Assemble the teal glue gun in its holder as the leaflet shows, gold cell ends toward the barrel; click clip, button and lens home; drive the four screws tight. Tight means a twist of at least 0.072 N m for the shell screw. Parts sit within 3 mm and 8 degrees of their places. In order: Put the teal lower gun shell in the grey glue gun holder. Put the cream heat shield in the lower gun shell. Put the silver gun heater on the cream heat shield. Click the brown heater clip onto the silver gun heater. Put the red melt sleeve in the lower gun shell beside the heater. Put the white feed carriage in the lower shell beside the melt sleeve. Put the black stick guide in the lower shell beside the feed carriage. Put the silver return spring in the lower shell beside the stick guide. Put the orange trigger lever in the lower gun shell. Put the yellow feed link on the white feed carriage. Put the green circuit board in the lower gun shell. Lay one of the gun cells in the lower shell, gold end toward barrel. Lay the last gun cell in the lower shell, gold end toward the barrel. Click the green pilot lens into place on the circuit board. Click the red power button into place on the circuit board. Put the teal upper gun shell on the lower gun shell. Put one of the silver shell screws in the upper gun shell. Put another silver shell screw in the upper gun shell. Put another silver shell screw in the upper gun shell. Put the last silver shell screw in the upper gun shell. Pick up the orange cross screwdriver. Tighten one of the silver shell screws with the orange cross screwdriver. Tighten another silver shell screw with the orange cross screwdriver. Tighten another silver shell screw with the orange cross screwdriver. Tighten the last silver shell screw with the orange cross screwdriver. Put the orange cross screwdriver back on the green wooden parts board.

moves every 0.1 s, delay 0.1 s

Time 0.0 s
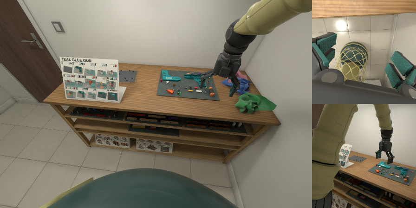C547 R569591360500600501590500456112e571460264 E527546

hold
R500498500
R500492500e500492500
R500485500e500484500
R499478500e500479500
R499474500e500478498
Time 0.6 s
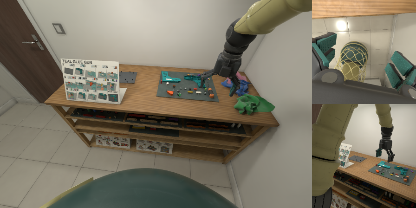C547 R569590360500600501590500456112e571460264 E527546

R500474500e499478498
R500479500e500479500
R500480500e500479500
R500480500e500479500
R499479500e500479500
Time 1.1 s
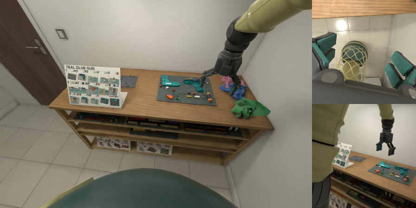C547 R569589360500600501590500456112e571460263 E527546

R499479500e500480500
R500480500e500480500
R500481500e500480500
R500483500e500481502
R500489500e500485504
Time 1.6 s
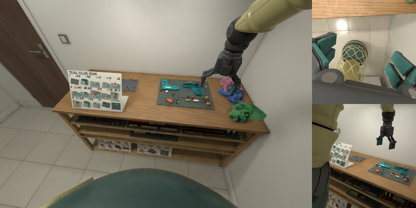C547 R569589360500600501590500456112e571461263 E527546

hold
hold
hold
hold
hold
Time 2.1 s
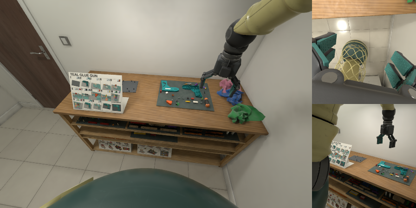C547 R569591360500600501590500456112e571460264 E527546

B500500501
B500500506
B500500514
B500500522
R498500501 B500500530
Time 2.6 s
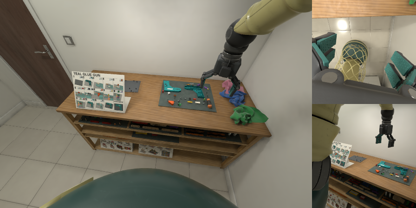C547 R569591360500600501590500456112e571460264 E527546

B500500538
B500500545
R499500500 B500500551
B500500558
B500500563
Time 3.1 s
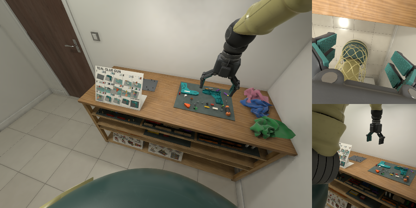C547 R568591360500600501590500456112e572460263 E527546

R499499500 B500500569
B500500572
R499499500 B500500576
B500500579
R499500500 B500500581
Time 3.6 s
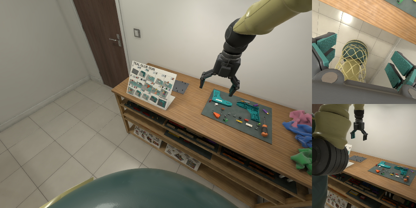C547 R568591360500600501590500456112e571460264 E527546

R499500500 B500500582
B500500582
B500500581
B500500581
B500500579
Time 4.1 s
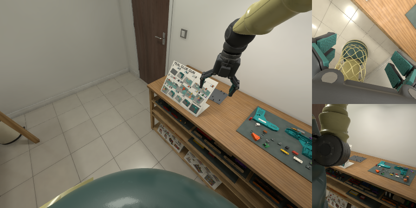C547 R568591360500600500590500456112e571460264 E527546

B500500576
B500500571
B500500567
B500500562
B500500556
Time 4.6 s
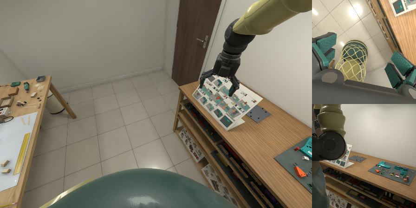C547 R568591360500600500590500456112e571460264 E527546

B500500550
B500500543
R501500499 B500500535
B500500528
B500500520
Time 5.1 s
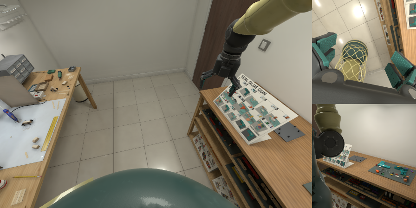C547 R568591360500600500590500456112e571460263 E527546

B500500512
R501499499 B501500503
B506500493
B513500482
B522499471
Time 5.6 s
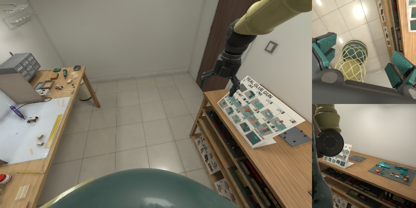C547 R569591360500600501590500456112e571460264 E527546

R502502502 B530499460
R503501501 B537498452
B544498444
B550497438
B555497430
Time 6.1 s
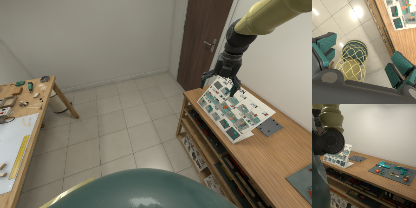C547 R569591360500600501590500456112e572460264 E527546

B558496427
R501500500 B560496423
B561496423
B561495422
B560495424
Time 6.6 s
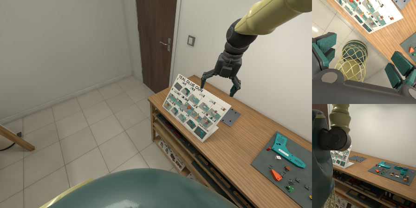C547 R569591359500600501590500456112e569460263 E527546

B557496431
B553497435
B547497441
B541497447
B534498457
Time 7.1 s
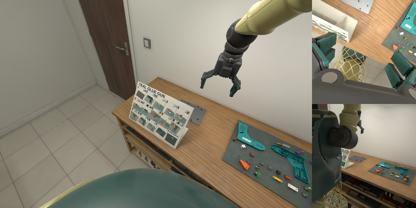C547 R569591359500600500590500456112e571460263 E527546

B527498468
R497500500 B519499477
B510499489
R497499499
hold
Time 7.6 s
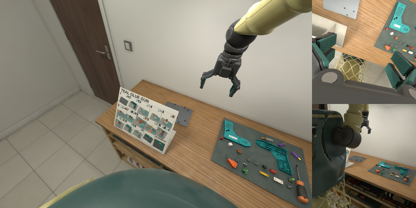C547 R569591360500600500590500456112e571460264 E527546

hold
hold
hold
hold
hold
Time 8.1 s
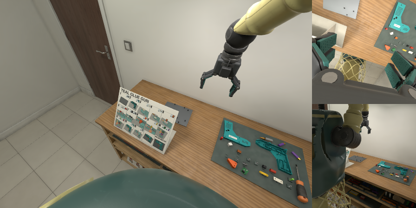C547 R569591360500600501590500456112e571460264 E527546

hold
hold
B500500500
Re516502499
Re532505498
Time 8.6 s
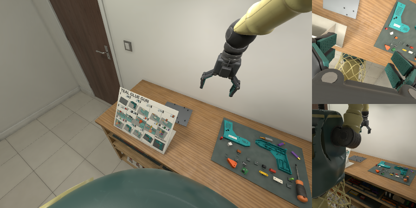C547 R569591360500600501590500456112e574461264 E527546

Re538508498
R501501500e539510499
R499500500e539511499
Re539513500
Re538515500
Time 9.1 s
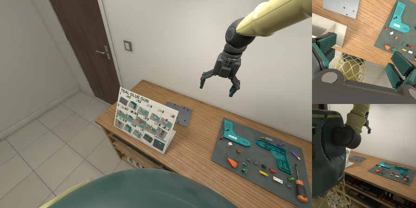C547 R568591360500600501590500456112e590465263 E527546

Re538517501
Re539519502
R499500500e538520503
Re537523503
Re536525504
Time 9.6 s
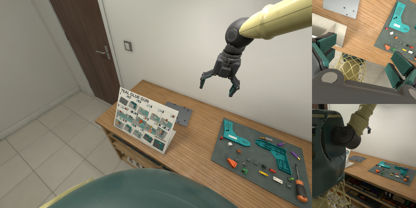C547 R568591360500600501590500456112e615476264 E527546

Re536527504
Re535528505
Re533530506
R499500500500499500500e531532506
Re530534507
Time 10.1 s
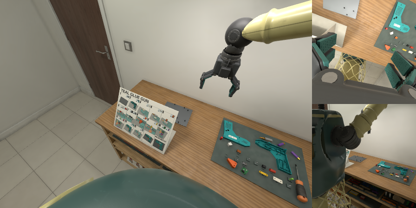C547 R569591360500600501590500456112e633492267 E527546

Re528535507
Re526535508
Re524537508
Re522537509
Re520538509
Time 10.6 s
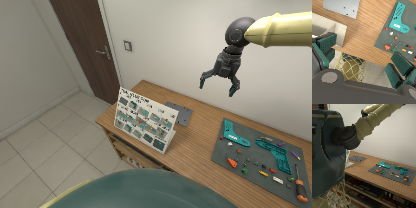C547 R569591360500600501590500456112e647511271 E527546

Re513527507
R499501500
hold
hold
hold
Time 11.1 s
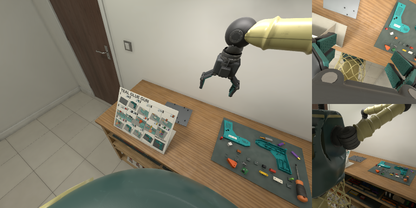C547 R569591360500600501590500456112e651518273 E527546

hold
E490501
E466502
E433504
E401506
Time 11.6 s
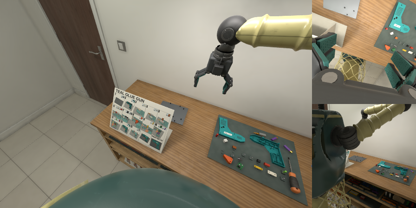C547 R558591364500600501593500463112e647518284 E522546

E380508
E375508
E387507
E414506
hold
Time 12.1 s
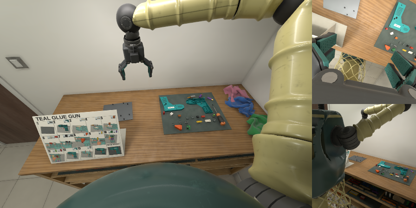C549 R470590373500600501597500523112e588517358 E487549

hold
hold
hold
hold
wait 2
R507502505500504500460
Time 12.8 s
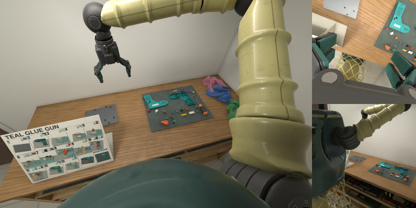C550 R453590368500600501594500535112e572517367 E480549

R515506511500508500460e515505500
R523511517500512500460e521509500
R528517521500515500465e525510499
R532521524500517500500e528511497
R535524525500519500500e530513497
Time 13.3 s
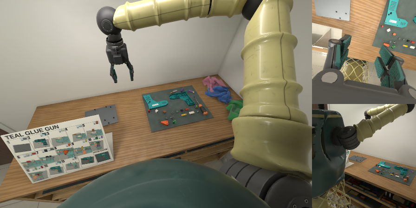C550 R462595375500600501598500518058e581520367 E480549

R538528528500521500500e531515497
R540530530500522500500e530515496
R541533531500522499500e530518496
R540533530500522499500e528518496
R539533529501521500500e526517495
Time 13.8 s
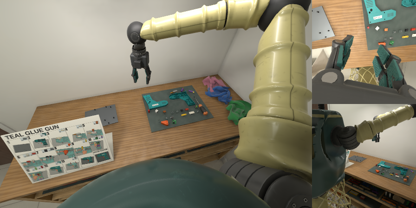C550 R483611391500600500598500479057e598529365 E480549

R538533528501521500500e524517495
R537533527500521499500e521518496
R536533527500520499500e519518496
R535533527501519500500e517517496
R535532526501519500500e516516496
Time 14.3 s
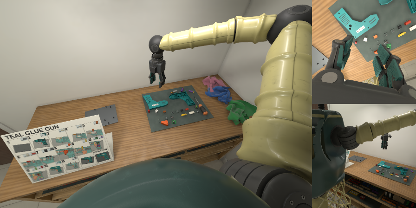C550 R506631408500600499579500439057e613540363 E480549

R533532524501518500500e514516497
R532532524500517500500e511516498
R531532524500517500500e510516498
R530531522501517499500e508515499
R529530521501516499500e508516499
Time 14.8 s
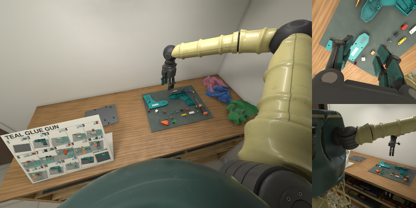C550 R523648421500600499557499418057e618548362 E480549

R526529519501514500500
R524528518501513500500
R521525517501512500500
R517523513501510500500
R514519510500508499500
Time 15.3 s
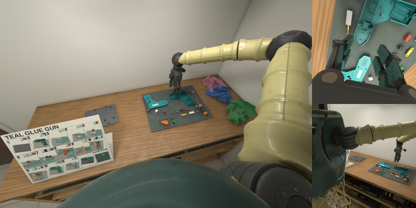C550 R538665433500600500531500405057e620556362 E480549

R508510505
R501503501501501500500
hold
hold
R500499500500500500500
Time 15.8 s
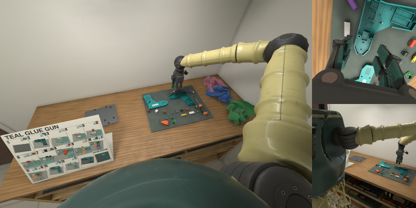C550 R541669435500600500526500403057e620557363 E480549

hold
R500505500e501504500
R500514499e499509502
R500521500e496510504
R501524501501500500500e496510504
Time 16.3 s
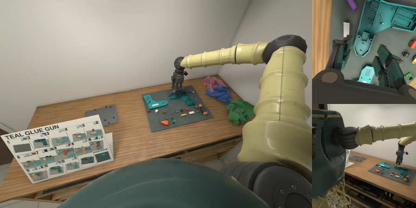C550 R541673435500600500526500403057e619560364 E480549

R501522501e497509503
R500518499
R499514499
R499513500
R499510500
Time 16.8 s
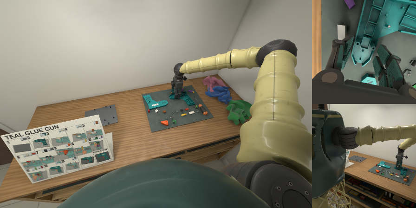C550 R542683435500600501526501403057e617563365 E480549

R500505499
R500500499
hold
hold
hold
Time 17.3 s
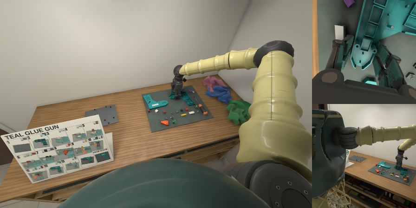C550 R542686435500600501526501403057e616564366 E480549

R500500500500500500489
hold
hold
hold
R499497499
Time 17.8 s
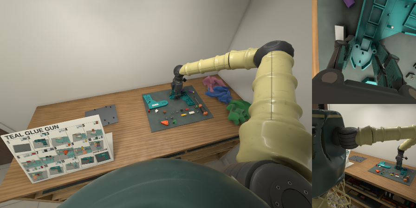C550 R542686435500600501526501403052e616564366 E480549

R499489499
R500480500500500500490e507493495
R500476500e508492494
R499478500e505493496
R499486500500500499500
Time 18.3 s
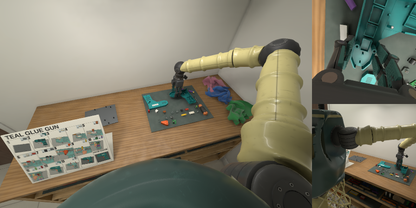C550 R542677436499600501526501403051e619561364 E480549

hold
hold
R488495496
R475489493
R463487490500499499500e481492510
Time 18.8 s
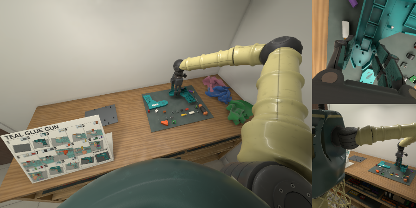C550 R536674434500600501526501403051e616559365 E480549

R455488487e477494512
R447489485500499500500e471492514
R441489484500499500500e464491516
R436490483499499500500e459492517
R431492481499499500500e453495518
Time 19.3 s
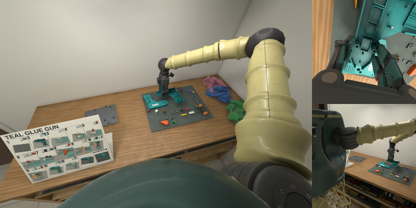C550 R507668426500600501527501404051e599555373 E480549

R429494481500498500500e449495517
R429495481e446496515
R430496481e445498513
R430497480500499501500e444501511
R432498481e444501508
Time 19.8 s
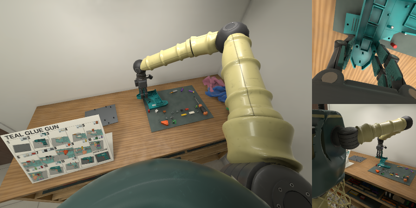C550 R468666415500600500529500404051e569553380 E480549

R435500482500499500500e446503505
R437500483500499500500e446505503
R439501483500499500500e447507501
R441503484e448509499
R442504485500499501500e450508496
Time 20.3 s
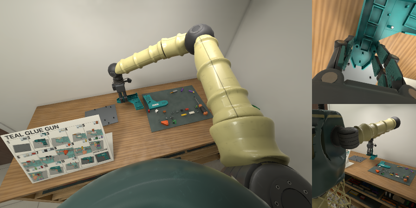C550 R434667406501600500531500405051e539557381 E480549

R444505485500498501500e450509494
R445505485e451511492
R447505486e453514491
R450507486501499500500e454514489
R453507487e458515488
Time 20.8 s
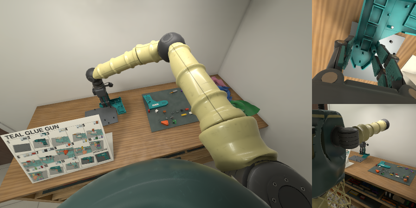C550 R404670398500600499533499406051e511564376 E480549

R456508488
R460508490
R464509491e466516486
R470510492500499500500
R477510494
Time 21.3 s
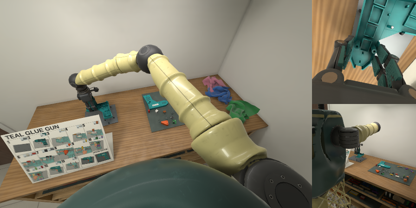C550 R383675392501600499534499406051e492572369 E480549

R487507497
R497504500
R501501501
R501500500
hold
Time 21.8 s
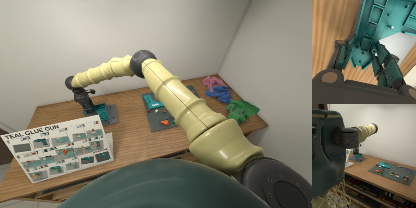C550 R379677391500600499534500406051e488574367 E480549

hold
hold
R505501501
R509503502501500500500
R511504503
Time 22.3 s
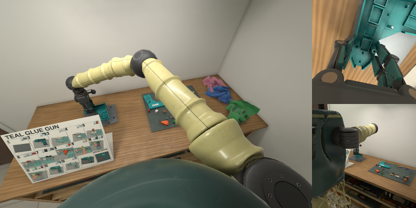C550 R381678391500600500534500406051e489574367 E480549

R511505503e510502505
R509507502e507505504
R505509501e504506502
R502508500
R501505500
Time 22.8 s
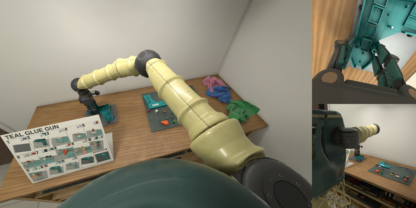C550 R385682392500600500534500406051e493576369 E480549

R501506499
R500505500
R500505500
R500504500
R500503500
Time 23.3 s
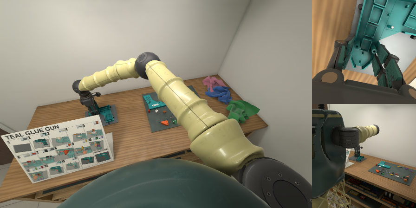C550 R385686392500600500534500406051e492578369 E480549

R500503500
hold
hold
R500501500500500500515
R500501500500500500509
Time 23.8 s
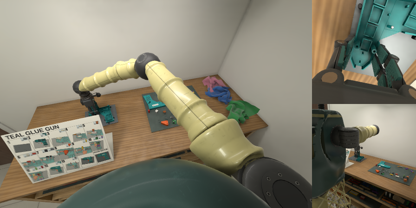C550 R385686393500600501534501406052e492578369 E480549

hold
hold
hold
hold
R500496500
R500489500
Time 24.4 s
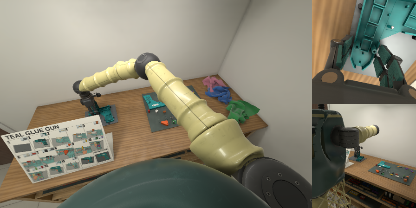C550 R385686392500600500534501406061e492578369 E480549

R500483500
R500483499e503492502
R500488499
R500494500
hold
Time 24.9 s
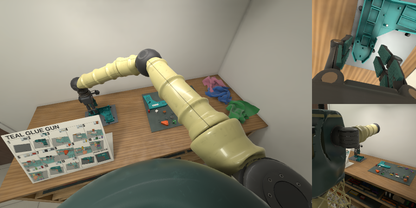C550 R385680392500600501534501406060e493574370 E480549

hold
R514494500500493499467
R529488500501486498500
R542486501501481497500e535478513
R552487500501476496500e543480515
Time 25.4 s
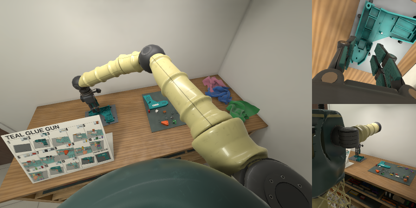C550 R391677392501600502543501410032e499570372 E480549

R561488501503471495500e551476515
R568487501504468496500e557473514
R573489500504466496500e562473511
R575491500504465496500e564474507
R576493500504464496500e566474503
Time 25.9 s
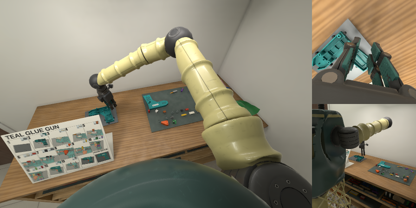C550 R424670393505599511584502446028e527556380 E480549

R575493500505464497500e571479500
R574494500505464498500e575482496
R575496500505464499500e578485491
R573498500505466500500e580489486
R570499500505467501500e583492480
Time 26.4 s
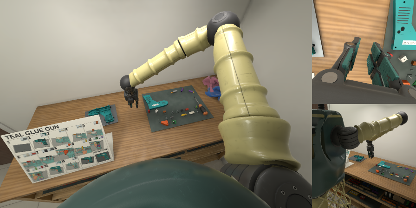C550 R469667394495597523598501518028e576543377 E480549

R568500499505467502500e583497474
R568500499505467502500e584501468
R563500499504469503500e577503464
R556502499503472503500e567504463
R550503499503475503500e557505464
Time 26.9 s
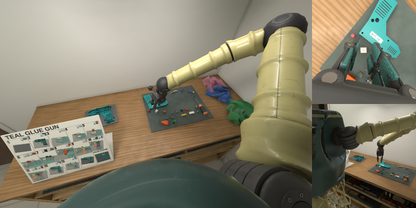C550 R503667394477594525574500567028e612543364 E480549

R544503500502478503500e547505467
R540503500501480502500e537501471
R539503500502481502500e531501472
R538503500502482502500e534509470
R536503499501482503500e536520469
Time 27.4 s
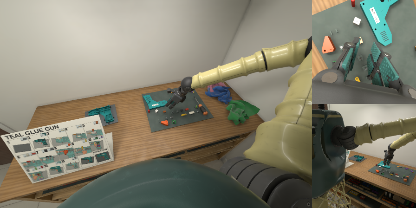C550 R528668394463592516540500592028e638545345 E480549

R537504500500481503500e536528468
R539506500500480503500e535533466
R541507500501480503500
R541507499501479503500
R541507499500479503500
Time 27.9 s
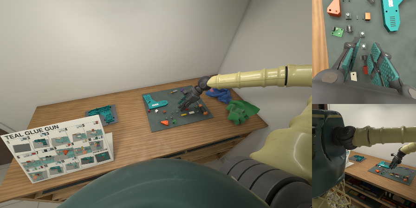C550 R552672393454589501501500600028e660564324 E480549

R536509499500482502500
R530512499499485502500
R519510500499490501500
R507506501500495500500
R501503500
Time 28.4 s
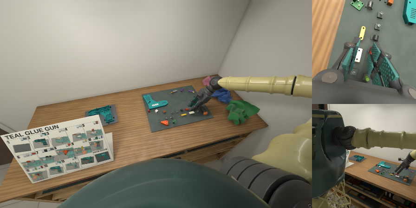C550 R567676393451586487475500597028e663569320 E480549

hold
hold
hold
R499499500
hold
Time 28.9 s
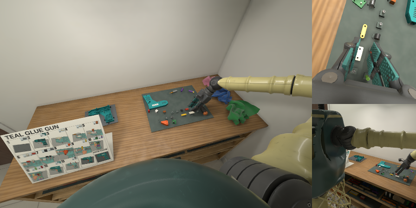C550 R568677393452587487474500596028e663569320 E480549

hold
R498499499
hold
R499499500
hold
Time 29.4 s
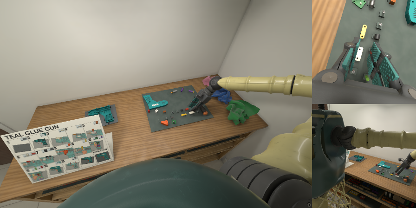C550 R568677393452587487474500596028e663569320 E480549

hold
R501508496
R502515493
R502517495
R501514498
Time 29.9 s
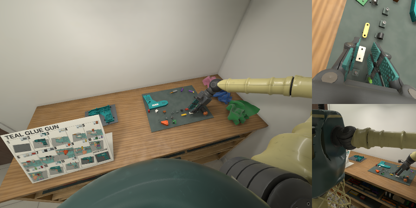C550 R568681392452587487474500596028e663569321 E480549

R500508499
hold
hold
hold
R499500500500500499486
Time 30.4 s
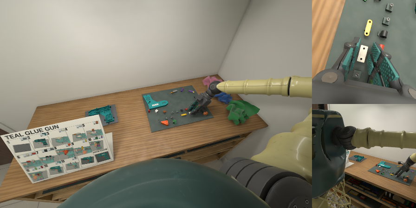C550 R569684392452587487474500596028e662569323 E480549

hold
hold
hold
hold
R500500500500500500494
hold
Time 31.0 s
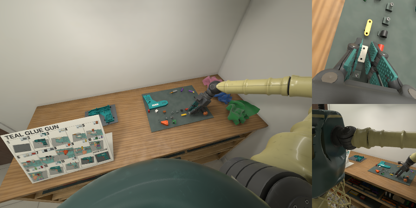C550 R569685392452587487474500596017e661569323 E480549

R499499499
hold
R499498500
R500492500
R500485500
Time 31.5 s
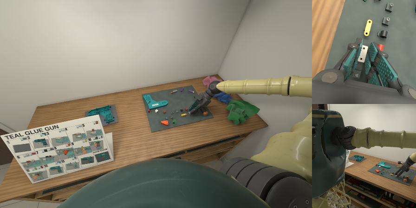C550 R569683392452587487474500596017e662569322 E480549

R499482499
R499483499
R499490499500500500500
R499497500
hold
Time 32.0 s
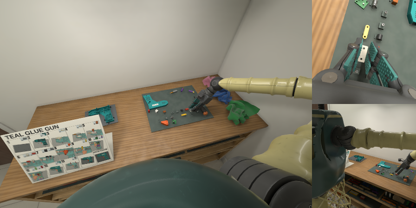C550 R569677392452587487474500597017e664570318 E480549

hold
R489494499
R476489499
R464488500
R455489499
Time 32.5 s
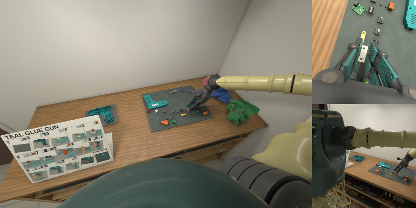C550 R561674392452587487474500597017e662567321 E480549

R447489499500499500500
R439488499
R434489500e458476543
R430491499e452479544
R428492499501499501500e446482544
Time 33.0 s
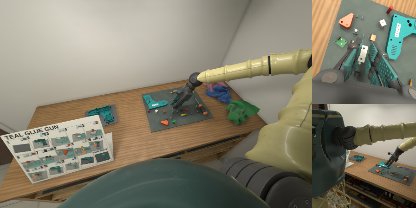C550 R530669391453587486473501596017e644553342 E480549

R427493500501499501500e442483542
R426495500e437485540
R426496500e435488536
R424497500501499500500e432491533
R425498500e433493528
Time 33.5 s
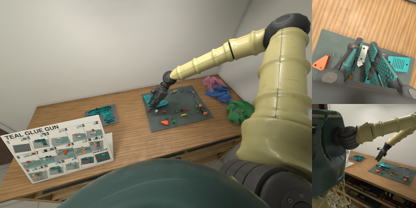C550 R490666391453587486471500596017e610543365 E480549

R426499500500499501500e433496524
R426500501e432499520
R427501500e434502516
R429502500501500501500e437504512
R431503501e438507509
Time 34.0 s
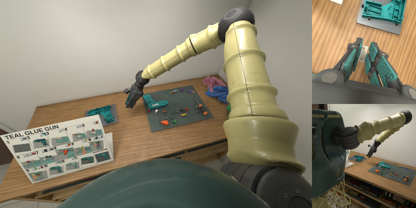C550 R450666391453587485469501595017e573542377 E480549

R434504501501499500500e440510506
R436504501e444514504
R438506501e446514501
R442506501
R445506501501500501500
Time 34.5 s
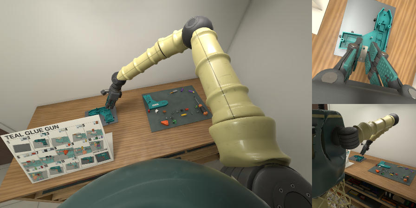C550 R415669390454587484468501595017e540548380 E480549

R449507501
R453508501
R457508501501500501500
R462509501
R468512501
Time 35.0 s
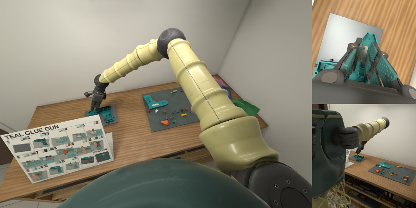C550 R387674390454587484467500594017e513560377 E480549

R474513501
R485513501
R496512501
R501510501500499500500e502514502
R501508501500499500500e502510501
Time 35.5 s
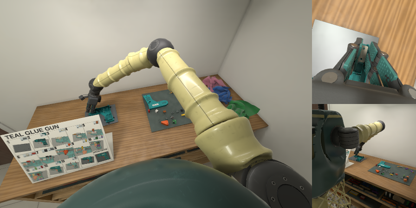C550 R380681390454587484467500594017e506568375 E480549

R500505501e500504500
hold
hold
hold
hold
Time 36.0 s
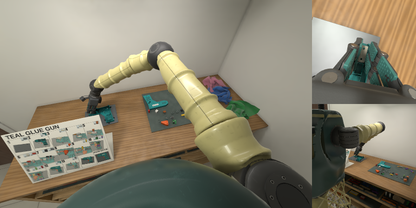C550 R380682390454587484467500594017e506570375 E480549

hold
R501500500
hold
hold
hold
hold
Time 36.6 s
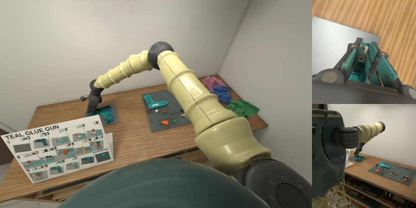C550 R380682390454587484467500594017e506570375 E480549

R500501500
R500502500
R500502500
R499503500
R500504500
R500504500
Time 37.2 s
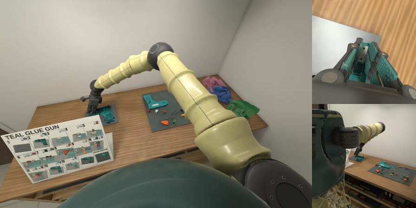C550 R380684390454587484466500594017e506571375 E480549

R500503500
R500502500
hold
hold
R500500499500500500514
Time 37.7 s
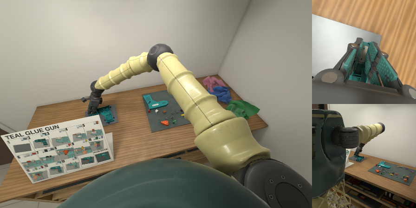C550 R380685391454587484467500594017e506572375 E480549

hold
R500499500
R500492500500500500490
R500485500
R500482500500500500493
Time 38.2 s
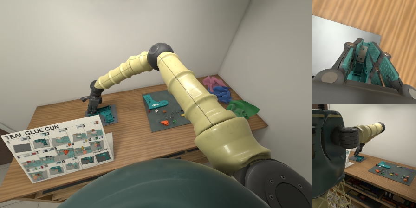C550 R380683390454587484467500594016e506571375 E480549

R500484499
R500491499
R500497500
hold
hold
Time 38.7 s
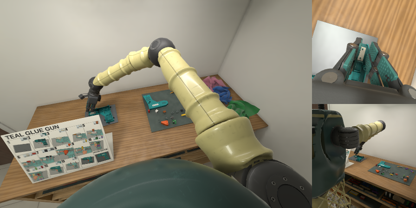C550 R380678391454587484467500594020e507566375 E480549

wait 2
R500498500500500500506
R501496500
R511492504500500499500
R522490508501500498500
R534489512501500497500
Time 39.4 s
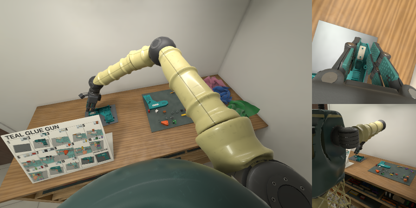C550 R382676391454587484467500594026e509564376 E480549

R543489515501499496500e532483507
R552489519501499496500e539484508
R558491522501499495500e541481506
R564492523502499494500e542482505
R566493524502499493500
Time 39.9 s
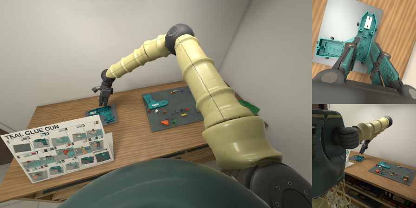C550 R410670402461591486466499594026e531551379 E480549

R568495525502499493500
R569496526502499493500
R570498525502499493500e543489499
R569499525501499493500
R567500525502498494500
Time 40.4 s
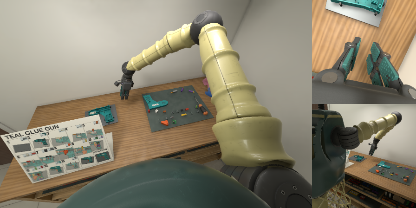C550 R444667414471595490464499593026e550544380 E480549

R564501524502499494500
R562502522502499493500e533497496
R561503522502499493500e531499496
R560504522502499494500
R557504522502499495500
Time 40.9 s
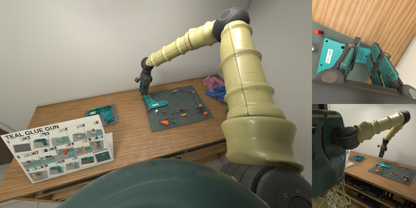C550 R482669429483598493462500593026e573541377 E480549

R556506520502499494500
R553506519502499494500e523502495
R551507519502500495500
R549508518502500495500
R546508517502499495500
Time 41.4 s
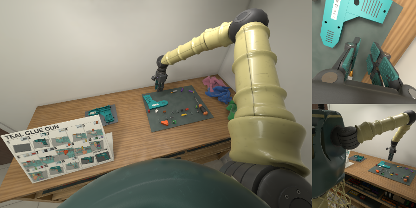C550 R511672440492600497461500592026e586543374 E480549

R542508516502499496500e516507497
R539509514502500496500
R536510513501500496500
R529510511501499497500
R523510508
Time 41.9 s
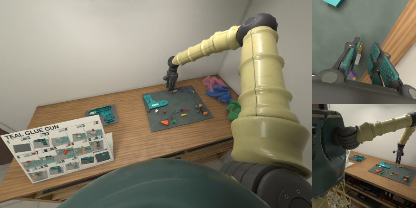C550 R532677447498600499460500592026e592546373 E480549

R513505505501500498500
hold
hold
hold
hold
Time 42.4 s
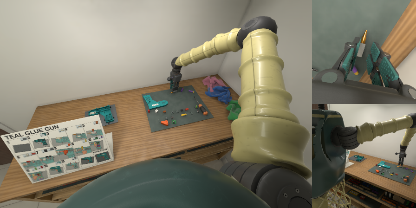C550 R538679450500600500460500592026e593547373 E480549

hold
R506507499
R511513499501500500500
R509516499e506510500
R504514499
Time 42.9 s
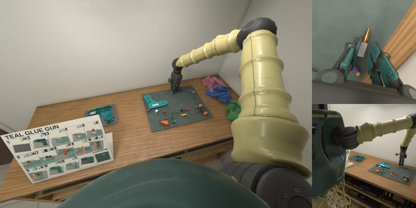C550 R541682450501600500460500592026e594549373 E480549

R500508499
R498501500
hold
hold
R500500500500500500486
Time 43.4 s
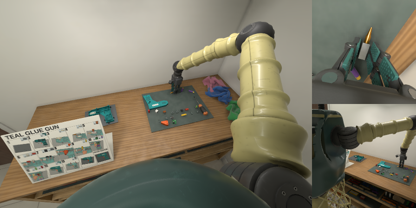C550 R542686450500600501460500592026e594551374 E480549

hold
hold
R499499499500500500494
R500497499
R500489499
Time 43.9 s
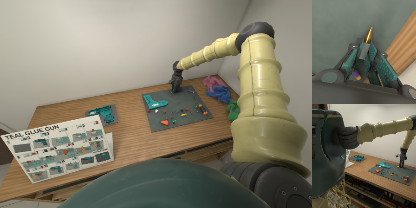C550 R542687450500600501460500592015e594551374 E480549

R500481500
R499477500
R499479499
R499487499
hold
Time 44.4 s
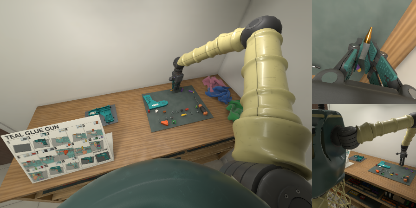C550 R542677450500600501460499592015e596545372 E480549

R500500500
hold
R498498499
R488494495
R476489492e491492501
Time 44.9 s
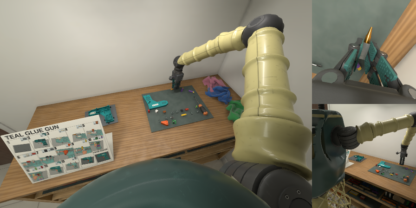C550 R541677449500600501460500592015e595544372 E480549

R464487487500501500500e486490502
R455487483e478487504
R447488480e469486506
R440489479e465487506
R434490476500501500500e460488506
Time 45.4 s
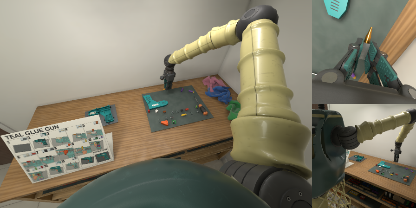C550 R521671442500600501461499592015e586539373 E480549

R432491476e456489506
R432493475e453491505
R431495475499501501500e451494504
R430496475e449496502
R431497475e449498501
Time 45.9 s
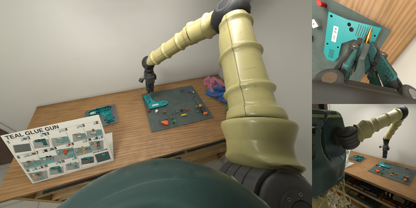C550 R480667427500600500462500593015e555533376 E480549

R433498476500501500500e450502500
R434500476e450503498
R436502476e450505496
R437501478e452506494
R439502478500501501500e453508493
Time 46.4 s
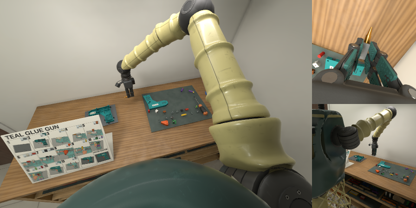C550 R447666415501600500463500593015e532534375 E480549

R441503479e454510492
R444505480e456512491
R446505481e459513490
R447506481501501501500e458515489
R449507482e461516488
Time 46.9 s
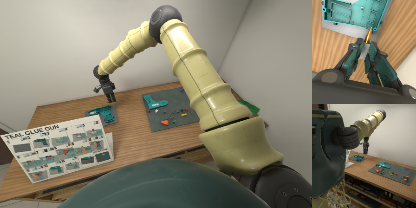C550 R413669403500600500464500593015e502542369 E480549

R452508482e462519488
R456508484e464518487
R460508485e468519488
R464509487
R469512489500501501500
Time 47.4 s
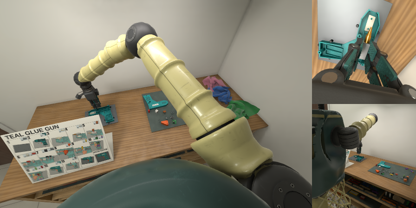C550 R390673394500600500465500594015e487550363 E480549

R475514491
R486513495
R496510499
R501509500
R501507500
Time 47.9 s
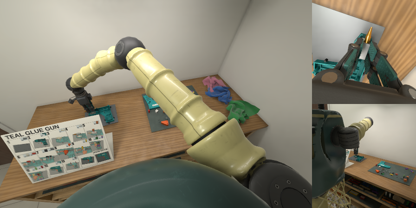C550 R379680391499600500466500594015e477560359 E480549

R500504500
hold
hold
hold
hold
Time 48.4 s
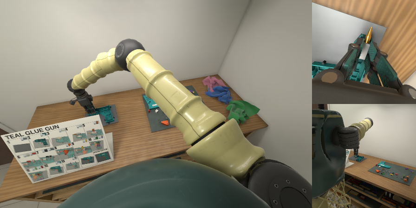C550 R379682391499600500466500594015e477561359 E480549

R500500499
hold
R501501499
R500502499
R500504499
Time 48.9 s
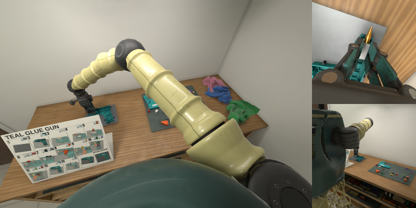C550 R380682390499600500466500594015e477560359 E480549

R500504500
R500504500
R500503500
R500502499
hold
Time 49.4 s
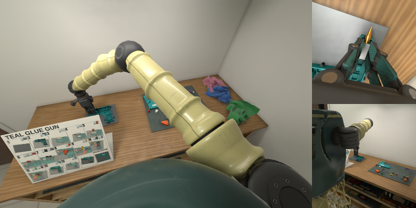C550 R380684390499600500466500594015e477562359 E480549

hold
hold
R500500500500500499515
R500500500500500499506
hold
hold
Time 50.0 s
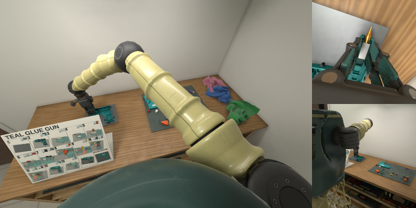C550 R380684390500600500466500594022e476562358 E480549

R500495500
R500488500
R500483500e505490502
R500483500
R501488500
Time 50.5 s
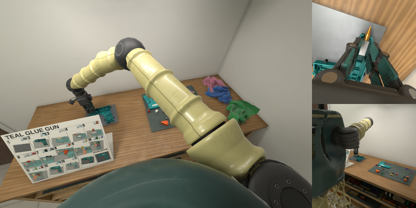C550 R379678390500600500466500594022e477558359 E480549

R500494500
hold
R500500500
hold
hold
R512495500500497500509
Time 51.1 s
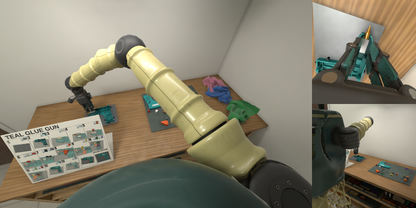C550 R380677390500600500466500594022e478557359 E480549

R525491499500493500500
R537488500500489501500
R546490499500487500500e539474516
R553491500500485500500e544475517
R557492499499483500500e548475516
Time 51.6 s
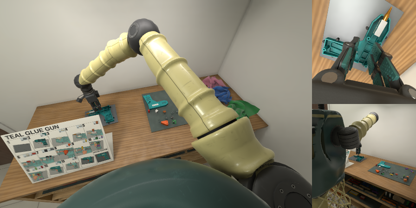C550 R397672390499600501450499586030e490547364 E480549

R561493499499482499500e551478515
R564494499500481499500e553479513
R564496499500481499500e553483511
R563498499499482499500
R562499499499482499500
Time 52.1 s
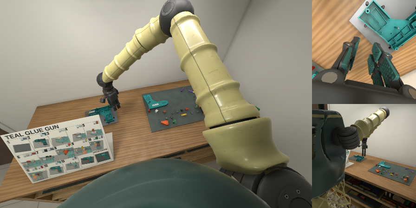C550 R434669390499600501421499562030e523532373 E480549

R561500499499482499500
R557501499499483500500e552495505
R556502499499484500500e551497503
R555502499500484499500e548497501
R553503499500484499500
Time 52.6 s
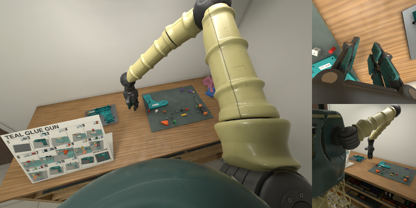C550 R466670389499600500406499533031e551529374 E480549

R551504499500485499500
R549505499500486499500
R547505499500486500500e543503495
R546506499499486500500e544506495
R545507499499487499500e539504494
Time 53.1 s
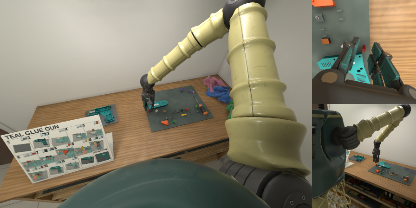C550 R490672389499600500400499509031e570528373 E480549

R542507500500488499500e535504493
R537508499500489500500
R533508499500490500500
R529509499500492499500
R522510499500494499500
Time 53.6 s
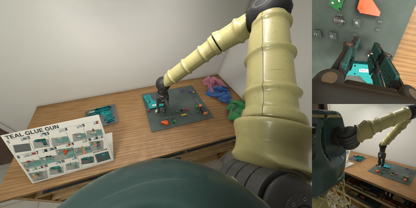C550 R513678389499600500401499486031e591531369 E480549

R511508500500496500500
R503504500e505505500
R500502500e501503501
Re498501501
hold
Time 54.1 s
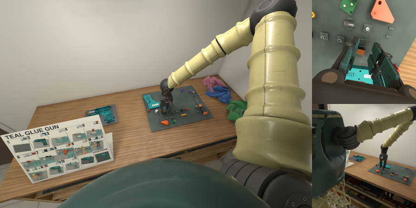C550 R516680389499600500402499482031e594533369 E480549

hold
hold
hold
R502508501500498500500
R503515502500496500500
R502517502500496500500e497511505
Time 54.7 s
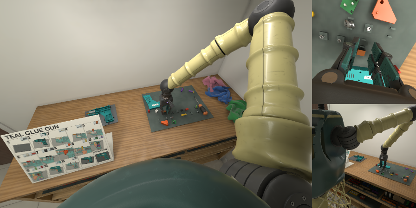C550 R517684390500600500402500479031e593535370 E480549

R501514501e496511505
R500508499e498506503
Re498502501
hold
R500499500
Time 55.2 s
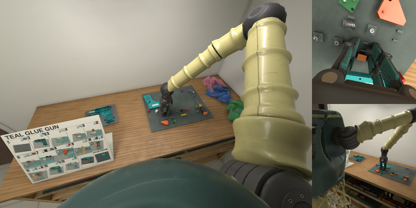C550 R517688390500600500403500478031e592538371 E480549

R500499500500500500484
hold
hold
R500500500
R500498500
R500490500
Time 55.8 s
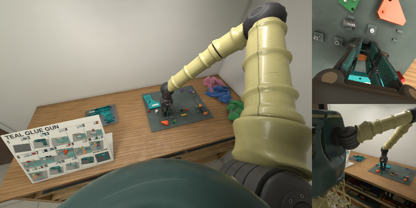C550 R517687390499600500403499478020e592537371 E480549

R500481500500500500490
R500477499e509488492
R499479499e508490493
R499488499e504494496
Re501498499
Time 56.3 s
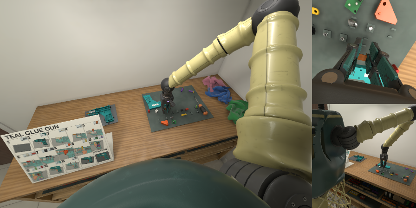C550 R517678390499600500403499478020e595532368 E480549

hold
hold
hold
hold
R488495500500504499500
R474490500500508499500e480493505
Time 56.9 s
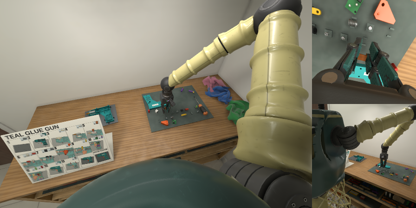C550 R517678390499600500403499478020e596532368 E480549

R461488500500511500500e470494508
R453489499500513500500e462494509
R445489500500515500500e453494510
R441491500500517500500e449498510
R437493500500519500500e446498508
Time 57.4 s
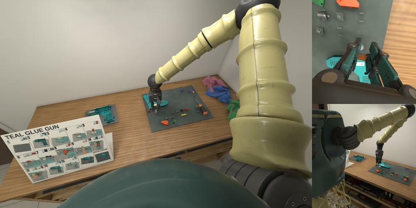C550 R496672390500600500400500500020e577528372 E480549

R435494500501519501500e444500506
R434495500501519501500e444502504
R435496499500519501500e444504502
R438498500500518500500e446505500
R439499500500518500500e447507498
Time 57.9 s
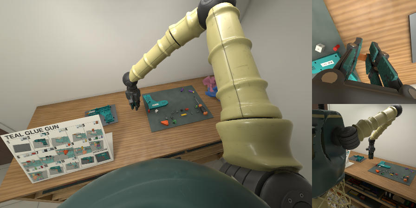C550 R457669390500600499408500538020e540529374 E480549

R440500500500518501500e449509496
R442501500501517501500e452510495
R444502500501516501500e454512494
R446503500501515501500e454513492
R448503500501515501500e457514491
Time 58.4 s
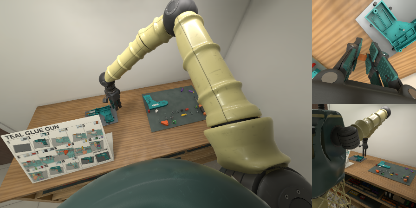C550 R425669389499600499425500566020e513536371 E480549

R449503500501515501500
R451505500500514500500
R453506501500514500500
R454507501501513501500
R457507500501513501500e466521487
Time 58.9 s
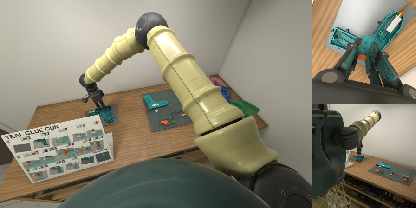C550 R400672389499600499444501583020e495544366 E480549

R461507500501512501500e470522488
R465508501501510501500e472522488
R471510501501508500500
R477512500501507500500
R488512500
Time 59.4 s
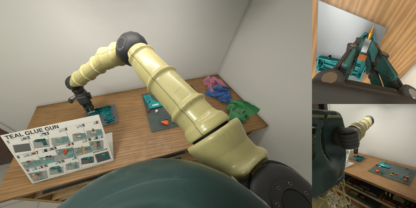C550 R378677389499600499464500593020e476558357 E480549

R497511501
R501507501500500501500
hold
hold
hold
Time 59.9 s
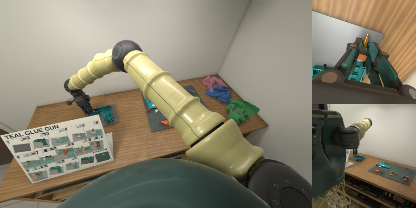C550 R376681389498600500466500594020e475561357 E480549

R501500500
R502501500
R501501500
R500502499
R500505499
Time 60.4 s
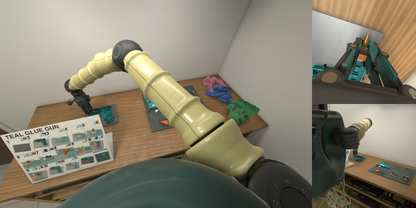C550 R376681389498600500466500594020e475561357 E480549

R500507500
R500507500
R500507500
hold
hold
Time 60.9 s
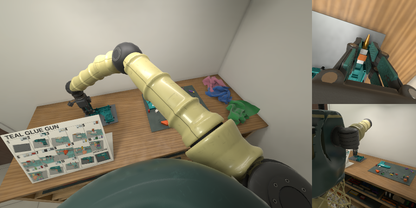C550 R376684389498600500466499594020e474563357 E480549

R500501500
R500499500
R500497500
R500496500
hold
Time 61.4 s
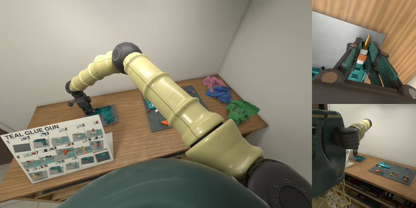C550 R376683389498600500466500594020e474562357 E480549

hold
hold
R500502499
R500503499
R500502500
hold
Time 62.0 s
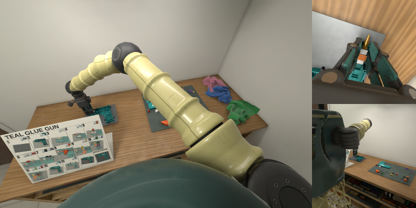C550 R376684389498600500466500594020e474563357 E480549

hold
R500500500500500500515
R500500500500500500506
hold
hold
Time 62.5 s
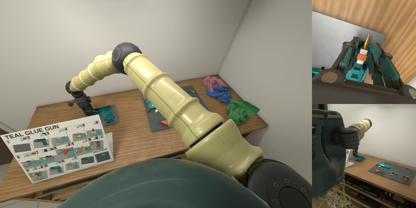C550 R376684389498600500465500594028e474563357 E480549

R500498500
R500492500
R500485499
R501483499
R501484500e506491503
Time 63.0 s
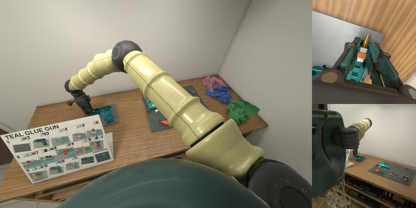C550 R376680389498600500465499594026e475559357 E480549

R500491500
hold
hold
hold
hold
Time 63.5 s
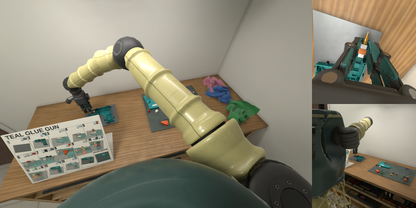C550 R376677389498600500466500594026e476558358 E480549

R500499500
R500499500
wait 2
R514494500500497501508
R529488501499493501500
R543485502499490502500
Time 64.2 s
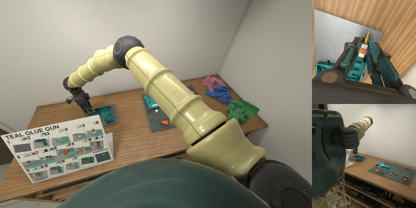C550 R379676389498600500464499593032e478556359 E480549

R553487502498488502500
R561488502498486502500e559474523
R567489502498484503500e566478523
R572490503497483503500e569480520
R575491503497483502500e573486518
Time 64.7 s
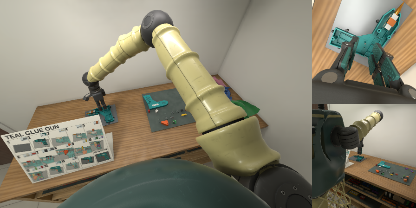C550 R408669390494600497443499582034e506540370 E480549

R575493502497483502500e575491515
R575495502496482502500e575496511
R575496502496482501500e575499507
R575498502496483501500e574504504
R575499502497483501500e573504499
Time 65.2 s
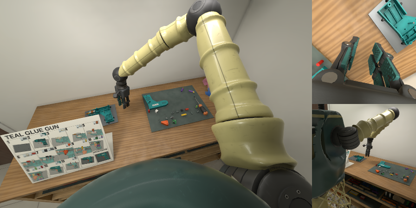C550 R452666392491599489417499556034e553535377 E480549

R576500502497482501500e573507495
R575501502496482501500e570510492
R573502502496483500500e565510489
R571504502496483500500e561511486
R570505502496483500500e556512484
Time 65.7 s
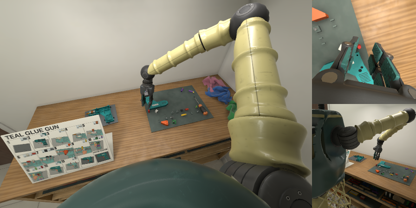C550 R492666393494598481404499527034e591540372 E480549

R568505502496484500500e552511482
R566505502497484499500e548510481
R563506502497485499500
R560508502497486499500
R557509501497487499500
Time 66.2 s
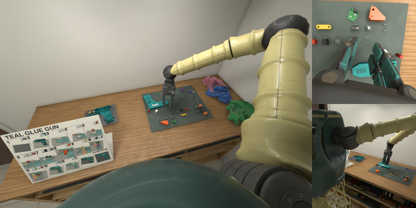C550 R528669395500597474400499498034e616546362 E480549

R553509501497487499500e531512483
R548509502498488499500
R544510502498490499500
R536511502499491499500
R527511500499493498500
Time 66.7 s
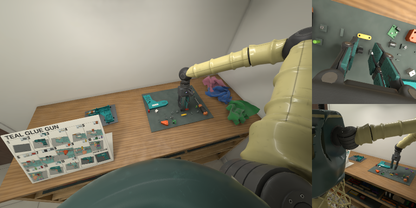C550 R554675396506595471403499477034e630551354 E480549

R515506500
R505502500500499499500
hold
hold
hold
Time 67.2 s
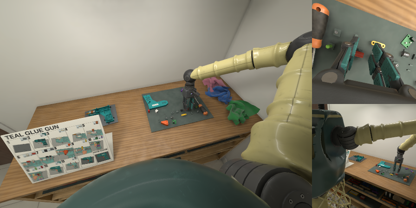C550 R560677396509595471404500472034e631551353 E480549

hold
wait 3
R501507500500501500500
R503515501500502500500e499509503
R503517501e499510503
R501513500
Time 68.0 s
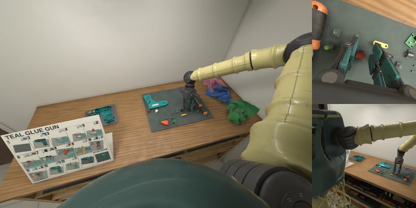C550 R561683397508595470404500474034e630554354 E480549

R500507499
hold
hold
hold
R500500500500500500488
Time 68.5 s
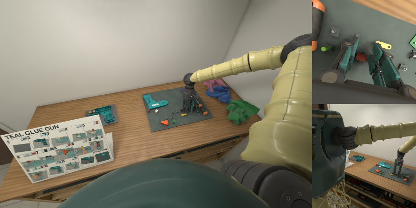C550 R561684396508595470404500474034e630555355 E480549

hold
hold
R499499499500500500497
hold
R499499500500500500497
R499498500500500500497
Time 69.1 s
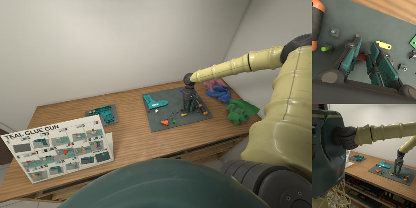C550 R561684396508595470404500474024e630555355 E480549

R500489500500500500497
R500480499500500500497
R499477499500500500497
R499479499500500499497
R499487500500500499497
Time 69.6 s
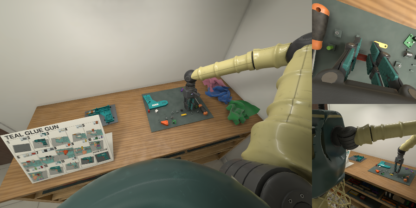C550 R561678396508595471404500474024e632552353 E480549

R500496500500500500497
hold
hold
R487494499e495499504
R474489499e488496509
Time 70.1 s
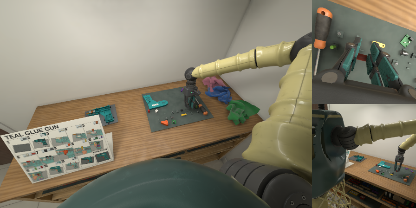C550 R561674396508595471403500474024e632550352 E480549

R462487499500500501500
R453488498499499502500
R445489498e465492522
R438490498499499502500e459492524
R433490498e454494525
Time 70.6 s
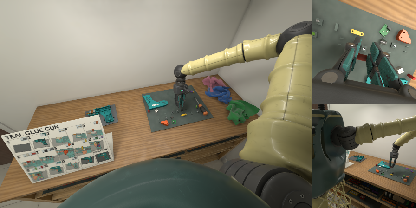C550 R540668396507595470404499473024e620546360 E480549

R429491497500500502500e451496524
R427494497500499503500e448498523
R427495498500499503500e446500521
R426496498500499503500e446503519
R426497497500499503500e444505517
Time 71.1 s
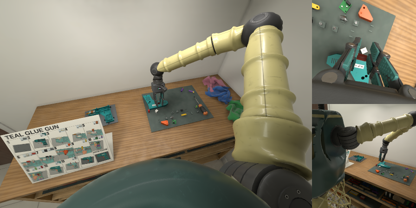C550 R501664394505595469404495471024e591544373 E480549

R428498498500500503500e444506514
R431500498500500503500e445508511
R432501498500499503500e446511509
R434502499e446514507
R435503499500499502500
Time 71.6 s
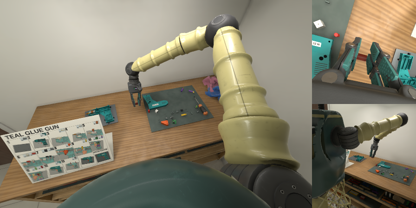C550 R459664393501595468405491469024e554550381 E480549

R437504498500499503500
R440504499500500503500
R442505499500500502500
R444507499500499502500e454518495
R446507499e456519493
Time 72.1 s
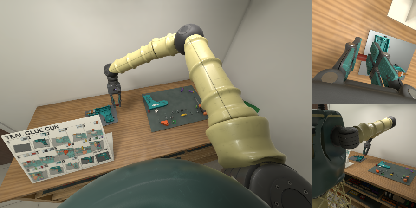C550 R428666392499594467406488468024e531556380 E480549

R450508499501500502500e459519492
R453508499501500502500e460520491
R457508500500500502500
R462510500500499502500
R468512500
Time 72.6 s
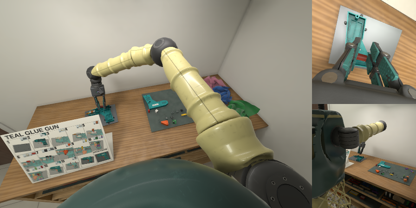C550 R399670390497594466407485467024e504569374 E480549

R475514500
R486513501501500501500
R496512501
R501510502
R501508501
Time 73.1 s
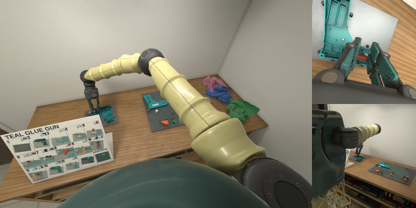C550 R390677390496594466407484466024e496576371 E480549

hold
R500501499
hold
R501500500
hold
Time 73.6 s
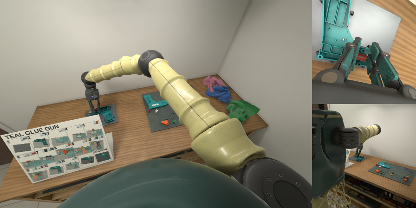C550 R390679390496594466407484466024e496576371 E480549

hold
hold
R501500500
hold
R500500500
hold
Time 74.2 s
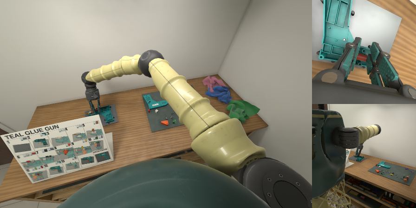C550 R391679390496594466407484466024e496576371 E480549

hold
R500502500
R500504500
R500505500
R500504500
R500502500501500499500
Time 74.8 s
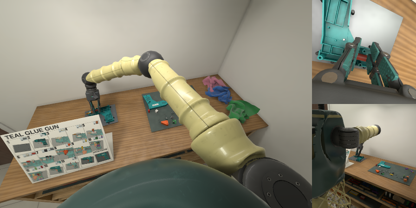C550 R391681390496594466407484466024e495577371 E480549

R501500500501500497500
R500500500502500494500
R498500499503500492500
R497500499503500492500
R497500499503500492500
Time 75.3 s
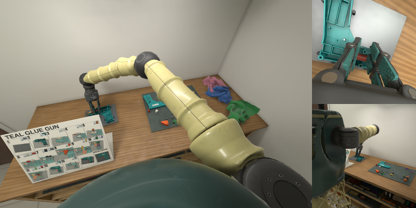C550 R390681390505595469406494466024e488577367 E480549

hold
hold
hold
hold
hold
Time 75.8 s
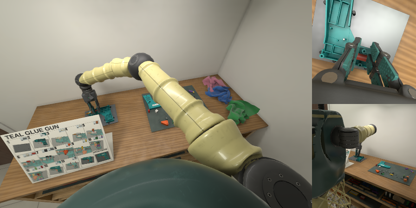C550 R390681390510595472406500466024e485577365 E480549

R500501499
R501501499
hold
R502502500
R501501500
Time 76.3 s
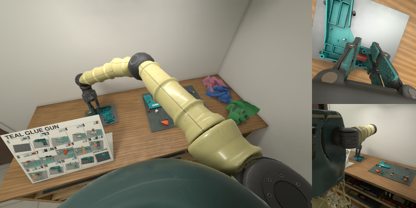C550 R390681390510595472406499466024e486576366 E480549

R500501499
hold
hold
hold
R500502500500500499514
R500502500500500499505
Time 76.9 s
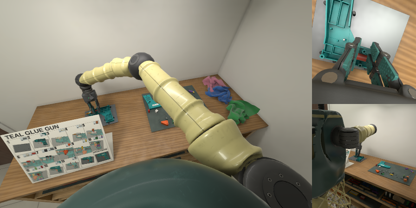C550 R390681390510595472406500466024e486576366 E480549

hold
hold
R500497499500500500500
R500490499e505496503
R500484500
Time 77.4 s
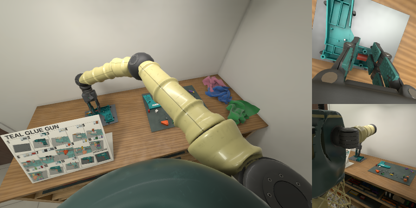C550 R390681390510595472406500466029e486576365 E480549

R501482500
R500487500
R499494500
hold
R500500500
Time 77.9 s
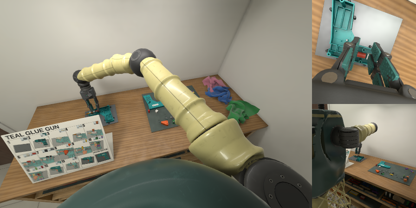C550 R390675390510595472406500466029e487573366 E480549

hold
R506497500500501500500
R515494500499504500500
R525491501498506500500
R533491501498508499500
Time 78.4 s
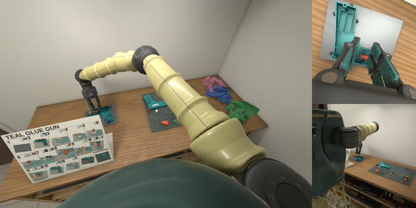C550 R396673390509595470404500471029e494569370 E480549

R539491501498510499500
R544492501497511499500
R548493501497511500500e551485516
R551494502496512500500e554486514
R552495502496513499500e554487511
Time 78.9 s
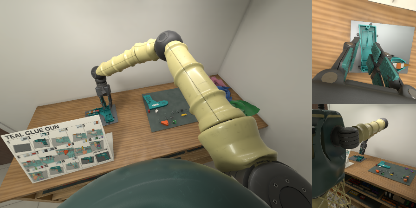C550 R417669391503594466401499488029e514560377 E480549

R551495502496512499500e552490509
R549497501496512500500e552490506
R548498501497512500500e551492504
R547500502497511500500
R546500502497511500500
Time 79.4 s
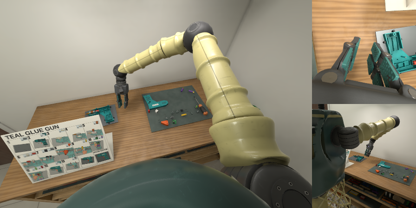C550 R447668392494592460401499514029e548553381 E480549

R544500501497511500500
R542501501497510500500
R541502501497509500500
R540503501497509500500e544502494
R539503501498510500500
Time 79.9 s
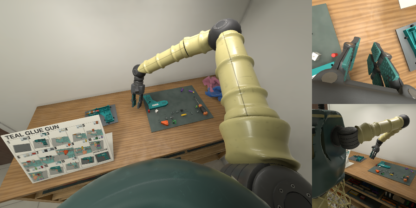C550 R471668393485589458406500533029e572551379 E480549

R538504501498509501500
R536504501498509501500
R535506501498508500500
R532506501498508500500
R529506501498507501500
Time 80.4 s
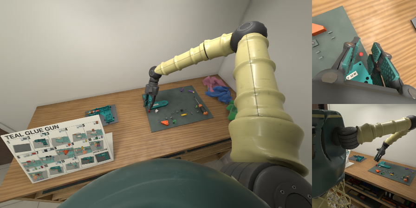C550 R490671394476588458413500548029e592552375 E480549

R525506501498506501500
R520507500499505500500
R513506500499503500500
R505502500500501500500
hold
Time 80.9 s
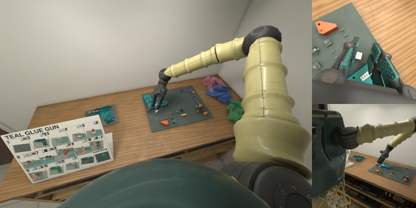C550 R500674394472586458417500555029e601554372 E480549

hold
hold
hold
R502507498e503507500
R503514497
R502516497500499500500
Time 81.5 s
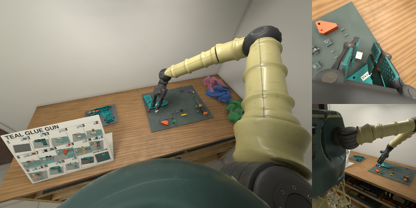C550 R500676394473587458416500555029e602556372 E480549

R501514498
R500512499
R499510499
R499506499
R500502500
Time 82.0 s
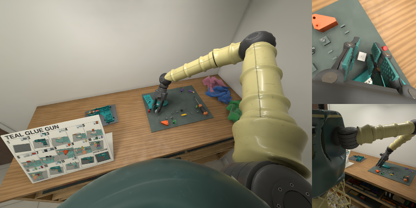C550 R501683393473587458416500554029e600559373 E480549

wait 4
R499499500
hold
hold
hold
R499500499500500500485
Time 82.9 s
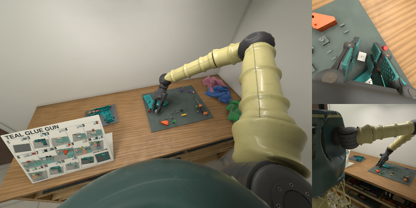C550 R501683393473587458416500554029e600559373 E480549

hold
R500499500
R500499500500500500494
R500494500
R499485499
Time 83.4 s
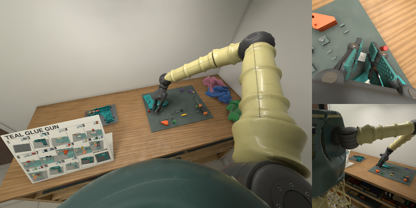C550 R501683393473587458416500554017e600559373 E480549

R499479499
R499479499
R500484500
R500492500
hold
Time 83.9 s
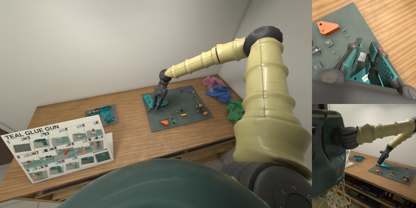C550 R501674393473587458416500554017e602554371 E480549

hold
R490496500500502500500
R480493500500504500500
R471491500500505499500
R465492501500506500500e478498508
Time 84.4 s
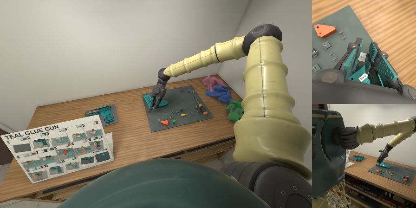C550 R495672393471587459418500557017e597552373 E480549

R459492501500507500500e474498509
R456494501500508500500e471497509
R452494501501508500500e467496509
R450495501500508500500e464498509
R450496501500509501500
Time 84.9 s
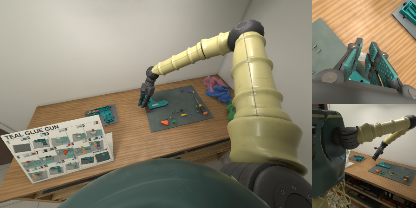C550 R474668394467587463426501567017e584550377 E480549

R451498501501509501500
R452499501501509500500
R454499501500508500500
R455500501500508501500
R457501501500508501500
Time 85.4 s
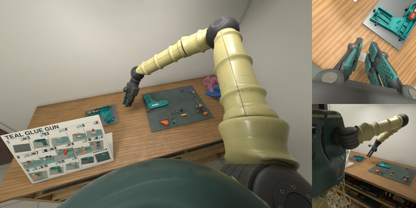C550 R447667394462587468437501578017e562549380 E480549

R458502501501508500500
R459502501501508500500
R460502501500507500500
R462503501500507500500
R463504502501507501500
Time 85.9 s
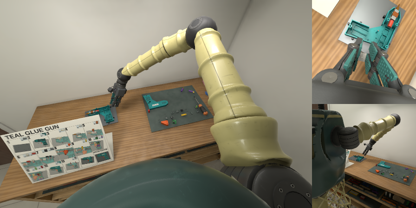C550 R422668395457586474450501586017e539550380 E480549

R464505502501506501500
R466505501500506500500e471507497
R467505501500506500500e472506496
R470506501501506500500e473507496
R473507501501505500500e475506495
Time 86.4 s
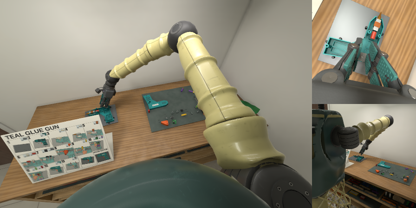C550 R403671395454586479460501592017e522553378 E480549

R478509500500504501500
R483511500500503501500
R491513501
R497514500
R500513500
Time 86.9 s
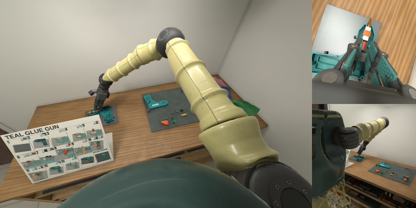C550 R393677396453586481465501594017e514559377 E480549

R501509500
R501504500
hold
R500500499
hold
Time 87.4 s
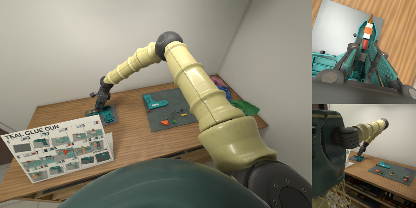C550 R394680396453586482465501594017e514561377 E480549

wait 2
R499501499499500500500
R499502499
R500503500
hold
R500503500
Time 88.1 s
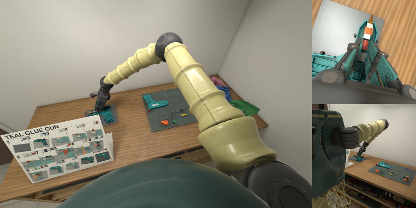C550 R393681395453586481465501594017e514562377 E480549

hold
hold
R500499500
hold
R500499500500500500515
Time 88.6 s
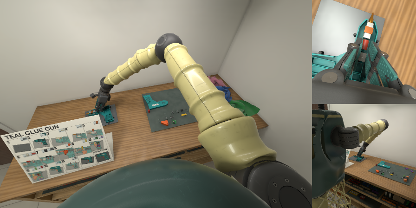C550 R393682395453586481465501594017e514562377 E480549

R500500500500500500505
hold
hold
R500498500
R500492500
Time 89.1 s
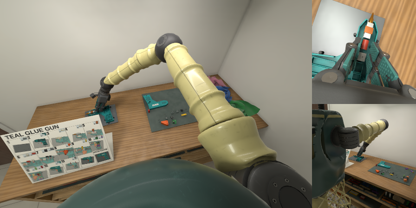C550 R393682396453586481465501594022e514562377 E480549

R500485500
R500483499
R500484499
R500490500
hold
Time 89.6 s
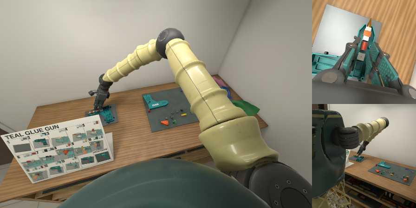C550 R393674396452586481465501594022e515556377 E480549

hold
hold
hold
R513495499500497500504
R528490499500492499500
R543487499501488499500
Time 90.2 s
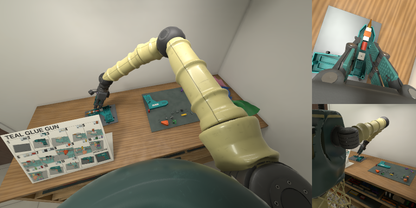C550 R396673395453586480463502593023e518556377 E480549

R552488499501486499497
R559490499501484498500
R565491498501482497500
R569492498501480497500e553493502
R573494498502479498500e554497501
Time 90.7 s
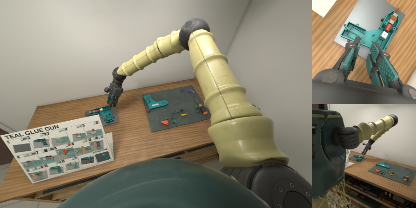C550 R428667395464588470437500578024e547549381 E480549

R574496498502480498500e553495498
R573497498502480497500e550494495
R570499498502480497500
R568500498501480498500
R566500499501481498500
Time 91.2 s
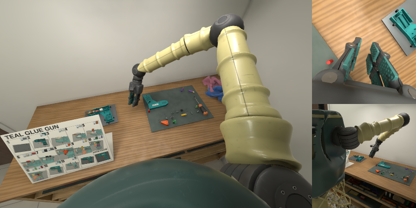C550 R468666394479591464413500550024e575546378 E480549

R565502499502482498500
R563503498502482499500e539498489
R561504498502483499500e539500488
R558505499502484499500e537500487
R558506499502484499500e536501486
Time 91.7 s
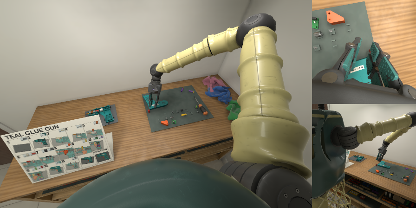C550 R502668394492593463402499519024e597545371 E480549

R555506499502484499500e535501485
R554507499503484499500e532501485
R551507499502486499500e530502485
R548508499502487499500e529504485
R544509499502487500500
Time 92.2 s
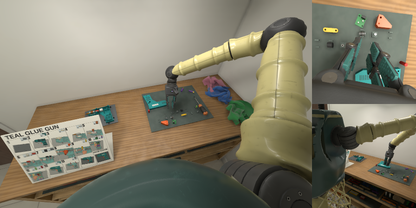C550 R529671394502594466400499494024e612546365 E480549

R540510499502488500500
R533511499501491500500
R525510499501493499500
R513506500501496499500
hold
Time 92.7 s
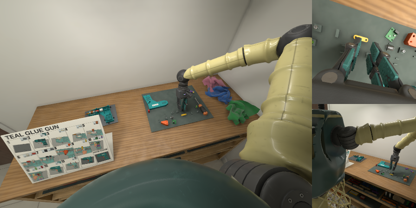C550 R549677393507595470403499475024e624549358 E480549

hold
hold
R503508501
R505516501e499510503
R503517500e499510503
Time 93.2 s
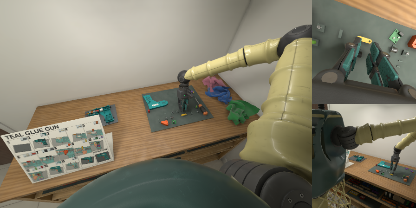C550 R550679394508595470404500474024e624549358 E480549

R501513500e496506504
R500507500e497504503
hold
hold
hold
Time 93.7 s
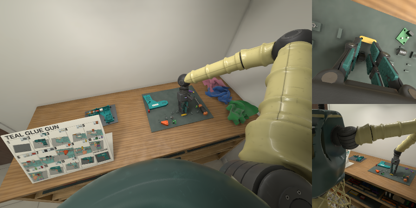C550 R551685394508595470404500474024e623553360 E480549

R500500500500500500488
hold
hold
R499499499
R499494499500500500497
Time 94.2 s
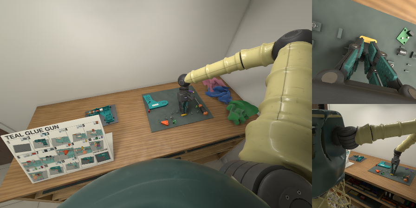C550 R551685394508595470404500474014e623553360 E480549

R499485500500500500496
R500478500
R500477499
R499483499
hold
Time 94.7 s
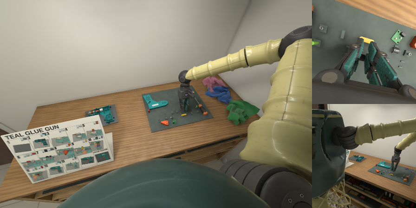C550 R552677394508595470404500474014e626549357 E480549

hold
R500500500
hold
R493496500
R481492500501500499500e488496507
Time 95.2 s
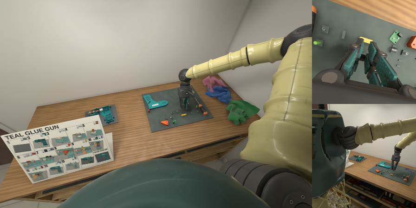C550 R551675394508595470403500474014e625548357 E480549

R467489500501499498500e476493514
R456489500500499498500e467492519
R448489501500499498500e458490522
R442490501501499498500e451490523
R437491502501499498500e446492523
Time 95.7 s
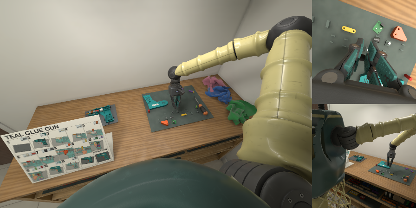C550 R529669394512595471404504472014e605543367 E480549

R434493501501499498500e443495522
R433494501501499498500e440497520
R433496501501499498500e439499517
R434497501501499498500e439502514
R436498501501499498500e440504511
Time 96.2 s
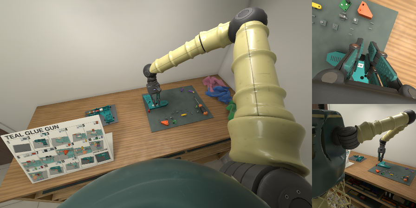C550 R493666395517595473405509470014e571542377 E480549

R439499502501499498500e444504507
R440500501501499498500e443507505
R442502501502499498500e445508502
R443503501502499499500e447510500
R446503501501499499500e449512498
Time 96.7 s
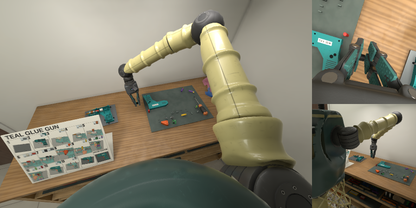C550 R460666395522594475406514469014e540546379 E480549

R447503501501499498500e450514496
R448505501501499498500e450518495
R450506502501499499500
R452507502502499499500
R454507501502499499500
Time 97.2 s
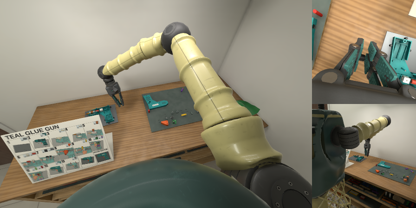C550 R434668396526593475407517467014e518554377 E480549

R458507501501499499500
R461509501501499499500
R467510501501499499500e466523488
R474512501501499499500e473522489
R483513501e480518492
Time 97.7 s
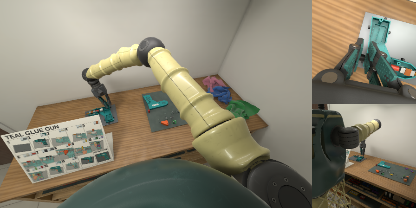C550 R411673396529593477408520466014e495565370 E480549

R493513500501500500500e489512496
R499512500e499508499
R501509500
R501505501
R500503500
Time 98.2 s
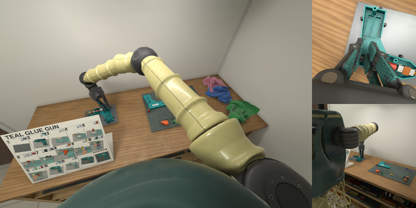C550 R407679396529593478408520466014e489572367 E480549

hold
hold
hold
hold
R501501500
R502503500501500500500
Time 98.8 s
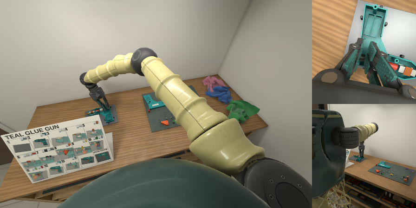C550 R407680396529593478408520466014e489572367 E480549

R502504500
R500503500
R499501499499500502500
R499500499498500504500
R502500500497500507500
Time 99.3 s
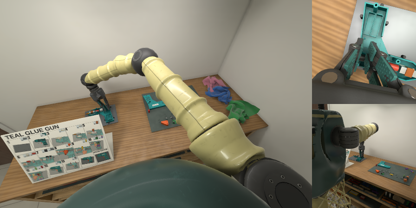C550 R407681396526594477408518466014e491573368 E480549

R503501501497500510500
R504503502496500511500
R504506501496500510500
R502505500497501506500
hold
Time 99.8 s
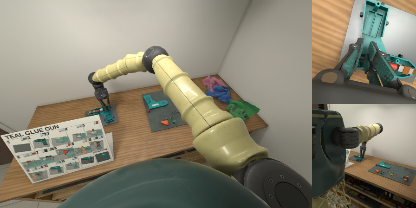C550 R408683397511595472406500465014e501573373 E480549

R500501500500500500500
hold
R500500500500500500514
R500500500500500500505
hold
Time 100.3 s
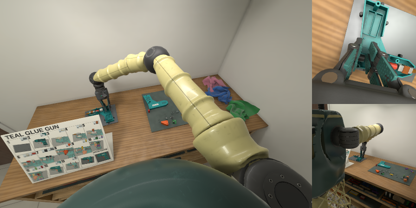C550 R408683397511595471406500465026e502573373 E480549

R500500500
R500499500
R500492500
R500485500
R500482500
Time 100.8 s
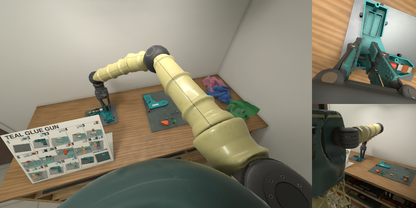C550 R408681397511595472406500465019e502573373 E480549

R501484499
R500491500
R500498500
hold
hold
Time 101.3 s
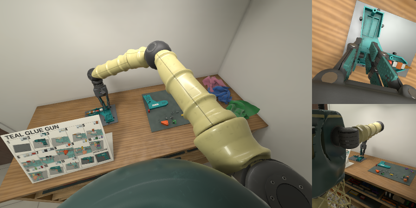C550 R409676397511595472406500465019e503568374 E480549

R510495498500500500513e514495504
R521491496
R532490495500501500500
R539490493500502500500
R546492492499502500500
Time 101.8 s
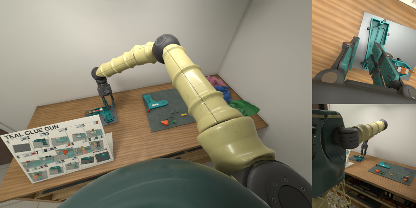C550 R419672395510595472406500466032e511563376 E480549

R550492491499502500500e549482509
R555493491499502500500e554482507
R556495491499502500500e551483504
R557497490499502499500e551483501
R556497490499502499500e550487500
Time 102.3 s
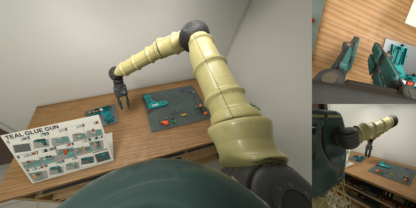C550 R451669390509595471405500470032e544550381 E480549

R554498491e549489498
R554499491500502500500e547490496
R553501491e546490494
R550501491499502499500e544493493
R548502491e543495492
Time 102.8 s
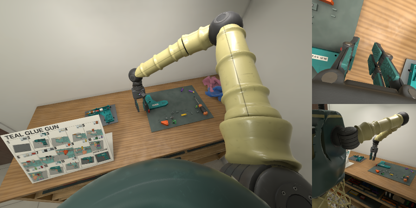C550 R479669385507595471404499473032e570545378 E480549

R548502492499501499500e542496491
R546503492500502499500e540497490
R544504492
R543505492499501500500
R541505493499501500500
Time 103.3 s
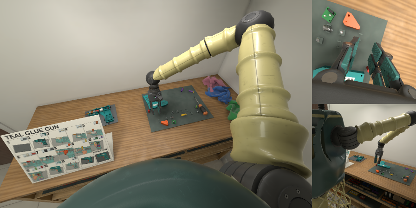C550 R505672381507595470403499476032e593543373 E480549

R539506493500501499500e532503488
R537506493500501499500
R533507493
R529507495500501500500
R524508496
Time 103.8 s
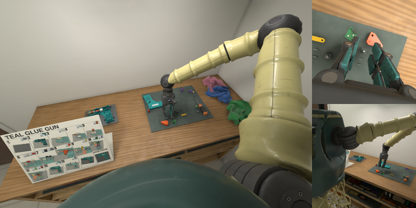C550 R523675378506595470403499478032e606544367 E480549

R519507497500501499500
R511505498
hold
hold
hold
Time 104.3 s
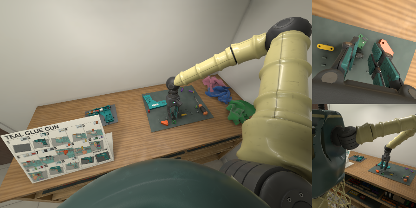C550 R530678377506595470402500479032e613545364 E480549

R501507501500498500500e500507502
R503514502500495500500
R502516502
R500513501
R499507499
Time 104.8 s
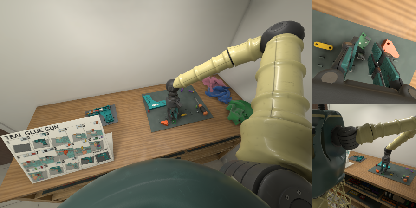C550 R531684378508595470403500475032e611549366 E480549

hold
hold
R500499500
R500499500500499500487
hold
R499500500500500500500
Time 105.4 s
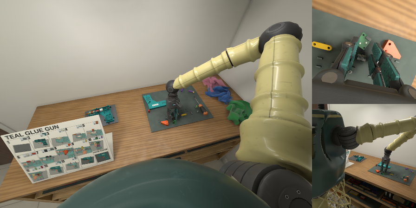C550 R531684378508595470403500474029e611549366 E480549

hold
hold
R500500500500500500497
R500500500500500500506
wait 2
R499490500
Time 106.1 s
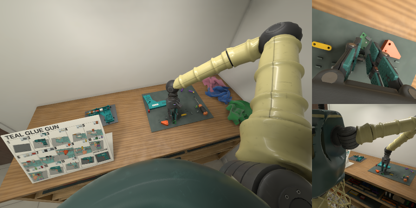C550 R531684378508595470403500474022e611549366 E480549

R499481500
R500478499
R500481498e509492493
R499488500e505497496
hold
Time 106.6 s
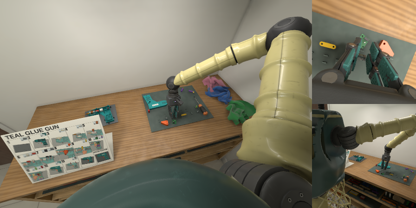C550 R531676378508595471403500474022e614545364 E480549

hold
hold
R489495501
R477491503
R466490505500499500500
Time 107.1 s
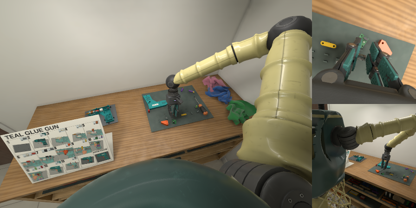C550 R529674378508595470403500474022e612544364 E480549

R458490505e467496515
R452491506500499500500e461498517
R448492507501499500500e456499517
R444493507
R442495507500499501500
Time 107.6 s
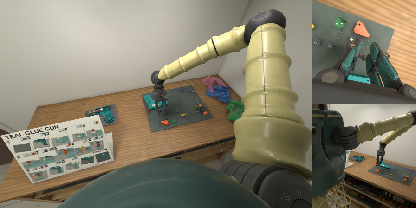C550 R502669382509595471404501472022e586542374 E480549

R441496508500498501500
R442497508e450508512
R443498508501499501500e453508509
R445499508501499501500e452509507
R446500508e453510505
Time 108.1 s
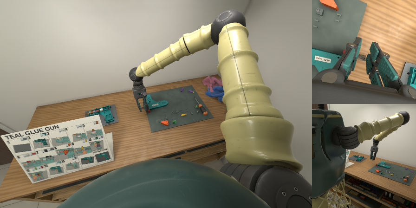C550 R471667386509595471405500470022e559545379 E480549

R447501507500499500500e453512504
R449502507e454512502
R450502507501499501500e456512500
R452503507501499501500e458513498
R453504507501499501500e459515497
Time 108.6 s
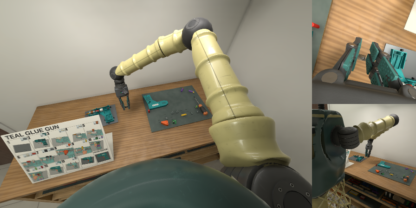C550 R442668390510595471405500468022e533552380 E480549

R455505507501499501500e460516496
R457506506e461517495
R459506506501499500500
R461507506
R465507505501499501500
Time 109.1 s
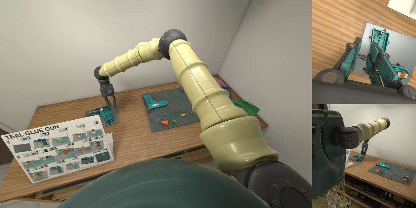C550 R418671393511595471406500466022e511562376 E480549

R468508505501499501500
R474509505
R480512503
R489512502
R497511500
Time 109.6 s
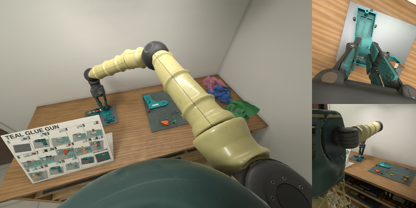C550 R403676395511595471406500465022e498570372 E480549

R501509500
R501507500
R500504500
hold
hold
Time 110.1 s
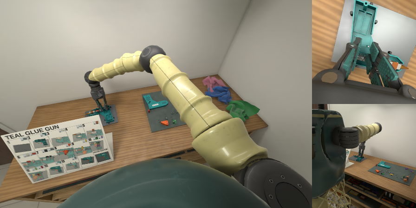C550 R403680395510595472406500465022e498572372 E480549

hold
hold
hold
R501500500
hold
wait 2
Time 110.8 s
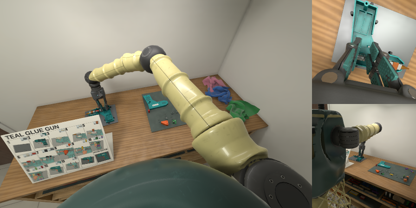C550 R403680395510595472406500465022e498572372 E480549

hold
R499501500
R499502500e501507501
R500503500e501506501
R501504500
R500503500
hold
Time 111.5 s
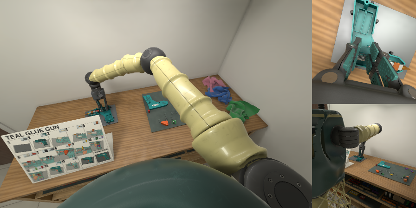C550 R403682395510595472406500465022e498574372 E480549

hold
R500500500500500500514
R500500500500500500505
hold
hold
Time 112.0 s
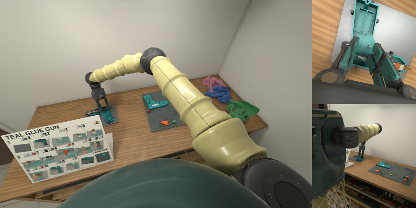C550 R403682395510595472406500465029e498574372 E480549

R499499499
R499493499
R500485500
R501482500
R500484499
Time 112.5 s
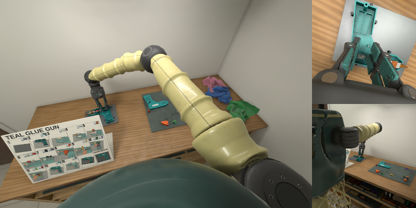C550 R403677395510595472406500465027e499570372 E480549

R499491500
hold
hold
hold
R510496498502504500513
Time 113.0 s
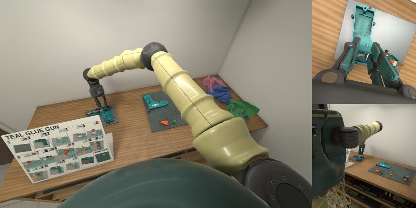C550 R403675395510595472406500465027e499569372 E480549

R520492495504509501500
R529490494506513502500
R536490492507517502500e542464509
R541491490508520501500e544461506
R546493489509521500500
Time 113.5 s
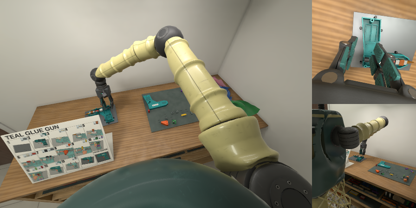C550 R419670391501598482400500491040e518551376 E480549

R549493489510522499500
R551494488510524498500
R551495488510525497500e514450485
R552497488510524496500e504451481
R550498489510523495500e493454478
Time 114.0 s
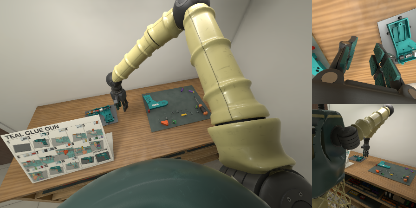C550 R447667385500600502406499535040e529523370 E480549

R549498489509523494500e485458476
R548499489508523493500e479465475
R547500490508522493500e475470475
R545501490508521492500e474477478
R544502490507521491500
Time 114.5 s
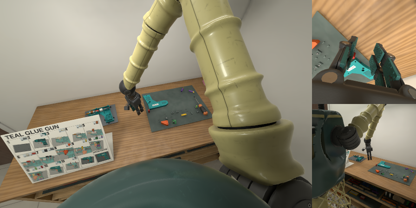C550 R471667380512598514427499568040e521507359 E480549

R543503490506520491500
R541503491505520492500
R540504491504519492500
R538504491504518491500e487502496
R536505491503517491500
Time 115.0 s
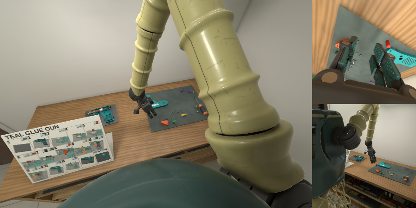C550 R496669374533593515460499592040e509501351 E480549

R534506491502516492500
R531506492502515492500
R527506493501513493500
R522507494500511494500
R518508496500509495500
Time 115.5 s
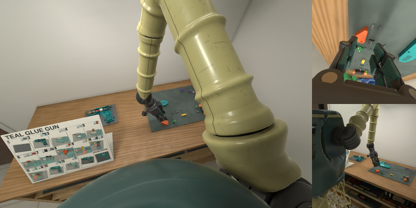C550 R512672370547588508484500599040e507504352 E480549

R510505498
hold
R500499499
hold
R501501499500500500505
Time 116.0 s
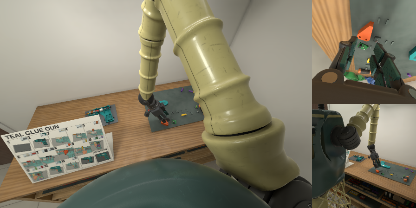C550 R515674369550587505489500599040e506506354 E480549

R508505498501500500500e499503502
R515510497e497507503
R515513497501500500496
R510514498500499500500
R504514499
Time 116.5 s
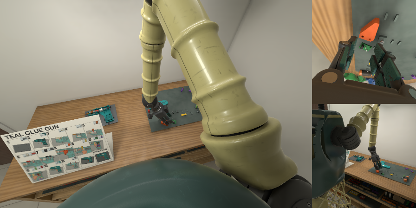C550 R521680368550587506489499599041e503510355 E480549

R501513499
R500508500
hold
hold
hold
R500499500500500500489
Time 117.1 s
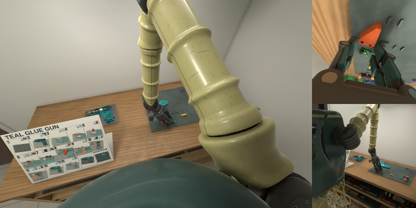C550 R521683368550587506488500599041e501514356 E480549

hold
hold
hold
R500495500
R500485500500500500493
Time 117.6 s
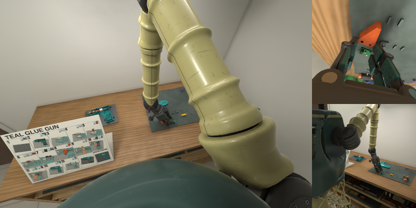C550 R521683368550587506488500599035e501514356 E480549

R500479500
R500478499500500500504e513479493
R500484499e511485495
R499492500500500500500e506493498
hold
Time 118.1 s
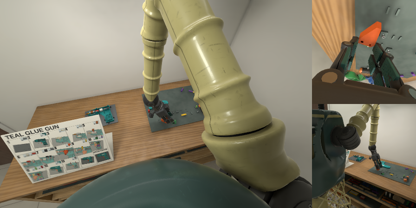C550 R521674368549587506488499599035e506505353 E480549

hold
hold
hold
R500500500
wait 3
Re514501507
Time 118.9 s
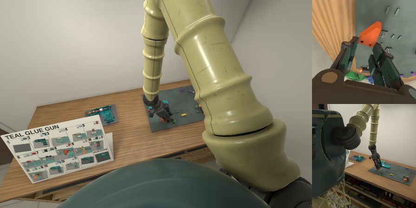C550 R521674368549587506488499599035e507505353 E480549

Re528503513
Re533505515
Re535507516
Re536508515
Re535510514
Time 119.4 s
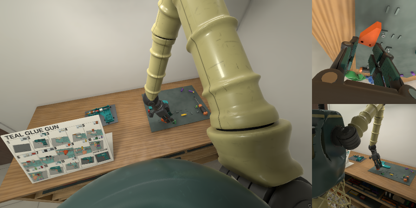C550 R521674368549587506488499599035e520507359 E480549

Re536511514
Re536513514
R500501499e536515513
Re536517512
Re535517511
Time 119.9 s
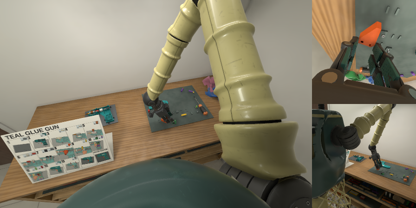C550 R521674368549587506489499599035e540513367 E480549

Re535519510
Re534520509
Re533521508
Re532523508
R499500500e532524507
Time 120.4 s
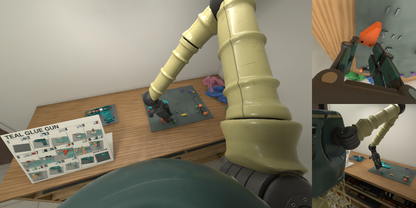C550 R522674368549587506489499599035e563526373 E480549

Re529525506
hold
hold
hold
R490495503500495500500e495499500
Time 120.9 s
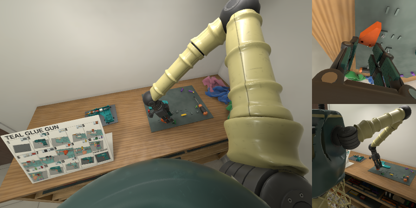C550 R521674368549587506489499599035e570533375 E480549

R480491509500490500500
R470490514500487500500
R462491516500484500500e471494501
R455492517500481500500e468496501
R452493518500478501500e465496500
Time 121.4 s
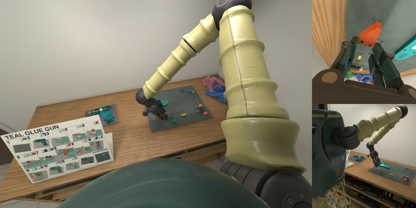C550 R507670375547587517467500594035e557530375 E480549

R449494518500477501500e465496499
R446494518500476501500e466499499
R444496517500476501500e466500498
R444497515500475501500e466500497
R446498513500476501500e468502497
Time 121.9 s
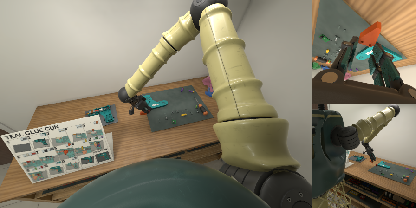C550 R477666384535587535430500571035e537529374 E480549

R446499512501476501500e470503497
R448500511501477501500e473504497
R448501509500478501500e475505497
R450502508500478501500e477506497
R452503506500479501500e478507497
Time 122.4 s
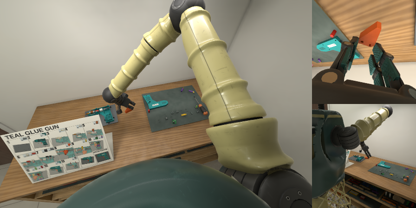C550 R451666390519587546408500539035e524531372 E480549

R452503505500479501500e479507497
R453503504500480501500e479508497
R455504502500481501500e482509498
R457505502500482501500e483510498
R459506502500483501500e484511498
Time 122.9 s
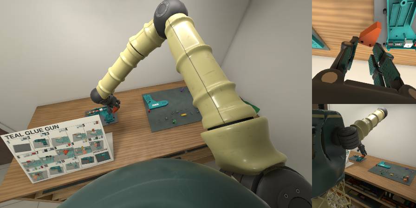C550 R423668392500587549400500498035e510537370 E480549

R461507500499483501500
R465507500500484501500
R468507499500486501500e487511498
R473508499500489501500e491513500
R480510499500492501500
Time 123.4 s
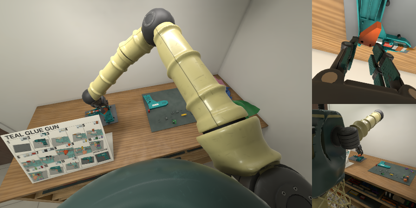C550 R403672392486587547405500470035e501543369 E480549

R489510500500495501500
R497508500
hold
hold
hold
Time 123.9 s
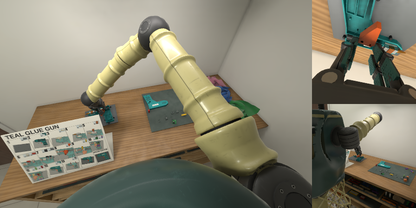C550 R399676392482587546407499465035e499546369 E480549

hold
R499501499
R499501499499500500500
R499501499
R499502500
R500504500
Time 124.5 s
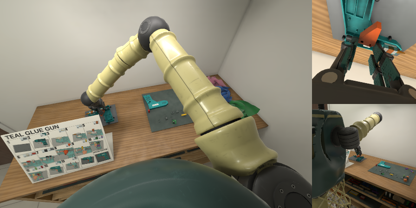C550 R399676392482587545406499465035e499546369 E480549

R500506500
R500506500
R500506500
R500506499
R500506499
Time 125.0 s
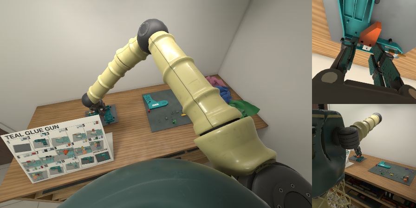C550 R398679392482587545406499465035e498549369 E480549

R500506500e501507502
R500506500
R501504500
hold
hold
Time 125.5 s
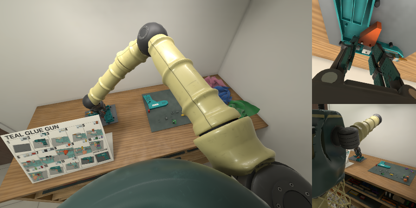C550 R399682392482587545406499465035e498551369 E480549

R500501500500500500515
R500501500500500500506
hold
hold
R500498499
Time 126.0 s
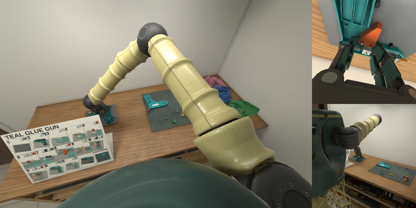C550 R399682392482587545406499465041e498551369 E480549

R500492499
R500485500
R500483500
R500484500e505491500
R500490500
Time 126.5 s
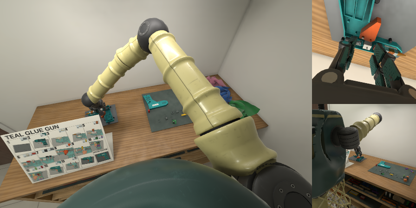C550 R399676392482587545407499465041e499546369 E480549

hold
hold
R512495499499504500481
R526491499498508499500
R540489499496512499500e525485506
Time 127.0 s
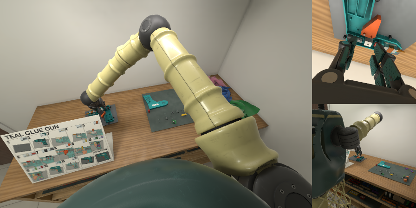C550 R401674391483588545406499467040e501544369 E480549

R549490498495516499500e532486508
R556492498494519499500e537486508
R562493497494521499500e542486508
R566494497493522499500e546488508
R569495497493522499500e550490507
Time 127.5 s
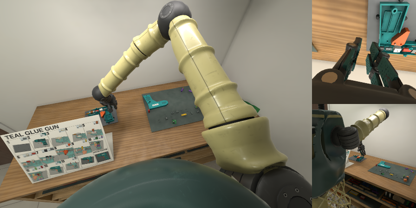C550 R431669390498592539400498501022e524535374 E480549

R570497497493523500500e554492506
R568499497492523501500e556494504
R566499497493522501500e557496502
R565500496493522501500e558499500
R562502497494521501500e557500498
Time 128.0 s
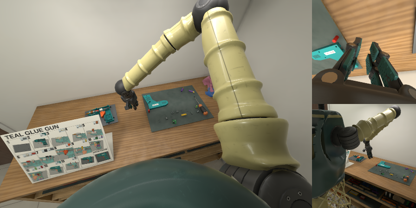C550 R465667389509596527407498537022e549532376 E480549

R561503498494520502500e557502495
R558504497495519503500e558503493
R557504496495519503500e558505490
R554504497495519503500e555508488
R552506497496518503500e556509485
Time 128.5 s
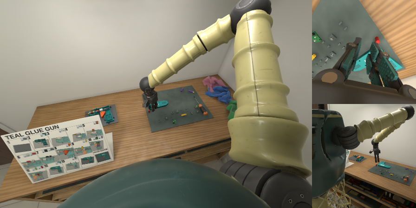C550 R500670388510599511430499572022e588534371 E480549

R551507498497517503500e554509483
R549507497497516503500e554509480
R547507498497516503500e550512479
R544509498497515503500e548514478
R539509498498513503500e543513478
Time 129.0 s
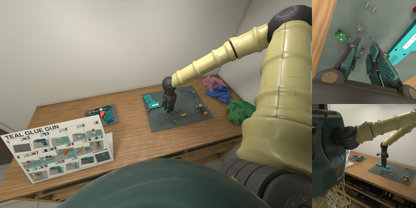C550 R528674387505600503456500590022e617540360 E480549

R536509498499512503500e538513478
R530510498499510503500e531512481
R523510498499508502500e522511486
R512508499e510507494
R503506500
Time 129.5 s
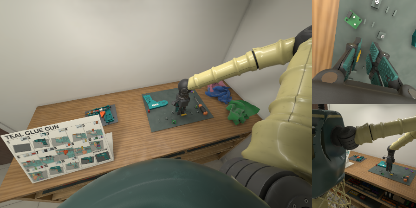C550 R544679386499600500474500597022e631546352 E480549

hold
hold
hold
R500500500500501500500
hold
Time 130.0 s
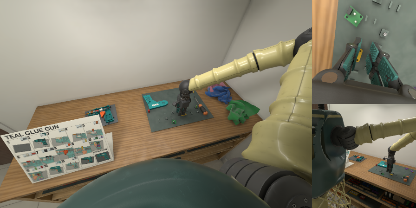C550 R545680386500600500474500596022e631546352 E480549

hold
hold
hold
R499499499
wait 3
R500507497
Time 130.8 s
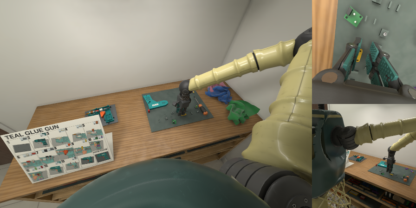C550 R545680386500600500475500597022e631546352 E480549

R501514495
R501515497
R501511499
R500506499
hold
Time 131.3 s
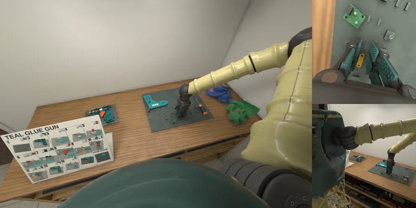C550 R545687385500600500475500597022e629548354 E480549

hold
R500500500501500500487
R500500500
hold
hold
R499499499500500500496
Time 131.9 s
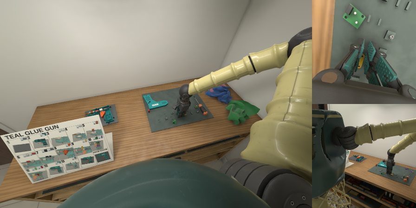C550 R545687385500600500475499597012e629549354 E480549

hold
hold
R500500500
hold
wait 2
R499492500e505499496
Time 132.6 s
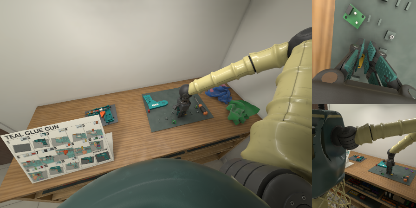C550 R545687385500600500475500597011e629549354 E480549

R499484500e507496493
R500481499e507494492
R500484499e505494494
R499490499e502497497
hold
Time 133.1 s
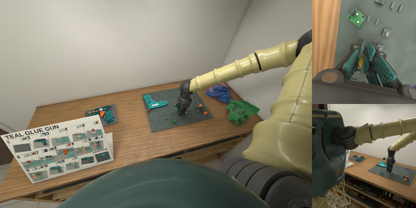C550 R545679385500600500475499597011e633546351 E480549

hold
hold
R487494501500503500500
R472489503500507500500
R459488504500511499500e467490522
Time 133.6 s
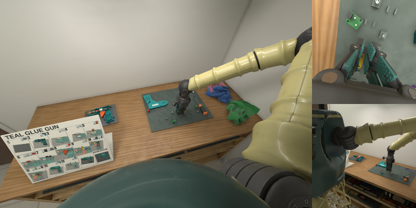C550 R539677385500600500480499598011e627544354 E480549

R450489505500514500500e460491525
R443489505500516501500e452490527
R438490506500517501500e447491527
R433492506500518501500e441494527
R430493507500519501500e438495524
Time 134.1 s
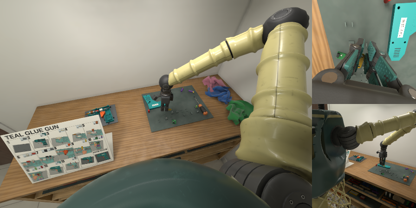C550 R508671388500600500510500599011e600539368 E480549

R429494507500520501500e437497521
R430496507500520501500e437501518
R432497507501519501500e439501514
R434499507501518501500e440504511
R436500507501518501500e442506508
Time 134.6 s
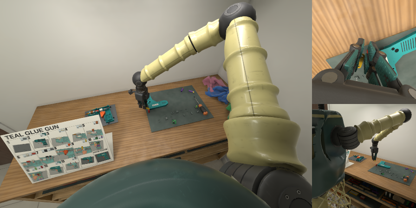C550 R470669392499600501545500589011e565539377 E480549

R438501507500518501500e444507505
R440502507501517501500e446509503
R440502506501516501500e447511501
R444503506501516500500e449510498
R445504506501516500500e450512496
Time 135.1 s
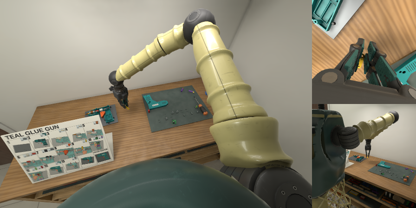C550 R440670395499600501569500572011e540543379 E480549

R446505507501515501500e451515495
R448507506501514501500e454515493
R451507506501514501500e455517492
R453507505501513501500e459518491
R458508506502512501500e462517490
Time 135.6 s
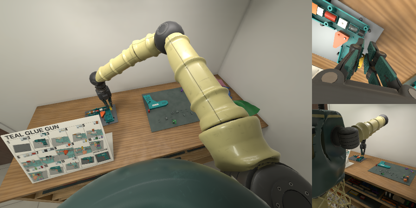C550 R411674397499600501586500550011e513552375 E480549

R462509505501511500500e464518489
R469510505501509500500e471517490
R476511504501506501500e479517493
R487510503501503501500
R497508501
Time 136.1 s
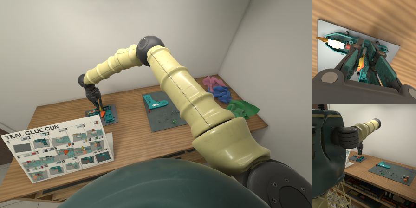C550 R393680399499600502594500535011e495563369 E480549

hold
R501501501
hold
hold
hold
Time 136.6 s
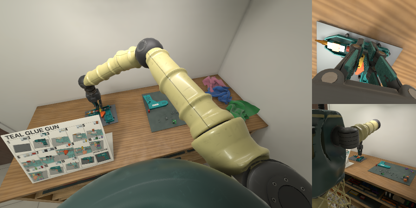C550 R393681399499600502594500535011e494564369 E480549

hold
R501499500
R502500500
R501500500
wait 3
R501500500
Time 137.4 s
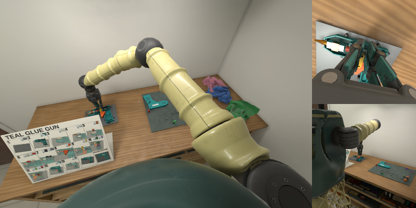C550 R393681399499600502594500535011e495564370 E480549

R502501500501500500500
R501502500
R500503499
R500504500
R500504500
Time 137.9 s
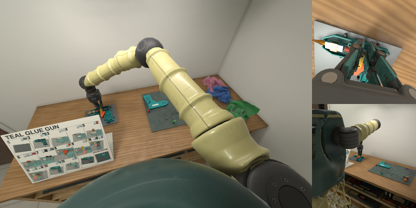C550 R394682399499600503594500535011e494564370 E480549

R500503500
hold
hold
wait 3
R499500499
hold
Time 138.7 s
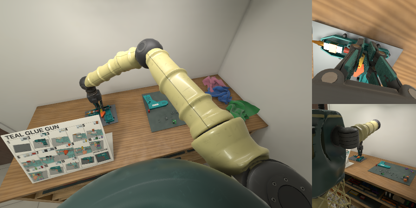C550 R394683400499600503594500535011e494564370 E480549

hold
hold
R500501500500500500514
R500501500500500500505
R500500500
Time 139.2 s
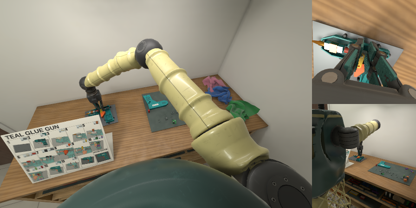C550 R394683399499600503594500535017e494565369 E480549

hold
R500496500
R500489500
R500483500
R500482500e506490501
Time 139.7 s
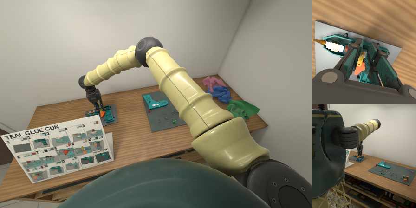C550 R394679399499600503594500535017e495561369 E480549

R500487500
hold
hold
hold
hold
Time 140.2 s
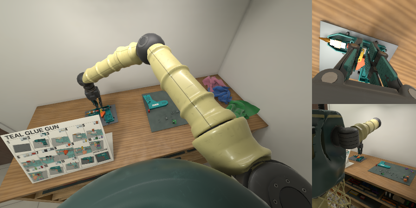C550 R394676399499600503594500535017e496560370 E480549

R512495498500501500507
R525490495500503500500
R538488493500504500500e534474509
R546490491499504500500e539475510
R553492491499505500500e543473509
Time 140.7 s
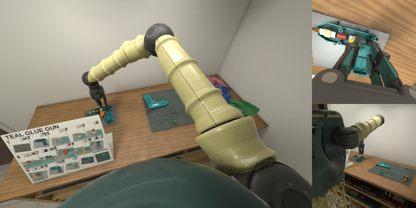C550 R406672397499600503595500531024e504552372 E480549

R558493490499506500500e546472507
R562494488499506499500e548473505
R565495488499506499500e549475503
R566497488499506499500e549477501
R566498488499506499500e549479499
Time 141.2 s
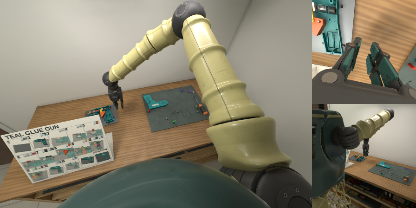C550 R442669391499600503598501520024e534534375 E480549

R564499488498506499500e548482498
R562500488498506499500e545484496
R560502489499506499500e545487495
R559503488499506499500e545490494
R557503489499505499500e543491493
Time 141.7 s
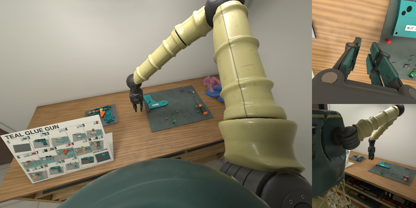C550 R472669385499600502600501510024e555527374 E480549

R556504489499505499500e542493492
R553505490499505499500e540494491
R551505491499505499500e539496490
R550506491499505499500e539498490
R548507491500505499500e537500490
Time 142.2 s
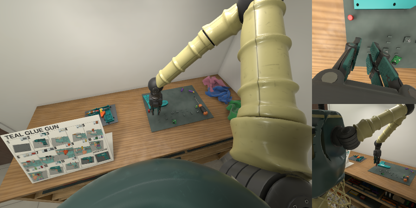C550 R505672380499600501600501499024e583523368 E480549

R545508491500504499500e535501490
R542508492500504499500e533502489
R539509492499504499500
R535509493499503500500
R529509494500503500500
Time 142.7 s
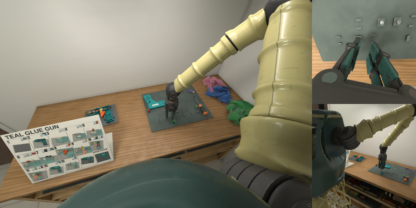C550 R528677376499600500600501492024e601525362 E480549

R522509495500502499500
R512506497e508505498
hold
hold
hold
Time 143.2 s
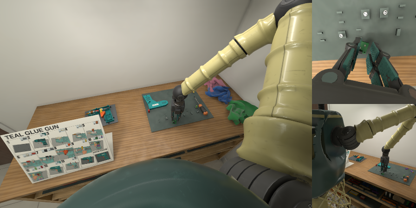C550 R534679374500600500600500490024e606526361 E480549

hold
R497507500
R495515501
R495516501
R497512500
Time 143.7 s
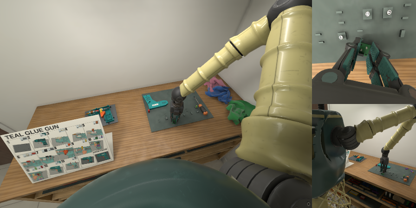C550 R533684375500600500600500490024e603528363 E480549

R500506499
R501502499
hold
hold
R499500500500500500486
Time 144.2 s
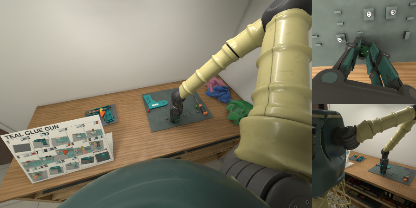C550 R532686375500600500600500490024e601530365 E480549

hold
R500499499
hold
R500498500
R500490500500500500495
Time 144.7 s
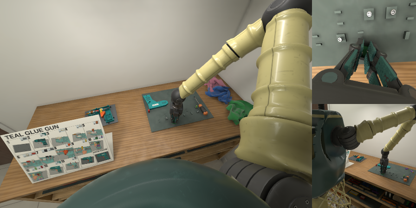C550 R532686375500600500600500490013e601530365 E480549

R499481500e509489491
R499478499
R500480499
R500488500
hold
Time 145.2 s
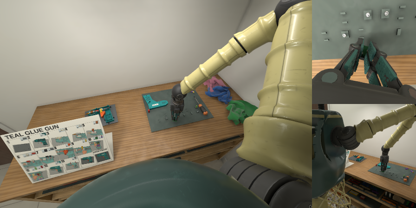C550 R533676375500600500600500490013e605524360 E480549

R499500500
hold
hold
hold
R489496501500491500500
R478492503500482500500e484496506
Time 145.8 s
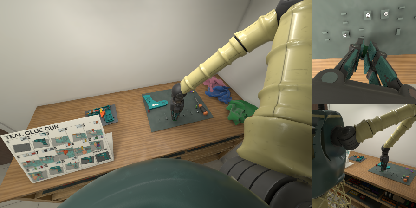C550 R530676375500600500600500496013e603523361 E480549

R468490504500474500500e477496509
R461490505500467500500e471497511
R455491506500462500500e465499513
R450493506500458501500e463502514
R446494507500455501500e462505514
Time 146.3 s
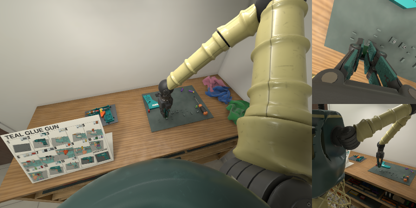C550 R512671377501600500587500549013e590522365 E480549

R446495507500454501500e463509514
R445496508500453501500e463510513
R445496508500453501500e463512512
R445498507500453501500e465515511
R446499507500454501500e466518511
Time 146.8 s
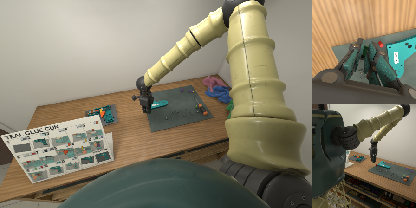C550 R479669381501600500508500600013e565529374 E480549

R448500507500456501500e467519510
R449501507500457501500e466518508
R450502506501457501500e467519507
R451502506501458501500e468520506
R453503506500460501500e468519504
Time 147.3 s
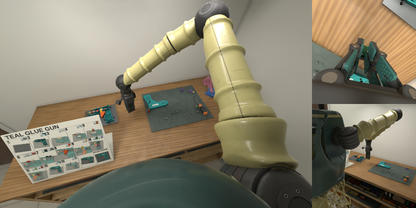C550 R451670385501600500432500574013e546540378 E480549

R455504506500461501500e469521503
R456504506500462501500e471520502
R458505506500464501500e471520501
R460506505501466501500e472520500
R462507505501468501500e473521499
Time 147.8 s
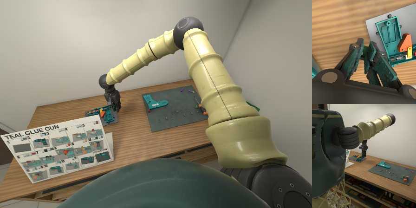C550 R427672388500600500401500512013e528551379 E480549

R466507505501470501500e474519498
R469508504500473501500e477520498
R474509504500478501500
R481512503501484501500
R489513501501491501500
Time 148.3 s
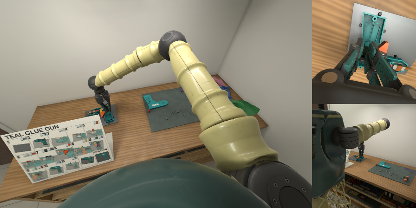C550 R411677390500600500406500467013e516562378 E480549

R497513500
R500511500
R501509500
hold
hold
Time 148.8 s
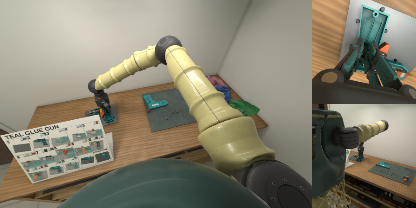C550 R410683390499600500406500465013e514565377 E480549

hold
hold
R501501500
R501502501501500500500
R501502500
R500503500
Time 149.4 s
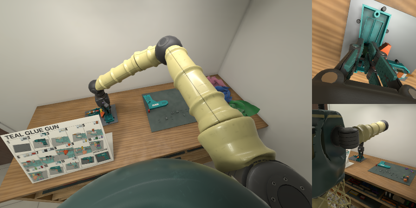C550 R411683390499600501406500465013e514565377 E480549

R500503500e501506501
R500503500
hold
hold
R500500499500500500514
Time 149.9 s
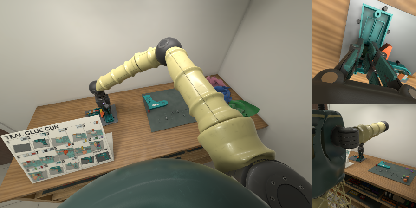C550 R411684390499600501406500465013e514566378 E480549

R500500500500500500505
R500500500
hold
R500499500
R500492500
R500485500
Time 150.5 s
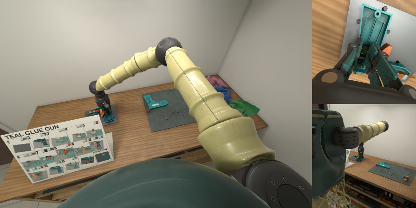C550 R411684390499600501406500465018e514566378 E480549

R500482499
R500484499
R499491500
hold
R500500500
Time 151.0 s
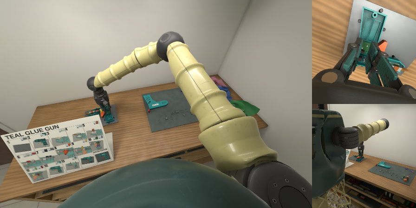C550 R411677390499600501406500465018e515561378 E480549

hold
hold
hold
R511495504500505500506e512497503
R525490509500510500500e524490505
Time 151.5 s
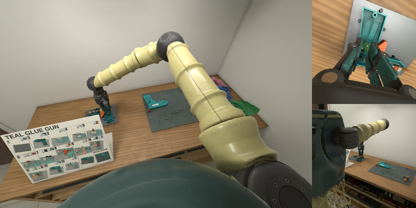C550 R411677390499600501406500465018e515561378 E480549

R538487514500515500500e534486506
R547488517500519500500e541482505
R554489521499523500500e547481504
R561490523499526500500e552483503
R566491524500528499500e555485501
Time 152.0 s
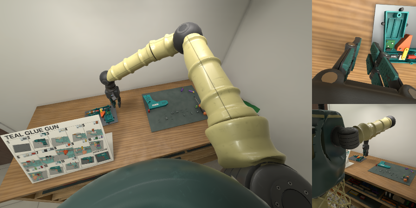C550 R432671398499600501400499495024e535553380 E480549

R569493525500528499500e555488499
R569495525499529499500e555489496
R568496526499529499500e553491494
R569497526499529499500e552493492
R569498526500529500500e551494490
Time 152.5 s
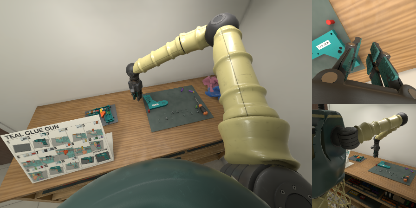C550 R469668412500600501412499547024e566546379 E480549

R567500525500528500500e547497489
R566500525500528499500e544499488
R565502524500528499500e540501488
R564503524500527499500e538502487
R561503523500526499500e534504488
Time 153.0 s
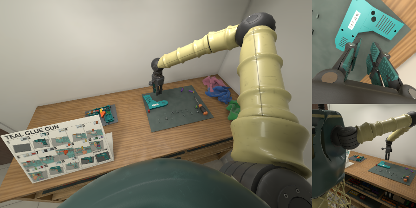C550 R510668428499600501454499589024e597545371 E480549

R559505522500525499500e530506489
R557506522500524499500e527506489
R556506521500524500500e525506489
R553506520500523500500e523508490
R551507519500521499500e519509492
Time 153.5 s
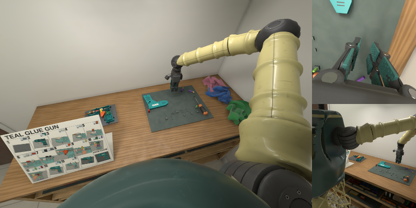C550 R539671439500600500495500600024e610548366 E480549

R548508518500520499500e515507493
R545509517501519500500e513507494
R541510515501518499500e511509495
R537510514500516499500e508511497
R530510511500513500500
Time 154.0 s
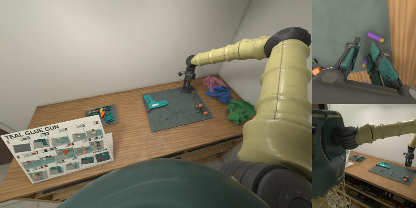C550 R567676450500600500536500593024e619554363 E480549

R524510509500510500500
R513506505500506499500
hold
hold
hold
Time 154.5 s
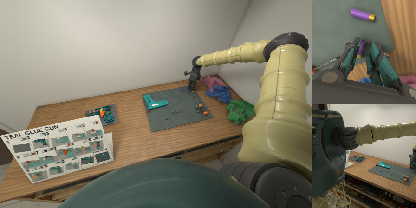C550 R576680453500600499548501588024e619556362 E480549

hold
hold
R499499499
hold
hold
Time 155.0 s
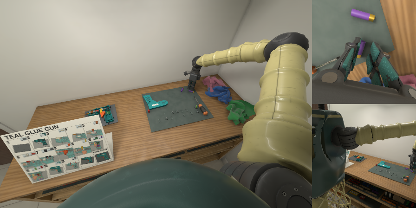C550 R576680453500600500547500588024e619556362 E480549

hold
R504507494
R508515490
R506518492
R502515497
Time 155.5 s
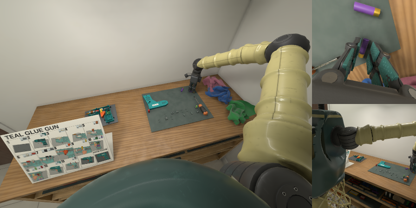C550 R578684451500600500547500588024e621557362 E480549

R500509499
hold
hold
R499499499
R499500500501500500485
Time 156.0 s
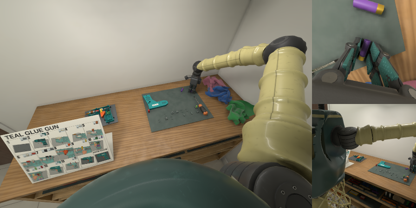C550 R579687450500600500547500588024e620559363 E480549

hold
hold
hold
R499497499
R499489499500500500496e504496497
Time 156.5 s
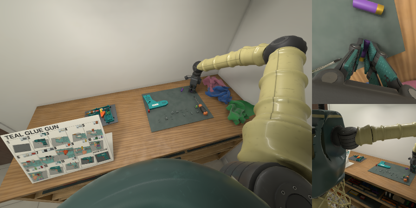C550 R579687450500600500547500588013e620559362 E480549

R500480499500500500504e508494494
R500476499
R499479499
R499487500
hold
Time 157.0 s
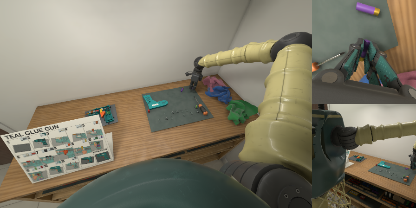C550 R579677450500600501547500588013e624554360 E480549

hold
hold
hold
hold
R487494495499495500500
R474488489499490500500
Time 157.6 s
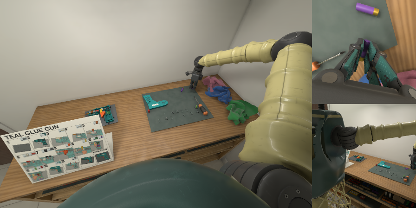C550 R579678450500600500547500588013e624555360 E480549

R462486484499485500500e494490502
R453486480498481501500e491492504
R445487476497477501500e485492508
R439489474497474500500e479491511
R435491473497473500500e473491514
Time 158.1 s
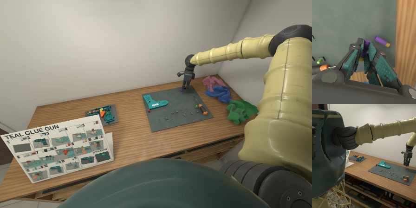C550 R554671440500600497513503599013e616548363 E480549

R433492471496472500500e467492516
R432493470496472500500e464492516
R432494471497472500500e461496517
R432495472497471500500e457496517
R432497471497471499500e452497517
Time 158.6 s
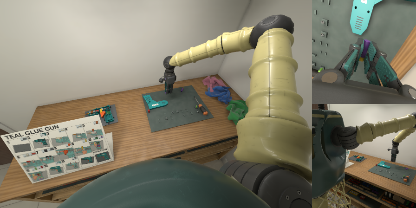C550 R517667424504600492460509591013e595545372 E480549

R432499471497472499500e449499516
R433500472498472499500e447500514
R434500473498472499500e445502512
R437501473498473498500e443504510
R438503474499474498500e443504507
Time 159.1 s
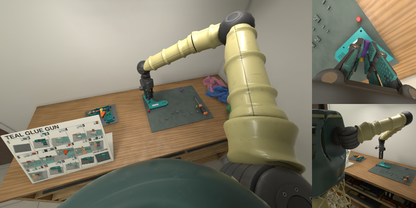C550 R484667410511599492422514561013e571544378 E480549

R440504475499475498500e444504504
R441505475499476498500e445507502
R443504477500476498500e446509500
R446506477500477499500
R448507478500478499500
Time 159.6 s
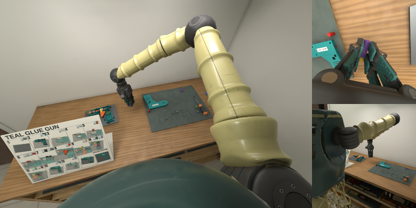C550 R451669396519598497404519518013e540548380 E480549

R451508480500480499500e451509493
R454509481500481498500e457514493
R459509483500482499500
R463510484501484499500
R469512487501487499500
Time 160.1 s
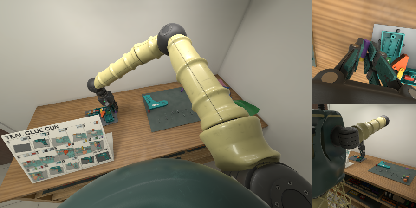C550 R423674384522597505405523478013e510555375 E480549

R475514489501490500500e475513493
R486515494500494500500e487514497
R496515499e493512499
R501512501e500509501
R501510499e501507501
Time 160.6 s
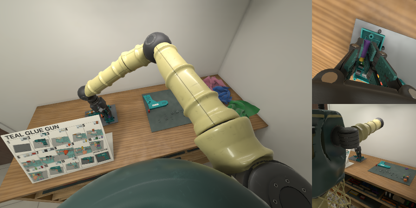C550 R414682381523597509409524466013e502561373 E480549

R500505499
hold
hold
hold
R500500500
hold
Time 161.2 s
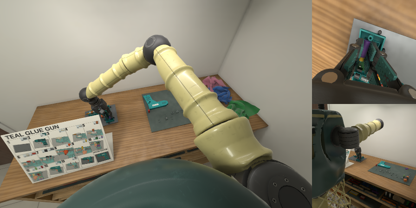C550 R415684381523597509409524466013e502562373 E480549

R501500501
R501500501
R500500500
hold
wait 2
R500501499
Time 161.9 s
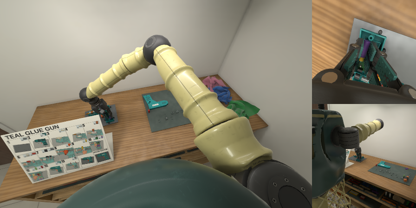C550 R415684381523597509409524466013e502562373 E480549

R500502499
R500502500
R499501500
R500501500
hold
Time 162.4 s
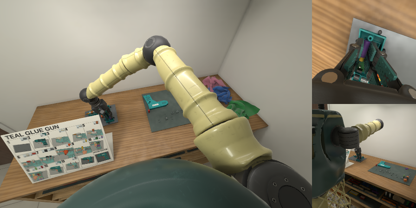C550 R415685381523597509409524466013e501563373 E480549

hold
hold
R500500500500500500515
R500500500500500500505
hold
hold
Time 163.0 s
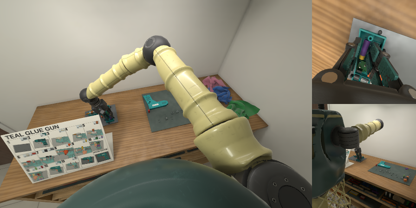C550 R415685381523597509409524466018e502563373 E480549

R500496499
R500489499
R500484500
R500483500
R500487499
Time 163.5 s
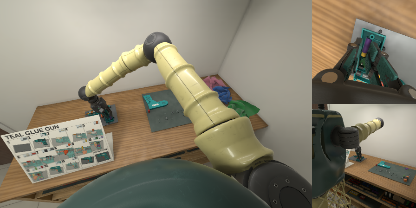C550 R415680381522597509409524466018e502560373 E480549

hold
R499499500
hold
R500500500
R506497502500503500540e508500503
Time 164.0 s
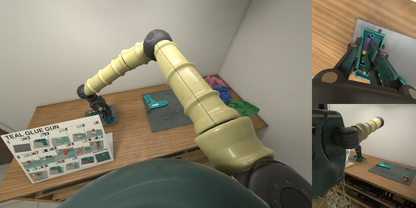C550 R415678381523597509409524466018e503557372 E480549

R515492507500507501540e517496506
R526490514499512501539e528494509
R535489519498516501500
R542490522497520502500
R548490526497524502500e552492511
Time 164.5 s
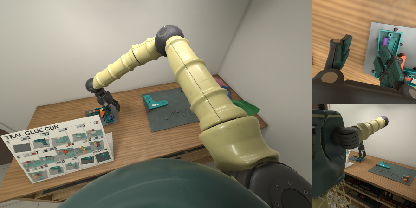C550 R427674387522598502403522486062e514555376 E480549

R553491528497526503500e558494510
R558492530498527503500e562496508
R560493532498529503500e563497505
R561495532498530503500e563499502
R561496533499529503500e563498498
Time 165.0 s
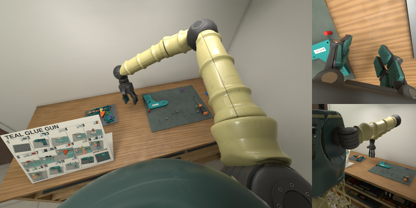C550 R461669406511599488410515540062e553551381 E480549

R561497533499529504500e562499495
R559498532499529504500e557501493
R557499531500528503500e553503491
R556501530501527503500e550502489
R554502529501526503500e546503488
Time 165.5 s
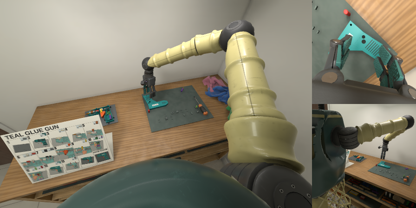C550 R494669424496599485443510581062e584552377 E480549

R552502529501526503500e542506488
R551504528501525502500e538505487
R549505527502524502500e534504487
R547504526502523502500e530504488
R546504525502522502500e527503488
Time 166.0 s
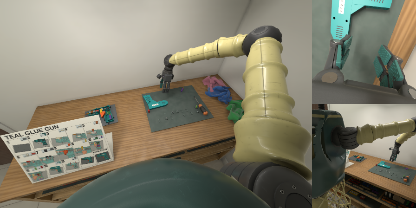C550 R522671439485599492486506599062e604555370 E480549

R544506524503521502500e524505489
R541507523503520501500e521506490
R539507522503519501500
R536507520503518501500
R534508518502516501500
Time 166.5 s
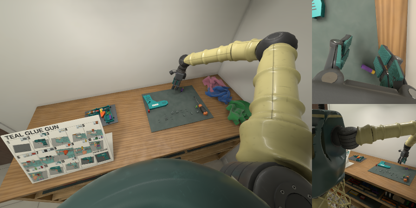C550 R544675452480598503524502597062e615558365 E480549

R529509516502514500500
R524510513502512500500e506508498
R515507508502508500500
R507503503
hold
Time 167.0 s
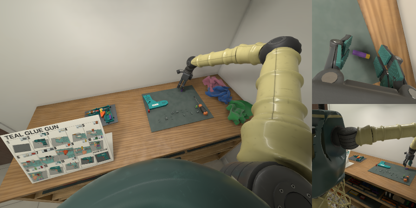C550 R556679458481598509541500591062e618560364 E480549

hold
hold
hold
hold
R498499499
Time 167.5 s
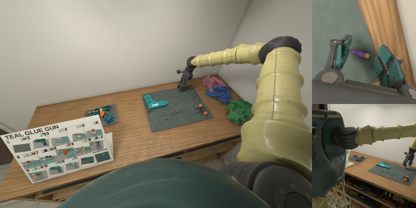C550 R556679458481598509541500591062e618560364 E480549

hold
hold
hold
R501508499500501500500
R501516499
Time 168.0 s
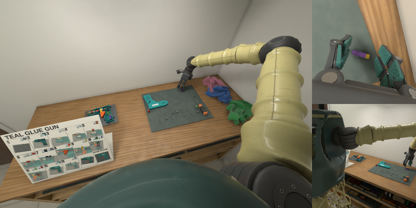C550 R555680458481598509541500591062e617560365 E480549

R500517499500501500500
R499513499
R499507499
hold
hold
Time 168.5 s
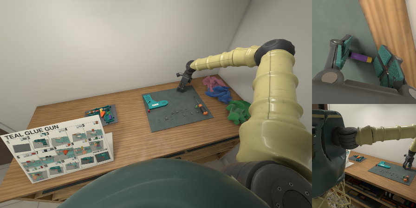C550 R556686458481598509542500591062e616563366 E480549

R500499499
hold
hold
R499499500500500500483
hold
hold
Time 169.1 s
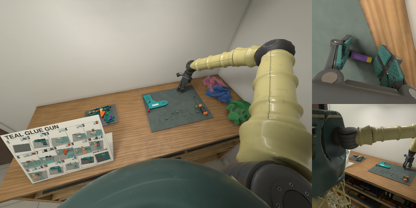C550 R556686458481598509542500591049e616563366 E480549

hold
R500499499500500500493
hold
R499494499500500500504
R499485500
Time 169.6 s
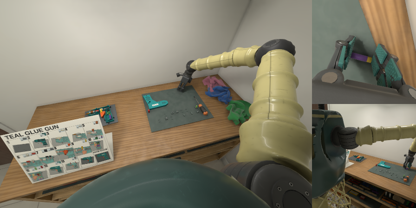C550 R556686458481598509542500591049e616563366 E480549

R499478500
R500477499e506490495
R500483499e506495496
R500492499
hold
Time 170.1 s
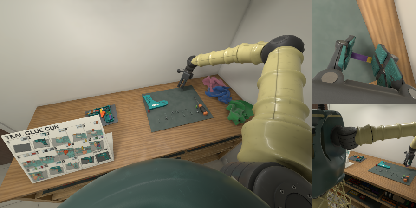C550 R556677458481598509542500591049e619559363 E480549

hold
R489494495500498500500
R477489488500497500500
R466486482500495499500
R459487478500494499500e490489504
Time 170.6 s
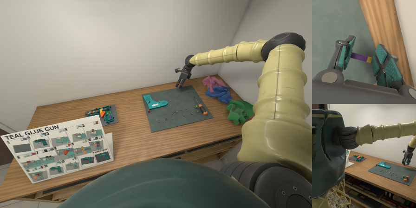C550 R547673453481598508538500593049e617555364 E480549

R451488474500493500500
R446490470499492500500
R441490468499491500500e477486509
R436491467500490500500e475489510
R435493465500490501500
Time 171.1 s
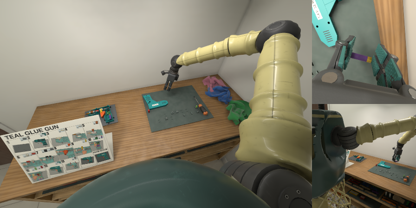C550 R521668439480598506525499597049e609548367 E480549

R435495465499490501500
R435496466499490500500e461491513
R436497466500490500500e461493512
R437498466500490501500e458496512
R440500467500491501500e457498511
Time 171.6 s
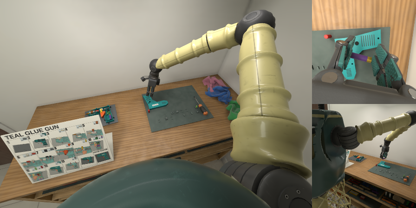C550 R485666420479598502506499600049e589543374 E480549

R442501469500491500500e456498509
R443501470500491500500e455499508
R444502471500492501500e454502507
R446503471500492501500e456503505
R449505472500492500500e457506504
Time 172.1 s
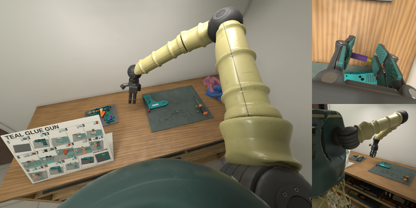C550 R454667403479598498490500599049e563542378 E480549

R450504474500493500500
R452506475500493501500
R454507475500493501500e460510500
R457507477500493501500e462511499
R459507478500493500500e464511498
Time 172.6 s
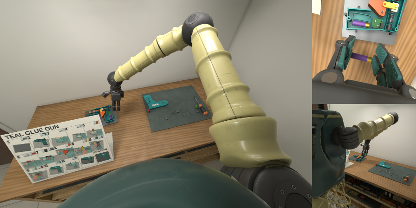C550 R427670389480598495476500597049e540545379 E480549

R462508480500494500500e467513498
R466510482500495501500
R472511485500496501500
R478513488501497501500
R487514493
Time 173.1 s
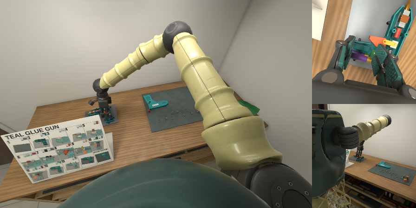C550 R408677379480598493466500594049e519553377 E480549

R496515497
R501512500500500500500e500512502
R501509500e502510502
R500505500e499503500
hold
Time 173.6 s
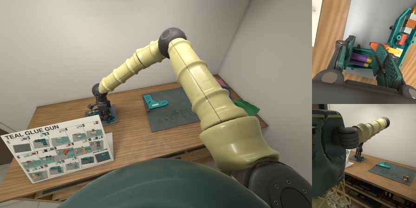C550 R407682378480598493465499594049e517557377 E480549

hold
hold
hold
hold
R500500499
R501501499
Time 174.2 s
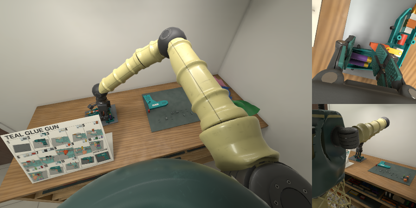C550 R407682378480598493465499594049e517557377 E480549

R501502500
R500502500
R500502500
hold
hold
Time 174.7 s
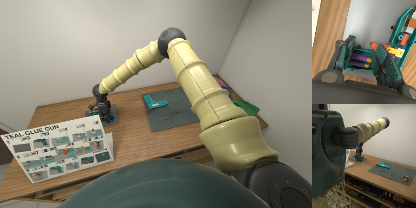C550 R407683378480598493465499594049e517558377 E480549

hold
hold
R500500500500500499515
R500500500500500500505
hold
hold
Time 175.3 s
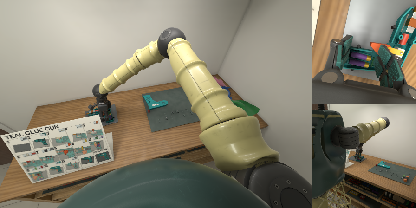C550 R407683378480598493465499594054e517557377 E480549

hold
hold
R499496499
R500488500
R500483500
R500483500
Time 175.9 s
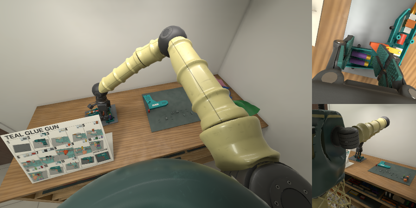C550 R407680378480598493465499594054e517556377 E480549

R500487500
hold
hold
hold
hold
R511495501500499499465e511496502
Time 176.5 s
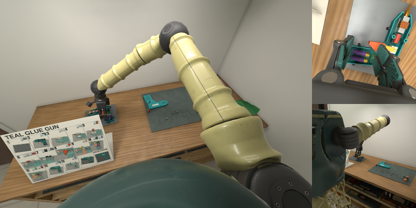C550 R407676378480598493465499594054e518552377 E480549

R524490503e523492504
R537487506500498499500e533486504
R547488507501497498500e539485504
R554489507501497498500
R560490508500497498500
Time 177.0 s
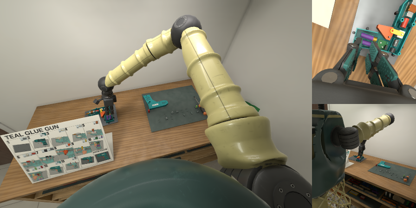C550 R425671381482598494462499593019e537545379 E480549

R566491509500497497500e556486499
R571491511501497497500e560488497
R573493510501496497500e562489494
R574495510500496497500e562491491
R573497510500496497500e561494488
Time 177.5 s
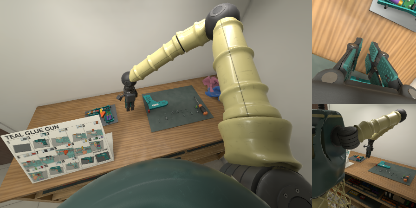C550 R462667386486599495456499590019e570538376 E480549

R572498510501496497500e561495485
R570499510501497496500e558497483
R569500510501497496500e556499481
R566501510501496497500e552502480
R564502509501496497500e551503478
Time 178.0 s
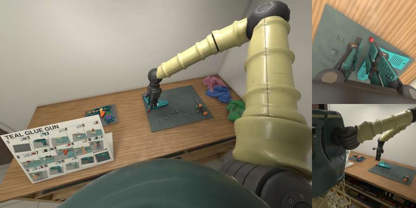C550 R501666392491600496451499587019e602537367 E480549

R563503509501497497500e548505477
R561504509501497497500e545506476
R559505509501497497500e541507476
R557506508501497497500e540509475
R554506508501498497500e536510476
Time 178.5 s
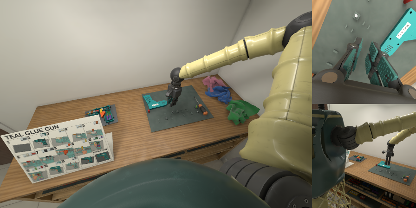C550 R531668397494600497446499584019e623540356 E480549

R552507507501498497500e533511476
R549507508501497498500e530511477
R547508507501497498500e527512478
R542508506501498498500e522511481
R538510505501499498500e519512483
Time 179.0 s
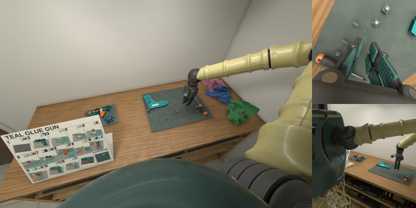C550 R562672401498600499441499581019e644548341 E480549

R532510506501499498500e515512487
R525510504
R513506502500499499500
hold
hold
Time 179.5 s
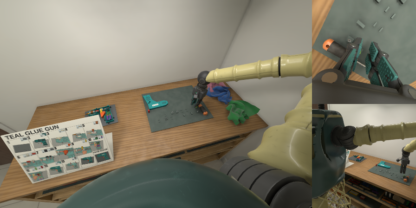C550 R575677403499600499440500580019e649552336 E480549

R499499499
R500500499
R502508497
R503516496
R503518496
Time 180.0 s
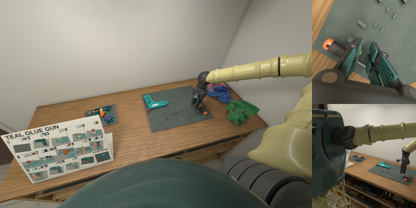C550 R575679403500600500440500580019e648553337 E480549

R501514498
R499508499
hold
hold
hold
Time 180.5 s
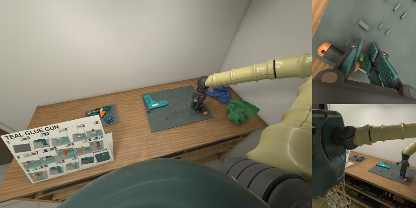C550 R576685402500600500440500580019e647554339 E480549

R500499500501500500487
hold
hold
hold
R499498499
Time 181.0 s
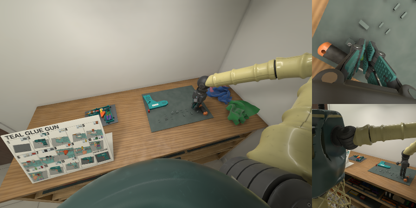C550 R576684402500600500440499580008e647554338 E480549

R499490499500500499497e504499495
R500481500e507498491
R500477499e509499489
R499479499e507498491
R499488500e503498496
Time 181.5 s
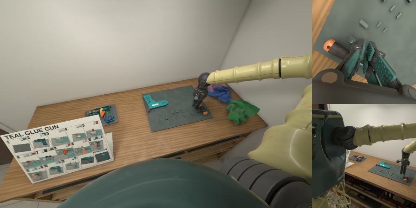C550 R576676402500600501440500580007e651553334 E480549

Re501500499
hold
hold
R488494498500499500500
R475489497500498500500
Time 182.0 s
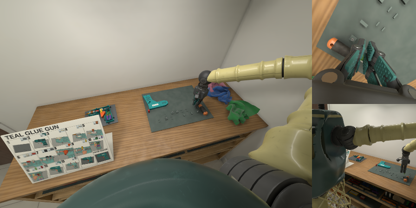C550 R575675402500600500440500580007e650552335 E480549

R463487497500497500500
R453488496500497500500
R444488495500496500500e464481530
R439489495500495500500e459483532
R434490495499495501500e453484534
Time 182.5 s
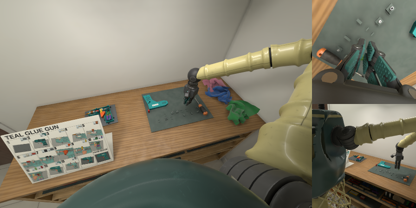C550 R555669400500600501436500576007e638544345 E480549

R430492495499495501500e446484535
R428494494500495501500e442487534
R426494494500494501500e440490531
R426495494500494501500e439493528
R427497494500495501500e438497525
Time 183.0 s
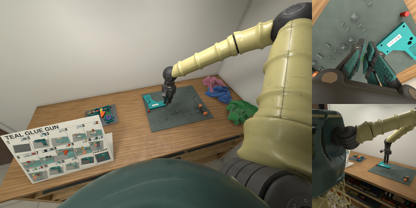C550 R513664397500600500427500569007e600535367 E480549

R429498495500495501500e439499522
R432499496501495501500e441502518
R433500495501495501500e442504515
R435502495500495501500e444507512
R437502496500495501500e446507509
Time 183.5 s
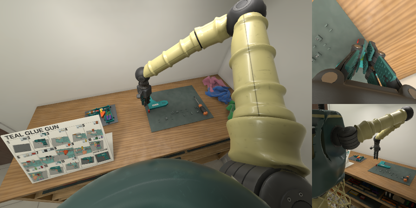C550 R478664394500600500422500562007e573535375 E480549

R439504496500495501500e448510507
R441504497500496501500e450512505
R444505497501496501500e453513503
R446505497501496501500e454513501
R448506496501496501500e455513499
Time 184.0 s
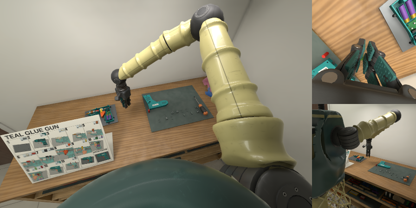C550 R445666391500600499416500555007e544541378 E480549

R451507497500496501500e458515498
R454508497500496501500e461517497
R458509498501497501500e465516496
R462509498501497501500e466515495
R469511498e472516496
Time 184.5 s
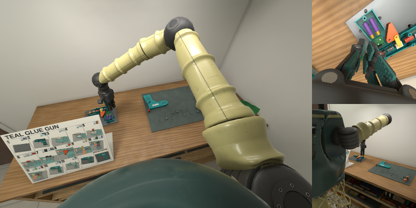C550 R417671388499600499412500548007e517551376 E480549

R475513499501498500500e478516496
R486514500
R496513500
R501510501
R501508500500500501500
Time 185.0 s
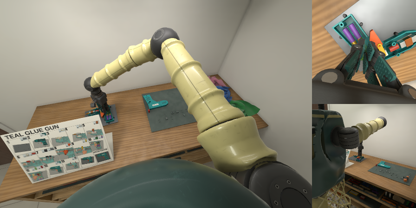C550 R408678388500600500411500546007e509558375 E480549

hold
R500501500
hold
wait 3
R501500500
hold
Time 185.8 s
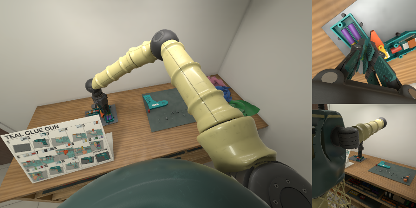C550 R408680388499600500411499546007e509558375 E480549

hold
hold
R500500501
R500501501
R500502501
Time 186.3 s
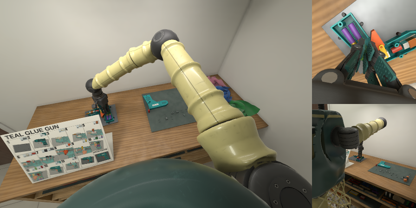C550 R408680388499600500411499546007e510558375 E480549

R500503500
R500504500
R500505500
R500505500
R500505500
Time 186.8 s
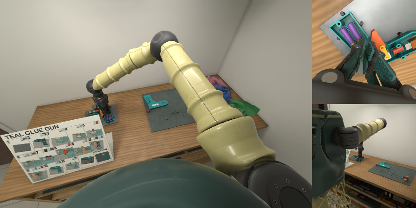C550 R408682389499600500411499546007e509560375 E480549

hold
R500504500500499500500
hold
hold
R500502500
R500499500
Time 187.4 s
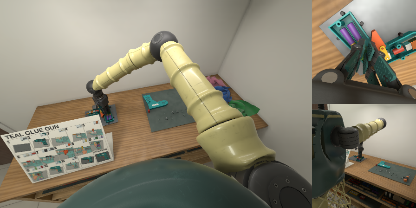C550 R408682389499600500411499545007e509560375 E480549

R500498500
R500497500
R500497500
hold
hold
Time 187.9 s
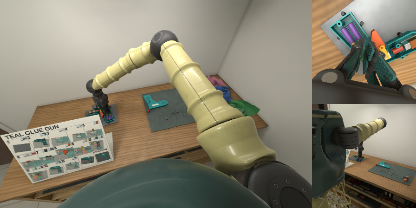C550 R408681388499600500411499545007e509559375 E480549

R500502500
R500503500
hold
R500501500
hold
hold
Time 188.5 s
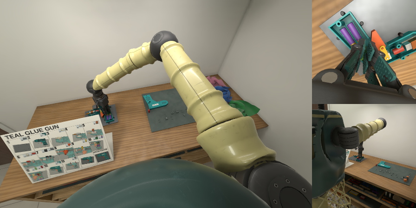C550 R408682389499600500411499545007e509559375 E480549

R500500500500500500506
hold
hold
hold
R500496499e503500501
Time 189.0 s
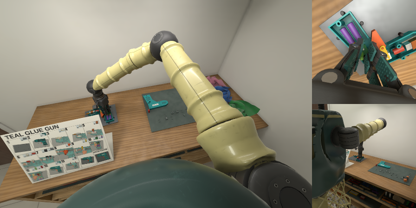C550 R408682389499600500411499545014e509559375 E480549

R500489499e504496501
R500484500e503491500
R499482500e503488499
R499487500e504493500
R500494499e502497500
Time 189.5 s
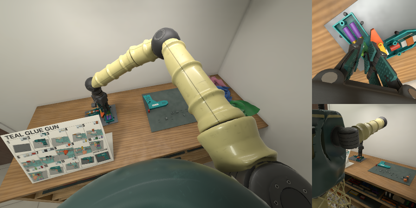C550 R408675389499600500411499545014e511556375 E480549

hold
R500500500
hold
R504498500500500500508
R512496500500501500500
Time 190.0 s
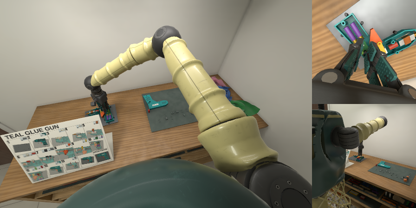C550 R409674388499600500411499545017e512555375 E480549

R520494501
R527493500500501500500
R532494500e528488505
R535495501500501500500e531492506
R536497501500502499500
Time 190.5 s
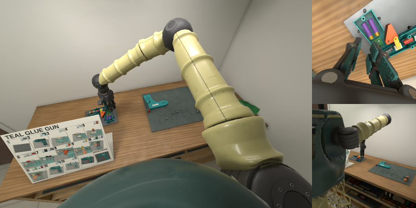C550 R424671389498600500412498547022e525549378 E480549

R537498501
R537498501500502500500e530490502
R536498501e532493502
R535499501499501499500e530496502
R533500501499501499500
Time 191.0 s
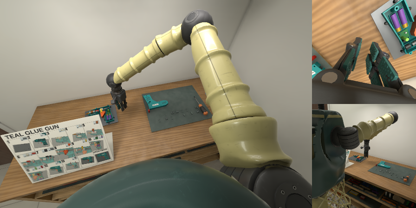C550 R444670390499600500413499550022e541543379 E480549

R532501500
R530501500500501499500
R530501501500502499500e525497499
R529502501
R529503500500501500500
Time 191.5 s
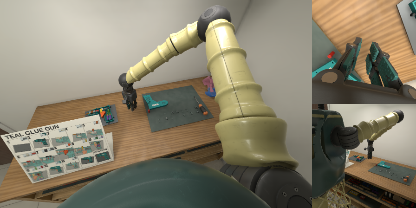C550 R459671390500600500414499552022e553541379 E480549

R528503500500501500500
R527503500e523500498
R526503501500501499500e523501498
R525505501499502499500
R523505501
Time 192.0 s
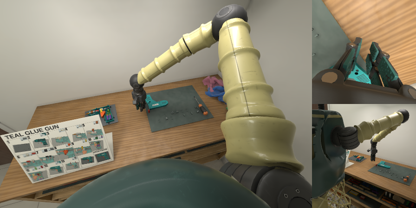C550 R476674391500600500416500554022e568540377 E480549

R519505500500501500500
R516505500
R511504500
R504502500
hold
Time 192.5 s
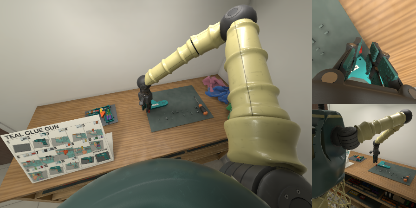C550 R483676391500600500416500555022e573540377 E480549

hold
hold
R502509497e500507502
R503518495e497512504
R502520497e496511504
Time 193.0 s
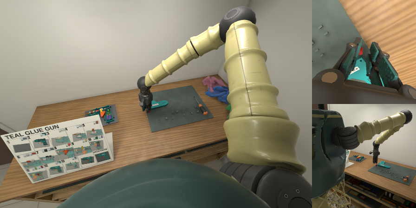C550 R484679390500600500416500555022e573541377 E480549

R501515499e495508503
R500509499e497506502
hold
hold
hold
R500499500500500500486
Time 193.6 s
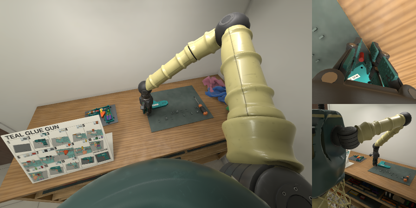C550 R484685390500600500416500555022e571546378 E480549

hold
hold
hold
R500499500
R500490500500500500496
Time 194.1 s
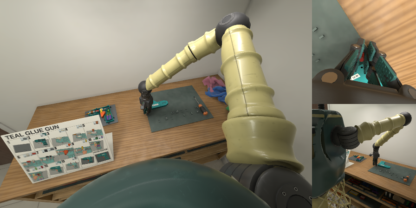C550 R484684390500600500416500555011e572546378 E480549

R500481499
R499477499
R500480499e507491496
R500488500
hold
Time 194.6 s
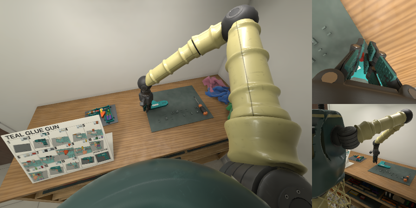C550 R484675390500600500416500555011e575540377 E480549

hold
hold
hold
hold
R500497500
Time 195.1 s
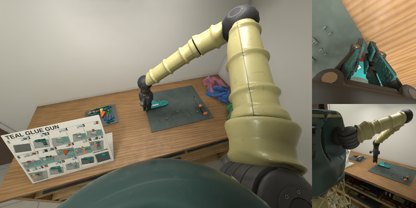C550 R484675390500600500416500555011e575540376 E480549

R498495500
R491493499
R483492499
R475492499501499500500e480498502
R469493498500498500500e476500503
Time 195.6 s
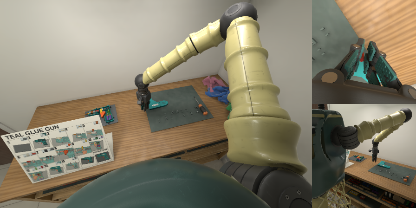C550 R477671390500600500416499554011e570538376 E480549

R465495497e471501504
R463495498500499500500e469502504
R462497497501498500500e468503503
R461497498e468503502
R462497498500499500500e468505502
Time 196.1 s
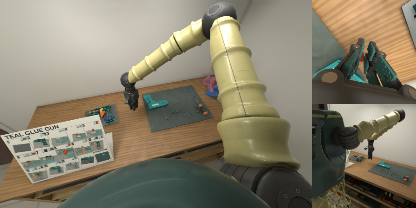C550 R457669388500600500414500552011e553539378 E480549

R462498497500498501500e469505501
R465500497e471507501
R466500498500499500500
R468500499500499500500
R468501498
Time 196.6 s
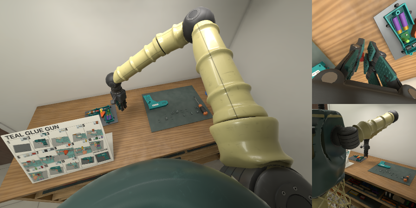C550 R439669387500600500413500550011e539542378 E480549

R469501498501498501500e475507498
R470502498e475509498
R471503498500499500500e476510498
R471503498500499500500e476509497
R471503498e477511497
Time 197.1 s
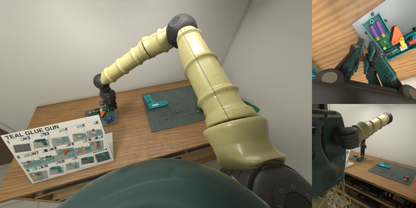C550 R421670386500600500412500547011e522547377 E480549

R473503498500499501500e478511497
R476504498e478508496
R478505499501499500500e480509496
R481507499501499500500
R485510499
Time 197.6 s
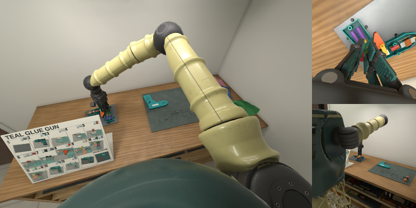C550 R409672385500600500411500546011e512552375 E480549

R492514499
R498515500
R500513500
R500510500
R500506499
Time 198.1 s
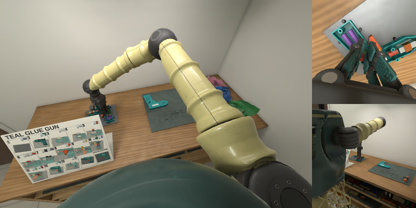C550 R406680385500600500411500546011e507558374 E480549

hold
hold
hold
R500500501
R500501501
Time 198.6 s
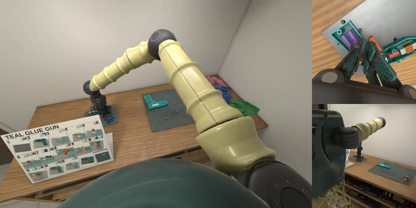C550 R406680385500600500411500546011e507558374 E480549

hold
R500502500
R500503500
R500505499
R500505500
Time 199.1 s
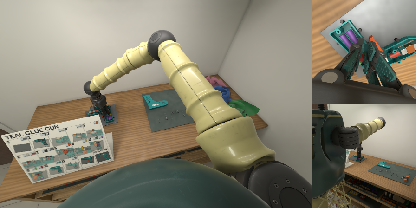C550 R406682385500600500411500546011e506559374 E480549

R500505500
hold
hold
R500501500
R500499500
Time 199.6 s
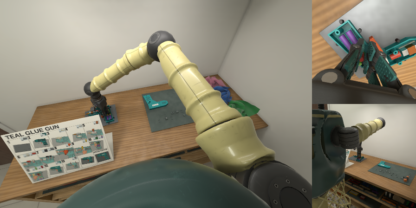C550 R406682385500600501411500546011e506559374 E480549

R500497500
R500496500e503500501
hold
hold
hold
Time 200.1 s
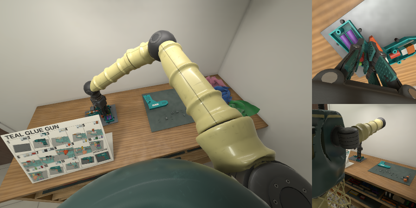C550 R406681385500600500411500546011e507559374 E480549

R500502500
R500503500
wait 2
R500500500
hold
R500500500500500500514
R500500500500500500506
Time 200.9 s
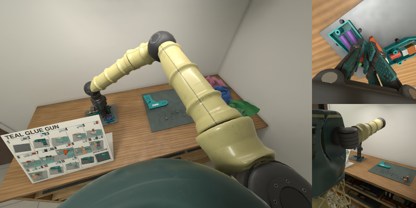C550 R406682385500600500411500546011e507559374 E480549

hold
hold
R500499499
R500492500
R500485500
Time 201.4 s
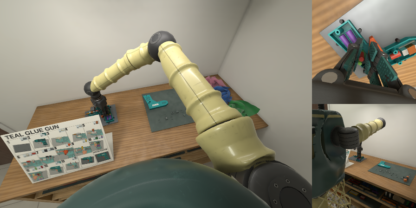C550 R406682385500600500411500546017e507559374 E480549

R500482500
R500485499
R500491500
hold
hold
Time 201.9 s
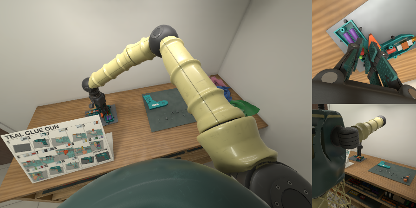C550 R407675385500600500411500546017e508554374 E480549

hold
R508496502500502500540e509499503
R519493505500504500540e518493505
R530492508500506500540e525486505
R536493509500508500535e531487506
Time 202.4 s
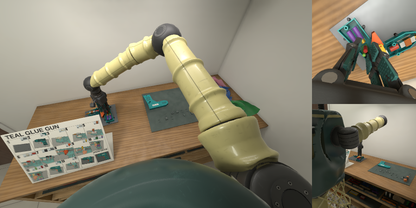C550 R412673387500600501413500549043e515551376 E480549

R540494510500509500500e535487506
R544495512500509500500e537486505
R547496513500510499500e539487504
R549497513499511499500e539489503
R549499512499511500500e540490502
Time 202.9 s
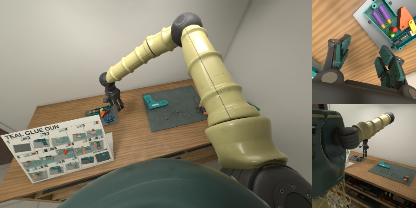C550 R433670393500600501422499562066e531545378 E480549

R548500512500510500500e540492501
R546500512500510499500e537494500
R545501512499510499500e536495499
R543501512499509499500e535495498
R542503511500509499500e533498498
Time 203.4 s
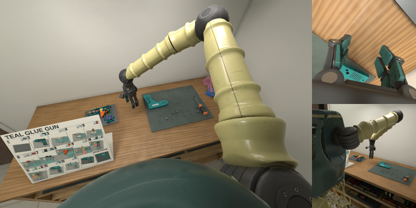C550 R462670400500600500437500578066e557540378 E480549

R541503510500509500500e532498497
R540504510500509500500e531498496
R538504510500508499500e529500496
R538505510500508499500e527502496
R536505510500508500500e527501495
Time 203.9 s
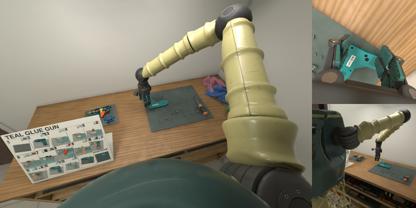C550 R484673406500600500451500587066e574540376 E480549

R535506509500508500500e526502495
R533506509500507500500e524503495
R531506508500506499500e522503495
R529507508500506499500
R526507507500506500500
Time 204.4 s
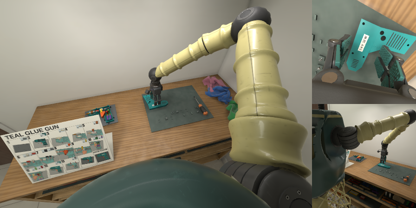C550 R502676411500600500463500593066e587541374 E480549

R522508505500505500500
R517507504500504500500
R509504502
hold
hold
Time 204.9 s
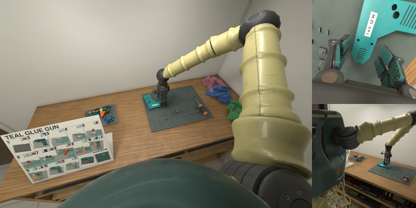C550 R511680414499600500470500595066e592543372 E480549

hold
R500500500
R500505500
R499513499501500499500e497507503
R499517499e496510504
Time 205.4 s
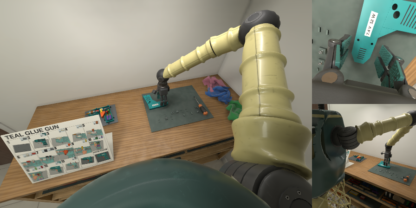C550 R511681414500600500470500595066e591544373 E480549

R499517499e495509504
R500512499e496506503
Re499502501
hold
hold
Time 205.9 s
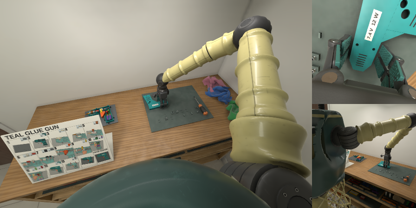C550 R511688414501600501470500595066e589547375 E480549

hold
R500500500500499500480
hold
hold
hold
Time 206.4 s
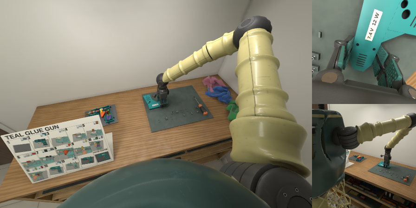C550 R511688414500600501469499595051e589547375 E480549

R499498500
R499490500
R500480499500500500490
R500476499
R500478500
R499488500
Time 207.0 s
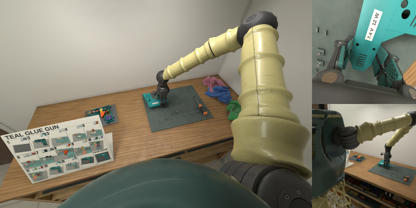C550 R511680414500600501469499595051e591542373 E480549

R499496500
hold
hold
hold
hold
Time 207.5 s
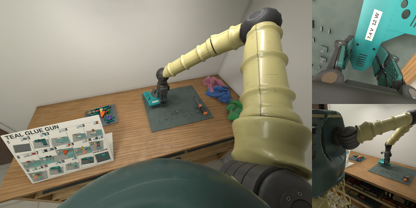C550 R511678414500600501469500595051e592541372 E480549

hold
hold
Re509508499
R499500499e517519499
Re522525498
Re523526497
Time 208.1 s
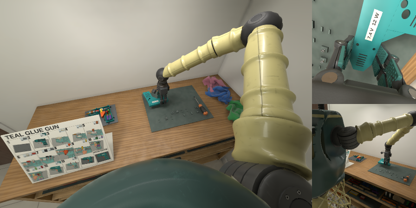C550 R511678413501600501469500595051e595545372 E480549

Re521526497
R499499500e518525497
Re519528496
Re517528496
R499500499500500501500e514525496
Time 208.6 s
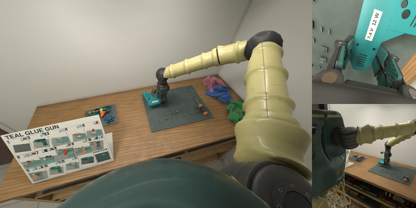C550 R511678414501600501469500595051e607562370 E480549

R499500499e509517497
Re506510498
hold
hold
hold
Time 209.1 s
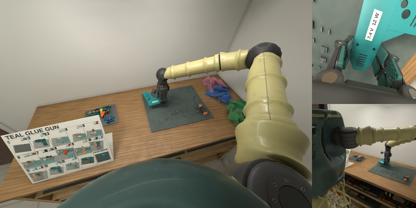C550 R511678414500600500469500595051e610568369 E480549

hold
R500497500
R498494499500502500500
R488491498500508500500
R477489496500515500500
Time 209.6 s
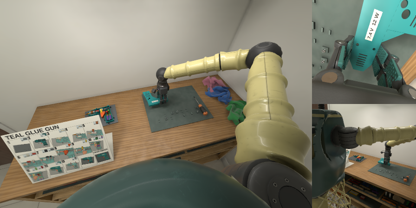C550 R511677413500600501472499596051e610567369 E480549

R466489494500523499500
R457489493500529499500e469495513
R450490492500534500500e464498514
R446492491500537501500e457499515
R443493491500539500500e454496514
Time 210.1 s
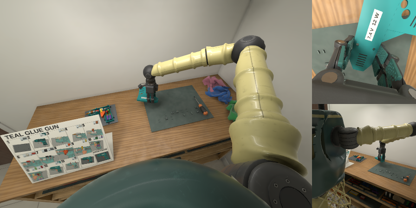C550 R489671410501600500524500597051e595564375 E480549

R441494490500541500500e450497513
R441495489500541500500e449499511
R442497490501541500500e448501509
R443498490501540501500e450499506
R445498491501538501500e451500504
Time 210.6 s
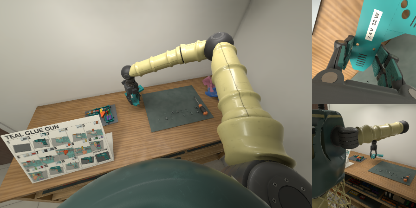C550 R457669404501600500585499553051e567563382 E480549

R447499491500537501500e452501502
R449500491500536501500e453501500
R450502492501535500500e452503498
R452502492501534500500e455503496
R453503492501533500500e454506495
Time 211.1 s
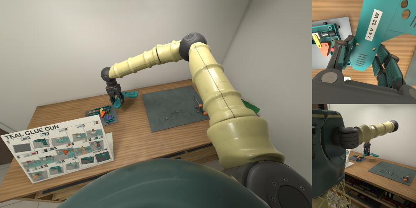C550 R428669399500600499599500486051e540564382 E480549

R455503493501532500500e457504493
R456504493501531501500e458505492
R457505492501530501500e459508491
R459505493501528500500e460507489
R461506493501527500500e460508488
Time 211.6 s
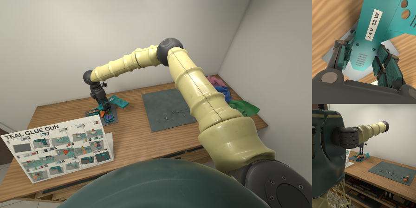C550 R404671395500600500574500433051e516567378 E480549

R464507494501525501500
R468507495501523501500
R474508496501519500500
R480508497501514500500e479510491
R489508498500507501500
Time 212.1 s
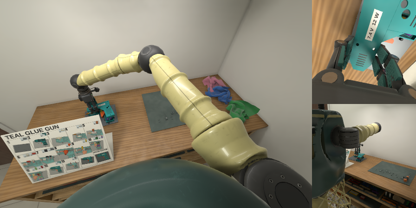C550 R385676392500600501537501407051e495572370 E480549

R497506499
R501502501500500500500
hold
hold
R500500499
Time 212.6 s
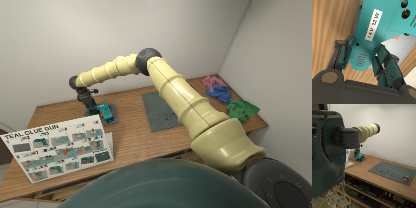C550 R384677392499600501536501407051e494574370 E480549

R501500499
R501501499
R501503499
R500505499
R500506500
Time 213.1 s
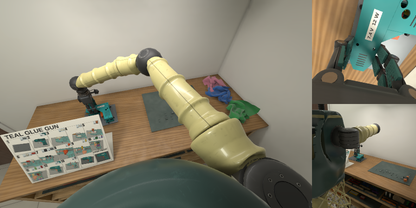C550 R385678392499600501536501407051e494574370 E480549

R500507500
R500507500
R500509500
R499509500
R500504500
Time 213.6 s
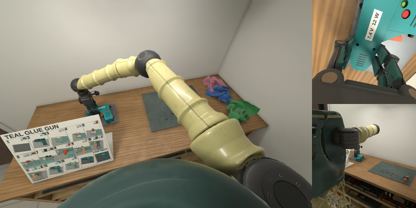C550 R385683392500600500536501407051e493576369 E480549

hold
hold
hold
R500501499500501500514
R500500499500501500509
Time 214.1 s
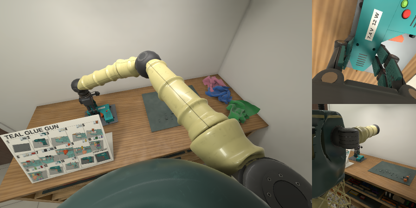C550 R385683392499600500536501407051e493576369 E480549

R500500500
hold
hold
R500494499e501498501
R500487499e503495502
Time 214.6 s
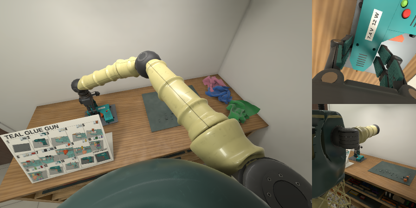C550 R385682392499600500535501406061e493576369 E480549

R500483500e504492502
R500483500
R500489500
hold
hold
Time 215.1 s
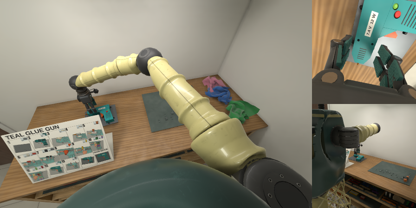C550 R385677392499600501535501406060e494574370 E480549

R511495500500499500460
R524490500500499500460
R536488501500500500460e533481513
R545489501500500500475e542482515
R552490502e549481515
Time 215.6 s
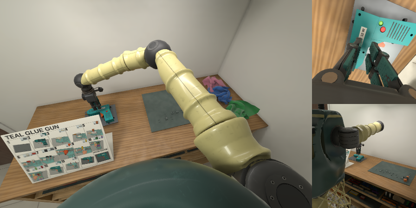C550 R399672392499600501536502407020e508565375 E480549

R559491501499499499500e555482514
R564493500e558484512
R568493502e562483509
R571495502499499499500e565485506
R572496501e566485502
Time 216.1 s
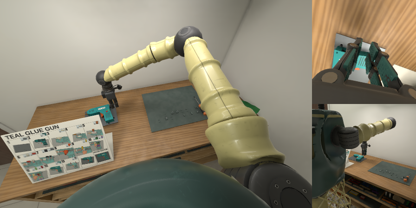C550 R434668393499600501537501407019e541556381 E480549

R571497501499499499500e565488499
R571498501499499499500e565492496
R569500501e563494493
R566502501499499499500e561495490
R564502501e557499488
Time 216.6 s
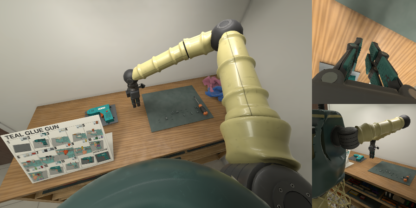C550 R468667394499600501539501408019e569551380 E480549

R563503501e558499485
R560504501500499500500e554500483
R559505501e552502481
R556505501e549504480
R555506500499499499500e546505479
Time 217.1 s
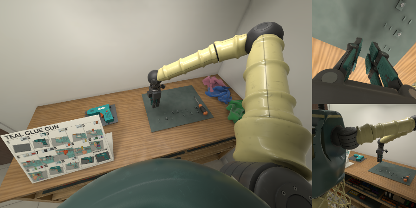C550 R501669395499600501540501408019e600551371 E480549

R552506500e543506478
R549507501e539507478
R546508501e536508478
R544508500500499499500e534509478
R540509500e530509479
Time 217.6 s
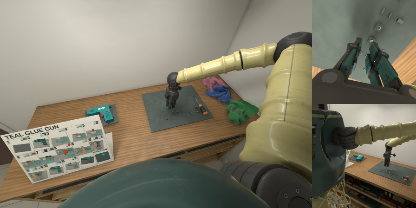C550 R529674395499600500541500409019e624555359 E480549

R535509500e524508482
R529510501e521508484
R523509501
R513506499
hold
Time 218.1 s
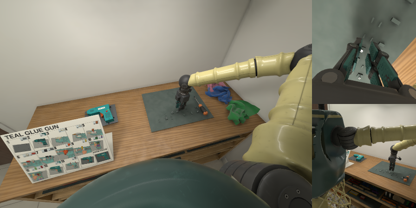C550 R546679396500600500542500409019e638560349 E480549

hold
R499499500
hold
hold
R499508502
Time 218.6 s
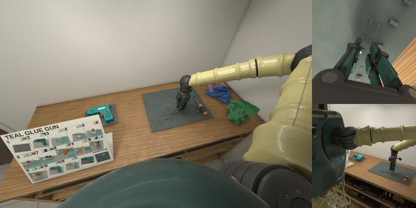C550 R546679396500600500542500409019e638560349 E480549

R498516504
R498517503
R499513502
R500507499
hold
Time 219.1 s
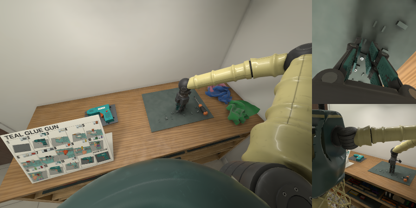C550 R546686397500600500542500409019e635561352 E480549

hold
hold
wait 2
R499500500500500500487
hold
hold
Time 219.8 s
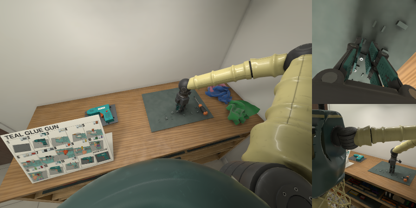C550 R546686397500600500542500409008e635561352 E480549

R500499500
R500494500
R500485500500500500497
R499479500e509496492
R499478499
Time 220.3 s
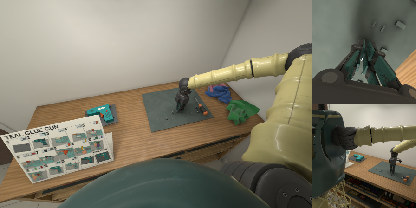C550 R546683397500600500542500409008e636560351 E480549

R499484500
R500493500
hold
hold
hold
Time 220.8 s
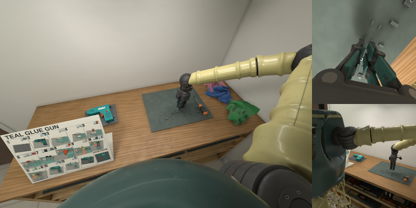C550 R546677397500600500542500409008e638559349 E480549

R499497500
R497494500500499500500
R489490499500497500500
R478488499500494500500
R466488499500491500500e477492518
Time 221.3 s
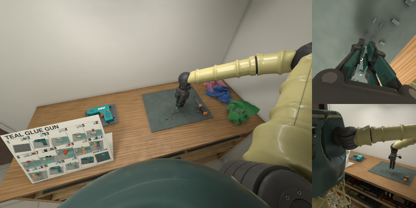C550 R541673397500600500546500411008e635556351 E480549

R456489499500488499500e468491524
R449490499500486500500e461489527
R443491499500485500500e454489529
R437491498500483500500e447490530
R433492499500482500500e443492529
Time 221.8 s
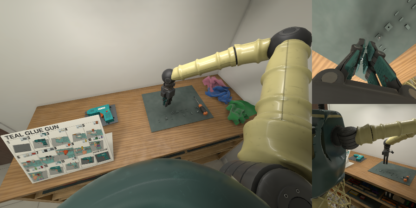C550 R512668396501600500568500427008e612551366 E480549

R432494499500482501500e442495526
R431495499500481501500e441497523
R431496498500481501500e440499520
R431498499500482501500e440502517
R433499499501482501500e441505514
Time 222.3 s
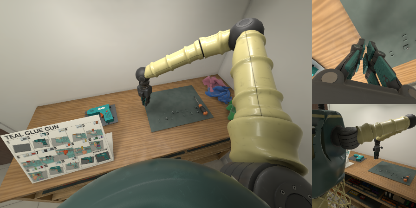C550 R475665396501600500589499455008e578550378 E480549

R435499499501482501500e441508511
R437501499500483501500e444509508
R439502499500484501500e445510505
R441503500501484501500e448513503
R443503500501484501500e450515501
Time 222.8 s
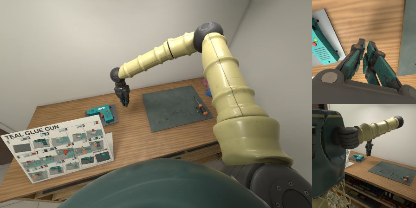C550 R440666395501600500599499486008e547555382 E480549

R445504499501485501500e450513498
R447505499501486501500e452514496
R449505500501486501500e455517495
R451506501501487501500e455516493
R454508500500488501500e457515491
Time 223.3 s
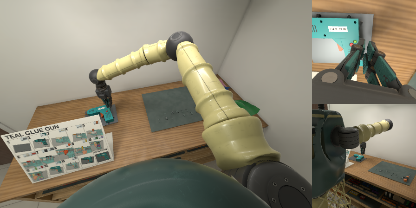C550 R411669394500600500599500513008e520563379 E480549

R456508500500488501500e461516490
R461508500501489500500e465516489
R465509500501490500500e466518489
R471510501501492501500e472515490
R477510502501494501500e479513492
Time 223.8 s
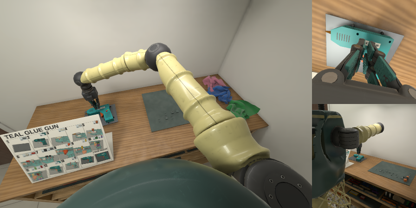C550 R392672393500600499595500532008e503571374 E480549

R488511500
R497508501
R502506501
hold
hold
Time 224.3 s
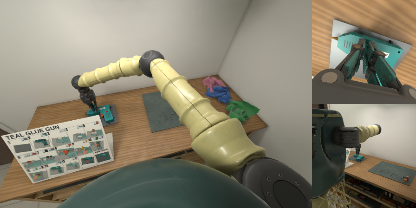C550 R387678394500600500594500535008e497577371 E480549

hold
R501500500
R501501500501500500500
R501502500
R500502500
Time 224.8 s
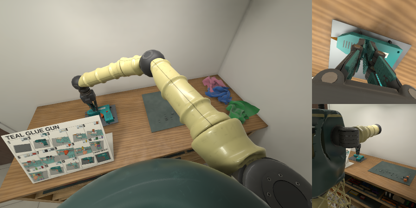C550 R387678394500600501594500535008e497576371 E480549

R500503500
R500505500
R500505500
R500505499
hold
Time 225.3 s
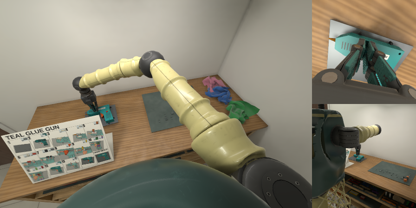C550 R387681394500600501594500535008e497578371 E480549

hold
R500501499500500500506
hold
hold
hold
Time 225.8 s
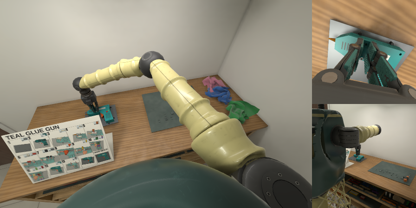C550 R387681394500600501594500535014e496578371 E480549

R500498500
R500491500
R500485500e502494502
R500482500
R500485500
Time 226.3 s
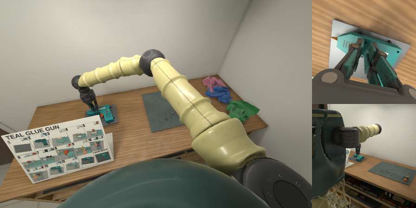C550 R387676394500600501594500535014e498575372 E480549

R500491500
hold
hold
R513495501500500499505
R527491501e527488510
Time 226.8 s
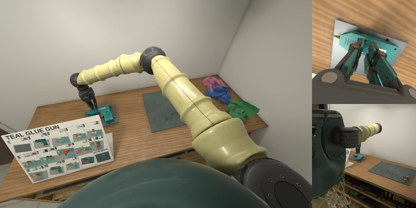C550 R388673394500600501594500535014e498573372 E480549

R539489501e538487514
R548491501499501500500e545483514
R556491502e553481514
R560493501499501500500e558482512
R564495501499502500500e560486510
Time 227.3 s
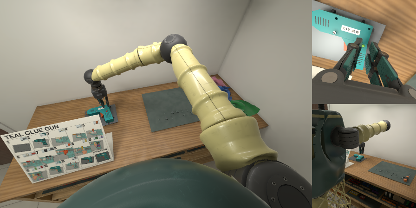C550 R413668395500600501594500534019e519564379 E480549

R568497501e562487507
R568498501499501499500e562489504
R567499501499501499500e562490500
R565500502499502499500e560491497
R563501501e558495495
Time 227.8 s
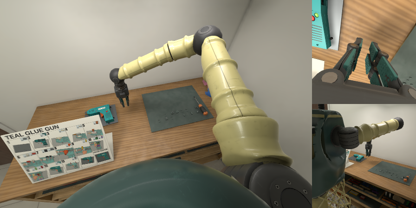C550 R453666396500600501595500531019e560556382 E480549

R560502501499501499500e555497493
R559504501e553498491
R557505501500502500500e550500489
R556504501500502500500e552500486
R554505500e547502485
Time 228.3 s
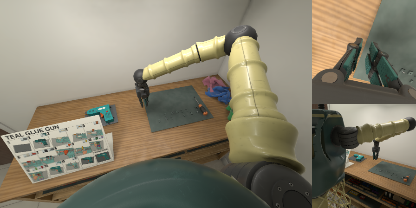C550 R481669396499600501596500529019e584555378 E480549

R552506501499501499500e545503484
R550508501e543503483
R548508501500501499500e541504482
R546508501e537504482
R543508500500501500500e536506481
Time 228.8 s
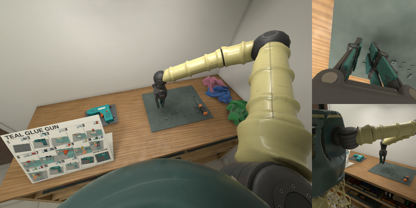C550 R510672397500600501596500527019e609557369 E480549

R539509501e532507482
R536510500e526507484
R530510500500501499500e520506487
R523510500e516507490
R512506500e508504495
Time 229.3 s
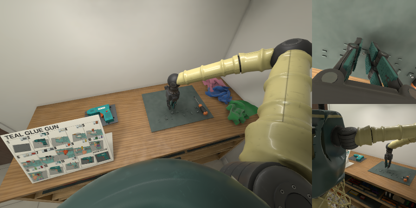C550 R529678398500600500597500526019e625560359 E480549

hold
hold
hold
hold
hold
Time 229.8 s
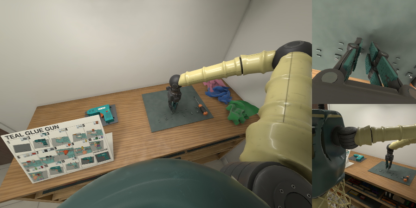C550 R531679398500600501597500526019e628562358 E480549

R498508499
R496515498
R497517498
R499513499
R500507499
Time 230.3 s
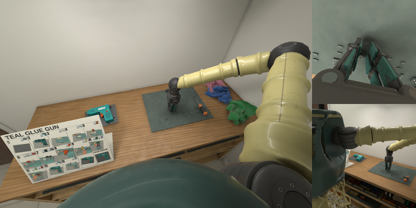C550 R530686397500600500597500526019e625564360 E480549

hold
hold
hold
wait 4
R499499500500500500488
hold
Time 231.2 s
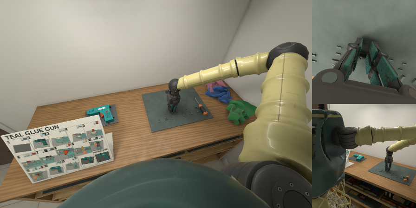C550 R530686397500600501597500526019e625564360 E480549

R499500499
R499500499500500500497
R499495499
R499486499
R499479500e507494494
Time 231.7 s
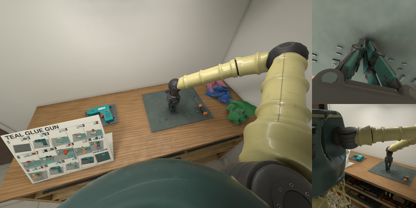C550 R530685397500600500597500526008e624563360 E480549

R500477500e509495493
R500483499
hold
hold
hold
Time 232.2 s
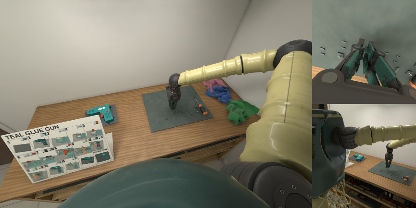C550 R530677397500600501597500526008e627561358 E480549

hold
R500496500
R498493500
R487490500
R474488501
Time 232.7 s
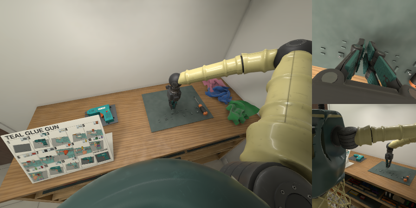C550 R529675397500600500597500526008e626559359 E480549

R461488502500499499500e470493519
R451489502e459494524
R444490501500499499500e451492526
R439491502e445493526
R434492502500499500500e440496525
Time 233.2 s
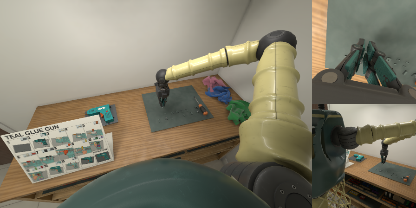C550 R505669398501600500596499527008e603555371 E480549

R433494502500498500500e439497522
R433495502500498500500e437499519
R433496502500499500500e439500515
R434497502501499500500e440503512
R436499503501499500500e441506509
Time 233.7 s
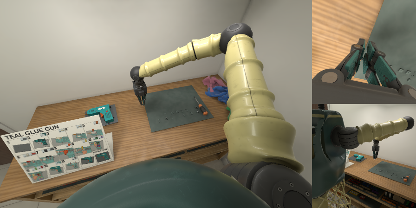C550 R468666399503600500596498530008e568554381 E480549

R438500503501499500500e442507506
R440502502501499500500e445508503
R443502502501499500500e446511501
R444503502500498500500e447510498
R445504502e448513496
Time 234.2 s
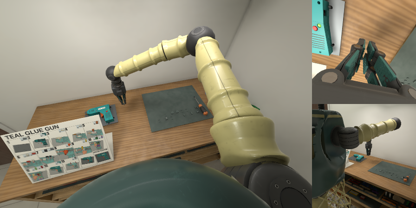C550 R435667400504600500595496532008e537560382 E480549

R447504503501499500500e450515494
R449505503e451515492
R451505503501499500500e453515490
R453507502e454516488
R455508503502499500500e456517486
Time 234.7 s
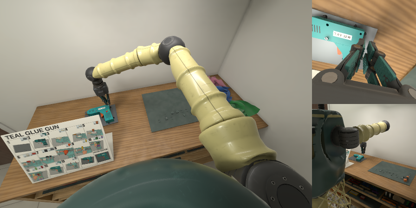C550 R409669401505600500594496533008e515567378 E480549

R459509503
R464509502501499501500
R471509502
R477510502501499500500
R488510502
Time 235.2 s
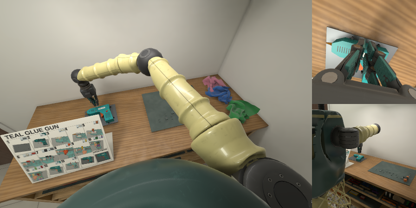C550 R387673401505600500594495535008e493575370 E480549

R497509502
hold
hold
hold
hold
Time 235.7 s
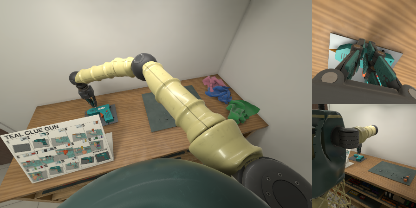C550 R384676402505600501593495535008e488578367 E480549

R500500500
hold
R501500500
hold
hold
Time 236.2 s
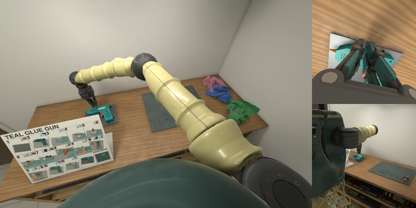C550 R384677402505600501593495535008e489578367 E480549

hold
R500501500
hold
R500502500e500504500
R500503500e500504500
R501505500e500503500
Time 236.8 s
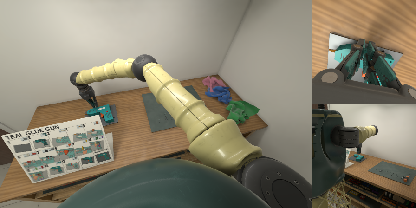C550 R384679402505600501593495535008e489580367 E480549

R500505499e500504500
R500504500e499504500
R500505499
hold
R500502499
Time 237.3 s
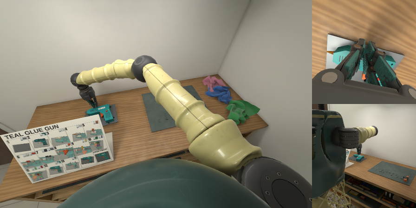C550 R384680402505600501593495535008e489580367 E480549

hold
hold
R500502499500500499506
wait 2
R500500500
R500496500
R500488500
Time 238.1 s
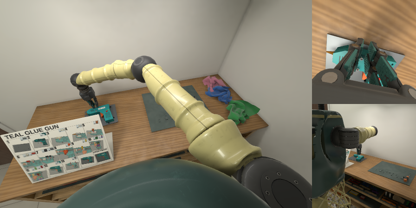C550 R384680402506600501593494535014e488581367 E480549

R500483500
R500483500
R500487500
R500494500
hold
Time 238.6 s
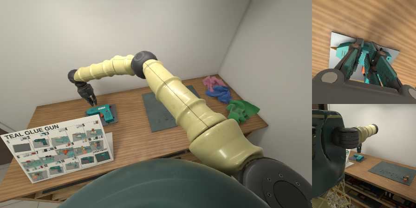C550 R384673402506600501593494535014e489575368 E480549

hold
R512495499500500500505e515497508
R525491499500501501500
R538489501
R548490499e547480519
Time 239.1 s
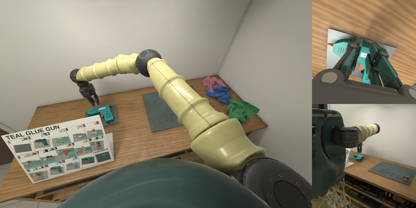C550 R392672402505600501594495534019e500572373 E480549

R556489499e556480519
R564491499499501500500e563479517
R570492499e566478513
R574493499499501500500e570480510
R575494499499502500500e571486507
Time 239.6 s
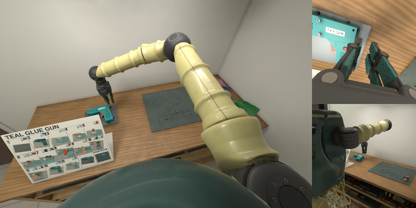C550 R421666402504600502594495534019e527561380 E480549

R575496499e572486502
R575497499499501500500e570489498
R575498499499501500500e571492494
R575499498499501500500e569494490
R575501498e570496486
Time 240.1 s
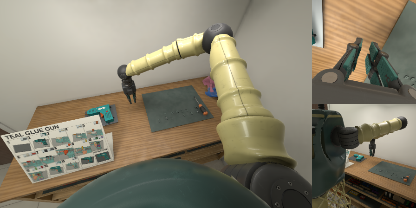C550 R465664401502600502595497531019e574554380 E480549

R575501499499501500500e569498482
R575503499e569500478
R574504499499501500500e565503475
R573504499e565505471
R571505499500501500500e562509468
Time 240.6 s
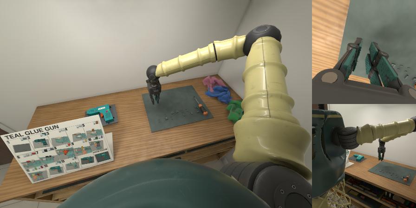C550 R506666401501600500595499530019e611555367 E480549

R570506499500502500500e559509465
R567507499e552511465
R565508499e548512464
R561508499500501499500e543513464
R557509499e540514464
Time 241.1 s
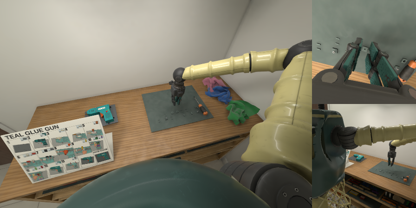C550 R543670401500600501596499528019e641561347 E480549

R553509499500501500500
R549509499
R543510499
R539511499
R533510500500501500500
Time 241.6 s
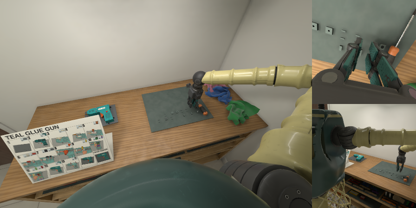C550 R571676400500600500596500527019e656568330 E480549

R527510500
R515506499
hold
hold
hold
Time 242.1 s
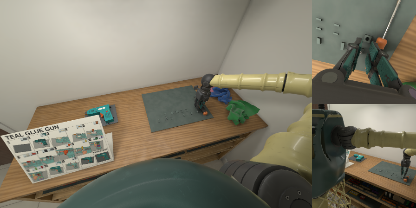C550 R580680400499600500597500526019e659571325 E480549

hold
hold
R498499500
hold
hold
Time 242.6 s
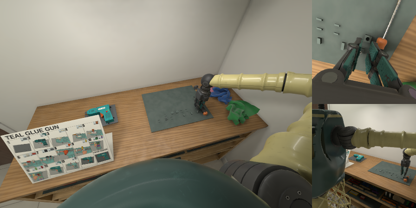C550 R580679400500600500597500526019e659570326 E480549

hold
hold
R499508499
R498516498e496504506
R498517498
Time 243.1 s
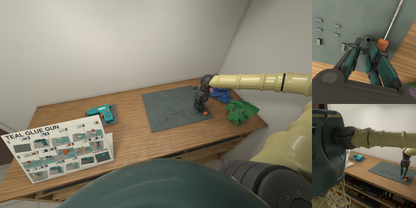C550 R580682400500600500597500526019e659570327 E480549

R499513499
R500506500
hold
hold
R499500499500500500487
hold
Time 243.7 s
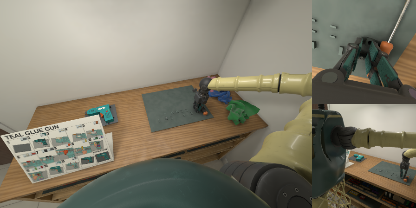C550 R579686400500600500597500526019e658571329 E480549

hold
hold
R499498500
R499489500500500500497
R499480500
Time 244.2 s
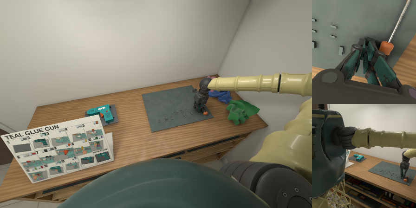C550 R579686400500600500597500526008e658571328 E480549

R500477499
R500480499
R499488500
hold
hold
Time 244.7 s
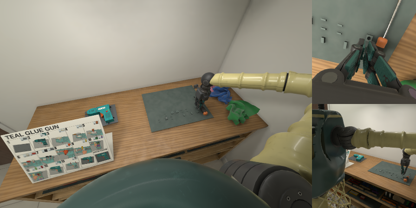C550 R579676400500600500597500526008e660570325 E480549

hold
hold
hold
R499496499
R497493500
R488490501
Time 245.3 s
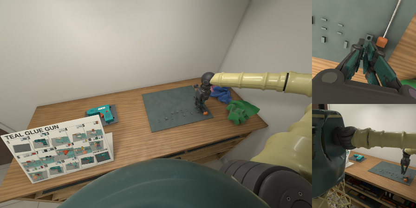C550 R579675400500600500597500526008e660570325 E480549

R475488501
R461487502500499499500e482488525
R451487502
R443488503
R437489503500499500500
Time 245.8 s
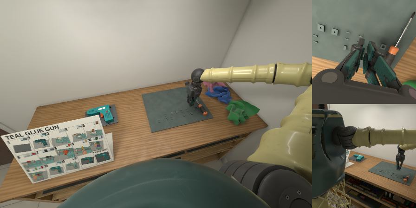C550 R561670401501600500596499526008e652565335 E480549

R431490504e452484545
R428491504500499500500e448487544
R427494504500498500500e444488542
R426494504e441490539
R426496504e437491536
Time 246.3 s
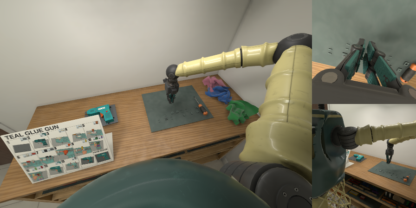C550 R522665403501600500596499529008e625556359 E480549

R426497504500499501500e436494532
R427498504500498500500e436497528
R429500504e437501524
R430501504e437503520
R432502504500499501500e438505516
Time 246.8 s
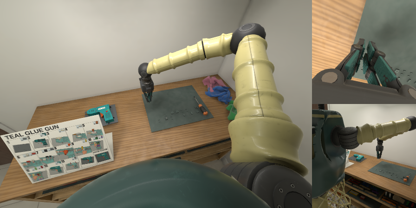C550 R478664405502600500595498531008e582554378 E480549

R434503504e441506512
R437503505501499501500e442509509
R439504505501499500500e443510506
R440505504501499500500e445511503
R443506504501499501500e447513501
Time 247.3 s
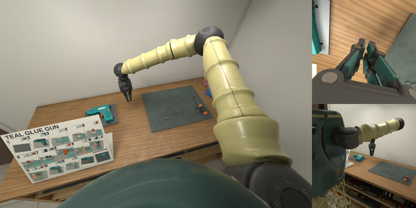C550 R444666407502600499595498533008e548559382 E480549

R446507504501499501500e449516499
R449507505e452514496
R452509505501499500500e453515494
R457509504e459515493
R461510503e463515492
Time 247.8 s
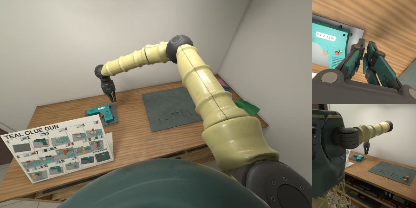C550 R418670408502600499594498534008e526565380 E480549

R468511504501499501500e469514492
R475512504e475513493
R487510503e486512497
R497507502e496506499
R502505501
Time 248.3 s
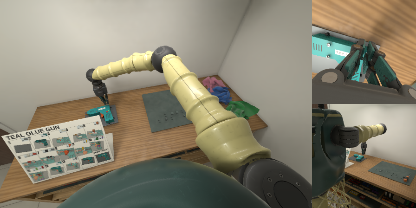C550 R404678409502600499594498535008e510575377 E480549

R502502501
hold
hold
hold
hold
R501500501
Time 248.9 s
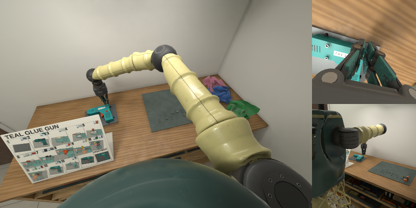C550 R404677409502600500594499535008e510574377 E480549

R502500501
hold
hold
hold
R499501500
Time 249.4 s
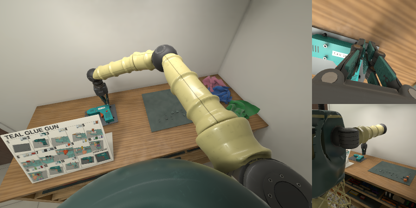C550 R405677409502600500594499535008e510573377 E480549

R498501500
R499502500
R500502500501500500500
R500503500
R500504500
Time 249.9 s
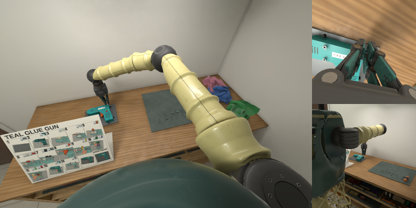C550 R405678409502600501594498535008e510574377 E480549

R500505499
R500505500
R500503500
hold
hold
R500501499500500499506
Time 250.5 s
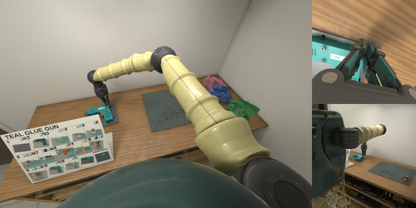C550 R405680410502600501594498535008e509575376 E480549

hold
hold
hold
R500495501
R500488501
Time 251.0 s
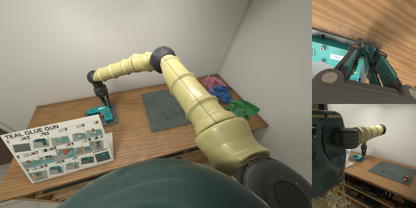C550 R405680409502600501594497535014e509575376 E480549

R500483500e505491503
R500483499e505491501
R500488500e503493500
R499494500e500498500
hold
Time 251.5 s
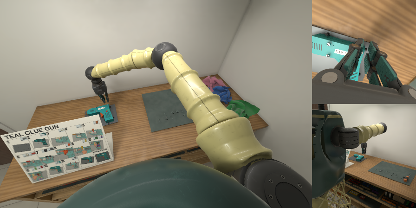C550 R405672409502600501594498535014e510571377 E480549

hold
hold
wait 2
R500500499
hold
hold
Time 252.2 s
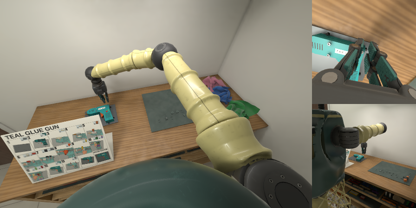C550 R405673409502600501594497535014e510571377 E480549

hold
R509496497500501500505
R520493495
R530491494
R537492492499501501500e538487509
R543494490e546488509
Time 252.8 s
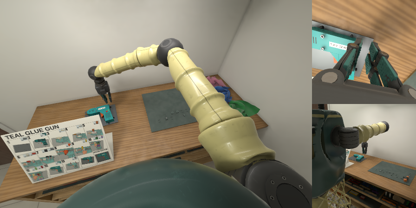C550 R414670407502600501594498534019e523565380 E480549

R547495490500501500500e547487507
R551496488e547487505
R553497487499501500500e549488503
R554498488499502500500e550489501
R554500489e549491499
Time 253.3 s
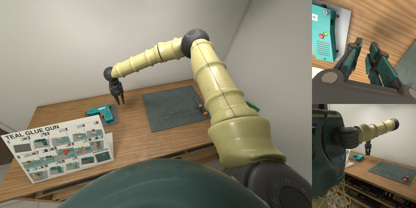C550 R441668401501600501595499532019e550558382 E480549

R552500488499501500500e547492497
R551501488499501500500e547494495
R550502489e547494493
R548503489499501500500e544497492
R547504489499502499500e543498491
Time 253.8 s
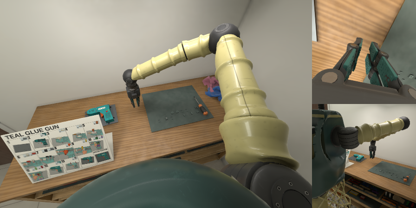C550 R469669395500600501595500530019e576554379 E480549

R546504490e541499490
R544505490499501500500e539501489
R542506490e538502488
R541506490500501500500e536503487
R539507491e536502486
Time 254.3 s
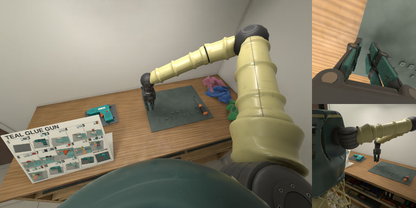C550 R491672390500600500596500528019e594554375 E480549

R536507491500501499500e534504486
R535508491499501499500
R532508493499501500500
R528508494500501500500
R523508494
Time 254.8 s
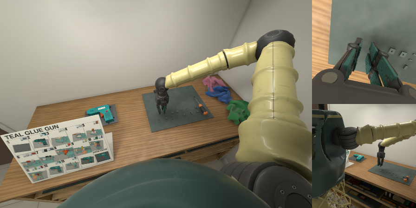C550 R511676386500600500596500526019e612556367 E480549

R518508495
R510505497
hold
hold
hold
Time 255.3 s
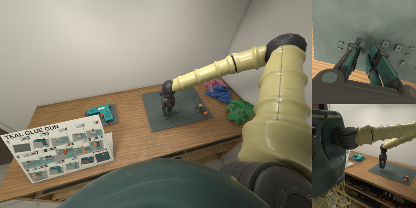C550 R519679384500600500597500526019e619557363 E480549

hold
R498507499e496506503
R496515499e495510505
R496517499
R498513499
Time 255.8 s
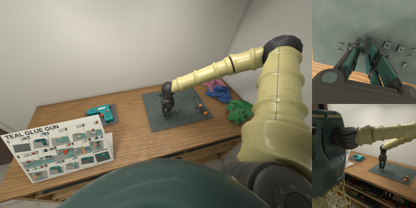C550 R519682384500600500597500526019e617560365 E480549

R499506499
hold
R500500500
hold
R500500500500500500487
hold
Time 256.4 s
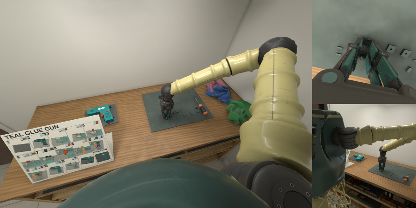C550 R518686384500600500597500526019e616561365 E480549

hold
hold
R499498499
R499490500500500500497
R499481500
R499477499
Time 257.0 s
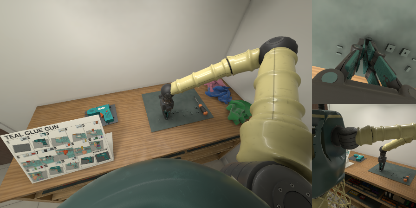C550 R518684384500600500597500526008e616560365 E480549

R500480499e506493495
R500489500e504498497
hold
R499500500
R499499500
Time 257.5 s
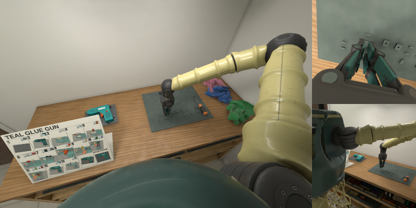C550 R518677384500600500597500526008e619557363 E480549

hold
hold
R500497500
R498494500
R490491499
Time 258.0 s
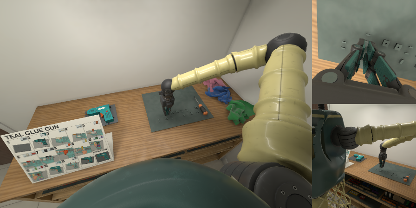C550 R518676384500600500597500526008e619556363 E480549

R481491498
R472491498500499499500e476495513
R466492498e469496516
R461493498500499499500e465494517
R457494498e458496518
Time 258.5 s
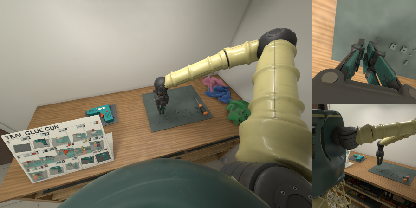C550 R505671383501600500596499527008e605554370 E480549

R453494497500499499500e457495517
R452495497e454496516
R452497497500498500500e454497514
R452497498500498500500e454499512
R454499497e456501510
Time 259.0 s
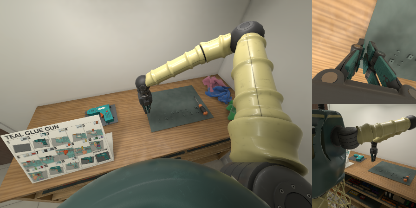C550 R479669382503600500596498529008e579552378 E480549

R455499497501499499500e457503509
R457499497e458504507
R458501497500499500500e460504505
R459502498500499500500e460503503
R460501498500499500500e461504502
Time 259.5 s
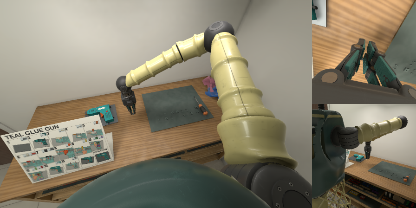C550 R455669380504600500595496531008e555553381 E480549

R462502498500499500500e464505501
R463503498501498500500e464506500
R464504498e465508499
R465504498e467508498
R467505498500499500500e469511498
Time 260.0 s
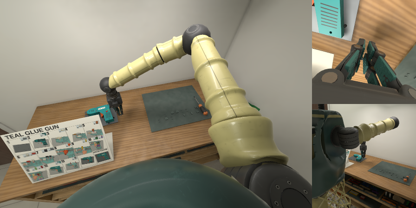C550 R434670379505600500594495533008e535557381 E480549

R469505498e470509497
R471505498501499500500e471507496
R473506498e475508496
R478507498e479511497
R483508499500500500500
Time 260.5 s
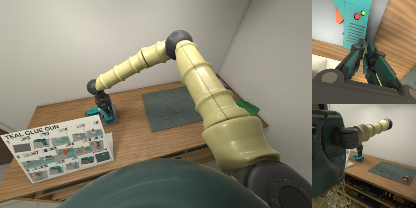C550 R418674378506600501594494534008e521562379 E480549

R491508500
R498507500
R500504499
hold
hold
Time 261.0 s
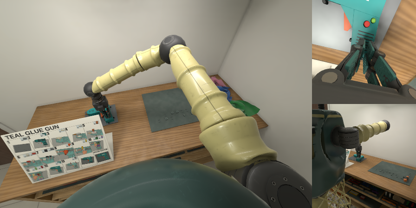C550 R415677378506600501594494534008e518565379 E480549

hold
R500500500501499500500
R500501500501499499500
R500502500
R500503500
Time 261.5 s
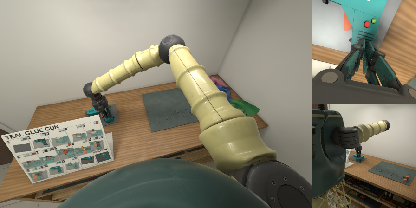C550 R415678378507600502593493535008e517564378 E480549

R500504500
R500505500
R500505500
R500504500
R500502500
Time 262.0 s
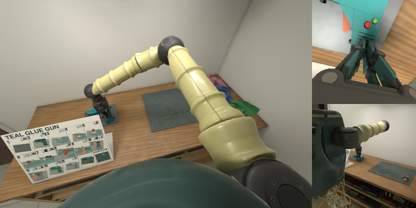C550 R415680378507600502593493535008e517565378 E480549

hold
hold
R500501500500500500506
hold
hold
hold
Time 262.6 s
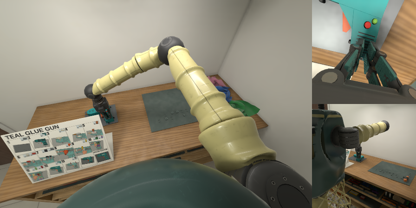C550 R415680378507600501593493535014e516566378 E480549

R500496500
R500488500e502494500
R500483500e503492500
R500483499e503491500
R500487499e502493500
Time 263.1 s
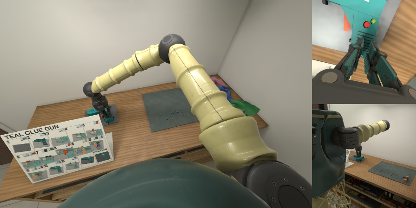C550 R415675378507600502593493535014e518562378 E480549

Re500497500
hold
hold
hold
R512494502500501500534
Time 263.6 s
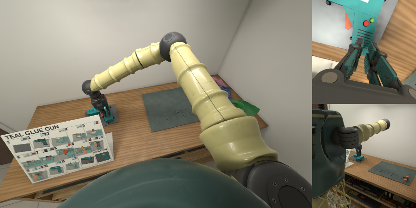C550 R415673378507600502593493535014e518562378 E480549

R526488504e527490505
R540486506e540486506
R550487507500501501500e549486506
R557487509e557484504
R564488510499501500500e564487502
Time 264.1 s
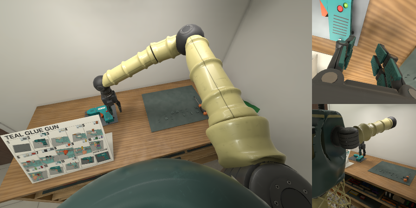C550 R437666381506600502594494533048e541554381 E480549

R570490511499501500500e569487498
R572491511499501500500e571488494
R573492511499501500500e573492490
R572494511499501500500e573494486
R573496511499502500500e571498482
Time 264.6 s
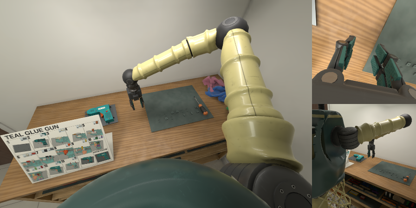C550 R476661388504600501595496532048e580549377 E480549

R573497511500502500500e571501478
R572497511500501500500e568503474
R572499511499501500500e567505470
R570500511e562507468
R568501511500501500500e557508466
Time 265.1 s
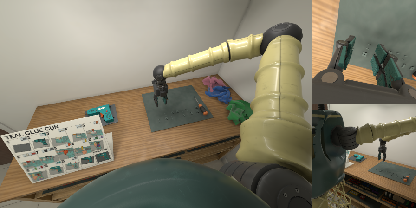C550 R516661394502600500595498530048e618551362 E480549

R566502510500502500500e554512464
R564503510e551514463
R562504510500501500500e544515464
R560505510e540515464
R558505510500501500500e535515465
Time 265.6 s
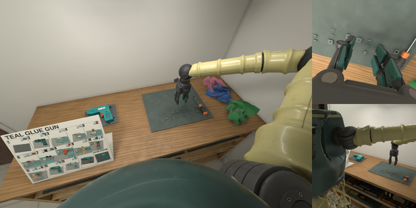C550 R551663400501600500596499528048e645559342 E480549

R555506509e531517467
R552507508500501499500e526517470
R548508508
R543508507500501500500
R539509506
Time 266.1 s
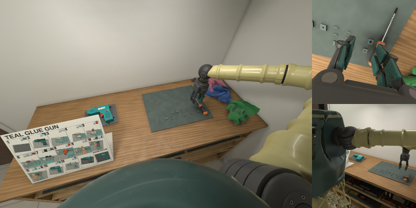C550 R579667404500600500597500526048e659567326 E480549

R533510505
R526509504
R514505502
hold
R499500500500501500500
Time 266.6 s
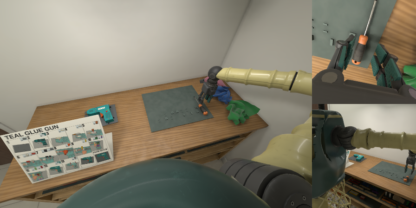C550 R590670406500600500597500526048e663570320 E480549

hold
hold
R499499499
hold
hold
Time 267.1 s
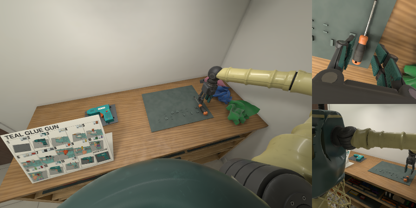C550 R590670406500600500597500525048e663570321 E480549

R499499499
hold
hold
hold
R500505490
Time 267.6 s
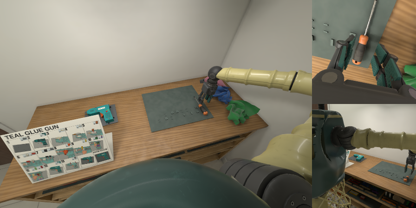C550 R590670406500600500597500525048e663570321 E480549

R502512480
R503517476
R502518478
R501519486
R500518495
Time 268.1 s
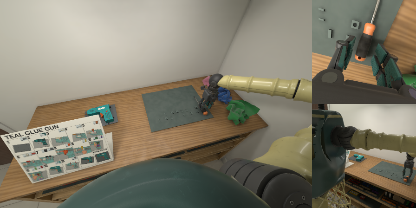C550 R591679396500600500597500525048e666575315 E480549

R500518500
R499516500
R499509499
R500502499
R500499500501501500500
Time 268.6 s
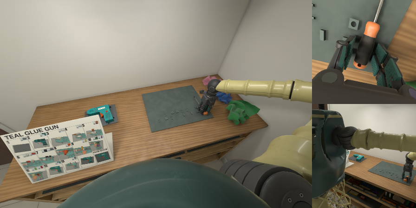C550 R591686396500600500597500525048e665574318 E480549

hold
hold
R499500499500500500480
hold
hold
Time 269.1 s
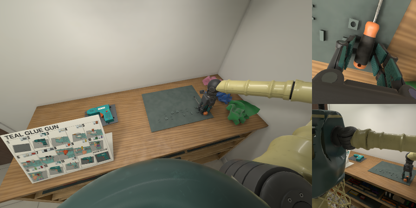C550 R591686396500600500597500524034e665574318 E480549

hold
R500497500
R500488500
R499478500500500500493
R499473499500500500504
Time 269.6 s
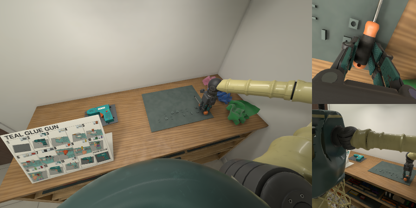C550 R592683396500600500597500524033e665574316 E480549

R499475499
R499485500
hold
hold
hold
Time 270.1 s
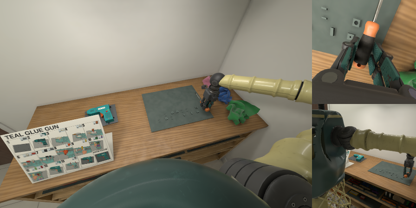C550 R591675396500600500597500524033e668575312 E480549

hold
hold
R499496500
R498493500
R489489498498501499500
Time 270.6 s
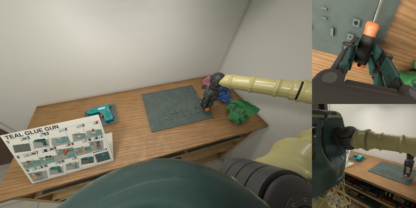C550 R591674396500600500597500524033e668575312 E480549

R478485497495502498500
R466483496493504498500e482482531
R458483495491505498500e477480537
R450482494489506498500
R444481493487507498500
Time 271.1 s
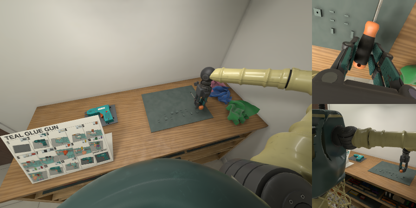C550 R572666393503599486599500516033e655566329 E480549

R438480493486508498500
R433480493485508499500e452479548
R430481492484509500500e448483546
R429481492483510500500e445488544
R428482493483510501500e446495540
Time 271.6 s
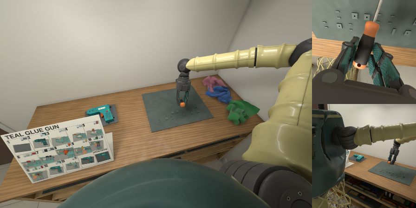C550 R536655389501591458600499501033e629554356 E480549

R427484493483510502500e446500536
R426483492483510502500e448501531
R425482492483510503500e449506528
R426483492484510503500e452510524
R425485493484510504500e452515522
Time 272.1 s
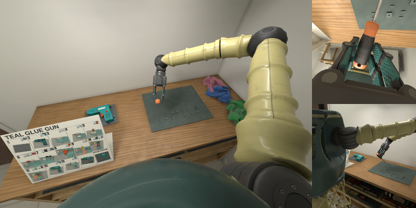C550 R496646385489573432599499483033e599555373 E480549

R426488493484510505500e454518519
R426490493484510505500e454523517
R428492493484510506500e457526514
R428493493484511506500e457529512
R431495494485510506500e462529508
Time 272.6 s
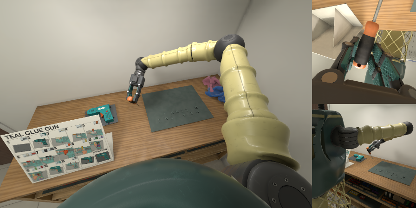C550 R456640381472548417594499467033e573567381 E480549

R434496494486510506500e461531507
R438497495487510506500e465529504
R441497495488509507500e467531502
R445498495489508507500e469530500
R448498496490508506500e469528499
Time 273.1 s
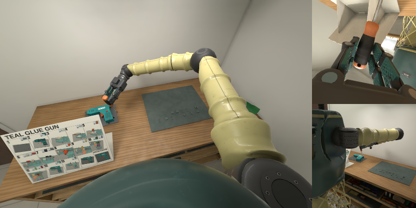C550 R423639377455523414589500454033e552583383 E480549

R452499496490508506500e470527498
R456501496491507506500e473527496
R460502497492506505500e474525495
R464503498493506504500e476522495
R469507499495506504500e481524494
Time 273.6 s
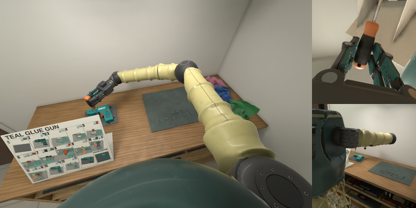C550 R399639375445505416584499445033e536596381 E480549

R475511499496505504500e482523494
R486518499e486519495
R496520501
R501518501
R501514500
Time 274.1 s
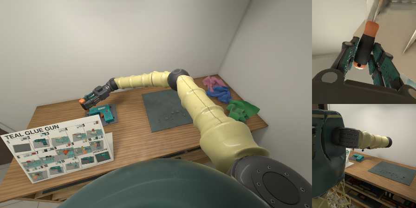C550 R393647374442500419581500442033e530604378 E480549

R500508500500500500500
hold
R500500500
hold
hold
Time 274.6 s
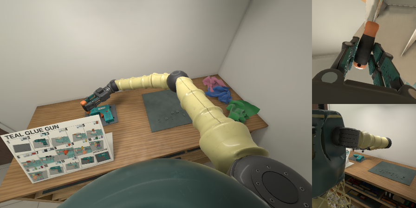C550 R393650374442500419581500442033e529607378 E480549

hold
hold
R500500500
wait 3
R500504500
R501508501
R505506506
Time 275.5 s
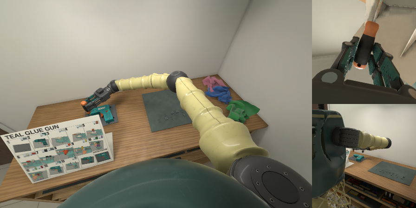C550 R393652375442500419581500442033e529608378 E480549

R509503512
R513503518
R515505521500500500500
R514507520501500499500
R513510518504500497500
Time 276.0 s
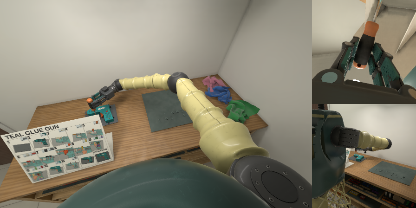C550 R399653384442498419581500442033e530609378 E480549

R510511515507500495500e504493502
R508512511509500494500
R505512508510500493500
R503509505511500492500
R502505502513500490500
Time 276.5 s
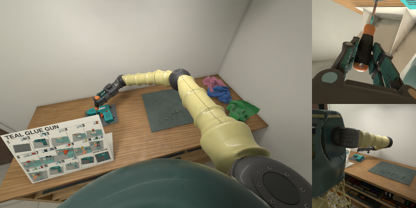C550 R404657390442512419581500442032e532604379 E480549

R501502500516500488500
R500500499518500487500
R499500498518500487500
R498500497518500487500e496456502
R497499497518500487500
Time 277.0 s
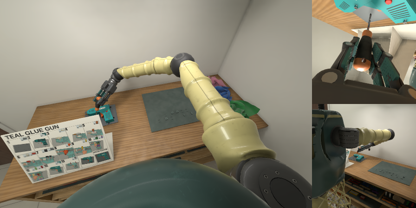C550 R404658390449551430581500441032e532581382 E480549

R498499497518499487500
R498499497517499487500
R498500497515500488500
R499500499512500491500
R500500499507500495500
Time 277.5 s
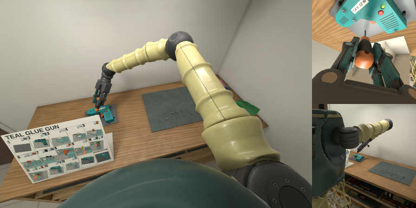C550 R403658388463577449581500442032e524558379 E480549

hold
hold
R500491500500500500490
R499482500e505491499
R499474499
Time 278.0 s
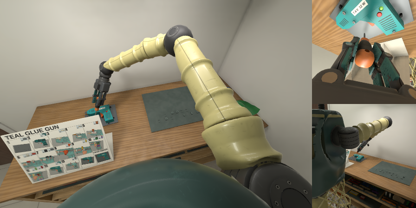C550 R403654388464579451581500441031e524554378 E480549

R500473499500498500500
R500480500500493499500
R499489500501486499500
R497494500502480499500
R497496500503476499500e473510495
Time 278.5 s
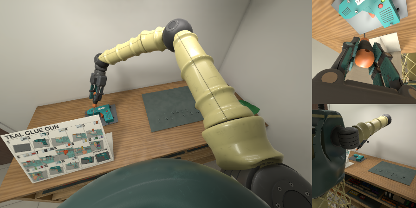C550 R403645388472580447589500454031e521550377 E480549

R497496499503472499500
R498496500504469499500
R497497500505465499500
R496496500506462500500e459506485
R496495499506459501500
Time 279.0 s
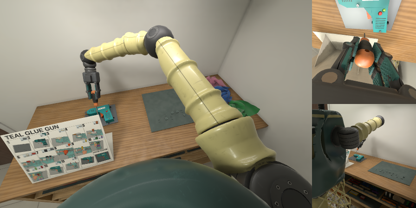C550 R401643388509585448599501517031e500555371 E480549

R497495500506457502500
R496495501506456502500
R496495501505455503500e477492486
R495495501504454504500e487489489
R496495502503453506500e494484493
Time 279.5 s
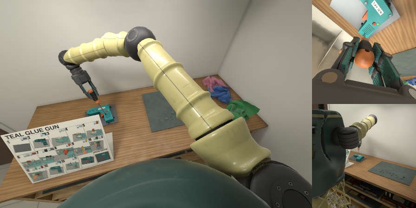C550 R399640389536590477554500584031e486551363 E480549

R495495501502452506500e501482495
R494495501502453507500e506481499
R494497500500453507500e511483502
R495497501499453506500e517486505
R495498501497454506500
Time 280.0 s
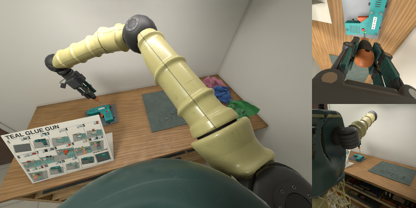C550 R396638390530595511467500594031e489542363 E480549

R494498501496454506500
R494499500495455505500e523498511
R494499499495456504500e524505513
R494500500494457504500e523509513
R495500500494458503500e520509511
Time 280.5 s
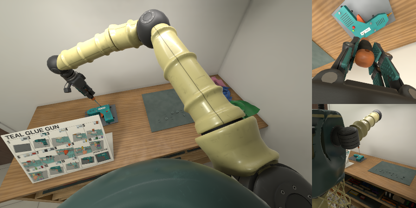C550 R393638390510598519410500544031e499541367 E480549

R495499499494460502500e517511510
R495499499494462501500e513513509
R495500500495464500500e509514507
R496499500495465499500e507515506
R496499499496468498500e503514504
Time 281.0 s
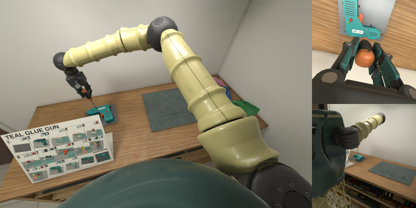C550 R390637390497599510406500466031e507549373 E480549

R497498499497471498500
R497499499497474498500
R497499499497477499500
R497499499497480499500e498509501
R498499500498484499500
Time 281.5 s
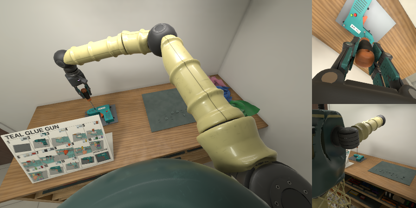C550 R389637390497600503430500429031e507553373 E480549

R499500500499491499500
R500500499500497499500
hold
R500499500
R500500500500501500500
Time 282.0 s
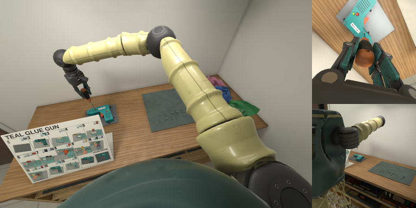C550 R388637390498600501438500421031e506555373 E480549

R500501501500506500500
R500503502500512500500
R500505501500514500500e499502500
R500506500500513500500e499503500
R500507500501509500500e499503500
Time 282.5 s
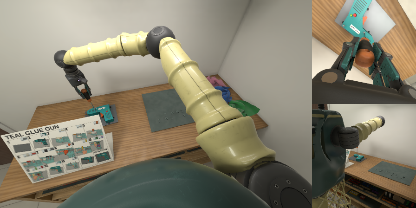C550 R388639390498600501426500433031e505555373 E480549

R500506500501507500500e498499499
R501504500500522500500e495491497
R502502501500541500500e495487496
R502502500500550500500
R502502500500552500500e495489496
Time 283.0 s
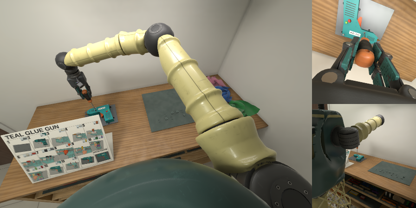C550 R389641391499600502403500474031e504552372 E480549

R502501500500552499500
R502501499501551499500e494489495
R502501499501551499500
R502501499500551500500e494489495
R501501499500552500500
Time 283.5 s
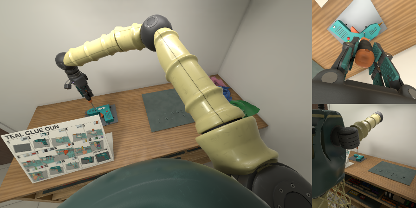C550 R390641390501600501431500573031e501544369 E480549

R501501498501553499500e493489494
R500501498501553499500
R501501498501554499500
R501501499500554499500e492487492
R500501498501554499500
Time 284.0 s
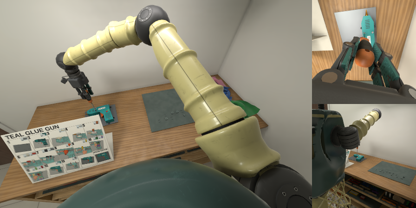C550 R390641389501600499526501596031e497537365 E480549

R499501498501554499500e491486490
R499501498501554498500
R499501499501553499500e488485488
R498501499501555499500
R498501499501556499500e486484485
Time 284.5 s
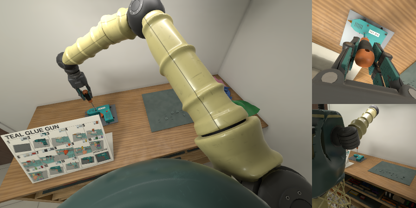C550 R390641388500600497593501537031e493531361 E480549

R498501500501556499500
R498501500501557499500e484485483
R498501501501557499500
R498501501500557499500
R498501502501556499500e480486478
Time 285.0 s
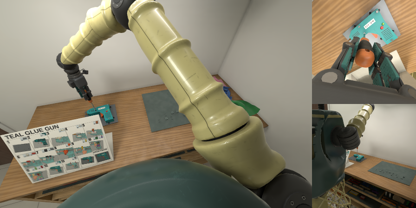C550 R388641389498600498569500427031e484520349 E480549

R498501502501555499500
R499501502501538499500
hold
R500501500501502500500
hold
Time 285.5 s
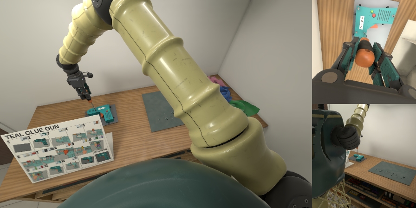C550 R388641389498600499520499402031e478517343 E480549

hold
R499496499501499499500
R498491498501498499500
R498490498501479499500e507500506
R500494497500456500500e516508518
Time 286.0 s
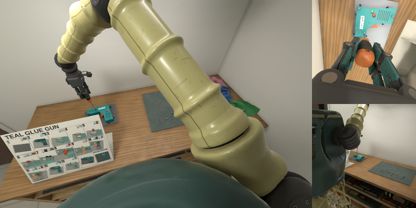C550 R388638388499600500533500406031e479516343 E480549

R502498499499444500500e519512522
R503499500499441500500
R502500498499442500500e519515521
R501499498500443500500
R502500500500444500500e516517518
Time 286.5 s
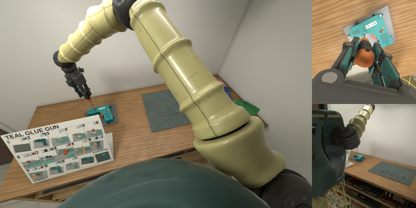C550 R389638388500600499597499474031e487522352 E480549

R502500500499444500500
R502500500499444501500
R501499501500445501500e513515514
R501500501500447500500e514522516
R501500502500447500500e512522515
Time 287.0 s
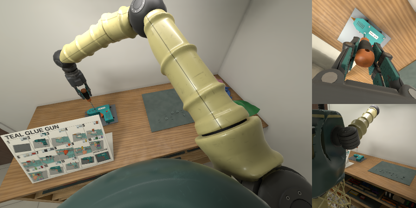C550 R389637388501600500563500578031e496533363 E480549

R501500502500446500500
R500499501500447500500e508515509
R499500500500446500500
R499500502500448500500e507516508
R499500502499449500500
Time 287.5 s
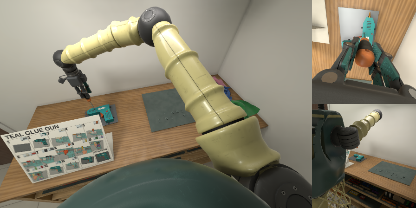C550 R390637389502600501467499594031e501542368 E480549

R499501501499449500500
R498501500500448501500e505513506
R498501500500448501500
R498501501500449500500e505514505
R498501500500449500500
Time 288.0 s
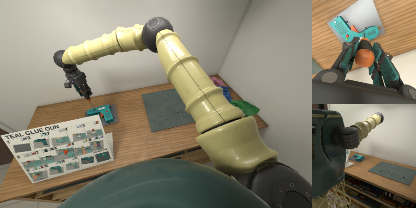C550 R389638390500600502403500526031e503549371 E480549

R498501499500449500500
R498500499500450501500e503511504
R499501499500466501500
R500501500500487500500
hold
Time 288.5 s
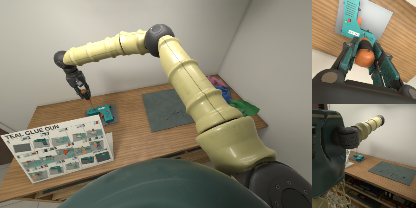C550 R388639390499600502409500458031e504553372 E480549

R499499499
R499499499500500500500
hold
R501501500
R502506500
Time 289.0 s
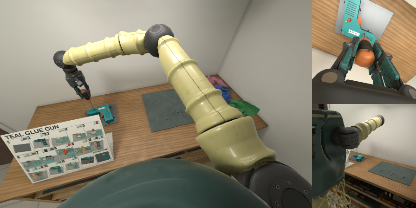C550 R388639390499600502409500458031e504553372 E480549

R503508500500508500500
R503505501501528500500
R502504502501545500500
R502504501500551499500
R502504500501552498500e492486493
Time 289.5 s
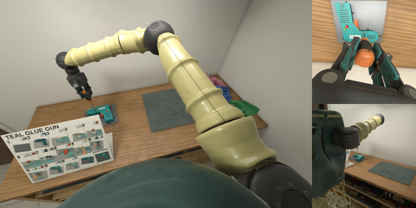C550 R389640391499600501401499514031e503548371 E480549

R502504499501552498500e493489494
R502504499500552499500e493491495
R502504499500552499500e492489494
R502504499500553499500e492488493
R502504498500554498500e491488492
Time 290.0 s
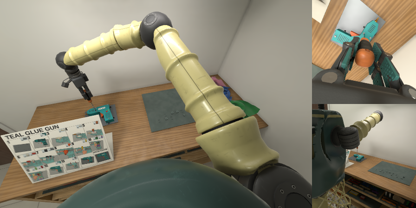C550 R390640390500600501448499585031e501543369 E480549

R501504497500554498500e489487491
R500504497500554498500e489487491
R500501499501554499500e491486491
R500501498501554499500
R500501498500554499500e490485489
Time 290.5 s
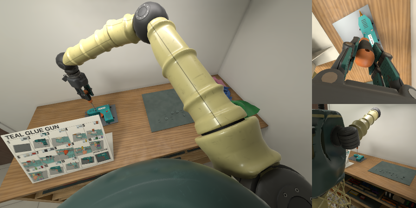C550 R390641389501600499545500589031e496536364 E480549

R499501498500554499500
R498501499500554499500e487486487
R498501499501555498500e486487486
R498501499501556499500
R499501500501557499500
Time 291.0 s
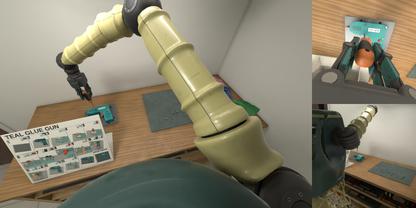C550 R389641388500600498600500506031e491528358 E480549

R498501501500557499500e483486482
R498501501500557499500
R498501501501559498500e479486478
R499501501501560498500
R499499501501547499500
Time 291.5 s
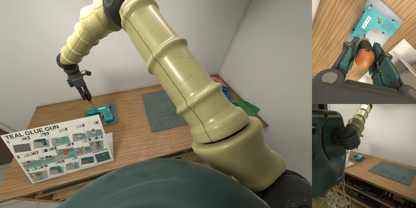C550 R388641389498600498550500413031e482520348 E480549

R500494501501524499500
R500490500501495499500
R501492499500465500500e515504515
R502496498499447500500e522512524
R502499499499442500500e521515524
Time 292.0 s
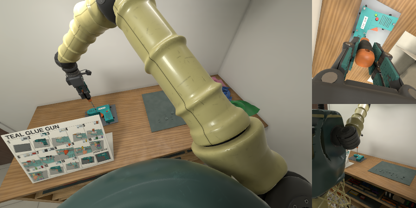C550 R389638388499600499561500421031e483518347 E480549

R501500499499442501500
R501500499499443501500
R502499499500445500500
R502499500500451500500
R502500500500455500500
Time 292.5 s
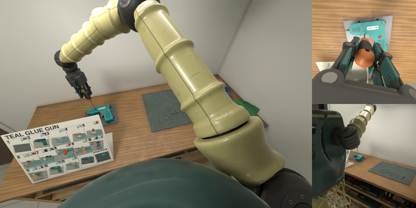C550 R389638388500600498600500505031e489524355 E480549

R501500500500453500500
R501500501500448500500e512516514
R501500501499446500500
R501500502499446500500
R501500502500446501500e511515511
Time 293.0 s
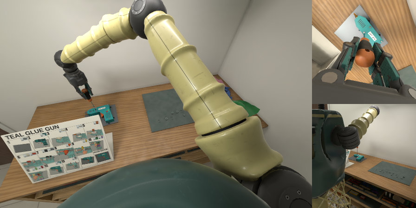C550 R390638389502600499545500589031e495533362 E480549

R500500501500446501500
R500500501500447500500e508515509
R499499501500447500500
R498500501500446500500e507515508
R498500501500448501500
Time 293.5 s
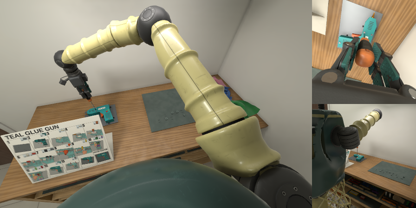C550 R390638390502600502447500585031e500541367 E480549

R499501501500449500500
R498501501500449500500e505512505
R498501500499448500500
R498502500499449500500e506516506
R498500500500449501500
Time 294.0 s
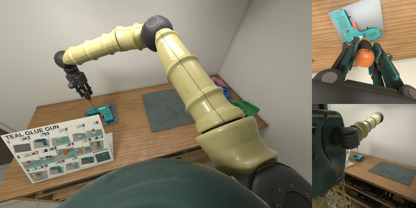C550 R389639391500600502400500503031e503548371 E480549

R498501499500453501500e505513505
R499500499500471500500
R500501499500489500500
hold
hold
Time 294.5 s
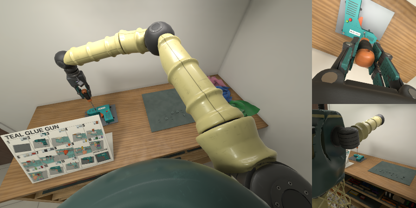C550 R389639390499600502409500458031e504551372 E480549

R500504499
R500508499500504500500
R500506499500522500500e494491496
R501501500500541500500e494484494
R502501500500549499500
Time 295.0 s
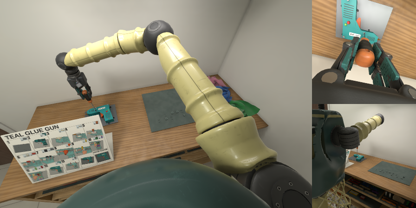C550 R389641390499600502402500480031e503550371 E480549

R502501500500551499500e494487494
R502501500500551499500
R502501499501551499500e494489494
R502501499501551499500
R502501499501553499500
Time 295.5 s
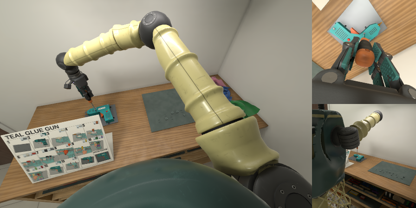C550 R390641390501600501435500576031e499541368 E480549

R501501499500554499500e491485491
R501501498500553499500
R501501498501553499500e490487491
R500501497501553498500
R500501498500554498500
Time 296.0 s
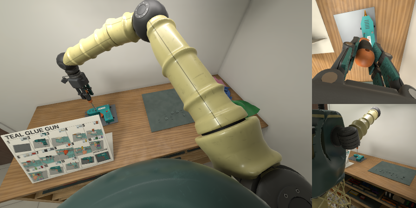C550 R390641389501600500521500598031e496534364 E480549

R499501498500555499500e487486488
R499501498500555499500
R499501499500555499500e485486485
R498501499500556498500
R498501499501557498500e482486482
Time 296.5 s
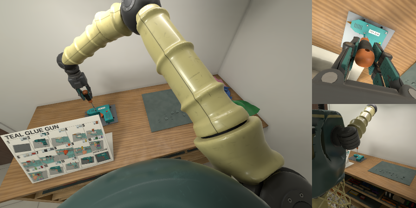C550 R390641388499600498595501530031e490526357 E480549

R498501499501558498500
R498501501501558499500
R498501501500559499500e479488478
R498501501501559499500
R499501502501559498500e477490475
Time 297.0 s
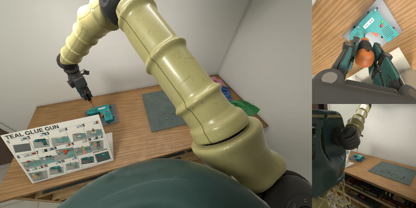C550 R388641388498600498561500421031e478517343 E480549

R499499502501550499500
R500494501501527499500e493494490
R500490500501498499500e505497503
R501491499500468500500
R502496498499448501500
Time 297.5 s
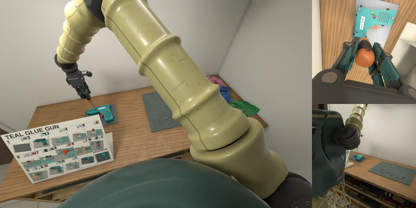C550 R388639389499600500531500405031e476514339 E480549

R501499498499442500500e522512525
R501500499499441500500
R502500499499441500500
R502500499499441501500e518516521
R502499499500443501500
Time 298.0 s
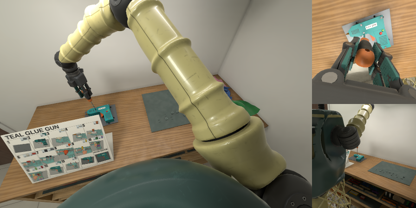C550 R389638388500600498599500485031e486520351 E480549

R502500501500443500500e516518518
R502500501500444500500
R501500501499444500500
R501499501499445500500e511516513
R501500501500447500500e512519514
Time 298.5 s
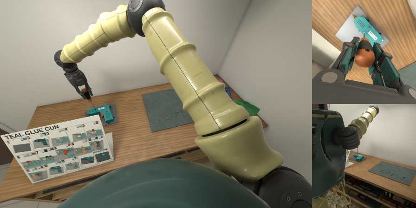C550 R390638388502600499560500580031e494529360 E480549

R500500502500447501500e513520514
R500500502500446501500e511520513
R499500502500446500500
R499500500500447500500e506515508
R498499501500448501500
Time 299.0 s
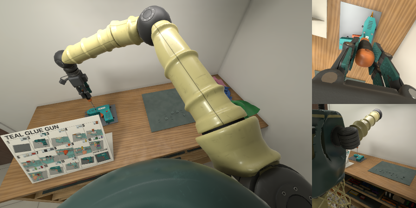C550 R390638390502600501455500589031e500540367 E480549

R499501501499448501500
R499501501500449500500e504514506
R498501500500448500500
R497502500500449500500e504514505
R497501500500449501500
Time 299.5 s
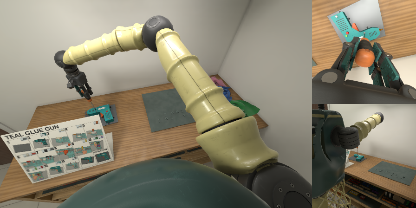C550 R389639390500600502401500511031e503548371 E480549

R498502499500449501500e505513505
R499500499500463500500
R500500499500484500500
hold
hold
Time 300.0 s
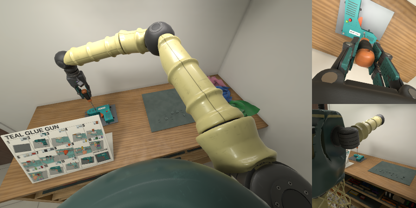C550 R389639390499600502409500459031e504551372 E480549

R500501500
R500505500499500499500
R500508499499503499500
R501506500500521500500e496492497
R502502500500541500500e494485495
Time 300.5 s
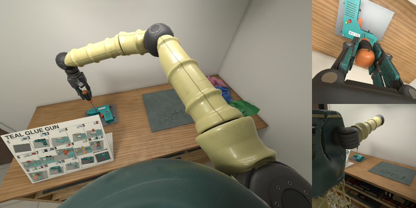C550 R389641390499600501404500472031e503551371 E480549

R502502500500550499500
R501502500500551499500e494488494
R501502500500552499500e495490495
R502502499501551499500
R502502499501551499500e493486493
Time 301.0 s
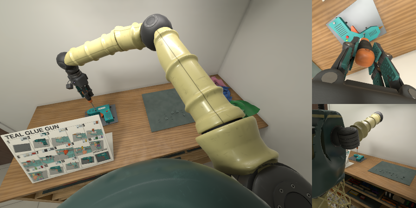C550 R390641390500600500422500563031e500543368 E480549

R502502498501552499500
R501502498501553499500e492486492
R501502498500553498500
R501502498500554499500e489485490
R500502498500554499500e489485489
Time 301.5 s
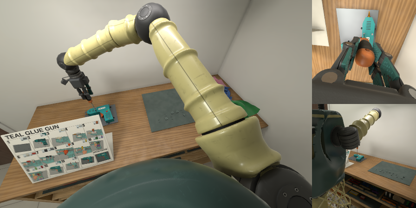C550 R390641389500600499512501599031e497535364 E480549

R500502497501553498500e487486488
R499502498500554498500
R499502498500555498500e485486486
R499502498500556498500
R499502498501556498500e483485483
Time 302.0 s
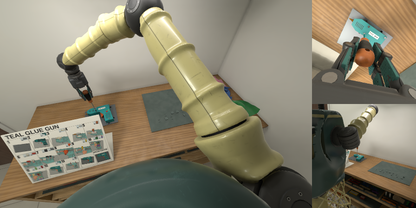C550 R390641388499600499592501540031e491527357 E480549

R498502499501556498500
R498502500500558499500
R498502500500559499500e479486478
R498502500501559498500
R498502501501559498500e477489476
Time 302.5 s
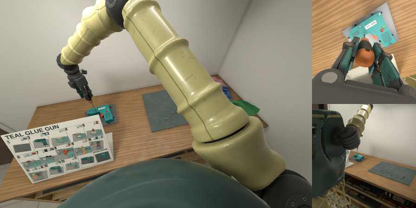C550 R388641388498600498577500436031e481519346 E480549

R498502502501559498500
R499500502501550499500
R500494501501526499500
R500491500501498499500e502496499
R501491499501468500500e513500512
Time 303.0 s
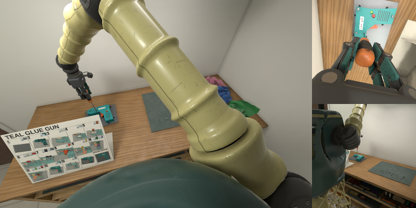C550 R388639389499600500525500403031e475515339 E480549

R502496498500448500500e520506521
R502499498499442500500e522511524
R501500498499441500500
R501499499499441500500
R502499499499444500500e519515522
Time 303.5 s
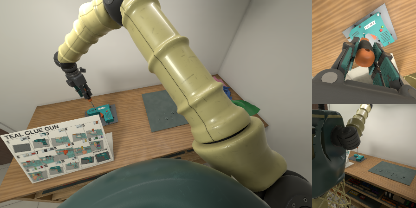C550 R389638388500600499597499474031e485520350 E480549

R502500500499450501500
R503501501499455501500
R502500500500453500500
R501499499500448500500
R501499501500445500500
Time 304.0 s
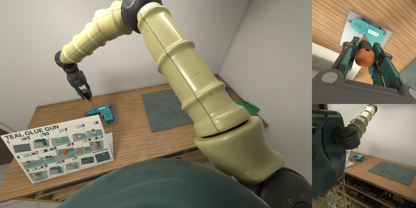C550 R390638388501600499583500555031e491525357 E480549

R501500502500446500500
R500501502499446501500e512517513
R500500502499447501500
R500500502500447500500e510517511
R499499501500447500500
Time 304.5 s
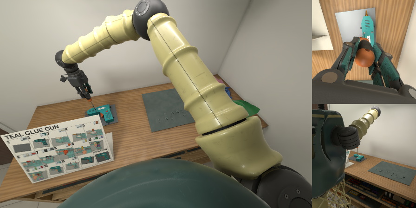C550 R390638390501600500486500599031e498535364 E480549

R498500501500447501500
R498500501500447501500e507515509
R499501501500448500500
R499501501500449500500e505515507
R497501499500449501500
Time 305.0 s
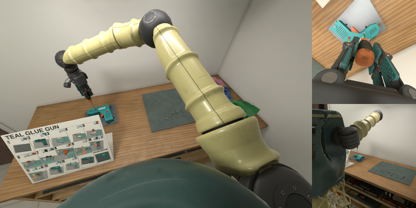C550 R390639390501600501409500541031e501543369 E480549

R497501499500449500500e504514505
R498501499500449500500
R498501500499452500500e504512504
R499501500499471500500
R499500499500490500500
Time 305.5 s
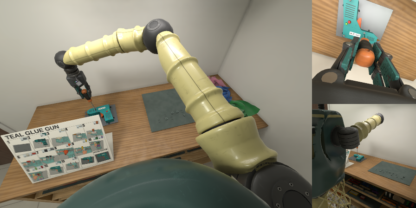C550 R389640390500600501408500460031e503549371 E480549

R500499499
hold
hold
R500500500
R499502500
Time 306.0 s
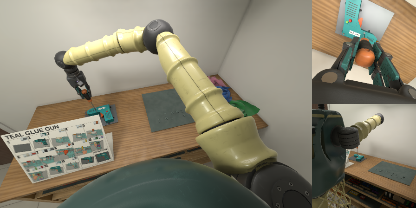C550 R389640390500600501409500459031e503549371 E480549

R499506499
R500507500500511500500
R502504501500532500500
R503501501500547500500
R503501500501551500500
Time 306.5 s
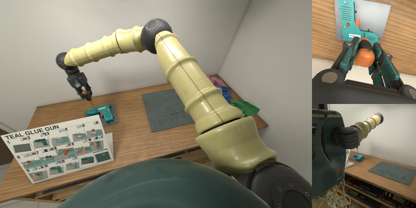C550 R389642391499600500400499500031e501547370 E480549

R502501499501551499500e494485493
R501501499500551499500
R502502499500551499500e493487493
R502502499501552499500
R502501498501553499500e491485491
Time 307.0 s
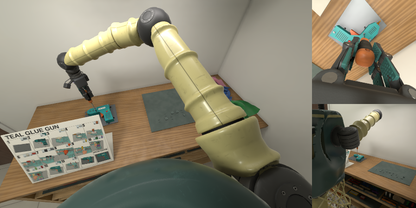C550 R390641390500600500436500577031e499540367 E480549

R501502498500553499500
R501502498500553499500
R500502498501554498500e487485487
R500502497501555498500
R500502498500556498500
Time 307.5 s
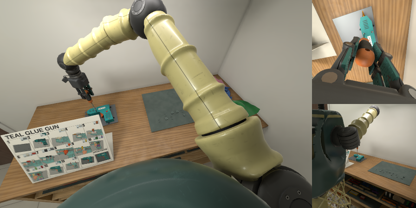C550 R390641389500600500532500595031e495531362 E480549

R499502498500556498500e483486484
R498502498501556498500
R498502498500557498500
R498502499500558498500e480487480
R498502499501559498500
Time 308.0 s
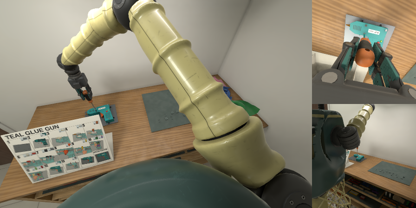C550 R389641388499600499600501505031e484521351 E480549

R498502500501559498500e478488476
R498502501501560498500
R498501501501559498500
R498501502501558498500e476493475
R499500502501555499500
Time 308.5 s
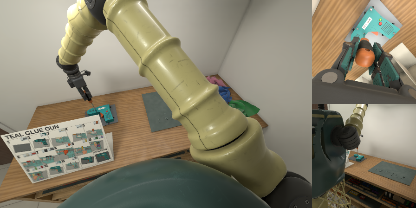C550 R388642389499600499548499412031e473516338 E480549

R500496501501534499500e489495486
R500491500501508499500e501496497
R500491499500478500500e512499510
R501495499500456500500e518503519
R502498498499447500500
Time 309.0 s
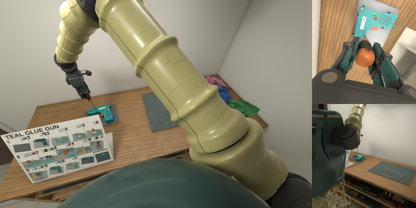C550 R388639389500600500552500414031e475514339 E480549

R501499498499445501500
R501500499499445501500e521510523
R502500499499445500500
R503499500500445500500e519513521
R502500500500445501500
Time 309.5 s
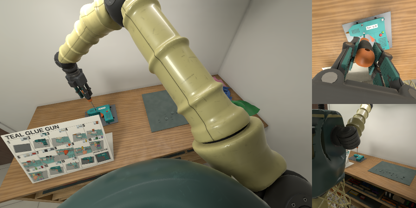C550 R389639388501600499600499491031e483519348 E480549

R502500500499445501500
R502500500499445500500e515516517
R501500501500445500500
R501501501500444501500e514517516
R501501502500445501500
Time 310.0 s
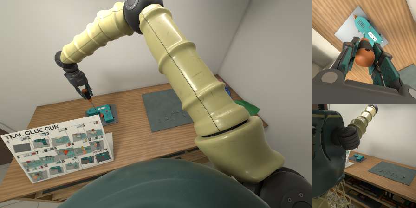C550 R390639389501600500548500588031e494528360 E480549

R500502502500445500500e511520514
R499502502500446500500
R499502502500450501500
R500500501500467501500
R500499499500488500500
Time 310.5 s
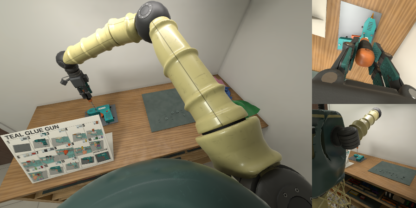C550 R390640390500600501464500593031e498536365 E480549

hold
hold
R500505500
R500508499500504501500
R500506498500522501500
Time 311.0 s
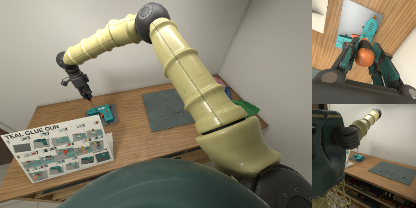C550 R390641390500600500462500592031e498537366 E480549

R500503498501542499500
R500502497501551499500
R500502497500554499500
R500502497500554499500e485484485
R499502497500555499500
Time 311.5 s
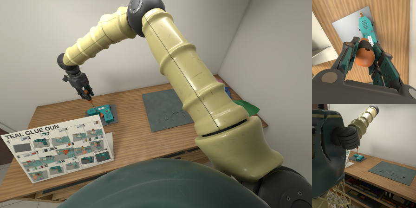C550 R390641389499600500551500586031e492528359 E480549

R499502498500555498500e483487484
R498502498500556498500
R498502498500557499500
R498502499500557499500e480489480
R498502500500558499500
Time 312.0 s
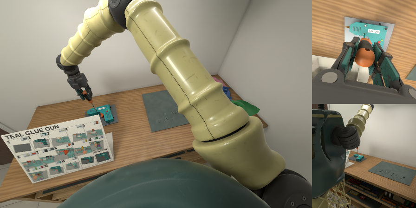C550 R389642388500600500600500508031e485521351 E480549

R497502501500559499500
R498502501500549499500e481494481
R499502500501525499500
hold
hold
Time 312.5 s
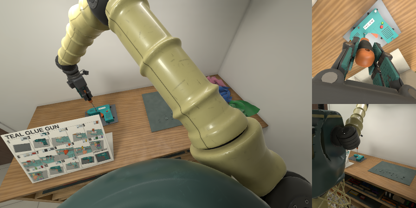C550 R388641388500600500577500437031e476517341 E480549

R500501500500494500500
R499501499500488500500
R499501499500491500500
R499501499
hold
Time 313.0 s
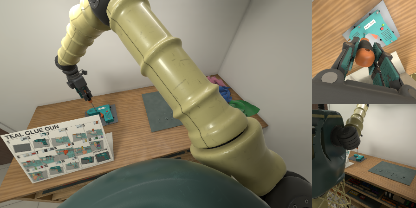C550 R388641388500600500584500445031e477517342 E480549

hold
R500499500
R500496500
R500491500
R500489499500495500500
R500492499500475500500e511502511
R501496500500454500500e518509520
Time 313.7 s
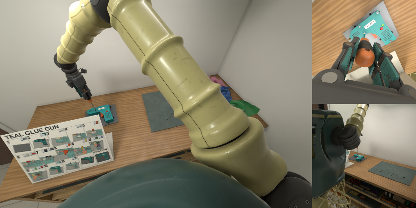C550 R388638388500600500585500448031e478515342 E480549

R502499503499445500500e520513522
R502498503499443500500
R501498503499444501500
R500497504500445501500e517516520
R500498506500445500500e516519519
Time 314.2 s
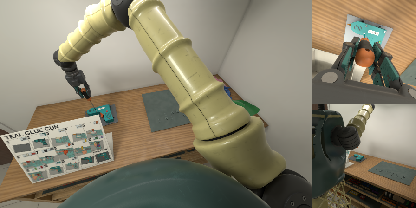C550 R389637389500600499591500542031e487522353 E480549

R500499507500445500500e513519517
R499499506500446501500e510518515
R498498506500448501500e512522516
R498498506500448500500e511524515
R498499507500448500500e508521512
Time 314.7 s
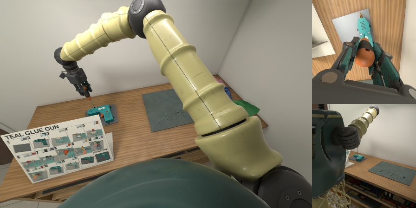C550 R389636393501600500501500600031e496535364 E480549

R497500507499448500500e505519509
R496500506500449501500e504517508
R496499505500451501500e503514506
R497499504500451500500e502514505
R497499504500451501500e502514505
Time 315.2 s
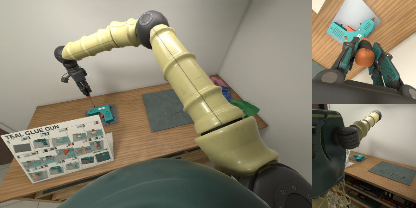C550 R387636396500600500424500564031e498543367 E480549

R497501503500450501500e502512504
R496500503500450501500
R497500501500450500500e501514504
R497501500500449500500
R498501500500456500500
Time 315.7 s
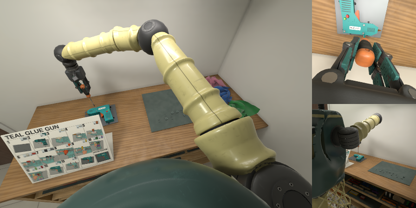C550 R385636398500600500403500476031e499550369 E480549

R499500499500477500500
R500499499500494500500
R500499499
hold
R500501500
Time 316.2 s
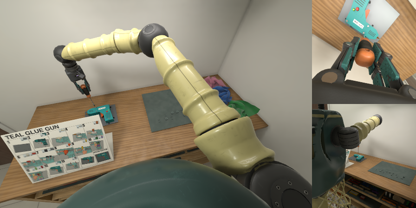C550 R385637398500600500420500439031e498552370 E480549

R502503501500501500500
R502505501500502500500
R502506500500502500500
R501506500500502500500e502507502
R500507500e501508502
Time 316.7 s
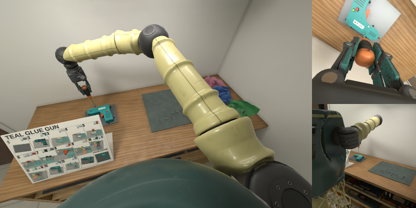C550 R386639398500600500419500442031e499554370 E480549

R500506500500509500500e498497498
R501504500500529500500
R502502500501545500500
R502501500501551500500e497487496
R502501501500552500500
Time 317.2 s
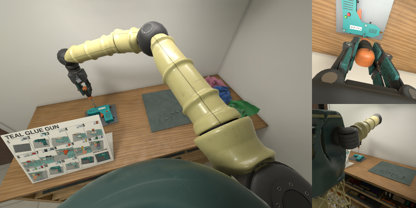C550 R386641399500600500400500497031e498549369 E480549

R502501501500552499500e496489495
R502501500501553499500
R502501499501552499500e495487494
R502501499501551499500
R502501498501552499500e493487493
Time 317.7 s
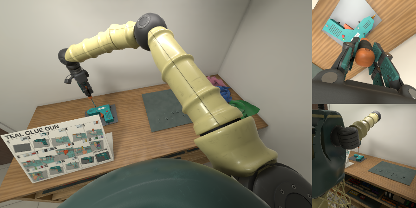C550 R387640399500600500442500582031e495542366 E480549

R501501498501552499500
R501501498500552499500
R501501498500553498500e489486489
R500501497501554498500
R500501498501555498500e486486487
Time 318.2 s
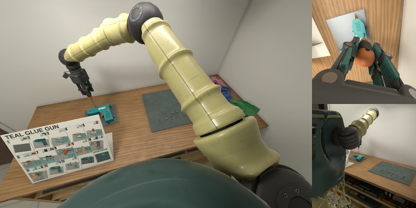C550 R388641397499600500538501592031e491534361 E480549

R499501498500555498500
R499501499500555498500
R498501499500555498500e483488484
R498501499501555498500
R498501499501556498500e482489482
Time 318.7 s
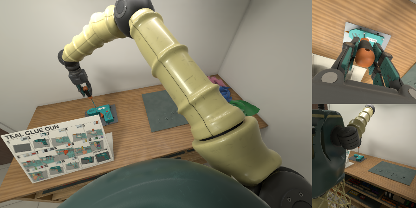C550 R387641397499600499599501512031e484527353 E480549

R498501500501556498500
R498501501501557498500
R499501501501558498500e480492480
R499501501501558499500
R499501502500558499500
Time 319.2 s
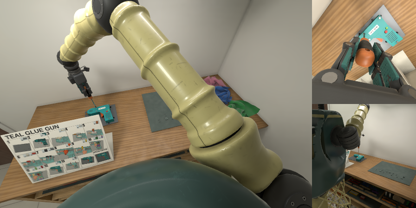C550 R386641397499600499557500418031e475522343 E480549

R499500502500553499500
R499495501501532498500e490496488
R500491500501507499500e502496500
R501491499501477500500e512498511
R502495499500453500500
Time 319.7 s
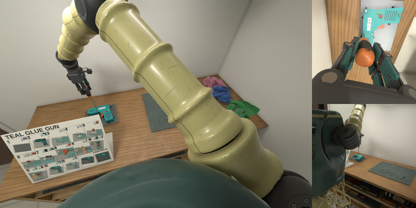C550 R386639397500600500517500401031e471520338 E480549

R501498498499443500500
R501500498499441500500
R502499498499441501500e520509521
R503499499499442501500
R503500500499443501500e518512519
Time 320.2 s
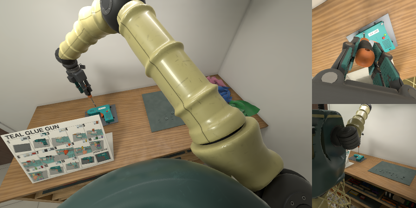C550 R387638396500600499595500468031e480523348 E480549

R502500500500443500500e517513518
R501500500500444500500
R501499501500444501500
R502500501499445501500e517517517
R501500501500446500500e517521518
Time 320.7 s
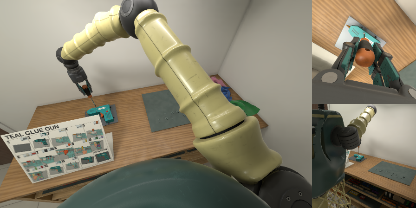C550 R388638397500600499565500576031e491532360 E480549

R501500502500447500500
R500500502500447501500
R499499501500446501500e509515510
R499500501500448500500
R499500502500454500500e506514507
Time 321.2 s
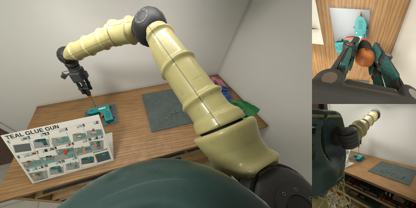C550 R388638398500600500480500598031e495539365 E480549

R500500501500473500500
hold
R500499499500499500500
R499499499
R499500500500495500500e502505502
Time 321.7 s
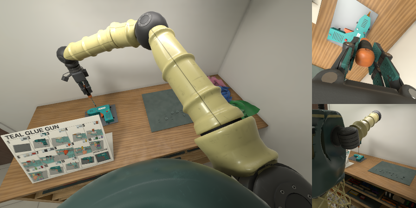C550 R388638399500600500448500586031e497543367 E480549

R499500500500476500500e505511505
R499501501500458501500
R498501501500450501500e504514506
R498501501500449500500
R498501500500449500500e502513504
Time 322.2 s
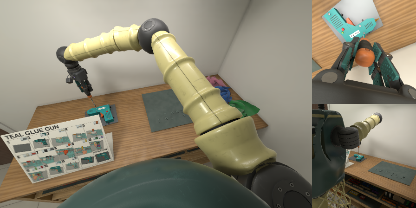C550 R387638399500600501407500538031e499548369 E480549

R497500499500449501500
R498501499500456501500e502512504
R499501499500475500500
R500500500500492500500
hold
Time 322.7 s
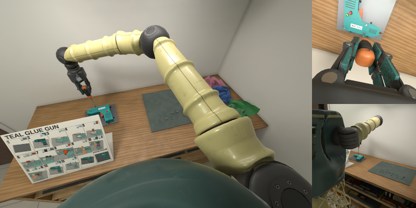C550 R386639399500600500405500469031e500553370 E480549

hold
hold
R500505499
R501509499499504499500
R501507499499522499500e495493496
R502502500500541500500e496486496
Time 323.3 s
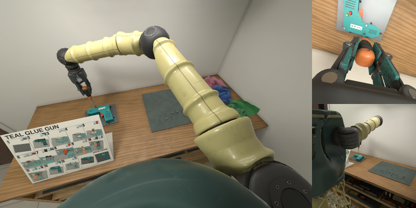C550 R386641399500600500403500475031e499553370 E480549

R502502499500549499500
R502502500500551499500
R502502500500551499500e497490496
R502502499500551499500
R502502498501551499500
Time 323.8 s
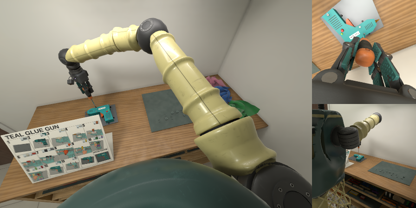C550 R387641399499600499423500563031e497546368 E480549

R502502498501551499500e493487494
R501502498500552499500
R501502498500552499500
R501502498500553498500e489486490
R500502497500553498500
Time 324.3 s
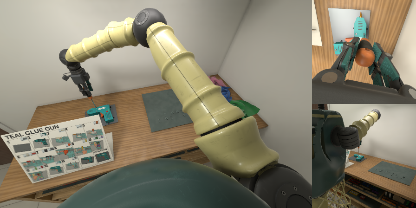C550 R388641398498600500510500600031e494538364 E480549

R500502497500554498500e488486488
R499502498500553498500
R499502498500553498500e485489487
R499502498500554498500
R499502499500555498500
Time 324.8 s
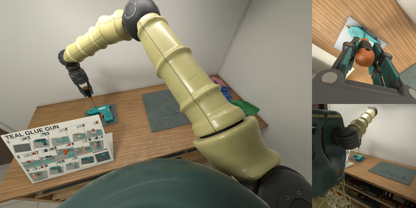C550 R387641397499600500590501544031e488530357 E480549

R498503499500556498500e481490483
R498503499500556498500
R498503500500556498500
R498503501501557498500e479493481
R498503501501558498500
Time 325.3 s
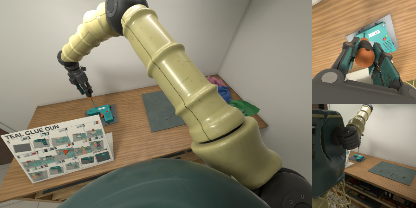C550 R386641397499600499582500442031e478524348 E480549

R499503502500559498500
R499502502500554499500e480495480
R500497501501534499500
R500492500501507499500
R501491499501477499500e508498506
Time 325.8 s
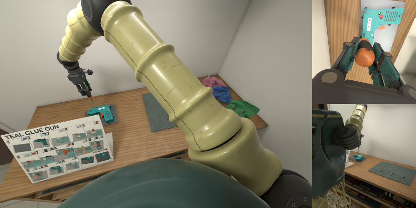C550 R385640397500600500511500401031e472521340 E480549

R502495498500453500500e517503517
R502499498499443500500e519506519
R501499498499442500500
R501500498499442501500
R502500498499443501500e520510520
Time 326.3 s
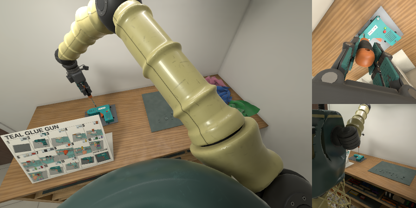C550 R386638396501600500585500448031e481524349 E480549

R503499499500444501500
R503500500500445500500e517513517
R502500500500449500500
R501500501499454500500
R501499501499455500500
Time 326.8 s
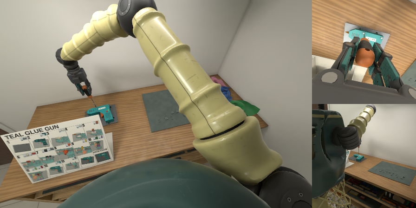C550 R388638396500600500589500546031e489530358 E480549

R501499501500452501500
R501500502500448501500
R501500502500447501500
R500500502500447500500e509516511
R500500502500447500500
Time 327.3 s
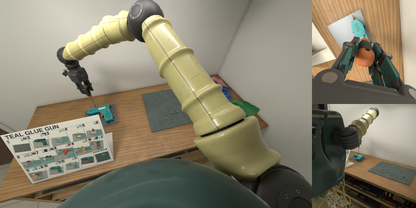C550 R388638397500600500514500599031e495537363 E480549

R499500502500448501500
R499500501500449501500e506514508
R498500501500449500500
R498501501500449500500e504515506
R497501500500448500500
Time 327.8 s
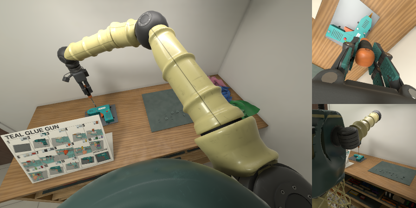C550 R387638399500600500425500566031e497544367 E480549

R498501500500449500500e503514505
R497501500500449501500
R498501500499449501500e503515505
R499501499500460500500
R499500499500481500500
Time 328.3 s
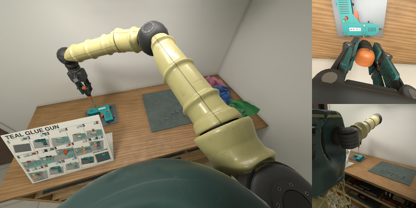C550 R386639399500600499401500485031e499551369 E480549

hold
hold
R500500500500500500500
hold
hold
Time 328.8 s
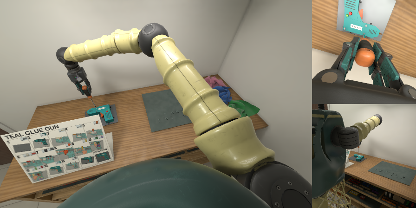C550 R386639399500600499405500469031e498552370 E480549

R500504499
R501507499500503500500
R502506500500521500500e497494498
R502503501500541500500
R502502500500550499500
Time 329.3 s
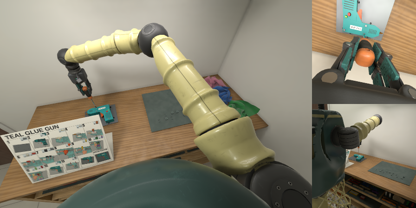C550 R386641399499600499400499490031e498549369 E480549

R502502499501552499500e496487495
R502502499501552499500
R502502499500552499500
R502502499500551499500e493487493
R501502498501551498500
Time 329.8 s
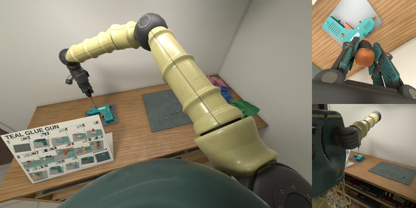C550 R387641399498600499436500577031e496541366 E480549

R501502498501552498500e491486491
R501502498500552498500
R501502498500553499500
R501502498500554498500e487486487
R500502497500554498500
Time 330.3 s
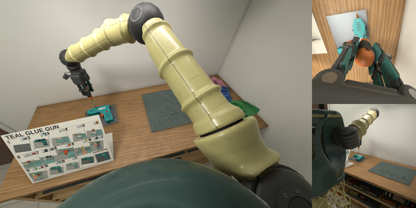C550 R388641398498600500519501598031e492535362 E480549

R499502498501554498500
R498503498500555498500e481488483
R498503498500556498500
R498503499500556498500e481491483
R498503499501557498500
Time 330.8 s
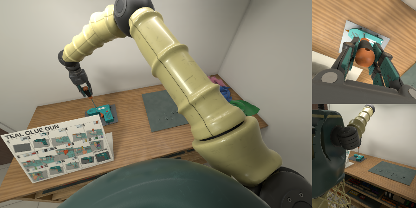C550 R387641396499600500598501522031e483526352 E480549

R498503500501558498500
R498503501501558498500e479494480
R498503501500559498500
R499503502500560498500
R499503502501559498500e478496478
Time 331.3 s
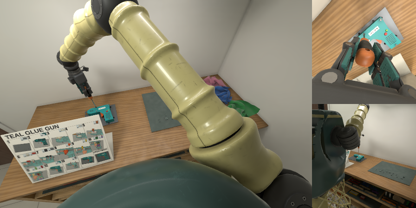C550 R386641397500600499572500430031e475522344 E480549

R499501501501551498500
R500496501501529499500e492496490
R500492500501502499500e503496500
R502491499500471500500e513498511
R502495498500450500500e518501517
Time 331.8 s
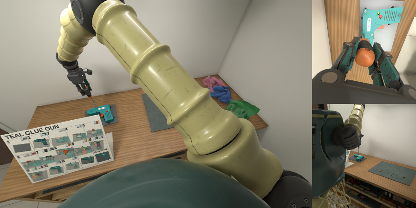C550 R386639397501600500519500402031e471520339 E480549

R501499498500442501500e520504520
R501500498499442501500
R502500498499442500500
R502499499499442500500e520510520
R502499499499443500500
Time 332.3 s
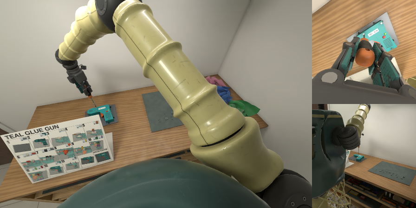C550 R386638396500600500592500461031e479522347 E480549

R503500500500444501500e519511519
R503500501500444501500
R502499501500444500500
R501500501499444500500e516520519
R501501501499446500500e518522520
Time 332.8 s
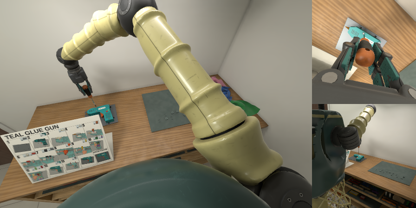C550 R388638397500600501570500571031e490531359 E480549

R501500503500447501500
R500499502500446501500e511516512
R499499501500447501500
R498500501500448501500e507516509
R499501502500449500500
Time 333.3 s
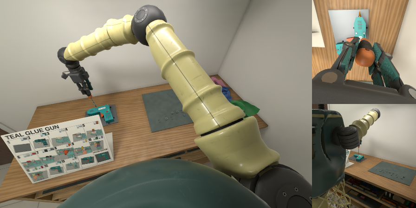C550 R388639398499600500477500597031e497540366 E480549

R499501502500449500500e505516507
R498500501500448501500
R498501500500449501500
R498501500500449500500e502513504
R497501500500449500500
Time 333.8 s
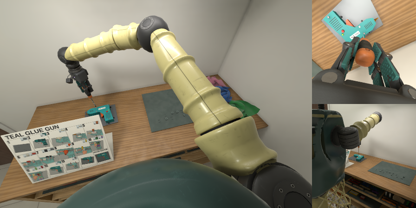C550 R387639399499600500406500535031e498548369 E480549

R497502499500449500500e502515504
R498501499500459501500
R500500500500479500500
hold
R499499499
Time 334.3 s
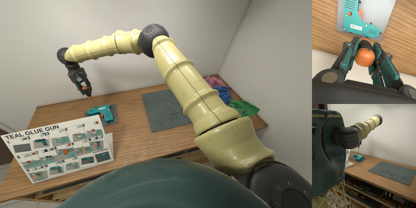C550 R386640399500600499405500470031e499552370 E480549

hold
hold
R500504499499500500500
R500507499499503500500
R501506500499521500500e497493497
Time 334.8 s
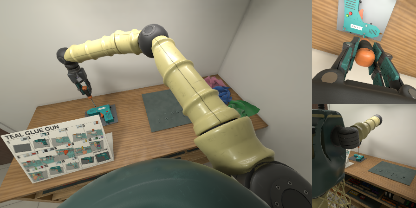C550 R386641399500600499405500470031e498553370 E480549

R502502500500541500500e497486496
R503502500500550499500
R503502500500551499500e498488496
R502502499500551499500
R502502498501551499500e496485494
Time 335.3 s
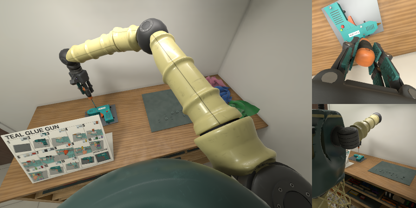C550 R387641399498600498412499547031e497545368 E480549

R502502498501551499500
R501502498500551498500e493486492
R501502498500552498500
R501502498500553498500e490486490
R501502498500553499500
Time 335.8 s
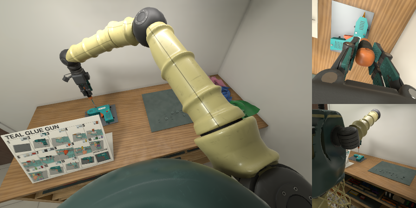C550 R388641398497600499480500598031e495538364 E480549

R500502497500553498500
R500502497500554498500e483485485
R499502497500553498500
R499502498500555498500e481487483
R498502498500556498500
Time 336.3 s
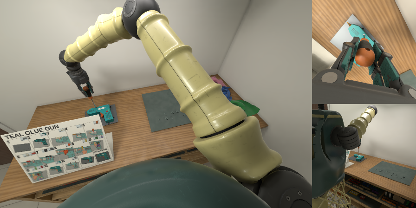C550 R388641397497600501573501568031e489529358 E480549

R498502499500556498500e478490481
R498502499500556498500
R498503500501558498500e477492479
R498503500501559498500
R498503501500559498500
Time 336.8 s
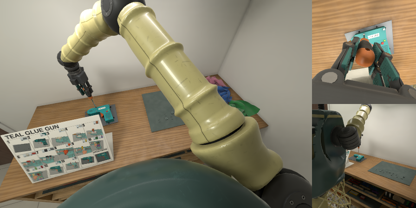C550 R386641396500600501590501457031e476523346 E480549

R498503502500559498500e478498479
R499503502501559498500
R500501502501552498500e482498482
R500496501501530499500
R500492500501501499500e503496500
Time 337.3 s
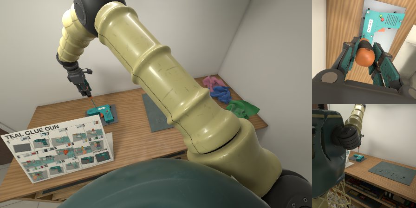C550 R386641397501600499511499401031e468521337 E480549

R501492498501471500500e512498511
R501495497500450500500e518500516
R501498498499442500500e520503519
R501499499499441501500
R502500499499442501500
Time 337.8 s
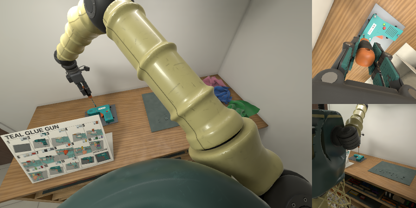C550 R386639396502600501567500425031e475521343 E480549

R503500498500442500500e521509520
R503500498500443500500
R502499500499444501500
R502499501499444501500e519512519
R502500501500444500500e519517520
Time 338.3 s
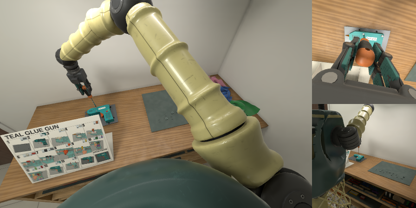C550 R387638396499600501597500525031e485525353 E480549

R502500501500444500500e520521521
R501500502500446500500
R501500502500448501500e513517514
R500500501499449501500
R500500502499449500500
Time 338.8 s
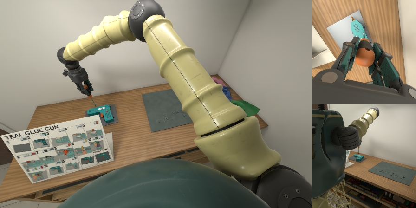C550 R388639397498600500519500598031e496537364 E480549

R499499502500448500500e507517509
R498500502500449501500
R498501501500449501500
R498501501500449501500e503516506
R498501500500449501500
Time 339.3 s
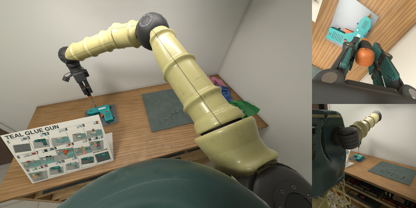C550 R388639398499600499436500577031e498544367 E480549

R498501501500448501500
R498501501500449500500e500514503
R497501499500449500500
R498501499500457501500
R499500499500477501500e501505502
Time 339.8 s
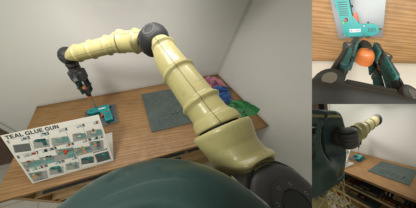C550 R386639399500600498402500481031e498552370 E480549

hold
hold
hold
R500504500
R500508500500503500500
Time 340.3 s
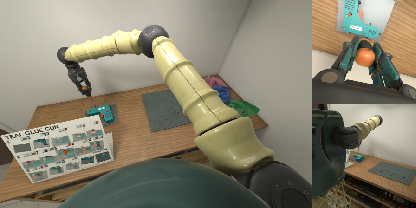C550 R386640399500600498405499470031e499553370 E480549

R501506500500521499500
R501502500500541500500
R502502499500550500500
R502502499500552499500
R502502499500551499500e497485495
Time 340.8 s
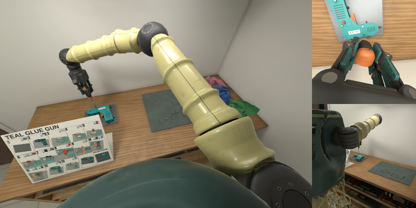C550 R387641399498600498405499530031e497548368 E480549

R502502499500552499500
R502502498501551499500e496486494
R502502498501551498500
R502502498500551498500
R501502498500551499500e490485491
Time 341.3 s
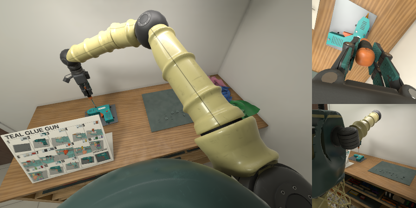C550 R387641398497600499472500596031e495539365 E480549

R501502497500551498500
R500502498500552498500
R499502497500553498500e484485485
R499503497501554498500
R499503498501555498500e480487483
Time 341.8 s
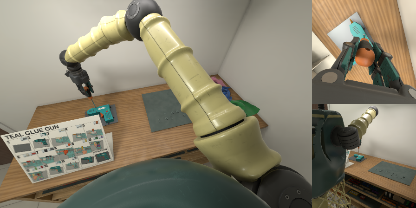C550 R388641397497600501557501582031e491532360 E480549

R499503499500555498500
R498503499500556498500
R498503499501557498500e477490479
R498503499501558498500
R498503501500558498500
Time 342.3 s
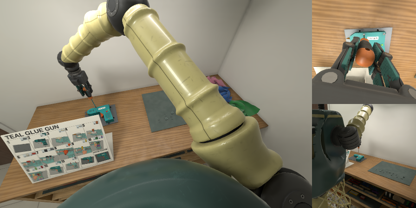C550 R386641396499600502598501479031e479524348 E480549

R498503501500558498500e476497479
R498503501501559498500
R499503502501559498500e477499479
R499502502501553498500
R500497501501532499500e491498492
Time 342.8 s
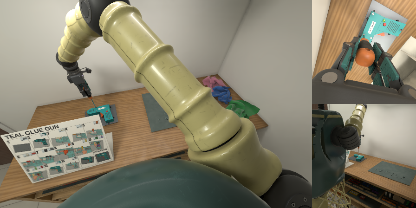C550 R385641397501600500526499403031e468522338 E480549

R500492500501505499500
R501491499500475500500
R501495497500454500500e516500515
R501499497500446500500e520503520
R502500498499445500500
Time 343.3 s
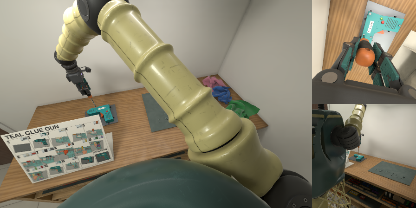C550 R385639397502600501552500415031e474522343 E480549

R502499499499445500500
R502499498499445501500
R503500498499445501500e521508520
R503500500500445500500
R502499501500445500500e519513519
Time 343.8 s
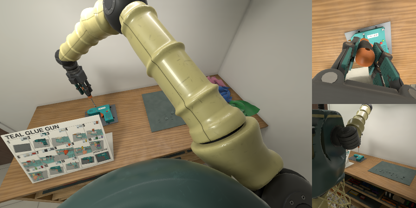C550 R387639396500600502600500503031e484525352 E480549

R501500500499445500500
R502500501499445501500
R502501502500446501500e516515516
R501501502500446501500
R500502502500447500500e512518513
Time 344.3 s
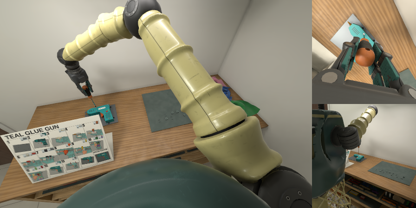C550 R388639397498600501556500583031e492531360 E480549

R500502502500448500500
R500502501500449501500
R500500501500467501500e506511507
R500499501500489500500
hold
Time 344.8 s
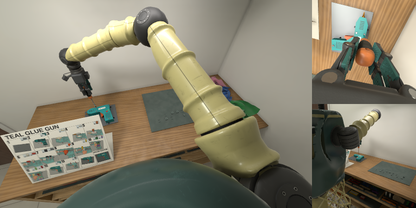C550 R388640398498600499471500596031e497540366 E480549

R499500499500500500500
hold
R500504499
R499507498500502500500
R499506498500519500500
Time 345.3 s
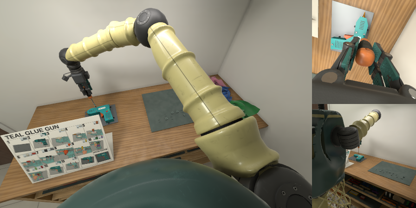C550 R388640398498600499471500596031e496540366 E480549

R500503497500540500500e495490494
R500503496500551500500
R500502497500553500500
R499502497500552499500e486486487
R498502497500552499500
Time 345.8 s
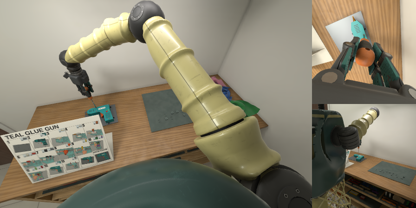C550 R387641397497600502539500592031e493534362 E480549

R498502498499553499500
R498503498499553499500e481491485
R498503498500552499500
R498503499500552499500
R498503500500552499500e480495484
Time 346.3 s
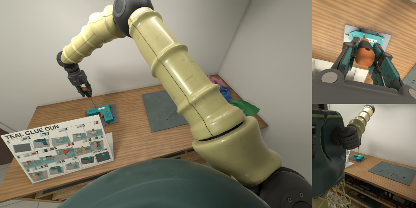C550 R386641396499600503598500518031e484527353 E480549

R498503500500551499500
R499503501500534499500
R500503500501513499500
hold
hold
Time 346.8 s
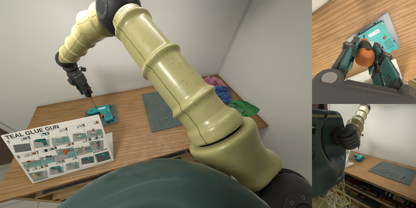C550 R385641396501600502588500452031e477524347 E480549

R500502500499494500500
R499502499499488500500
R499502499499491500500
hold
R500502499
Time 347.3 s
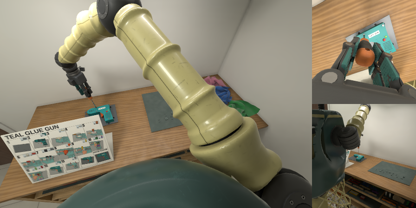C550 R385641396501600502592500461031e477525347 E480549

hold
hold
R500500499
R500497499
R500492499
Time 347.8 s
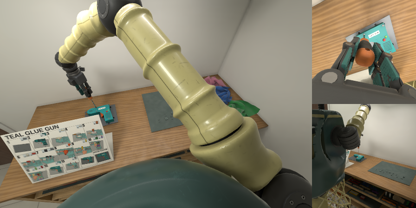C550 R385641396501600502592500461031e478524347 E480549

R500489500500495500500e506497503
R502492500500476500500e513501510
R505496500500455500500e519505516
R507498502499446501500
R509498503499445501500
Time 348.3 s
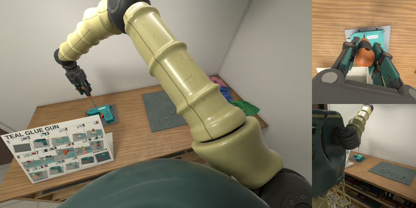C550 R387638396500600502598500517031e486525353 E480549

R510498504500446500500
R511497504500447500500e524511519
R512498505499447500500e526514520
R513499506499448500500e523514518
R513499507500447501500e522512516
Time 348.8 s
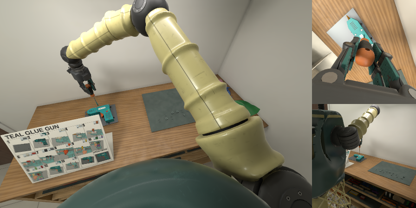C550 R393637399499600501546500589031e496529361 E480549

R512498506500447501500e522513515
R512498506500448500500e521515514
R512499506500449500500e518514512
R510499506499450500500e518516511
R510500505499450500500e518522513
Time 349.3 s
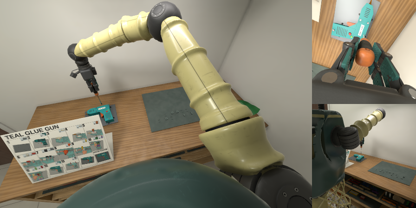C550 R400636403498600499443500582031e510539371 E480549

R509500505500449501500e516519511
R508500505500450501500e512514508
R507499503500449500500e509512506
R505500502500449500500e506512505
R504501501500449500500e506511504
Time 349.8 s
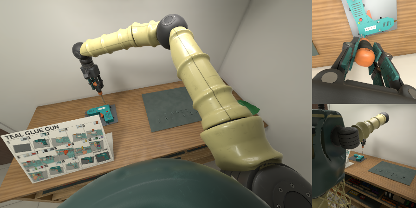C550 R404636405500600498400500509031e515546375 E480549

R503501501500449500500e505510503
R501500500500450501500
R500500499500465500500
R500500499500486500500
hold
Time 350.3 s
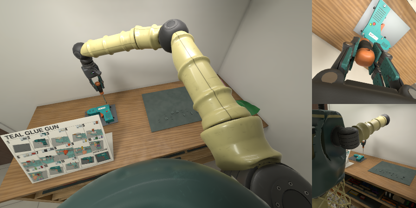C550 R405636405501600499424500435031e517550376 E480549

hold
R501502501500501500500
R501504502500503500500e501507502
R501505501500504500500e501506502
R501506500500503500500
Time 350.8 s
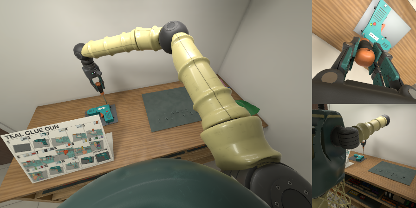C550 R406639406501600498422500438031e518552377 E480549

R500506500
R500506499500504500500
R500504500500522500500e496491497
R501502501500542500500e496486496
R502502501500551500500
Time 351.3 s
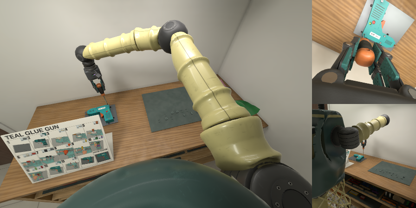C550 R406641406501600498405500468031e516550376 E480549

R502501500500552500500e499487497
R502501500501553499500e498489497
R502501499501553499500
R502501499500552500500
R502501499501553499500e496484494
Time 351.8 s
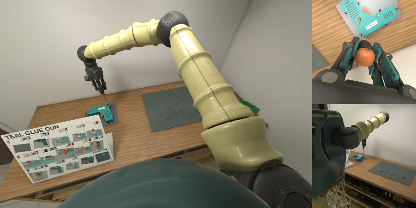C550 R407641406499600498416500554031e516544374 E480549

R501501498501553499500
R501501498500553499500
R501502498500552499500e491483491
R501502498501552499500
R500502498501553498500e486483489
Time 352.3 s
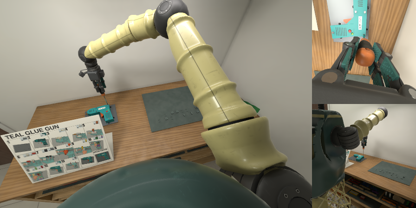C550 R408641405497600500500500600031e513534371 E480549

R500502498500553498500
R499502498500552498500
R499502498500553498500e480483484
R498502497500555498500
R498502498500555498500e477485482
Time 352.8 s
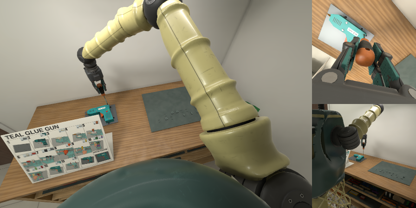C550 R407641404498600501585501553031e506525364 E480549

R498502499500557498500
R498502500500558498500e474488480
R498502500501558498500
R498502500501557498500e473490479
R498502501501558498500
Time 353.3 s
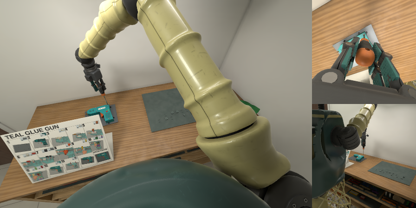C550 R406641404500600501580500440031e491516352 E480549

R498502502501558499500
R499502502501558499500e474497480
R499499502501544499500
R499494501501521499500
R500491500501492500500
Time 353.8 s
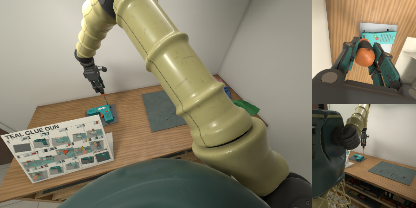C550 R405640405502600500508500400031e481513342 E480549

R501492498500463500500
R502497497500446500500e523503519
R502500498499442500500
R502500499499445500500
R501499498499451501500e523508519
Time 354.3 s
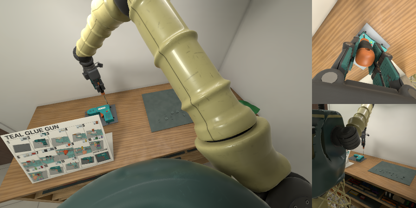C550 R406638404501600502584500445031e491514350 E480549

R501499498499455501500
R502499499500451500500
R503500500500445500500
R502500500499443501500
R502499501499444501500
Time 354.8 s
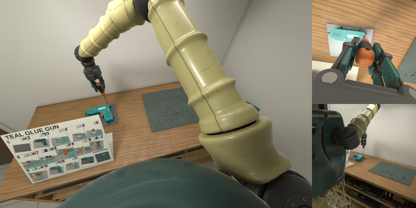C550 R407638404499600502592500538031e502520360 E480549

R502500502500445500500e520518517
R501500502500445500500
R500501502500446501500
R500500502500446501500e515518513
R500499502500447500500
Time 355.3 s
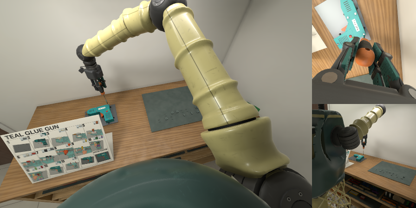C550 R408638405498600500524500597031e510527367 E480549

R499499502500448500500e510520511
R499500501499453500500
R499501500499471500500
R499500500500490501500
hold
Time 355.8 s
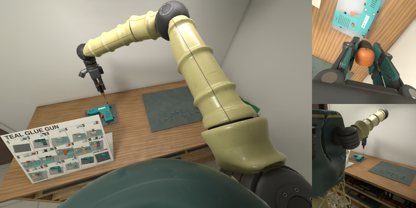C550 R408638406498600499450500587031e515537372 E480549

hold
R499500501500478500500e506514506
R498501501500457500500
R499502502500450500500e505520507
R498501500500449501500
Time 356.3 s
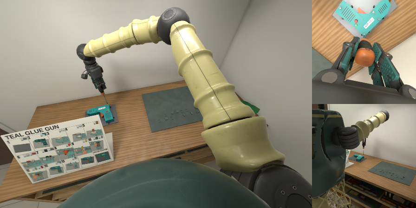C550 R407639406499600498414500550031e517543374 E480549

R497501499500449501500
R497500499500449500500e500513503
R497500499500453500500
R499501500500473500500
hold
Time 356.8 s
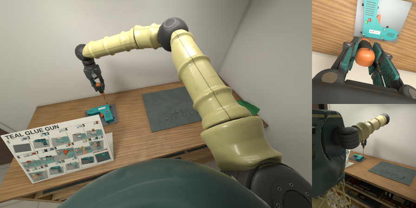C550 R406639406501600498404500471031e517549376 E480549

R500499499500499500500
hold
R500501500
R500505500
R500507499499505500500
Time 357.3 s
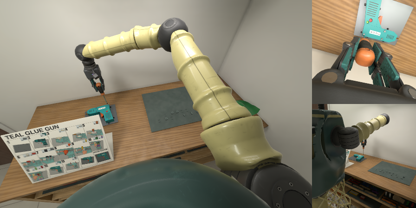C550 R406640406501600498405500470031e517549376 E480549

R501505499499524500500
R503503500500542500500
R503502500500550500500
R502502499500552499500
R502502499500551499500e496485495
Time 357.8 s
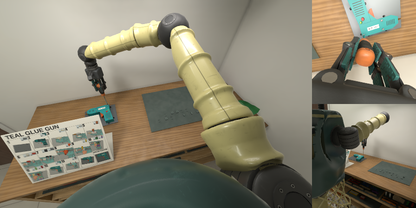C550 R407641406498600497405499532031e516545375 E480549

R501502498501551498500
R502502498501552498500e494484493
R501502498500551499500
R502502498500551499500
R501502498500551498500e487481489
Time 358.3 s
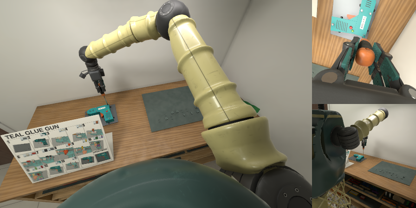C550 R408641406496600499474500597031e515536372 E480549

R500502497500552498500
R500502497500553498500e484482487
R500502497500552498500
R499502498500553498500e479483484
R498503498500555498500
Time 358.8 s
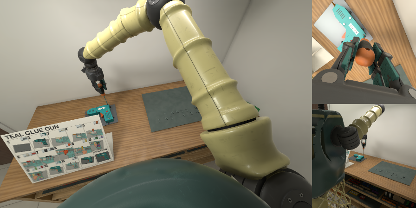C550 R407641404497600502574501568031e506524364 E480549

R498503498500557498500e474484480
R498503498501558498500
R498503499500559498500e471487478
R497503500500559498500
R498503501500560498500e470493477
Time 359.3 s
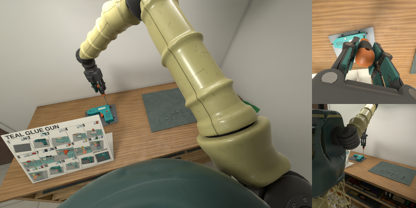C550 R406641404499600502597501475031e495517355 E480549

R498503501501558498500
R498503502501559498500e471497478
R499503502501559498500
R499501502501549499500
R500496501501527499500
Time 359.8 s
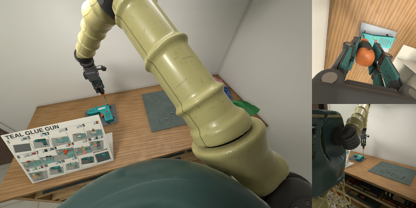C550 R405641405502600500514499401031e479514341 E480549

R500492500501499499500
R501492499500468500500e515497510
R501496497500448500500e524500519
R502499498499442500500e527503522
R502500498499444500500
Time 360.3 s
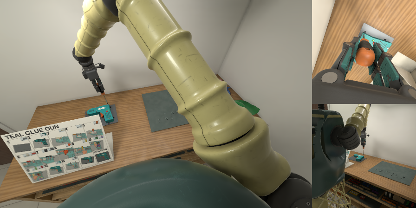C550 R406639404503600502558500419031e483512344 E480549

R501499498499450501500
R501499498499454501500
R502499499500452501500
R502500500500447501500
R502500500500443500500
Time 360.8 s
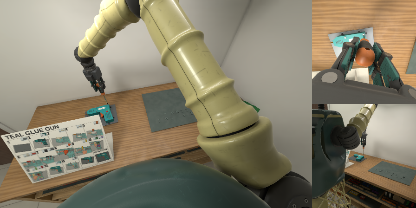C550 R407638404500600503600500502031e495515354 E480549

R502500500499443500500
R502499501499444500500e524519520
R501500502500446501500
R501500502500447501500e520520517
R501500501500447500500
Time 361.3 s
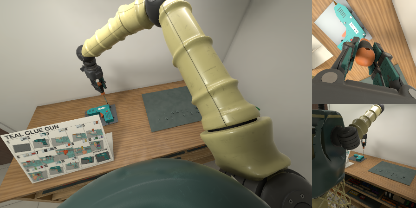C550 R408638404497600501547500588031e507523364 E480549

R500500502500447500500
R499500502500447501500e512521513
R499500502499448501500
R499500502500449501500e508520510
R498501501500450500500
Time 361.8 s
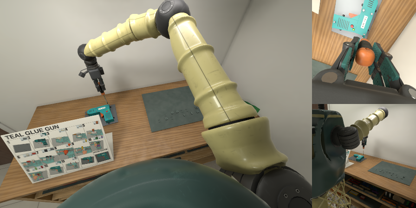C550 R408638406497600498451500587031e514535371 E480549

R497501501500449500500e503518506
R497501500500448501500
R498502500500449501500e502516505
R497501500500449501500
R497501499500451500500e500513503
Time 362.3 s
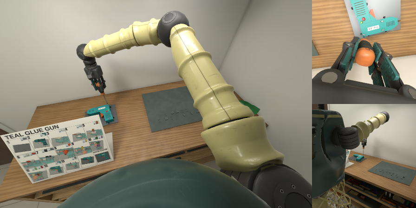C550 R406639406500600497400500499031e516545375 E480549

R498500499500469500500
R499500499500489500500
hold
hold
R500503500499500500500
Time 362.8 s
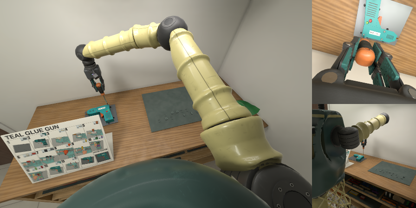C550 R406640406501600497404500471031e516548375 E480549

R500507500499503500500
R501506500499521499500
R502503500500541499500
R503502499500550500500
R503502499500551499500
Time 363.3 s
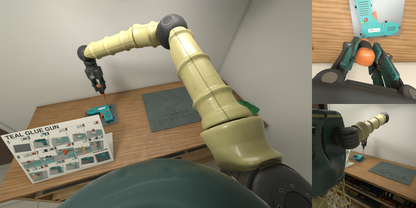C550 R407641406498600496402499522031e516544375 E480549

R502502499500551499500e496483494
R501502499500552498500
R502502498501551498500e493481492
R502502497501551499500
R502502498500551499500
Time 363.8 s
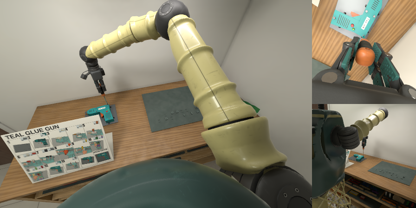C550 R408641406495600498464500593031e514534371 E480549

R501502498500552498500e485480487
R500502497500553498500
R500502497500553498500
R500502497500553498500e476480481
R499502497500555498500
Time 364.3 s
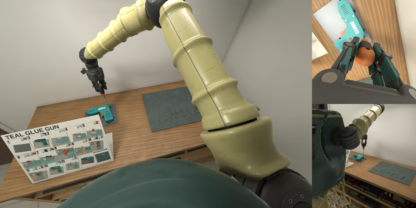C550 R408641404495600503559501581031e505522362 E480549

R499502498500556498500e471485479
R498502498500556498500
R498502499500558498500
R497502500500559498500e466492476
R497502500500559498500
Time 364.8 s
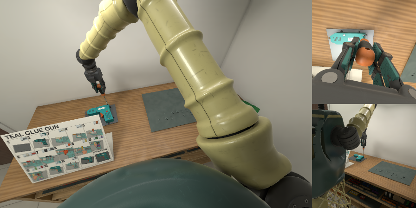C550 R407641404499600504599501485031e491514350 E480549

R498502501500559498500
R498502501501559498500e468499476
R498502501501559498500
R499502502501559498500
R499500502501550499500e478502483
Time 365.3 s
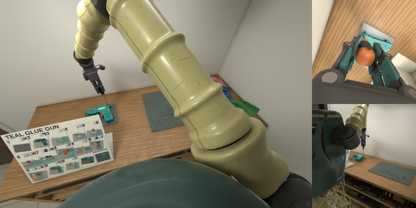C550 R405641404504600500529499404031e475513338 E480549

R500495501501526499500
R501492500501498500500e505496502
R501492499500469500500e517495512
R501495498500449500500e523497518
R502498498499442500500
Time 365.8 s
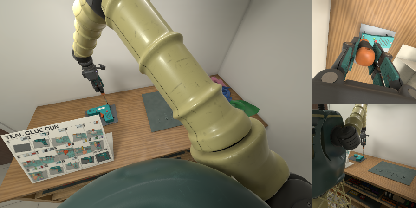C550 R405639404504600503547500412031e479512340 E480549

R502500497499441500500
R502500498499442501500e529503523
R502500498499442501500
R503500500499442501500e530510524
R502499500500442501500
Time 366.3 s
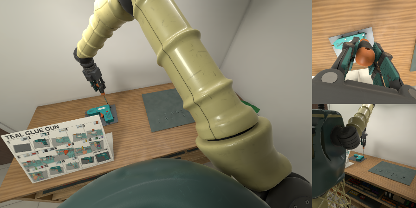C550 R407639404500600504600500504031e494514352 E480549

R502500500500442500500e529515524
R502499501500444500500
R501500502499445501500e527522523
R501500502499447501500e527526523
R501500502500448500500
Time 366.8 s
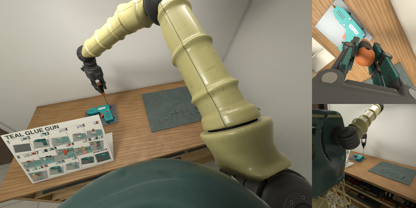C550 R408638404496600502545500589031e509524365 E480549

R500500502500448500500e516523516
R499500501500449501500
R499500502500449501500
R499500502500449500500e507521509
R498501501500449500500
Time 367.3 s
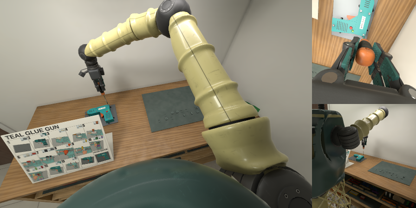C550 R408638406496600498451500587031e515536372 E480549

R497501501500448501500e504519507
R497501501500448501500
R498501500500449500500e500517505
R497501499500449500500
R497501499500449500500e498517504
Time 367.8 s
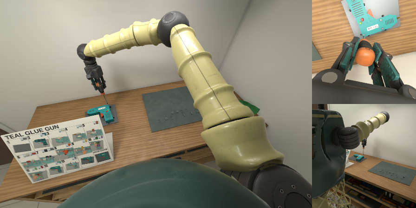C550 R407639406499600496402500517031e516544374 E480549

R498501499500460500500
R499501500500481501500
hold
R500499499500500500500
hold
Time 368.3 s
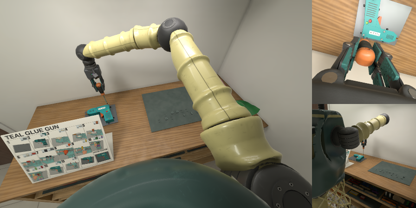C550 R406640406501600496404500472031e516549376 E480549

R500501499
R501505499499500500500
R501506499499511500500e497495498
R501504500500532500500e497487496
R501501500500547499500e498486496
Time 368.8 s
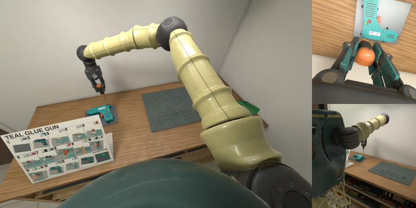C550 R406641406500600495400499494031e515546375 E480549

R502501499500551499500
R502501499500551499500
R503501499500551499500e498484495
R502502499501551499500
R502502498500552499500e494481492
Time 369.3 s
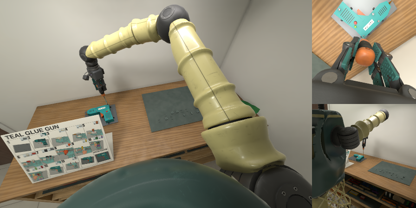C550 R407641406495600497438499579031e515537372 E480549

R502502498500552498500
R501502498500551498500e487479488
R501502498500551498500
R501502497500551498500e481479484
R500502497500552498500
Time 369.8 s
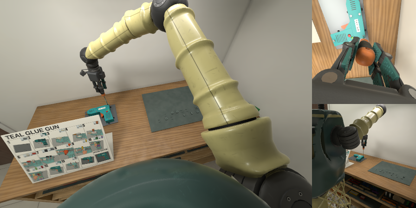C550 R408641405494600502531500595031e509525366 E480549

R499502497500553498500e475482481
R499502497500555498500
R498502498500556498500
R498502499500557498500e468488477
R497502499500558498500
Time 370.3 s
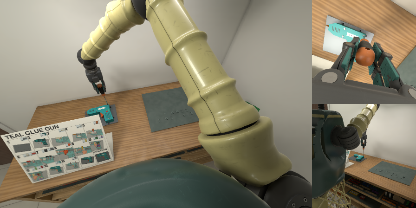C550 R407641404497600505595501531031e498517357 E480549

R498502500500558498500
R498502500500559498500e466495475
R498502501501559498500
R498502501501559497500e468501477
R498502502500559498500
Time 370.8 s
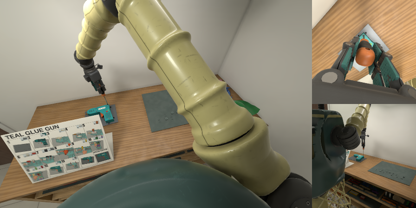C550 R406641404503600503561500420031e480513342 E480549

R499502502500558499500
R499498501501541499500e482502486
R499493499501517498500
R500491499501486499500e508495504
R501493498500458500500e520495514
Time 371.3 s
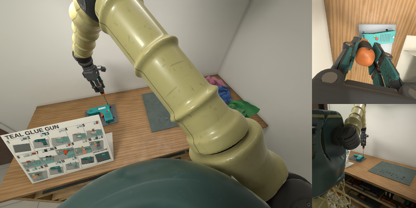C550 R405640404505600500509500400031e474513336 E480549

R502497498499444501500e525497519
R502499498499441501500
R502500498499442500500e528502522
R502500498500441500500
R502500499499441501500
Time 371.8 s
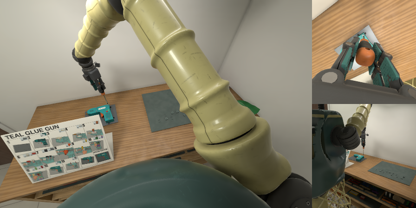C550 R406639403503600505591499458031e486512346 E480549

R503499500499442501500e532510525
R503499500499443501500
R502500500500443500500e529515523
R501500501500445500500
R501500501499446501500e528524524
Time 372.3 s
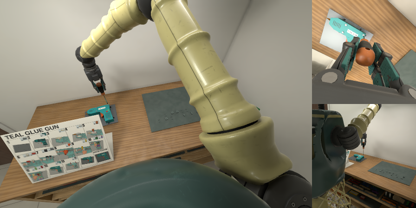C550 R408638404497600504571499570031e504520361 E480549

R501500502499447501500e527526523
R501500503500448501500e521525519
R500499502500448501500
R499500501500449500500e512522512
R498500501500449500500
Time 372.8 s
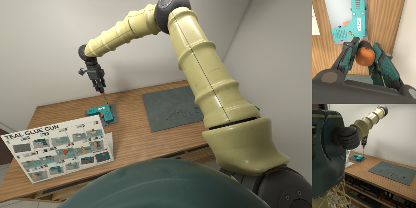C550 R408638405495600499480500598031e515533371 E480549

R498501502500449501500
R498500502500449501500e505522509
R498501500500449500500
R498501500500449500500
R497501500500449501500e498517505
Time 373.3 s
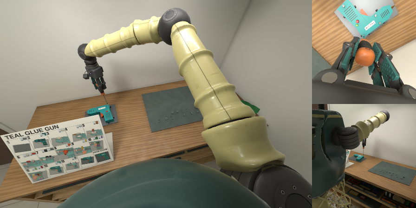C550 R407639406498600495408500538031e517543374 E480549

R497501500500449501500
R498501500500451501500e497514503
R498500499500469500500
R499501499500488500500
hold
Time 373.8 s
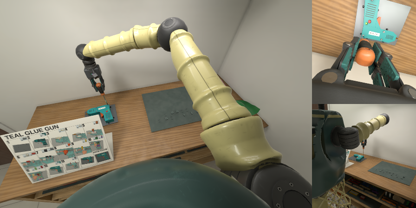C550 R406639406501600495404500473031e516549375 E480549

hold
R501503500
R501507500500504500500
R502506500500522499500
R502502500500541499500
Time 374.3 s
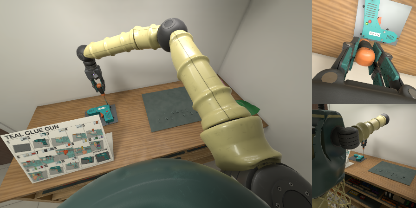C550 R407641406501600495401500486031e516548375 E480549

R502501499500549500500
R502501499501550499500
R502501499500551499500e498483495
R502501499500551499500
R502501498500552499500e495480492
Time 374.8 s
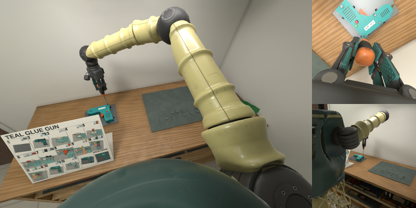C550 R408641406495600496432500573031e516539373 E480549

R502501498500552499500
R502502498500551498500e489481490
R501502498500551498500
R501502497500551498500
R500502497500552498500e479479483
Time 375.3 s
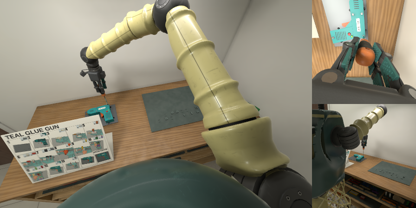C550 R408641405493600501523501597031e511527367 E480549

R499502497500553498500
R499502497500554498500e474481480
R498502498500555498500
R498502498500556498500
R498502499500558498500e467489476
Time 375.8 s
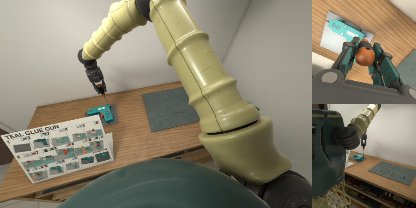C550 R407641404496600504592501540031e501518358 E480549

R497502499500558498500
R497502500500558498500
R498502501500559498500e466497476
R498502501501559498500
R498502502501559498500e470502479
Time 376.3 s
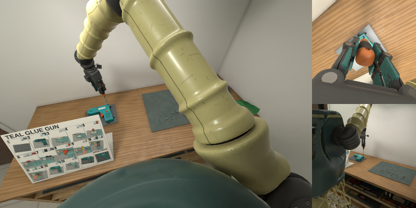C550 R406641404502600503568500427031e482513343 E480549

R499502502501559498500
R499500502501552498500
R499495501501529499500e490499491
R500491499501501499500e505496502
R501492499500473500500e515495509
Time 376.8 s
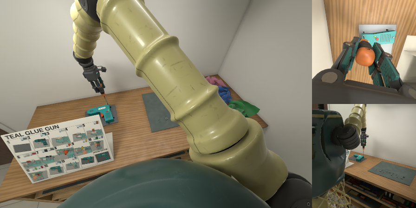C550 R406640405505600500506500400031e474514337 E480549

R501496497500453500500e520496514
R501498498500446500500
R501499497499445500500
R502500497499445501500
R503500499499446501500e529505523
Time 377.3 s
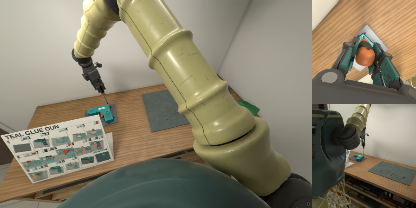C550 R406639403503600505582500443031e484512344 E480549

R503500500499445500500
R503499500499445500500e529510523
R502500499499445501500
R502500500500445501500e529515523
R502500502500445501500
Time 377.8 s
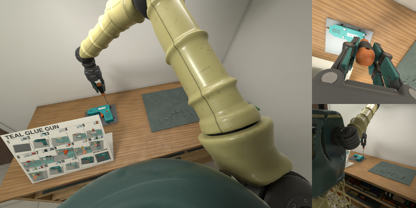C550 R408639403497600504585500552031e502518359 E480549

R502501502500445500500
R501502502500446500500e522523520
R500501502500447501500
R500501502499448501500
R500501502499451500500e512523513
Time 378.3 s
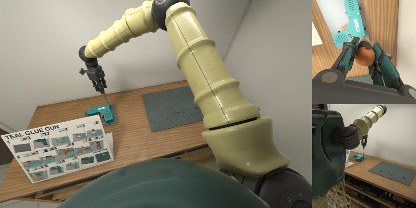C550 R408639405495600500500500600031e513530369 E480549

R499501501500470500500
hold
hold
R500499499500500500500
hold
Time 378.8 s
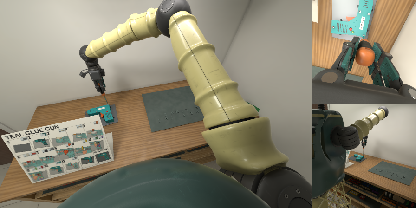C550 R408640405495600499473500596031e515533371 E480549

R500501501
R500504500500500501500
R499506499500503501500
R500504498500521501500
R501502498500541500500e491484491
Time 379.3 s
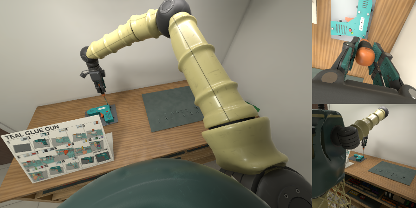C550 R408641405493600499486500599031e514532370 E480549

R500501497500550499500
R499501496501551499500e481478484
R499501497500551499500e478479483
R499501498500551499500
R498501498500551499500e473482479
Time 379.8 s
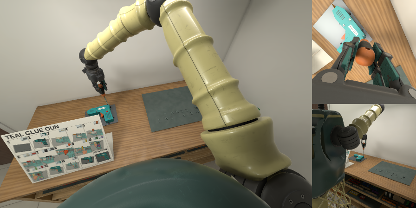C550 R408642404495600505573501568031e505521362 E480549

R498501498500551498500
R497501499500551498500e470488478
R498501499501552499500
R498501500501552499500e471493479
R498501501501548499500
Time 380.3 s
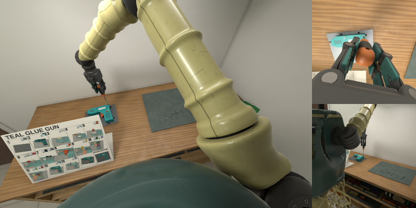C550 R407642403500600506599501487031e493515352 E480549

R499501501501530499500
R500501501501511499500
hold
hold
R499501499500494499500
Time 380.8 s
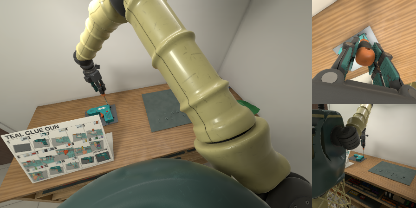C550 R406641403502600506588501453031e487514347 E480549

R498501499500488499500
R499501499500491500500
hold
hold
hold
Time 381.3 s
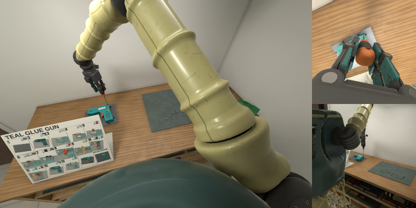C550 R406641403502600506593500462031e487514348 E480549

R499498499
R499496499
R500492500
R500489500499495500500
R502491498500477500500e515499509
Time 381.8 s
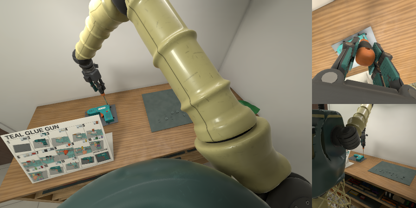C550 R406639403502600506594500466031e488513348 E480549

R503496497500457500500e525502516
R505498494500448500500e529505520
R505498492499447500500e531507521
R505498489499447501500e531508520
R506498488499448501500e530509519
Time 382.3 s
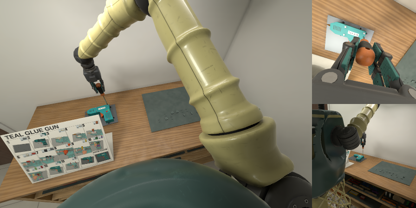C550 R408637400497600505584500554031e504515358 E480549

R507498486500448500500e530511519
R507498485500447500500e528514518
R506498484499447500500e526515516
R506499483499447500500e524517516
R505499483499447501500e521517514
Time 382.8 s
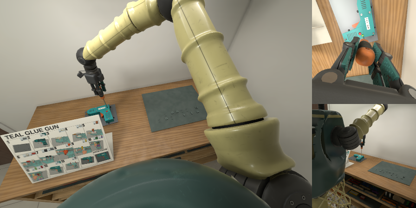C550 R412636391494600500499500600031e518522367 E480549

R505499482499446501500e518518513
R504499482500447500500e515518511
R504499482500447500500e512517510
R503499483499447500500e509515508
R503499483499447500500e506515507
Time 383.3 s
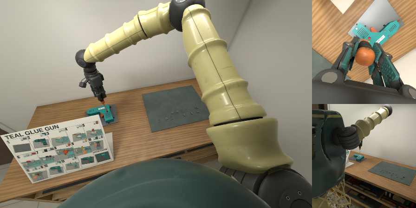C550 R415636382497600495414500552031e526531373 E480549

R502500484500447500500e504515506
R502500486500447500500e503516506
R501500488499447500500e501515505
R500501489499447500500e499513504
R500501491499447501500e497511503
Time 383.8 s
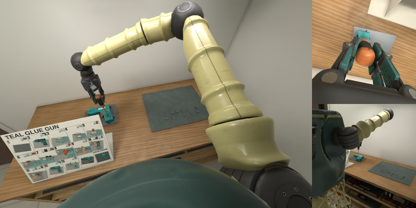C550 R415636375503600494410500455031e527539376 E480549

R499501493500450501500e499511503
R499500496500470500500e499508502
R500500499
R500500500500499500500
hold
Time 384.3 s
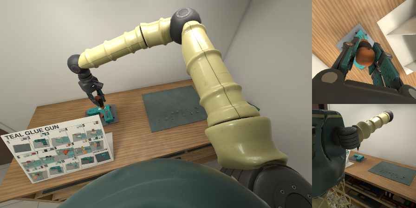C550 R415636373505600496441500419031e527542376 E480549

R500500500500501500500
R501502501500508499500
R501505502500516499500
R501507501500519500500
R501507501500518500500e502502501
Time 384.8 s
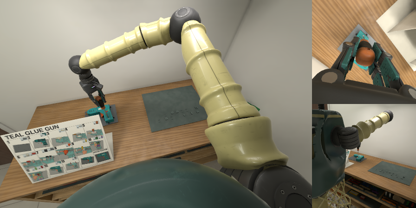C550 R416639374505600495426500432031e526541376 E480549

R501506501500511500500
R500507500500508500500
R501504500500523500500
R502503500500541500500e503492498
R502503501500551500500
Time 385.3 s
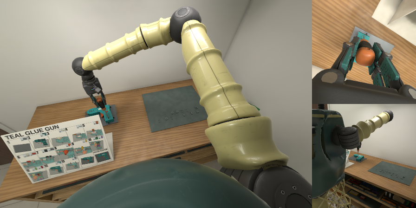C550 R416641374502600493405500469031e527540376 E480549

R502502500500552500500e502486496
R502502499501553499500
R502502499501552499500e499480493
R502502499501552499500
R502502499500551500500e495477490
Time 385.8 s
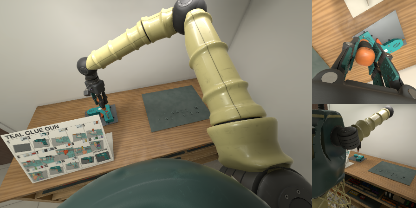C550 R417641374496600494416500554031e528532374 E480549

R502503499501550499500e492477489
R501503498501550499500
R501503498501551499500
R501503498501551498500e478470479
R501503498501552498500
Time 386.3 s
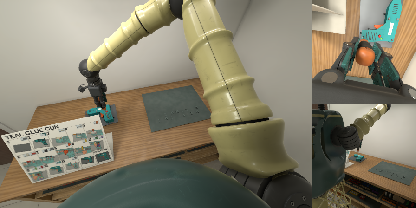C550 R418641373492600500507501600031e521516365 E480549

R500503498501552498500e470470473
R500503497501553498500
R499503497501554498500e462474468
R499503498500555497500
R498503499500555498500
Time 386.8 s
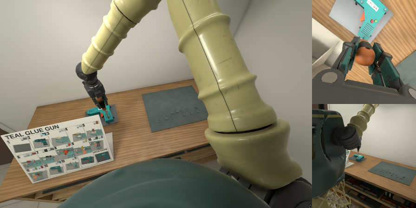C550 R418641372495600506588501548031e505501350 E480549

R498503499500555498500e460485465
R498503499501554498500
R498503500501555498500e462492467
R498503501501555498500
R498503501501554498500e466498471
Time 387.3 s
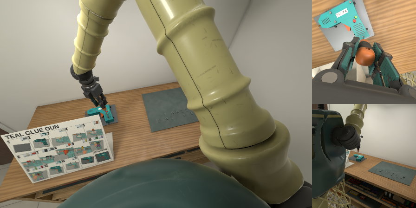C550 R416641372503600505585500447031e487495333 E480549

R498503501501551499500e476501480
R499502501501548499500e487504491
R500498501501532499500e498501499
R500493501501510500500e506497503
R500491499501482500500e514497510
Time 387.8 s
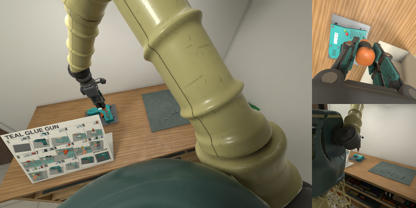C550 R416640372507600502534500406031e483495328 E480549

R501494497500456500500
R502498497499444500500
R503500499499441500500e531506529
R503500500499446501500
R502500499499452501500
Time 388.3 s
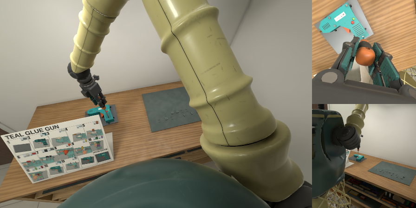C550 R417638372503600507594500465031e494496338 E480549

R502500499500453500500
R502500500500448500500
R502500500499444500500
R502500502499444501500e534524531
R502500502500447501500e533526529
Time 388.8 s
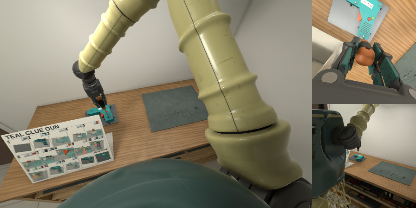C550 R418638372496600506580500559031e509503352 E480549

R501500502500448501500
R500499501500448500500e525529524
R499500502500450500500
R499501502500451500500e517529519
R499500501499451500500
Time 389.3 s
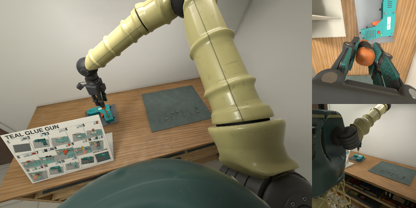C550 R418638373493600500495500600031e524517366 E480549

R499500501499451501500
R498500501500454501500e508523511
R499500501500470500500
R500500500500488500500
hold
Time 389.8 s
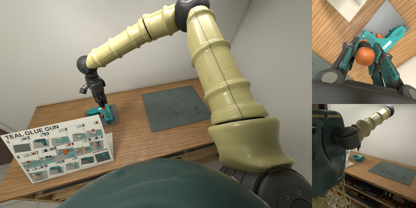C550 R418638374495600495429500571031e530530373 E480549

hold
hold
hold
R498500500500478500500
R498500501500457500500e501519507
R498501501500450500500
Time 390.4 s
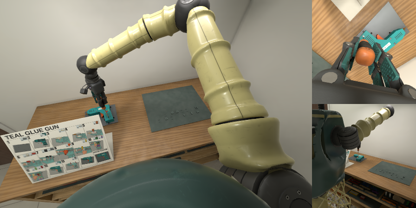C550 R417638374496600494415500553031e530534375 E480549

R497502500500449501500e499522507
R497501499500448501500
R498501499500448500500e495517504
R498501499500453500500
R498501499500473500500
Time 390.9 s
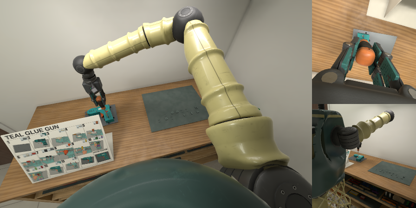C550 R416639374503600493409500460031e528543377 E480549

R499500499500492500500
R500500499
hold
R500501500
R500504500499500500500
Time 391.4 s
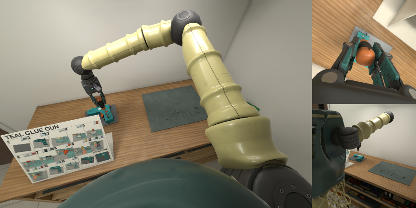C550 R416639374504600494416500446031e528544377 E480549

R501506500499507500500
R502505501500526499500e503499500
R502503501500543500500e504493499
R503502501500550500500e506488498
R503502500500552499500
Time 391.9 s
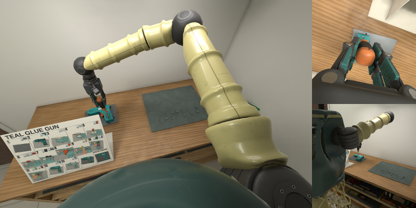C550 R417641374500600492401499489031e529541377 E480549

R502502499501551499500e502483495
R502502499501550499500
R502502499500550499500e498480493
R502502499500550499500
R502502499501549499500e492475489
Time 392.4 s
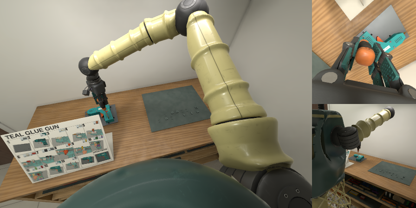C550 R418641374493600494434500575031e530530373 E480549

R502502498501550498500
R501502498501550498500e483472484
R501502498501549498500
R501502498501549498500e476471480
R500502498501550498500
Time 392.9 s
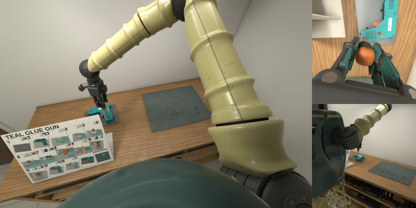C550 R418641373491600501521501598031e522516365 E480549

R499502498501551498500e469472474
R499503498501553498500
R499503498501555498500e462475469
R498503499501556498500
R498503499501557498500e459482466
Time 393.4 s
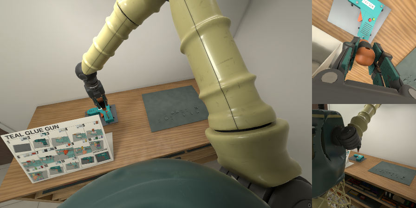C550 R418641372495600507589502545031e510504354 E480549

R498503500501558498500
R498503501501559498500e460489467
R498503501501560498500
R498503502501559498500e465496470
R498502502501558498500
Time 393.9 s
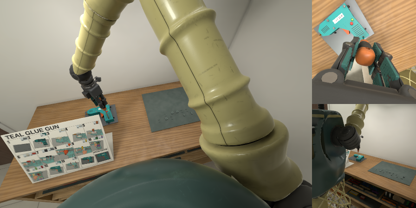C550 R416641372504600506580500440031e491497337 E480549

R499498501501541499500
R500493500
R501491499501486500500e509495503
R502493498500459500500e522498518
R503498498499445500500e528502525
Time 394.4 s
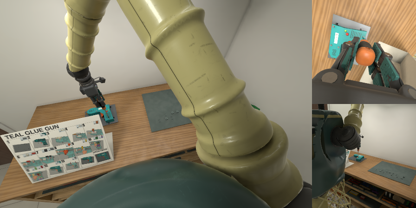C550 R416639372507600504542500409031e485495330 E480549

R502500499499441500500
R502500499499441501500e533508529
R502499498499441501500e536511532
R503500499500443500500e536516533
R503500501500443500500
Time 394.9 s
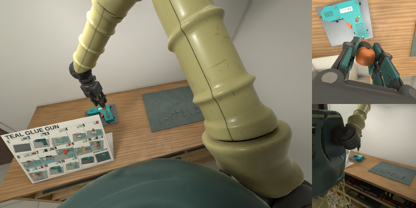C550 R417638371500600508600500507031e505500348 E480549

R502500501499445501500
R501500501499446501500e534525530
R501500501500447500500
R501500502500448500500e526529525
R500500502499448501500
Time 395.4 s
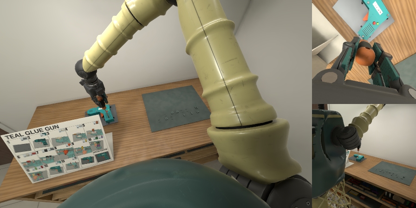C550 R418638372493600505554500584031e519510360 E480549

R499500502499449501500e522531521
R499500502500451501500e517530518
R499500502500451500500
R498500501500451500500e508525512
R498500501500451501500
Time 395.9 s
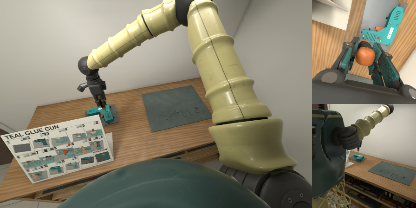C550 R418638374493600496453500588031e530529373 E480549

R498501501500451501500e503523509
R498501501500451500500e500523508
R497501500500450500500
R497501499500450501500e496519505
R497501499500449501500
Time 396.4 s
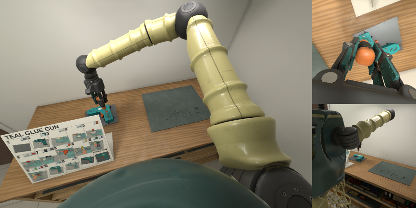C550 R417639374499600492401500513031e530540377 E480549

R498502499500447500500e495517504
R498501499500457500500
R498501499500479500500
hold
R500499499500499500500
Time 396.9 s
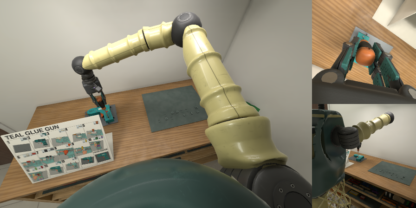C550 R416640374504600493415500448031e528545378 E480549

hold
hold
R500504500
R500507501499504499500
R501505501499522499500e501500500
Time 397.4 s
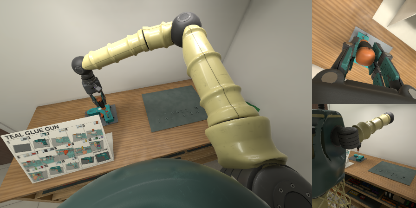C550 R416641374504600493415500448031e528546378 E480549

R502503501500541500500e508495500
R503502500501549500500
R503502500501551500500e506485497
R502502500500551499500
R502502500500550499500e503482495
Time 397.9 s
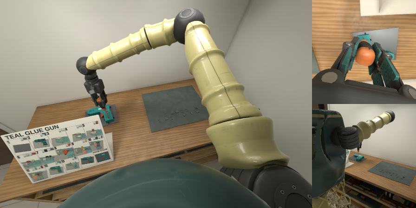C550 R417641375498600491401499515031e530541377 E480549

R502502499501550499500
R502502498501550499500e495476491
R501502498501549499500
R501502499501549499500e489475488
R501502499500549498500
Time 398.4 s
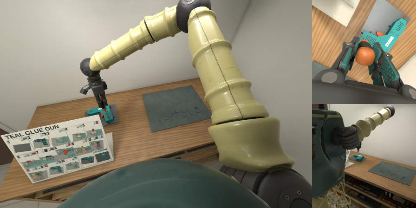C550 R418641374491599496455499589031e530529373 E480549

R501502498500549498500e481471483
R501502497501549498500e476470480
R500502497501549498500
R499502498501550498500e469472476
R499502498500551498500
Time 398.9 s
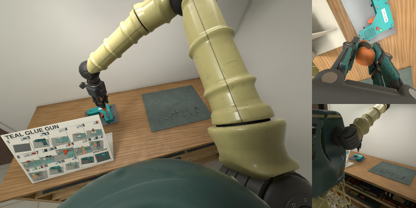C550 R418641373491599505553501585031e518511361 E480549

R499502498500552498500e464476472
R499502498501555498500
R498502498501556498500e460481468
R497502499501558498500
R497502501500559498500e461489469
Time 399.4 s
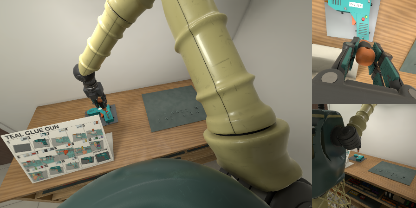C550 R417641372499600509600501498031e500500345 E480549

R498502502501558498500e465493472
R498502502501559498500
R499502502501559499500e468496473
R499500501501548499500
R499494500502524499500
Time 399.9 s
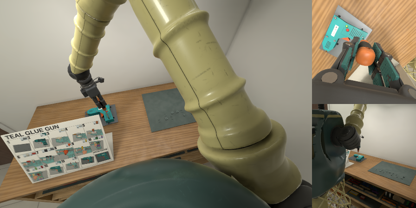C550 R416641373508600503551499414031e487497335 E480549

R500491500501495500500e504495497
R501492498500466500500e519498513
R503497498500447500500e526501522
R503499498499442500500
R502500498499442500500e532507527
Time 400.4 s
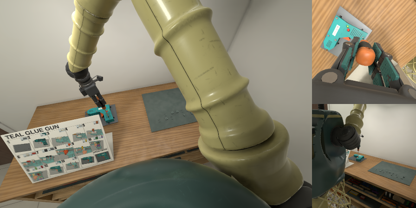C550 R417639372506600507578500438031e493496338 E480549

R502499498499442501500
R502500500499442501500e536514531
R503500501499442500500e536518532
R502501501500445500500e536522531
R501500501500447501500
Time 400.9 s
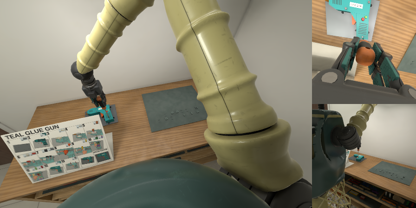C550 R418638372498600509595500532031e508502352 E480549

R501499501499448501500e532526527
R501499501499449500500e529528526
R501501502500451500500
R500501502500451501500e522529520
R499500501500451501500
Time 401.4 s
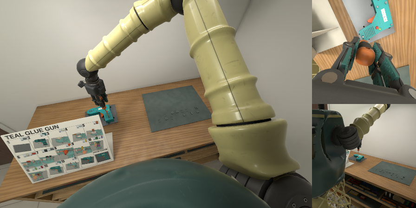C550 R419638373491600502517500599031e527520368 E480549

R499499502500451500500e515529516
R499500502500451500500
R498501501499451500500e507527512
R498500501500451500500
R498501501500451501500e501523508
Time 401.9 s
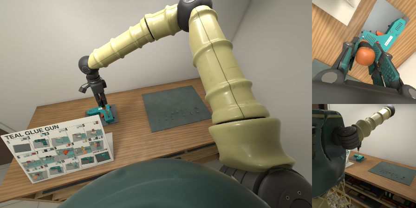C550 R418638374493600494438500578031e532532374 E480549

R497501500500450501500
R497501500500450500500e495520505
R496501500500449500500
R497502499500449500500e493516503
R497501498500450501500
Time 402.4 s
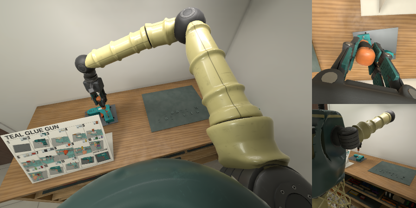C550 R417639375501600491401500486031e529544377 E480549

R499501499499466500500e496511502
R499499500500486500500
hold
hold
R500504498499500500500
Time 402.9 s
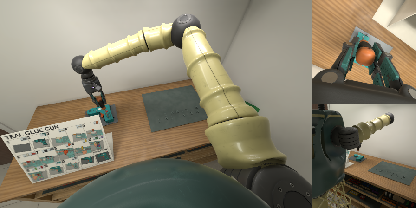C550 R416639374505600492415500447031e528547378 E480549

R501508498499504499500
R501507499499522499500
R502503501500541500500e507494500
R503502500500549500500
R503502500500551500500e508487498
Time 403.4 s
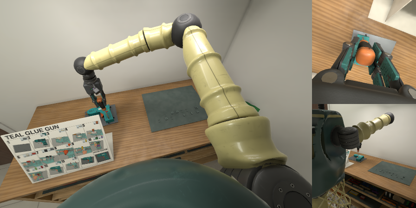C550 R417641374502599490403500478031e529546378 E480549

R502502500500552499500
R501502499500551499500e502482495
R501502499500549499500
R502502498501548499500e497478492
R502502498500548499500
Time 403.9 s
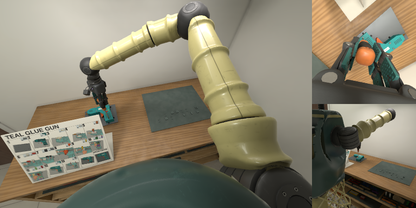C550 R418641374491599493432499573031e532534375 E480549

R501502498500548498500e490474489
R501502498500548498500
R501503498500547498500e482472485
R501503498500547498500
R500503498500547498500e475473480
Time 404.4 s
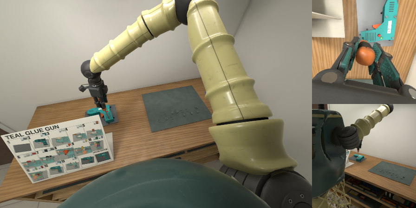C550 R418641373488599502516500599031e526519368 E480549

R500503498500548498500
R499503497500550498500e467474475
R499503498500552497500
R498503498500554497500e461478471
R498503499500556498500
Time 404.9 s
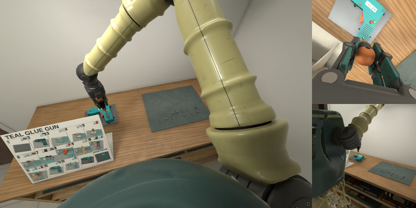C550 R418641372493599509584501554031e513507357 E480549

R498503499501557498500e460484469
R498503500501559498500
R498503501501560498500e463491471
R498503501501559498500
R499503502501559498500e468497475
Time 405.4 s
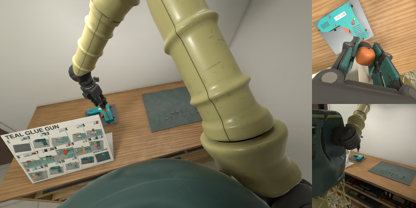C550 R416641372506600508581500441031e492498339 E480549

R499501502501553499500
R500496501501532499500
R500492500501505499500
R501492499501474500500e513496506
R502495498500451500500e524499518
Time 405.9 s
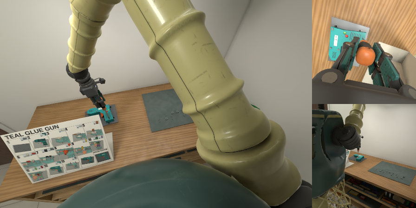C550 R416640372510599503534499406031e486497333 E480549

R503498498499442500500e528503523
R503500499499442500500
R502500499499442501500e533509528
R502499499499442501500e537513531
R503500500499443500500e537517531
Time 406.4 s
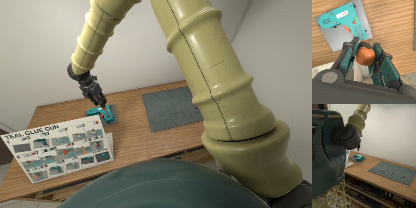C550 R417639372501599511600500492031e505500348 E480549

R503501501500444500500e536521531
R502500501500447501500
R501500500499448501500e533526527
R501499501499449500500e531530526
R501500502500451500500
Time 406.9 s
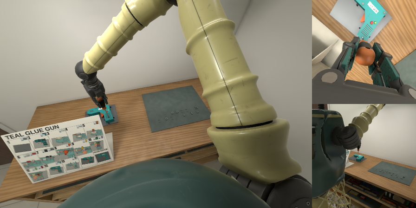C550 R418639372492599507565500576031e519510361 E480549

R500500502500451501500e523530521
R499500501500451501500
R499500502500452500500e516529516
R499500502500453500500
R498500502499453500500e508528512
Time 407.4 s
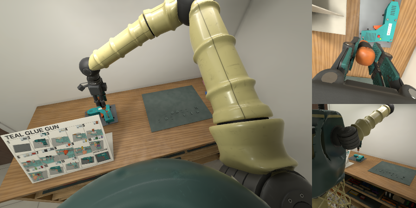C550 R418638373490599497470499595031e532529373 E480549

R498500501500452501500
R498501501500452501500e501523508
R498501500500451500500e498523507
R497502500500450500500
R497502500500449500500e493518504
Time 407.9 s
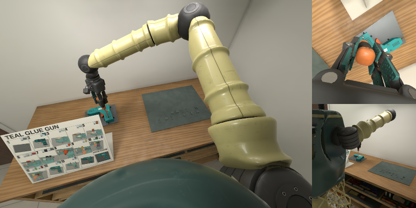C550 R418639374496599490406500534031e532541377 E480549

R497501500500449501500
R497501499500449501500e491514502
R498501499500458500500
R498500499500477500500
hold
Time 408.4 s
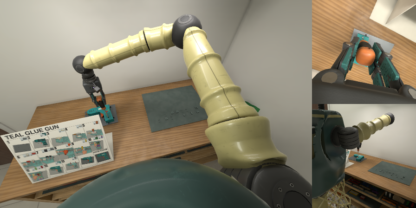C550 R416640374505599491413500450031e528547378 E480549

hold
hold
R501504500
R501508499499503499500e502508502
R502506500499521499500e505505502
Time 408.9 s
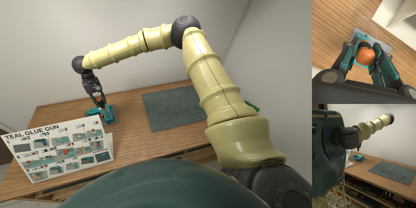C550 R416640374505599491414499448031e528548378 E480549

R502503501500541500500e508493500
R503502501500551500500
R502502500501551499500e508484497
R501502499501551499500
R502502499500550499500e505483496
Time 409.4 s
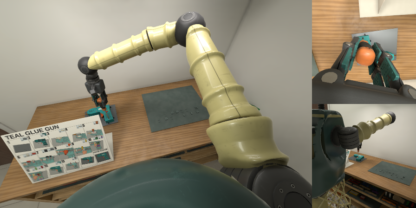C550 R417642374497599488401499517031e532544378 E480549

R502502499500550499500
R502502499500549499500e498478493
R502502499500548498500
R501502498500547498500e490474489
R501503498500547498500e486475488
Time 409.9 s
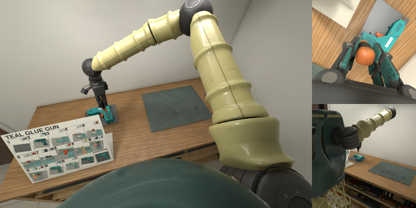C550 R418641374488599496463499593031e532530374 E480549

R501503498500547498500
R501503498500547498500e478472483
R500503498500547498500
R500503498500547498500e470473478
R499503498500548498500e467474477
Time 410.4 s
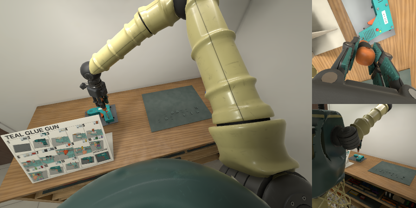C550 R418641373488599506550501587031e522514364 E480549

R499503498500550497500e464476475
R498503498500552497500e462478473
R498503499500554498500
R498503500500556498500e461484471
R498503500501558498500e461488471
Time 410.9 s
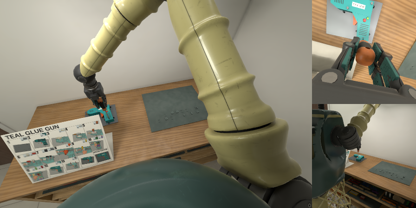C550 R417641372498599511600501507031e504503350 E480549

R498503501501558498500
R498503501501559498500e465494474
R498503501501559498500
R499502502501556498500e472498479
R500498501501537499500
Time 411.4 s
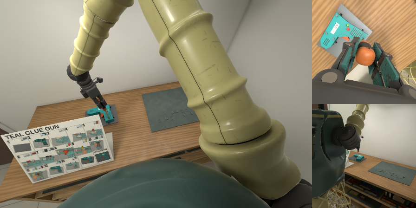C550 R416641372509599506560500420031e491499339 E480549

R500492500501511500500
R501491499501481500500
R502494498500457500500e518499513
R502498498499447500500e525503520
R502500499499445500500e527506522
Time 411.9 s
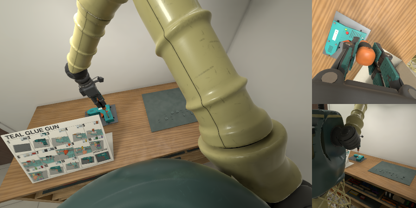C550 R417639372509599507560500420031e491498338 E480549

R502500499499445500500e529508524
R502499498500445501500e532510526
R502500499500446501500
R503500500499446500500e534518528
R502500501499447500500e536523530
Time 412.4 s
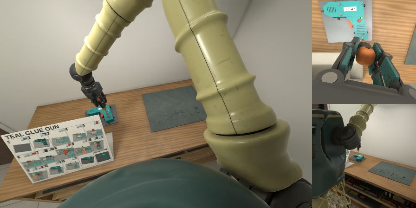C550 R418639372498599512598500522031e511504354 E480549

R501500502499449501500
R501500501500450501500e531526525
R501501501500451501500
R501502502500452500500e525530521
R500501502500453500500
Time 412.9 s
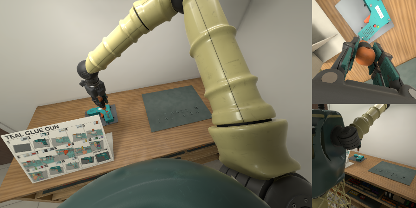C550 R419639373489599505538500593031e527519368 E480549

R499501502500453501500e518530517
R499501501500452501500
R499502501500453500500e510529513
R499501501500468500500
R499501500499487500500
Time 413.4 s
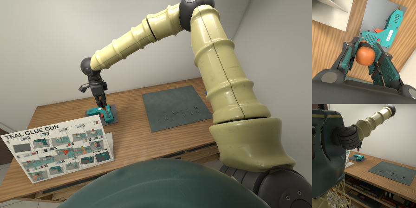C550 R419640374489599496459499591031e533531374 E480549

hold
hold
R499503500
R499506500500503501500
R500505498500519501500e499492497
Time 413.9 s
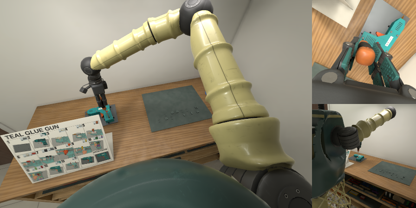C550 R418641374490599494449500586031e533534375 E480549

R501503497501537501500e494480492
R501503497501545500500
R500501497500546499500e483471485
R500501497500546499500
R500501497500546498500e475472481
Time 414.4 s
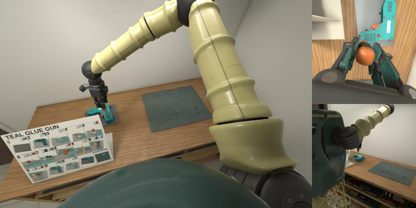C550 R418641373486599503519499598031e527520368 E480549

R500501498499547498500
R499501498500548499500e469475478
R499501498500550498500
R498501498500553498500e463478473
R498501499500555498500
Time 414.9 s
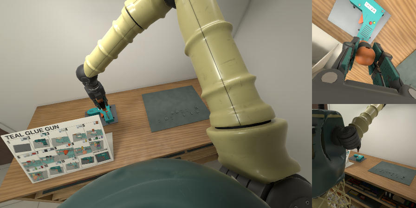C550 R418642372494599512590501544031e511507356 E480549

R497501500500556499500e463485472
R498501500500557499500e465490474
R498501501501547499500
R499501500501525499500
R500501500
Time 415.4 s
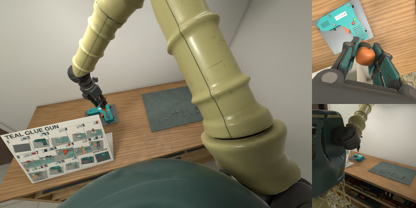C550 R416641371505599511591500458031e498501345 E480549

hold
hold
R500501500500494499500e503503505
R499501499500488499500
R499501499499490500500
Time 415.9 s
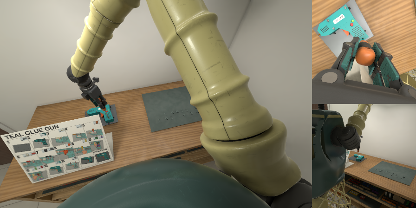C550 R416641371505599512591500458031e497501345 E480549

hold
hold
hold
R499501499500516500500
R498501500500533500500e485498490
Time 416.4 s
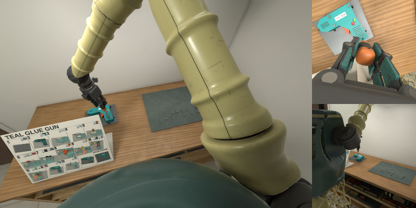C550 R416641371505599512593500462031e498501345 E480549

R498501500499538500500
R498501501500540500500
R499501501500541500500e482499486
R499501500501538499500
R500501500501524499500
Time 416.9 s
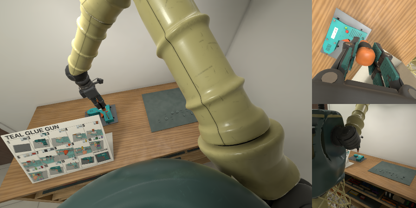C550 R415642372510599505548499412031e490500339 E480549

hold
R500501500500503500500
hold
R500501500500501500500
R500501499500495500500e504501504
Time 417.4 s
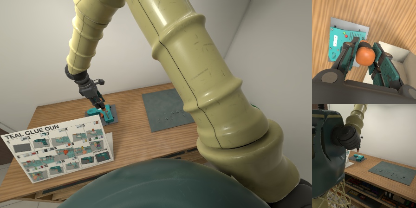C550 R415641372511599503530500405031e487500337 E480549

R500501499500490500500e506502507
R500501500499491501500
R500501500
hold
R499501499500499500500
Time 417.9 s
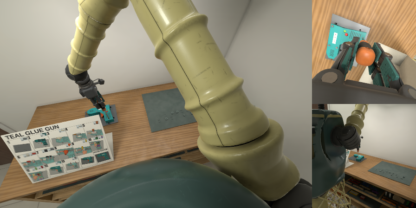C550 R415642372510599504539500408031e489500339 E480549

hold
R499498499
R500495499
R500492499
R501489500500499500500
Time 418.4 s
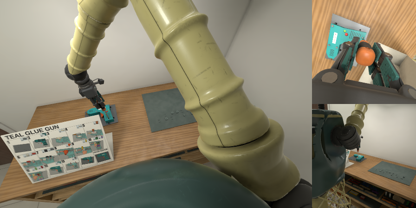C550 R415641371511599504539500408031e490499338 E480549

R511487505500497500500
R524486510500494500500
R538487515499491501500e538487511
R548487518499489501500e548487515
R555488522499487501500e554488515
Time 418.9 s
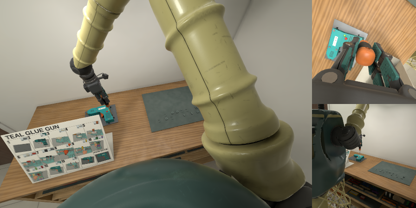C550 R425634376510599505547500412031e500494340 E480549

R560489524499485500500e558489514
R565490525499484500500e564492514
R568491526499484501500e569495513
R568494527499484501500e570500512
R567494527499483500500e570503510
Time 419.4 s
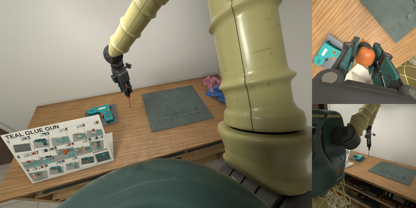C550 R462628391505600506572500431031e542489349 E480549

R568496527499483500500e570507507
R568497527499484500500e570511504
R568498526499484500500e569515501
R567499527499484500500e566517498
R565501526499484500500e562519496
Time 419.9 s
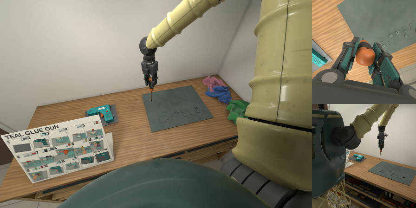C550 R500627406502600505590500457031e581495351 E480549

R563501526499484500500e558521495
R561502525499485500500e554522494
R561503525499485500500e549523492
R559504524499486499500e544523491
R556504523499487499500e539523492
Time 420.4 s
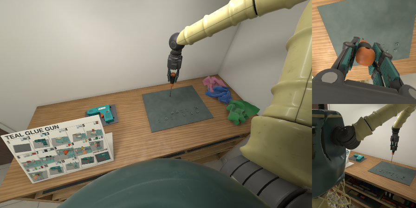C550 R534629420500600503599501485031e611509348 E480549

R553505522499487499500e534522492
R551507521500487500500e530522493
R549507520500488500500e526521493
R546507519499489499500e521520495
R541508517499490499500e517519497
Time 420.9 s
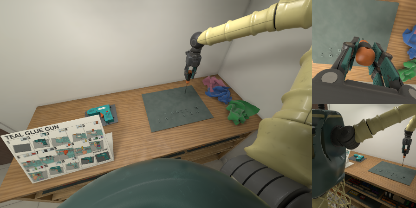C550 R563632432499600501600501510031e627521344 E480549

R536509515500491499500e514516498
R531513513500492499500
R524516510500494499500
R513516506
R503515502
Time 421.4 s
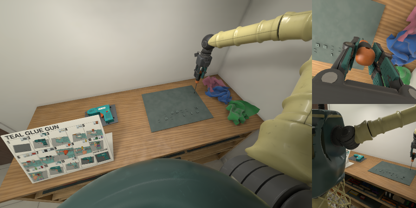C550 R580639439500600500597500523031e631528344 E480549

R499514500501500500500
R499512498
R499510499
R499508500e501506502
hold
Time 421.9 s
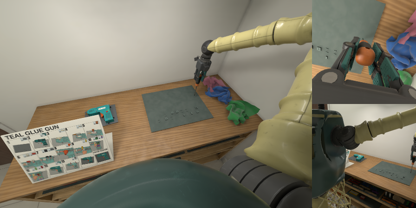C550 R581648439500600500597500524031e631532347 E480549

hold
R499498499
hold
hold
hold
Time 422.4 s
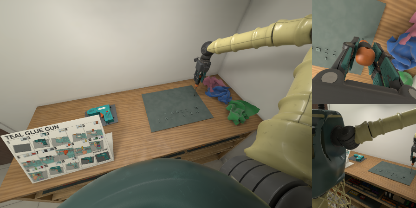C550 R581648439500600500597500524031e631532347 E480549

hold
R499498499
hold
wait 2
R499504499500500500508
R500508498
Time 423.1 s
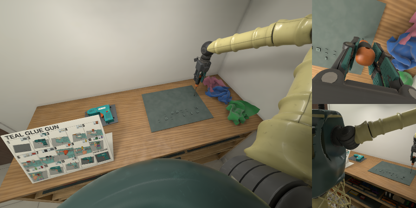C550 R581648439500600500597500524031e631532346 E480549

R501506495
R502501490
R504502481
R506503474
R507506468499500500506e521503481
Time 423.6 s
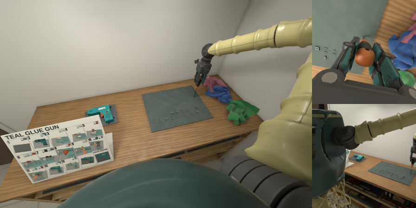C550 R582650435500600501597500524032e634532344 E480549

R509510463e524506478
R510516460e524508478
R511521459e522510479
R510528460e519511482
R509531461e516513486
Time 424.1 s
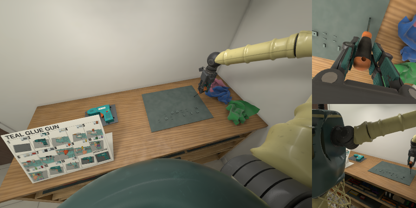C550 R587656414500600502597500524032e649535330 E480549

R508534466e512515492
R506536471e508515497
R504538477e504515502
R503535484e500514506
R502531489498500500500e497512509
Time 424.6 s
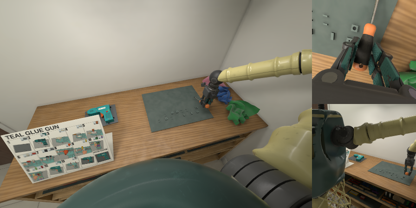C550 R591676398500600501597500524032e653544328 E480549

R501527493499500500508e496511510
R500517496500500500506e497507507
R500508497
hold
hold
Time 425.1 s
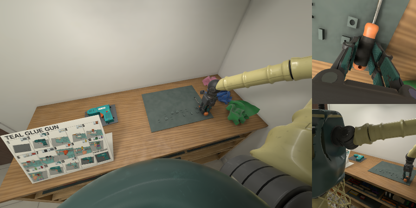C550 R592687395500600501597500524032e652547331 E480549

hold
hold
hold
R499500500500500500514
R499500500500500500512
hold
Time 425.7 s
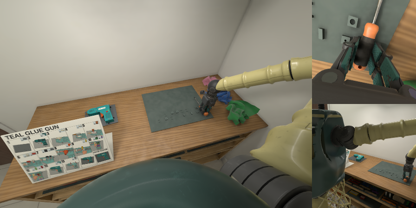C550 R592687395500600500597500524036e652547331 E480549

hold
R500493500
R500482500
R499470499e507491486
R499461499e509486481
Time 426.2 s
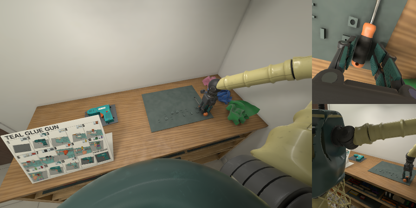C550 R592682395500600500597500524044e654544327 E480549

R499456499e507482481
R499453500e505478481
R500455500e503479483
R500464500e501482487
R500477499e499487493
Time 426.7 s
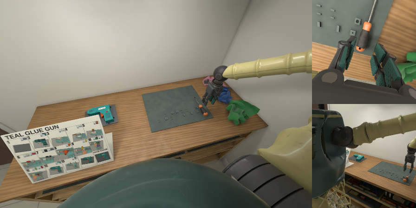C550 R592658396499600501597500524044e657534317 E480549

R500490500e499494498
R500498500e499500501
hold
hold
hold
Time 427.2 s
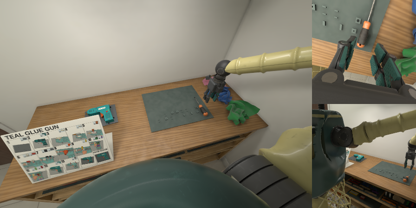C550 R592654395500600500597500524044e657533316 E480549

R499499499
hold
hold
hold
hold
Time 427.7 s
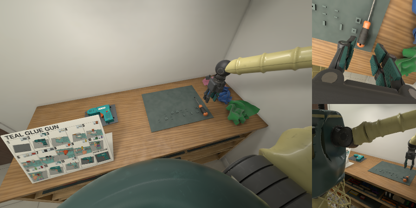C550 R592654395500600500597500524044e657533317 E480549

hold
hold
hold
hold
hold
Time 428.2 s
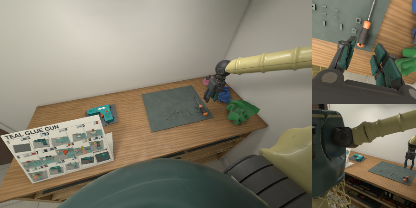C550 R592654395500600500597500524044e657533317 E480549

done
